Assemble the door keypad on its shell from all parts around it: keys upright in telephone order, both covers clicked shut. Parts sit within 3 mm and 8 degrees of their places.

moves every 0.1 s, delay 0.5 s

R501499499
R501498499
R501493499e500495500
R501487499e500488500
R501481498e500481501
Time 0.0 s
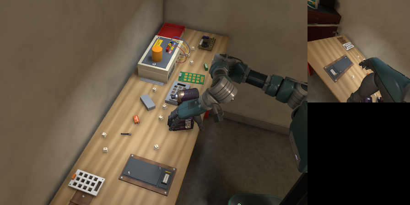C547 R532717420499600500400499507096t515488623i521606624m504606625r487607622l472604602e577703492

R502477498e500476501
R502472499e500474500
R501470499e500474500
R501474499e500477500
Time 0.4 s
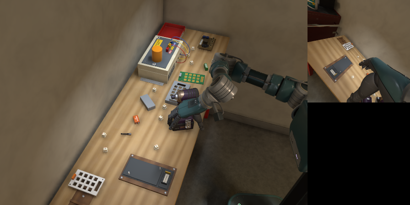C547 R532714420499600500400499507096t515488623i521606624m504606625r487607622l472604602e577701492

R501478499e500479501
R501478499e500479501
R501478499e500478501
R501477498e500478501
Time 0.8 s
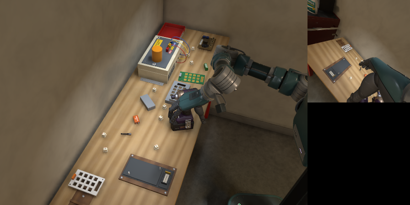C547 R532703420499600500400499507096t515488623i521606624m504606625r487607622l472604602e577689492

R501477498e500478501
R501476499e500478501
R501477499e500479500
R501478499e500478500
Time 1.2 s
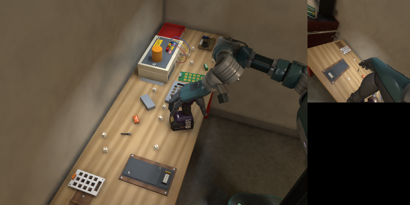C547 R532693420499600500400499507096t515488623i521606624m504606625r487607622l472604602e577680492

R502480498e500479501
R502484498e501482502
R501490499e501489502
hold
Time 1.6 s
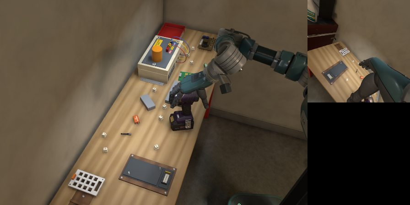C547 R532682420499600500400499507096t515488623i521606624m504606625r487607622l472604602e576670492

hold
hold
hold
hold
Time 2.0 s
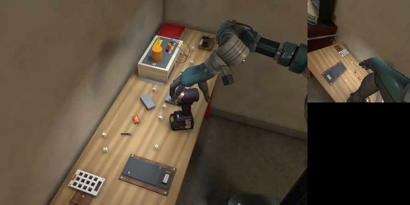C547 R532676420499600500400499507096t515488623i521606624m504606625r487607622l472604602e577662492

B501501499
B505504493
B514509482
B524516470
B533522460
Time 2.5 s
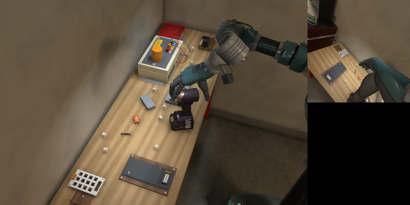C547 R532676420499600500400499507096t515488623i521606624m504606625r487607622l472604602e577662492

B539526451
B544528445
B548530441
B549530440
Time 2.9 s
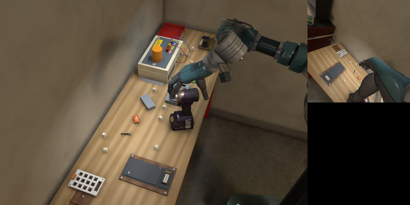C547 R528676424499600500401499512096t515488623i521606624m504606625r487607622l472604602e575662493

B547530441
B544528445
B539525451
B532520459
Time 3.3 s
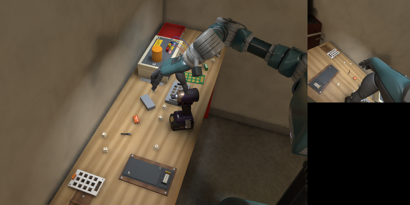C547 R512676435499600500404499528096t515488623i521606624m504606625r487607622l472604602e570662496

B524515469
B515510480
hold
hold
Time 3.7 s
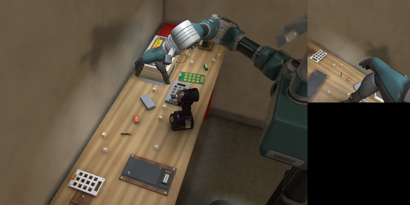C547 R497676450499600500410499543096t515488623i521606624m504606625r487607622l472604602e566662500

hold
hold
hold
hold
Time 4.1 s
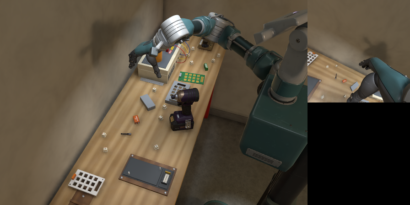C547 R493676457499600500413500549096t515488623i521606624m504606625r487607622l472604602e565662502

hold
hold
hold
R501500498
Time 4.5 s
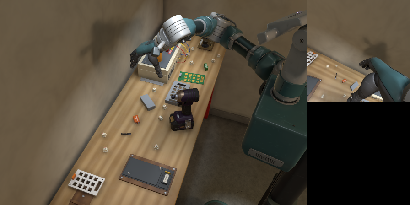C547 R494676456499600500413499549096t515488623i521606624m504606625r487607622l472604602e565662502

R500502496499500500500
R500504493496499499500
R500506489493499498500e502503502
R501509485490499498500e503501502
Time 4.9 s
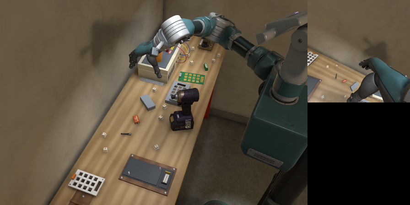C547 R494676456499600500413499549096t515488623i521606624m504606625r487607622l472604602e564662502

R502512481488499497500e504503503
R503513477484498496500e503506502
R504513472481499495500e504508503
R506513469478500494500e504509504
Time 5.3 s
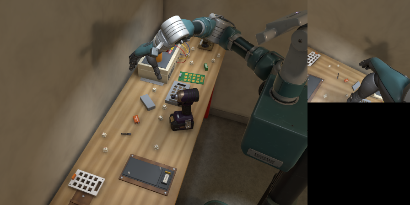C547 R493678454501600494412503548096t515488623i521606624m504606625r487607622l472604602e564663502

R508512466475502492500e505509504
R509508464471503491500
R510505462468505489500e508510505
R510500461466507486500e508506505
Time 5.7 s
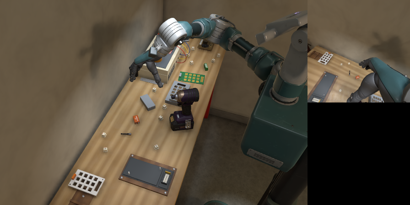C547 R494683444507596472412519544096t515488623i521606624m504606625r487607622l472604602e566665503

R509492463464510484500e509508505
R506487466462512481500e508512504
R502481471461514478500e507511503
R497478478459516474500e509514504
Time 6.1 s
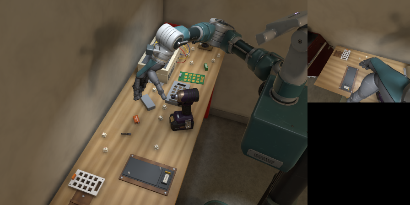C547 R499686425517569430420551531096t515488623i521606624m504606625r487607622l472604602e568669504

R490474486458519471500e510513504
R482474496458521468500e509513503
R475477507458522465500e511513504
R468484518458523463500e512515504
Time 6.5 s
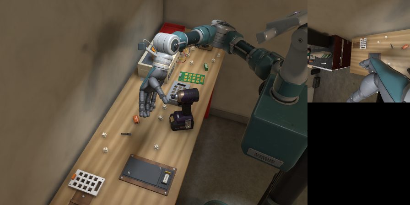C547 R501679412515522404440580509096t515488623i521606624m504606625r487607622l472604602e571673506

R463494528459524461500e511514503
R461506537459524459500e512514503
R461519543459525457500e512513503
R464534547460525456500e513513503
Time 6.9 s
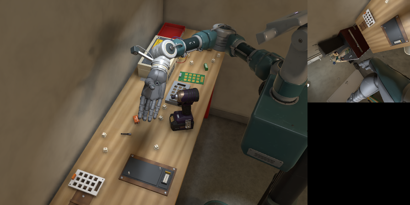C547 R492666411481460410478591464096t515488623i521606624m504606625r487607622l472604602e575678507

R470548550461525456500e512512502
R478560550463526456500
R489569546464526456500
R501575541466526457500
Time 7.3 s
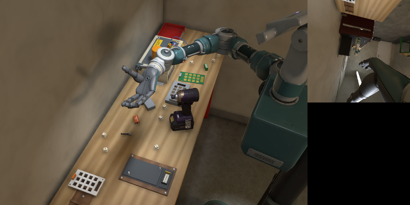C547 R471669432419451468504550414096t515488623i521606624m504606625r487607622l472604602e579683508

R511576535469525459500e511510501
R518569531471524462500
R522557527474522466500
R523543525477521470500
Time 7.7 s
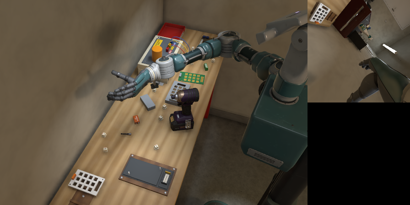C547 R462695453401501513487503401096t515488623i521606624m504606625r487607622l472604602e585688509

R523533522479520474500
R523527518481518477500
R524523514483516478500e505490504
R523519511485515480500e504490504
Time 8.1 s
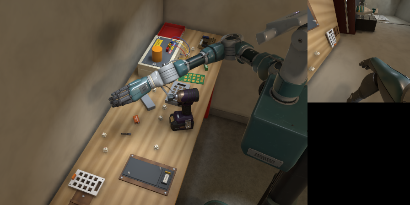C547 R471730470433567530443479420096t515488623i521606624m504606625r487607622l472604602e589691510

R521515507486514482500e504493503
R520513505488513484500e503495502
R518509504490511487500e504495502
R515507502491508490500e505497502
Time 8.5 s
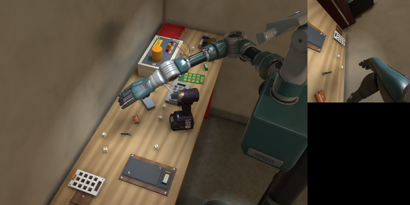C547 R482741477464591522421482442096t515488623i521606624m504606625r487607622l472604602e592687512

R512504500493506492500e502498501
R509503500495505493500e502498501
R506502499497504495500
hold
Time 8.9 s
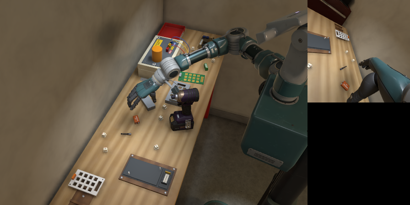C547 R491748479489599508408493461096t515488623i521606624m504606625r487607622l472604602e594685513

hold
hold
hold
hold
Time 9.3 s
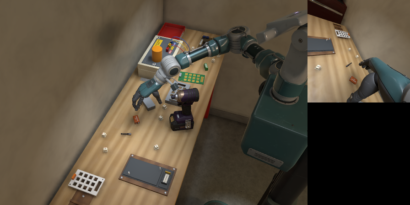C547 R496749480500600500405499469096t515488623i521606624m504606625r487607622l472604602e595684513

R501499497
hold
R501499498
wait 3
Ri501500500r500492501l500499501
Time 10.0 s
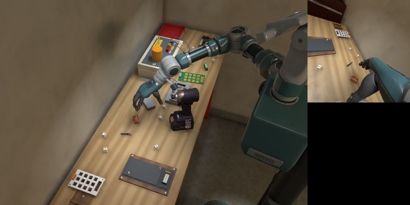C547 R496749479500600500405500469096t515488623i521606624m504606625r487607622l472604602e595684513

Ri502500500m501500500r500462496l502480507
Rm502500500r502438471l505448498
Ri502500500m502500500r502449450l507439471
Rr503477453l505462452
Rl502489465
Rl500501484
Rr500500498
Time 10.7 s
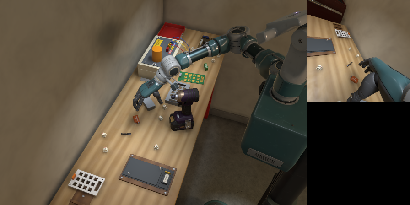C547 R496749479500600500405500469096t515488623i523606624m505606625r488551604l475563606e595684513

R503499502t500505501i500492501m500495500r500500499l500500497
R507499509
R515499522t500504501i500494500m500495500
R525500536500501500500t500507500i500495500m500495500
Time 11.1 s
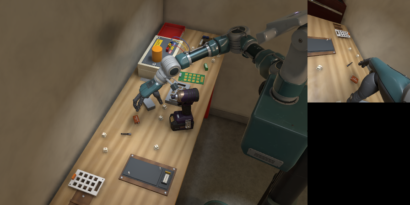C547 R496749479500600500405500469096t515488623i524605624m506606625r490540567l479539562e595684513

R531500545500502500500i500495500m500495500
R534500549500503500500t500505500i500494500m500495500
R534500551500504500500t500506500i500495500m500495500e536492502
R533502551500504500500t500506500i500495500m500495500e531491501
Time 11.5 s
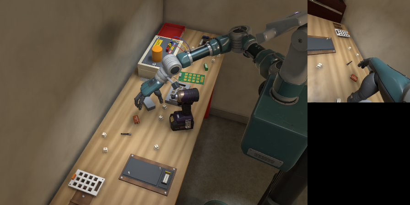C547 R499749484500600500405500469092t515493624i524597625m506601625r490540567l478539560e599683514

R533505550501505500500t500506500i500494500m500495500
R533507550501507500500t500505500i500495500m500495500
R534509550500508500500t500505500i500495500m500495500
R534512550500508500500t500505500i500495500m500495500
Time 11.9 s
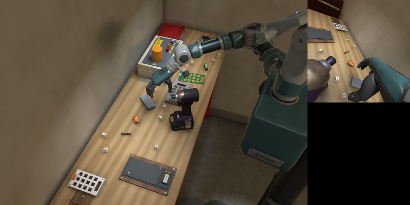C547 R514749506500600499404500473077t515500624i524590625m506595625r490540567l478539560e615681516

R533514549501509500500t500505500i500495500m500495500
R532516548501511500500t500505500i500495500m500495500
R532519548500512500500t500504500i500495500m500495500
R532522547500512500500t500504500i500495500m500495500e499506499
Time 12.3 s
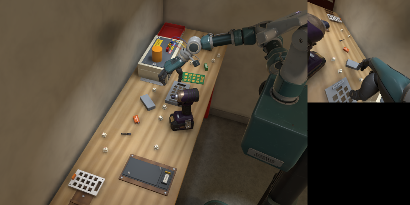C547 R528752528499600499402499483064t515507624i524583625m506588625r490540567l478539560e627679515

R530525544501513500500t500504500i500495500m500495500
R527528541501514500500t500504500i500495500m500495500
R522529530501512499500t500504500i500495500m500495500
R513524516501509499500t500504500i500495500m500495500
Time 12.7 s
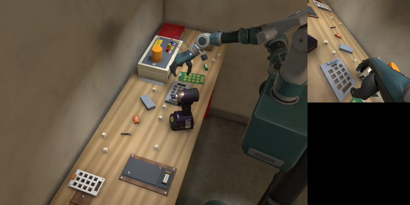C547 R542760550499600499400499498051t515513624i524577625m506582625r490540567l478539560e632681514

R505516505501505500500t500504500i500495500m500495500
R501508500t500504500i500495500m500495500
Rt500504500i500495500m500495500
Rt500504500i500495500m500495500
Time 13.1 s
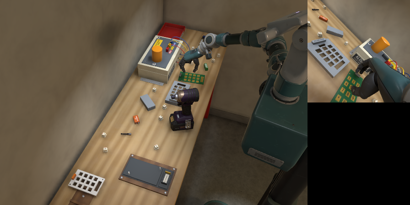C547 R555773568499600500402499519039t515519624i524570625m506575625r490540567l478539560e629686514

Rt500504500i500495500m500495500
Rt500504500i500495500m500495500
Rt500505500i500495500m500495500
Rt500505500i500495500m500495500
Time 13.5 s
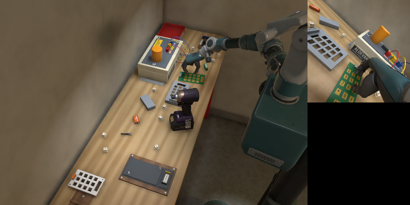C547 R555777570499600500402499521027t515523624i524563625m506568625r490540567l478539560e628689513

Rt500505500i500494500m500495500
Rt499505500i500494500m501495500
Rt499505500m501495500
Rt500505500m500495500
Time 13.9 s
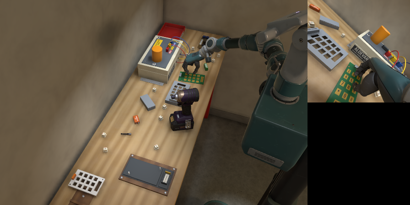C547 R555777570499600500402499521017t515528624i524558626m506563625r490540567l478539560e628689513

Rt500505500m500494500
Rt500505500
Rt500505500
Rt500502499i499499499m500498499
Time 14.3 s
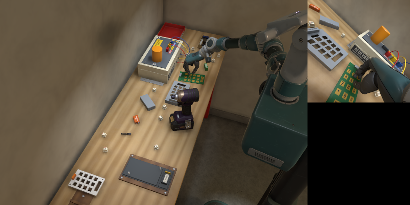C547 R555777569499600500402499521005t515534624i524551626m507556626r490540567l478539560e628689513

Rt502519492i497491496m499491495r500500498l501500499
Rt505534481i495483491m498483489r500500497l501500497
Rt503525488i497488494m498488493r500500497
R502501497t502515494i498492497m499493496r500500497l501501497
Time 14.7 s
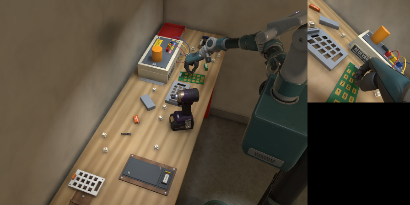C547 R555777569499600500402499521000t515540625i524550626m507551626r490540567l478539560e628689513

R506507495500500499500t500505498i499498499m500498499r500500497l501501497
R509511494t500499500i499501501m499501501r500500497
R506512495r500500497l500500498
R502511497r499501498l499501499
R500508498
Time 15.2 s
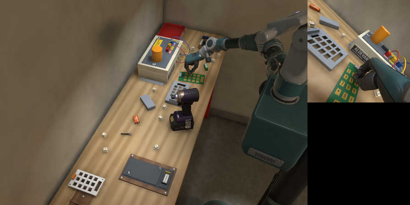C547 R556777569499600500402499521000t515544623i525548625m506548624r490540563l479539556e628689513

R500504498r500501500l500500501
R501502498t500502499i500499499r500501501
R503502497i500499499
R507502494500500499500m501500499
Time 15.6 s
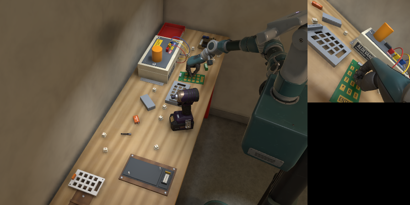C547 R558782568500600500402500521000t515541623i524550626m505550625r490540559l479540554e628691512

R512502491
R515502490
R515502489t500503500i499498500m500498500
R514502489
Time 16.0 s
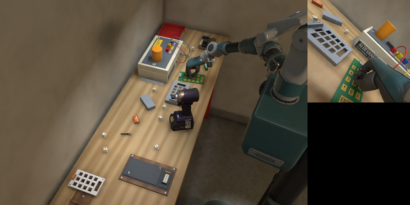C547 R558783568499600500402499521000t515541623i524550625m505549625r490541560l478540554e627692512

R514502489
R514502489t501505499i499497499m500498499
R514502489t504527487i496486493m499487492
R514502489t508544470i493476486m498478484
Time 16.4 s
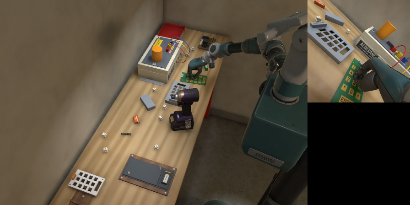C547 R563783565499600500402499522000t515541623i524550625m506550625r490542560l478540554e633690512

R513501490t510549460i491474483m497475480r500501498l500501498
Rt509544463i491476484m498477482r500501497
Rt509542464l500501498
Rt507534475i494481489m498482487r500501498l500501498
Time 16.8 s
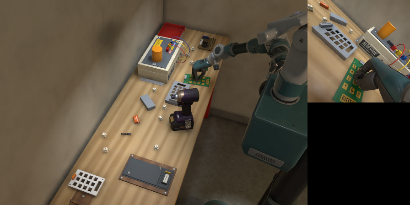C547 R567784562500600500402500522000t515542624i524550626m506549625r490542560l478540554e638687511

Rt506532478i494483490m498483488r500500499l500500499
R501500497t506531479m499484489l501500500
Rt505530480i494483491
Rt504526483i496486493m498487492r499501498l500501498
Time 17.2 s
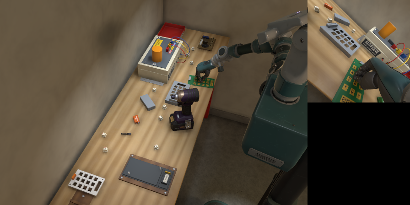C547 R571784559500600500402500521000t515550621i523546624m505547623r490542558l478541552e641685511

Rt503523485i497488494m498488493
R500498499t501517489i499490496m498491495r500501498
R500495499t502518488m498492495r500501498l500501498
R500490499t500511493i502491497m496497498r500501498
R500484498t497502497i499500500m496500501
R495478499t498497499i500503501m497504502r500500501l500499501
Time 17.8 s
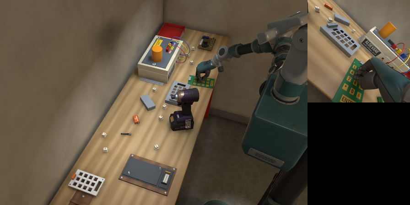C547 R571784559500600500402500521000t515549621i522548625m506547623r490543556l478542550e641685511

R486473502t498487501i502511503m499513504r500498506l501497505e498489502
R470479506t498479502i502518503m499521504r500496509l502497509e484499505
R456488509t499480503i501518502m500518502r500497510l501498506
R462501507t500489502i498510499m501509500r500499506l500499503
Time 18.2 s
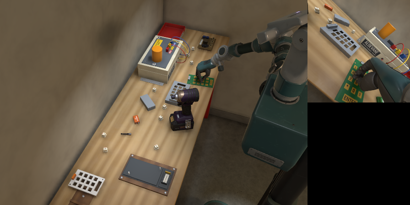C547 R571780559500600500402500521000t516548619i526548625m504546623r490544553l477543548e642683511

R478509504i498503499m502503499r500501503l500500502
R493509500t501500501i498500498m502500499
R500505498t501501501i498499499r500500501l500500502
hold
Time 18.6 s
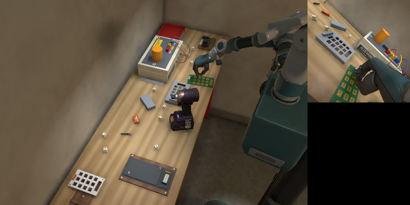C547 R562772561500600500402500521015t514532621i528562628m503563627r490540561l479540555e636682513

Rt500501501m500499500
R499499499l501500501
Rt500501501i499499499m501499499
hold
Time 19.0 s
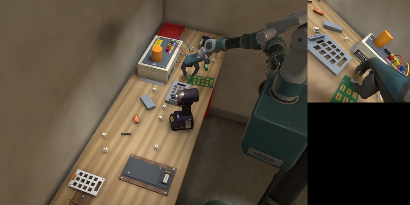C547 R554776563500600500402500521027t514526623i525567626m505568626r490540566l478540558e631686513

R501502500501501500500
R500506503
R500510504
R499511502
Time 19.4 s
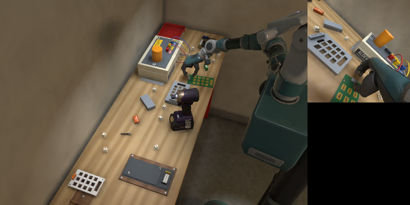C547 R554776564500600500402500522026t515526624i524567626m506567626r490540566l479539559e630686513

R500510500501501500500
R500508499t500501500i500499500m500499500
R501504499t500505500i500496500m500495500
R501502498
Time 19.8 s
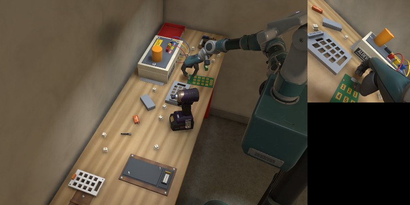C547 R553779565500600501403500522024t515527624i523566625m507566625r490540566l479540559e628689513

Rt500505500i500496500m500495500
Rt500504500i500496500m500495500
Rt500504500i500496500m500495500
Rt500504500i500496500m500495500
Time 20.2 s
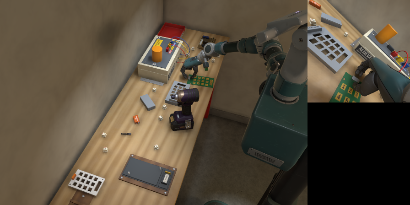C547 R553782566500600501403500523023t515528624i523565625m507566625r490540566l479540559e627691512

Rt500499500i500496500m499500500
Rt500503499i500499500m500498499
R500499498t501512496i499497498m500494497r500500498l500500499
Rt502520493i499493497m500491496r500500497l500500497
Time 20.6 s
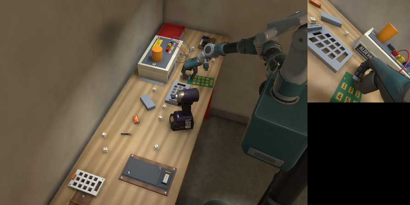C547 R554783566500600501403500523011t515533624i524560625m507559625r490540566l479540559e627692512

Rt503523491i498491496m499489495r500500497
Rt502522492r500500497l501500498
R500498498t502521492r500500497l501501498
Rr500500497l501501498
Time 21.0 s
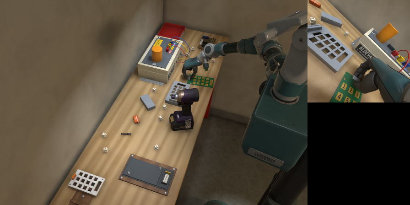C547 R554783566500600501403500523009t515534624i524558625m507558625r490540566l479540559e627692512

Rr500500497l500500498
R500498498r500500497l500500498
hold
Rr500501498l500501498
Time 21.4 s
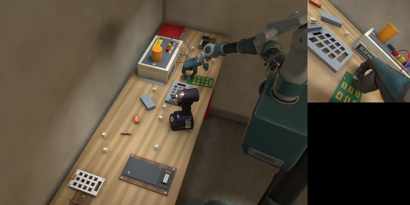C547 R553783566500600501403500523007t515536624i523558625m507557625r490540562l479540556e627692512

R500498498
R500496498
R501492499r499501499l500501499
R501487499
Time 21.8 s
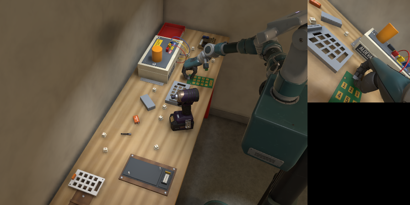C547 R553783566500600501403500523007t515536624i523558625m507557625r490540559l479540553e627691512

R500484498
R499484498r500502499
R500486498
R501487498
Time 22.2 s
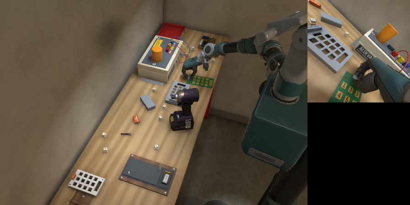C547 R553781566500600501403500523007t515536624i523558625m507557625r490541557l478542551e627691513

R500489499
hold
R500498498
hold
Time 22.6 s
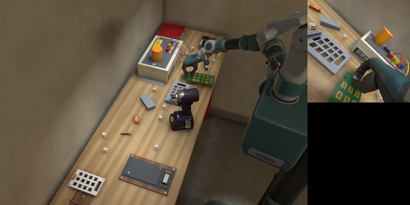C547 R553776566500600501403500523007t515536624i523558625m507557625r490543556l478542551e630687513

hold
Re495499502
Re495496502
Re493493503
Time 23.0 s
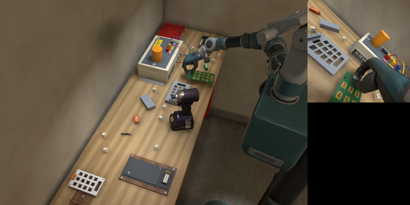C547 R553773566500600501403500523007t515536624i523558625m507557625r490543556l478542551e631686513

Re493493503
Re492492503
Re490492504
Re491492503
Re492492502
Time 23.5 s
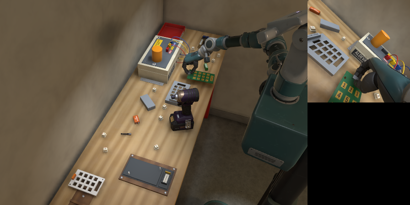C547 R553773566500600501403500523007t515536624i523558625m507557625r490543556l478542551e629683514

Re492493502
Re491493502
Re491495502
Re490494502
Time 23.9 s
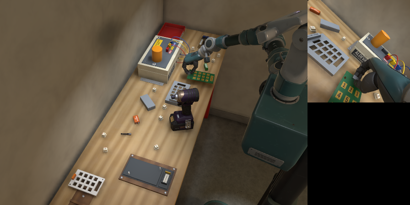C547 R553773566500600501403500523007t515536624i523558625m507557625r490543556l478542551e627679515

R501498498
R501498499
hold
hold
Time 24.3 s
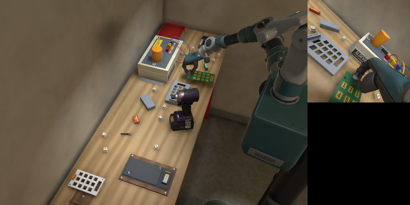C547 R553773566500600501403499523007t515536624i523558625m507557625r490543556l478542551e624675516

hold
R500490497
R499479497
R497463496500500500500e514485499
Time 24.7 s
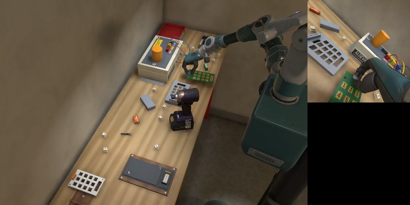C547 R553773566500600501403499523007t515536624i523558625m507557625r490543556l478542551e623674516

R494452493e520484498
R489448490e519487497
R483450487e515493498
R476453483e507496499
R469457478
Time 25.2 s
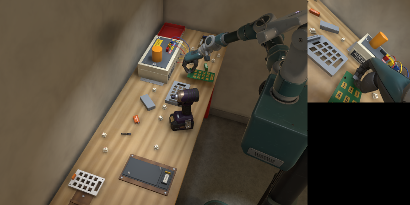C547 R553765565500600501403500523007t515536624i523558625m507557625r490543556l478542551e626669516

R461464473
R455471469t501521492i499492497m499489494
R452480466
R451486465
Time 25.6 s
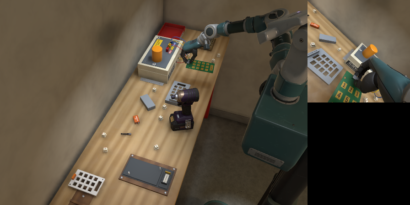C547 R547746562500600501403500523007t515536624i523558625m507557625r490543556l478542551e633665515

R450492464
R450496463
R451500461
R454502459500501500500
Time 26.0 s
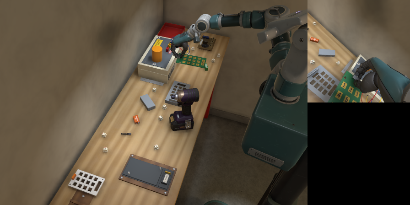C547 R530732550500600501403500523007t515535624i523558625m507557625r490543556l478542551e624660516

R458504455e455493492
R461505452
R464507450
R469509447
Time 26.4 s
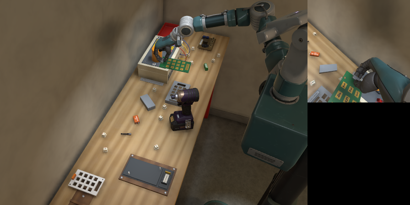C547 R505730534501600501403500523007t515535624i523557625m507557625r490543556l478542551e606657516

R474511445500501500500e463501486
R478512443e463502484
R482513442e467505484
R487515441e470509484
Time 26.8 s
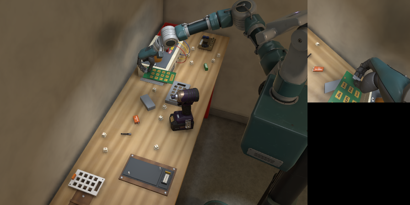C547 R489732517501600501403500524007t515535624i523557625m507557625r490543556l478542551e588655512

R491516440e471511483
R494516440500501500500e472512482
R498518441e473514481
R500519441e472516478
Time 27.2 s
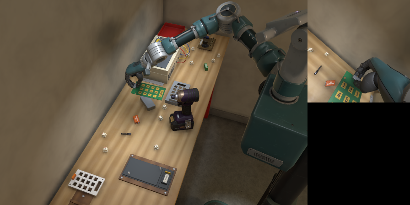C547 R476738490501600502403500525007t515535624i523557625m507557625r490543556l478542551e572656506

R501520441499501500500
R501521441e472519473
R501524442
R500526444e478537470
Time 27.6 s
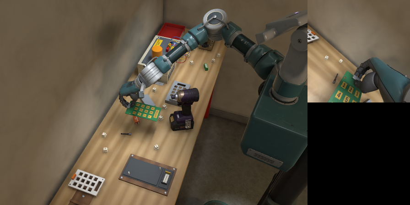C547 R473744468501600502403500526007t515535624i523557625m507557625r490543556l478542551e560661498

R500531447500501500500
R501536453
R501532467
R501525482
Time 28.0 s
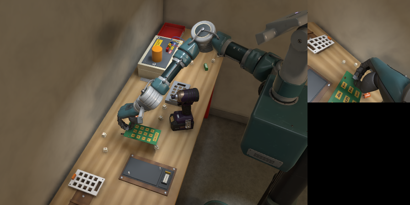C547 R473754443501600501404500527007t515535624i523557625m507557625r490543556l478542551e548669487

R501516494e497511490
R501508499e498505495
R500502500e499501498
R501500499
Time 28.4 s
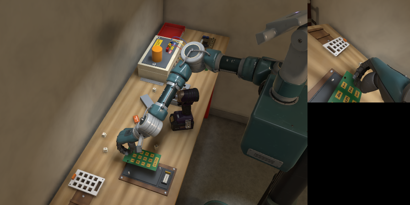C547 R472769421501600501404501528007t515535624i523557625m507557625r490543556l478542551e541685474

hold
hold
hold
hold
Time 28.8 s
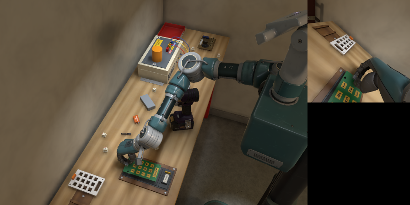C547 R472774419501600501404501528007t515535624i523557625m507557625r490543556l478542551e541688471

hold
R501501500
hold
R501500500
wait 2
R502500500499503498500
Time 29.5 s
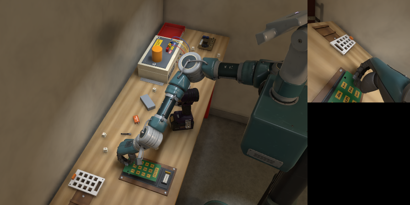C547 R472774420501600501404500528007t515535624i523557625m507557625r490543556l478542551e541688471

R503501500498505496500
hold
hold
R501500499
hold
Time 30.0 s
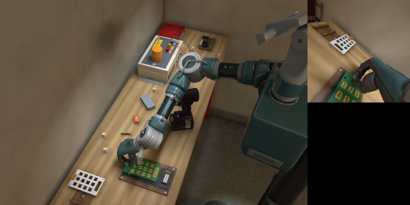C547 R473774420501600501404501528007t515535624i523557625m507557625r490543556l478542551e541688472

hold
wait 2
R501501499
R500503499500500499500
R500505499
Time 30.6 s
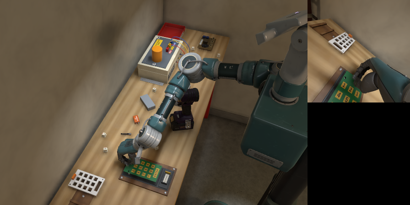C547 R473775420504600499405504532007t515535624i523557625m507557625r490543556l478542551e541688471

R501505499
R501505499i499493498m499490496
R501505499
R501504499
Rm498489494
hold
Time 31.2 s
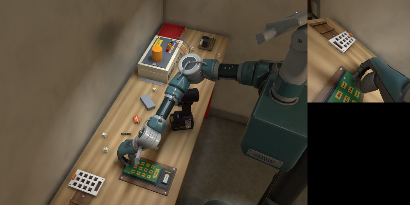C547 R473777420505600499405505532007t515535624i523557625m507557625r490543556l478542551e541689471

hold
R500500500i499492497m500490496
R500501500t501516495i499494498m500493497
R501502499t500505498i500498499m500497499
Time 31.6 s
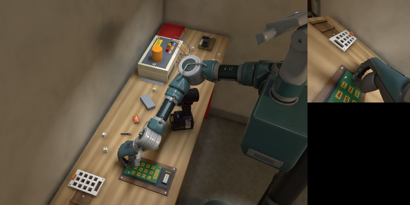C547 R473779420505600499405505532007t515536624i524558625m506557625r490543556l478542551e541691470

R501502499t500499500i500501500m500500499
Rt500499500i500502500m500501500
R501498499t500499500i500502500m500502500
R501492499t500499500i500503500m500503500
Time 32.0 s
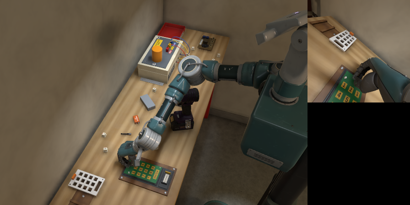C547 R473779420505600499405505532007t515536624i524558625m505557625r490543556l478542551e541691470

R500485500e498490503
R500475502500497500500t500493500i500507500m500508500r500499502l500499501e499481509
R501467506500494500500t500489500i500510500m500511500r500498506l501498505e502475516
R502459520500491501500m501509500r500499505l500499503e510470528
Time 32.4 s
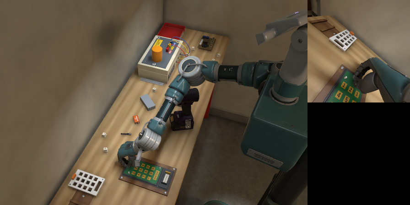C547 R473779420505600499405505532011t515533625i524560625m505559625r490543556l478542551e541691470

R504457534500489501500r500499503l500499505e518465537
R505464547500488501500r500500502l500499504e525467540
R505476555500487501500r500500502e530474539
R505486559500487501500r500500502l501499502e532481535
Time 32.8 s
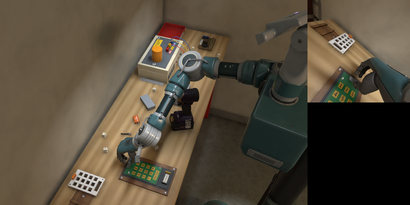C547 R473769421505600499404505528025t515527625i524567625m505567625r490542558l478541553e541684474

R505493559500488501500r500500502l501500501e533486531
R505500557500489501500r500500502e528491524
R505508553500489501500r500500502
R504511546500490501500
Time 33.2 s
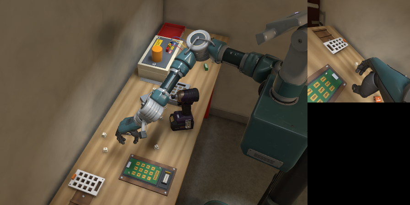C547 R475754441503600500401503510035t515522624i524572625m506572625r490541563l478539558e552670491

R503513539500492501500r500499501e513509509
R503514530501493500500e511515507
R503517524501493500500e508515504
R502518520500494501500
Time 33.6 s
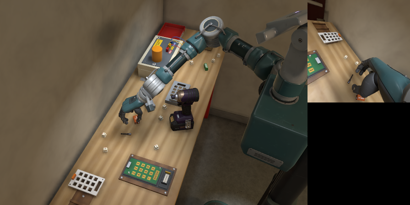C547 R477754466502600500400502493035t515522624i524572625m506572625r490541565l479539559e565666502

R502521516500494501500
R503525512500494500500
R502526508501494500500
R502522504501495501500
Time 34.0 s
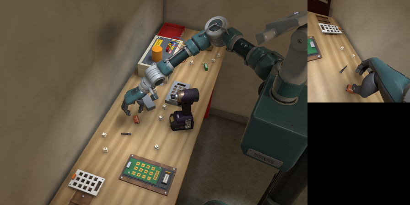C547 R478760480501600500402501481035t515522624i524572625m506572625r490540566l479539559e569670505

R501515500
R501508499
R500503498500499500500
R500500498
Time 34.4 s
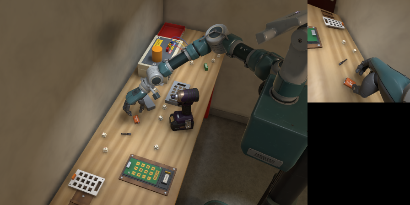C547 R479771487501600500404501473035t515522624i524572625m506572625r490540566l479539559e571681505

hold
hold
hold
hold
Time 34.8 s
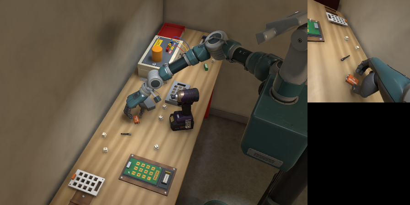C547 R479776487500600500405500470035t515522624i524572625m506572625r490540566l479539559e571686504

R501499498
hold
R501499498
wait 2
R501503499
R501507499501501501500
R501511499
R501512498500501500500e496508495
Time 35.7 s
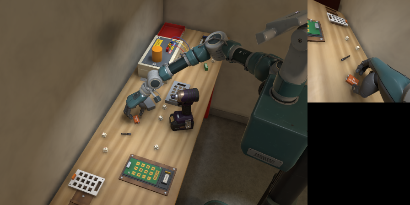C547 R479776487500600500405500470035t515522624i524572625m506572625r490540566l479539559e571686504

R501511498
R500508499t500503500i500498500m500498500
R501504498t500506500i500496500m500495500
R501501498i500496500
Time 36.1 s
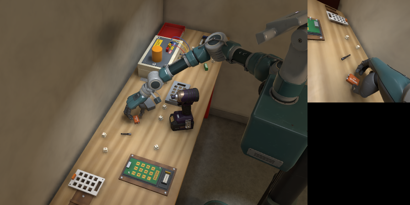C547 R479779488500600501404500471035t515522624i524572625m506572625r490540566l479539559e571687503

Rt500505500i500496500m500495500
Rt500505500i500496500m500495500
Rt501500500i500496500m501500500
Rt501505499i500499500m500498499
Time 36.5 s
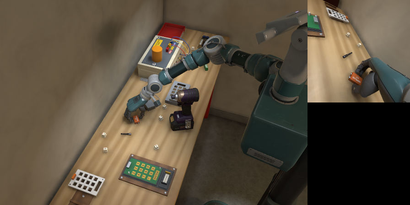C547 R479783487500600500404500471028t515526625i524569625m506568625r490540566l479539559e570690502

Rt501515495i499495498m500494497r500501498l500500498
Rt502524492i498491497m499489496r500500497
Rt502525491i498488496m499488495r500500497l501500497
Rm499487495r500500497
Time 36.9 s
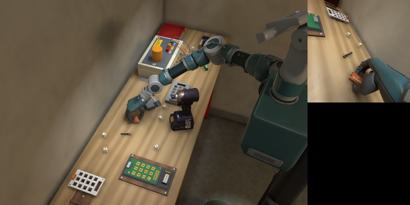C547 R479783488500600500404500471024t515527625i524566625m506566626r490540566l479539559e570690502

Rr500500497l501501498
R501497499r500500497l500500498
R501494499r500500497l500500498
R500489498
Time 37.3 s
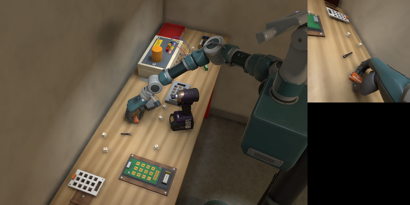C547 R479783488500600500404500471021t515530624i523566625m506565625r490540563l479539557e570690502

R501486497500499500500r500501497l500501498
R503484494500493499500
R505483488501486499500
R509483477501478498500r499501499l500501499
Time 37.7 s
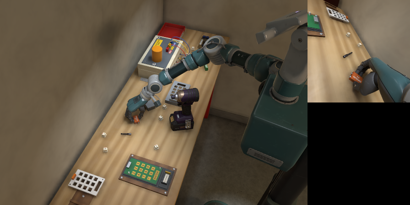C547 R479781488500600500404500471020t515530624i523566625m506565625r490540559l479540554e570689502

R513484467501471497500e498501499
R516486461502468497500
R517488457502466497500r500502499
R518491456503465497500
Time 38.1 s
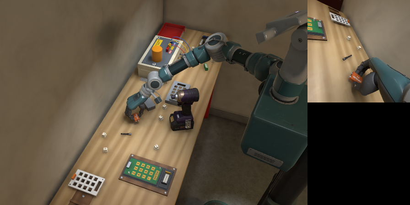C547 R480776485501600501408501461020t515530624i523566625m506565625r490541557l479541552e572687504

R519493457503465498500e486500491
R519494457503465498500e483497489
R519494457503466498500e479498486
R519496456504466499500e478498484
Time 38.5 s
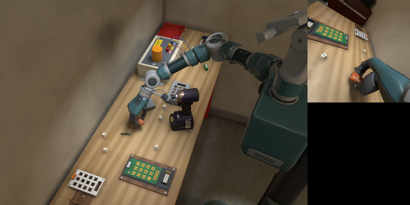C547 R487769468504600506440507420020t515530624i523566625m506565625r490543556l478542551e571687503

R519497457504465500500
R519497457503465500500
R519498457503466500500
R520500457504466501500e475497475
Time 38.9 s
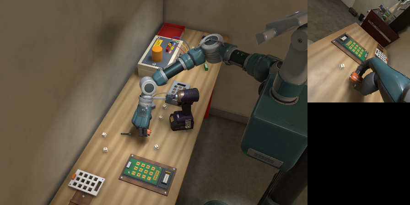C547 R494767452502599512482512402020t515530624i523566625m506565625r490543556l478542551e564686499

R520501457504466501500
R520502457503466502500
R520503458503466502500
R520506460502466503500e479502467
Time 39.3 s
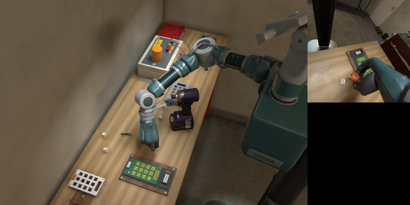C547 R502766434494598516533517407020t515530624i523566625m506565625r490543556l478542551e554686491

R518509462502468503500t501523491e480502465
R513511472501475502500e487506473
R508512483501483501500e495512483
R504510493500491501500e501515493
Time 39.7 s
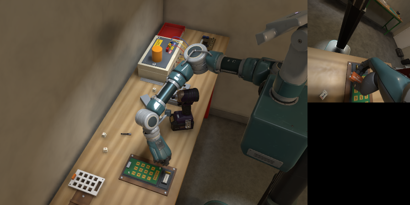C547 R510767416483597516574523437020t515530624i523566625m506565625r490543556l478542551e544686478

R502506498e504514499
R501503500
hold
hold
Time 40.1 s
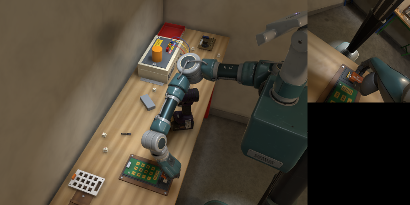C547 R515772403475596510591527470020t514530624i523566625m506565625r490543556l478542551e539688467

hold
hold
hold
hold
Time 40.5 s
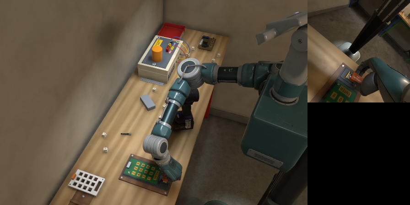C547 R515774403474596509592527472020t514530624i523566625m506565625r490543556l478542551e540692467

R501500501
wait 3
R500501500500501500500
R500503501500502499500
R500504502500503499500
R500504501
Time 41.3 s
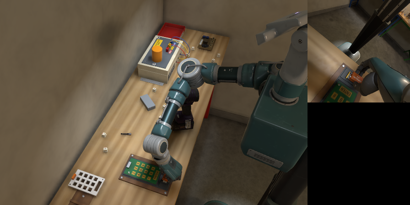C547 R515774403474596509592527472020t514530624i523566625m506565625r490543556l478542551e540692467

R501505500
R501505499
R500505497
R499505496
R499506496
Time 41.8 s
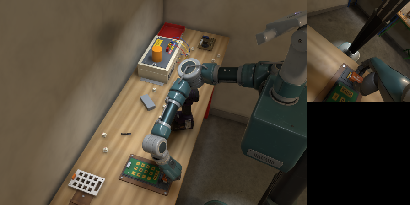C547 R515776404475596509591526469020t514530624i523566625m506565625r490543556l478542551e540693468

R500504496e502508498
R502502496e504510500
R504502495e504509500
R506502495e503507500
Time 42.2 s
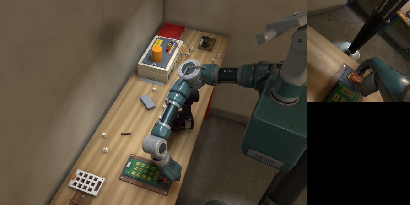C547 R515778404475596510591526469020t513530624i523565625m506565625r490543556l478542551e540694466

R507502495
R509502495
R508503496499500496500t501526492i499492498m500491496
R506504497497500492500
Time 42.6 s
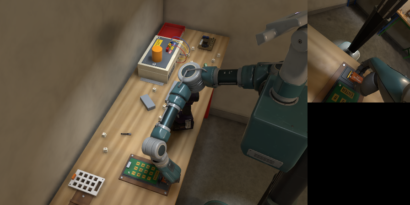C547 R515779403475596510591527469020t515529624i523565625m506564625r490543556l478542551e541697466

R503505498496499489500
R501507499496499488500i500495498m499493497e505518490
R499507499496500488500m499494497e506522488
R499508500496500489500t502528491e505520488
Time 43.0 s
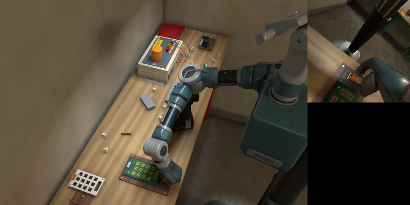C547 R516779403475596510591527469021t515526624i523562624m506561624r490543556l478542551e542698466

R499508500497499491500e504517487
R499508500498499493500e503514488
R499510501499500496500e503512491
R499512502t503527491i498491497m500491497e504511493
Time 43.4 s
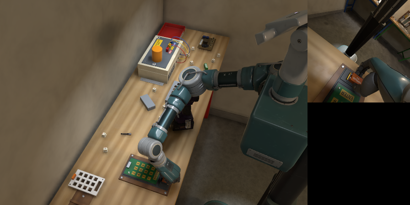C547 R515780403489599505594512468021t514525624i523561624m506561624r490543556l478542551e543704463

R499513502e504510493
R500500499500500500500e499499500
hold
hold
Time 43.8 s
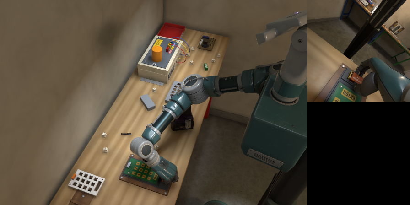C547 R514780403500600500595500468020t515528624i524563624m506563623r490543556l478542551e545709460

hold
hold
hold
Rt502520494i499491498m499491497
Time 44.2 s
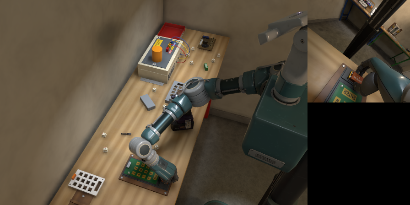C547 R514780403501600499595499468020t515529624i523565624m506564624r490543556l478542551e545709460

R500500499t501508498i500497499m500496499e502505498
Rt500499500i500501500m500501500e504508498
R500499499t500499500i500501500
Rt500498500i500501500m500501500
R500497499t500498500i500502500m500502500
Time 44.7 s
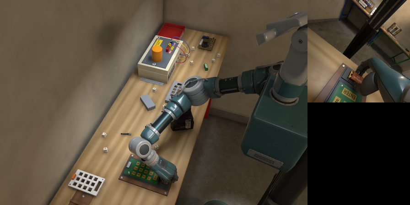C547 R514780403501600499595499468021t515529624i523565625m506564624r490543556l478542551e545709460

R501493499t500495500i500505500m500504500r500499501l500500501
R501489500t500503500i500499500m500499501r500497510l501497508
R501483500t500505500
R501477500m500497501
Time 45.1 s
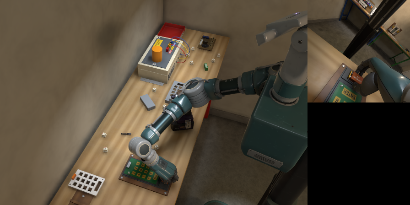C547 R514780403501600499595499468025t515527624i524567625m506566624r490543556l478542551e546711460

R501478500501500499500t500504500i500497500m500495500
R501483499t500503500i500497500m500495500
R501491499t500503500i500497501m500495500
Rt500503500i500497500m500495500
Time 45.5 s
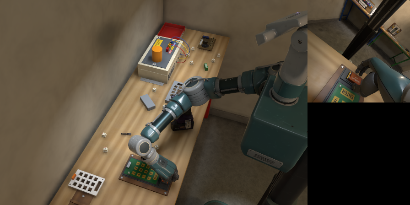C547 R514775403501600499595499468025t515527624i524567625m506567625r490540564l479539558e546709461

Rt500503500i500496500m500495500
R501500499t500504500i500495500m500495500
Ri500496500m500495500
Rt500504500i500495500m500495500 B499502505
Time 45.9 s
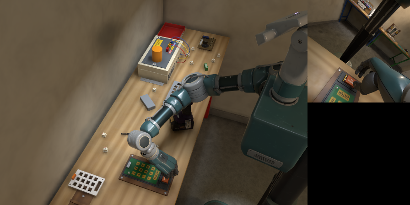C547 R514768404501600500595499468016t515532624i524564625m506561625r490540566l479539559e545707463

Rt500504500i500495500m500495500 B498505516
Rt500504500i500495500m500497500 B497511532
Rt500504500i500495500 B496516547
Ri500497500 B495520559
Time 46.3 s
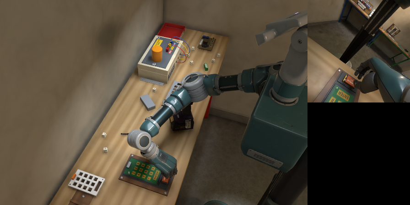C547 R514768404502600500595499468006t515536624i524559625m506555626r490540566l479539559e545707463

Rt501510497i499495498m499495497r500500499l500501499 B494523567
Rt502519492i497491496m499491495r500500497l500500498 B493524570
Rm499491495l501500497 B492524569
Rt501508497i499496499m500496498r500500497l501501497 B493522565
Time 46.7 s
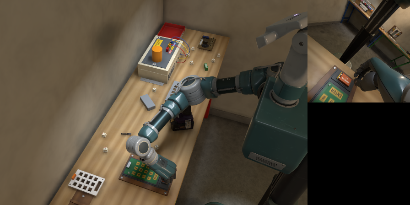C547 R513768392501600500597499476000t515540624i524553626m506551626r490540566l479539559e538707453

Rt500501500i500499500m500499500r500500497l501501497 B494519557
Rr500500497 B496514545
Rt500502499m499499499r500501498l500501498 B497510530
Rl500501499 B499505515
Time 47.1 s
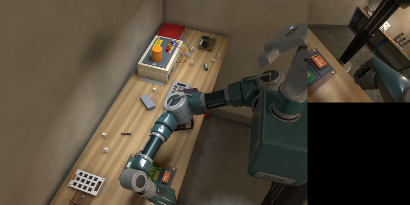C547 R512768362502600500600498496000t515544623i523551625m506549625r490540563l479539557e524707428

Rm500499499
Rl500500501
Ri500498499r500500501
hold
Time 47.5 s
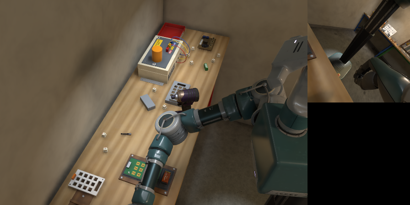C547 R515768341501600501599498511000t515542624i523552626m506550625r490541560l479540554e518707409

hold
R497499502500505500500
R491499506500511500500
R484498512500520500500
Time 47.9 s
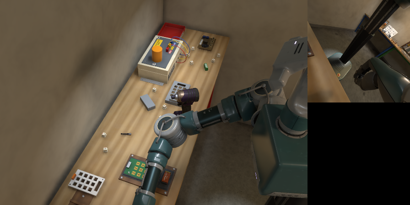C547 R515768342501600501599499511000t515542624i523551625m506550625r490541560l479541554e517707408

R478497516500528500500
R474497519500532500500
R472497519500534500500
R472497519500535501500e506498535
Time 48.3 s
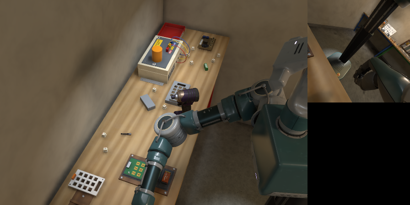C547 R512768343501600500600499500000t515542624i524551625m506550625r490541561l479541555e517707411

R472496519500535501500
R472496519500534500500
R472497518500534500500
R472498518500534501500
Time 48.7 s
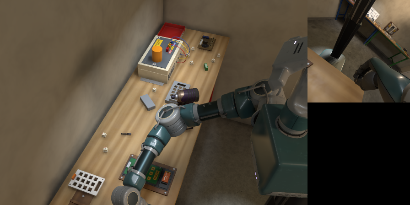C547 R502767350502600500591498459000t515542624i524551625m506550625r490541561l479541555e520708424

R472498518500535501500
R472499519500535500500e510496524
R472499519500534500500
R472499519501534501500
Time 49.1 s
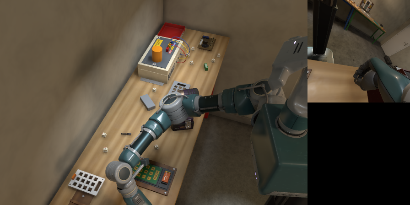C547 R489765359501600499558499419000t515542624i524551625m506550625r490541561l479541555e524707438

R473499518501534501500
R474500517500533500500
R475501516500532500500
R476501516501531500500
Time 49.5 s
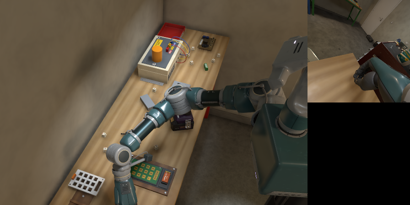C547 R475765369500600499504499400000t515542624i524551625m506550625r490541561l479541555e528706449

R477502515501529500500
R478502514500528500500
R478502514500528500500
R478502515501528500500
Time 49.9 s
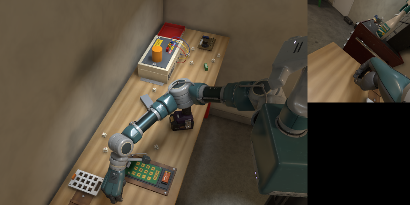C547 R465765376500600499461499408000t515542624i524551625m506550625r490541561l479541555e531706454

R477502515501529501500e497503493
R475503516500531501500e495504490
R474503516500533500500
R473504517501534500500
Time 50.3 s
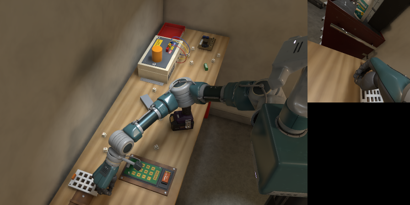C547 R455766383500600500426500433000t515542624i524551625m506550625r490541561l479541555e532706455

R473505518501534500500
R474508517501534500500
R477509515500532500500
R484508510500524500500
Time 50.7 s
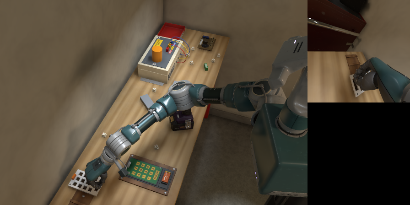C547 R442767392500600500402500479000t515542624i524551625m506550625r490541561l479541555e531708450

R492507506501515500500
R498506502501507500500
hold
R501501499
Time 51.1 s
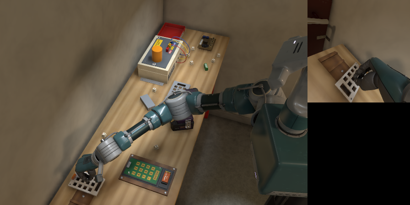C547 R432770399500600500402500521000t515542624i524551625m506550625r490541561l479541555e526711439

hold
R501500498
hold
hold
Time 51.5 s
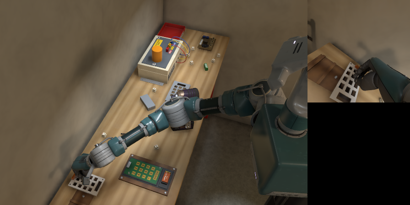C547 R430773401501600500406500535000t515542624i524551625m506550625r490541561l479541555e524712434

hold
R502506499e499499498
R503513498
R502514498500501500500
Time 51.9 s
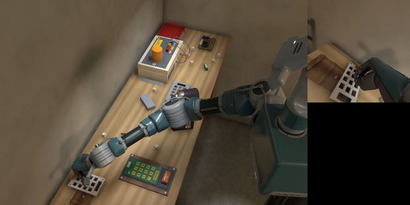C547 R429773400500600500406500535000t515542624i524551625m506550625r490541561l479541555e524712434

R502512498
R501508500
R501506500
hold
R503503499
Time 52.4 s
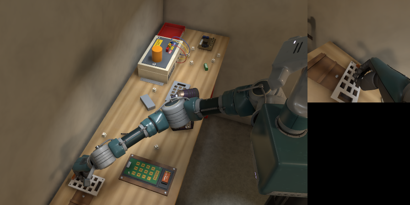C547 R430777400501600500406500535000t515542624i524551625m506550625r490541561l479541555e524712432

R507503496
R512503493
R514503491
R515503491
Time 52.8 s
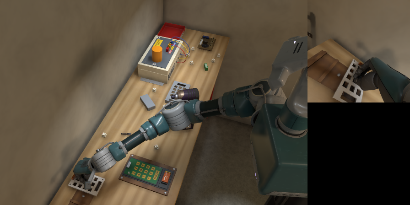C547 R430780400500600500406500535000t515542624i524550625m506550625r490541561l479541555e525713431

R515503491
R515503491
R514503491
R514503492
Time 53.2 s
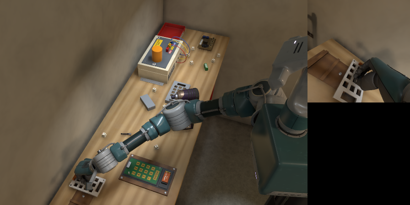C547 R432780398500600500406500535000t515542624i524551625m506550625r490541561l479541555e526715433

R510503495
R505502497
hold
hold
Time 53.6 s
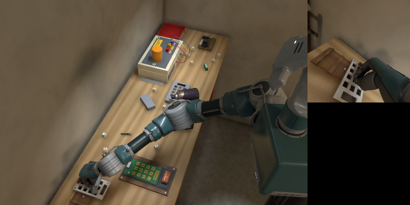C547 R437780395500600500407500535000t515542624i524551625m506550625r490541561l479541555e528716434

R502500499
R502496499
R502490499e497494504
R500483500
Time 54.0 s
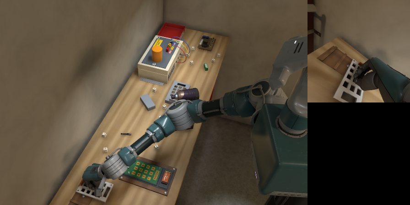C547 R440780393500600500407500536000t515542624i524551625m506550625r490541561l479541555e529717435

R495477502t500499500i500502500m500503500r500500501l500499501
R487475504t500492501i501509501m500510501r500499503l500500502
R472480510t499487501i500513501m500514501r500499505l500500502
R462491513t500488500i500511500m500512500l500500502
R470502509t500493500m500506500l500500502
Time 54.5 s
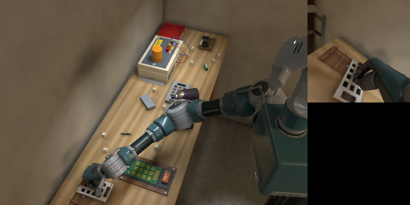C547 R440777393500600500407500535000t515542624i524551625m506550625r490541561l479541555e528715437

R486509504
R497509501l501499502
R501504501
R502501499
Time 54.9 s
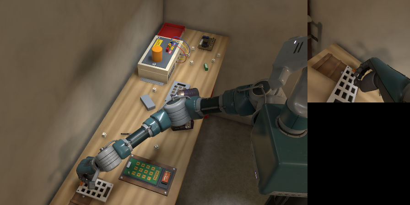C547 R431769397501600500406500535014t515533625i524562626m506562626r490540565l478540557e523710433

hold
hold
hold
R502504498500499501500
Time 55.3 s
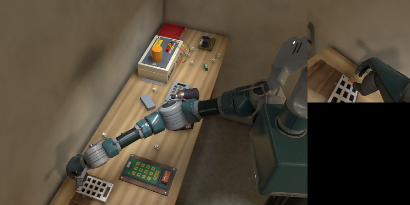C547 R425772399501600500406501535022t515528624i524565625m506565625r490540566l479539559e521709429

R503508498500498501500
R503511499
R502511499500499500500
R502510498
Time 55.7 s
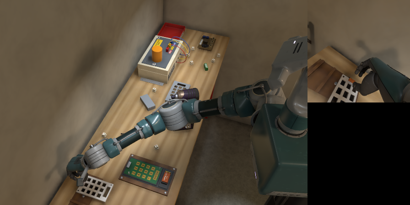C547 R425772399501600500406500535022t515528625i524565625m506565625r490540566l479539560e522709429

R502507498t500504500i500497500m500497500
R501504499t500506500i500495500m500495500
R501502500i500495500m500494500
Rt500505500i500494500m500494500
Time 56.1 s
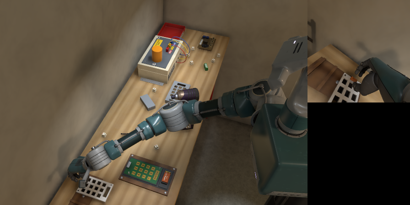C547 R425776399500600500406500533022t515528625i524565625m506565625r490540566l479539560e522711428

Rt500505500i500494500m500494500
Rt500505500i499494500m500494500
Rt500501500i499494500m500497500
Rt500508497i499496498m500496497l500500499
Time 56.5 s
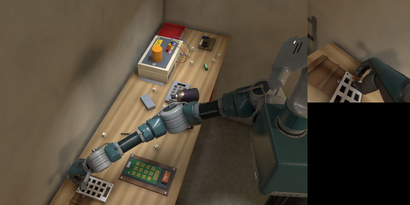C547 R425779399500600500406500533013t515533625i524561626m506561626r490540566l479539560e523712427

Rt501517494i498494497m500494496r500500497l500500497
Rt502524490i498492495m499491494
Rt503522491i498491496m499491495r500500497l501500497
Ri498490496m499490495r500500497
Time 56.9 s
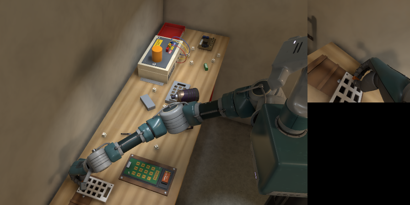C547 R425779399500600500406500533005t515535625i524555626m506555626r490540566l479539560e523712427

R501497499i498489496r500500497l501501498
R501494499r500500497l500500498
R501489499
R502485499t502521492r500501497l500500498e497493505
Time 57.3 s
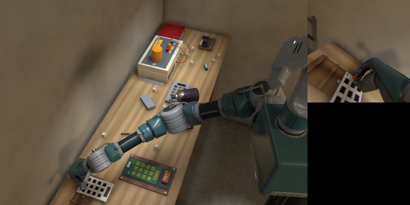C547 R425779399500600500406500533003t515538624i524556625m506555625r491540562l479539556e523712427

R501484499e497492506
R501485499
R501488499r499501499l500501499
R501489499
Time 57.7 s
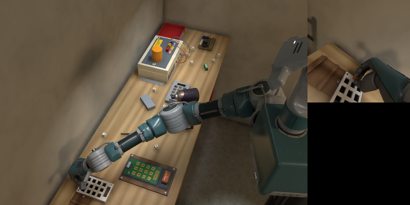C547 R425777399500600500406500533003t515538624i524555625m506555625r491540559l479539554e523712428

R501493499
Rr500501499l500501499
hold
hold
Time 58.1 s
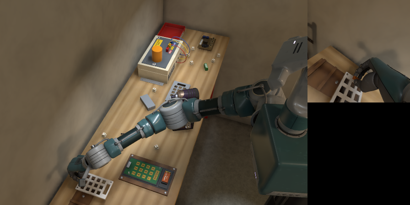C547 R426771399500600500406500533003t515537624i524555625m506555625r490541557l479540552e522709431

Re497495499
Re494488502
R501499499e492483504
Re491481503
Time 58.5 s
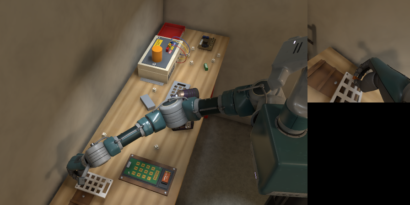C547 R425769399500600500406500533003t515537624i524555625m506555625r490542556l478541551e522709431

Re492481502
Re492481500
R502499499e492481499
Re492481498
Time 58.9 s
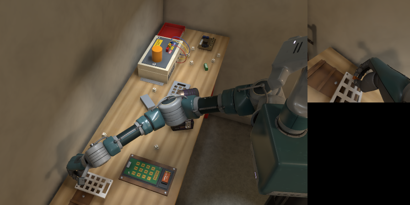C547 R425770398500600500406500533003t515537624i524555625m506555625r490542556l478542551e520705433

Re492482496
R501499499
hold
hold
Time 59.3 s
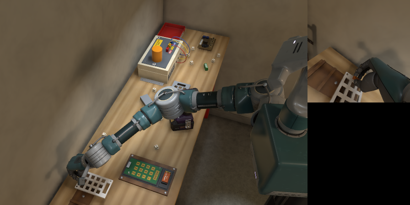C547 R425770399500600500406499533003t515537624i524555625m506555625r490542556l478542551e517696434

hold
R505491501
R511484503
R525482509500501500500e506487528
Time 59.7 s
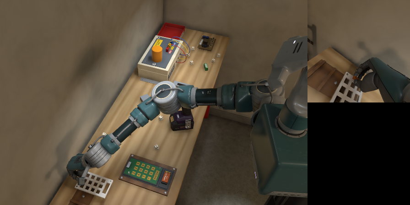C547 R425770398500600500406500533003t515537624i524555625m506555625r490542556l478542551e515691433

R539486514500502499500e512486538
R550491519501502499500e519488544
R557496521501502499500e524494544
R559501521500502499500e528498542
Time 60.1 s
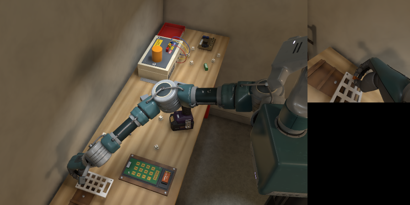C547 R427766399499600500406499533003t515537624i524555625m506555625r490542556l478542551e515689437

R559505521500502499500e529499538
R558509521500502499500e530501534
R554513520500502499500e530505529
R540517514500502499500e521506518
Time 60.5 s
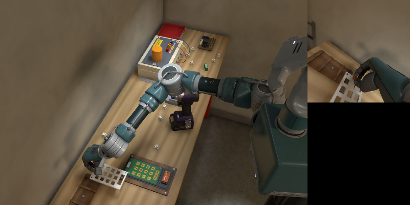C547 R447762407499600501407499536003t515537624i524555625m506555625r490542556l478542551e523684456

R523518507
R509514502t503522491m499491496r500501500
R503508500
R502503499
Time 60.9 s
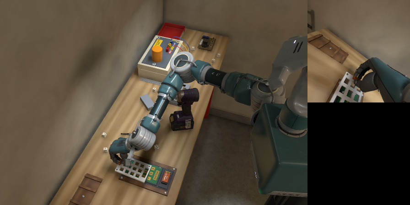C547 R471766416500600501408499539003t515537624i524555625m506555625r490542556l478542551e536685470

hold
R501499499
hold
hold
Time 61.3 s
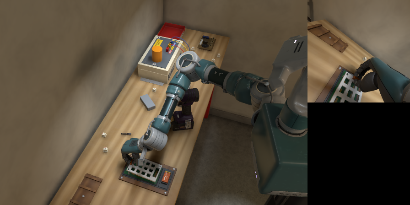C547 R477772419500600501408500540003t515537624i524555625m506555625r490543556l478542551e539688472

hold
R500500499
R499501498500498498500
R499503497499497497500
R499503497499497497500
R500504498
R501504499
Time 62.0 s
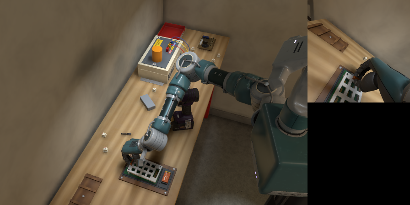C547 R477772419500600501408500540003t515537624i524555625m506555625r490543556l478542551e539688472

R502504499
R501503499
R501504499
hold
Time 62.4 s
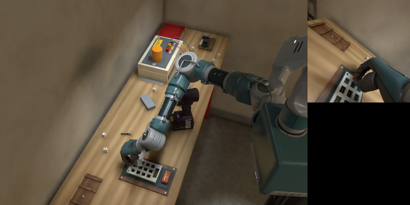C547 R476774418504600500407504536003t515537624i524555625m506555625r490543556l478542551e538688471

hold
hold
R501501499t502515495i498493498m500494498
Rt500503499i500498499m500499499
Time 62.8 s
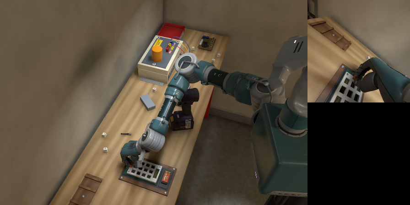C547 R476776418504600500407504536003t515537624i524555625m506555625r490543556l478542551e538689471

Rt500499500i500501500m500501500
R501499499t500499500i500502500
R501493499t500499500i500502500m500502500
R500485500t501505499i499498499m501498499r500498510l501497509
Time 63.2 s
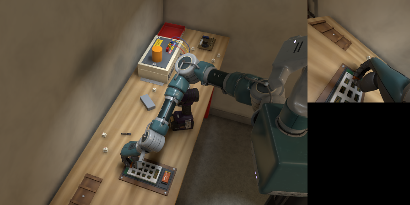C547 R476777418504600500407504536003t515537624i524555626m506556626r490543556l478542551e538689471

R500477500t501513496i499493498m500494497r500498508l501498507e502487506
R501470499t502520493i498490497m500491496r500499503l500500502e502483507
R502460499t500499501i500501501m500500501r500500503l500500502e503479508
R502452499t500498502i500498501m500499502
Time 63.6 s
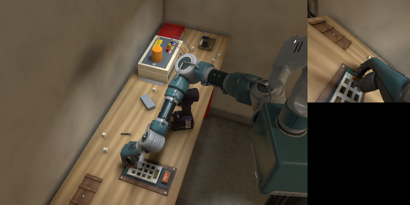C547 R476776418504600500407504536007t515535625i524557625m506557625r490543556l478542551e539689471

R501450499t500499502m500498502
R501454500t500502499i500498499m500499499
R501465499t501512496i499494498m500494497r500500498l500500498
R501478499501500499500t501513495i499493498r500500497l501500497e500487501
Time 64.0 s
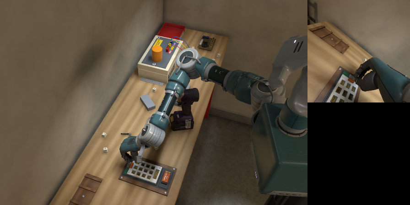C547 R477763418504600500407504536000t515544623i523553625m506553624r490541563l479540557e540682474

R501489499t500503500i500498500m500498500
Ri499498499r500500497l501500497
Rt500503499r500500497
Rl500501499
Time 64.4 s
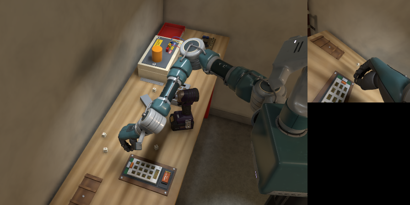C547 R477744418504600500407504536000t515543624i524552625m506552624r490541566l479539559e542674477

Rr499501498
Rt500504499r499501499 B500497498
B500493496
B499487493
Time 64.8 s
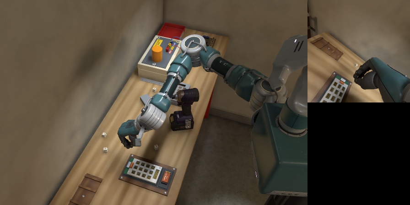C547 R477741418505600500407504536000t515543624i524551625m507551625r491540562l479539555e542672477

B499482491
B499478488
B499474486
B498469484
B498465482
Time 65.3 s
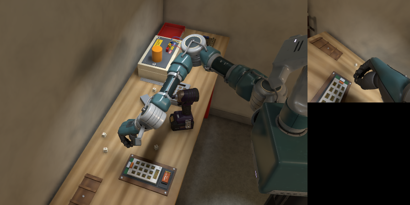C547 R477741421505600501407504537000t515543624i524551625m507551625r490541560l479540555e543672481

B498461480
B498458478
B497455476
B497453475
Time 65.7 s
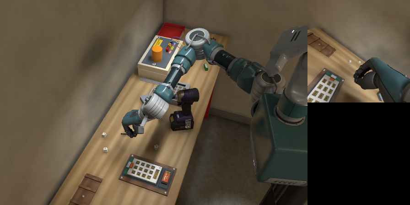C547 R481741436505600500409504541000t515543624i524551625m507551625r490541560l479540555e550672494

B497451474
B497450473
B496449472
B496448472
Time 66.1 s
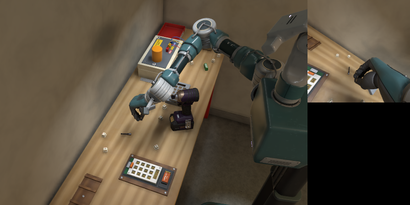C547 R488741461505600500411504546000t515543624i524551625m507551625r490541560l479540555e561672515

B496447472
B497447472
B497449473
B497450474
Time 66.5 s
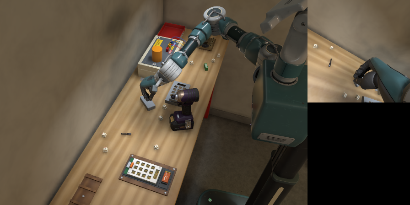C547 R499741491505600499415504553000t515543624i524551625m507551625r490541560l479540555e576672540

B497452475
B497454475
B497457477
B497460479
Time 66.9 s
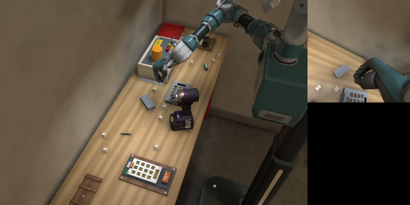C547 R516741526505600499421504561000t515543624i524551625m507551625r490541560l479540555e595672564

B498463481
B499467482
B499471484
B499476487
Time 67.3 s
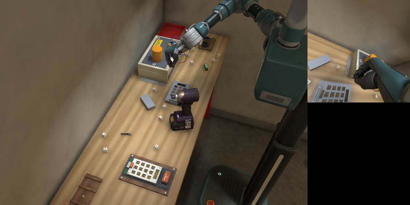C547 R529741549505600499425504566000t515543624i524551625m507551625r490541560l479540555e612672584

B499480490
B499485492
B499490495
B500495497
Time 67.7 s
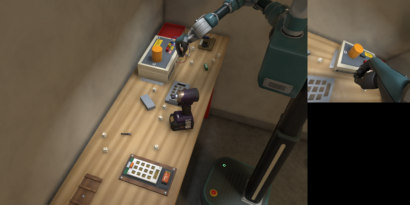C547 R542741568504600498429504570000t515543624i524551625m507551625r490541560l479540555e626672598

hold
hold
hold
hold
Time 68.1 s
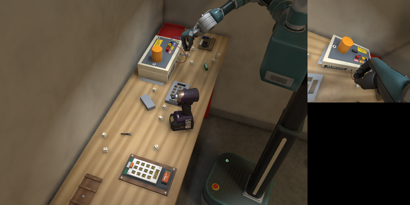C547 R549741578504600498431504572000t515543624i524551625m507551625r490541560l479540555e633672604

hold
Rt500502499i500501500m499497498
Rt500488502i501515503m499491490r500500501
Rt500474503i498533503m498486473r500500502l500500501
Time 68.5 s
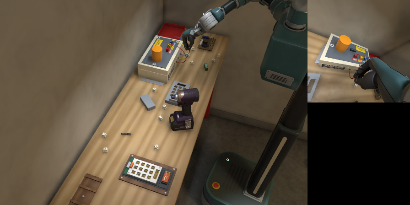C547 R550741579505600498431504572000t515543624i524551625m507551625r490541560l479540555e633672605

Rt497456500i495541500m499491460l500500502
Rt500463498i492534496m501500466r500500502l500499504
Rt501474497i494522495m501506479r500500502
Rt501486497i496511497m501504491r500500502l500500502
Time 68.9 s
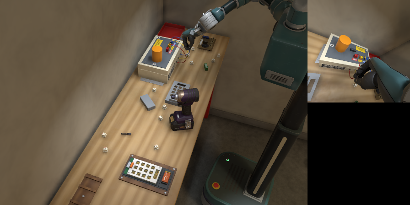C547 R550741579504600498431504573000t515542624i524553626m506550624r490541560l479540555e634672605

Rr500500502l500500501
hold
R501499501t500506501i499491502r500499501
R503499509500502500500t500512501i499489502
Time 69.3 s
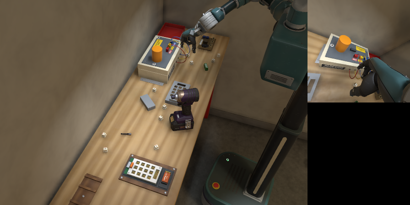C547 R550741579504600498431504573056t514498625i518598626m505540580r490541563l479539558e634672605

R506499521501505501500t500514500i500489501
R511500538501508501500t500511495i500489494
R514502551501510502500t500511488i500490490
R516508557501510502500t501511484i501489484e529498503
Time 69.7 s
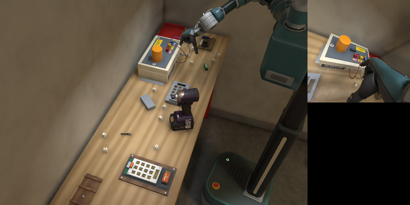C547 R550741579505600498431504572070t515489623i515605624m506543575r490541565l478539560e634672605

R516516557501510501500t501509487i501490487
R514524554501509501500t501511493i502490493
R513532551501507501500t501510497i502490498
R513539548501506501500t500504500i500495500
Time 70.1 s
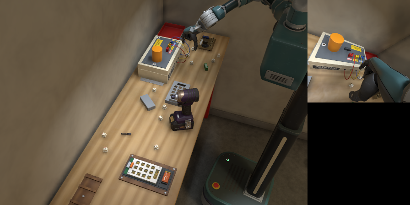C547 R554742595503600499439503579041t515508619i515585620m506543575r490540566l478539560e643672606

R512543543502504501500t500501500i500496500e498514498
R510546535502503501500e489514498
R507545525501502501500t500501500
R504535513t500504500i500499500
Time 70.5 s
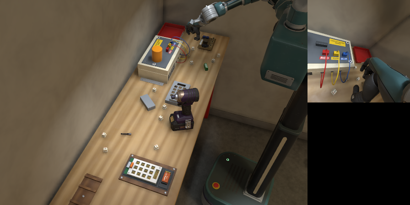C547 R560750616501600499449501586023t517520607i517573608m506543575r490540566l478539560e650674606

R502522504t500501499i500497499m500500499
R500511500t501500500i500499500
R500504498t500501500i500499500
R500500498t501506498i501495498m500500498r500500498l501500498
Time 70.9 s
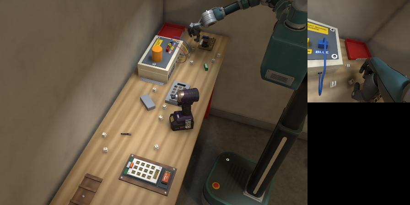C547 R565769635500600500454500589018t517523606i517568608m506543575r490540566l478539560e647680605

Rt500502500i500501500m500500501r500500501l501500500
Rr500500501
Rt500498501l500500501
hold
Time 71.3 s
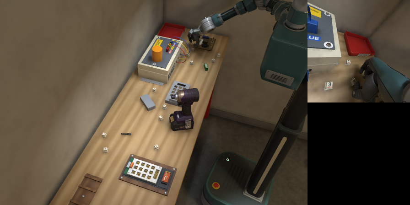C547 R565778637500600500455500589015t517525606i517567608m506543574r490540566l478539560e646684605

hold
R500499498
R499499497
hold
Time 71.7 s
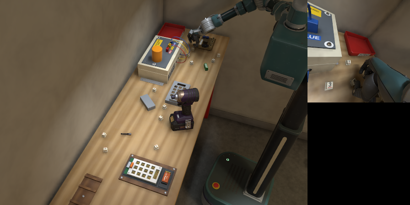C547 R565778637500600501455499589013t517527606i517567607m506543575r490540566l479539560e646684605

hold
R501499499
hold
R501496499500497500500
R501493498500492500500
R501488498500485500500
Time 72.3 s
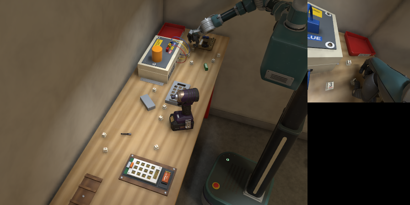C547 R565778637500600501455499589013t517527606i517567607m506543575r490540566l479539560e645684605

R501484498500478500500
R502485498500475500500
R503490497500475500500e508487502
R502498497500478500500e502490501
R501506497500480500500
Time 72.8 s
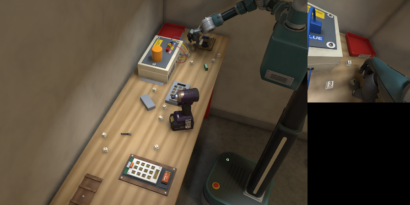C547 R565776637500600500447500585013t517527606i517567607m506543575r490540566l479539560e648682605

R501510498500483500500
R501508499500487501500
R501506498500490501500
R501504497501491500500e495504500
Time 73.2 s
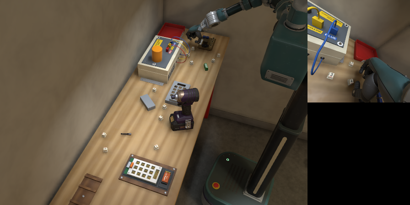C547 R566771636500600501421500561013t517527606i517567608m506543575r490540566l479539560e652677606

R501503497501493500500
R501503496500494500500
R501502497500495500500
R501502497500496500500
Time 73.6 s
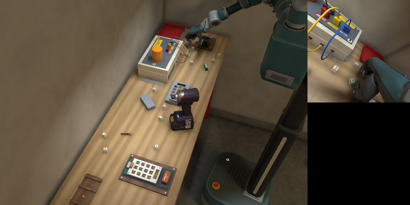C547 R566775636500600500409500541013t517527606i517567608m506543575r490540566l479539560e649675606

R500501497
R500501497
hold
hold
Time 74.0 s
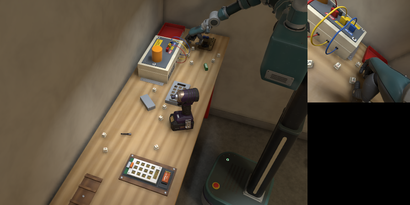C547 R566777636500600500405500531013t517527606i517567608m506543575r490540566l479539560e649678606

hold
hold
hold
R501499496
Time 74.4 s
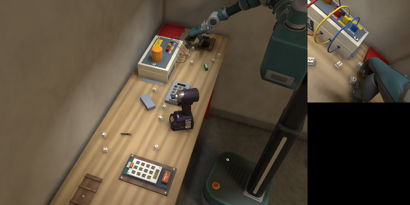C547 R566778636500600500404499529013t517527606i517567608m506543575r490540566l479539560e649679606

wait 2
R501502498
R501507498
R501511497501499499500
R500512497
R501510498
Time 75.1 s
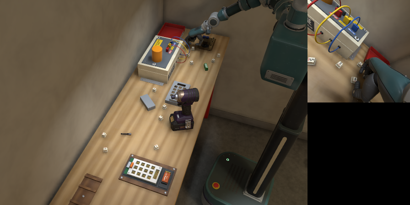C547 R566778636500600500404499529013t517527606i517567608m506543575r490540566l479539560e649679606

R501507497t500503500i500497500
R500504497t500505500i500495500
R500502497
Ri500495500
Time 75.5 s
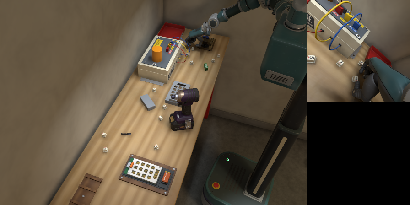C547 R566783636501600501404500528013t517527606i517567608m506543575r490540566l479539560e648682605

Ri501495500
Rt500501500i501495500
Ri500499500
Rt500501499i500498499m500501499r500500499
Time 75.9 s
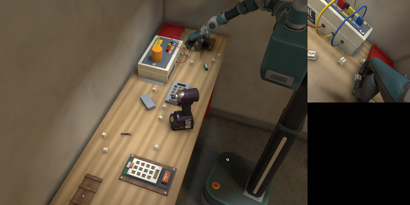C547 R566786636500600501404500528008t517530606i518564608m506543574r490540566l479539560e647685604

Rt501503498i501496498m500500497r500500497l500500498
Rt501505497i501495496m500500497l501500497
Ri501495497m500500497r500500497
Rt500505498i501493497m500500497r500500497l501501497
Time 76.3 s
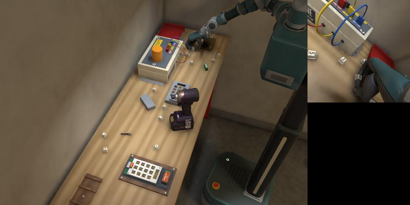C547 R566786636500600501404500528005t517531607i518560608m506543574r490540566l479539560e647685604

R500496497m500500497r500500497
R500494497m500500497r500500497l500500498
R501489497m500500497r500501497l500500498
R501484497e503488502
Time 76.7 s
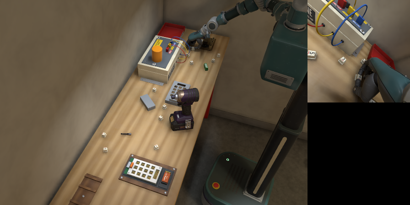C547 R566786636500600501404500528003t518533605i518559607m506543572r490540563l479539557e647685604

R500473498m500500497r500501498l500501498
R500462497
R501449497
R501439497m500501498r500501499l500501499
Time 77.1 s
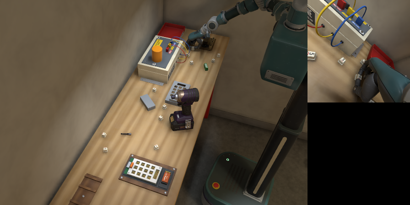C547 R566784636500600501404500528003t518533606i518559608m506543567r490540559l479540554e648683605

R500434497e525476500
R500434497e522480499
R500436497t499505498m500501500r499501499e518483497
R500442498
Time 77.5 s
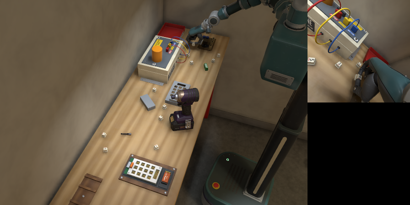C547 R566771636500600501404500528003t518533606i518559608m506544564r490541557l478541552e653673606

R500456498
R500472498
R500486498
hold
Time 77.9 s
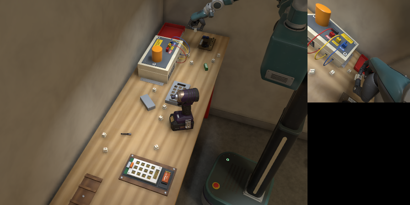C547 R566743636500600501404500528004t518533606i518559608m506545563r490542557l478542551e664664606

hold
hold
hold
hold
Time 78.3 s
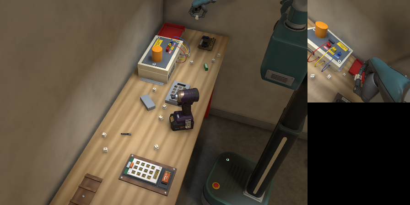C547 R566727635500600501404500528004t518533606i518559608m506545563r490542556l478542551e667662605

R500500499
hold
R500500499
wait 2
B500501501
B500507509
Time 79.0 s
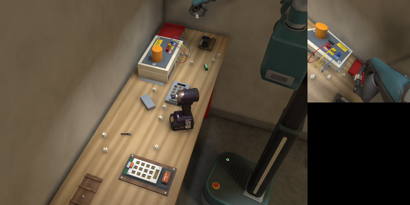C547 R566727636500600501404500528004t518533606i518559608m506545563r490542556l478542551e666662605

B500517523
B499530539
B498541552
B497549562
B496553569
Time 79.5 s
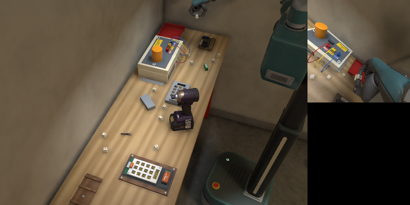C547 R566727635500600501404500528004t518533606i518559608m506545563r490542556l478542551e665662604

B496554570
B496552567
B497546560
B498538550
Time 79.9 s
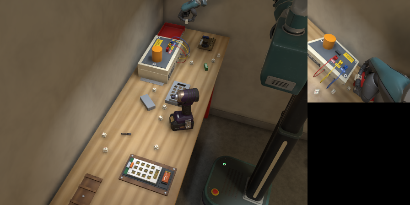C547 R540727612500600501401500516004t518533606i518559608m506545563r490542556l478542551e639662592

B499528537
B499516522
hold
hold
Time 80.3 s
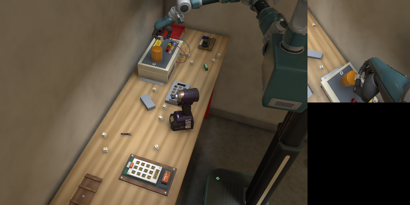C547 R506727566500600501400500495004t518533606i518559608m506545563r490542556l478542551e608662568

hold
hold
R499498494500500500500
R500498495
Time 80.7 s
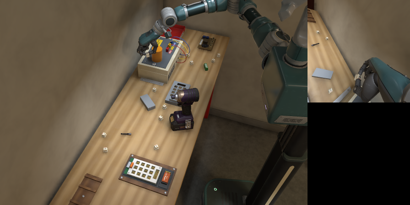C547 R493727542500600501401500485004t518533606i518559608m506545563r490542556l478542551e597662557

hold
Rt500504498i501492495
hold
hold
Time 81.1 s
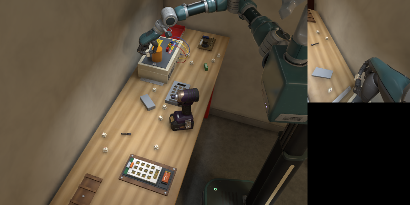C547 R494727545500600501401500486004t518533606i518559608m506545563r490542556l478542551e597662558

R501495493500501500500
R500492485500502500500
R499494471500503500500
R499500458500504500500
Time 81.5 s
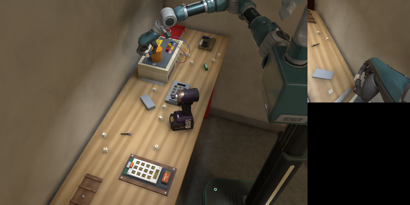C547 R493727544500600501401500486004t518533606i518559608m506545563r490542556l478542551e597662558

R499505451501505500500
R499509449501505500500
R499512448500505500500e475498491
R499515447499506500500e471496488
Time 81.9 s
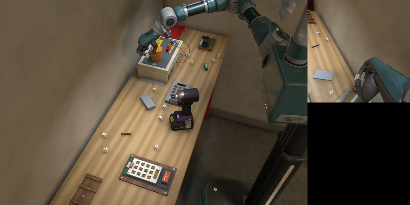C547 R493725538500600500401500489004t518533606i518559608m506545563r490542556l478542551e596661558

R498516445500506500500
R498517443500506500500
R498518442500507500500
R498519442500507500500
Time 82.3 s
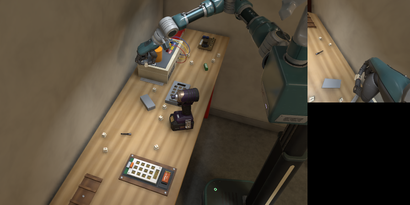C547 R492729517500600501400500496004t518533606i518559608m506545563r490542556l478542551e587660555

R499520441500506500500e459512469
R499521442500506500500e459511464
R498521442500507500500e462514459
R498522443500507500500e465519457
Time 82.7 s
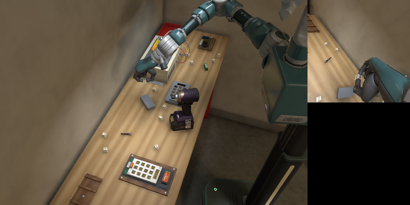C547 R490736496500600501400500504004t518533606i518559608m506545563r490542556l478542551e571662546

R498521443500506500500e468521452
R499523443500506500500e472521450
R499524444500506501500e477523449
R498524444500506501500e481524445
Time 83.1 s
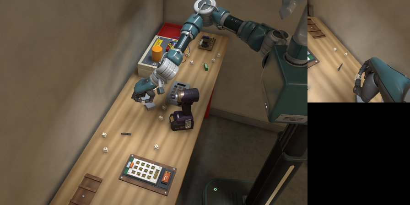C547 R489745471501600501401500513004t518533606i518559608m506545563r490542556l478542551e553667530

R498525444500506500500e486525443
R498527445500506500500e491526441
R498528447500507501500e497527441
R499528450500506501500e504531444
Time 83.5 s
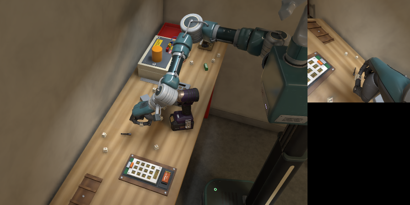C547 R487755446501600501403501523004t518533606i518559608m506545563r490542556l478542551e540677509

R500525462500505500500e510533458
R500520477e512529475
R500514491500501501500e509520488
R500508498e505511495
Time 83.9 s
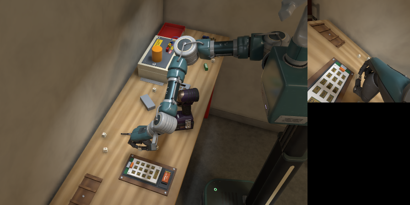C547 R486766423501600501405501532004t518533606i518559608m506545563r490542556l478542551e536688483

R500503501e503507500
Re501503501
hold
hold
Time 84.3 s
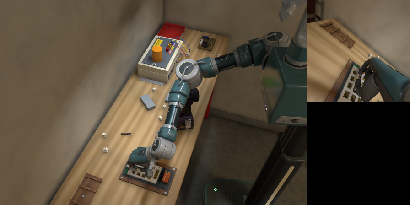C547 R485776408502600501407501538004t518533606i518559608m506545563r490542556l478542551e540699470

hold
hold
hold
R501499501
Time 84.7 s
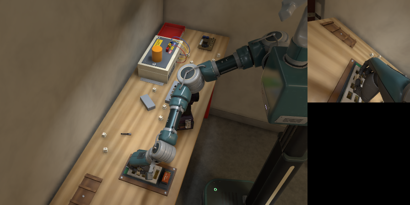C547 R485778409501600501408500538004t518533606i518559608m506545563r490542556l478542551e540701470

hold
R501500501
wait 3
R500500499499503502500
R500501499498504505500e503507498
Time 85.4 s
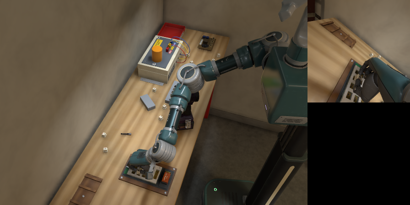C547 R485778409501600501408500538004t518533606i518559608m506545563r490542556l478542551e540701471

R500502499499503504500e505510499
R500503499
R501504499e505509498
R501503499e505509500
Re503506500
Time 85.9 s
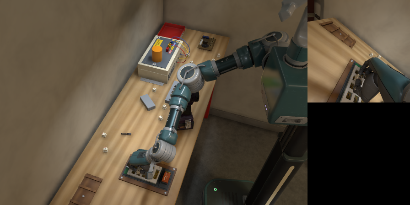C547 R484778409499600500409499541004t518533606i518559608m506545563r490542556l478542551e541702471

hold
R501500500
hold
hold
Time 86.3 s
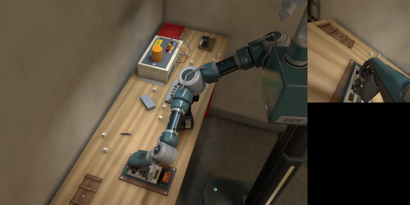C547 R484780409496600500409497542004t518533606i518559608m506545563r490542556l478542551e543706470

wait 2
R501500500t500503499i501494496e503505500
R501501500t500501500i500498499e505508500
R501502500t500499500i500501500e505508499
Re504506499
R501499499t500498500i500502500
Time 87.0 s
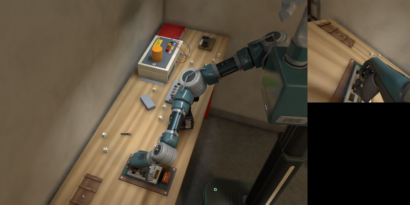C547 R484780409496600500409497542004t518533606i518559608m506545563r490542556l478542551e543706470

R501495499t500497500i500502500
R501489500t500501500i500498499m500498511r500498510l501497508
R501479500t500505499i501495498m500498510r500498509l501498507
R501469500t499502500i500498500m500499509r500499508l501499506
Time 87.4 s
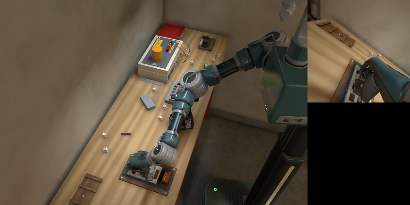C547 R484781409496600500409497542006t518532606i518560608m506545563r490542556l478542551e545710470

R501457499t500504500i501496500l500500502
R501452500i500496501r500500501
R501461500t500503500i500495500
R501475500t500503500i500495500
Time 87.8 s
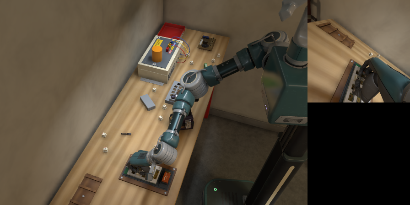C547 R484778409496600500409497542006t518531606i518560608m506543569r490540562l479539556e544708472

R501488499t500503500
R501496499t500503500
Rt500504500
Rt500504500
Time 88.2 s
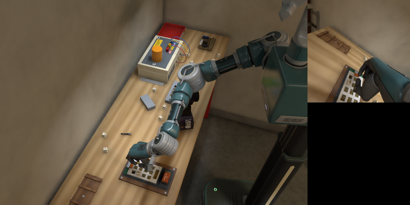C547 R484760409496600500409497542000t518536606i519555608m506543575r490540566l478539559e541702476

Rt500501499i500498499m500501500 B500499499
Rt500502498i501496498m500500498r500500498l501500498 B500494492
Rm500500497r500500497l501500497 B500484478
Rm500500497r500500497 B499471461
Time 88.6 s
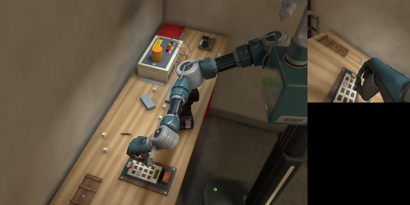C547 R484755409496600500409497542000t518539607i519552608m506543575r490540566l478539559e540701476

Rm500500497r500500497l500501498 B499461447
Rm500500497r500501498 B498453438
Rr500501498l500501499 B498449432
B497448430
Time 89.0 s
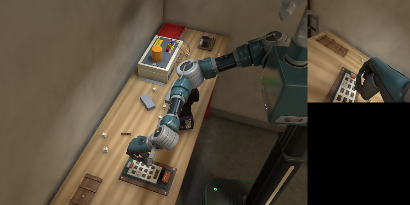C547 R484755412496600500410497543000t517540606i519551608m506543573r490540565l479539558e542701481

Rt500501499i500498499 B497451432
B497455438
B498462448
B499471461
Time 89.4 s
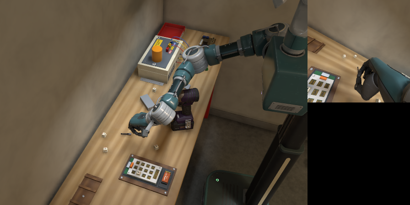C547 R485755454497600501418497558000t517540606i520551608m507543569r490541562l479540556e555701515

B500483476
B500494491
hold
Rm500501499
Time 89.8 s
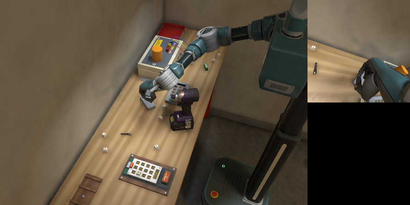C547 R496755503496600501431497573000t517539606i519551608m507543569r490541561l478540555e575701547

hold
hold
hold
hold
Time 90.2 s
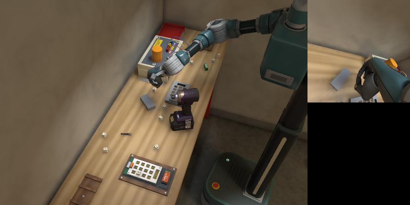C547 R502755517497600501436497577000t517539606i519551608m507543569r490541561l478540555e580701553

hold
hold
R504495506499500501500i500499499
R510491515498501502500t500497500i500504500m500500502r500500501l501499501
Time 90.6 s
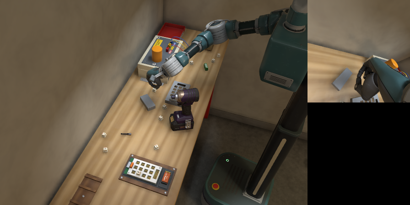C547 R501755517497600501436497577000t517539606i519551608m507544568r490541561l478540555e580701554

R518488531497502504500t500490500i499513500r500499503l500500502
R525487543495502505500t500486501i498517500m500501504r500498503l500500503e531498548
R530488551494502505500m500500502r500499503l500500502e540496553
R531488553495502505500t500495500m500499504r500500502e546496550
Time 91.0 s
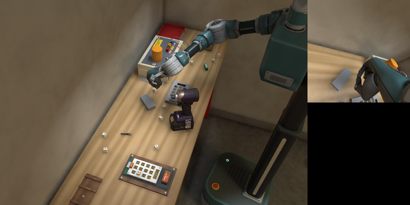C547 R501755517497600501436497576000t517539606i519551608m507544568r490541561l478540555e581701555

R530490553495502505500l500499501e550495545
R530491553496501505500r500501501e552492541
R530492553496501505500e554490536
R530493553496502504500l501500501e556489531
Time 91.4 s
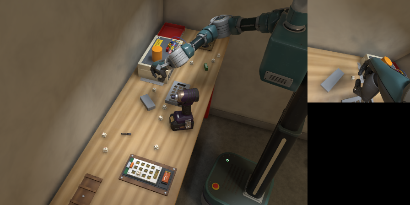C547 R511749535489599495438498579014t517527607i517567608m507545571r490539564l478540558e594700574

R530494553497502504500e556487525
R531495553497501504500e556486520
R531496553497501503500e555484516
R530498554497501503500e552483511
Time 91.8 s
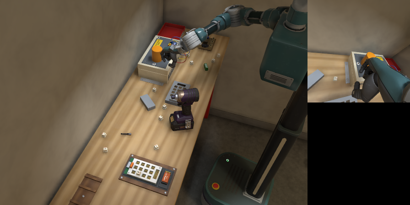C547 R523746555482598489440498580016t517525606i517569608m507543574r490540566l478539559e617697592

R529500553498501503500e548483507
R530504553498501502500
R529513551498501502500
R527523548499501502500
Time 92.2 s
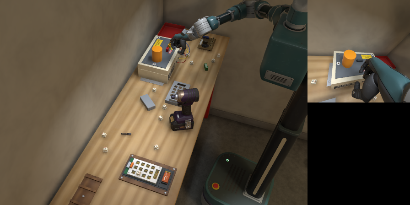C547 R538743582475596484442499581016t517525606i517569608m507543574r490540566l479539560e641691601

R522537539499501502500
R517548530
R512554519
R507552510500500501500e490519496
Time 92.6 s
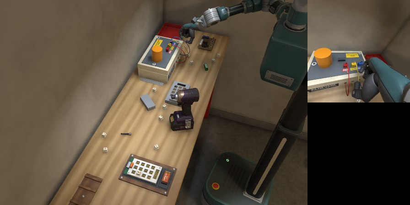C547 R549744602472594481443499582016t517525606i517569608m507543574r490540566l479539560e660684603

R503540503e490516496
R502526500e492512497
R501513498500501500500
R500505498
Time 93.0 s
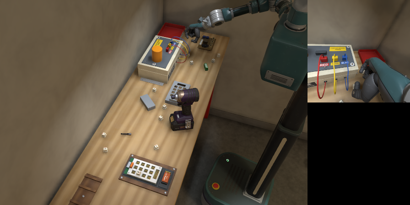C547 R558765620470593480443499582016t517525606i517569608m507543574r490540566l479539560e663688601

hold
hold
hold
hold
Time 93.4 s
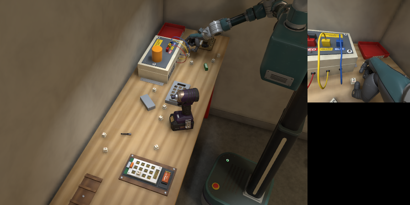C547 R559778621469593480443499582016t517525606i517569608m507543574r490540566l479539560e660694600

hold
R500498498
hold
R500499498
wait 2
R498504497
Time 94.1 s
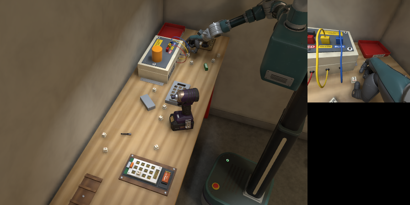C547 R559778621469593480444499583016t517525606i517569608m507543574r490540566l479539560e660694600

R495508495
R495511495
R497512497501500500500
R499511498
R500509499t500503500i500497500
R501505499t500505500i500495500
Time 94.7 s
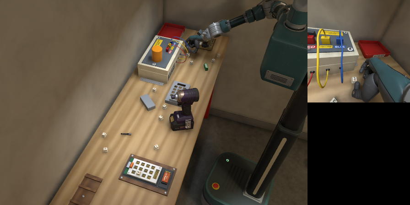C547 R557780620469593480444499583016t517525606i517569608m507543574r490540566l479539560e658696600

Ri500495500
R500500498i500495500
Ri500495500
Rt500501500i500495500
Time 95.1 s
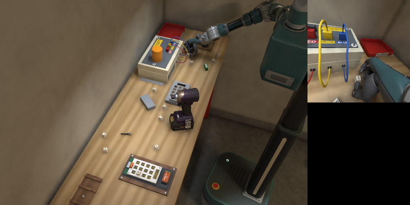C547 R556784619469593480444499583016t517525606i517569608m507543574r490540566l479539560e656699598

Rt500503500i500495500
Rt500504500i501495500
Rt500501499i500498499
Rt501503498i501496497m500500497r500500498l500500498
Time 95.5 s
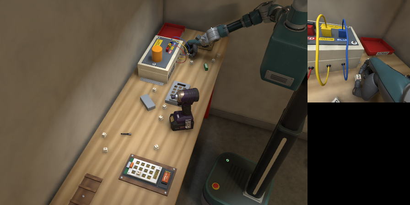C547 R556786619469593480444499583008t517530606i518563608m507543574r490540566l479539560e656700598

Rt501505497i501494496r500500497
R500499499i501495497m500500497r500500497l501500497
R500497499t500506497i502493497m500500497r500500497
R500494498i501493497m500500497r500500497l501500497
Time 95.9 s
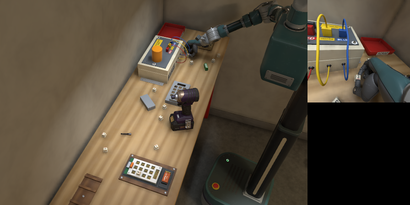C547 R556786619469593480444499583005t517532607i518559609m507543574r490540566l479539560e656699598

R501489498m500500497r500500497
R501483499
R501474499m500500497r500500497l500500498
R501464499
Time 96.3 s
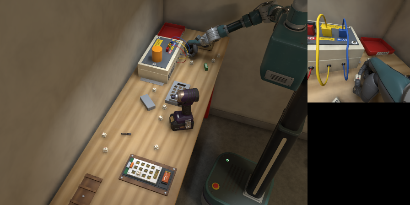C547 R556786620469593480444499583004t518532606i518559608m507543571r490540563l479539557e656699598

R500449499m500500497r500501497l500501498
R500439498
R500435498e513469506
R500435498m500501499r499501499l500501499
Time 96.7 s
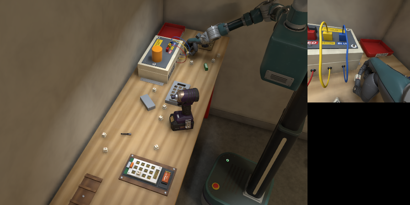C547 R556780620469593480444499583003t518533606i518559608m507544567r490540560l479539554e659696600

R500436498
R500442497
R500456498t499505497m500501499r500502499l500501500
R500472498
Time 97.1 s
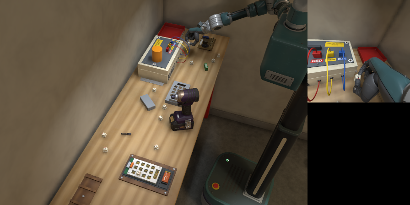C547 R556757619469593481444499583003t518533606i518559608m507544564r491541557l479540552e665684602

R500487498
R500495499
hold
hold
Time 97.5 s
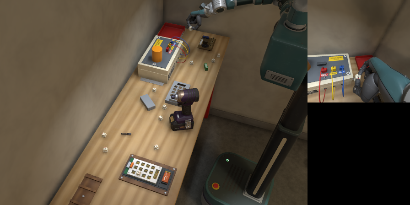C547 R557732619469593480444499583004t518533606i518559608m507545563r490542556l478541551e668676603

hold
hold
B499501504
B495504515
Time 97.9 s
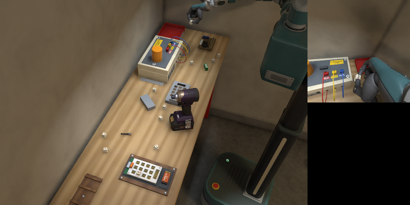C547 R556727619469593480444499583004t518533606i518559609m507545562r490543556l478542551e669675603

B490508530
B485512545
B482515557
B479517566
B477517570
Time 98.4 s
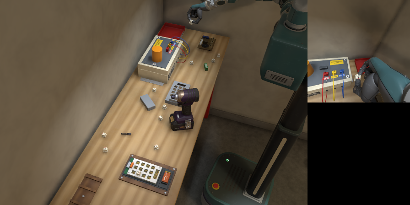C547 R556727618469593480443499582004t518533606i518559609m507545562r490543556l478542551e667675602

B477517570
Rt499505498i501492496 B478516567
B481515559
B484512549
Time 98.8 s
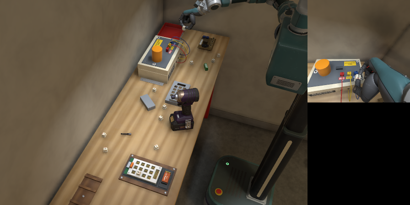C547 R537726591473593475430499571004t518533606i518559609m507545562r490543556l478542551e650675596

B489509535
B494505520
hold
hold
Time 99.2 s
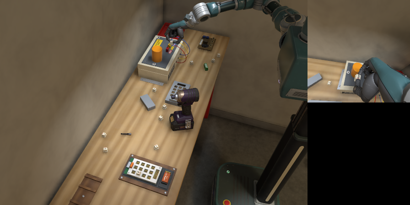C547 R522727561478593470418499557004t518533607i518559609m507545562r490543556l478542551e631675584

hold
hold
hold
hold
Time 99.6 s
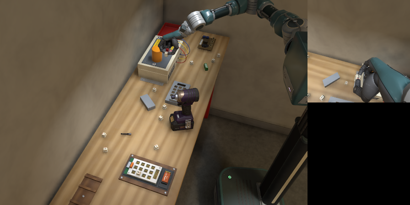C547 R517727544481593469413499550004t517533607i518559609m507545562r490543556l478542551e625675579

hold
hold
R500493493
R497487485
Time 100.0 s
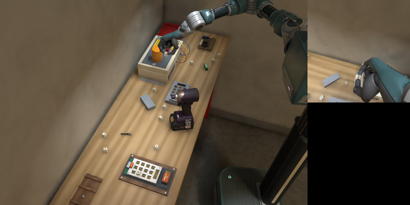C547 R517727545481593469413499550004t517533607i518559609m507545562r490543556l478542551e625675579

R492485468
R488488452
R486492443
R486495441e459508481
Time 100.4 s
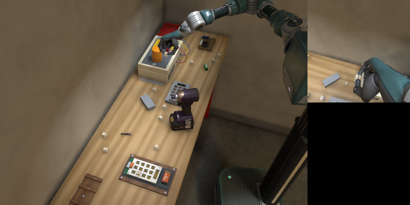C547 R517726544481593469413499550004t517533607i518559609m507545562r490543556l478542551e625675579

R486498441500499500500
R486501441
R486505441
R486508442
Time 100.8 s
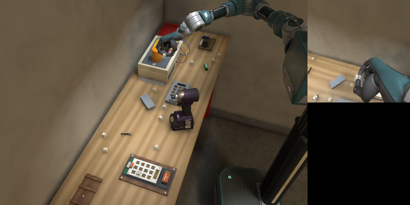C547 R513721530481593469413499550004t517533607i518559609m507545562r490543556l478542551e613679575

R486512443500499500500e464510465
R486515443e466509462
R486517444
R487521446500499500500
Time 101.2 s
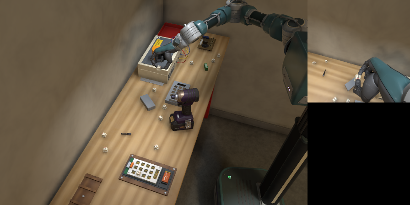C547 R506721504481593468413499549004t517533607i518559609m507545562r490543556l478542551e594683564

R488525447
R488528448500499500500e481514456
R488529449e483512454
R488530451499499500500e487514453
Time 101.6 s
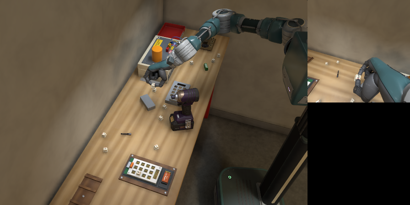C547 R499727480482593468412500548004t517533607i518559609m507545562r490543556l478542551e579688547

R489533452e491515451
R489536454500499500500e495515449
R489538455500498501500e498514447
R490541458e502514446
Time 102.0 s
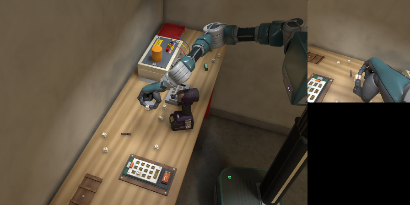C547 R493738457483593468412500547004t517533607i518559609m507545562r490543556l478542551e570695527

R492544465500499500500e507514447
R494545473499499500500e509513449
R496536484
R499525494500499501500
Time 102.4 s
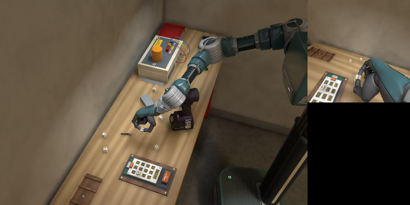C547 R487753437485593467411501545004t517533607i518559609m507545562r490543556l478542551e567701505

R501515499
R501508501
hold
hold
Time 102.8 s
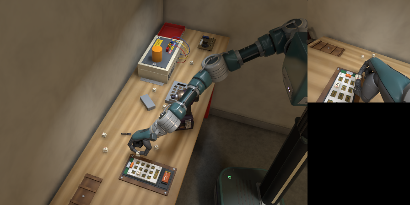C547 R483772423486593466410502543004t517533607i518559609m507545562r490543556l478542551e570706484

hold
hold
hold
hold
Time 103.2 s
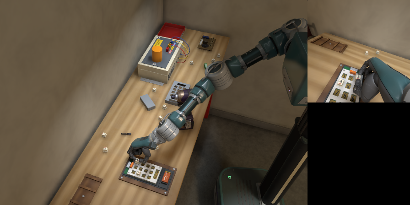C547 R483778422485593466410501543004t517533607i518559609m507545562r490543556l478542551e572707481

hold
R501500501
hold
R502499501
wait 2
R502500501502503501500
R503501501503506502500
R503501500502505502500
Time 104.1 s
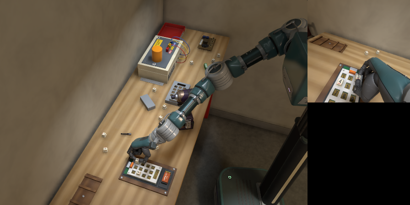C547 R483778422485593466410501543004t517533607i518559609m507545562r490543556l478542551e572707482

R502502500
R501503501
R501502501
R501501500
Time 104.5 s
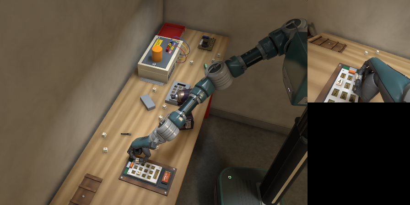C547 R483778423483593469412499547004t517533607i518559609m507545562r490543556l478542551e572708480

hold
hold
hold
hold
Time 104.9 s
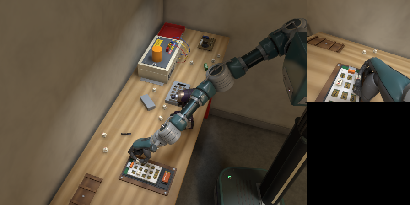C547 R483780423481593470412498548004t517533607i518559609m507545562r490543556l478542551e573708479

Rt500504498i501494497
R502500500t500501499i500498499
R502501500t500499500i500501500
Rt500498500i500501500
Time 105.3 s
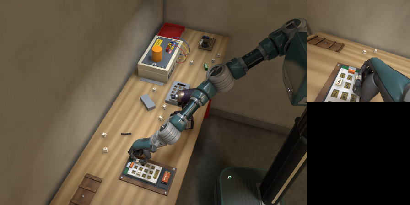C547 R483780423481593470412498548004t517533607i518559609m507545562r490543556l478542551e573708478

R501499500t500498500i500502500
R501495500t500497500i500502500
R501489500t500504500i500496499m499498512r500497510l501497508
R501479501t500505500i501494499
R501468501i501494499
R502457500t500503500i501495500l500500502e488484519
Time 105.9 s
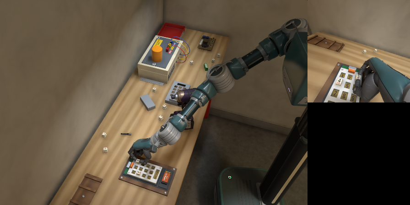C547 R483781423481593470412498548007t517531607i518560609m507545562r490543556l478542551e573708478

R502452500i500495500r500500501e487480518
R501461500t500502500
R501475500t500503499
R501488499t500504499
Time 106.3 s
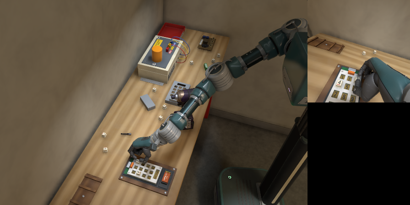C547 R483774423481593470412498548001t517534607i519557608m506543573r490540565l479539558e571706484

Rt500505500
Rt500504500
Rt500501499i500497499
Rt501502498i501496498m500500498r500500498l500500498 B500500499
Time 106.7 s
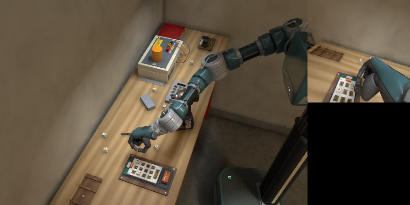C547 R483757423481593470412498548000t517537607i519552608m506543574r490540566l479539559e567700490

Rm500500497r500500497 B503497492
Rm500500497r500500497l501500497 B507493478
Rt500502499m500500497r500500497l501501498 B511489461
Rr500501498 B515485447
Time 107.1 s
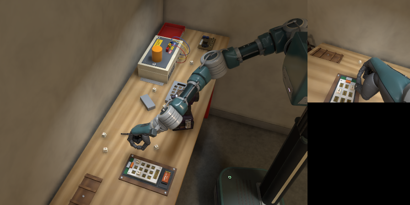C547 R483755423481593470412498548000t517540607i519552609m506543574r490540566l479539559e567699490

Rm500501498l500501499 B518481438
Rr500501499 B520479432
Rl500500499 B520479429
Ri500498499 B519480431
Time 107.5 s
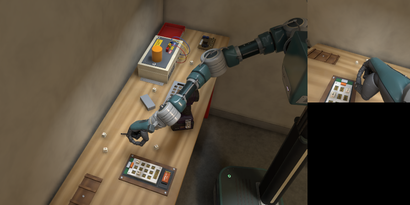C547 R479755436479594471416498553000t518540606i519551608m506543570r490540562l479539556e567699498

B518481437
Ri500498498 B515484446
Rt500501498 B512488458
Rt500501499 B508492472
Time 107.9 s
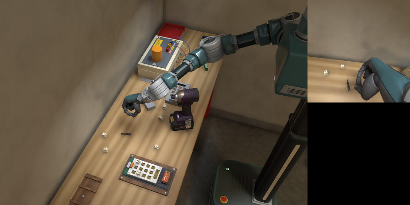C547 R471755482474593476428498569000t517540606i519551608m506544568r490541561l479540555e570699525

R501499497 B503497488
Ri500499499
hold
hold
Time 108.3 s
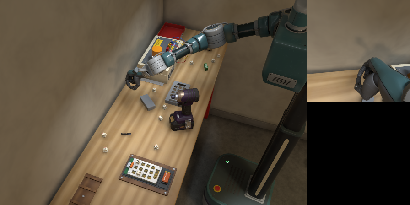C547 R473755520470593480440498580000t517540606i519551608m506544568r490541561l479540555e577699546

hold
hold
hold
hold
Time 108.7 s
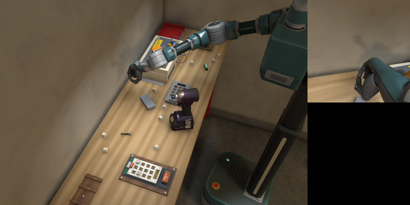C547 R474755524470593481442498581000t517539606i519551607m506544568r490541561l479540555e578699549

R503491502501498499500
R506482508501496498500t500498500i500503500m500500501r500500501l500500501e501488516
R514474523502494497500t500492501i499511501m500500502r500500502l500500502e508483533
R523470536503491496500t500486500i498517500m500500502r500501503l500500503e516482546
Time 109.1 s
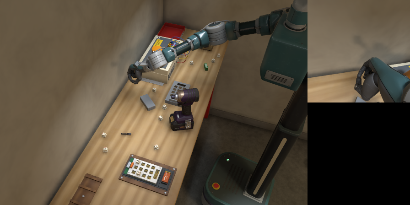C547 R473755525470593481442498582000t517539606i519551607m506544568r490541561l479540555e578699549

R529470546504489495500t500488501i498514500m500500502r500500502l500500502e524483551
R531474549504489495500t500493500m500500502r500500502l500500502e529484549
R532477550505489495500m500499504e532484545
R532480550505489495500r500499501e534484541
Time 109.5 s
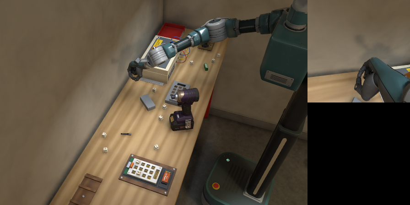C547 R478747531474595481437498577002t517534606i519559608m506544570r490541562l478540556e580695556

R532484550505489496500i500499500r500499501l501499501e536485537
R532488551505489496500e536487532
R533492552505489496500e539488529
R533497552505489496500
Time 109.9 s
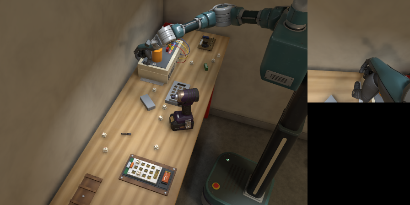C547 R490737550483597484426498567017t517525606i517569608m506544573r490541565l478540559e592688578

R533502552505489496500
R533506551506488497500
R533512550506488497500
R533516549506489497500e532498511
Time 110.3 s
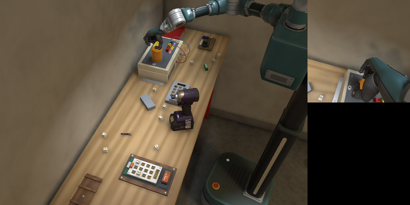C547 R506732576492599490415498552016t517525606i517568608m506543575r490540566l479539560e609682593

R532520549506489498500e529500508
R531523548507489498500e525502506
R531528546507489498500
R529530544506489499500
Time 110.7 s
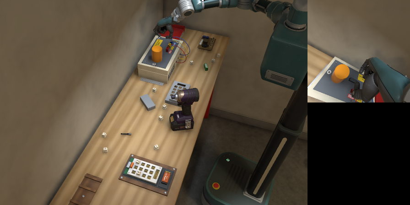C547 R519734596497600496408499539016t517525606i517568608m506543575r490540566l479539560e625681600

R528531541506490499500
R526533538507490499500
R522535532506490499500
R519536527506491499500
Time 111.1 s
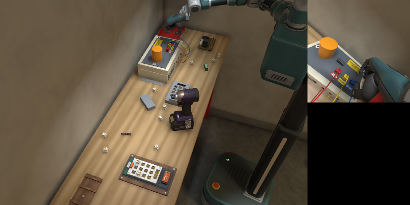C547 R533745618501600505403499523016t517525606i517568608m506543575r490540566l479539560e637681603

R515538520506492500500
R511538514505492500500
R507530507504494500500
R503520501503496500500
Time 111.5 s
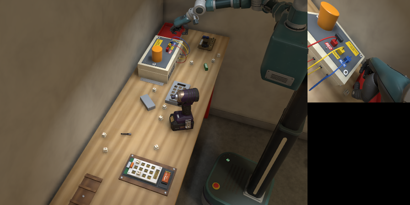C547 R544759635501599514400500508016t517525606i517568608m506543575r490540566l479539560e642687603

R501510499
R500504498
hold
hold
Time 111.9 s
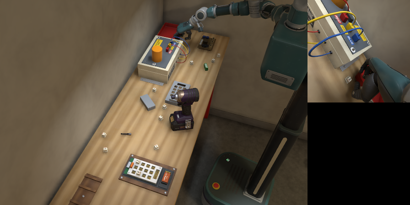C547 R549775643499598520400500497016t517525606i517568608m506543575r490540566l479539560e639696600

hold
hold
hold
R500498496
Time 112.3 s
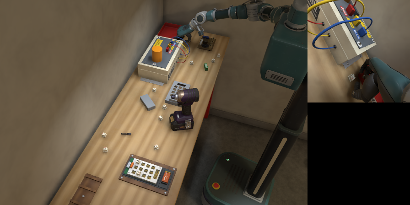C547 R549778643499598521400500495016t517525606i517568608m506543575r490540566l479539560e638698599

hold
R500498497
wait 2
R501503498
R501507498e494503497
R500511497
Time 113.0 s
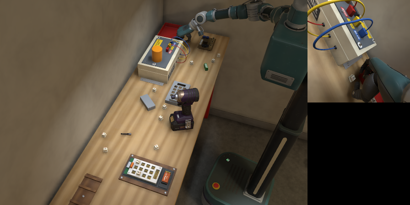C547 R548778643499598521400500495016t517525606i517568608m506543575r490540566l479539560e638697599

R499511498
R501510498
R501507498t500503500i500497500
Rt500505500i500495500
R501501498
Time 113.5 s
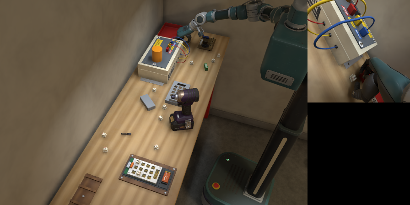C547 R548781643499598521400500495016t517525606i517568608m506543575r490540566l479539560e637698598

Rt500503500i501495500
Rt500502500i501495500
Rt500502500i501495500
Rt500503500i500495500
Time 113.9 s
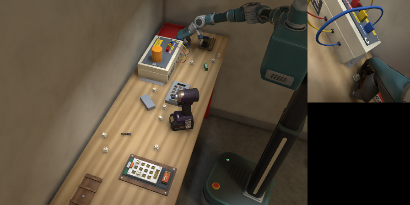C547 R548785642499598521400500495014t517526606i517567608m506543575r490540566l479539560e635701596

Rt500501500i500499500
Rt500501499i500498499m500501499
Rt501503497i501496497m500500497r500500497l500500498
Rt501505497i501494496m500500497
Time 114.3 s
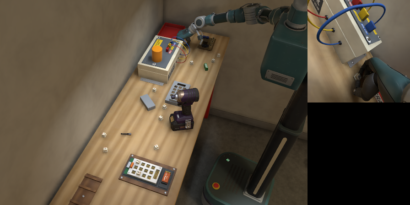C547 R548785642499598521400500495006t517531607i518561608m506543575r490540566l479539560e635701596

Ri501495497m500500497r500500497l501500497
R500497498t500505498i501493497m500500497r500500497
R500494498m500500497l501501498
R501489498m500500497r500500497l500500498
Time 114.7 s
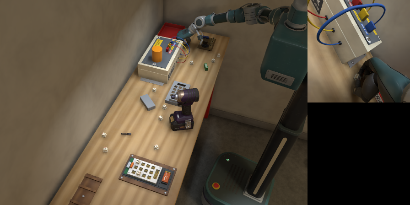C547 R548785642499598521400500495005t517532606i518559608m506544574r490540565l479539559e635701596

R501483498m500500497l500500498
R501472498m500500497r499500497l500500498
R501462498
R500449498m500500497r500501498l500501498
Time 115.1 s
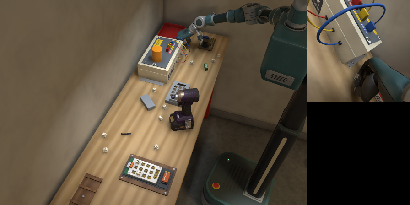C547 R548785642499598521400500495003t518533606i518559608m506543570r491540561l479539556e635701597

R500439498e515469511
R500434498e513468510
R501435498m500502499r499501499l500501499e512473507
R501437498e509477505
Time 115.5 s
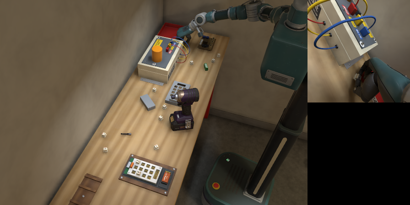C547 R548774643499598521400500495003t518533606i518559608m506543565r490540558l479540553e640694600

R500441498
R500455498r500502499
R500472498
R500487498
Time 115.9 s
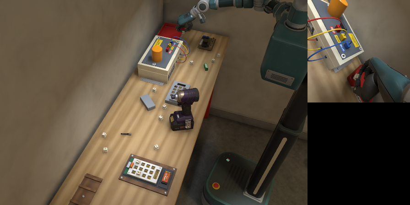C547 R548750642499598522400500495003t518533606i518559608m506544563r490541557l479541552e647681604

hold
hold
hold
hold
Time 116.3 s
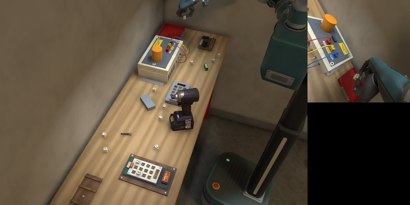C547 R549728642499598521400500495004t518533606i518559608m506545563r490543556l478541551e649675605

hold
R501500499
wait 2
R500499498
hold
B500501501
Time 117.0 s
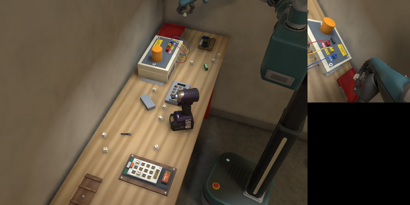C547 R549727642499598521400500495004t518533606i518559608m506545563r490543556l478541551e649674605

B498507506
B495517517
B492530530
B489541541
B486550549
B484557555
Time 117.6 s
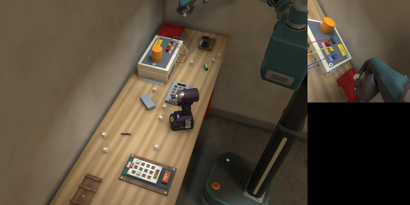C547 R548727641499598521400500495004t518533606i518559608m506545563r490543556l478541551e648674604

B483560560
B482561561
B482559560
B483556556
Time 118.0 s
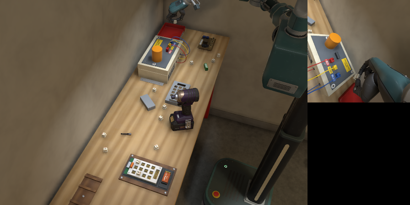C547 R521727607496598521402500481004t518533606i518559608m506545563r490543556l478541551e630674588

B485550550
B488541541
B492531531
B495519520
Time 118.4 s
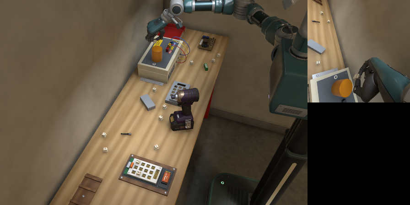C547 R497727562493598520406500466004t518533606i518559608m506545563r490543556l478541551e604674557

B498508508
hold
hold
hold
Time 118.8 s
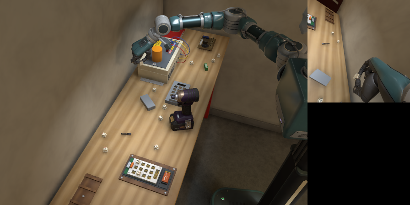C547 R483726523490598519411500454004t518533606i518559608m506545563r490543556l478541551e590674532

hold
hold
hold
hold
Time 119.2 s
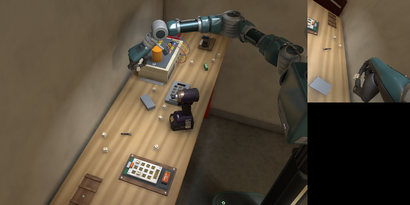C547 R482727520490598519412500453004t518533606i518559608m506545563r490543556l478541551e589675529

hold
R499492495500501500500
R495484488500503501500
R486480472500506501500
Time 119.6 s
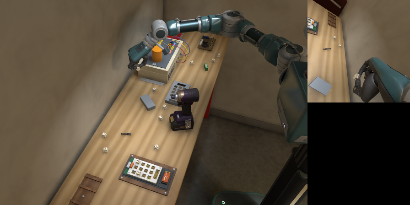C547 R482727519490598519412500453004t518533606i518559608m506545563r490543556l478541551e589674529

R478481457500508501500
R472485448500509502500
R471491446500509502500
R473495445499509502500e466497473
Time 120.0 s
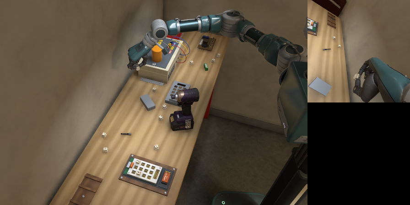C547 R481724517490598519411499455004t518533606i518559608m506545563r490543556l478541551e588674529

R476499444499510502500e466496470
R482504442500510503500
R489510440500509503500t499504497
R497516440500509502500
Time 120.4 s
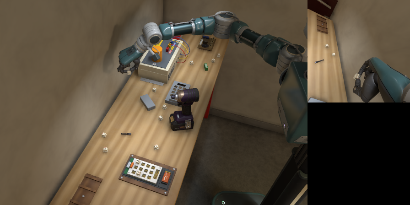C547 R469718497490598520406498466004t518533606i518559608m506545563r490543556l478541551e575672521

R505521442500510502500
R512526445500510502500e485514474
R518530448500509502500e487515475
R523531451500509502500e489516476
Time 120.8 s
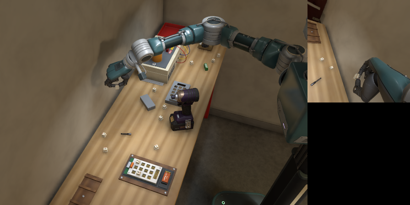C547 R460721470490597520402494482004t517533606i518559608m506545563r490543556l478541551e562672508

R526534454500510502500
R525536457500510502500
R525540459501509502500
R523543461501509502500
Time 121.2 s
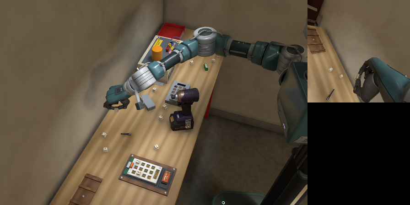C547 R464731449490597522401491494004t517533606i518559608m506545563r490543556l478541551e554678497

R521547465501510502500e497529462
R517551473501510502500e501529463
R513552480500509502500e504529466
R508543488500506501500
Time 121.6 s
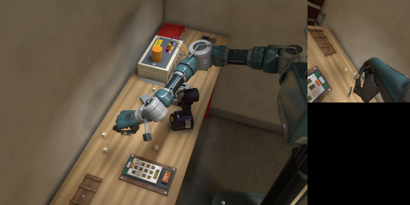C547 R474747431490597524401488508004t517533606i518559608m506545563r490543556l478541551e551688485

R504530494500504501500
R502517498
R502509499
hold
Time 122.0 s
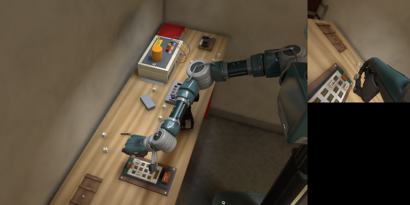C547 R481768418491596526404485523004t517533606i518559608m506545563r490543556l478541551e551701469

hold
hold
hold
hold
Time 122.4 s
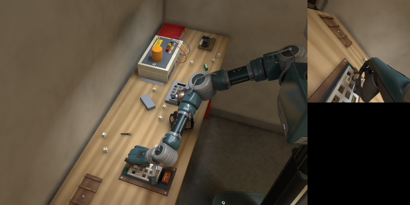C547 R482778417491596526405484526004t517533606i518559608m506545563r490543556l478541551e553706464

hold
hold
R500499500
R500499501
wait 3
R501501498500505501500
R501501498499508502500
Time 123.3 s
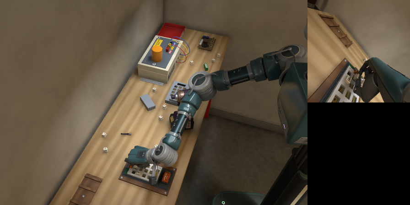C547 R482778418491596526405484526004t517533606i518559608m506545563r490543556l478541551e553706465

R501502498
R502502499499502501500
R502503499
R501503500500500500500
R501501499
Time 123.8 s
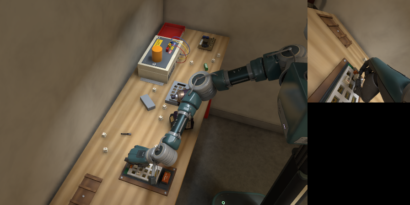C547 R482778417492596526406484530004t517533606i518559608m506545563r490543556l478541551e553707463

hold
hold
Rt500503499i501494497
R501499499t500501499i500498499
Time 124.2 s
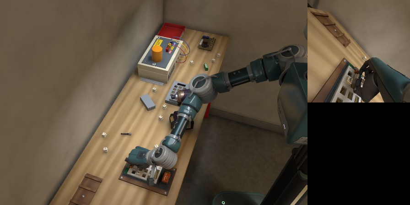C547 R482779417491596525407483534004t517533606i518559608m506545563r490543556l478541551e553708462

R501498499t500499500i500501500
R501497499t500498500
R501494500t500498500i500502500
R501490500t501501499i500499499m500498512r500497510l501498508
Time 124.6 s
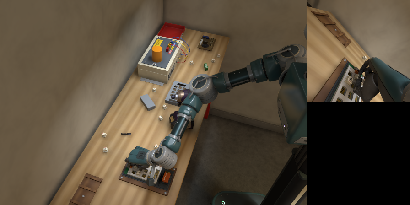C547 R482779417491596525407483533004t517533606i518559608m506545563r490543556l478541551e553708462

R501482500t501504499i501496498m500498510r500497509
R501476500t501507498i501494497m500499504r500499504l500499503e494487506
R500476500t501507498i501494498m500500497r500500497l500500498
R500481499r500500497
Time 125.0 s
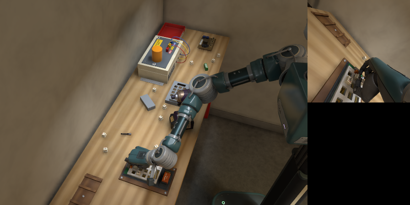C547 R482778417491596525407483533007t517531606i518561608m506545563r490543556l478541551e553707463

R501490499m500500497r500500497l501501498
R501496499i501494497m500500497r500501497l501501498
Rm500500497l501501498
hold
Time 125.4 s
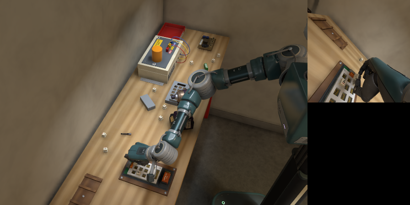C547 R482769418491596525407483533003t518533606i518559607m506543570r490540562l478539556e551703466

Rm500501498r500501498l500500498
B506506500
B517516499
Rt500506497m500501498r499501499l500501499 B529526499
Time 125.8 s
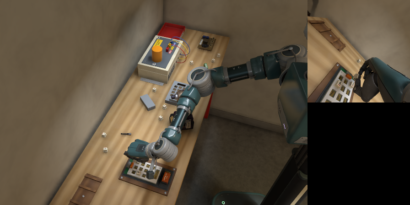C547 R482767418492596525407483533003t518533607i518559608m506543566r490541558l479541553e551702466

B537534499
B540537499
B539536498
B533531498
B524522499
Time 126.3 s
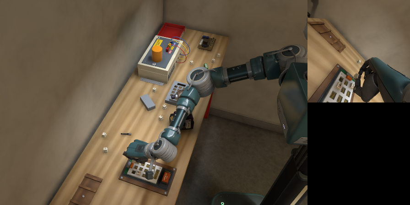C547 R478766415491596525407483534003t518533607i518559608m506544564r490542557l479541552e544702460

B512511500
hold
hold
hold
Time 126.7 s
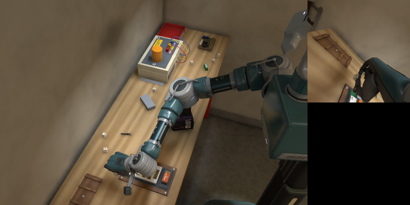C547 R458767400492596525407483534004t517533606i518559608m506545562r490543556l478542551e527702448

hold
hold
hold
hold
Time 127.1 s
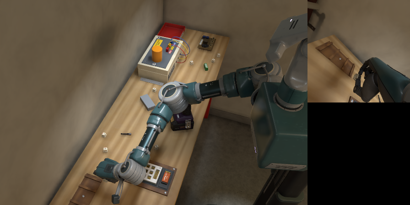C547 R454767396492596525407483534004t517533606i518559608m506545562r490543556l478542551e523702445

hold
R501499501500501500500
R499499507498504500500t500503499i500497499
R498500517496509501500t500499500i500500501
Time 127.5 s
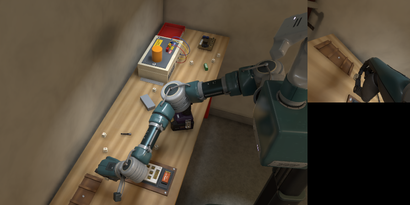C547 R454767397492596525407483534004t517533606i518559608m506545562r490543556l478542551e524702445

R495500533492518502500i500501500
R493499547489525503500t500498500i500502500
R492500556487529505500t500498500i500502499e508502526
R492502557487530507500t500496500i500503499e509502525
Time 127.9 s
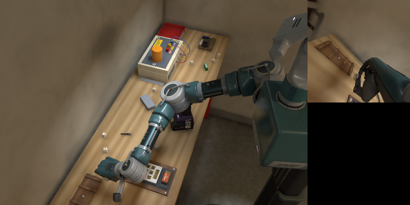C547 R454767397492597525408483535004t517533606i518559608m506545562r490543556l478542551e524702446

R492502557488531508500t500496500i499506500m500499505r500498503l500499503e509504521
R493505556489531509500t500497500i499505500m500499506r500498506e509506517
R493507555491531511500m500500506r500500505l501497504
R493509554492530512500m500500506r500500503l501499504
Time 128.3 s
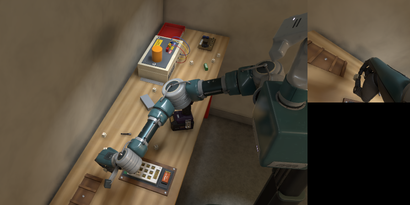C547 R451767413494599514423487562007t517532607i518561608m506545562r490543556l478542551e527704455

R494513552494529512500m500500505r500500502l501499504
R495515547496528512500m500499504r500500502l500501503
R497515531498521509500r500500502l500500502
R498512516499513506500r500500502
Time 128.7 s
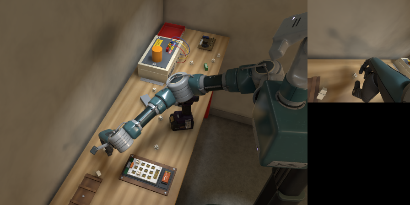C547 R447769441482598500466494594013t517527607i517567608m506544568r490541561l478540555e531706464

R500508505500506503500
R501503501r500500501
R501500499500500501500r500499501
hold
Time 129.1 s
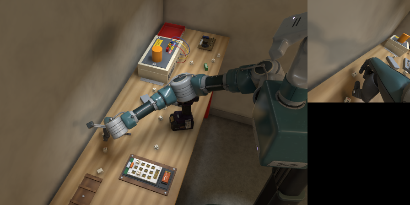C547 R444775460467594502503499600013t517527607i517567608m506543574r490541564l478539559e534710464

hold
hold
hold
hold
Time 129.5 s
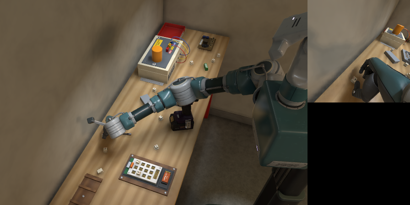C547 R443778462464593504511500599013t517527607i517567608m506543574r490541565l478539559e534711462

R502499498e497496500
Re497496500
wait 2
R498503500
R495508501
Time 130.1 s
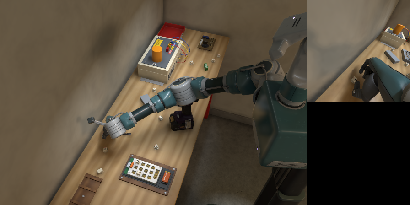C547 R443778462463593504511500599013t517527607i517567608m506543574r490540566l478539559e533710462

R495511500
R497512500
R500510499
R502507499t500503500i500497500
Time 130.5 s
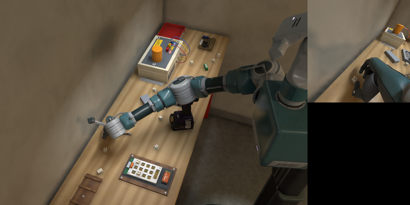C547 R443779462463593504511500599013t517527607i517567608m506543574r490540566l478539559e533710462

R502504499t500505500i500495500
R501502499
Ri500495500
Ri501495500
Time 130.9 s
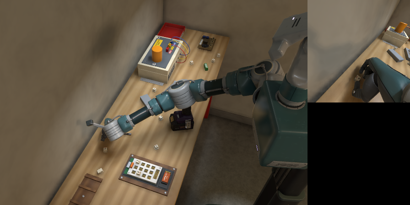C547 R441784463463593504511500599013t517527607i517567608m506543574r490540566l478539559e532711457

Rt500501500i501495500
Rt500498499i500499499
Rt500501498i500498498m500500499r500500499
Rt501504497i501496497m500500497r500500497l501500497
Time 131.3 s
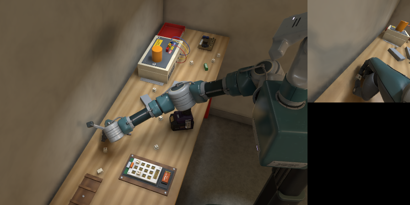C547 R441785463463593504511500599006t517532607i518562608m506543574r490540566l478539559e532712455

Rt501506498
Rt501504499i501496498m500500497r500500497
Rt501505499i501494498m500500497r500500497l501501498
R501497499m500500497l501501498
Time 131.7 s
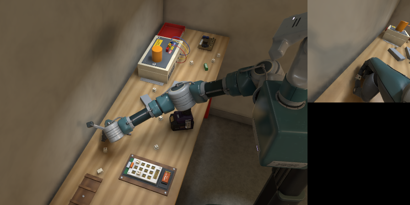C547 R441785463463593504511500599005t517531606i518559607m507543573r490540565l478539559e532712456

R501495499t500505498m500500497r500500497l500501498
R501489499
R501484499500499500500i501493497m500500497r500501497l500500498
R501479499500494500500
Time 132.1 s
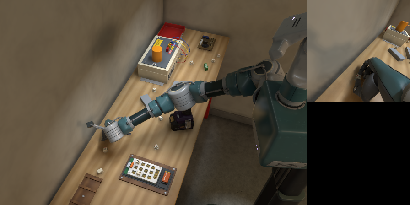C547 R441785463463593504511500599003t518533606i519559607m507543570r490540562l479539556e532712456

R502474500500488500500m500500497r500501498l500501498
R503464500500480500500
R504454500500473500500e517480549
R507447499500468500500m500502499r500501499l500501499e520473552
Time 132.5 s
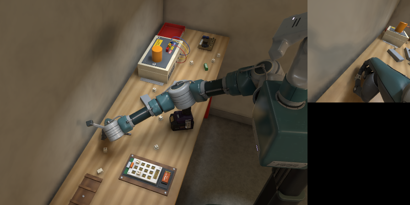C547 R441780463463593504509500600003t518533606i519559608m507543566r490540558l479540553e532710458

R511444497500466500500e524471550
R516445494500465500500e527471545
R522448492500465500500r499502499e530471541
R532456488499465500500
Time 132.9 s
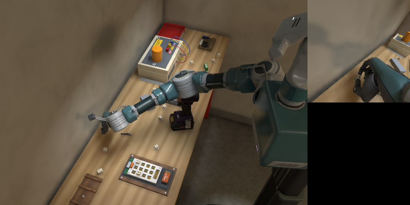C547 R442767463464593494483499598003t518533606i519559608m507543563r490541557l478541552e538705476

R540466485499465500500
R547481481499465500500
R549495477499465500500
R547506472499465500500
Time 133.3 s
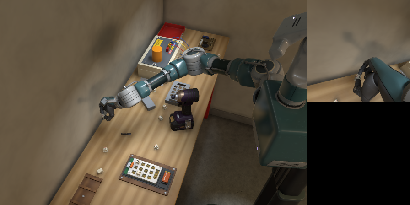C547 R449744460471593478437499577004t518533606i519559608m507545563r490542556l478542551e550693496

R543512467499466500500
R536517464499468500500e508496504
R529520463500469500500
R522521464500471500500
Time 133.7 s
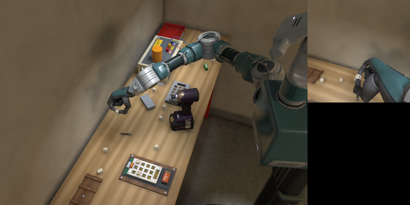C547 R468735452486593467407499536004t518533606i519559608m507545563r489543556l478542551e566685508

R517522464499473499500
R514522464499474500500
R512523465500475500500
R511524465500475500500
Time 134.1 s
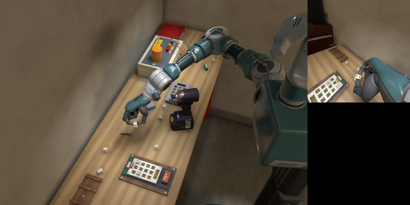C547 R486742436505593465402499482004t518533606i519559608m507545563r489543556l478542551e570684510

R510526466500474500500
R509528467500474501500
R509530469500474501500
R508534473500474501500
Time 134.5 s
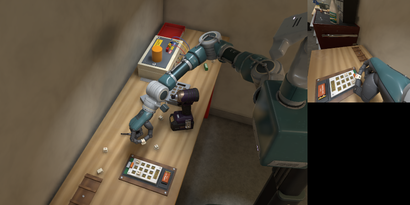C547 R491751423518593468413499451004t518533606i519559608m507545563r489543556l478542551e562689505

R506535478500475501500
R505528486500480501500e484516474
R503519493500487500500
R501512498500494500500
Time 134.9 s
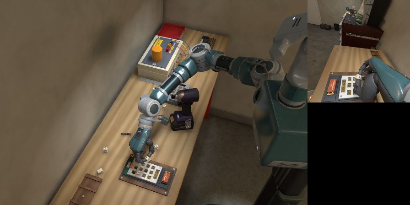C547 R495764409529593477438499421004t518533606i519559608m507545563r489543556l478542551e552698495

R501507499
R501503500501500501500t502505498
hold
hold
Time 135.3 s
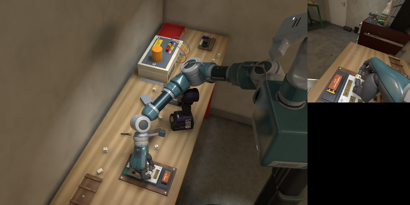C547 R497777403535593486465499406004t518533606i519559608m507545563r489543556l478542551e545706484

hold
hold
R499500499501496502500
R497500500501493504500
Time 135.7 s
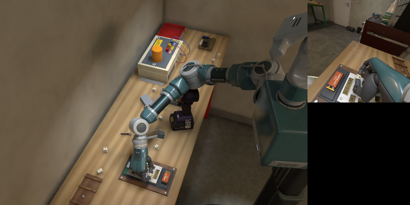C547 R497778403534593487466499406004t518533606i519559608m507545563r489543556l478542551e545707483

hold
R499500500
R501502499
R501504499
R501504499
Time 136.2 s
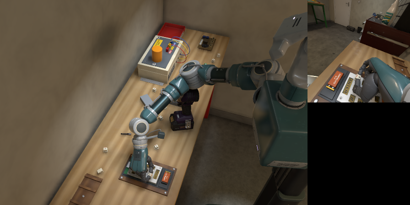C547 R496778404533594489469499405004t519533606i519559608m507545563r489543556l478542551e544707482

R501503499
R501502499
hold
hold
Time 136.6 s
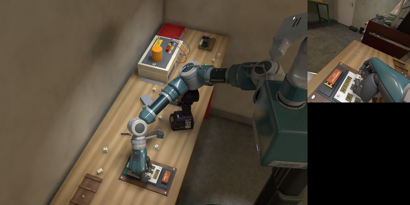C547 R495779404531594490471499404004t519533606i519559608m507545563r489543556l478542551e544707481

hold
hold
R501500499
hold
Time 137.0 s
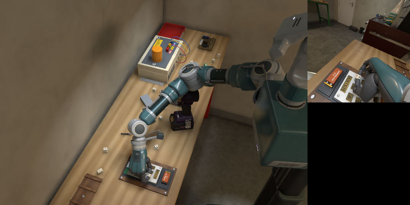C547 R495780404531594490471499404004t519533606i519559608m507545563r489543556l478542551e544708481

hold
R501500499
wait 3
R501500499t500504498i500495497
R501501499t500501499i500498499
R501502499t500499500i500501500
Rt500498500
R501499499t500497500i500502500
R501495499t500497500i500502500
R501490502501499501500t500496500i500506500m500499502r500499501l500499501
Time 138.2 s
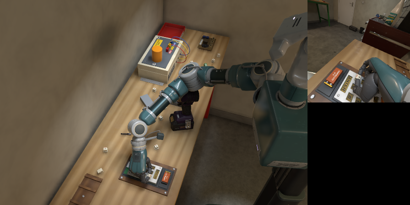C547 R495781404531594490471499404004t518533606i518559608m507545563r489543556l478542551e544708481

R503485513501494502500t499498500i499504499m500499505r500499502l501498504
R507483526501489503500m500500506r500498506l500499503
R510486543501485504500t499501500m500500506r500499504l501498505e511486521
R512491555501482505500m500500506r500499507l500500503e514485524
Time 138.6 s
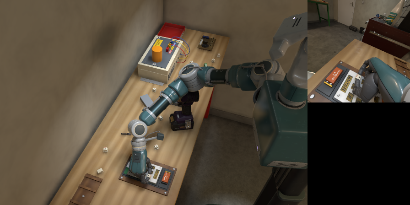C547 R495781404532594490471499404008t518530606i518561608m507545563r489543556l478542551e544708481

R513496561500481506500m500499505l500500503e517488523
R513498561500480506500r500499503l501500502e518490520
R513499561500480505500r500500501e516490517
R514500560500480505500r500500501l501500501e516490516
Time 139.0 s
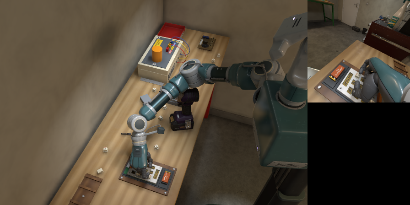C547 R497775412529596494482499402012t518528606i517565608m507544568r490541560l478541554e547703487

R514500561499480505500l500500501e515491514
R514500562499480505500e514491512
R513500561498480505500l500499501e513493510
R513500561498480506500e510494509
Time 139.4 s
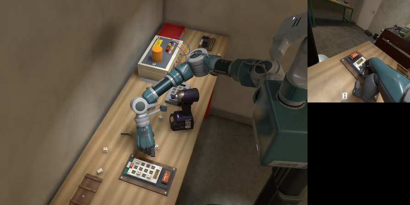C547 R502773439520598502511499401011t517528606i517565608m507543574r490540565l478540558e555698497

R513501562498480505500e509494507
R513502561497481505500e506494505
R513504557497481504500e502497502
R511506552497483504500e498500499
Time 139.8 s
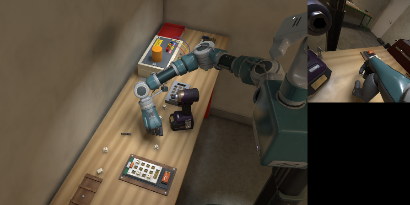C547 R508773466512599504540499408011t517529606i517565608m507543574r490540566l478540559e562694503

R508508536498487503500
R505509519499492502500
R502507506
R501503501501499500500
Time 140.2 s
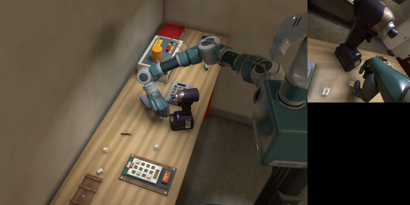C547 R513774493503600502564499423011t517529606i517565608m507543574r490540566l478539560e565692506

R501501499
R501500498
hold
hold
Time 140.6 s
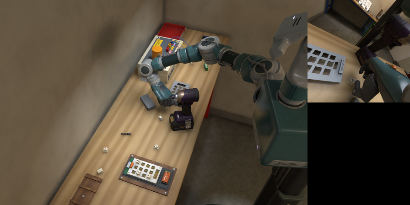C547 R516778507499600498576499435011t517529606i517565608m507543574r490540566l478539560e564693505

hold
hold
hold
R501498498
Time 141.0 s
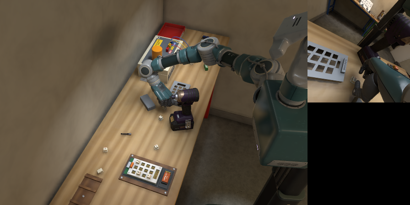C547 R516778507499600499576500435011t517529606i517565608m507543574r490540566l478539560e564693504

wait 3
R501504499
R500508499500499500500
R500511499
R501511499
R501510499501500500500
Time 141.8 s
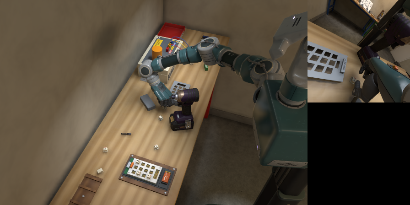C547 R516778507499600499576500435011t517529606i517565608m507543574r490540566l478539560e564693505

R501507499t500503500i500497500
R501504499t500505500i500495500
R501502499
Ri500495500
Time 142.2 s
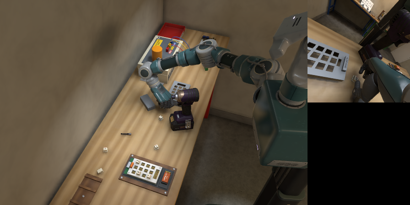C547 R516783507499600499576500436011t517529606i517565608m507543574r490540566l478539560e562696502

Ri500495500
Rt500498499i500499499
Rt501501498i501498498m500500498r500500498l501501498
Rt501505497i501496497m500500497r500500497
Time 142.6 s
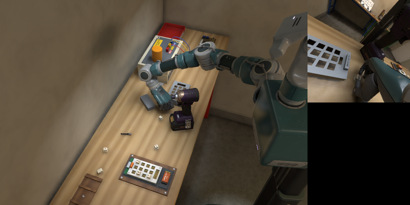C547 R515785507500600499577500436005t517533607i518561608m507543574r490540566l478539560e561697501

R501497499m500500497r500500497l501501497
R502494499t500505498i500494498m500500497r500500497
R502489499t500505498i501494498m500500497r500500497l501500498
R500485497m500500497r500500497l500500498
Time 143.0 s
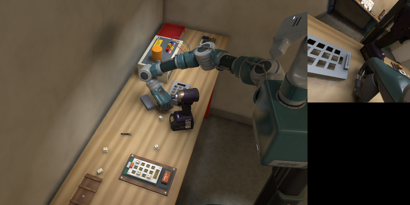C547 R515785507499600499577500436005t517532606i518559607m507543574r490540566l478539559e561697501

R494480490m500500497r500500497l500500498
R486479481
R476482469500499500500i501494497m500500497r500501497l500501498
R468487459e475501484
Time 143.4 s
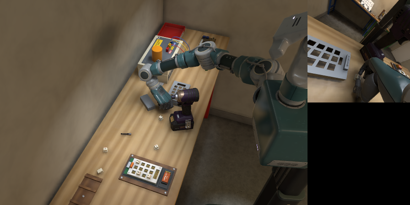C547 R516782507499600499577500436003t518533606i518559608m507544569r490540561l479540556e562696502

R465491454500498500500e470502479
R466494453501497501500m500501498r500501498l500501498e469504476
R470496452501496502500e472505476
R474496449501496502500e474505475
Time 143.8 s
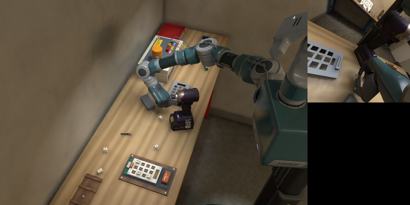C547 R509775500499600499577500436003t518533606i519559608m507544566r490540559l478540553e560694502

R479497446501495502500r500502499e477505476
R484497444501494502500e480504477
R492498443501494502500e484504480
R498498442501493503500
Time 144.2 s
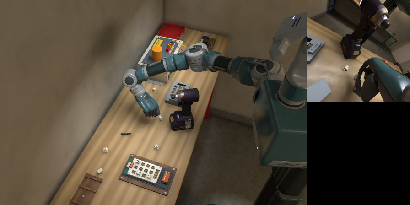C547 R494773480498600500580501439003t518533606i519559608m507544563r490542556l478542551e548695493

R504499442501492503500
R507501442501491503500
R509503442501491503500e487506478
R509506445501491503500e487506476
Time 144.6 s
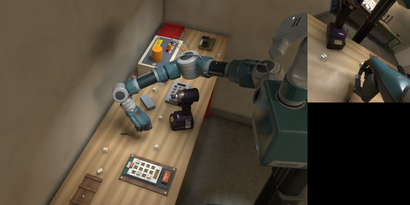C547 R486772456496600502584504446004t518533606i519559608m507545563r490543555l478542551e539696484

R507510459501492503500e490507478
R505513475501494502500
R503510489
R502507496
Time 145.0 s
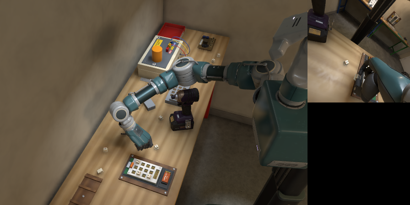C547 R488772432491600503590509458004t518533606i519559608m507545563r490543555l478542551e534699476

hold
hold
hold
hold
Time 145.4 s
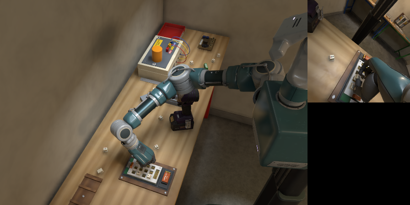C547 R490777419488599504593513466004t518533606i519559608m507545563r490543555l478542551e531702468

hold
R499500500499501501500
R498501500498502501500
R500502499499502501500
R501502499
R501502499
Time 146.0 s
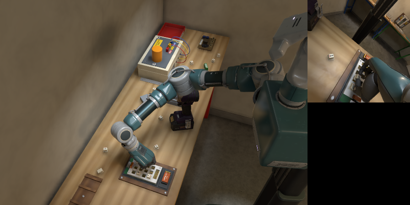C547 R490778419488599504593513466004t518533606i519559608m507545563r490543555l478542551e532702468

R501502499
hold
R502501499
hold
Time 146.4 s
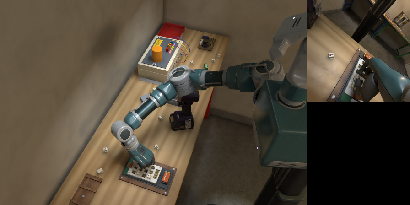C547 R489779419487599502592513464004t518533606i519559608m507545563r490543555l478542551e532703469

hold
hold
hold
Rt500502499i500496498
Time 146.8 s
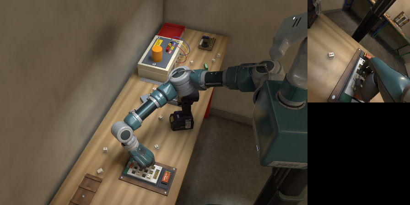C547 R489780419487599502592513464004t518533606i519559608m507545563r490543555l478542551e532703468

Rt499500500i500499500
Rt500499500i500501500
Rt500498500i500502500
Rt500497500i500503500
Rt500497500i500503500
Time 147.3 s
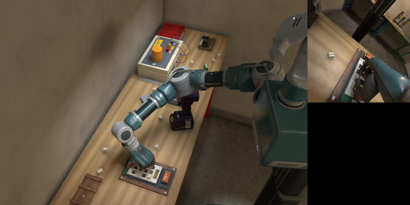C547 R489780419487599503592513464004t518533606i519559608m507545563r490543555l478542551e532703468

Rt500497500i500504500m500499503r500498502l500499502
Ri499503500m500500506r500499504l500499503
Rm500500506r500498507l501498506
Rm500500506l501499504
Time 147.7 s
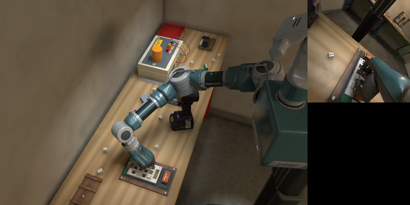C547 R489780419487599502592513464006t518532606i518561608m507545563r490543555l478542551e532703468

R501499499m500499505r500500504l500500503
R501498499r500500502l500500502
R501496499m499500502r500500502
R501492499l500500501
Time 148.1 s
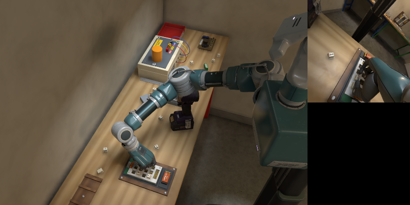C547 R489780419487599502592513464012t518528606i517565608m507544568r490542560l478540554e532703468

R495486499496503501500t500499500r500500502l500500501
R485481498490508503500i500501499m500500501r500499501
R470483497483513506500r500499501
R454490495477517509500l501499501
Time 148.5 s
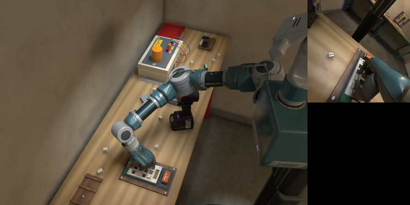C547 R489779419487599502592513464011t518528606i517566608m507543573r490541564l478540558e532703469

R445497494474520513500e502510495
R443501492475521516500
R443504492477521518500
R444507491478520519500
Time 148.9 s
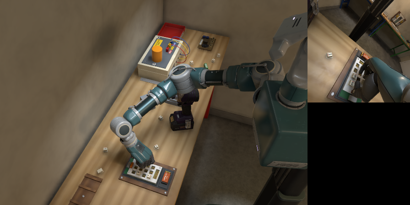C547 R482772418482598490587511452013t518527606i517566607m506543574r490540566l478540559e534702472

R455512493482517518500
R475517495488513514500
R490517497494508509500
R499511498
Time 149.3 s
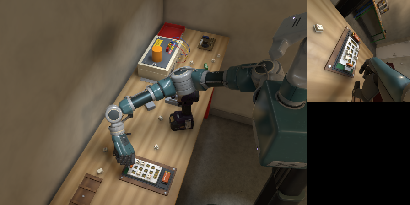C547 R459771415460585467570506428013t518527606i517567607m506543574r490540566l479539560e534708467

R501505498
hold
hold
R502499499
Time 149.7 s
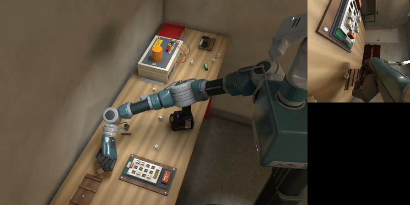C547 R442776413435565461551500414013t518527606i517567607m506543574r490540566l479539560e535715458

hold
hold
hold
R502503499500506500500
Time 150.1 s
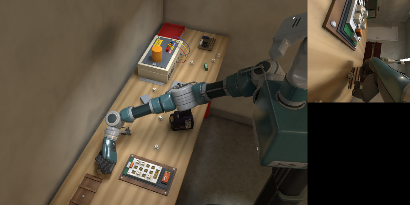C547 R442778413433563462550501413013t518527606i517567607m506543574r490540566l479539560e535715457

R503507500500511501500
R505511501500511501500
R503511500500508500500e506506502
R502510499500504500500e500502496
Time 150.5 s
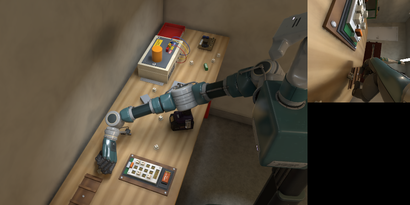C547 R442779413433563462550501413013t518527606i517567607m506543574r490540566l479539560e535715457

R501507499t500503500i500498500e498501494
R502505499t500505500i501496500
R501501499i501496500
Ri500495500
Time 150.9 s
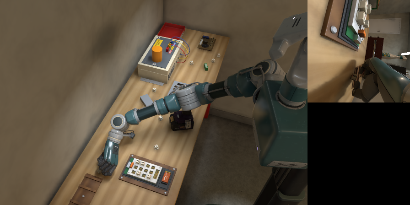C547 R442783414428563472536501407013t518527606i517567607m506543574r490540566l479539560e540720461

R501499499i500496500
Rt500501500i500495500
Rt500502500i501495500
Ri500500501
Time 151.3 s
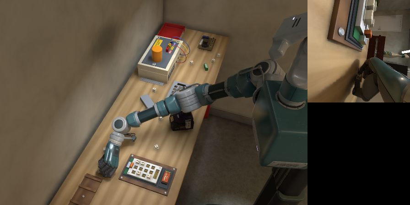C547 R442785414427563472536501407007t518532606i518563607m506543574r490540566l479539560e540720460

R501497499t500501499i500499499m500500499
R501493499t500503498i500496497m500500497r500500497l500500498
R502487499t501505497i501494496l501500497
R502482498500500499500m500500497r500500497
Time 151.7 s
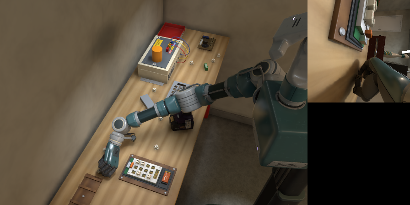C547 R442785414427563472536501407004t518532607i518559608m506543574r490540566l479539560e540720459

R502481493502499496500t500506497i501493497m500500497r500500497l501500497
R503484484504498491500t500506497m500500497
R507488469507497483500m500500497r500500497l500500498
R512491454510497476500m500500497r500500497l500500498
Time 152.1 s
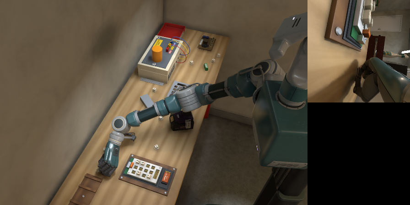C547 R442782414428563472536501407003t518533606i518559607m506543572r491540563l479539557e541720462

R520494447512496471500e466472457
R529497449514496469500m500500497r499501498l500501498
R541499465516496468500
R552502482516496468500
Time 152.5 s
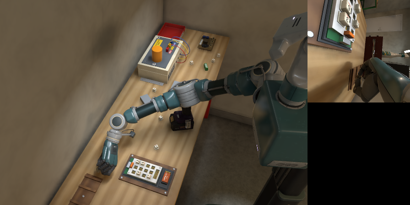C547 R444777407438574474539501408003t518533606i518559608m506543568r491540561l479539555e536714462

R556505497516496470500m500501498r500501499l500501499
R552508503515496472500
R536511503510497479500
R519510500506499488500m500501500r500501499l500501499
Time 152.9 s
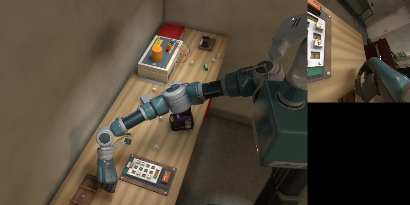C547 R457777387479597490545500411003t518533606i518559608m506543565r490540558l479540552e524704443

R508509500
R504508500
R503507500r499501499
R503504499
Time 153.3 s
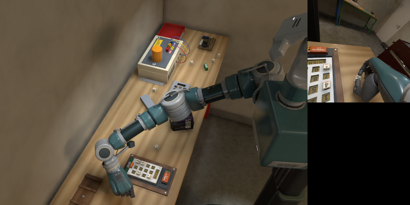C547 R478780388517598510549500413004t518533607i518559608m506544563r490541557l478541552e524705433

R503501499500499500500
hold
R503500500500500500500
R502500500
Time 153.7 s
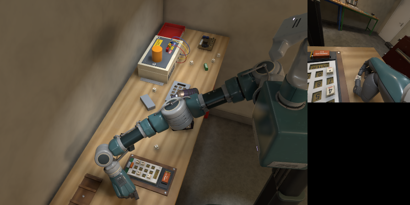C547 R480784388522597512549500413004t518533607i518559608m506545563r490542556l478542551e524705426

hold
hold
Rt500505498i501495498
Rt500502499i500498499
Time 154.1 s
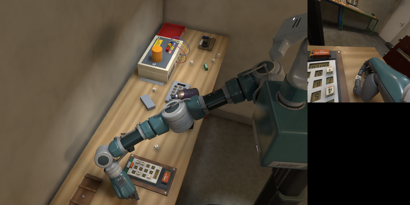C547 R480784388522597512550499413004t518533607i518559608m506545563r489543556l478542551e524705424

Rt500499500i500501500
Rt500498500
Rt500497500i500502500
R503499500t500497500i499503500
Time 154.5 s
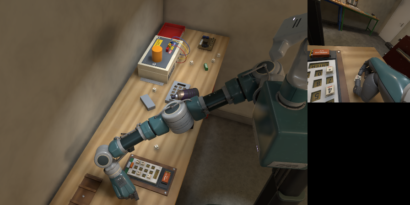C547 R480785388522597512550499413004t518533607i518559608m506545563r489543556l478542551e524705422

Rt500495500i499507500m500499503r500499502l500499502
Rm500500506r500499503l500499503
Rm500500506r500498507l501498506
Rm500500506l501499504
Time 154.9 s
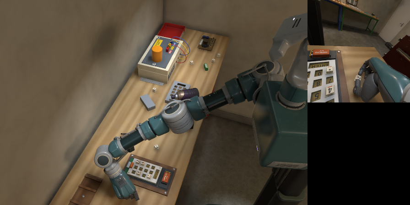C547 R480785388522597512550499413007t518531606i518560608m506545563r489543556l478542551e524705422

Ri500501500m500499505r500500504l500501503
Rm500499504r500500502l500500502
Rr500500502
R503497499r500500502
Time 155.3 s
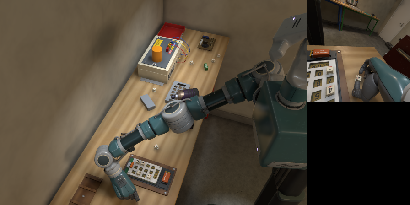C547 R480785388522597512550499413014t518526606i517567608m506545568r490541560l478540554e524705423

R503495499l501500501
R502491500l501500501
R502488500
R505486501l500499501
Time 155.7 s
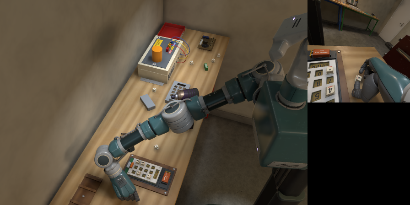C547 R480785388522597512550499413014t518526606i517568608m506544574r490540564l478540558e524705423

R509486503e499497529
R518486506
R526485508
R533486511
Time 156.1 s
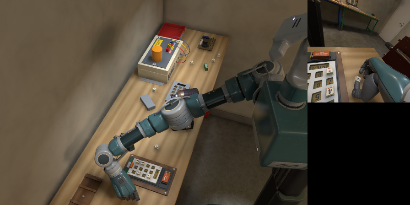C547 R480782388522597512550500413014t518526606i517568608m506544574r490541566l479540559e524705429

R536487511
R529487508
R518487504e504495518
R507492501
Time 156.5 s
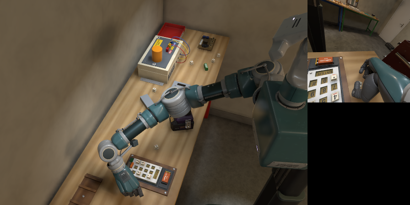C547 R487776391521597512550500413014t518526606i517568608m506544574r490540566l478539560e525705447

R502497499
hold
hold
hold
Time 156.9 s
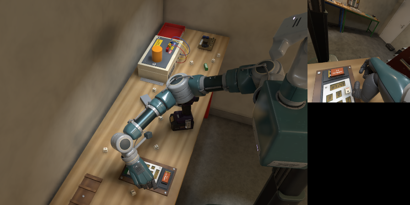C547 R499770395521597512550500413014t518526606i517568608m506544574r490540566l478539560e530705462

hold
R501500499
hold
R501500500
hold
R501500499
hold
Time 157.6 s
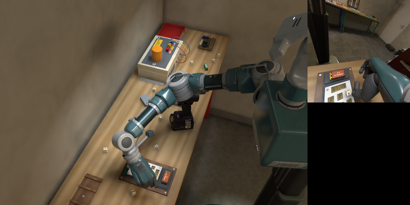C547 R499770395521597512550500413014t518526606i517568608m506544574r490540566l478539560e530704462

R501498499
R501491499e499492499
R501482499e499483499
R501476499e499478500
R501475499e499479500
R501478499e500480499
R501480499e500479499
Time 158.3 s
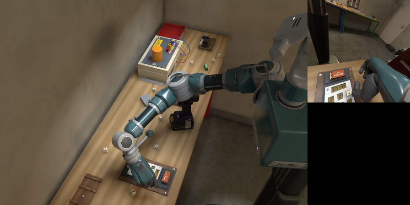C547 R499769395522597512550500413014t518526606i517568608m506544574r490540566l478539560e530703463

R501482499e500480498
R501486499e500483497
hold
hold
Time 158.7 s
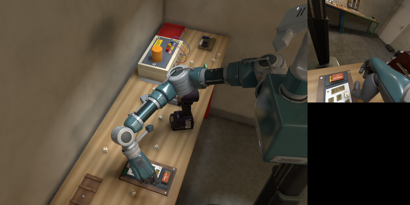C547 R499758395521597512550500413014t518526606i517568608m506544574r490540566l478539560e530694463

hold
hold
hold
R495504497499500501500t499501500i500499500
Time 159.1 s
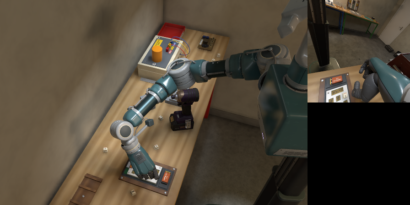C547 R499752395521597512550500413014t518526606i517568608m506544574r490540566l478539560e530687462

R488510495498500504500t499503499i500497499m500500499l501500499
R478519490496499507500t500502500i500498500m500500501l501500500
R469527487495499510500i500498499m500500501
R467533486494499511500i500500501
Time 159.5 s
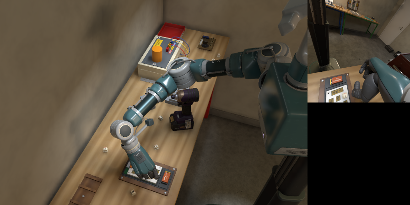C547 R499752395521597512550500413014t518526606i517568608m506544574r490540566l478539560e530687463

R471534488494499511500i500500501
R482528493495499509500i500500501
R492520497497500506500i500500499
R498511499499500504500i500500499
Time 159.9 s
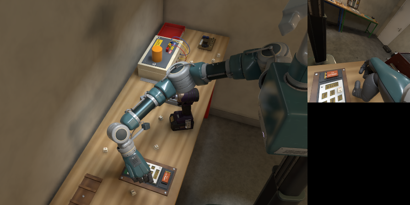C547 R489760391513599507551499414011t517528606i517566608m506543574r490540566l479539560e529690454

R500504499
hold
R501500498
hold
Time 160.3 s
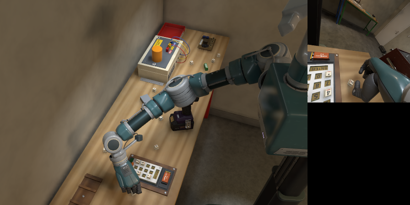C547 R480773388501600500552499414011t518528606i517566608m506543574r490540566l479539560e529695444

hold
R501506500500501500500
R500513500500503500500
R501518499
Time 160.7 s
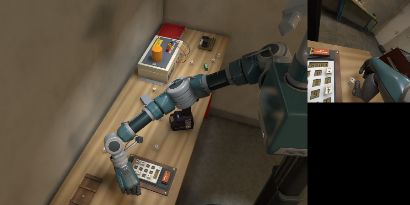C547 R479774388499600500552500414011t518528606i517566608m506543574r490540566l479539560e529695444

R501518499500501501500
R501516499
R501512499t500503500i500497500
R501507499t500505500i500495500
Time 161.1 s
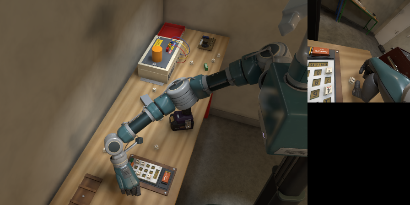C547 R479777388499600499550500413011t518528606i517566608m506543574r490540566l479539560e529696442

R501503499
Ri501495500
Ri501495500
R502499499t500498500i500499500
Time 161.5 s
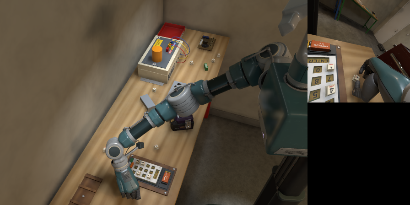C547 R479784388499600499549500413010t518529606i517565608m506543574r490540566l479539560e530698435

Rt500500499i500499499m500500499l500500499
Rt501503497i501497497m500500497r500500497l500500498
Rt501505497i501495497l501500497
R502499500m500500497r500500497
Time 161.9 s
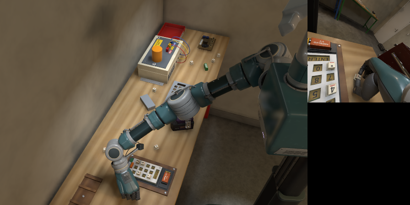C547 R479785388499600499549500413004t517533607i518560608m506543574r490540566l479539560e530698433

Rt500505499i501494498m500500497r500500497l501501497
Rt500505498m500500497
Rm500500497r500500497l500500498
Rt500506498i501494497m500500497r500501497l500500498
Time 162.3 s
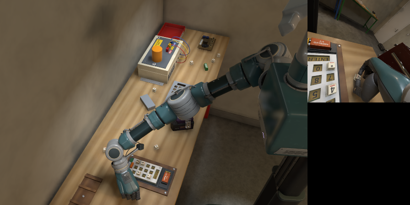C547 R479785388499600499549500413003t518533605i519559607m506544572r490540563l479539558e530698433

hold
R502498499m500500497r500501497l500501498
R502496499
R502492499
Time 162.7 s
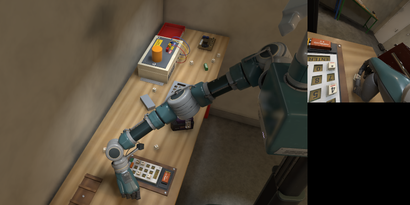C547 R479785388499600499549500413003t518533606i519559608m506544568r490540560l479539554e530698433

R502487500m500501498r500501499l500501499e497494513
R501484501501503500500e498494519
R502484502501508500500e500496526
R502483509502514500500
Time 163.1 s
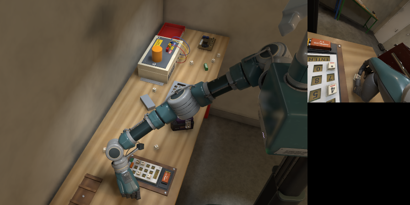C547 R479785388499600499549500413003t518533606i519559608m506544565r490541557l478540552e530698434

R503482520503521501500
R503484531503526501500
R504489538503530501500
R503494540504531500500
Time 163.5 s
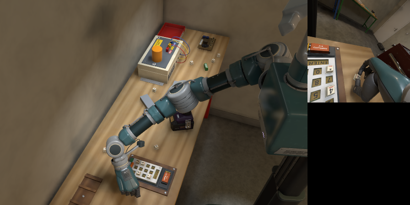C547 R479779389498600500545501410003t518533606i519559608m506545563r490542556l478541551e530696444

R503500540504531499500e518491539
R502507531504527499500e514493527
R501512518503520499500
R501512506501512499500
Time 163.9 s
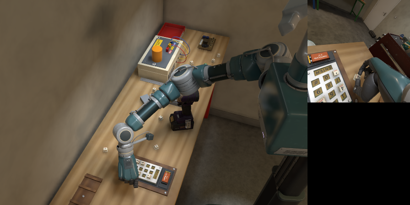C547 R480773402498600506509506401003t518533606i519559608m506545563r490542556l478541551e537694467

R501509501501505500500
R502505499
hold
R501500499
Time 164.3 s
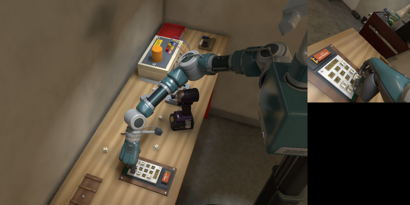C547 R481775416503599511471512405003t518533606i519559608m506545563r490542556l478541551e543691479

hold
hold
hold
hold
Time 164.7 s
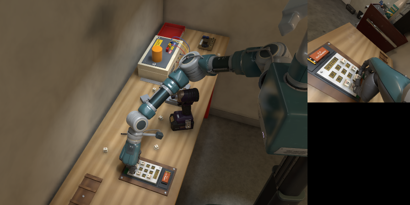C547 R481778416503599512466512407003t518533606i519559608m506545563r490542556l478541551e543693479

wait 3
R498500499503504502500
R496501499506507503500
R498500499505505503500
R500500499
R501502499
R501504498
R501504498
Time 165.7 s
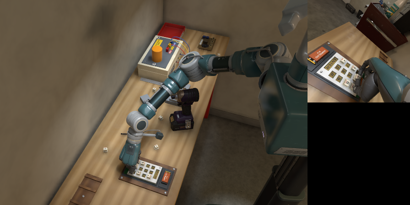C547 R480778416502599515463514408003t518533606i519559608m506545563r490542556l478541551e543692478

R501505499
hold
hold
hold
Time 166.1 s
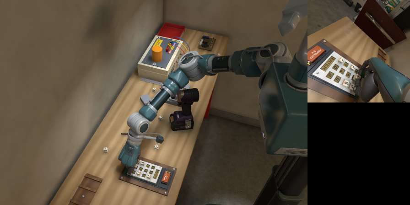C547 R479779416501598518460516410004t518533606i519559608m506545563r490542556l478541551e542692478

R501498499
R501495499t502505497i500494497r500501499
R501494499
R502495499
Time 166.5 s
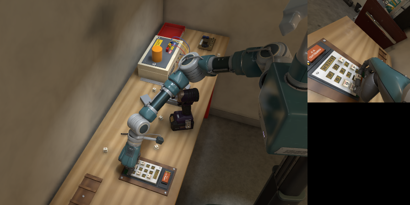C547 R479780416501598518460516410004t518533606i519559608m506545563r490542556l478541551e542693477

R502497499
R501498499
hold
hold
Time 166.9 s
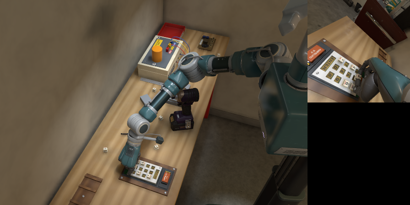C547 R479779416501598518460516410004t519533606i518559608m506545563r490543556l478541551e542692478

hold
R502500500498498498500
R503501501497497496500
R502503500498498497500
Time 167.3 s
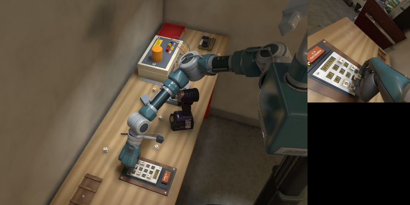C547 R479778416501598518460516410004t520533606i518559608m506545563r490543556l478541551e542692478

R501504499t499506497
R501504499
R501503499
hold
R501501499
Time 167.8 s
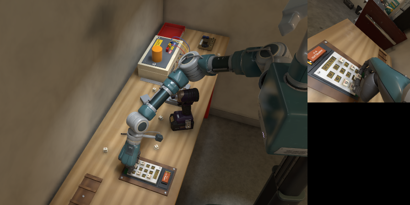C547 R480778417504599515463515408004t520533606i518559608m506545563r490543556l478541551e542692478

hold
hold
R501499499t500504499i501495498
Rt500501499i500498499
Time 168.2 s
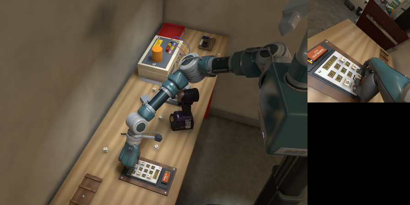C547 R480780416504599515463515408004t519533606i518559608m506545563r490543556l478541551e542693477

R501498499t500499500i500501500
R501497499
R501494499t500498500i500502500
R501491501t500497500i500502500
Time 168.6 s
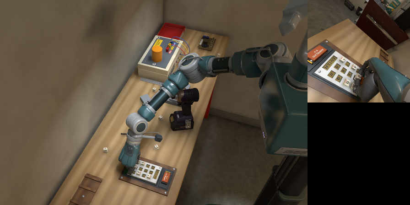C547 R480780416504599515463515408004t519533606i518559608m506545563r490543556l478541551e542693477

R503486507499496499500t500496500i499504500
R506483514498490497500i499504500m500499504r500499502l500499502
R511485525497486496500t499499500m500499506r500498506l501498505e505490514
R515488534496483495500m500500506r500499504l500499504
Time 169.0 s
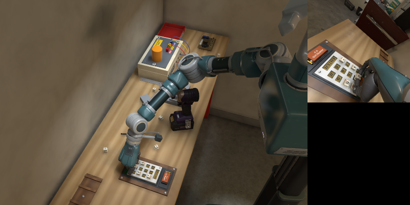C547 R480779416504599515463515408006t519532606i518560608m506545563r490543556l478541551e542693477

R517491541496481494500m500500506r500497504
R519494544497479493500m500500505r500499505l500500502
R519496548498478492500m500500504
R520498551498477491500r500501503
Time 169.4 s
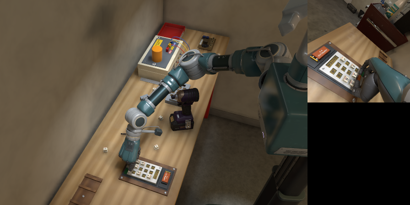C547 R481773421505599513473514405011t519528606i517565608m506544565r490542557l478541552e544689482

R522501553498475491500l500500502e495497498
R522502554499475491500e492496495
R522504554501475491500e490498492
R522506553502475491500l501499501e489501489
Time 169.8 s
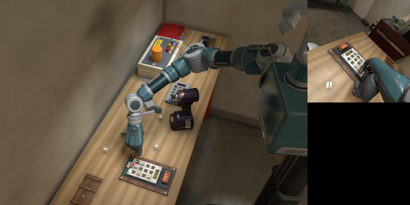C547 R490770442512599510507509401011t518528606i517566608m506544573r490540564l478540557e548687488

R522509550503476491500e488504485
R520511545504477492500e487506483
R514512532504483494500
R508511518503489496500
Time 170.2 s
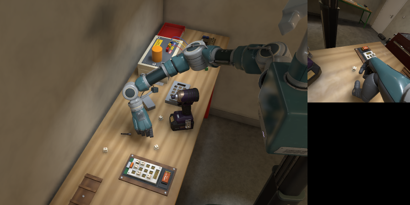C547 R498770463519597512538504408011t518528606i517566608m506544574r490540566l478540558e546686487

R504508506502494498500
R502504501
hold
hold
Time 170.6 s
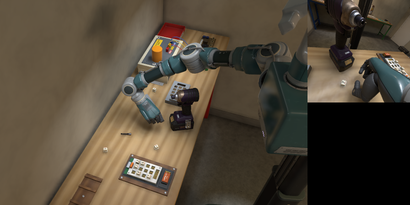C547 R507775483525594522567500426011t518528606i517566608m506544574r490540566l479539559e543687482

hold
R505503501
R507508504501500500500
R508512505
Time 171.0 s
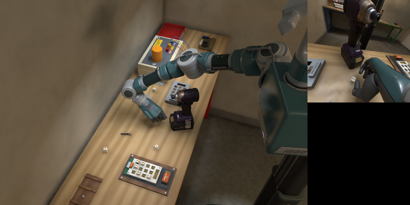C547 R508778487526593526572499431011t518528606i517566608m506544574r490540566l479539559e541689479

R506513503
R503511501
R501507498t500503500i501497500
R502504498t500505500i501495500
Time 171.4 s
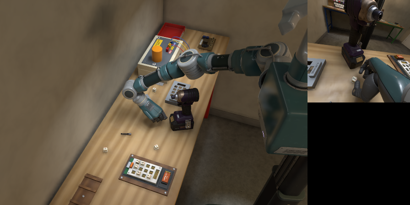C547 R509780488526593526572500430011t518528606i517566608m506544574r490540566l479539559e541690478

Ri501495500
Ri500495500
Ri500495500
Rt500498500i500499499
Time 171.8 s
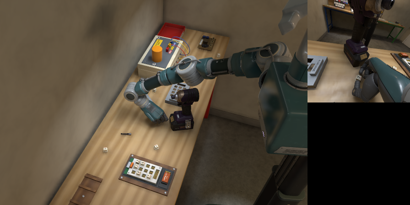C547 R510785489526593526572500430011t518529606i518565608m506544574r490540566l479539559e539695471

R502499498t500501498i501497497m500500499r500500499l500501499
Rt500504497i501496497m500500497r500500497l501500497
Rt501505498l501500497
Rt501505498i501494498m500500497r500500497l501500497
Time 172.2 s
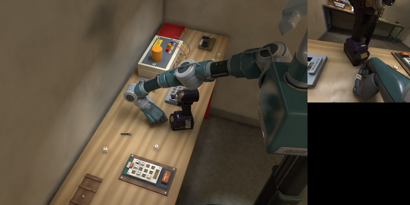C547 R510786489526593526572500430004t518532607i518560609m506544574r490540566l479539559e539695469

Rt500505498m500500497r500500497
R502497498m500500497l500500498
R502495498i501493497m500500497r499500497l500500498
R503491498
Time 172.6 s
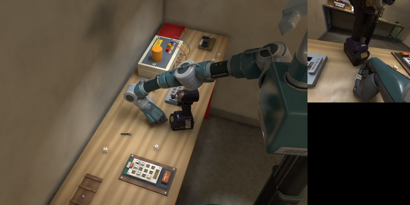C547 R510786489526593526572500430004t518533605i518559607m506544571r491540563l479539557e539695469

R503486499m500500497r500501497l500501498
R500482496500496500500
R494479489500489500500m500500497r500501498
R485480477500480500500m500501498r499501499l500501499
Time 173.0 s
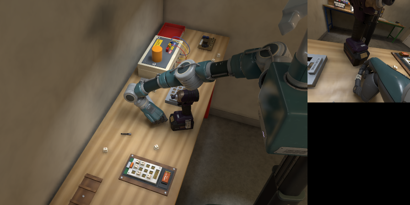C547 R510785489526593526572500431003t518533606i519559608m506544568r490540560l479539554e539695470

R476484465500473499500
R470488457500468499500
R469491454500467500500m500500499r500502499l500501499e474495463
R472494454500467500500
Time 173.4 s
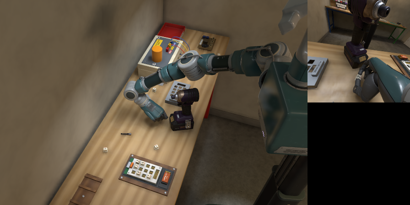C547 R509778488523593528577500436003t518533606i518559608m506544565r490541557l479540552e542689479

R475496453500467500500
R480497450500467500500
R486497448500467500500
R493497446500467501500e490495475
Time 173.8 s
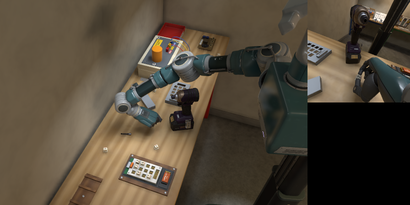C547 R494773469507593536598499482004t518533606i518559608m506545563r490543556l478542551e533687468

R499498445500467501500
R505499445500467500500
R510500446500467500500
R512501447500467500500
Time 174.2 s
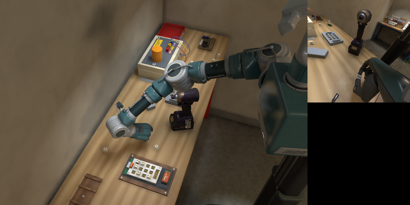C547 R486772450491593536597499526004t518533606i518559608m507545562r490543556l478542551e526686454

R513504448499468500500
R511508456499472500500e498501475
R508512471500479500500
R504511485500488500500
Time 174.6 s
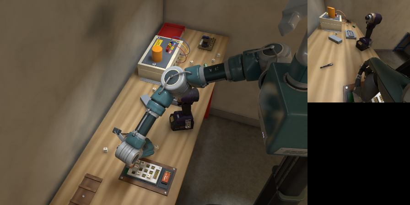C547 R486772426475593528572499569004t518533606i518559608m507545562r490543556l478542551e523685445

R502509494500495500500
R501505499
R501502500
hold
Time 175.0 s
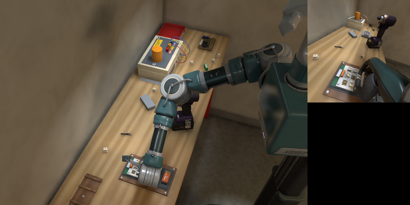C547 R489775408466593515538499592004t518533606i518559608m507545562r490543556l478542550e523685436

hold
hold
hold
R501500499499501500500
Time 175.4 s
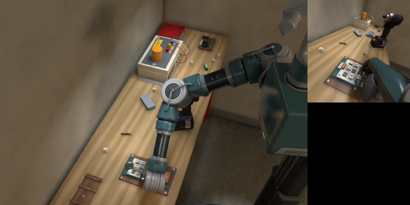C547 R490778406465593513534499594004t518533606i518559608m507545562r490543556l478542550e523687434

R502501499499502501500
R502503499
R501504499
R500504499
R501503499
hold
R501500499
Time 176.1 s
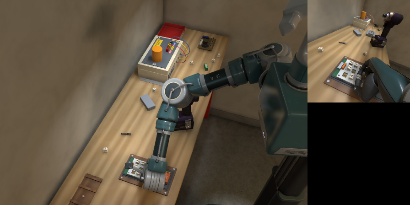C547 R490778406465593513536500593004t518533606i518559608m507545562r490543556l478542550e524687434

hold
hold
R501500499
Rt500503498i501494497
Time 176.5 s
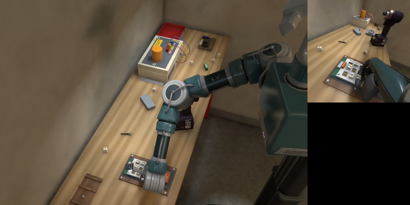C547 R490780406465593513536501593004t518533606i518559608m507545562r490543556l478542550e524688434

R501501499t500501499i500498499
Rt500499500i500501500
Rt500498500
Rt500497500i500502500
R501496499t500497500i500502500
R501492499500501500500t499503500i500496499m500499512r500497510l501497509
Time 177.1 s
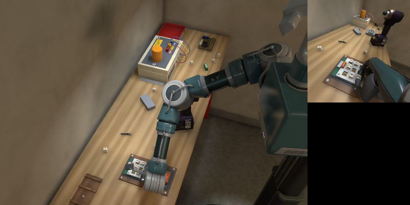C547 R490780406465593513536501593004t518533606i518559608m507545562r490543556l478542550e524688433

R500492500499508498500t499505500i500494499
R499493499498516497500
R499493499497523495500t500503500i500495500
R499493499496528494500i500495500
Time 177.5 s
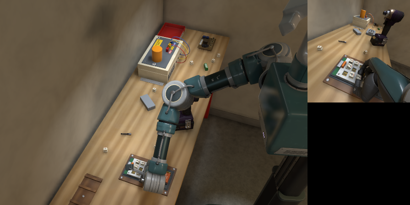C547 R490780406465593513536501593007t518531606i518561608m507545562r490543556l478542550e524688433

R499493499495530494500t500502500
R498492500495530495500t500503500i500497500
R497491502494530495500t500503500
R497491503494530496500t500504500i500499500
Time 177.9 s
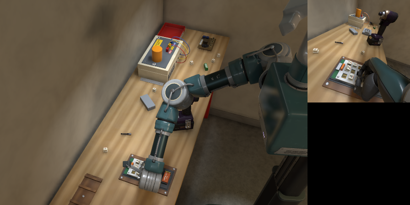C547 R490777406470594516551501586000t517535606i519556608m507543574r490540566l479539559e524688433

R496492505493530497500t500504500
R495494507493530498500t500502500
R493495509493531499500t501502498i501497498m500500499r500500499l500500499
R492496510493530499500m500500497r500500497l500500498
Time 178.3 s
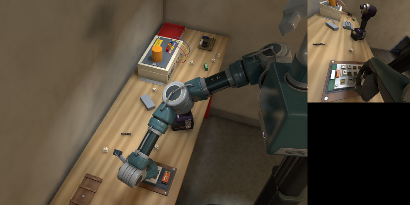C547 R489774406487597518583501556000t517538606i519552608m507543574r490540566l479539559e525689431

R490498513492530500500l501500497
R489501514493528501500m500500497r500500497
R491507510495520501500m500500497r500501498l500501498
R496511504497511501500r500501498
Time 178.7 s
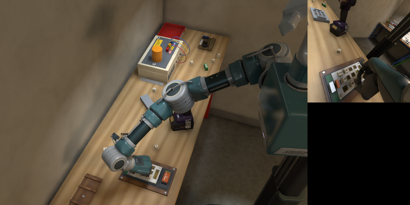C547 R487771409498599511599500513000t517540607i519552609m507544574r490540566l479539559e525690436

R500510500l500501499
R501506500m500500499
hold
hold
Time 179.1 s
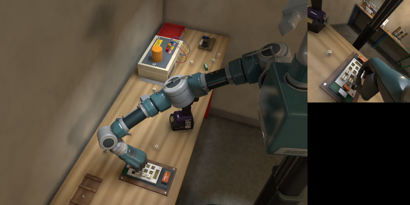C547 R482771414501600501596500470000t518540606i520551608m507544570r490540562l479539556e526691441

hold
hold
R502499499
R503499499
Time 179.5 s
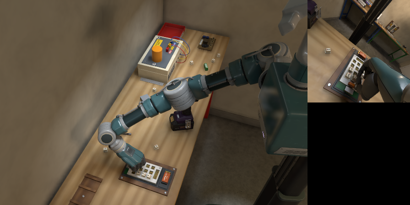C547 R481775415500600499594499465000t518540606i520551608m507544568r490541561l479540555e526691438

Rt500501499
hold
hold
hold
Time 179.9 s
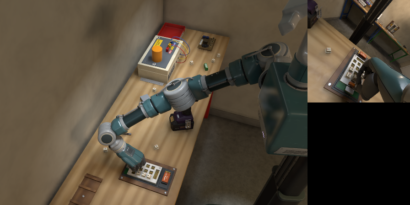C547 R481775415500600499594500465000t518540606i520551608m507544568r490541561l479540555e526691438

R502501499501501501500
R502503499
R502504499
R502503499
R502502499
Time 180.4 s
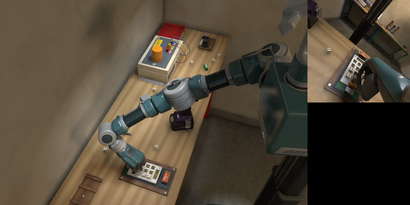C547 R482776415500600499594500465000t517539606i520551608m507544568r490541561l479540555e526692439

R502501499
R502501499
R503502499
R503502499t500502499
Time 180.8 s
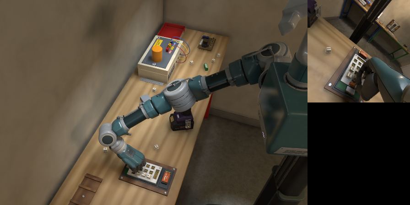C547 R481777415499600500593501464000t517539606i520551608m507544568r490541561l479540555e527692437

R502501499t501505498i501496497r500500499
R502500500t501507497i501494496m500501498r500501498l500501498
Rm500500497r500501497
Ri500495497m500500497l500501498
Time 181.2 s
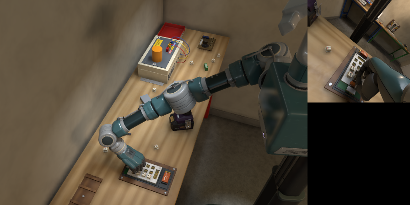C547 R481779415499600500593501464000t517539606i520551607m507544568r490541561l479540555e527692435

Rm500500497r500501497l500501498
Rt501505498i500495498
Rt500501500i499499500m500501498
Rt500500499i499500500m500500501r500500501l501499501
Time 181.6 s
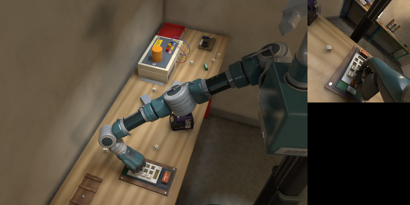C547 R481779415499600500593501464000t517540606i521550607m507544566r490542558l478541553e526692432

R503499499t501502498i500498498m500500503r500499503l501499502
Rt501505497i501495497m500500502r500499502
Rt501506497m500501500r500500499l500500499
Ri500495498m500500498
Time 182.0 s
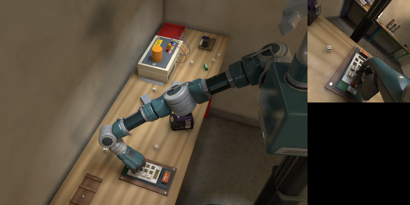C547 R481779415499600500593501464000t517540606i520550607m507545563r490543556l478542551e526692433

Rm500500498
R503499499r499501499
R503500499t501505498i501496498m500500499r499501499l500501499
Rt501501500i501500500
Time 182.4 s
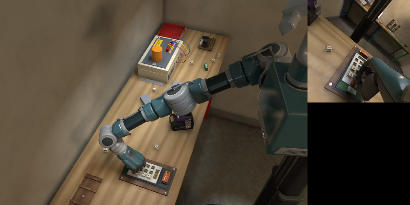C547 R482779415499600500593501464000t517540605i520550607m507545565r490542558l479541553e527692433

R504500498t501502499m500500502r500500501l501500501
R506501498t501504498i500497498r500499502l501499502
R506501499t501507497i500495497m500500501r500500501l501499501
R505501500m500500499r500500499
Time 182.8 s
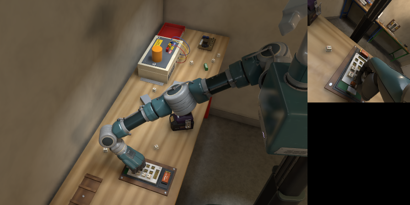C547 R482779415499600500593501464000t517539606i520550607m507545563r490543556l478542551e527692433

R504501499r500501498l500500499
Rm500500499
Rm500500499l500501499
hold
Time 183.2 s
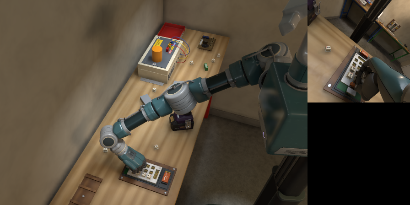C547 R483779415499600500593501464000t517540605i519550606m507545565r490542558l479541553e527693436

R503499499
R503495499
R502489499t501505498
R502482499t501500499i500501499m500500502r500499502l501499502e498493519
R502479500t501493501i499510501m500499504r500498507l501497504e497492520
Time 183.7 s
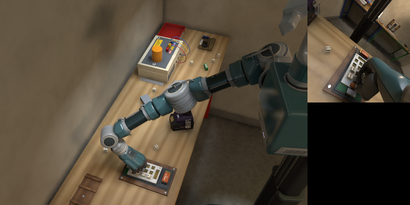C547 R483779415499600500593501464000t517540605i519550607m507545563r490543556l478542551e527693437

R502485500t500489501i498515501m499499510r500498508l501498507
R501491499t500490501
Rm500500506r500499503l500500503
Rt500498500m500500502r500500502l500500502
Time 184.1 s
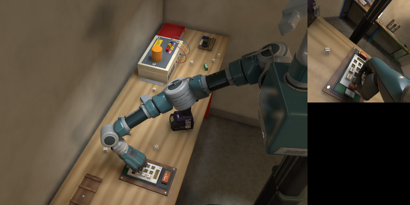C547 R483775414499600500593501464000t517540606i519551607m507545563r490543557l478542552e527692443

hold
Rr500500501
hold
hold
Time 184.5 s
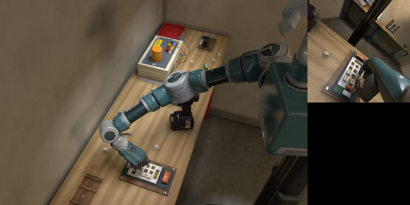C547 R483771415499600500593501464011t518529607i517566608m506543574r490540565l479539559e527691447

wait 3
R501500499
hold
hold
R505499504500497500500t500499500i500501500
R510499512500494500500t500498500
R518498524500488500500i500501500
R525498533500482500500
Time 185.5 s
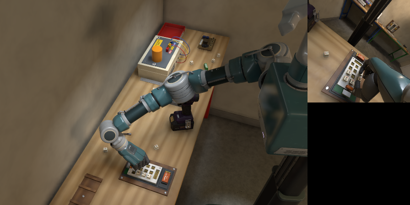C547 R483771415499600500593501464011t518529606i517566608m506543574r490540566l479539560e527691447

R529500538500480500500
R530503539500479499500e513495535
R530507538500479499500
R526509534500480499500
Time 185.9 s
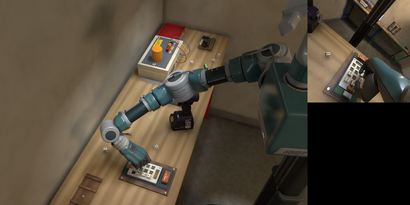C547 R486771418499600500596501470013t518527606i517567608m506543574r490540566l479539560e529691454

R518512523500485499500
R510512511501491500500
R504509503501496500500
R501504500
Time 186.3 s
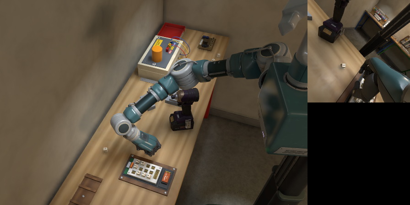C547 R498772435499600499600501501013t518527606i517567608m506543574r490540566l479539560e536690471

R501501499
hold
hold
hold
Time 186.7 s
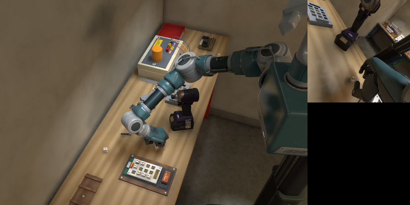C547 R504777444500600500598500520013t518527606i517567608m506543574r490540566l479539560e539691474

R500504499
R500508499500499500500
R501512499
R501513500500500501500
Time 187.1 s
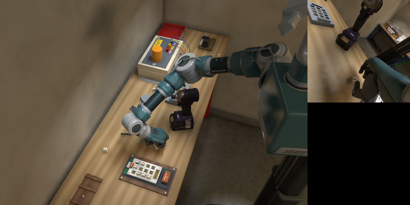C547 R504778444500600500598500520013t518527606i517567608m506543574r490540566l479539560e539691474

R501511500
R501508499t500503500i500497500
R501505498t500505500i501495500
R501502499i501495500
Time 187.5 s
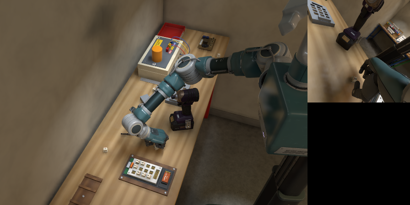C547 R504781444500600500598500521013t518527606i517567608m506543574r490540566l479539560e538692472

Ri501495500
Rt500502500i500495500
Ri500495500
Rt500499499i500499499
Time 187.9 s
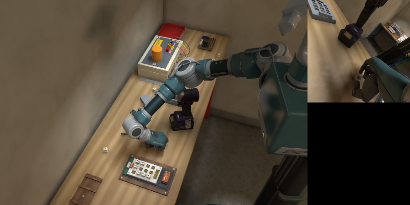C547 R504785444500600499598500521011t518528607i518565608m506543574r490540566l479539560e539694470

Rt500501498i501497497m500500499r500500498l500500499
Rt500505497i501495496m500500497r500500497l501500497
Rr500500497
Rt500505498i500494498m500500497r500500497l501500497
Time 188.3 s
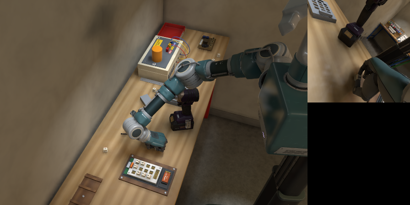C547 R504785444500600499598501521005t518532607i518560609m506543574r490540566l479539560e539694470

Ri501494498m500500497r500500497
R501498499m500500497r500500497l500500498
R501495499i501493497m500500497r500500497l500500498
R501490499
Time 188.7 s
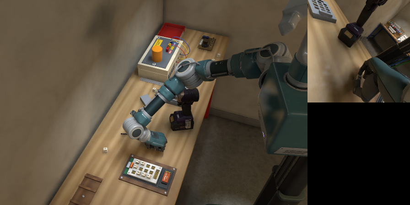C547 R504785444500600499598501521004t518532606i519559607m506543572r490540564l479539558e539694470

R500486499500501500500m500500497r500501497l500501498
R499483498500508500500
R499483495500516500500m500500497l500501498
R496482490500525501500e502494508
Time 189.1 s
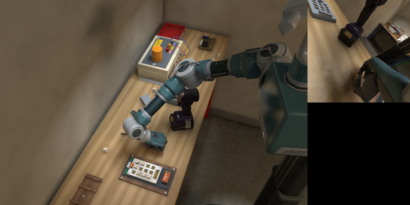C547 R504785444500600499598501521003t518533606i518559608m506543568r490540560l479540555e539694470

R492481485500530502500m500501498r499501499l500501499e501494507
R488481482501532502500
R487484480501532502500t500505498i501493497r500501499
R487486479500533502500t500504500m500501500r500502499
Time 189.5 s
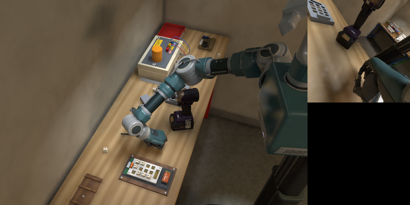C547 R504779444499600499599501513003t518533606i518559608m506543565r490541557l479540552e539692474

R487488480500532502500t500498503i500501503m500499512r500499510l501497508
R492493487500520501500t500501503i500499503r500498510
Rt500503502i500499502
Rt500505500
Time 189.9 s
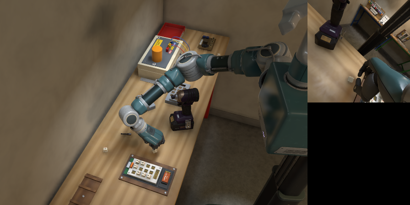C547 R498770437497600501593504464000t518537604i519552605m506544562r490542556l478542551e540690477

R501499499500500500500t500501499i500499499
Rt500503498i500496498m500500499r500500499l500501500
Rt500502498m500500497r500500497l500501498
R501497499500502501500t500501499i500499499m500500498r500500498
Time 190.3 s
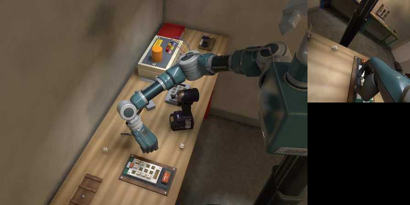C547 R495767431496600503578505437000t518538607i519552608m506543573r490540565l479539558e542691478

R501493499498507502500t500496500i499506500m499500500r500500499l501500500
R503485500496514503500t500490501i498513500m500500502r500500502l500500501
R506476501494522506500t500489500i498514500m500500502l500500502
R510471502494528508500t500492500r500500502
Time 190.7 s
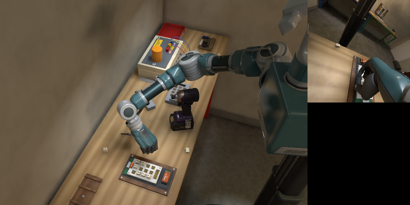C547 R495767431496600502578505437000t518540606i519551608m506543573r490540565l479539559e542691478

R516471503494531509500
R521476503494531510500
R526483504496530511500e550480536
R528491504497528510500
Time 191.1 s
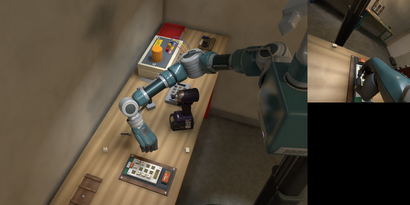C547 R495763431492600500567505426004t517533607i518560608m506543573r490540565l479539558e549689487

R526497502498524509500
R522500501499520507500
R519502501499517506500
R516503501500515506500
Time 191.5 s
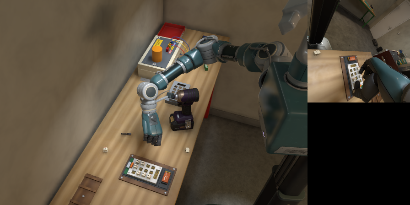C547 R501752433477597499527505404012t517528606i517567608m506543574r490540566l478539560e569683504

R515503501500513505500
R514503500500512504500
R513504500501512504500
R513505501502512505500
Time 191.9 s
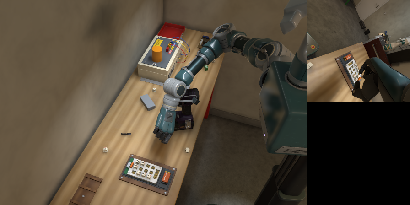C547 R511751435466594507492504400012t518528606i517567608m506543574r490540566l478539560e583677510

R513505501502513505500
R514506501502514505500
R515507501503516505500
R516509501504518506500
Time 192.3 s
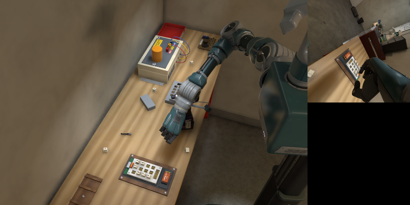C547 R517752436461591514473503404012t518528606i517567608m506543574r490540566l478539560e591679511

R517511501504519507500e525525486
R518514501505522507500e527531480
R520517501507526508500e531538470
R520520501509529508500e534544459
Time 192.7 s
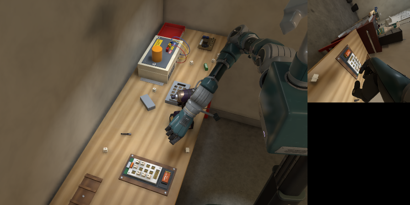C547 R523755438459588524454503411012t517528606i517567608m506543574r490540566l478539560e600685509

R520524501510531507500e532546449
R516528501511532506500e525545442
R511531499512532504500e514543438
R506529498511527502500
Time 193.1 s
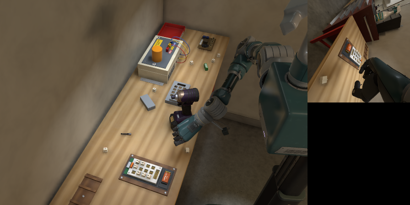C547 R530760439461582542428502430012t517528606i517567608m506543574r490540566l478539560e612698500

R502522498508520501500
R500515498505512501500
R499509499
R499505499501501500500
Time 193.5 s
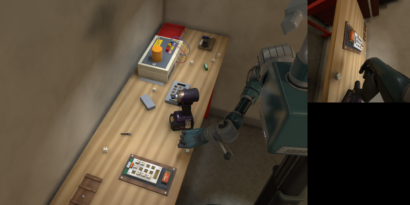C547 R539770442479571567405501470012t517528606i517567608m506543574r490540566l478539560e623717476

hold
hold
hold
hold
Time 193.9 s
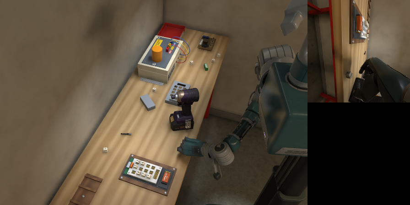C547 R541779441497563577400500496012t517528606i517567608m506543574r490540566l478539560e622724463

hold
R499500499
hold
R499500499
hold
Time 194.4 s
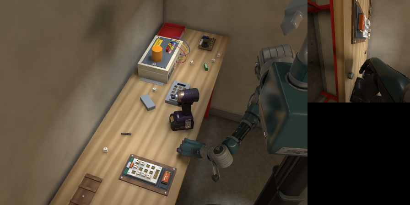C547 R541779441497563577400500496012t517528606i517567608m506543574r490540566l478539560e621725463

hold
R500495499
R500488499
R500479499
R500473499
R500476499
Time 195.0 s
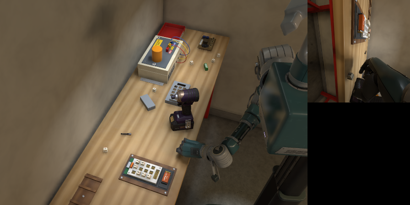C547 R540779441497563577400500496012t517528606i517567608m506543574r490540566l478539560e621725462

R500484499
R501492500
hold
R500500499
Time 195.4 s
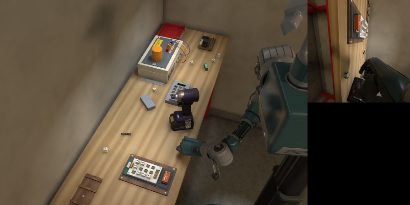C547 R540773441497563577400500496012t517528606i517567608m506543574r490540566l478539560e622724464

hold
hold
B496506500
B489517500
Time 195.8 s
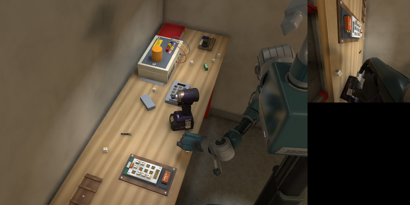C547 R540767441497563577400500496012t517528606i517567608m506543574r490540566l478539560e623724464

B481530500
B475540499
B470547499
B467551500
B467551500
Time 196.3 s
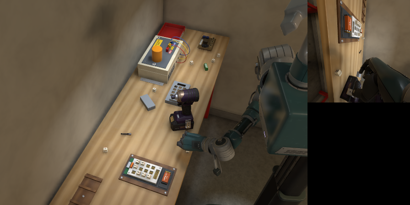C547 R540767440497563577400501496012t517528606i517567608m506543574r490540566l478539560e624724461

B470548500
B473542499
B478534500
B485524500
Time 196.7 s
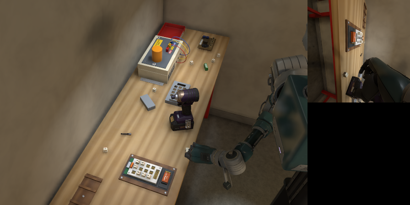C547 R551767421497563577400500496012t517528606i517567608m506543574r490540566l478539560e635724440

B493512500
hold
hold
hold
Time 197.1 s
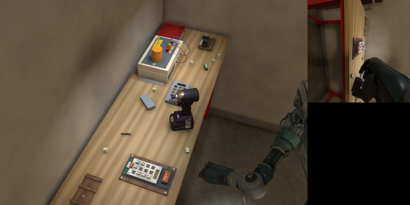C547 R562767400497563578400500497012t517528606i517567608m506543574r490540566l478539560e645724421

hold
hold
hold
hold
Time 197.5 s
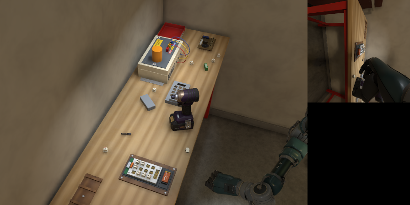C547 R564767395498563577400500497012t517528606i517567608m506543574r490540566l478539560e647724418

hold
R500499499
R500494499
R500486499
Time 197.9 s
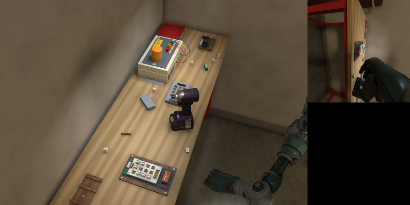C547 R564767395497563577400500497012t517528606i517567608m506543574r490540566l478539560e647724418

R500474499
R500464499
R500459499
R500460500e496501502
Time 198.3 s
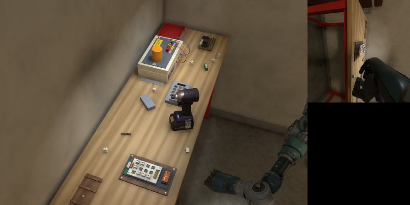C547 R564767395497563577400500496012t517528606i517567608m506543574r490540566l478539560e647724418

R500470500e494501501
R500481499
R500491499
R500497499
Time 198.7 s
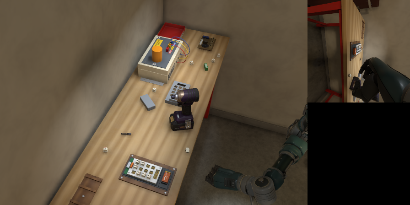C547 R564754395497564577400500496012t517528606i517567608m506543574r490540566l478539560e647723418

hold
hold
hold
R499500498
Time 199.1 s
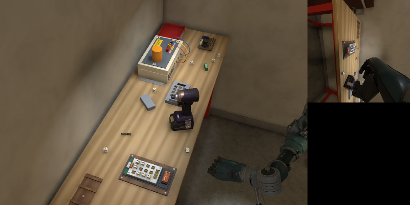C547 R564743395497564577400500496012t517528606i517567608m506543574r490540566l478539560e645724418

R496501496499498501500
R491502493498496501500e491500506
R487502490497495501500e485500509
R483503487496493502500e481500510
R479504484495491502500e478499512
R477504482494490502500e473497514
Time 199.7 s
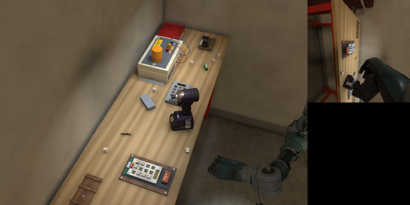C547 R564743395497563577400500496012t517528606i517567608m506543574r490540566l478539560e645724418

R475504481493489502500e470495516
R474505480493488501500e467493517
R474505481493488500500e464491519
R474504482493488499500e462487520
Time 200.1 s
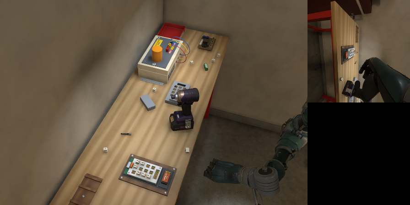C547 R557744390489567573401497487012t517528606i517567608m506543574r490540566l478539560e637724422

R474504484493488498500e462483521
R475505487493489497500e462479522
R477505491493490496500e462475523
R478503496493492495500e464471523
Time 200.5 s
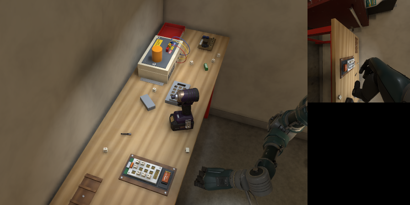C547 R545746382476573564404494471012t517528606i517567608m506543574r490540566l478539560e622722428

R478502502493494494500e466468523
R479500507493497494500e469465522
R480498511493499493500e473463521
R481496515493501492500e477461520
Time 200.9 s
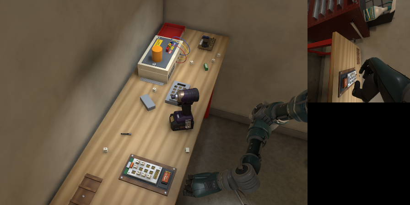C547 R534749376469580552410493456012t517528606i517567608m506543574r490540566l478539560e605714437

R482493519493503492500e481460519
R483489522492506493500e486460518
R483486523491508494500e490460517
R484484523491509494500e493463514
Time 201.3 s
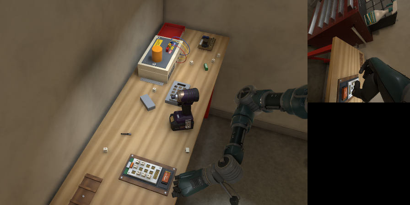C547 R523750378474588540413497451012t517528606i517567608m506543574r490540566l478539560e592699446

R486482523491510495500e497465513
R487481522491511496500e500468512
R488480520491511497500e502470511
R489480518491510497500e503474509
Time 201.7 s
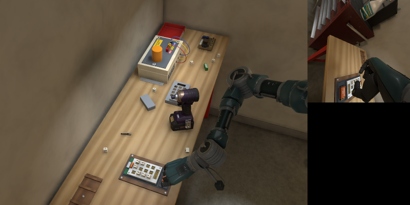C547 R516746386485593532410500456012t517528606i517567608m506543574r490540566l478539560e585682453

R490481516491510498500e505478508
R492482514492509499500e506481507
R494484511493507499500e505485505
R495487509495506499500e504488504
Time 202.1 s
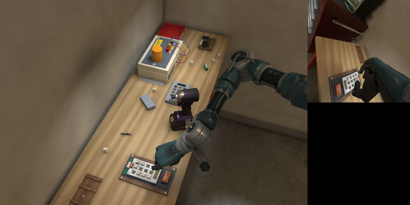C547 R509738397496598518404501473012t517528606i517567608m506543574r490540566l478539560e584668458

R496490506496505500500e504493503
R498493503497503500500e503495502
R500496501
R501498500500501500500
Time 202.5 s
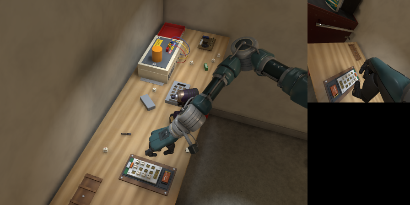C547 R506731403499600507401501484012t517528606i517567608m506543574r490540566l478539560e586660461

hold
hold
hold
hold
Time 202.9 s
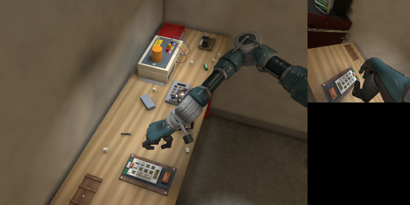C547 R504728405500600501400500490012t517528606i517567608m506543574r490540566l478539560e587657462

hold
R502499498
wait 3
R505505503503500500500
R511511508506500501500
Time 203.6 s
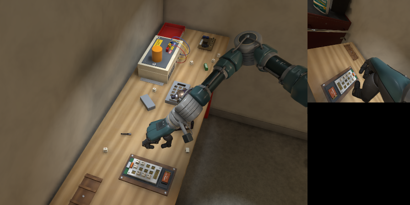C547 R504727405500600501400500491012t517528606i517567608m506543574r490540566l478539560e587658462

R520521516512500502500
R528530522517500502500
R532536526519500502500
R532538527520501502500
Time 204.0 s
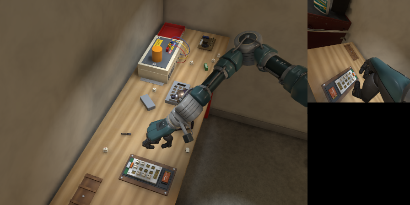C547 R505728406500600503400501491012t517528606i517567608m506543574r490540566l478539560e588658462

R532540526521501502500e504514499
R531541526521500502500
R530541526521500502500
R531542525520500501500
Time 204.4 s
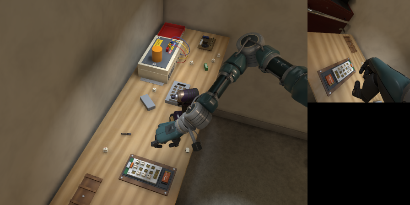C547 R516740416498597525400500491012t517528606i517567608m506543574r490540566l478539560e593662464

R529543524520500502500
R526543522520501502500e490529485
R519536515516501501500
R511526508511500501500
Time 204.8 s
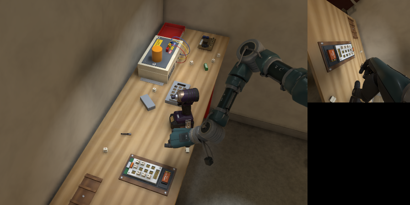C547 R529757429496585553400500492012t517528606i517567608m506543574r490540566l478539560e594669463

R506515503
R502508500
hold
hold
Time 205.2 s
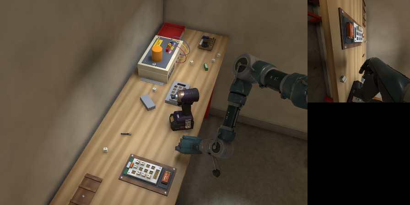C547 R539774439495567574400500493012t517528606i517567608m506543574r490540566l478539560e591681457

R501499499
hold
hold
hold
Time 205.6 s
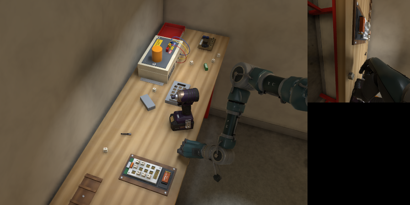C547 R540779440495564577400500493012t517528606i517567608m506543574r490540566l478539560e590685455

R500503500501501500500
R499508501
R499511501
R500512501
R501510500
R501507499t500503500i500497500
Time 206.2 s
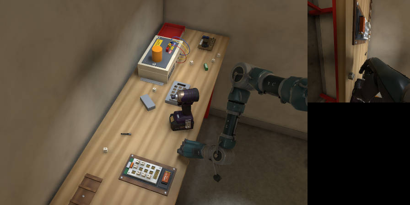C547 R540780441495563577400500494012t517528606i517567608m506543574r490540566l478539560e590685454

R501504499t500505500i501495500
R501502499
Ri501495500
Ri500495500
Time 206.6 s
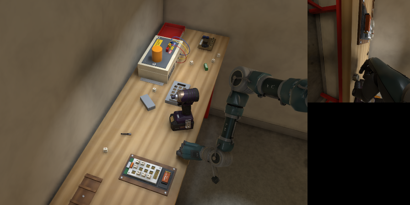C547 R540785441495563577400500494012t517528606i517567608m506543574r490540566l478539560e589689452

Rt500502500i500495500
Rt500499499i500499499
Rt501502498i501498498m500500498r500500498l500500498
R501497499t501505497i501496497m500500497r500500497l501500497
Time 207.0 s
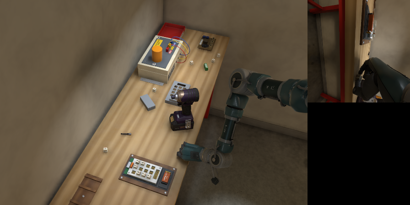C547 R540786441495563577400500494005t517532607i518561608m506543574r490540566l478539560e589689452

R500494499m500500497r500500497
R500487499t500506498i501494498m500500497r500500497l501501497
R501482500499500500500m500500497r500500497e502486509
R500481500492500500500m500500497r500500497l500500498
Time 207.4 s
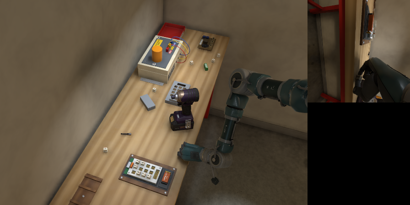C547 R540786441495563577400500494005t518532606i518559608m506543573r490540566l478539559e589689452

R496484498484500499500i501493497m500500497r500500497l500500498
R491488495477500498500
R487491493473500498500m500500497r500501497l500501498
R485494492471500498500
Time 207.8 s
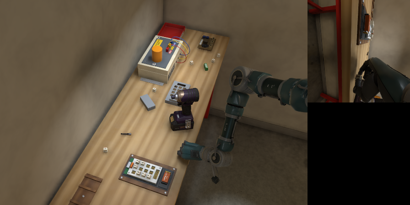C547 R540781441495564577400500494003t518533606i519559608m506543569r490540561l479540555e590686454

R485496492472500498500
R486498492473500499500m500501498r499501499l500501499e508486507
R486500492473500499500e504490504
R486501492473500498500e502495502
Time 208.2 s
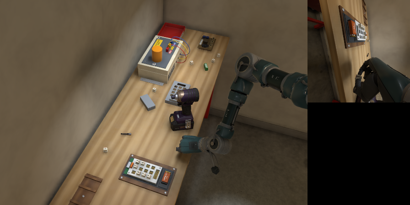C547 R536777439497584554400500494003t518533606i519559608m506543566r490540558l479541553e596676461

R486501493474500498500m500501499r500502499e499499500
R487502493475499499500e493504497
R488504493475499499500
R488506493475500499500
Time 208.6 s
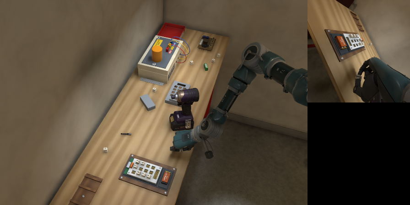C547 R530777435499599515400500493003t518533606i519559608m506544563r490542557l478542551e600670464

R490507494477500499500
R494507495483500499500
R498506497489500499500
R500507498494500500500
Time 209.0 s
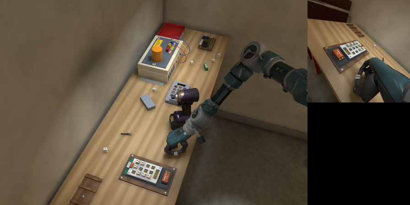C547 R523779431501597477400499493004t518533606i519559608m506545562r490543556l478542551e597671463

R501507499
R501506499
R501504499
hold
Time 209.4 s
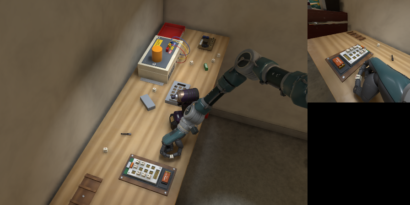C547 R520782428502588453400499493004t518533606i519559608m506545562r490543556l478542551e593677460

R501500499
hold
hold
hold
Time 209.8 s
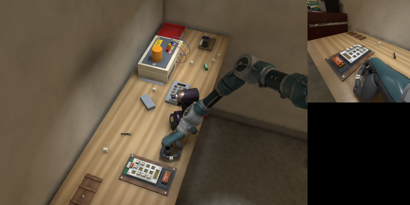C547 R520784428502587451400499493004t518533606i519559608m506545562r490543556l478542551e593680458

hold
Rt500503499i500497498
Rt499500500i500499500
Rt500499500i500501500
Rt500498500i500502500
Rt500497500i500502500
Rt500497500i500503499
Rt500495500i499507499m500499504r500498503l501498502
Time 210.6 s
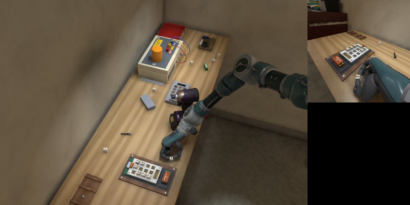C547 R520785428502587451400499493004t518533607i518559608m506545562r490543556l478542551e593680458

Rt500497500m500498507r500499503l500499503
Ri499503500m500499508r500498506l500498505
Rm500500506r500500504l500499504
Rm500500505r500500502l500500503
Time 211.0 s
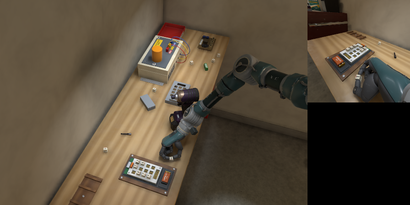C547 R520785428502587451400498493009t517530607i518562608m506545562r490543556l478542551e593680458

Rr500500502l501500502
R501498499r500500502
R501497499r500500502l501500501
R501494499r500500502l500500501
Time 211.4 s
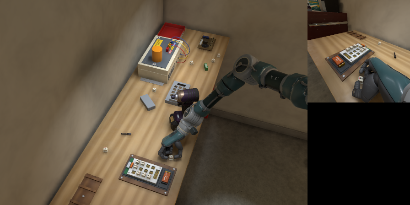C547 R520785428502587451400498493014t517527607i517567608m506543570r490541561l478540556e593680458

R501489499
R501485499501502500500t500502499i500499499r500499501
R502484498503507500500t500504499i500496499m500500499r500499499l501500499
R502484498504513500500t500501500i500499500m500500501r500499501l501500501
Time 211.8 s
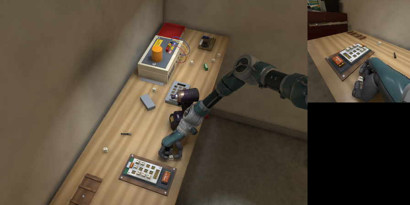C547 R520784428502587451400498493014t517527607i517567608m506543574r490541564l479540558e593679459

R503486497506517500500t500502499i500498499m500500499r500500499l501500500
R503489497507519499500t500499501i500501501m500500501r500500501l500500501
R503491498506519498500
R502492499507520498500
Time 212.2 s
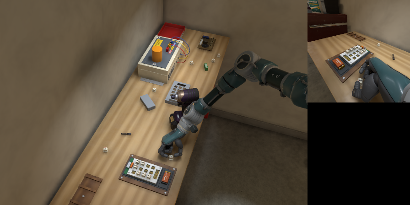C547 R520779428500588453400498498011t517528606i517566607m506543574r490540565l479540559e596675461

R500491499508523498500e512513497
R500491498508525497500e502510496
R499491498508525496500
R501495498507526495500
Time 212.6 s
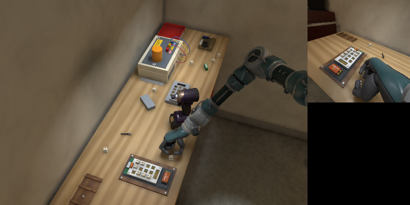C547 R521774428491591461402499521010t517529606i518565607m506543574r490540565l479539559e608678464

R502499500507528494500
R501502501507530492500
R500505500507531491500
R499506498506532490500e471525475
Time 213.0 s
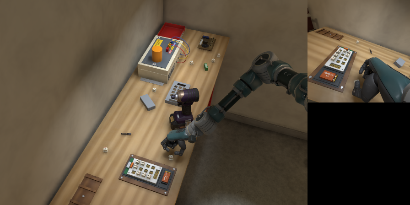C547 R520770428483596477418499557011t517528607i518566608m506543574r490540566l479539560e611683462

R499506498505531489500
R499504498504526490500
R500503498502519493500
R501502499501511496500
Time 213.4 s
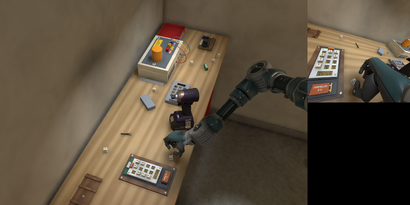C547 R521771429486599491445500583011t517528607i518566608m506543574r490540566l479539560e604693455

R501502499
hold
hold
R500500499
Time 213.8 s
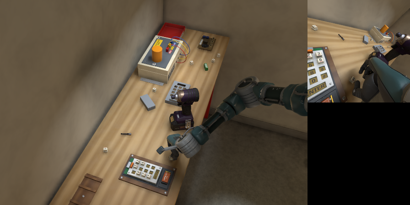C547 R521774429499600500486500599011t517528607i518566608m506543574r490540566l479539560e593701445

hold
hold
hold
R501505502500501501500
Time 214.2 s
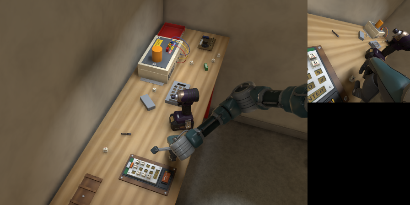C547 R521774429501600500490500599011t517528607i518566608m506543574r490540566l479539560e592702444

R502512505500502502500
R502518504
R501519502500501501500
R501517500
R501512500t500503500i500497500
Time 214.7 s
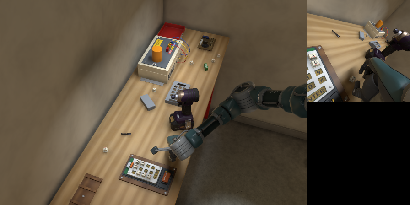C547 R521774429500600500490500599011t517528607i518566608m506543574r490540566l479539560e592702444

R501507499t500505500i500495500
R501503499i500495500
Ri501495500
Ri501495500
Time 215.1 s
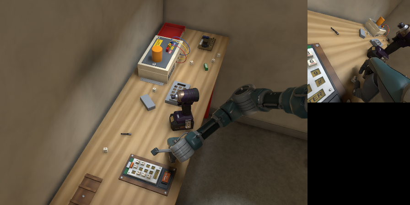C547 R521782431499600500492500600011t517528607i518566608m506543574r490540566l479539560e593705441

Rt500497499i500499499
Rt500500498i500498498m500500499r500500499l500500499
Rt501504497i501496497m500500497r500500497l500500497
Rt501506498
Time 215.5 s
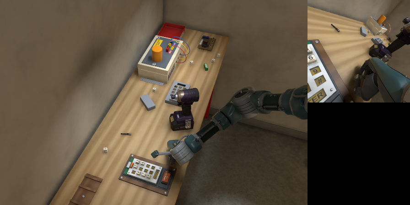C547 R521785431499600500492500600005t517533607i518561608m506543574r490540566l479539560e593706441

Ri501495498m500500497r500500497l501500497
Rt500505498i500494498m500500497r500500497
Rm500500497r500500497l501501498
Rt500506498i501493497m500500497r500500497l500500498
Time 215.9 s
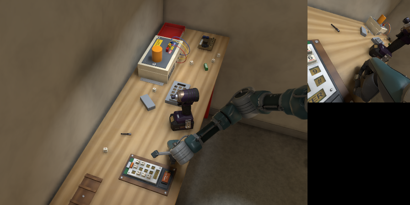C547 R521785431499600500492500600005t517531606i518559607m506543574r490540565l479539559e593706441

hold
Rm500500497r500501497l500500498
R501498500
R501496500m500500497l500501498
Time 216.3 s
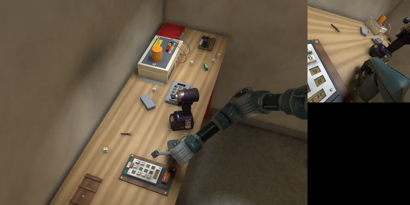C547 R521785431499600500492500600003t518533606i518559608m506543569r490540561l479540555e593706441

R500492499
R500488498m500501498r499501499l500501499e498493505
R497483497500496500500
R491479494499488499500
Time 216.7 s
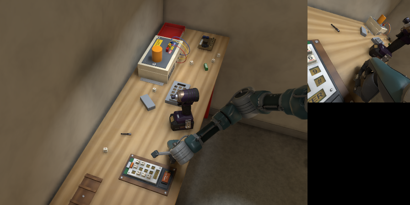C547 R521785431499600500492500600003t518533606i518559608m507543566r490540558l479540553e593705441

R480479489498479499500m500501500r500502499
R466482483497472499500
R458487478497469498500
R454490476497468498500
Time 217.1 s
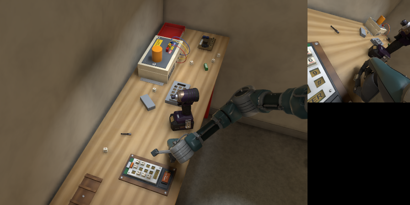C547 R521781431498600500491500600003t518533606i518559608m507544563r490541557l478541551e592703443

R454494476497468498500e475491491
R455497477498468498500e473491488
R458500478498470499500
R462505480498472498500
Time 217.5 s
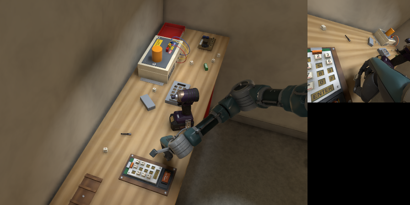C547 R507773425502600496454504589004t518533606i518559608m506545563r490543556l478541551e588699444

R471509484499477498500
R483512490499484500500
R494512495499491500500
R500509499
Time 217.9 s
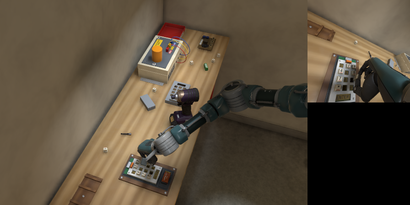C547 R490772416507600495422509562004t518533606i518559608m506545563r490543556l478541551e576696438

R501504499
hold
R501500499
hold
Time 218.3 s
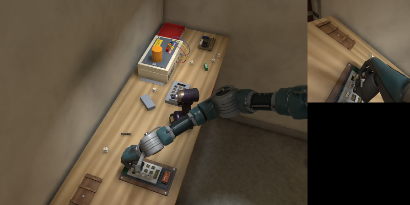C547 R479776411511599496407512536004t518533606i518559608m506545563r490543556l478541551e570696432

hold
hold
R502500499501500501500
R502500499501500502500
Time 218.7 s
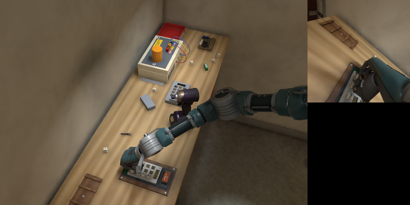C547 R479778411511599496407512534004t518533606i518559608m506545563r490543556l478541551e570696431

R501501499
R500502499
R500502499
R501502499
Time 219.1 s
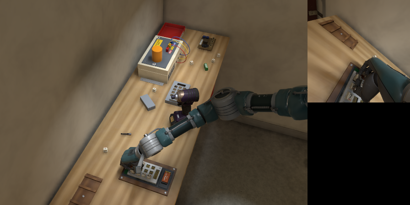C547 R479778411511599497407511534004t518533606i518559608m506545563r490543556l478541551e570697431

hold
R501500499
hold
hold
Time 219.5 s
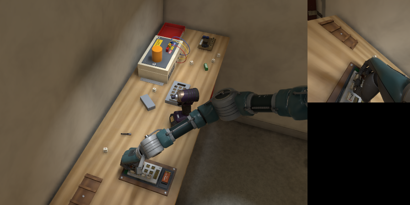C547 R478779411510599497407510535004t518533606i518559608m506545563r490543556l478541551e570697430

Rt500504498i501495497
Rt500501499i500498499
Rt500499500i500501500
Rt500498500
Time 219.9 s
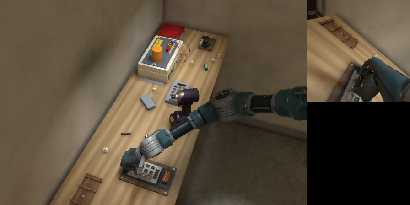C547 R479780411510599497407510535004t518533606i518559608m506545563r490543556l478541551e570697430

Rt500497500i500502500
Rt500497500i500502500
Rt500496500i499506500m500499502r500499501l500499501
Rt500498500i499504499m500499505r500499502l500499504
Rm500498507r500498506l500499503
Rm500499507r500499504l501499506
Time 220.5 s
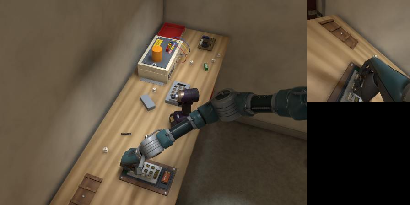C547 R478780411510599497407510535007t518531606i518560608m506545563r490543556l478541551e570697430

Rm500500505r500497504l501499504
Rm500501503r500498503l501499504
R501498499m500500502r500499503
R501493499
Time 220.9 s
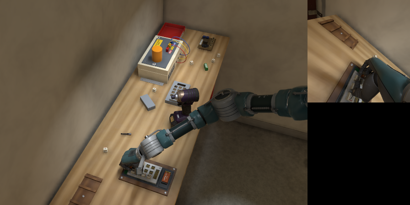C547 R478780411510599497407510535012t518528606i517565608m506544567r490542558l478540554e570697430

R501488499r500501502
R501479499
R502469499e500487513
R501459499e500482516
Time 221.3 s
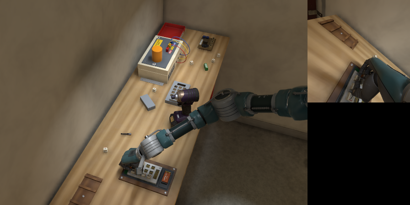C547 R478780411510599497407510535012t518528606i517565608m507544573r490539563l479539559e570697430

R501454499e500482516
R501462499e500486511
R501476499e499491506
R501489498
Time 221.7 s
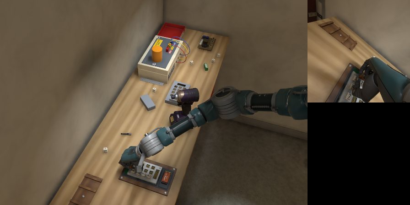C547 R478773411510599497407510535011t518528606i517565608m507543574r490540566l479539559e571694434

R501496499
R501499499
hold
hold
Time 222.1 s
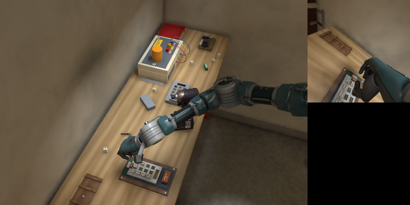C547 R479756411510599497407510535011t518528606i517565608m507543574r490540566l479539559e571688440

B503496496
B507488488
B512479479
B516472472
B520465465
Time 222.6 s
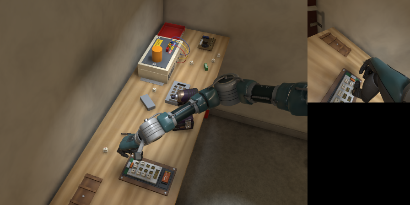C547 R479755411510599497407510535011t518528606i517565608m507543574r490540566l479539559e571687440

B523459459
B525455455
B527453452
B527451451
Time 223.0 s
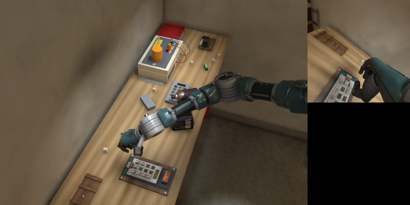C547 R479754424510599497408510538011t518528606i517565608m507543574r490540566l479539559e573687451

B527451451
B526452452
B525455455
B522460459
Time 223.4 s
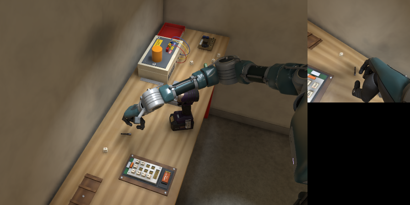C547 R483755468509599495415510551011t518528606i517565608m507543574r490540566l479539559e579687479

B519466465
B516473472
B512480480
B507488487
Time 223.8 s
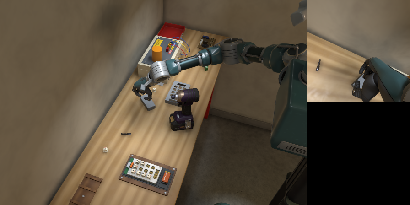C547 R492755506508599494422510562011t518528606i517565608m507543574r490540566l479539559e591687508

hold
hold
hold
hold
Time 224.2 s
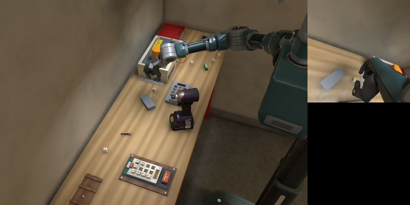C547 R503755534508599493429510569011t518528606i517565608m507543574r490540566l479539559e600687524

hold
hold
hold
hold
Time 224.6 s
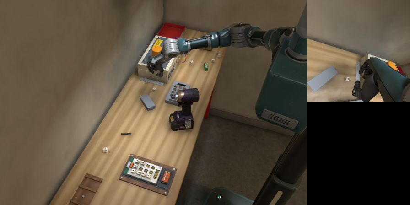C547 R504754537507599493430510570011t518528606i517565608m507543574r490540566l479539559e600687525

R502499499
R507496503500503500500
R515494509500506500500
R528494520501511501500
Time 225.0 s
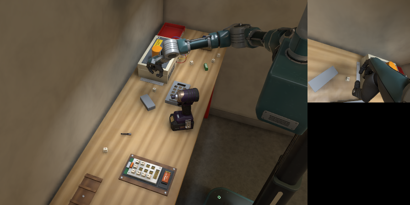C547 R504755538507599493430510570011t518528606i517565608m507543574r490540566l479539559e601687525

R541495529501516501500
R548496534501519501500
R549497534502519500500e534490510
R549499534502519500500e532489508
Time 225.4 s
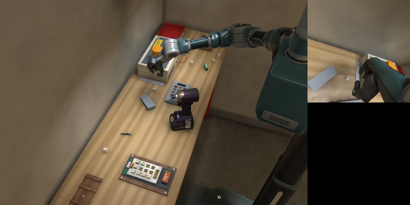C547 R506754539507599493432510572011t518528606i517565608m507543574r490540566l479539559e603687527

R548499535501519500500e530489506
R549500535501520500500
R549501535502520500500
R549503535502519500500
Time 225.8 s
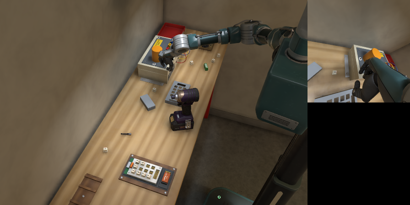C547 R527752554504600493454508588011t518528606i517565608m507543574r490540566l479539559e618684531

R549503535502519500500
R549504534502519500500
R549504534502520499500
R549507535501520499500e509493501
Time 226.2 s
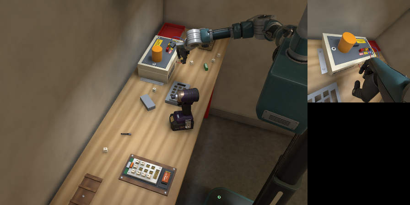C547 R545752568501600494478506597011t518528606i517565608m507543574r490540566l479539559e631680533

R548510534501519499500
R545517533502519499500
R542526530502519499500
R533535522502518499500
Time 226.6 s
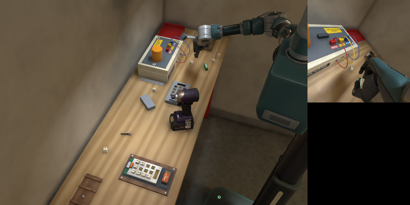C547 R566754584500600496507504600011t518528606i517565608m507543574r490540566l479539559e640676533

R523540515502517499500
R512533507502513500500
R504521501501508500500
R501511498
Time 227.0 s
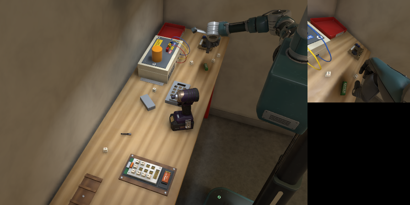C547 R589762600500600498539502592011t518528606i517565608m507543574r490540566l479539559e641678532

R500504498
R500501498
hold
hold
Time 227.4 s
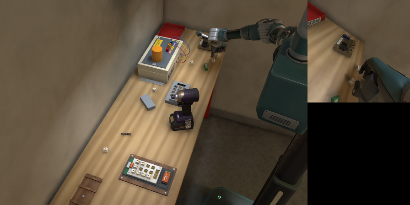C547 R595776605500600499556501583011t518528606i517565608m507543574r490540566l479539560e631687530

hold
hold
hold
R501498497
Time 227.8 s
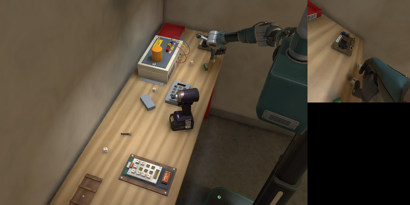C547 R596778605500600499557500582011t518528606i517565608m507543574r490540566l479539560e630688529

hold
hold
R500498498
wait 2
R492497496501497501500t499497500i499503500
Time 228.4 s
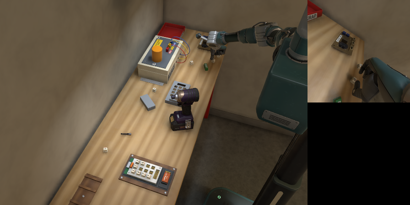C547 R596778605500600500557500582011t518528606i517565608m507543574r490540566l479539560e630688529

R481494494502494503500
R465491491504489505500i500502500
R451489489505484508500i500501500
R444492488504482509500e491500500
R446497489503483509500e486503498
R460504491503486508500e486507497
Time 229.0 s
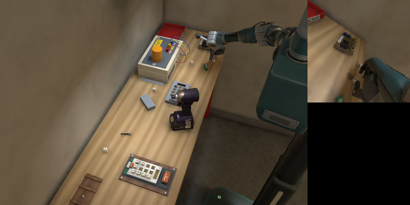C547 R591777604498600501553500585015t517526606i517568608m507543574r490540566l479539560e631688529

R479509495502491505500
R493508497501496503500
R500504498
R501501498
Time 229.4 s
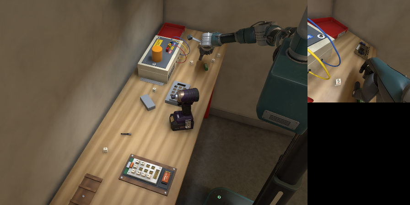C547 R568774600486599505531500595016t517525606i517569608m507543574r490540566l479539560e628688529

hold
hold
hold
R499503499
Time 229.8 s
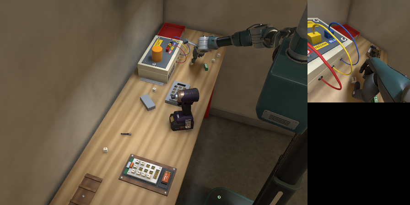C547 R562778599480598505523499597016t517525606i517569608m507543574r490540566l479539560e625690528

R497508500
R496511500
R498512500
R500511499
R501508498500500500500t500503500i500497500
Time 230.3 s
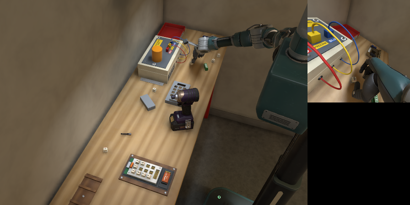C547 R562778599480598505523499597016t517525606i517569608m507543574r490540566l479539560e625691528

R501504498t501505500i501495500
Ri501495500
R501500498i501495500
Ri500495500
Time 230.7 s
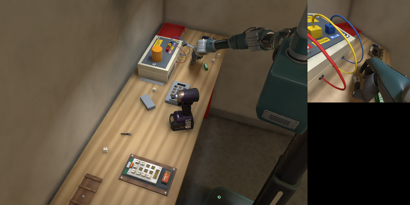C547 R561784600480598505523499597016t517525606i517569608m507543574r490540566l479539560e619694526

Rt500502500i500495500
Rt500503500i501495500
Rt500501500i500499500
Rt500501498i500498498
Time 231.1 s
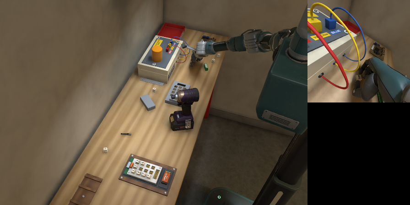C547 R561785600480598505523500597009t518529606i518564608m507543574r490540566l479539560e618695525

Rt500504498i500496497m500500497r500500497l500500498
Rt500505498i501494497l501500497
R500498498m500500497r500500497
R500496498t500505498i501493498m500500497r500500497l501501497
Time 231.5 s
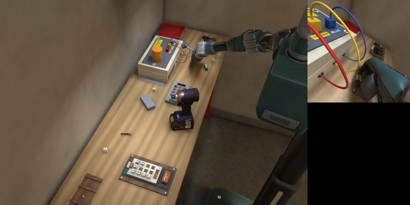C547 R561786600480598505523500597005t518531607i518559609m507543574r490540566l479539560e618695525

R501494499t500506498i501493497m500500497r500500497
R501489499m500500497r500500497l500500498
R500483497m500500497r500501497l500500498
R500473496
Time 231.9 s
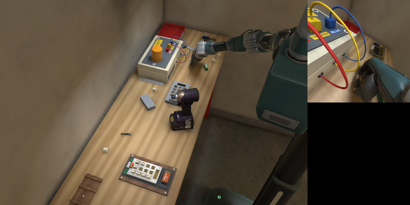C547 R561786600480598505523500597004t518532606i518559608m507543571r490540563l479539557e618695525

R499462495m500500497r500501498l500501498
R496449491500499500500e522474514
R492441486500498500500
R487440478500498500500m500501499r499501499l500501499
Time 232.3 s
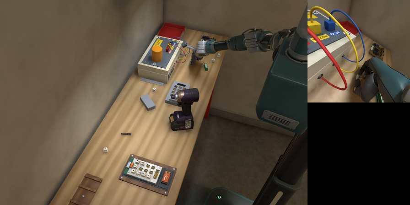C547 R561782600480598505523500597003t518533607i518559608m507543567r490540560l479539554e621693526

R482444470500497500500
R477453462500496500500
R472460456500496500500m500501499r500502499l500501499
R468471450500495499500e488498502
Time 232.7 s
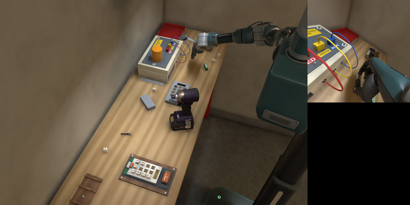C547 R559761597480598506522499598003t518533607i518559608m507543564r490541557l479540552e632682532

R466479447500494500500e482502501
R466487445500494500500e478509498
R466493444500494500500e474512496
R466497443500493500500e470514494
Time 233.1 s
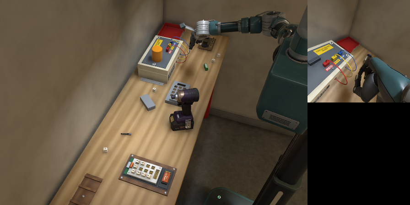C547 R551742584480598505518498598004t518533607i518559608m507544563r490542556l478541551e635677534

R467500443501492500500e470515492
R468502443501491500500e470515491
R470503442501490500500e469515489
R472504441501490500500e469515487
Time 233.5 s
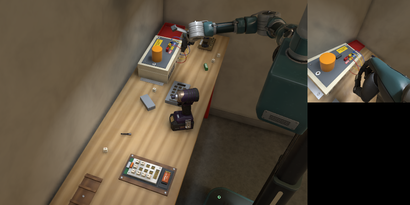C547 R537734562480598504510498600004t518533607i518559608m507545563r490543556l478542551e626679533

R474506441501490500500e469515484
R475508440501489500500e470514483
R477509439501488501500e471514481
R479510439501487501500e472514479
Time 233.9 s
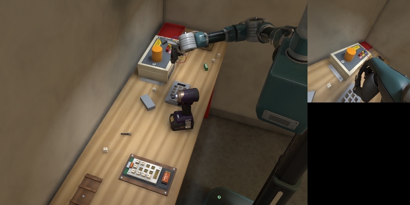C547 R522735538480598503497496600004t518533607i518559608m507545563r490543556l478542551e612686529

R481511439501487501500e473513478
R482513439501486501500e474512477
R484514438501485501500e475512475
R486515438502485500500e477512474
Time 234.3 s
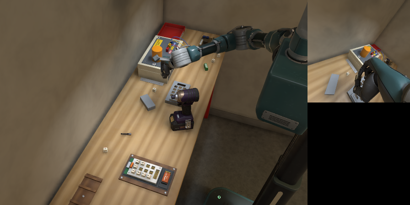C547 R510738512479598502481495598004t518533607i518559608m507545563r490543556l478542551e598692522

R487516438502484501500e479511473
R489517438501483501500e481510473
R490518439501483501500e482510472
R490519439501483502500e483509471
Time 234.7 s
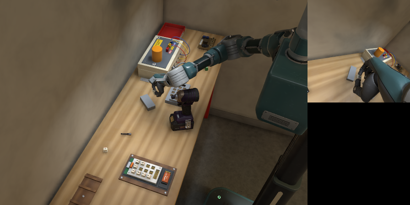C547 R501743486478598499462492592004t518533607i518559608m507545563r490543556l478542551e587698512

R490521439501482502500e484508470
R491523440501481502500e485507469
R491526442501480502500e487507469
R491531444501479502500e489507468
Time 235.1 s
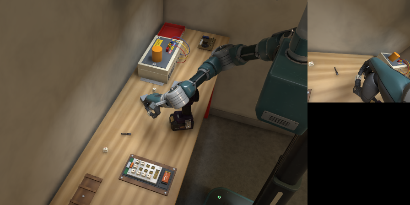C547 R495751460478598496441490580004t518533607i518559608m507545563r490543556l478542551e578703499

R492535450501480502500e496511468
R495532466501484502500e505515474
R498526482500488502500e510515484
R499516494e510511491
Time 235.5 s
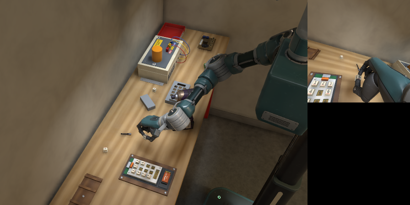C547 R491760434478597492422487561004t518533607i518559608m507545563r490543556l478542551e571706486

R500509499e508508495
R501504500500500500500e504504498
Re502501500
R500499500500500500500
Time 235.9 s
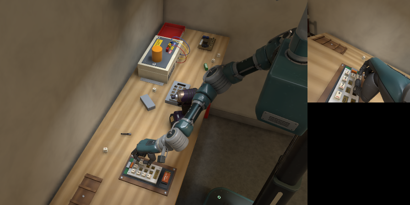C547 R487774415478597489409484537004t518533607i518559608m507545563r490543556l478542551e572711474

hold
R501500500
R501500500
hold
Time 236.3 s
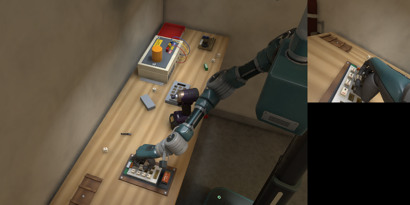C547 R487778415478597488408484534004t518533607i518559608m507545563r490543556l478542551e574713473

hold
hold
hold
R501501500
R501501501
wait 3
R500500499499506503500
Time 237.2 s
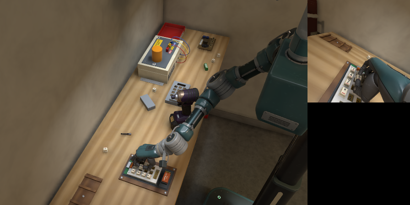C547 R487778415478597487408484534004t518533607i518559608m507545563r490543556l478542551e574713473

R500501499498511505500
R501503498
R501504498
R501504499500501500500
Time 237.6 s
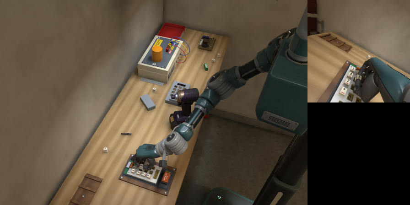C547 R487778415478597487408484534004t518533607i518559608m507545563r490543556l478542551e574713473

R501504500
hold
hold
hold
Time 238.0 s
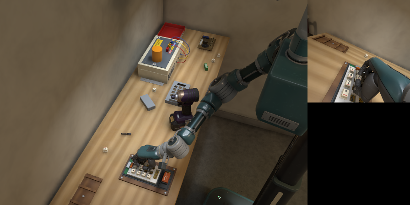C547 R487780415473595488412480544004t518533607i518559608m507545563r490543556l478542551e576716470

Rt500503499i501496498
R501499499t500500499i500499500
Rt500499500i500501500
Rt500498500i500502500
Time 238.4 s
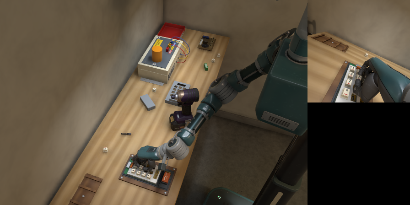C547 R487781415473595488412481544004t518533607i518559608m507545563r490543556l478542551e576716469

Rt500497500i500502500
Rt500497500i500503500
Rt500497500i499505499m500499504r500498504l500498503
Rt499499500m500499506r500499503l500499503
Rm500500506r500498506l501498506
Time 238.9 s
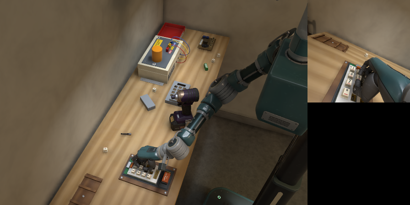C547 R487780415473595488412481544006t518531607i518560609m507545563r490543556l478542551e576716469

Rm500500506r500499504l501500503
Rm500500505r500500504l500500503
R501498500m500499504r500500502l500500502
R501496500r500500502
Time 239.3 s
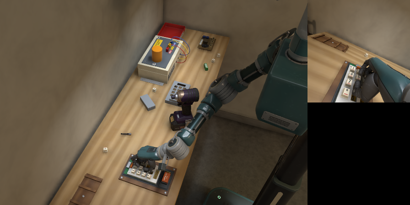C547 R487780415473595488412481544012t518528607i517565608m507544566r490542558l478541553e576716469

R500493499r500500502
R501485504500502500500r500500502l501500501
R502475512501507499500r500499501e497495512
R505469526501512497500r500499501e498493518
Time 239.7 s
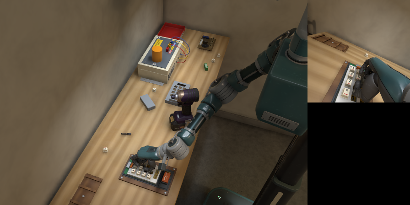C547 R487780415473595488412481544012t517528607i517566608m507544573r490541563l478540557e576716469

R507467542501515496500l500499501e503494526
R509469554501516496500e507494530
R510474559501517496500e509494531
R510478560501516496500e509493529
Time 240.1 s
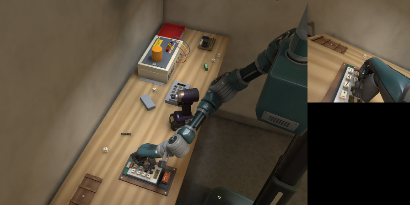C547 R487774418473596490415481548011t517528607i517566608m507543574r490541566l479540559e576715472

R509480559501516496500e510492529
R509481560501515496500e510491528
R509482560501515496500e512490527
R510483560501514496500e512489526
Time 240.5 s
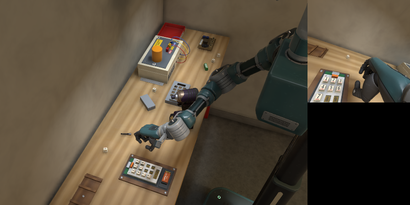C547 R491761439476597496427485567011t517528607i517566608m507543574r490540566l479539560e578712485

R510484560500513497500e513489526
R511486560500513497500e514488526
R513487560500513497500e515488524
R515488559500512497500e518488523
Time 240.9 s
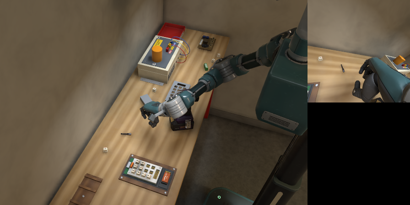C547 R495752466482598502443488582011t517528607i517566608m507543574r490540566l479539560e584709497

R518490559500512497500e520488523
R521492559499511497500e522487523
R524494558499511497500e524488521
R526495557500510498500e525488519
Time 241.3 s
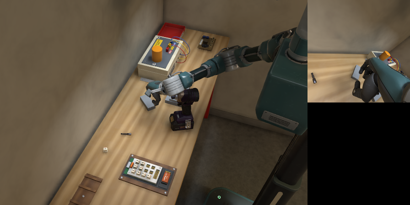C547 R501746492487599504460491591011t517528607i517566608m507543574r490540566l479539560e590704508

R529498556500510498500e527488518
R532499554499509498500e528488517
R534501553499508498500e529488515
R536503552500508498500e529488513
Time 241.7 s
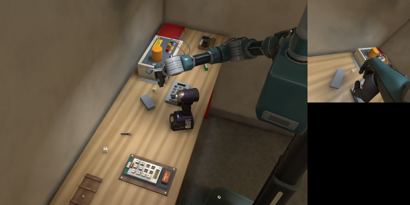C547 R510742519492600504476494597011t517528607i517566608m507543574r490540566l479539560e600698518

R538505550500508498500e530488511
R541507547499507499500e530488509
R543508545499507499500e530487508
R545510543500507499500
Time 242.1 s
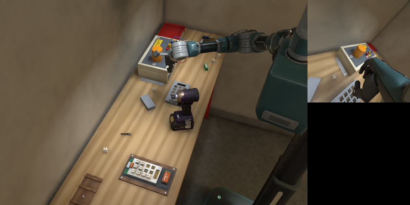C547 R524742543495600503489496599011t517528607i517566608m507543574r490540566l479539560e613693525

R546512542500506499500
R547513540499505499500
R547514539499505499500
R548515538500504499500
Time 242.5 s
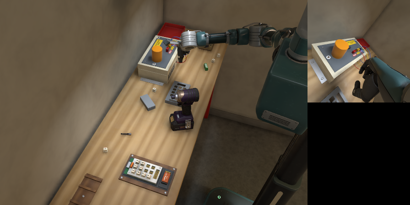C547 R542746564498600502500498600011t517528607i517566608m507543574r490540566l479539560e626688529

R548516537500504499500e518489501
R548517537500504499500
R548518537500503500500
R547520537500502500500
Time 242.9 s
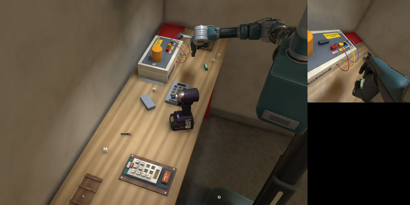C547 R562752582499600501508499600011t517528607i517566608m507543574r490540566l479539560e638683531

R547521537501502500500
R543525533
R538527529500501500500
R528526520
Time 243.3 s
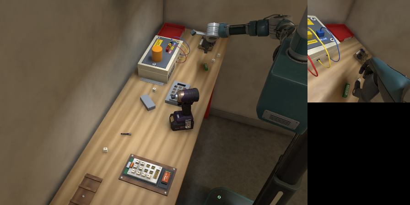C547 R583760599500600500513500599011t517528607i517566608m507543574r490540566l479539560e644680531

R516521510
R506515503501500499500
R501507499
R500502498
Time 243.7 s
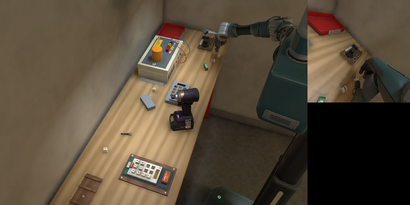C547 R602771615500600499515501599011t517528607i517566608m507543574r490540566l479539560e642684529

hold
R500499497
hold
hold
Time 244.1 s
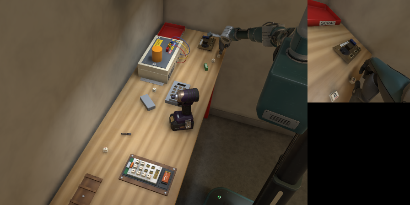C547 R606778618501600500516500599011t517528607i517566608m507543574r490540566l479539560e636689528

hold
hold
R500497496
R500497495
R501497496
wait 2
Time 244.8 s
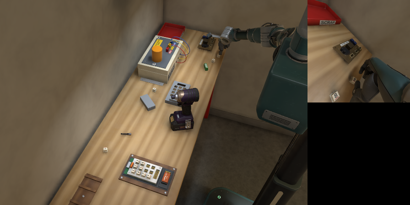C547 R606778618501600500516500599011t517528607i517566608m507543574r490540566l479539560e636689528

R500503498501501501500
R500508498501502501500
R500511497500502500500
R501512498
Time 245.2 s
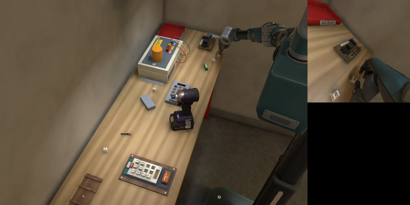C547 R606778618501600500516500599011t517528607i517566608m507543574r490540566l479539560e637689528

R501511498
R500507497t500503500i500497500
R501503497t501505500i501495500
R501500497i501495500
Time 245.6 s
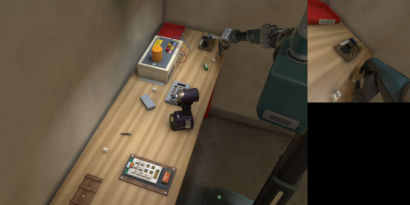C547 R606781618500600500518500598011t517528607i517566608m507543574r490540566l479539560e633691527

Ri500495500
Ri500495500
Rt500498499i500499499
Rt500501498i501498498m500500499r500500498l500500499
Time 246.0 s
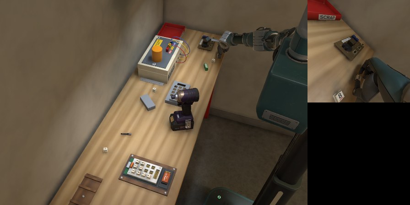C547 R606786618500600500518500598007t517531607i518563608m507543574r490540566l479539560e627694526

Rt500504497i501496497m500500497r500500497l501500497
Rr500500497
Rt501505498i501494498m500500497r500500497l501501497
R501497496t500505498m500500497r500500497
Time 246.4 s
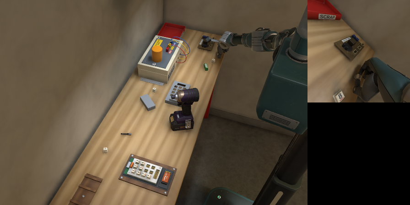C547 R606786618500600500518500598005t518532607i518559608m507543574r490540566l479539560e626694526

Rm500500497r500500497l500500498
Rm500500497r500500497l500500498
hold
Rm500500497r500501497l500501498
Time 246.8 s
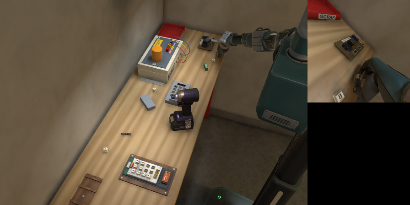C547 R606786618500600500518500598003t518533606i519559607m507543571r490540563l479539556e626694526

R500497496
R500495496
R501491496i501493497m500501498r499501499l500501499
R501486496
R499479495
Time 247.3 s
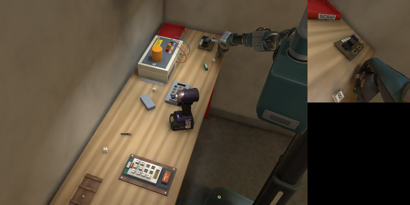C547 R606786618500600500518500598003t518533606i519559608m507543567r490540559l479540554e627694526

R494473491m500501499r500502499l500501499e524481508
R485469483
R475467474
R465468468499499500500
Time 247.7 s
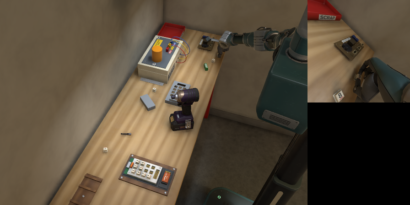C547 R606783618500600500518500598003t518533606i519559608m507544563r490541557l478541552e632692527

R457470463499498500500
R452473460500497500500
R451475459500497500500
R451477458500496500500
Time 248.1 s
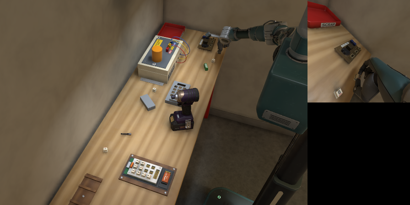C547 R601772613501600501518499598004t518533606i519559608m507545563r490543556l478542551e644683530

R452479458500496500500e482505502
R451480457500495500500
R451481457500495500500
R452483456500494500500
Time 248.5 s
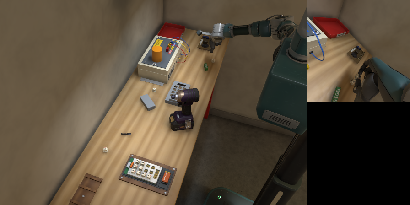C547 R580759596501600501514499599004t518533606i519559608m507545563r490543556l478542551e644680531

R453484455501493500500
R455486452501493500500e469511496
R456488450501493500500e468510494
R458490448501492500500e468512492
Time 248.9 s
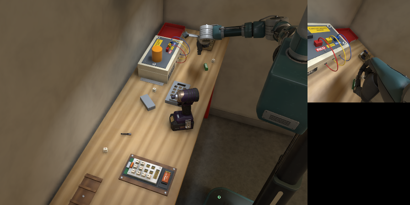C547 R561751580501600502508498600004t518533606i519559608m507545563r490543556l478542551e636684531

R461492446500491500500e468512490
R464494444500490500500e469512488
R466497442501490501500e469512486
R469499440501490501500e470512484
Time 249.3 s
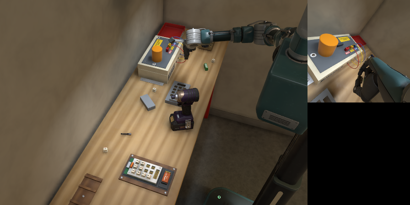C547 R541745561501600503499497600004t518533606i519559608m507545563r490543556l478542551e622689529

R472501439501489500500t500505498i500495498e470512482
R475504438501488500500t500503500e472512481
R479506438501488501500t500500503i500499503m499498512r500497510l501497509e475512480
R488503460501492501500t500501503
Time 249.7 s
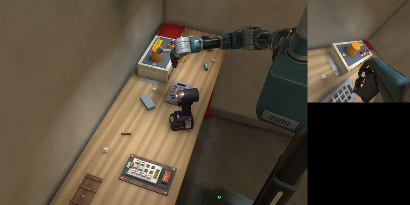C547 R522742535500600504483496599000t518535605i519556607m507545563r490543556l478542551e608694524

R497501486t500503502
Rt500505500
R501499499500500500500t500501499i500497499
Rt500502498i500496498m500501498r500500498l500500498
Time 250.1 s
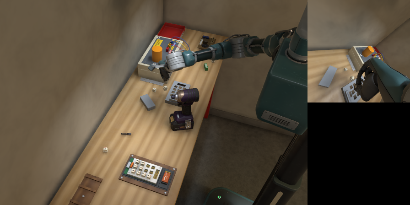C547 R510743508499600506467494594000t518539605i519552606m507544565r490542558l478541553e596700515

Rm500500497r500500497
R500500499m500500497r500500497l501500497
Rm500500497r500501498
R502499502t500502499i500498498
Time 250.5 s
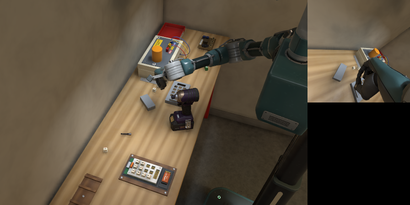C547 R509744505498600507464493593000t518541607i519552609m506543574r490540566l479539560e595700514

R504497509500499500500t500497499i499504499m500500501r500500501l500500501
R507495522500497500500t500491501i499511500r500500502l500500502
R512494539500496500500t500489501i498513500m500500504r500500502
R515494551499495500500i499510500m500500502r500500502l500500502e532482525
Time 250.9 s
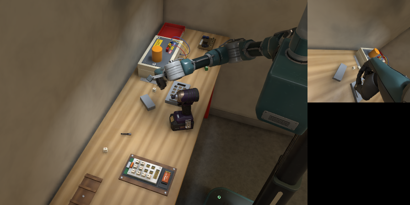C547 R509744505498600507464493593000t517540606i519551608m506543570r490540562l479539557e595700514

R517495557499494500500m500500502r500500502e534479525
R518496558500494500500t500499499e534479521
R518496558500494500500e533480517
R520497558499493500500e531480515
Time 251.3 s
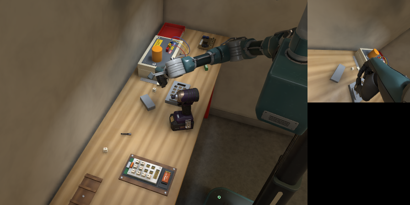C547 R511742512498600507461493592002t517534607i518558608m506543571r490541564l479539558e601697519

R524499557499493500500e531480513
R528501555500494500500
R533504551500494500500
R537507548500494500500
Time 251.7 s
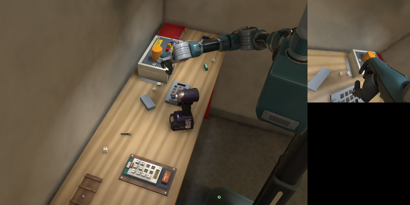C547 R520740540498600505453494588011t517529606i518566607m506543574r490541566l479539559e615688528

R541509545500494500500
R545512540500494500500
R548515536499494499500
R550516532499494499500
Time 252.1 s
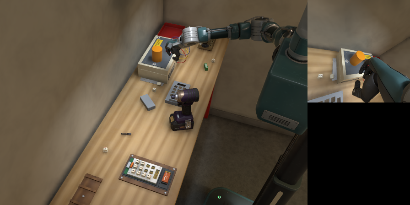C547 R532741565498600504444496583011t517529606i518566607m506543574r490541566l479539560e629681533

R551517528500494500500
R550518523500494500500
R546518520500495500500
R539517517500495500500
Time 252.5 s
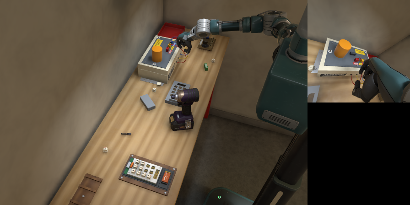C547 R548746581499600503437497578011t517529606i518566607m506543574r490541566l479539560e641675533

R533516513500496499500
R527515511500497499500
R524515509500497500500
R522515508500497500500
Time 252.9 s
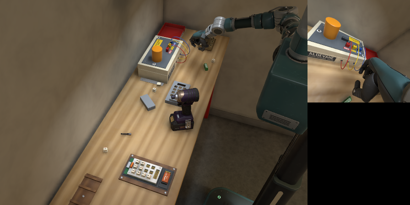C547 R570754593499600502431498572011t517529606i518566607m506543574r490541566l479539560e650670533

R522517507500497499500
R520520507500497499500
R517524506500496500500
R513525504500496500500
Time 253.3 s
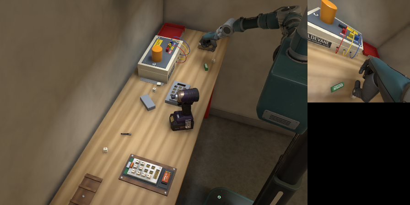C547 R583761600499600501427499568011t517529606i518566607m506543574r490541566l479539560e651672532

R507520500
R503512498
R501505498501499499500
R501501498
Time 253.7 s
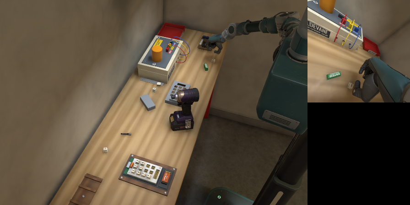C547 R592770604500600501424499564011t517529606i518566607m506543574r490541566l479539560e649681529

R500499498
hold
hold
hold
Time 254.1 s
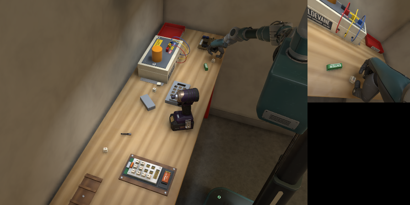C547 R595778605500600500422500562011t517529606i518566607m506543574r490541566l479539560e644687527

hold
R500498498
R499498499
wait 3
R500502497
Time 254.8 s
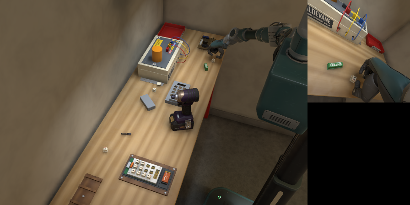C547 R595778605500600501421500562011t517529606i518566607m506543574r490541566l479539560e644688527

R499507496500500501500
R498510496
R499510497501500500500
R500508498
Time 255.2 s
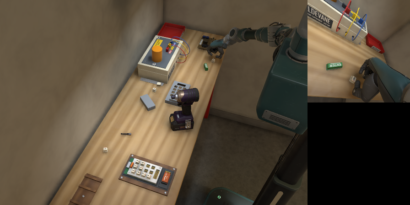C547 R595778606500600501421500562011t517529606i518566607m506543574r490541566l479539560e643688527

R501506497t500502500i500498500
R501503497t500505500i500495500
R500500497
R500499497i500495500
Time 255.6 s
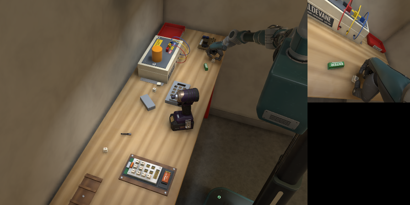C547 R594783605499600501421499562011t517529606i518566607m506543574r490541566l479539560e639692526

Ri500495500
Rt500497500i500499500
Rt501500499i501498498m500500499r500500499l500500499
Rt501504498i501497497m500500497r500500497l500500497
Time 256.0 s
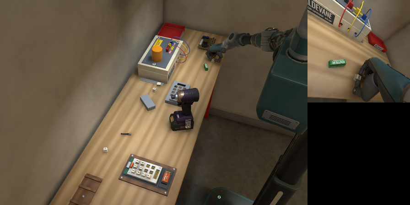C547 R594785606500600501421499562005t517532606i518562608m506543574r490541566l479539560e636694525

Rt501505498i501496498m500500497l501500497
R500496497t500505498i500495498m500500497r500500497
R500494497t500505498m500500497r500500497l501501498
R501491497i501494498m500500497l500500498
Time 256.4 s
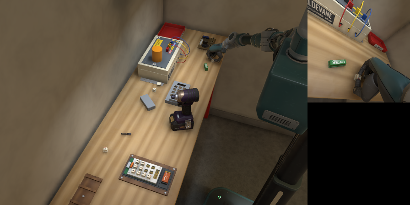C547 R594785605500600501421499562005t517531606i518560608m506543573r490541566l479539559e636694525

R501486498t500505498m500500497r500500497l500500498e510489505
R499479497m500500497l500500498
R494474494500498501500m500500497r500501497l500501498
R485470487501497501500
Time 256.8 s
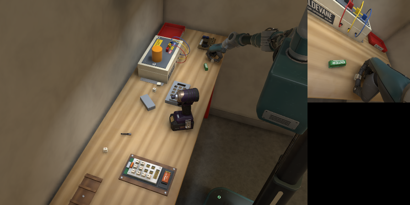C547 R594785605500600501421499562003t518533606i518560607m506543569r490541562l479540556e637694525

R475468478501497501500m500501498r500501498l500501498
R469469472501497502500
R467474470501497502500
R466478469500497502500m500501499r499501499l500501499
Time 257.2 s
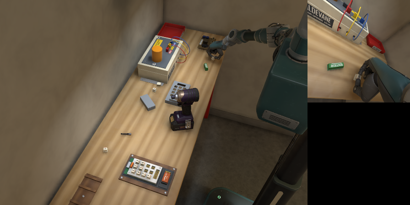C547 R593777605499600501421499561003t518533606i518559608m506543565r490541559l479540553e645686528

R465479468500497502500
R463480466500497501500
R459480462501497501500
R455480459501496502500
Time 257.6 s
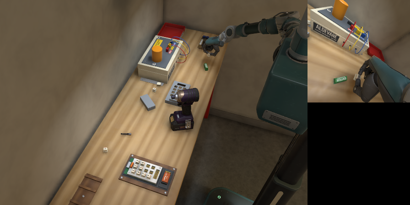C547 R581765595498600504418496557003t518533606i518559608m506544564r490542557l478541551e651673531

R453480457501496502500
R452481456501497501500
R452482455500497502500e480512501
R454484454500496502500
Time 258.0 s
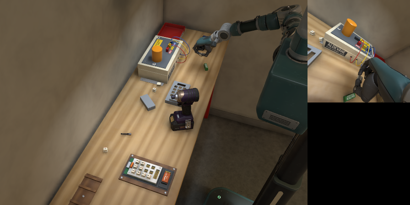C547 R565757582496600504415494553004t518533606i518559608m506545563r490542556l478542551e651670532

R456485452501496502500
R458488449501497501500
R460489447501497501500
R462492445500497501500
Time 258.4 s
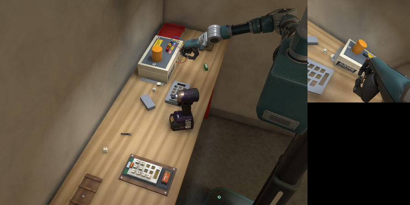C547 R541748561492600505413491548004t518533606i518559608m506545563r490542556l478542551e645674533

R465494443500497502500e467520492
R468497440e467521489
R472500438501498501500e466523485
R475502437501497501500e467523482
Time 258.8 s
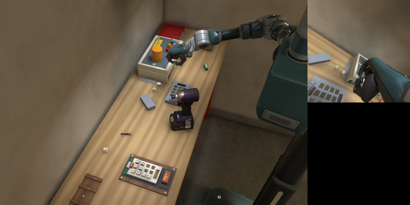C547 R523743540491599506411489543004t518533606i518559608m506545563r490542556l478542551e633683531

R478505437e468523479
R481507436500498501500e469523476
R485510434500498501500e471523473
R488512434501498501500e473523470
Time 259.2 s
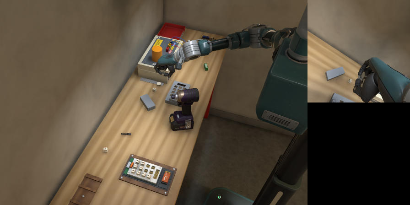C547 R510743518489599506410487541004t518533606i518559608m506545563r490542556l478542551e618693526

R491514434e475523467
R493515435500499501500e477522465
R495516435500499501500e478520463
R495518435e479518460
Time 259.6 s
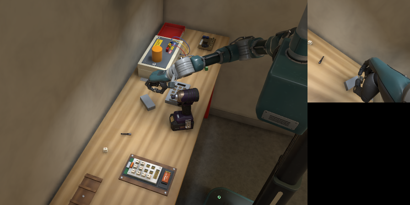C547 R501746490487599506408486538004t518533606i518559608m506545563r490542556l478542551e605703516

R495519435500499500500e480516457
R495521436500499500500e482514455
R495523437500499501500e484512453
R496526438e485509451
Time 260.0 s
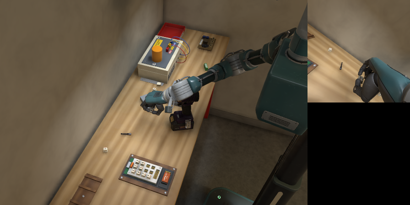C547 R497752462486599507408485536004t518533606i518559608m506545563r490542556l478542551e594713501

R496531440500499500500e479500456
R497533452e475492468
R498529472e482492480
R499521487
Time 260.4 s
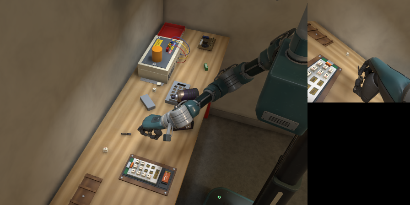C547 R495762435486599507408484535004t518533606i518559608m506545563r490542556l478542551e586719481

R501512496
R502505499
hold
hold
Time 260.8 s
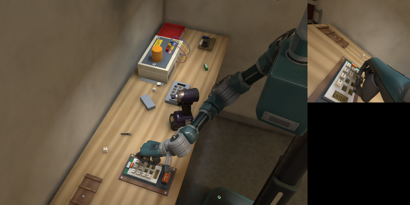C547 R493775415486599507407484534004t518533606i518559608m506545563r490542556l478542551e577717466

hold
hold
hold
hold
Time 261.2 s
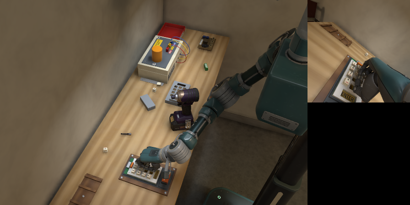C547 R493779414486599506407484534004t518533606i518559608m506545563r490542556l478542551e577718464

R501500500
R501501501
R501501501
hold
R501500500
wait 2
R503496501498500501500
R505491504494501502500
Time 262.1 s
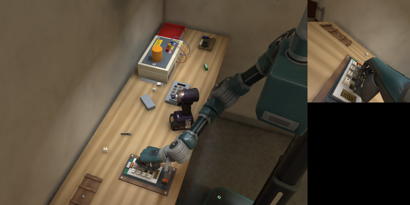C547 R493779414486599506407484534004t518533606i518559608m506545563r490542556l478542551e577718464

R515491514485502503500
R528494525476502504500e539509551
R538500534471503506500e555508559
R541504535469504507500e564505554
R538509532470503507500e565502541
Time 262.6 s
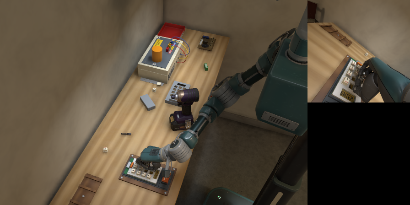C547 R494777415484599503408484535004t518533606i518559608m506545563r490542556l478542551e579718467

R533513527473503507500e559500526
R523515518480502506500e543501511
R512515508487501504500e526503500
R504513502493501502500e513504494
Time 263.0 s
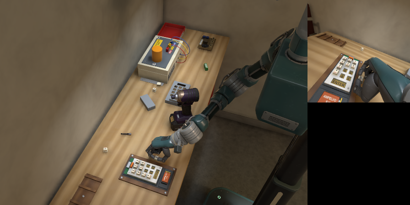C547 R509777428474588460411494545004t518533606i518559608m506545563r490542556l478542551e601722489

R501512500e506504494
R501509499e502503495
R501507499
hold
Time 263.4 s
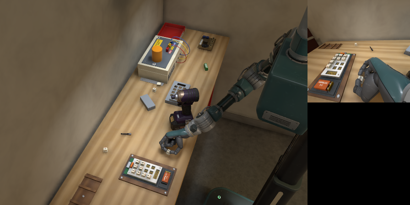C547 R517782434467573440412499548004t518533606i518559608m506545563r490542556l478542551e620722496

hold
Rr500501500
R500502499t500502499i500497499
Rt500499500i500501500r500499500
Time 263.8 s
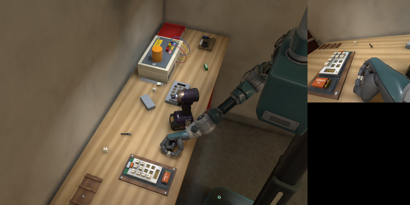C547 R518786434466571439413500548004t518533606i518559608m506545563r490542556l478542551e621724493

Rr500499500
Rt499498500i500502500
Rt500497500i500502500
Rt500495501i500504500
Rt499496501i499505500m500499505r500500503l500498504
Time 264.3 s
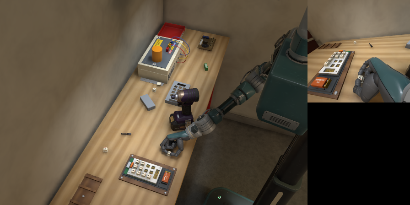C547 R518786435466571439413500549004t519533606i518559608m506545563r490543556l478542551e621724493

Rt499498500m500499506r500499504l500499503
Rm500500506r500499507l501498506
Rm500500506l501500503
Rm500499505r500499504l500500503
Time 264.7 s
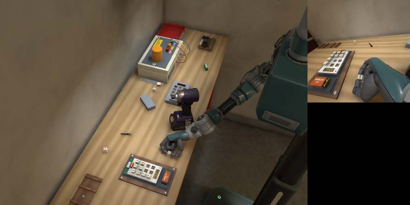C547 R518786435466572439413500549011t518528606i518564608m506545563r490542556l478542551e621724493

Rr500500502l500500502
R500499499m500500502r500500502
R500497499
R500493499l501500501
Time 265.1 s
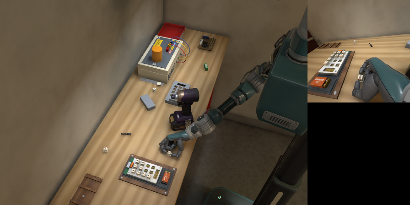C547 R518786434466572439413500549013t517527606i517566608m506544572r490541563l478540557e621724493

R501489499t500501500i500499500l501499501
R500488498504500499500
R500489498509499496500
R499488497514499492500
R498486497519500490500e470491508
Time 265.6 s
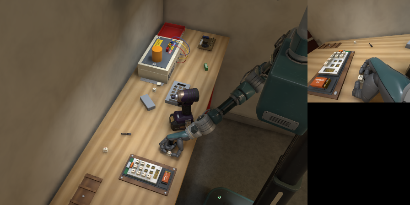C547 R517785434466572439413500548013t517527606i517566608m506543574r490540566l478540559e621724494

R499484496522499488500
R500484497524499487500
R500487497525499487500
R500492497525499487500e463497482
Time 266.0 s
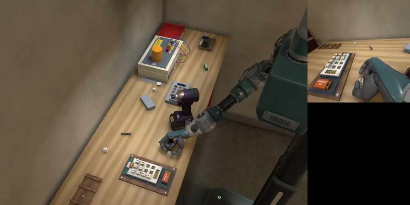C547 R518780435469578445412499548012t517528606i517566608m506543574r490540566l479539559e616721497

R500498498521499489500
R499503498515500492500
R500505498508500496500
R501504498
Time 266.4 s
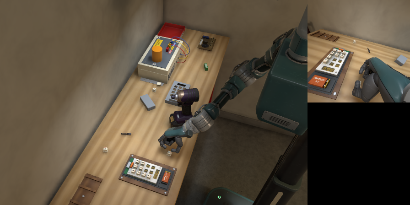C547 R518775435485595474412499547011t517528606i517566608m506543574r490540566l479539559e602719495

hold
R500501499500500500500
hold
hold
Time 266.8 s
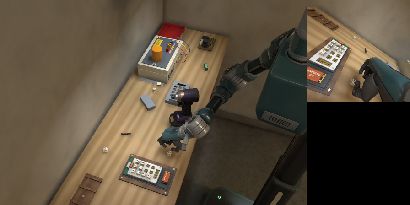C547 R518774435500600500412500547011t517528606i517566608m506543574r490540566l479539559e592719489

hold
hold
hold
R500500498
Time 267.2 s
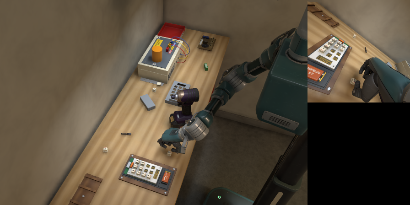C547 R518775435500600501411499546011t517528606i517566608m506543574r490540566l479539559e592719488

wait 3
R502506501500497500500
R504513503500495500500
R504518504500495500500
R502519502500496501500
R501517500e501501500
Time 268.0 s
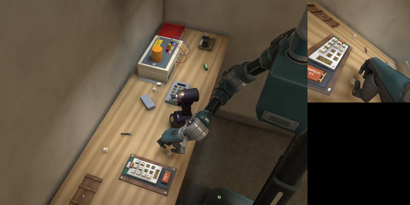C547 R518775435500600501411499546011t517528606i517566608m506543574r490540566l479539559e592719488

R501513499t500502500i500497500
R500507499t500504500i501495500
R500503499t500504500i501495500
R500501499t500503500i501495500
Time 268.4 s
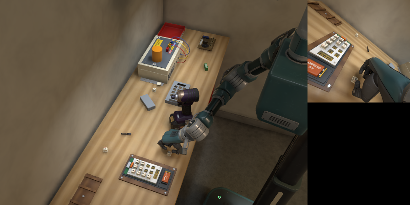C547 R519781437500600501409499541011t517528606i517566608m506543574r490540566l479539559e595719490

Rt500502500i500495500
Rt500499500i500499499
Rt500500499i500498498m500500499
Rt501503498i501496497m500500497r500500497l500500498
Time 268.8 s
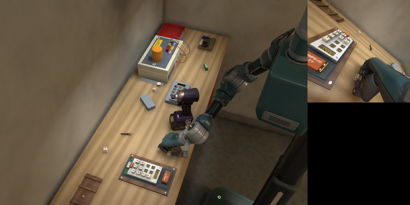C547 R519786437499600501408499540007t517531606i518562608m506543574r490540566l479539559e595720489

R500498499t501505497i501495497
R500495499i501495498m500500497r500500497l501500497
R500490499t500505498i501493498m500500497r500500497
R499485498m500500497l501501497
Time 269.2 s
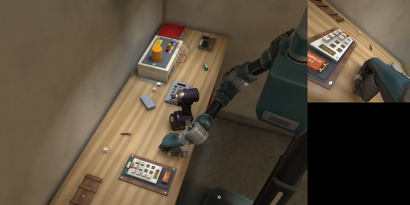C547 R519786437499600501408499540005t517531606i518559608m506544574r490540566l479539559e595720489

R494479494501499501500i501493497m500500497r500500497
R485476487502499503500m500500497l500500498
R472479474502498505500m500500497r500501497l500500498e474496480
R461486462503498506500e465495467
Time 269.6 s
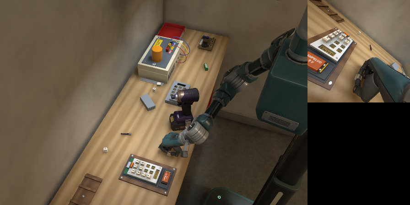C547 R519784437499600501408499540003t518533606i518559608m506544570r490540562l479539556e595719490

R456493457503498506500m500500497r500501498l500501498
R457500458503498506500
R470508470502498505500m500501498r500501498l500501499
R485515483501499504500
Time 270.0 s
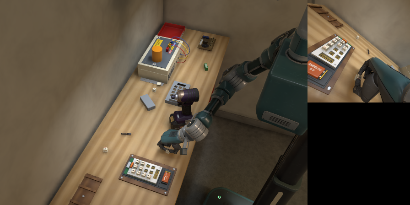C547 R514776433496600502408495539003t518533606i518559608m506544566r490540559l479539554e588718486

R495514494
R499508499r499501499l500501500
hold
R501501500
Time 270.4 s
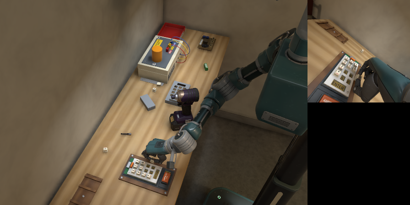C547 R494775415487599507407486535003t518533606i518559608m506544563r490541557l479541551e576716468

hold
hold
hold
hold
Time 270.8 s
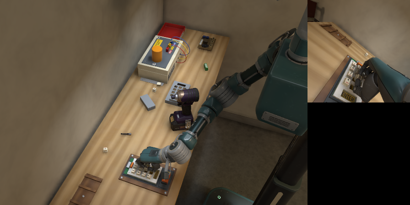C547 R493779414485599507408484535004t518533606i518559608m506545563r490542556l478541551e576717464

R501500498500499499500
R500501497499498499500
hold
R500500499
R501501499
R501502499e497498500
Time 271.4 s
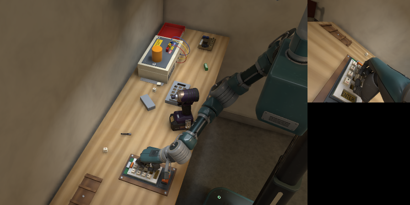C547 R493779414486599506407485534004t518533606i518559608m506545563r490543556l478542551e576717464

R502502499
R501502499
hold
hold
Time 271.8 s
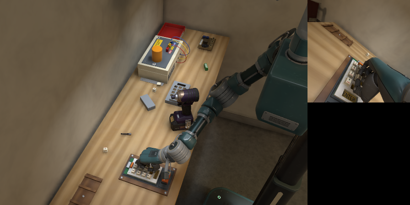C547 R493780413486599506407485533004t518533606i518559608m506545563r490543556l478542551e576717464

hold
Rt500502499i501496498
R501501500t499500500i500499500
Rt500499500i500501500
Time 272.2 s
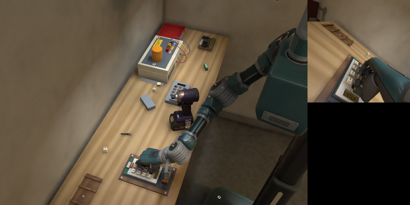C547 R493780413486599506407485533004t518533606i518559608m506545563r490543556l478542551e575716464

Rt500498500i500502500
Rt501497500i500503500
Rt500497500i499503500
Rt500496500i499507500m500499504r500499504l501498502
Rt500499500m500498507r500499503l501497503
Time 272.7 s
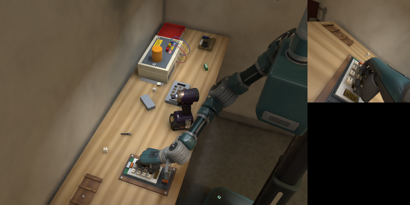C547 R493781413486599506407485533005t518532607i518559608m506545563r490543556l478542551e575716464

Ri499506501m500498507r500498506l500498505
Rm500500506r500499504l500499504
Rt499500500i499505502m500501505
R500500500r500500502l501500502
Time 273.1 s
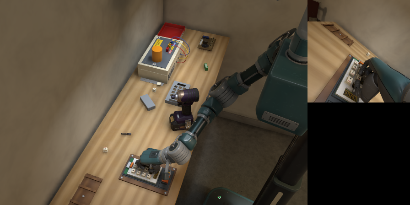C547 R493781413486599506407485533010t518528607i518562607m506544564r490542557l478541552e575716464

R500497500r500500502l501500502
R500493500r500500502
R499485500r500500502l500500502
R500476499i500498500
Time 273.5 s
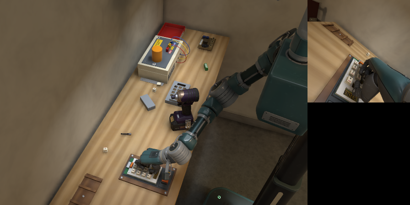C547 R493781413486599506407485533011t518528607i518565607m506543572r490541562l478539557e575716464

R501466499
R502457500i500497499r500500501e492491512
R501451501e489488512
R500449500e486486510
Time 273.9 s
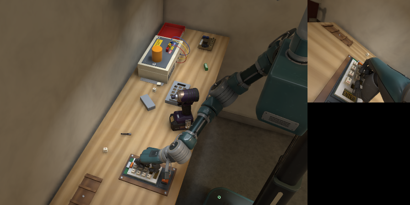C547 R493777413486599506407485533013t517528607i517569608m506544574r490541565l479539559e575716465

R500450500i500499500e480479512
R501452500e478476511
R501461500e480475510
R501473500e485480507
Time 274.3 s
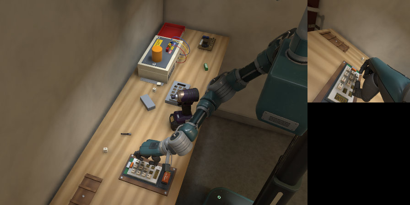C547 R493760413486599506407485533012t517528607i517566608m506544574r490541566l478539560e572713470

R500485500e491489504
hold
hold
R501499500
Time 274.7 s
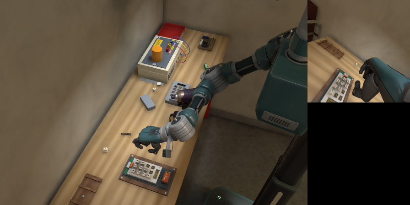C547 R493738414486599506407485533011t517528607i517566608m506544574r490541566l478539560e564703475

hold
hold
hold
hold
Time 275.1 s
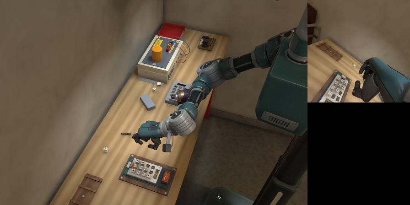C547 R493736414486599505407485533011t517528607i517566608m506544574r490541566l478539560e562701476

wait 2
B500500504
B500500515
B500500531
R501500499 B501500547
B501499558
B501499566
B501499570
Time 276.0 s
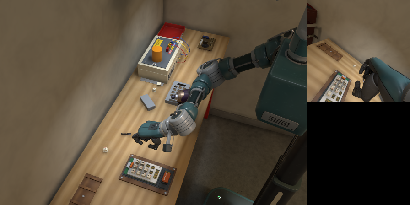C547 R493736412486599505406485532011t517528607i517566608m506544574r490541566l478539560e561701475

B501500570
B501500565
B501500556
B500499544
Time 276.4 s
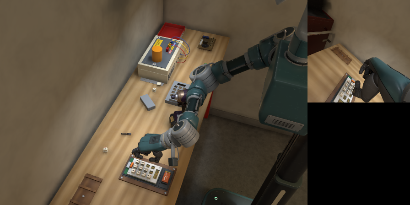C547 R494736392485599503402485516011t517528607i517566608m506544574r490541566l478539560e551701466

B500499529
B500500513
hold
hold
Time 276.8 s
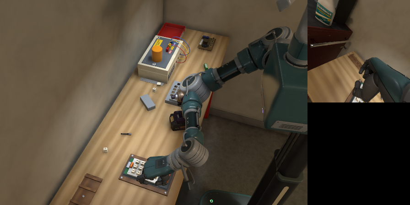C547 R500736368485599500401485496011t517528607i517566608m506544574r490541566l478539560e541701452

hold
hold
hold
Re493491501
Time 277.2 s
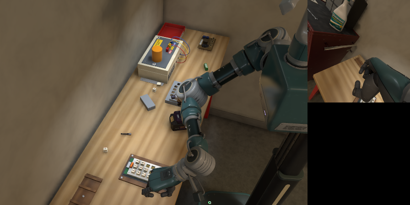C547 R503736362485599499402485491011t517528607i517566608m506544574r490541566l478539560e539701447

Re485480502
Re482473501
Re482471500
Re483470498
R502500500e489479498
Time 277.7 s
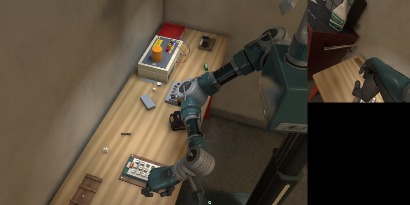C547 R503736362485599499402485491011t517528607i517566608m506544574r490541566l478539560e538699448

hold
hold
hold
R499500507500505500500e503507503
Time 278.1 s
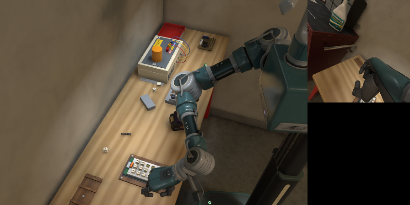C547 R502736362485599499402485491011t517528607i517566608m506544574r490541566l478539560e530687448

R497500517500511499500e505510506
R494500531500520499500e505510510
R490500543500528499500e504509512
R488499549500532499500e504509514
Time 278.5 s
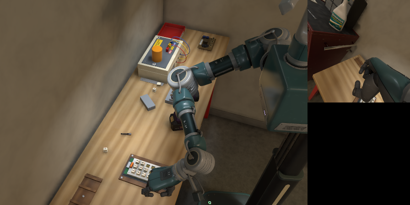C547 R503736362485599499402485491011t517528607i517566608m506544574r490541566l478539560e529685448

R488499551500533498500e505509516
R489500551500532498500e505508517
R488501552500531499500e497493519
R487500555500532499500e485469523
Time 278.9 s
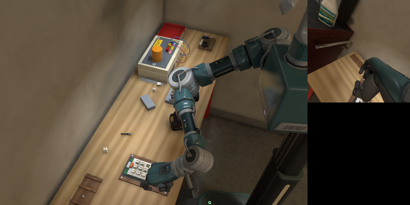C547 R500736374486599502403486519011t517528607i517566608m506544574r490541566l478539560e531689452

R486499559500534499500e483459526
R486499562500534498500e489465528
R486499562499533498500e496475530
R486499561499532499500e501483530
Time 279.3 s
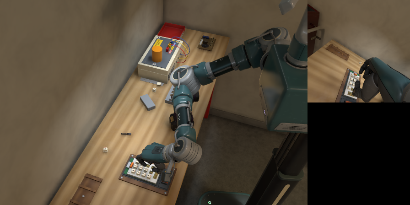C547 R496736394491599506419489557011t517528607i517566608m506544574r490541566l478539560e532691460

R487500561499532500500e504488529
R490500562499530500500e504484530
R493501562499529499500e503477528
R496501562499528499500e506479528
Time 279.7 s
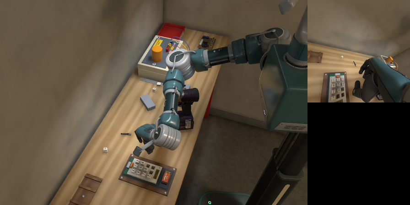C547 R490736420496600508456491589011t517528607i517566608m506544574r490541566l478539560e528677472

R499502562499527500500e511490529
R504503563499525500500e516498532
R508504562499524500500e518501531
R512505561500523501500e519502529
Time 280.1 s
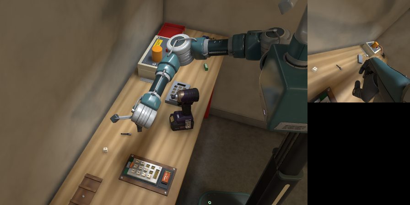C547 R484736451500600506506494600011t517528607i517566608m506544574r490541566l478539560e530669486

R516506560500523501500e520501528
R520507558500522500500e524502528
R524508557499520500500e526503528
R529509555500519501500e529503528
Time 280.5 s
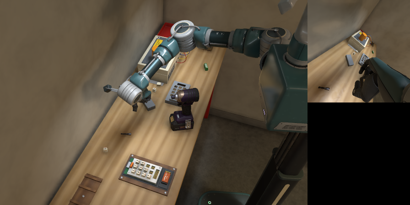C547 R485737475502600504539496592011t517528607i517566608m506544574r490541566l478539560e536667499

R533509553500518501500e528501526
R536510551500517501500e531499525
R538511549500516501500e531499523
R541511546500515500500
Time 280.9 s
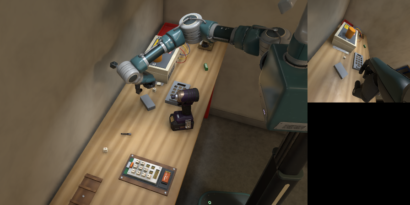C547 R492741501503600502568497574011t517528607i517566608m506544574r490541566l478539560e547667512

R544511543500515500500
R546512541500514501500
R548512540500512501500
R548512538500511500500
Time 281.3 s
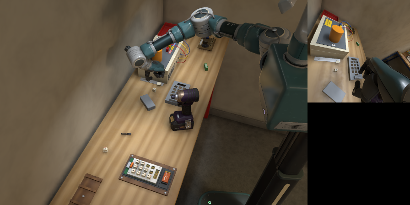C547 R509746527501600500586499550011t517528607i517566608m506544574r490541566l478539560e561667524

R548513538500510500500
R548514538500509500500
R549514538500508501500
R549515537500507501500
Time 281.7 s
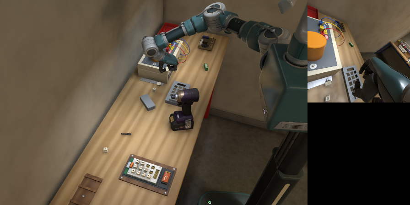C547 R526751544501600500594500533011t517528607i517566608m506544574r490541566l478539560e576666532

R549516537500506500500
R548518537500505500500
R546520536500503500500
R544524535501502500500
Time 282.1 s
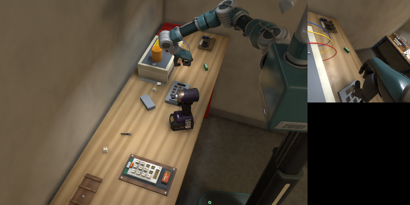C547 R546757561500600499598500519011t517528607i517566608m506544574r490541566l478539560e589664536

R540526531501502500500
R528524520
R515518509
R505511501
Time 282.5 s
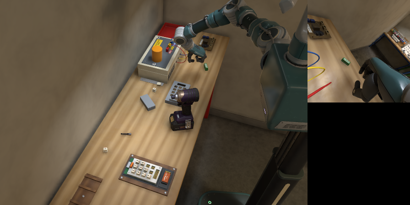C547 R570767579500600499599501510011t517528607i517566608m506544574r490541566l478539560e594666536

R501504499
hold
hold
hold
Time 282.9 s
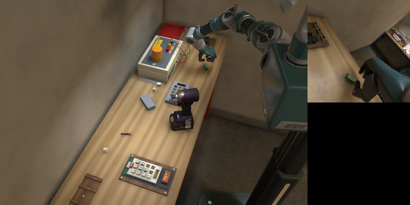C547 R582777589499600499600501509011t517528607i517566608m506544574r490541566l478539560e592675534

hold
R501499497
R501498496
R502497496
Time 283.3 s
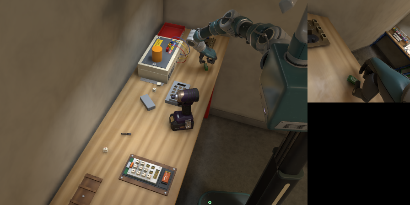C547 R582779590500600499600501509011t517528607i517566608m506544574r490541566l478539560e591677533

hold
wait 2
R500503497
R499507497
R499511497
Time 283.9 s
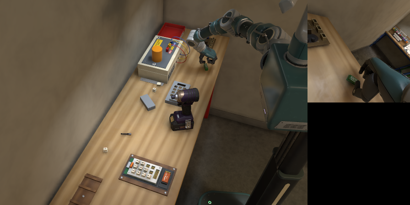C547 R582778589500600499600501509011t517528607i517566608m506544574r490541566l478539560e592676533

R500512497
R501510497
R502507498t500502500i500497500
R501503498t501505500i501495500
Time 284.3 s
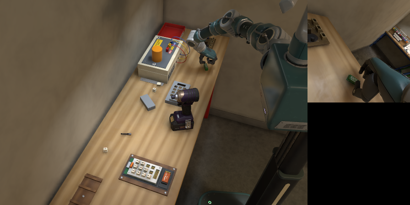C547 R582781589500600499600501509011t517528607i517566608m506544574r490541566l478539560e591678532

R501501497i501495500
Ri500495500
Rt500502500i500495500
Rt500498499i500499499
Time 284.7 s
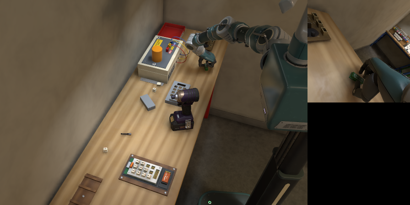C547 R581785589500600499600500509011t517529607i517565608m506544574r490541566l478539560e587684529

Rt500501498i501498498m500500499r500500498l501501498
Rt500504497i501496497m500500497r500500497
R501496497r500500497l501500497
R501493497t501505499i501494498m500500497r500500497l501500497
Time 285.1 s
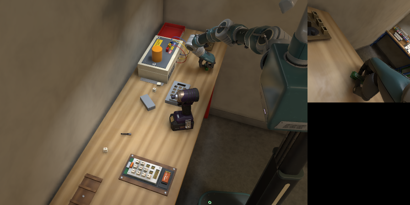C547 R581786589500600499600500509004t518533607i518560608m506544574r490541566l478539560e587685528

R502488498m500500497r500500497
R500483497t500505498i501493497m500500497r500500497l500500498
R492478490500499500500m500500497r500500497l500500498e505475511
R482476481
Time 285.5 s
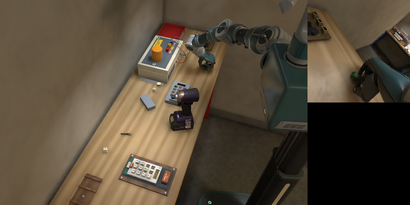C547 R581786589500600499600501509003t518533605i518559607m507544571r490541564l479539558e587685529

R470479469500498500500m500500497r500501497l500501498
R459485459500497500500
R454490455500496500500m500500497l500501498
R454494456500494500500
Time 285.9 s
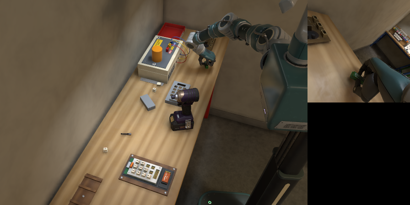C547 R579778586500600499600500509003t518533606i518559608m507544567r490540560l479539554e591676533

R454496456499492500500m500501498r500501499l500501499
R454497455499491500500
R455499455500490500500
R456500455500488500500e470508487
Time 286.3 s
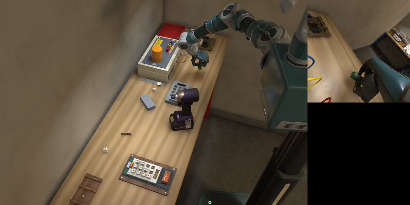C547 R563773572500600500599500513003t518533606i518559608m507544564r490541557l478540552e590669535

R457499453500486501500e468507486
R458499452500485501500
R462500450500484500500
R464499447500482500500
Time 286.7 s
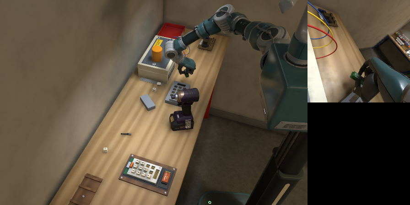C547 R543772553500600499596500527004t518533606i518559608m507545563r490542556l478541551e580672532

R468499445500480500500
R471500443500479500500e472506478
R475500441500478501500e472505477
R478499440500476501500e475506477
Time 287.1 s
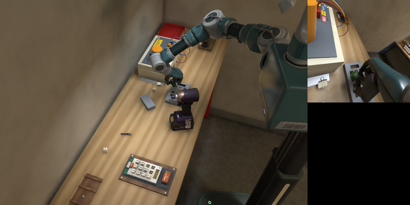C547 R524772533500600499588500547004t518533606i518559608m507545563r490542556l478541551e568675525

R483499439500474500500e477506476
R487499438500473500500e478506474
R490499436500472500500e479506473
R493500436500470500500e480505472
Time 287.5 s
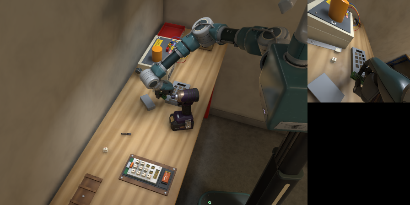C547 R509772506500600500566500575004t518533606i518559608m507545563r490542556l478541551e556678516

R497500436500468500500e481504472
R500500436499467500500e482503471
R502500437499466500500e483503470
R502500439500466501500e485502470
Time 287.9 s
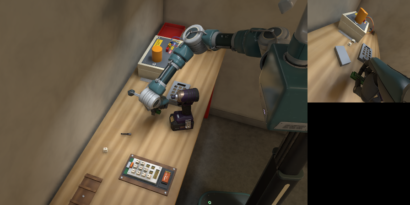C547 R504771482500600500535500594004t518533606i518559608m507545563r490542556l478541551e546681505

R503500441500466501500e486501470
R503501442500466500500e487500470
R503502444500465500500e489500471
R502503446499465500500e494504476
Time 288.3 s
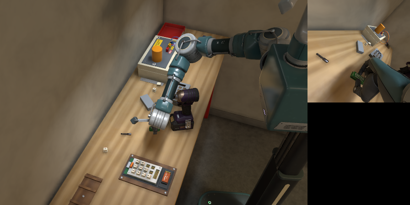C547 R503772455501600500486500599004t518533606i518559608m507545563r490542556l478541551e538682492

R502505448499465500500e501513483
R503506452499467500500e504515486
R503508465499474500500e503511489
R501509478500483501500e503509494
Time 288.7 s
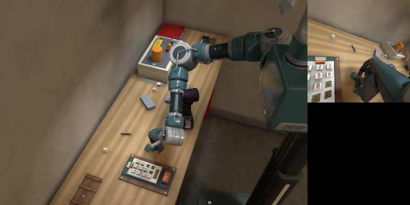C547 R503773427500600501433499574004t518533606i518559608m507545563r490542556l478541551e532683478

R501508490500492501500e505510499
R501506497e506509502
R501504500499500500500e504506503
Re502502502
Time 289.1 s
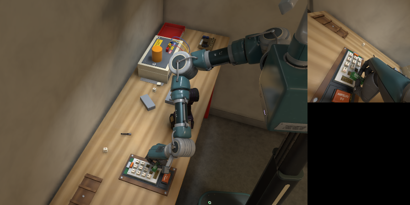C547 R503775410500600501409500542004t518533606i518559608m507545563r490542556l478541551e532687472

hold
R500499499
hold
hold
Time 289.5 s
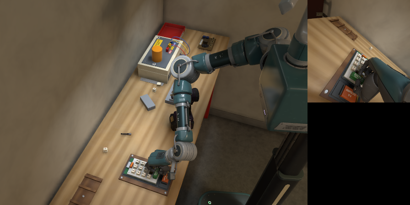C547 R503778408500600501406500535004t518533606i518559608m507545563r490542556l478541551e534691471

hold
hold
R501501500
R501501501
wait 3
R501500499497500502500
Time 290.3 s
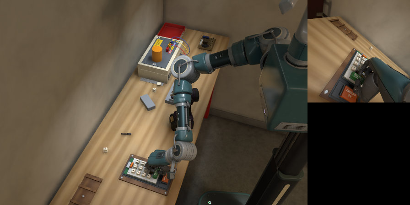C547 R503778408500600500406500535004t518533606i518559608m507545563r490542556l478541551e534691472

R501500500494501504500
R501501501495501503500
R501502500
R501503499500500501500
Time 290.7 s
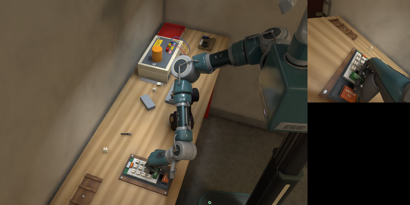C547 R503778409500600500406500535004t518533606i518559608m507545563r490542556l478541551e535691472

R501503499
hold
hold
hold
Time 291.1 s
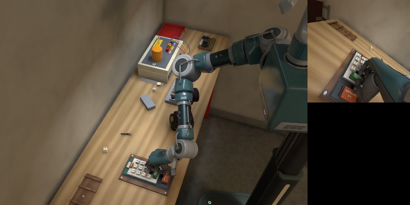C547 R503779409496600494407498536004t518533606i518559608m507545563r490542556l478541551e536692475

R501500499
Rt500504499i501494497r500501499
R501501499t500501499i500498499r500501500
R501501499t500499500i500501500r500499500
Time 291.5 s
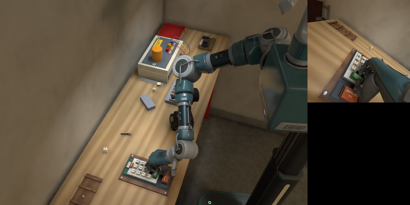C547 R503780409495600494407498536004t518533606i518559608m507545563r490542556l478541551e536693474

Ri500502500r500499500
Rt500497500i500502500
R501496499t500495500i499506500m500499504r500500503l500500502
R500490500t500497500m500498507r500499503l500499503
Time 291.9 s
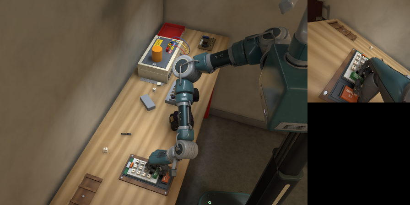C547 R503780409495600494407498536004t518533607i518559608m507545563r490543556l478541551e536693474

R497482509m500498507r500499507l501497504
R494477521501501499500m500500506l501498505e496481522
R489477536m500501505l500500503e498475532
R485480548501501500500r500500502l500501503e504474541
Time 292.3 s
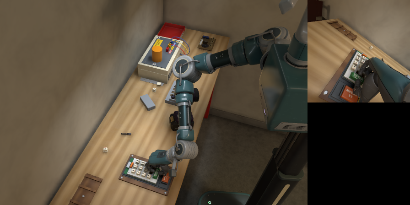C547 R503779409495600495407498536010t518529606i518563608m507544565r490542558l478541552e536693474

R483484555501502500500r500500502l500500502e509475543
R483487556e513477541
R483489555501501499500e516478539
R485491555501501499500e518479536
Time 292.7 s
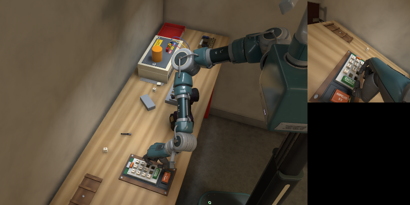C547 R500771418496600495407498537011t518528606i517566608m507543572r490541564l479539557e535685484

R487493556501501499500e521482534
R490494558501501500500e523483532
R493496559501502500500e524485529
R496498559e525486527
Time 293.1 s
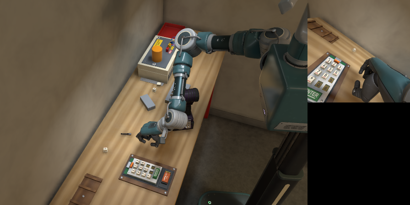C547 R492764445497600496408498539011t518528606i517566608m507543574r490541566l478539559e541675502

R500500559501501499500e525487524
R504502558501501499500e528490523
R508504558501502500500e528494520
R511506558501502500500e527493518
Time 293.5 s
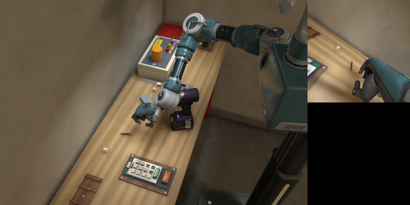C547 R488763468497600497409499540011t518528606i517566608m507543574r490541566l478539559e550667516

R514507557e525495515
R515507556501501500500e524496513
R517510556501501499500
R517512555501501499500
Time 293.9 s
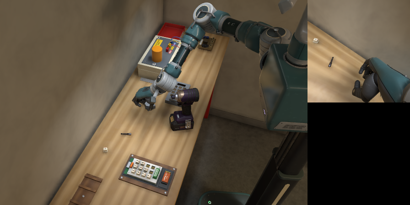C547 R490764497498600499409499542011t518528606i517566608m507543574r490541566l478539559e562663525

R517515552501502500500
R515517547501502500500
R511517533
R506515517501500500500
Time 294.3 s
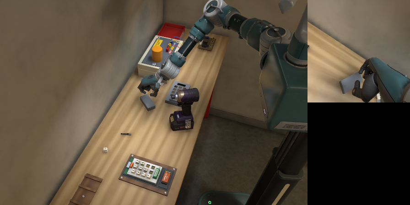C547 R497768522500600499410500544011t518528606i517566608m507543574r490541566l478539559e573661531

R502510505
R501504500
hold
hold
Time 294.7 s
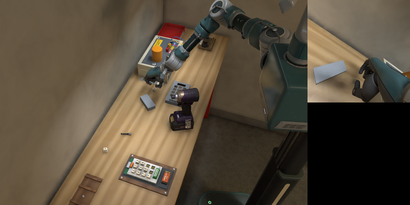C547 R502775539500600500411500545011t518528606i517566608m507543574r490541566l478539559e578664533

hold
hold
hold
R501504500
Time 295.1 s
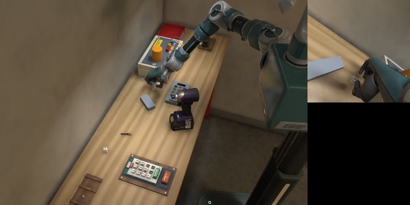C547 R502778541500600501411499545011t518528606i517566608m507543574r490541566l478539559e577666532

R500509500501500500500
R500512500501499500500
R500512499
R501511499
R501508499t500503500i501497500
R501505499t500505500i501495500
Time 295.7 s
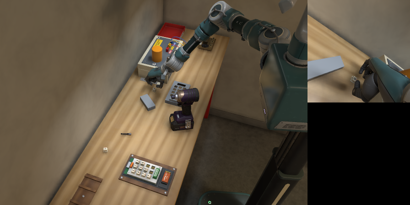C547 R503779541500600501411500545011t518528606i517566608m507543574r490541566l478539559e577668531

R501502499i501495500
Ri500495500
Ri500495500
Rt500499499i500498499
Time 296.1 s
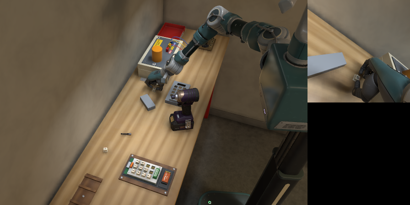C547 R502785541500600502410499544011t518529606i517566608m507543574r490541566l478539559e575672530

Rt501502498i501497497m500500498r500500498l501500499
Rt501505497i501496496m500500497r500500497l501500497
R501497499i501496498m500500497
R501494499t500505498i501494498m500500497r500500497l501500497
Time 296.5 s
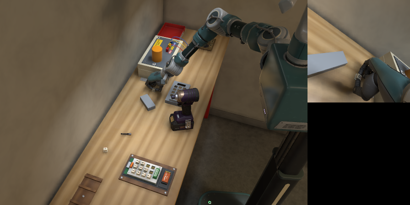C547 R502786541500600502410499545004t518533607i518560608m507543574r490541566l478539559e575673530

R501489499m500500497r500500497
R500484497500501500500i501493497m500500497l500500498
R495478489500505500500t500505498m500500497r499500497l500500498
R490475477499509500500
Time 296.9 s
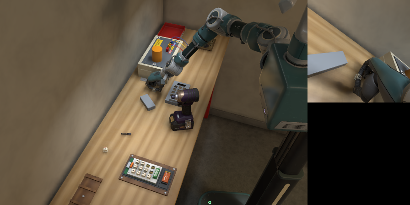C547 R502786541500600502410499545003t518533606i518559607m507544572r490541563l479539557e575672530

R483477462499514499500m500500497r500501497l500501498
R477482450499517498500e472498488
R473487443499518498500e463503481
R473490442499518499500m500501498r499501499l500501499e460507476
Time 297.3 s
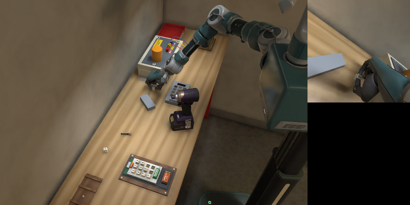C547 R502781541500600502411499546003t518533606i518559608m507544568r491540560l479539554e576668531

R475492442499518499500
R477494442499518499500
R481496441499518499500r500502499l500501499
R484496439499518499500e464513460
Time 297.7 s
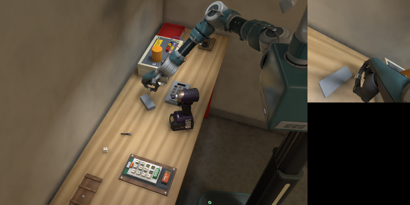C547 R493772524501600499423501564003t518533606i518559608m507544565r490541557l479540552e566666527

R490496438499518499500e466511458
R495497437499518499500e471512457
R502499438499518499500e478516458
R508500438499518499500e482516458
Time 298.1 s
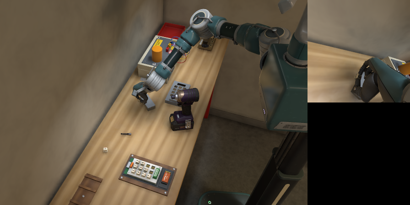C547 R482769499502600497443504582004t518533606i518559608m507545563r490542556l478541551e550672514

R514501439498518500500e485515459
R518501439498518500500e489515460
R522502441498518500500e492517460
R525503442499518500500e496517461
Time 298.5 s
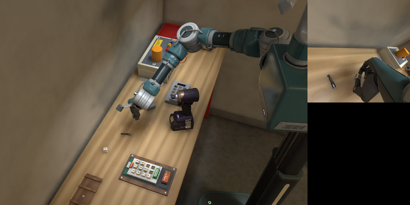C547 R478768472502600494468506594004t518533606i518559608m507545563r490543556l478542550e538677496

R526505443499518500500e498518459
R526508444498518500500e501518458
R523510450498517500500
R519512458499514500500
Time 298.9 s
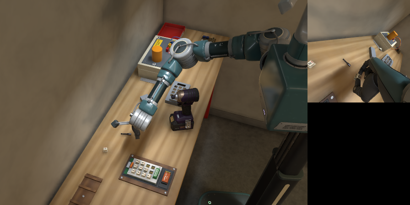C547 R485769442500600491498509600004t518533606i518559608m507545563r490543556l478542550e532684479

R513513472499510500500
R507513486499506500500
R503510495
R501506499
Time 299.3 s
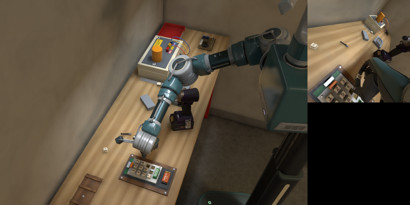C547 R494771421498599489521511597004t518533606i518559608m507545563r490543556l478542550e533691461

R501503500500500501500
hold
hold
hold
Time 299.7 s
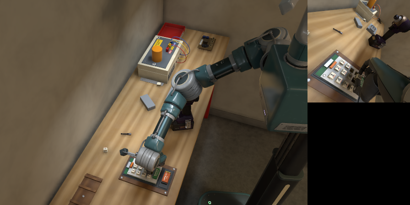C547 R499777411497599488534512593004t518533606i518559608m507545563r490543556l478542550e535696453

hold
R500500498500501500500e503504497
R501501497e504507496
R502502497500501500500e505507496
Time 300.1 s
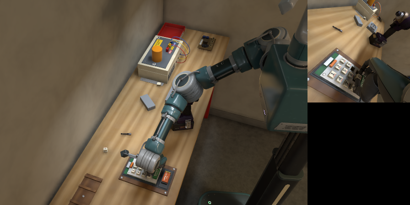C547 R499779411496599488534512593004t518533606i518559608m507545563r490543556l478542550e535696453

R501503499e504505497
R501504500e503503497
R501503500500500500500
hold
hold
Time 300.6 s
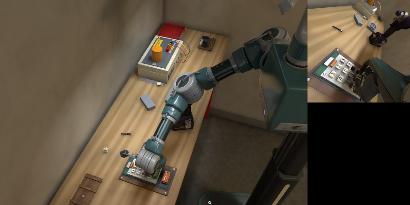C547 R499779410496599488535512593004t518533606i518559608m507545563r490543556l478542550e537698452

hold
hold
Rt500504498i501495497
Rt500501499i500499499
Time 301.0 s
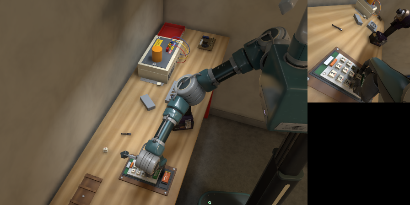C547 R499780410496599488536512593004t518533606i518559608m507545563r490543556l478542550e538699451

Rt500499500i500501500
Rt500498500i500501500
Rt500497500i500502500
Rt500497500i500502500
Rt500495500i500504500
hold
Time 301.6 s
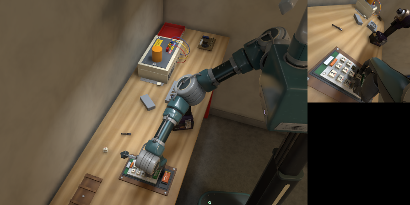C547 R499780410496599488536512593004t518533606i518560608m507545563r490543556l478542550e538699451

Rt500497501
Rt500498501
hold
R501499499
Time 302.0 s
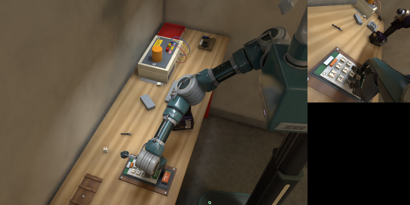C547 R499780410496599488536512593009t518530606i518562608m507545563r490543556l478542550e538699452

R501498499
R501494499
R500490500500498500500
R495486503501491500500t499502500i499501500m500499505r500500503l500499501
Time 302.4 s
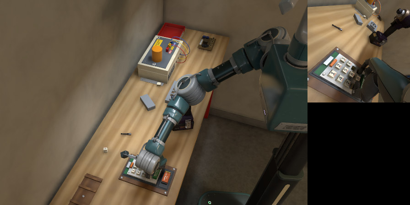C547 R499780410496599488536513593013t518527606i518565608m507545563r490543556l478542550e538699452

R489485506502483500500m500499506r500498506l501498505
R480487511502475500500m500500506r500496505l500498504
R472491516502470500500t500501500m500500506r500498505l501499505
R468495518502468500500m500500505r500501503l501499504
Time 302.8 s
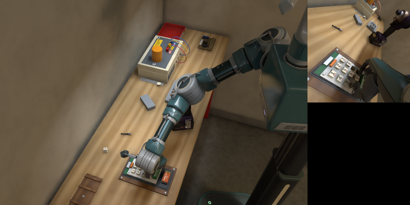C547 R499778410496599488535513593014t518526606i518565608m507545563r490543556l478542550e537698453

R467498518502467500500r500501503l501499504e491483513
R468499518502467501500r500500502l500500502e492483515
R468499518502467501500l500500501
R468499517502467501500r500499501
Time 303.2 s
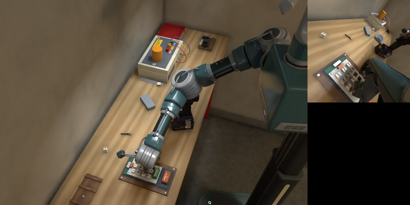C547 R490773415500599490501510599012t517528606i517566608m507544571r490540562l478540555e534693457

R468499518502467502500
R468499518501468502500
R469499518501468502500e498489518
R469499517501467503500e499489517
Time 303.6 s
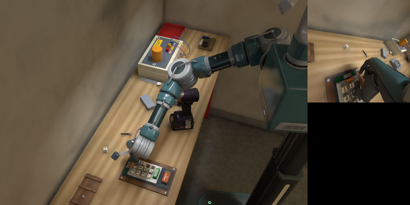C547 R476772423504600494454507588012t517528606i517566608m507544574r490541565l479539559e530686464

R469500517500468503500e500493513
R472503516500471502500
R475505514500474502500
R481508511500477502500
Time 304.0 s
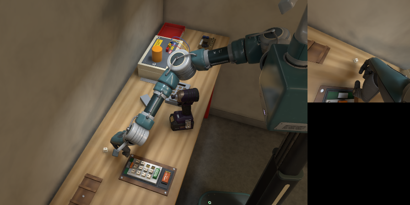C547 R462772432504600499417504556012t517528606i517566608m507544574r490540566l479539559e530682472

R487510507500482502500
R493509503500488501500
R498506501500493501500
R501504499
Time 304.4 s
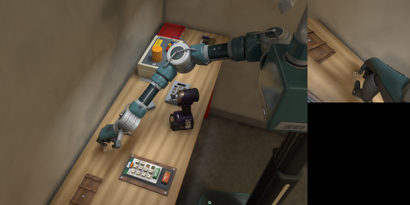C547 R449773439502600501401502515012t517528606i517566608m507544574r490540566l479539559e530680476

R502503499
hold
R502499499500500500500
hold
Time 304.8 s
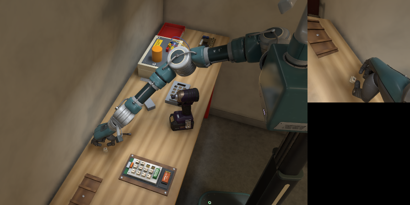C547 R444777442500600502400500495012t517528606i517566608m507544574r490540566l479539559e531683474

hold
hold
hold
hold
hold
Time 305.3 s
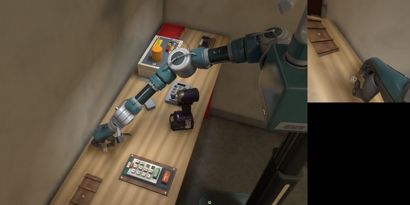C547 R444778442500600501400500494012t517528606i517566608m507544574r490540566l479539559e531683473

R503503499
R502508499500499501500
R502511499
R502512499
R502511499
R502508499t500503500i500497500
R502504499t500505500i501495500
R502502499i501494500
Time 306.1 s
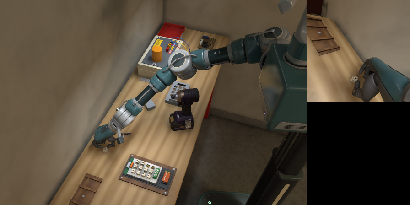C547 R444781442499600501400499493012t517528606i517566608m507544574r490540566l479539559e532686471

Ri501494500
Ri500494500
Rt500499499i500499499
Rt501502498i501498497m500500498r500500498l500501499
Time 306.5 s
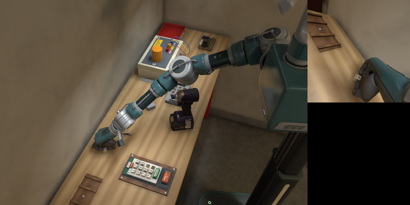C547 R444785442499600501400500493008t517531607i518563608m507544574r490540566l479539559e533689467

Rt501505497i501496496m500500497r500500497l501500497
R502497499m500500497r500500497l501500497
R502494499t500505498i501493498m500500497r500500497l501501497
R502488499m500500497r500500497l501500498
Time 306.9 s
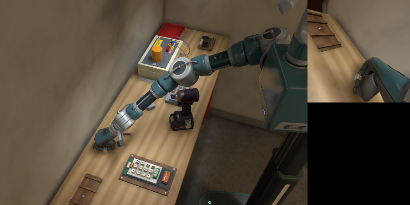C547 R444786442499600501400499493005t517531607i518559609m507544574r490540566l479539559e533690467

R503484499500501500500m500500497r500500497l500500498e495486512
R504484499500504499500m500500497r500500497l500500498
R506486498500509499500
R511487494500514499500i501493496m500500497r500501498l500501498
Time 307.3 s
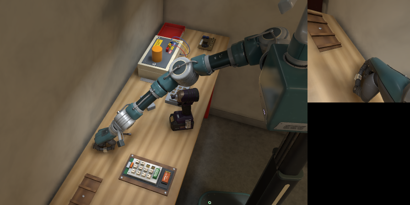C547 R444785442499600501400499493003t518533606i518559608m507544570r490540562l479539556e533689468

R517486491500519499500
R524487489500524498500
R529489487500528498500m500501498r500501498l500501499e498496499
R534493485499532498500e498500493
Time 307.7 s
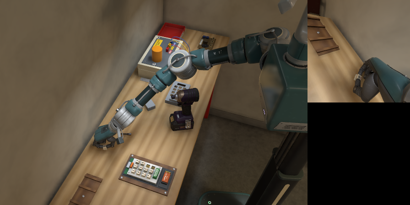C547 R445779442500600501400500500003t518533606i518559608m507544566r490540559l479540553e531684473

R537495482499535498500e499505488
R539497482499535497500r499502499e500509485
R540498482499535497500e501511483
R540499483498536498500e502512483
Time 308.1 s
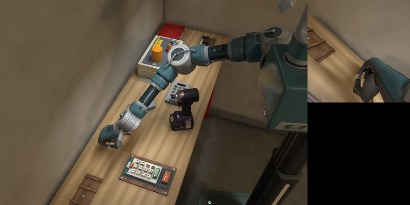C547 R456773437502600500408502539004t518533606i518559608m507545563r490541557l478541551e530681476

R540500482498536498500e503514482
R539500482498535498500e504515483
R540501482498535498500e506516484
R540502482498536498500e509518486
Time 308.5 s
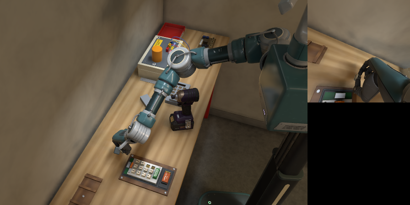C547 R470772430503600496435505576004t518533606i518559608m507545563r490543556l478541551e530684471

R539504482498535499500e510519488
R533508486498529499500e509517490
R524510489498523499500
R514510494499516500500
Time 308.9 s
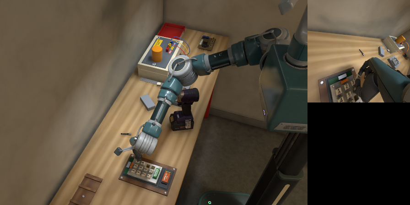C547 R486772423501600491482509598004t518533606i518559608m507545563r490543556l478541551e532690466

R507509497500510500500
R502507499
R501506499
R501503499
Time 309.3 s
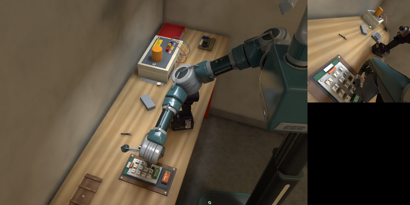C547 R500774417497599489526512596004t518533606i518559608m507545562r490543556l478541551e536697462

hold
hold
hold
hold
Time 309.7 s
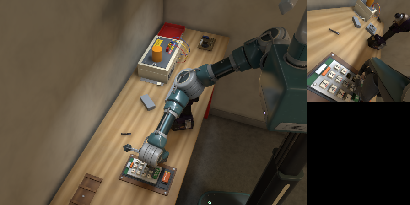C547 R501778416496599489534512593004t518533606i518559608m507545562r490543556l478541551e538699460

hold
hold
R500500499
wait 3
R500500499500501501500
R500501498500502501500
R500503499
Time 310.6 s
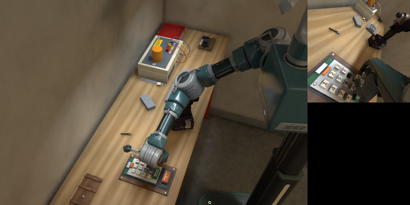C547 R501778416496599489534512593004t518533606i518559608m507545562r490543556l478541551e538699460

R501503499
R501503500
R501503500
hold
hold
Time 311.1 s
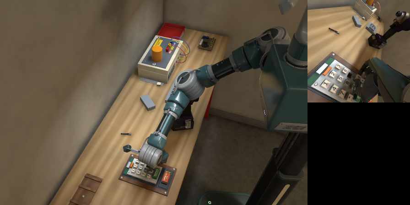C547 R501779416495599489536512593004t518533606i518559608m507545562r490543556l478541551e538700459

hold
Rt500502499i501496498
Rt499500500i500499500
R501499499t500499500i500501500
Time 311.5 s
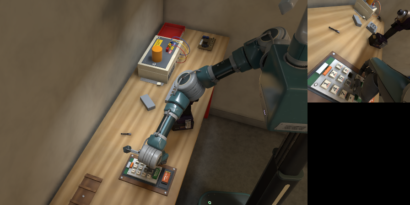C547 R501780416495599489535512593004t518533606i518559608m507545562r490543556l478541551e538700459

Rt500498500i500502500
Rt501497500i500503500
Rt500497500
Rt500497500i499505500m500499504r500498504l500500502
Ri499504499m500499506l500499503
Rt499498500m500500506r500498507l501497504
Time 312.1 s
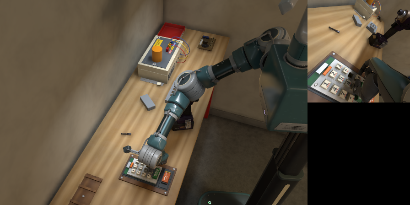C547 R501780416495599489535512593006t518532607i518560609m507545562r490543556l478541551e538700459

Rm499500506l501498505
Rm499500505r500500504l500500503
R501499500m500500504r500500502l500501503
R501496500m500500502r500500502l500500502
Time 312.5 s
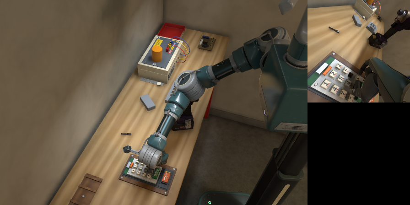C547 R501780416495599489535512593011t518528606i517565608m507544566r490541559l478541553e538700459

R501492499t500501500
R499488506t500497500i500504500m500500501r500500501
R496485520500499500500
R491485537500498499500
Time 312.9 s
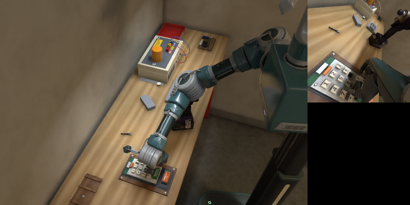C547 R501780416495599489535512593013t517527606i517566608m506544572r490541564l478539557e538700459

R488489552500496498500
R486494560500494497500
R485497562499492497500e504484541
R486498561500489496500e504482538
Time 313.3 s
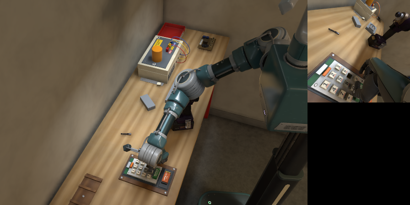C547 R500776418495599489535512593015t517526606i517568608m506544574r490540566l478539559e538698464

R487498562500486495500e506484534
R490499562500484494500e508485532
R493499563501482493500
R497500563502480492500
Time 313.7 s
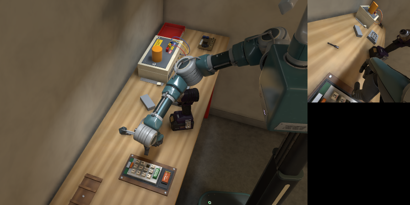C547 R495772442499599488529512595018t517524606i517570608m506544574r490540566l478539559e539693482

R500499562503477491500
R505499561504474490500e513485527
R509499560505472490500e515484527
R513499559506471490500e518484527
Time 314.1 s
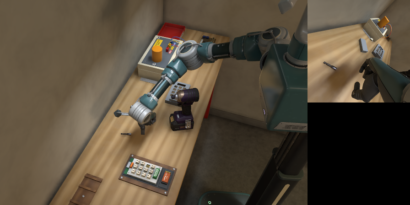C547 R490772469510599488509511599018t517524606i517570608m506544574r490540566l478539559e543686497

R517500557508469490500
R518500553509467490500
R520501549510467491500
R520503546511468493500
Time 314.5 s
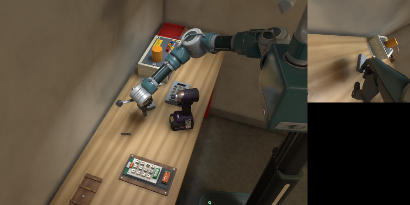C547 R492772500528596502470507595018t517524606i517570608m506544574r490540566l478539559e549680509

R520505544512468494500e522491518
R518508540513468495500
R516512535512470497500
R514515525510475499500
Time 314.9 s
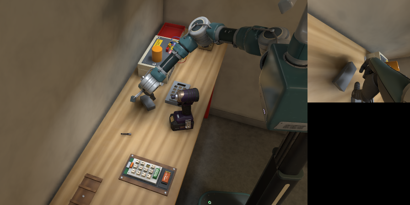C547 R498772523536590525434505575018t517524606i517570608m506544574r490540566l478539559e559674520

R509514514507482500500
R504510505504490500500
R502505501
R501502499
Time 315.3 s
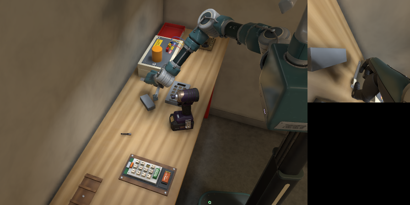C547 R506774543524579556407502537018t517524606i517570608m506544574r490540566l478539559e569672527

hold
hold
hold
hold
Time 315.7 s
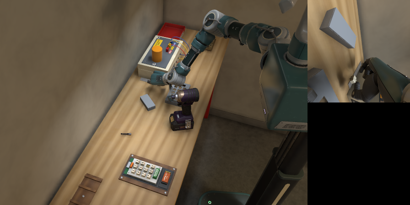C547 R508780549510573567401500515018t517524606i517570608m506544574r490540566l478539559e571674527

R501502502
R502505505500502501500
R502508507500503501500
R502508508
R502506506500502500500
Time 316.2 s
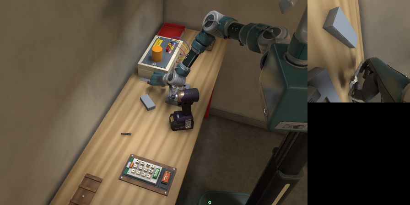C547 R508780549511574567401500515018t517524606i517570608m506544574r490540566l478539559e571674527

R501504504
R501502502
R501501500
Re496500498
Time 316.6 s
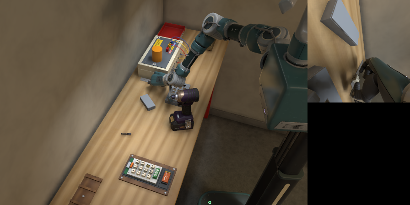C547 R509784552512574567402500518018t517524606i517570608m506544574r490540566l478539559e571677526

hold
hold
Rt500503500i500497500
Rt500505500i500495500
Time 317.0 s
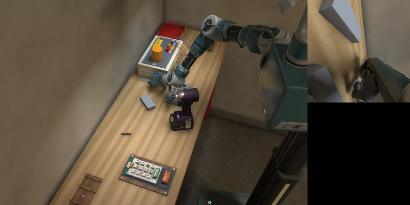C547 R509785554513574566402500519018t517524606i517570608m506544574r490540566l478539559e570678525

Ri500495500
Ri500495500
Ri501495500
Rt500498499i500499499
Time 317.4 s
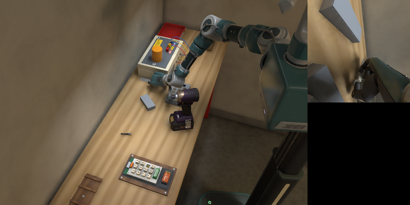C547 R509785554513574566402500519015t517526606i517568608m506544574r490540566l478539559e569678525

Rt500501498i500498498m500500499r500500499
Rt501504498i501496498m500500497r500500497l501500497
Rt501505498i501496498
Rt501505499i501494499m500500497r500500497
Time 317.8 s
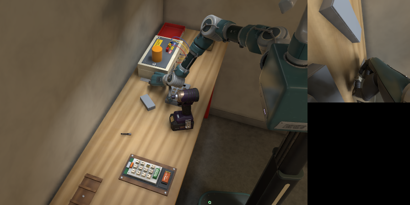C547 R509785554513574566402500519010t517528607i518564608m506544574r490540566l478539559e569678525

Rt501505498i501494498m500500497r500500497l501501498
Rm500500497l501501498
Rt500505498m500500497r500500497l500501498
R501499499
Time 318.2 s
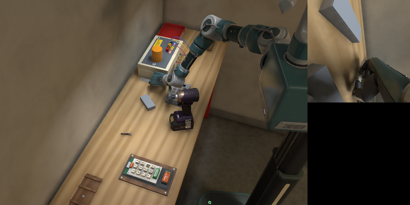C547 R509785554513574566402500519009t517529606i518563607m506544572r490540563l479539557e569678525

R501497498m500500497r500501497l500500498
R500493497
R499487493t500505497m500500497r500501498l500501498
R498481488500501500500
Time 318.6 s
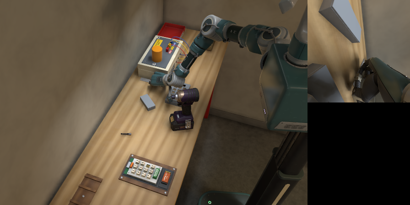C547 R509785554513574566402500519009t518529606i518563608m506544568r490540560l479540554e569677525

R491479482499503501500
R482480476497505501500m500501499r500501499
R471484466495508501500e478498489
R463488457494509501500e470501482
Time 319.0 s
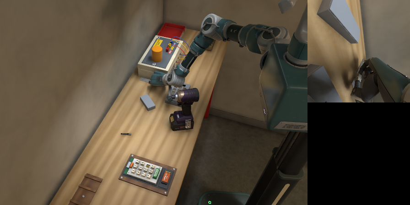C547 R509781552513574566402500519009t518530607i518563608m506544564r490541557l478541552e570676526

R460491453494510502500e467506476
R461493452494510502500e468508473
R464495450494510502500e469509470
R468496448494510503500e471511468
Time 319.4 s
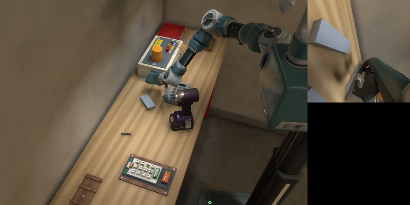C547 R499774540517578561404499528009t518530607i518563608m506545563r490542556l478541551e566673525

R474498445494509504500e473510467
R481500442494509503500
R489501440495510503500
R498503439495510504500
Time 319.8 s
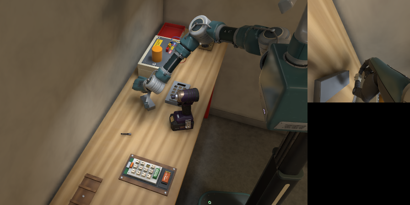C547 R484772521523583551409500541009t518530607i518563608m506545563r490542556l478541551e552676514

R506504439494509504500e488512473
R512505440494509504500e490511474
R516506441495510504500e493513473
R519508441495510504500e495516472
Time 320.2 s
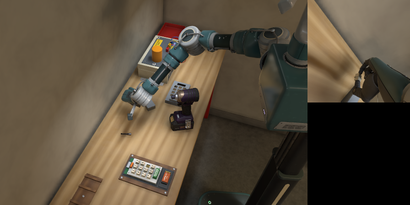C547 R475772497525588540415500553009t518530607i518563608m506545563r490542556l478541551e542680500

R519511442495510505500e497518470
R519514446496509505500e499519469
R514515460496507503500e500516473
R509515475497505502500
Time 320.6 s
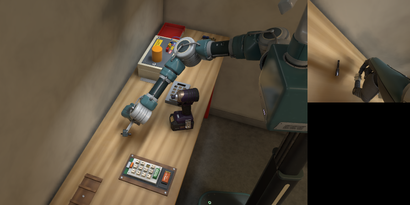C547 R479775470524593529424500565009t518530607i518563608m506545563r490542556l478541551e538686489

R504513489
R502511497
R500506499
R501504499
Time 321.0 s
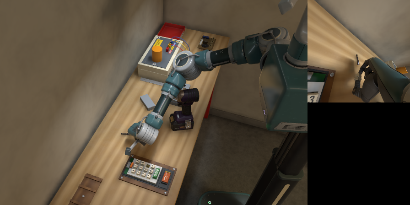C547 R485781448521596520433500574009t518530607i518563608m506545563r490542556l478541551e537693476

hold
hold
hold
R501501500t500503498i500497499
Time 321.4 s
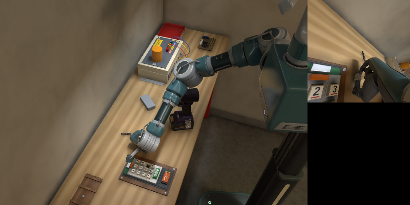C547 R486786445521596518435500576009t518530607i518563608m506545563r490542556l478541551e538696472

Rt499500500i500499500
R501501499t500499500i500501500
Rt500498500i500502500
R501499499t500497500i500502500
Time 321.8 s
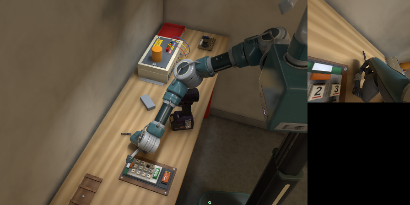C547 R486786445521596518435500576009t518530607i518563608m506545563r490542556l478541551e538696472

R501496500t500497500i500503500
R501491500t499494500i499506500m500499504r500500503l500499501
R501487499500499501500t500501500i499500500m500498507r500499504l501497503
R501485499498494503500m500499507r500497504l501498505
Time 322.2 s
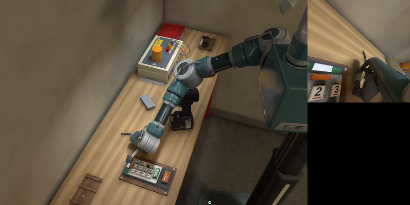C547 R486787445521596518435500576012t517528607i518565608m506545563r490542556l478541551e538697472

R501483499495486505500m500500506r500499505
R502477501492478507500m500501504r500500504l500500503e504479542
R503471501489472508500r500501503e508473551
R502468501487469507500m500500502r500500502l500500502e513471553
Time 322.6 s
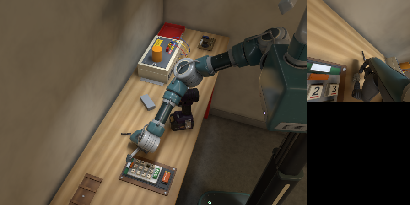C547 R486784445520596518434500575017t517524607i517569608m506543567r490542559l478540553e538695474

R502468500486469505500r500500502e519472551
R501468499485470504500l500500502e521472546
R500472499485471503500e521472539
R498484499486473501500
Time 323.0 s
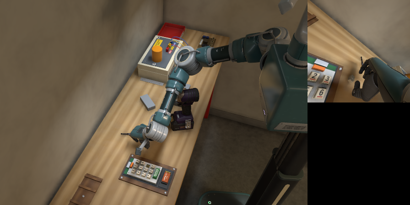C547 R486774445506599511415499552012t517528607i517566608m506544573r490541564l479539557e540687491

R497498499488475500500
R498510499489478499500
R499517500490480498500
R499518500491482498500
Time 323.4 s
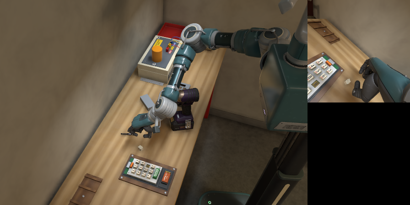C547 R486761445499600491400500510012t517528607i517566608m506543574r490541566l478539560e548675510

R498516500491484498500
R498513500493486498500
R498510501495489498500
R499510500495489498500e479493472
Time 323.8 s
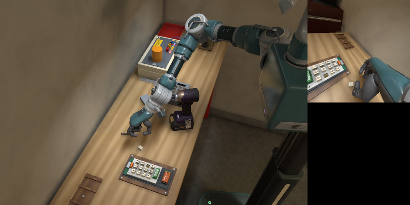C547 R486764444506597476403500475012t517528607i517566608m506543574r490541566l478539560e549670514

R500511499495488497500e484504474
R500514499494485496500e489517475
R500516499494484495500e492528475
R501514499495486495500e496528478
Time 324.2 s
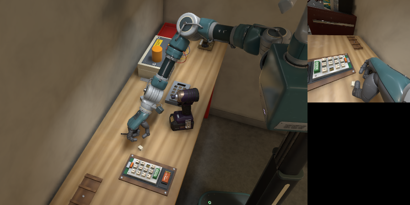C547 R484771444516593468411499454012t517528607i517566608m506543574r490541566l478539560e538663503

R501509498497491497500e499522485
R502506498498496498500e501516491
R502505499e502512496
R501503499500500500500e502507498
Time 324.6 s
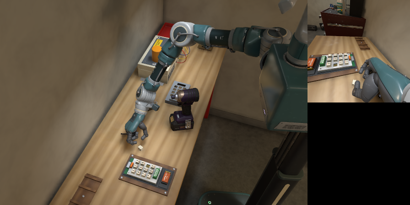C547 R484776445527590465422499438012t517528607i517566608m506543574r490541566l478539560e533668493

hold
R501499499
hold
R501499499
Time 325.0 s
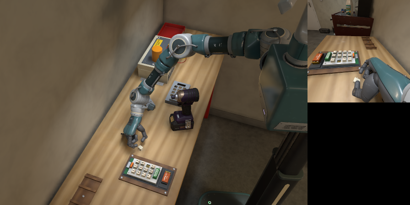C547 R484780444534587464428500431012t517528607i517566608m506543574r490541566l478539560e533675489

hold
hold
R500503499500498501500
R499507499500496501500
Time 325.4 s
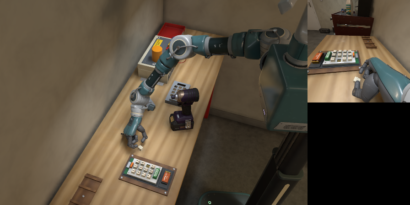C547 R484780444533587464427500431012t517528607i517566608m506543574r490541566l478539560e533676489

R500511498500496501500e504520489
R501512499500497500500e507521491
R502510499
R502507499t500503500i500497500
R501504499t500505500i501495500
Ri501495500e503507499
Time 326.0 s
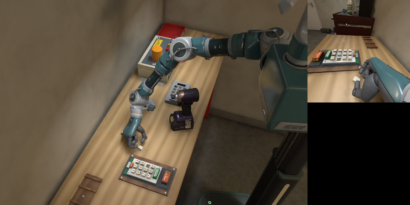C547 R484782444534588466430499428012t517528607i517566608m506543574r490541566l478539560e534680486

Ri501495500
Rt500502500i500495500
Rt500499500i500499500
Rt500500498i500498498m500500499l501500499
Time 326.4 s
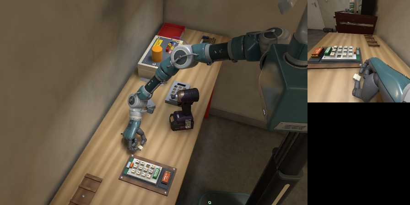C547 R484787444535587466431499427010t517529607i517565608m506543574r490541566l478539560e535685484

Rt501503497i501496497m500500497r500500497l501500498
R501497500t501505497i501495497l501500497
R502494500m500500497r500500497
R502487499t500505498i501494498m500500497r499500497l501500497e501491512
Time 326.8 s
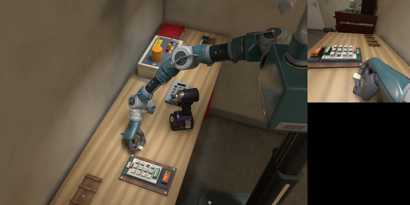C547 R484787444535587466431499427005t517532607i518560609m506543574r490541566l478539560e536686484

R501482498501500501500m500500497e502487517
R501485499503500504500i501493497m500500497r500500497l500500498
R502490498506500507500m500500497r500501497l500500498
R503492497510500510500
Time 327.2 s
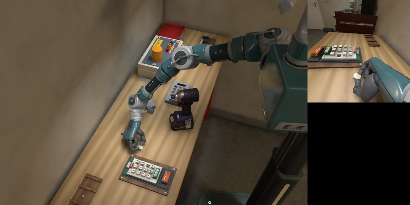C547 R484786445535587466431499427003t518533606i518559607m506543572r491540563l479539557e535685485

R503491497513501513500m500500497r500501497l500501498
R504490496514501515500
R505490496515501515500
R505491496515501515500m500501498r500501499l500501499
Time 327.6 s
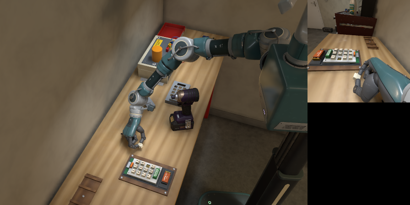C547 R484781445530591470431499427003t518533606i518559608m507543567r490541559l479539554e536677493

R505491496515501516500
R506492496515501516500
R508494495516501516500e499498499
R509499494516501516500e501511498
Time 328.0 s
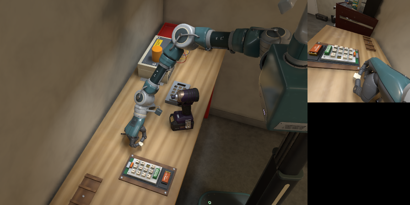C547 R484777444510599490430499428003t518533606i518559608m507544564r490541557l479540552e536666499

R509505494516501515500e505523499
R507508494517501516500e507533497
R507511495518501518500e509540494
R506512495519501520500e513547490
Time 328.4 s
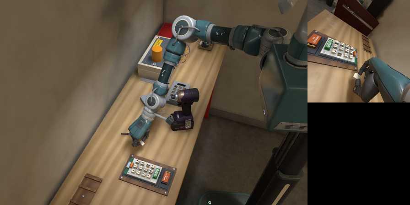C547 R486774444489599509430499429004t518533606i518559608m507545563r490542556l478541551e535662499

R504512495520501520500e517550487
R503511497517501516500e516542487
R503509499511501511500
R501507499506500506500
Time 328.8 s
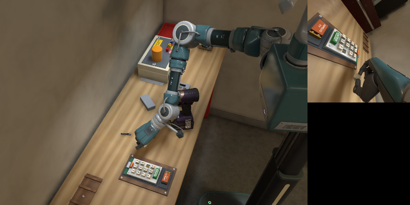C547 R488776442468588533429500430004t518533606i518559608m507545563r490542556l478541551e538675498

R500508499
R501507499
R501504499
R501501499
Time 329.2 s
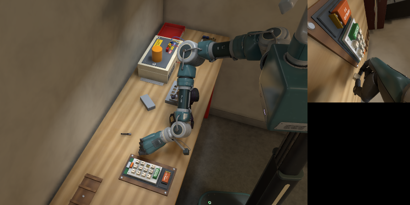C547 R489780442449567555427501431004t518533606i518559608m507545563r490542556l478541551e544692492

hold
hold
Rt500502499i501496498
Rt499500500i500499500
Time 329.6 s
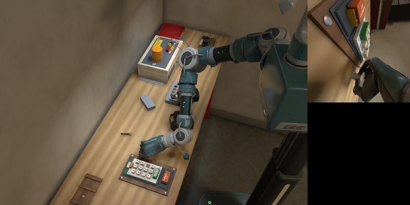C547 R489783442447563557427501431004t518533606i518559608m507545563r490542556l478541551e544694490

Rt500499500i500501500
Rt500498500i500502500
Rt501497500i500502499
Rt500497500i499503499
Rt500495500i499506500m500499504r500500503l500499503
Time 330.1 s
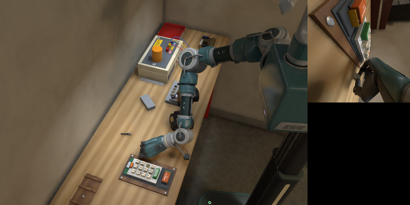C547 R489783442447563557428501431004t518533606i518559608m507545563r490542556l478541551e544694490

Rt499497500m500498507r500499504
R501500499m500498507r500497504l501498504
Rm500500506r500499505l501499505
Rm500501504r500500504
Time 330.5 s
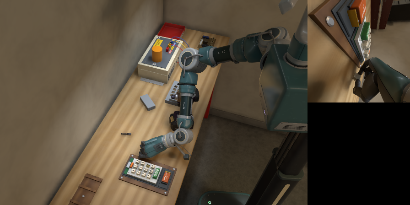C547 R489783442447563557427501431008t518530606i518562607m507545563r490542556l478541551e544694490

Rm500501503r500501503
R501499499r500500502l500500502
R501497499
R500494499r500500501
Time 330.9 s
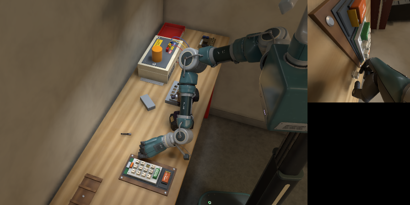C547 R489783442447563557427501431013t517527606i517567608m507542570r490540561l479539555e544694490

R500489499
R500487500497500497500t500501500i500498499
R500488501491500492500t501504499i501496498m500500499r500500499l500501498
R500487502485500485500t500501500i500499500m500500501r500500501l500501500e499474524
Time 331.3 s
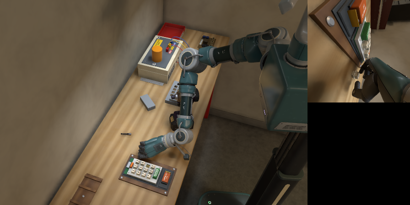C547 R489783442447563557428501431013t517527606i517567608m507543574r491541565l479539559e544694490

R499484502480499480500t500503499i500498499m500500499r500500499l500500499e500466528
R499485500477499477500t500499501i500501501m500500501r500500501l500500501e501464527
R502489498476499477500e501469520
R503495498478499479500
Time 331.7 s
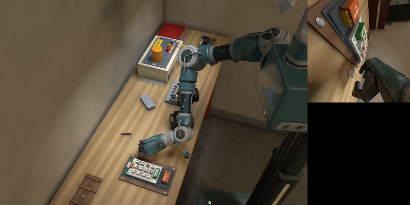C547 R489779442449567554428501431012t517527606i517566607m507543574r491541565l479539560e544690495

R501503500481499481500
R499506500486499485500
R499504499491499490500
R500503499495500495500
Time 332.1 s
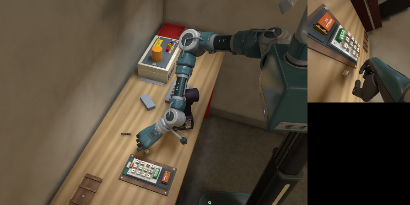C547 R489774442472591529429501430010t517529606i518565607m507543574r491541566l478539559e544676505

R501503500
R502502500
R502500499500500500500
R501500499
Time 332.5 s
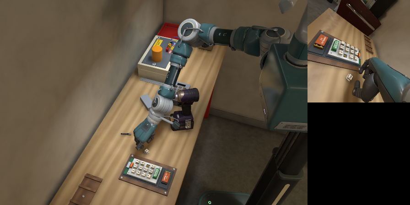C547 R490776441496600505430500429011t518528607i518565608m507543574r491541566l478539560e540669504

hold
hold
R501496499500504500500
R501492499500510500500
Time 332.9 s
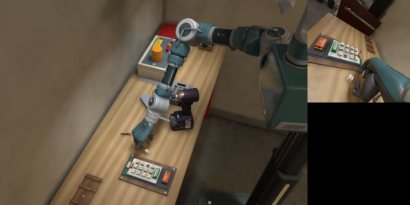C547 R490777441499600501430500429011t518528607i518565608m507543574r491541566l478539560e540669504

R502487498500518500500
R502481499500525500500
R502477499500530500500e515511512
R502475498500533501500e509509506
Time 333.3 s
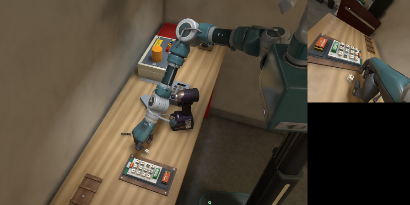C547 R490776441499600501428500430011t518528607i518565608m507543574r491541566l478539560e541669504

R503475496500533501500e503509499
R504479496501533500500e498510493
R504496496501534500500e495518484
R504514496501534500500e494526477
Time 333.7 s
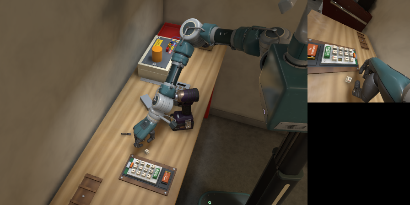C547 R491770441500600501411500454011t518528607i518565608m507543574r491541566l478539560e547674510

R504524497501534500500e494530472
R502525498501534500500e495529471
R502524498500532500500e497527470
R502522498500530501500e499525471
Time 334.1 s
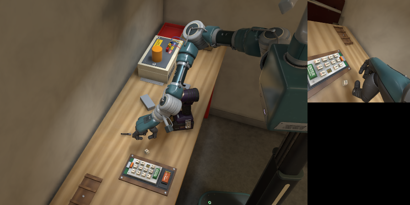C547 R492762440499600501400499508011t518528607i518565608m507543574r491541566l478539560e547679507

R502517499501523501500e499518477
R501511499501514500500
R500506499500507500500
R501503499500502500500
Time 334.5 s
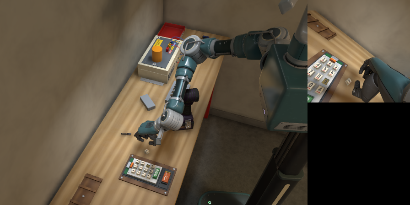C547 R493772439500600501417499555011t518528607i518565608m507543574r491541566l478539560e545692495

R501501500
hold
hold
hold
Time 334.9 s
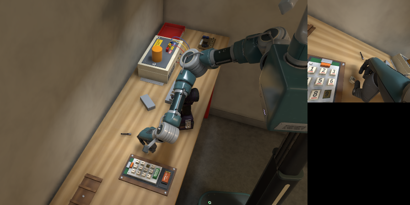C547 R493778439499600501433499574011t518528607i518565608m507543574r491541566l478539560e545698488

R501504499
R501509499
R501512498
R501513499
R501511499
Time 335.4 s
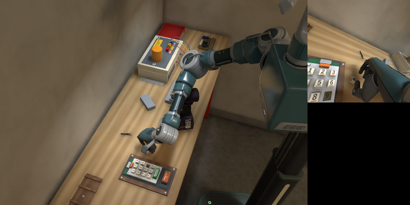C547 R493778440500600501433499574011t518528607i518565608m507543574r491541566l478539560e545698488

R501509499t500503500i500497500
R501505499t500505500i500495500
R501502499i500495500
Rt500503500i501495500
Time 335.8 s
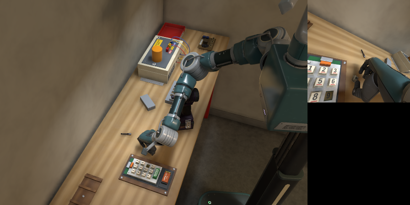C547 R493783439500600501433499574011t518528607i518565608m507543574r491541566l478539560e546700486

R500500499i501495500
Rt500498499i500499499
R501500499t500501498i500497498m500500498r499500498l501500498
Rt501505497i501496497m500500497r499500497
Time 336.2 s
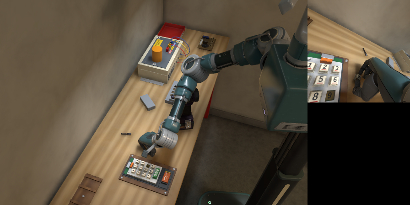C547 R493786439500600501433499574004t518533607i518561608m507543574r491541566l478539560e547701485

Rm500500497r500500497l501500497
R501498499t501506498i501494498m500500497r500500497
R501496499m500500497r500500497l501500498
R500492500m500500497r500500497l500500498
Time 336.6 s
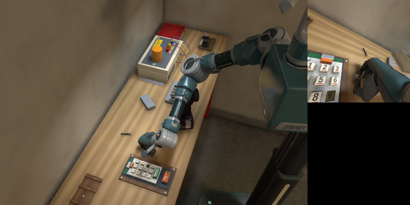C547 R493786439500600501433499574004t517532606i518559607m507543573r490541565l479539559e547701485

R500488500m500500497r500500497l500500498
R501483499500505500500e495493502
R501480497499514499500m500500497r500501497l500501498
R501478492498523498500
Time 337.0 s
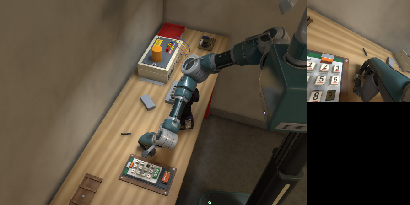C547 R493785439499600501433499574003t518533606i518559608m507543570r490540562l479540556e547701485

R502478483497530498500
R504483475497535498500m500501498r500501499l500501498e493508466
R505492468496536499500e494510458
R505501466496536499500e498512455
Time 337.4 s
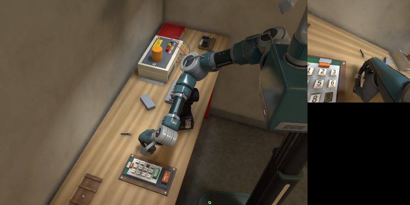C547 R493779439500600500440500580003t518533606i518559608m507543566r490541559l479540553e545699486

R505506467496536500500i501493496m500501499r499501499e500511456
R504509474496531500500
R503511486497522501500
R502512496499513501500
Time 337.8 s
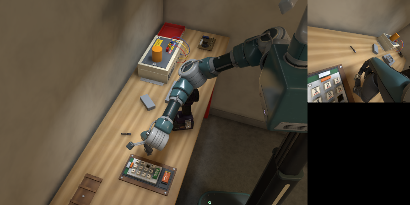C547 R494772429501600494485506599004t518533606i518559608m507544563r490542557l478541551e543702473

R501509499500506501500
R501504499
hold
hold
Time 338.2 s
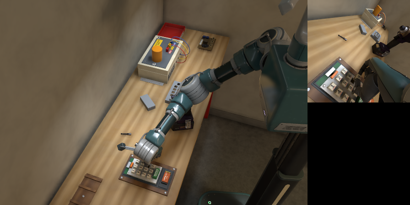C547 R495776418497599489530512595004t518533606i518559608m507545563r490543556l478541551e544706458

hold
hold
hold
R500501499498498500500
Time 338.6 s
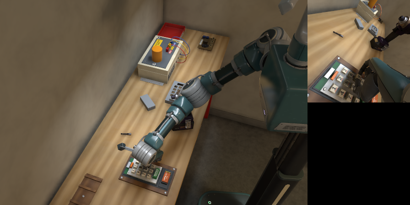C547 R495778418496599489535512593004t518533606i518559608m507545563r490543556l478541551e544707456

R500501498497497500500
R501502499
R502503499
R502504500
R501503499
hold
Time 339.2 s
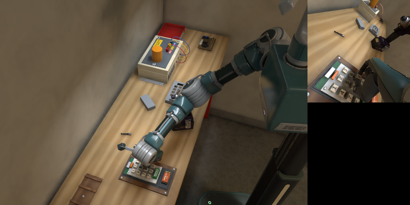C547 R495779418496599486532514594004t518533606i518559608m507545563r490543556l478541551e544707457

hold
hold
Rt500503499i501496498
Rt500501500i500499500
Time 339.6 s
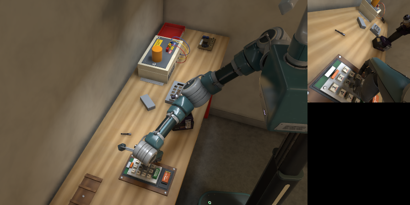C547 R495780418496599486532514594004t518533606i518559608m507545563r490543556l478541551e545708457

Rt500499500i500501500
Rt500498500i500502500
Rt500497500i500502499
Rt500497500i500503499
Rt499497500i499505500m500499504r500500503l500499503
Rm500498507r500499504
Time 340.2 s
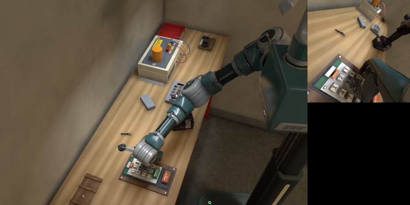C547 R495780418496599486532514594005t518533607i518559608m507545563r490543556l478541551e545708457

Rm500498507r501497504l501498506
Rm500500506r500499505
Rm500500505r500499505l500500503
R501499499r500500504l500500502
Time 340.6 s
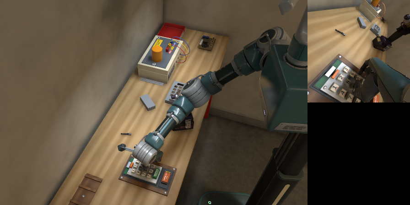C547 R495780418496599486532514594010t518529607i518563607m507545563r490543556l478541551e545708457

R501496499
R501492500l501500501
R501486500r500500501l501500501
R501480499
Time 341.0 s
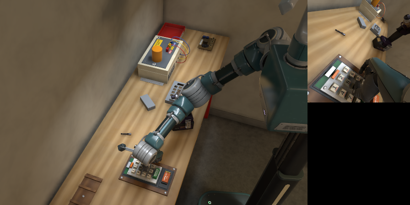C547 R495780418496599486532514594012t517528606i517566608m507543572r490540562l479539557e545708457

R501477499
R501477499
R501483499
R501492499
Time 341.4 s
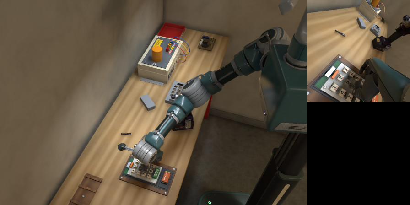C547 R495778418496599486532515594012t517528607i517566608m507543574r490540565l479539559e545707458

hold
hold
hold
Rt501498504i500504506m499500504
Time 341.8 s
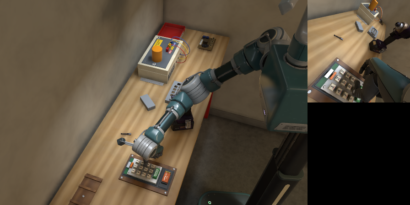C547 R495768418496599486532515594012t517528607i517566608m507543574r490540566l479539559e543706461

Rt501487514i500516515m498505523
Rt500473517i502530516m498527543
Rt498466511i505531508m501552543
Rt498474502i503517501m501555525
Rt498487499i504508499m501534506
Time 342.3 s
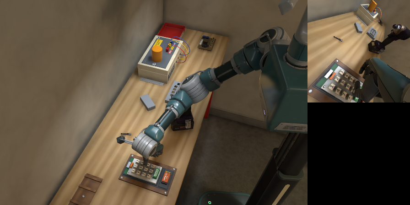C547 R495768418496599486532514594013t517527608i517567610m506543575r490540566l479539559e543706461

Rt499495499m501516500
hold
R500499501m500503500e498496503
R500499508500498500500
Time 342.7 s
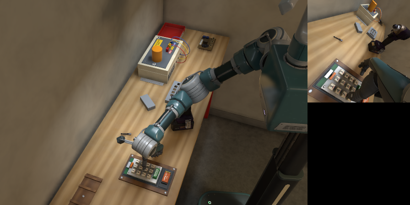C547 R495768418496599486532514594089t516492624i521603625m506591626r490540566l479539559e543706461

R500500518501496500500
R500500534501492500500
R500500548502488500500
R500500557503486500500e508490549
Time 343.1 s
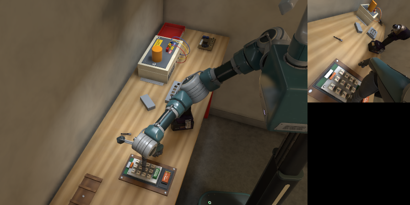C547 R495768418496599486532515594096t515488623i523604625m507606626r490540566l479539559e543705461

R499500559503486499500e509486549
R498499559503486499500e512485548
R499499558503486500500e515485546
R499499558503486500500e518483544
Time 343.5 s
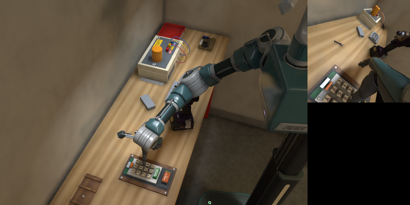C547 R495768432497599487521513597096t515488623i523604625m506606626r490540566l479539559e545705474

R499500559503486500500e520482541
R499500559503486501500e521481539
R499500559503486501500e523481536
R499500559503486501500e524481533
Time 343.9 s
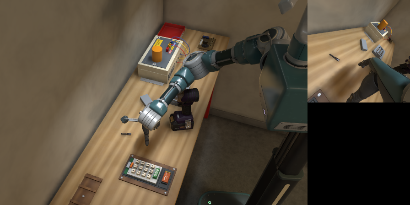C547 R494768459501600491500509600096t515488623i523604625m506607626r490540566l479539559e550698495

R500502558503486501500e524482529
R499504556502486501500e522484524
R500506552502487501500e521487519
R500508538502490501500e515493512
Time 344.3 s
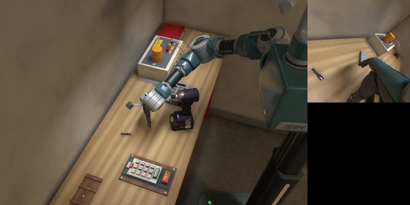C547 R494768485501600496479505598096t515488623i523604625m506607626r490540566l479539559e559690512

R501509522502494501500e507498505
R500507508501497501500
R501504501
hold
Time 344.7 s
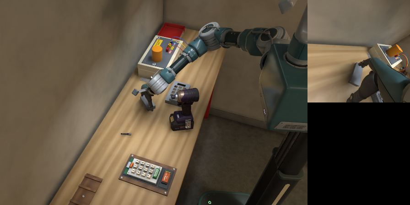C547 R493770510501600499459501591096t515488623i523604625m506607626r490540566l479539559e569683522

hold
R501499499
hold
R501500499
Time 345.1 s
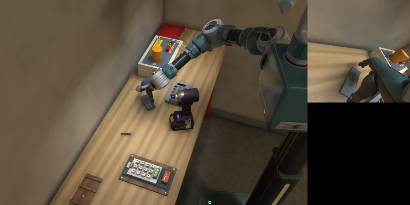C547 R493773516501600501453500588096t515488623i523604625m506607625r490540566l479539559e571683523

R501504499
R501508500
R501512500
R501513499
R501511499
R501508499t500507502i500498501m500497500
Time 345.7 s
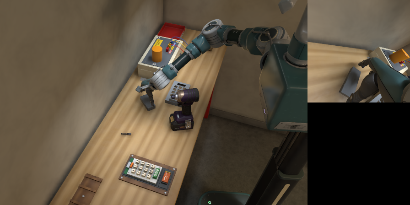C547 R493774516500600501453500589096t515488623i523604625m506607625r490540566l479539559e571684523

R501505499t500509502i500495501m500495500
R501502499
Rt499500500i500501500m500495500
R501500499m500495500
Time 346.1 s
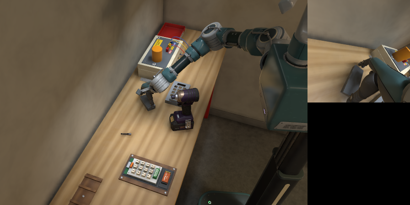C547 R493780517500600501454500589096t515488623i523604625m506606625r490540566l479539559e570686521

Rt500505501i500497501m500499500
Rt501518503i500491502m500496501r500500498l500500498
Rt501528503i500487503m500490501r500500497
Rt501530502i499485502m500487500r500500497l501500497
Rm500487500r500500497
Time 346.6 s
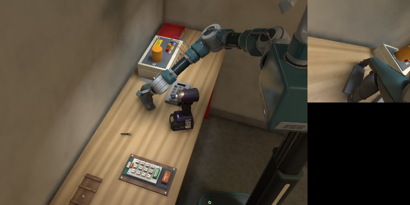C547 R493781517500600501453500589096t515491624i523603625m506601625r490540566l479539559e570687521

Rr500500497l501501498
Rr500500497l500500498
R501498499r500500497l500500498
R501495499
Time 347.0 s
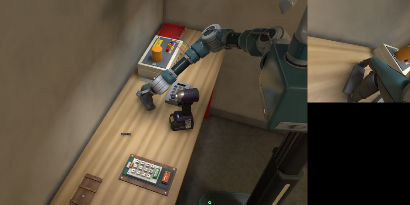C547 R493781517500600501453500589091t515495625i524601626m506601626r490540563l479539557e570687521

R500490499r500501497l500501498
R500484498501499501500
R500475491500491500500
R499470481500482500500r499501499l500501499
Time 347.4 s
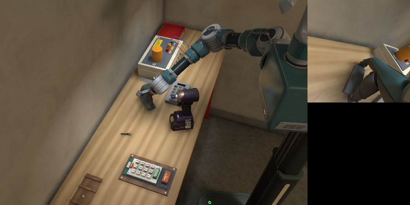C547 R493781517501600501454500589091t515495625i523601625m506601625r490540560l479540554e570687521

R495472463500474500500e501484508
R493479446500469499500
R491486438500467500500t501528502r500501499l500501499
R492493436499467500500
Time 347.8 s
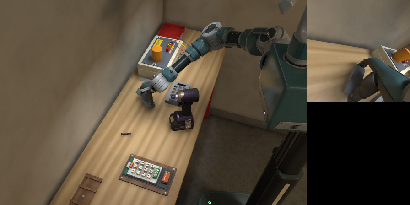C547 R493774515500600501449499586091t515495625i523601625m506601625r490541557l479540552e572684523

R495497435499466500500e485502491
R497499435500466500500e483501490
R501499436500467500500e482502488
R506500436500467500500e483502488
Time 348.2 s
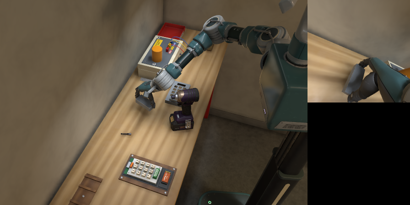C547 R489765492500600502414499551091t515495625i523601625m506601625r490542556l478542551e571680525

R512499437499467500500e483501488
R517499438499467500500e482500487
R522499439500466500500e481498486
R526500441500466500500e479497483
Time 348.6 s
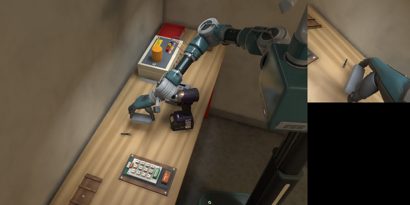C547 R488765468500600502400500509091t515495625i523601625m506601625r490542556l478542551e564681520

R530500442499467500500e478495482
R532501443499467500500e474492478
R533503445500467500500
R531506448500468500500
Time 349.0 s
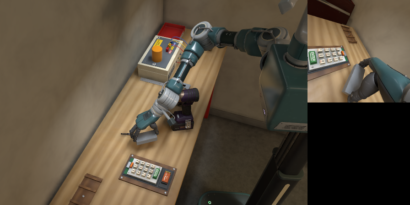C547 R494765441499600502409501460091t515495625i523601625m506601625r490542556l478542551e555681514

R524510461500475500500
R515512475500483499500
R507510489500491499500
R502506496
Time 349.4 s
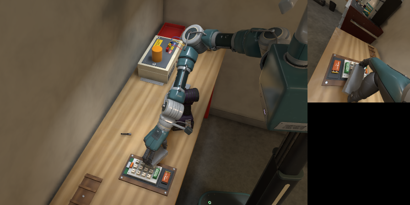C547 R507766416498600502440501420091t515495625i523601625m506601625r490542556l478542551e544679504

R502503500
R502501499
R501500499
hold
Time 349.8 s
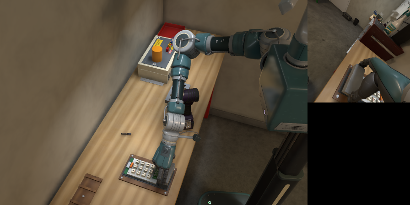C547 R514771404499600502465501407091t515495625i523601625m506601625r490542556l478542551e536677493

hold
R500501499
R500503499
R501506499
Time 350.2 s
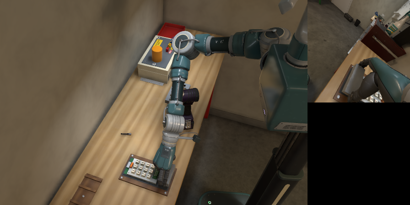C547 R514771404499600502464501407091t515495625i523601625m506601625r490542556l478542551e536677493

R501509499
R501510498
R501509498500500501500
R501505499
R501502500
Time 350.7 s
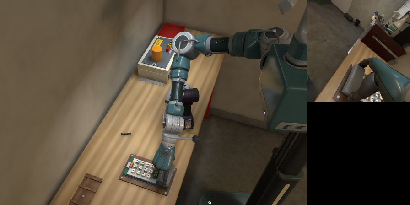C547 R514773404499600502464501407091t515495625i523601625m506601625r490542556l478542551e536678492

hold
hold
hold
R501499499
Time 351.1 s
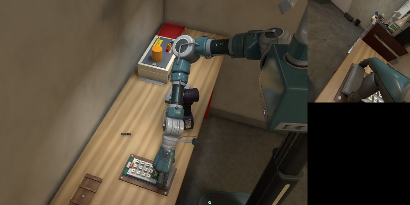C547 R514776404498600502464501407091t515495625i523601625m506601625r490542556l478542551e537681491

R501499499500499499500
R501500500
R501502499
R502504499
R501505499
R501505499
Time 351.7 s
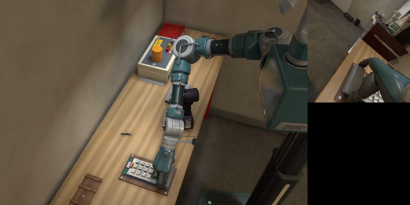C547 R514776404498600502464501407091t515495625i523601625m506601625r490542556l478542551e536680491

R501506499
R501506499
R502508500
R502510500
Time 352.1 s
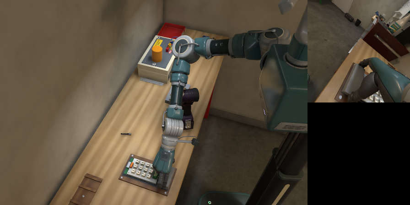C547 R513778404499600501465501406091t515495625i523601625m506601625r490542556l478542551e536681490

R502512500
R502513500
R502514500
R502515501
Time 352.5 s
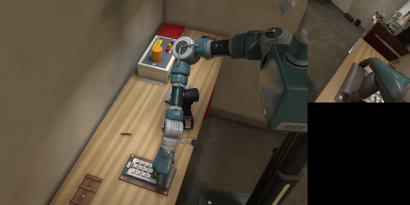C547 R513779404499600501465501406091t515494625i523600625m506600625r490542556l478542551e536682490

R502515501
R502514501
hold
hold
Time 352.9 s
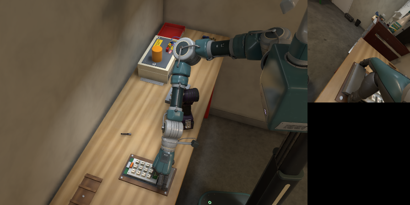C547 R513780404499600501465500406092t515493624i523600625m506600625r490542556l478542551e536683489

R502505501t501523503i500489503m500491501r500501500
R502500501t500508501i500496501m500497500
R502499500t500499500i500499500m500500499r500499500
R502499500t500498500i500500501m500501500r500499500
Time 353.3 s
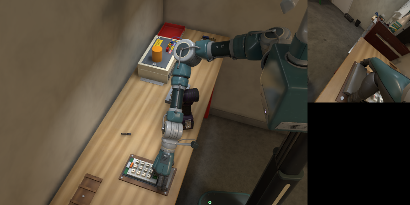C547 R513782404499600500465500406093t515493624i523601625m507600625r490542556l478542551e537684489

R502498500t500498500i500501500m500501500
R502496500t500499500i500501500m500502500
R501490500t500498499i500502499m500505500r500500501l500499501
R501483499i500501500r500498503l501497503
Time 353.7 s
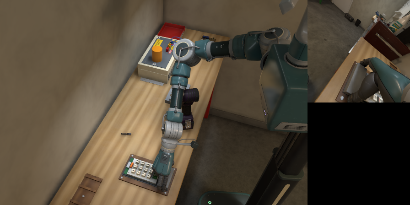C547 R513781404499600501465501406096t515490624i523603624m507601625r490542556l478542551e537683489

R500474500t500499500r500499506l500499504
R499465503r500499504l501498504e492469508
R495455510500498500500m500499500l501499505e490453511
R492450517500497500500i500499500r500500502e491443511
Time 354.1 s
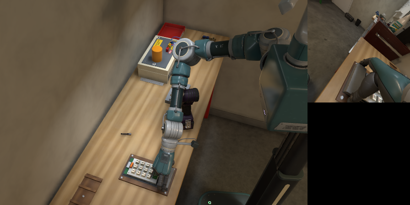C547 R513779404499600502465501406096t515489623i524606624m507604625r490542556l478542551e537682490

R491459521500498500500r500500502
R491472521500498500500r500500502l500500502e497455504
R492482518501497499500r500500502e497463500
R493487516501497499500r500500502
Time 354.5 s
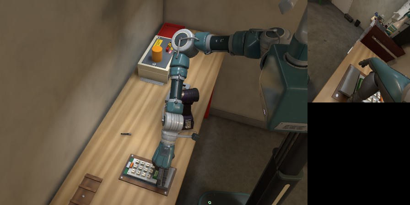C547 R512765406499600501466501406096t515487623i524607624m507607625r490540561l479539556e534669494

R492490517500498500500r500500502e500474499
R490490519500498501500e508491512
R490492523501497500500
R489493526501496500500
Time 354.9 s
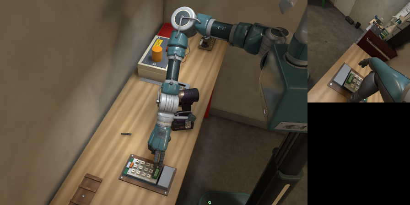C547 R508751416499600501470501405096t515487623i524606624m507606625r490540564l479539559e533650498

R488494530500495500500
R486496533500494500500
R484498537500493500500
R482499541500492500500e517517515
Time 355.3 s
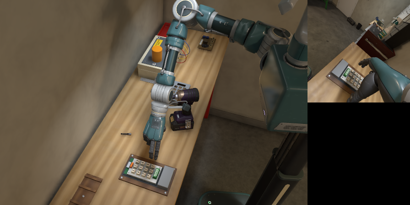C547 R503747425499600502473501404096t515488623i524606624m507606625r490540566l479539560e536645503

R483501547500490500500e514513511
R485502552500488500500e511513508
R491504557500486500500e512511508
R498506558501485501500e511510507
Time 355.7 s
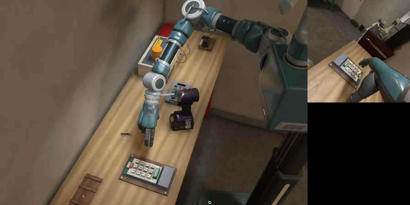C547 R497745440499600501482501402096t515488623i524606624m507606625r490540566l479539560e547655515

R506508558501483501500e510509506
R513509557501482500500e509508505
R520511555501481500500e509506505
R527513552501480500500e508505505
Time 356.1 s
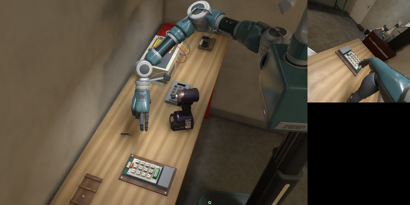C547 R491746462499600500499500400096t515488623i524606624m507606625r490540566l479539560e553660519

R533513548500479500500e510504506
R538514545500478500500
R540515544501476500500
R541516542501475500500
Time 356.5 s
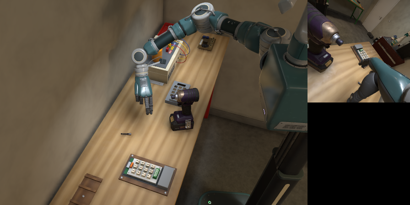C547 R497750491498600500528501404096t515488623i524606624m507606625r490540566l479539560e557663522

R540517540501474499500
R540519540501473499500e506503503
R538523538500473500500
R534526534500474500500
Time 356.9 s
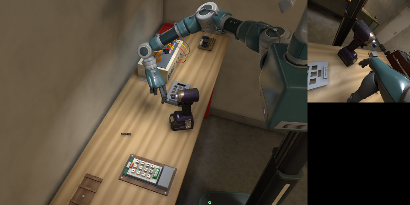C547 R514757511498600500559501419096t515488623i524606624m507606625r490540566l479539560e564665526

R524524522501479500500
R511518510501486500500
R504511502501493500500
R502505499
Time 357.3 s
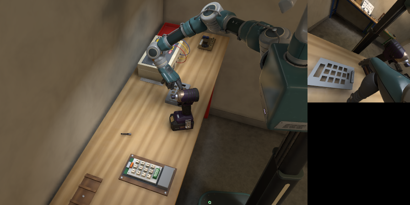C547 R528765526498600499583501444096t515488623i524606624m507606625r490540566l479539560e568666528

R501501499
R501499499500500500500
hold
R500499498
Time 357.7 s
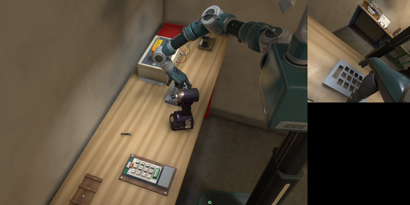C547 R535774533499600499593501464096t515488623i524606624m507606625r490540566l479539560e568670527

R500500498
R501504498
R501508498
R501511499
R501513499
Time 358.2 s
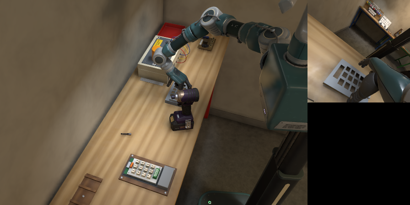C547 R535774533499600500593501464096t515488623i524606624m507606625r490540566l479539560e568670527

R501511499
R501508499t500503501i500493502m500496501e501515495
R501504499t500505501i500490501m500494500e504513497
R502502499i500492501e502508498
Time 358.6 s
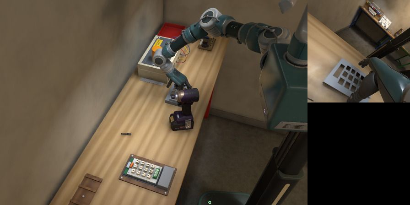C547 R535777533499600499593501464096t515488623i524606624m507606625r490540566l479539560e567673525

Ri500501500m500495500
R501500498t500502501m500494501
Rt500503501i500499500m500499500
Rt500514503i500492501m500495500r500500499l500500499
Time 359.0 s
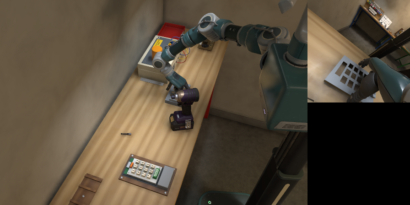C547 R535781533499600499593500464096t515490624i523600625m507602625r490540566l479539560e567678524

Rt500525503i500488501m500491500r500500497l501500497
Rt501532502i499485502m500486500
Ri499485502m499485500r500500497l501500497
Rt501529502r500500497l501500497
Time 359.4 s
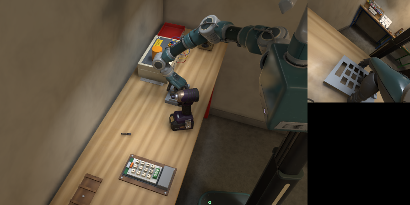C547 R535782533499600500593501464095t515490624i524601625m507599625r490540566l479539560e567678524

R501499499i499484502r500500497
R501497499m500485500r500500497l500500498
R501495499
R501490499r500501497l500501498
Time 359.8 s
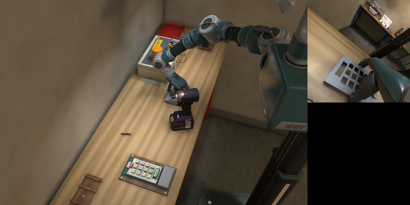C547 R535782533499600500593501464091t515494624i524599625m507599625r490540563l479539557e567678524

R500484498500501500500
R492479493500509500500
R481478485500518500500r499501499l500501499
R467480476500525500500
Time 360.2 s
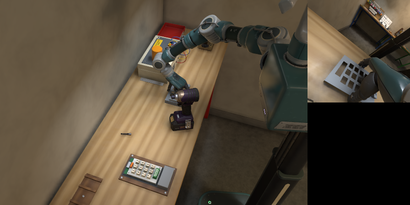C547 R535781533499600500593501464090t515494624i524599625m506599625r491540560l479539554e567678524

R455484468500530500500
R450488463500532500500r500501499l500501499
R450490463500530501500e475507481
R451492463500528501500e474506479
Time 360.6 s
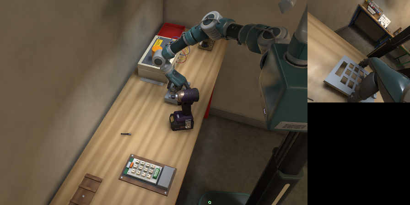C547 R532774531499600500590501456090t515494624i524599625m506599625r491541557l479540552e568674526

R451493462500527501500e475507477
R454494458500525501500e478507478
R457494454500523501500e482505480
R464494449500522501500e485502486
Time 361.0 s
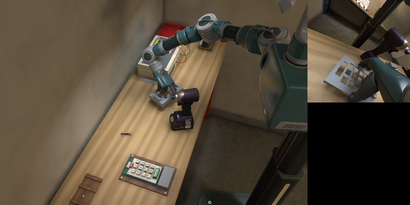C547 R512768518499600500562500422090t515494624i524599625m506599625r490542556l478541551e559677519

R470495445500520501500
R479496441500518501500
R487496438500517501500
R496497437500515501500e497496499
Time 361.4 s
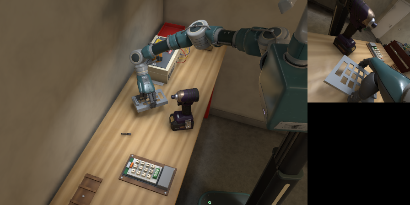C547 R489766498499600500524500403090t515494624i524599625m506599625r490542556l478542551e550679510

R503498436500513501500e495494498
R510499436500512501500t500528502r500501500e494495497
R515499437500510500500e493495494
R517500438500508500500e488494488
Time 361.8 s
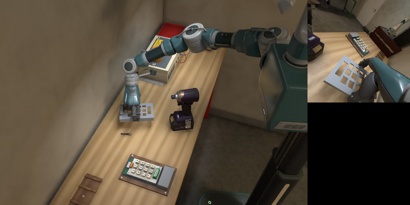C547 R478764474499600500495500400090t515494624i524599625m506599625r490542556l478542551e547678508

R518501438500507500500e482492481
R518503438500505500500e479490475
R517506441499504500500e477494468
R513509455
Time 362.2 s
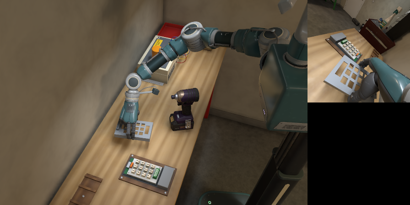C547 R479764450499600501479501402090t515493624i524599625m506599625r490542556l478542551e544675506

R509511471
R505509487
R503506496
R501503499
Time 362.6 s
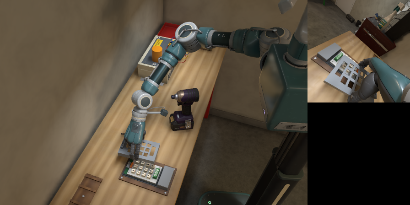C547 R486765424499600501470501405090t515493624i524599625m506599625r490543556l478542551e535671495

R501501499
hold
hold
hold
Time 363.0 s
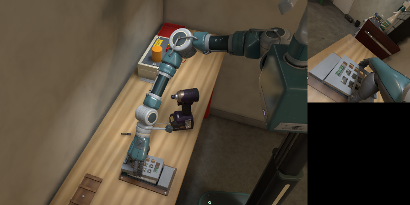C547 R489770413499600501469500405090t515493624i524599625m506599625r490543556l478542551e533673490

R501500499501503502500
R500502498502506502500e493491492
R501505497
R502509498
R502511500500500501500
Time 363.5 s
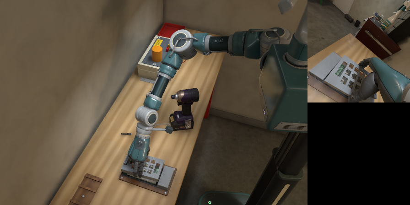C547 R489770413499600500469500405090t515493624i524599625m506599625r490543556l478542551e533674490

R502511500
R502507499
hold
hold
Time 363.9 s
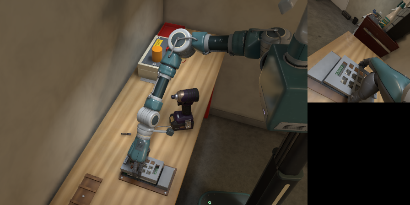C547 R488772413498600502464501407090t515493624i524599625m506599625r490543556l478542551e531672487

hold
hold
hold
hold
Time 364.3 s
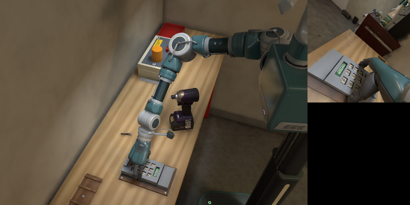C547 R489776413497600502464501407090t515493624i524599625m506599625r490543556l478542551e532675487

hold
R502499498500500499500
R502501498
R502503499t500527502i499483502
R502504499
R501505499
R501505499
R502505499
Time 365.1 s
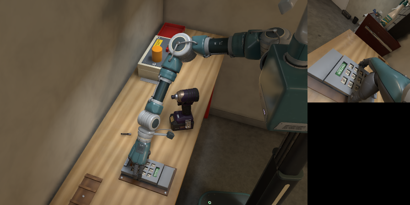C547 R489776413498600502464501407090t515493624i524599625m506599625r490543556l478542551e532676487

R502505499
R502507499
R502509499
R502511500
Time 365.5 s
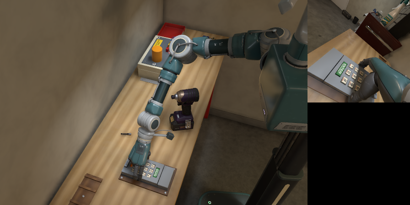C547 R489778413498600502464501407090t514493624i524598625m506599625r490543556l478542551e533678486

R502513500
R502514501t502532503i499486502m500487501
R503514501
R503515501
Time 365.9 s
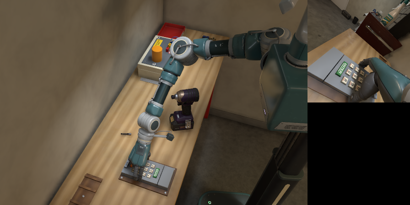C547 R489779413497600501464500407091t514492624i524598625m507598625r490543556l478542551e534680486

R503515500
R503515500
R504514500
R500500499500500500500
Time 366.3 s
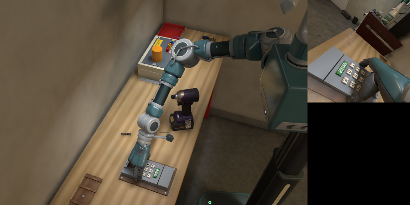C547 R488781413497600501464500407092t514491624i524598625m507598625r490543556l478542551e535682486

hold
hold
hold
hold
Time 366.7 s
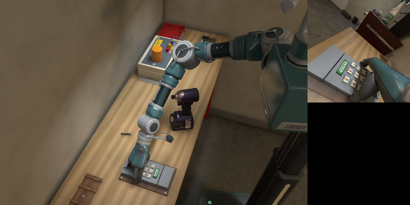C547 R488782413497600501464500407092t515491623i524598625m507598625r490543556l478542551e535684485

hold
R500500498t500522503i499489502m499491500
Rt500506501i500497500m500497500
R500499498t500499500i500501500m500501500
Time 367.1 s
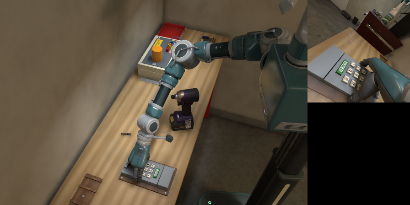C547 R488782413497600501464500407092t515491624i524599625m507598626r490543556l478542551e535683486

Rt500499500i500502500m500502500
R500497499i500502500m500502500
R501496499t500501500i500502500m500503500
R501489499t500499500i500505499m500506500r500499502l500499501
R501480498t499499500m499505500r500500504l500498504
R500474499t499500500r500499504l500499503
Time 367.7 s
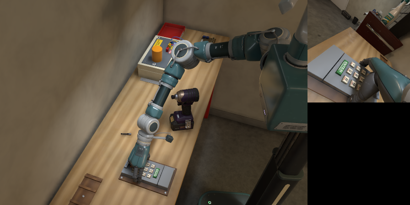C547 R488782413497600501464500407096t516487622i524600625m507599626r490543556l478542551e535683486

R497472501i499500500m499501500r500498507l501499505e495479507
R487469505l500500503e498484508
R477468509t500501500r500499504l500500503e501491508
R471471511e502499505
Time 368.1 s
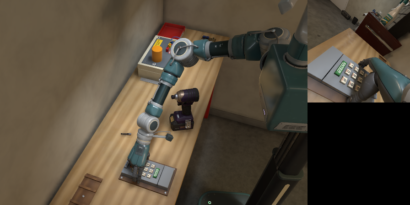C547 R487777413497600501464499407096t515486622i524606624m507605626r490542558l478540552e534679487

R470475511l500500502e501499502
R479480507t500501501
R489484503l501499501
R497491501500500500500l501499501
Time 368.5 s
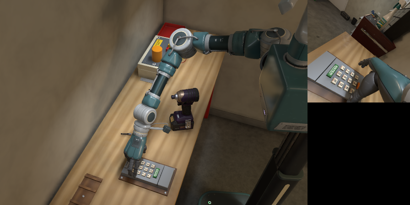C547 R482764415497600501464500407096t515487622i524606624m506606626r490540565l478540557e533671491

hold
hold
hold
R501500498
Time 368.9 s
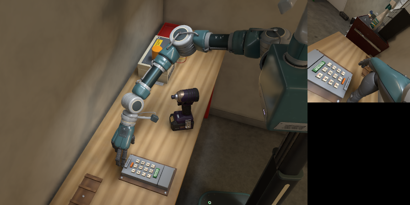C547 R472755419497600501464500407096t515488623i523606624m506606626r490540565l478540559e533670492

hold
R502500498
R502500498
hold
hold
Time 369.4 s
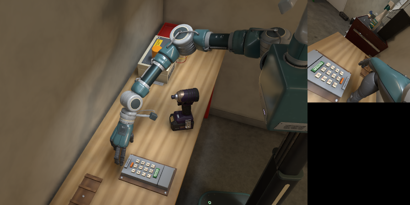C547 R472755419497600500464499407096t515488623i523606624m506606626r490540566l479539560e533670492

hold
hold
hold
hold
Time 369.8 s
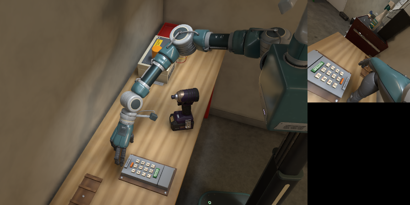C547 R472755419497600500464499407096t515488623i523606624m506606626r490540566l479539560e533670492

hold
hold
hold
hold
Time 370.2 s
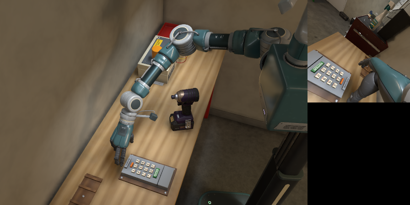C547 R472755419497600500464499407096t515488623i523606624m506606626r490540566l479539560e533670492

hold
hold
hold
hold
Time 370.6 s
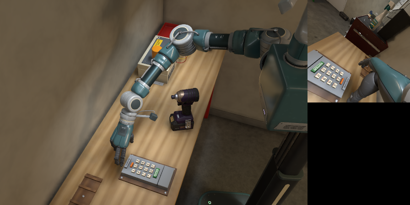C547 R472755419497600500464499407096t515488623i523606624m506606626r490540566l479539560e533670492

done
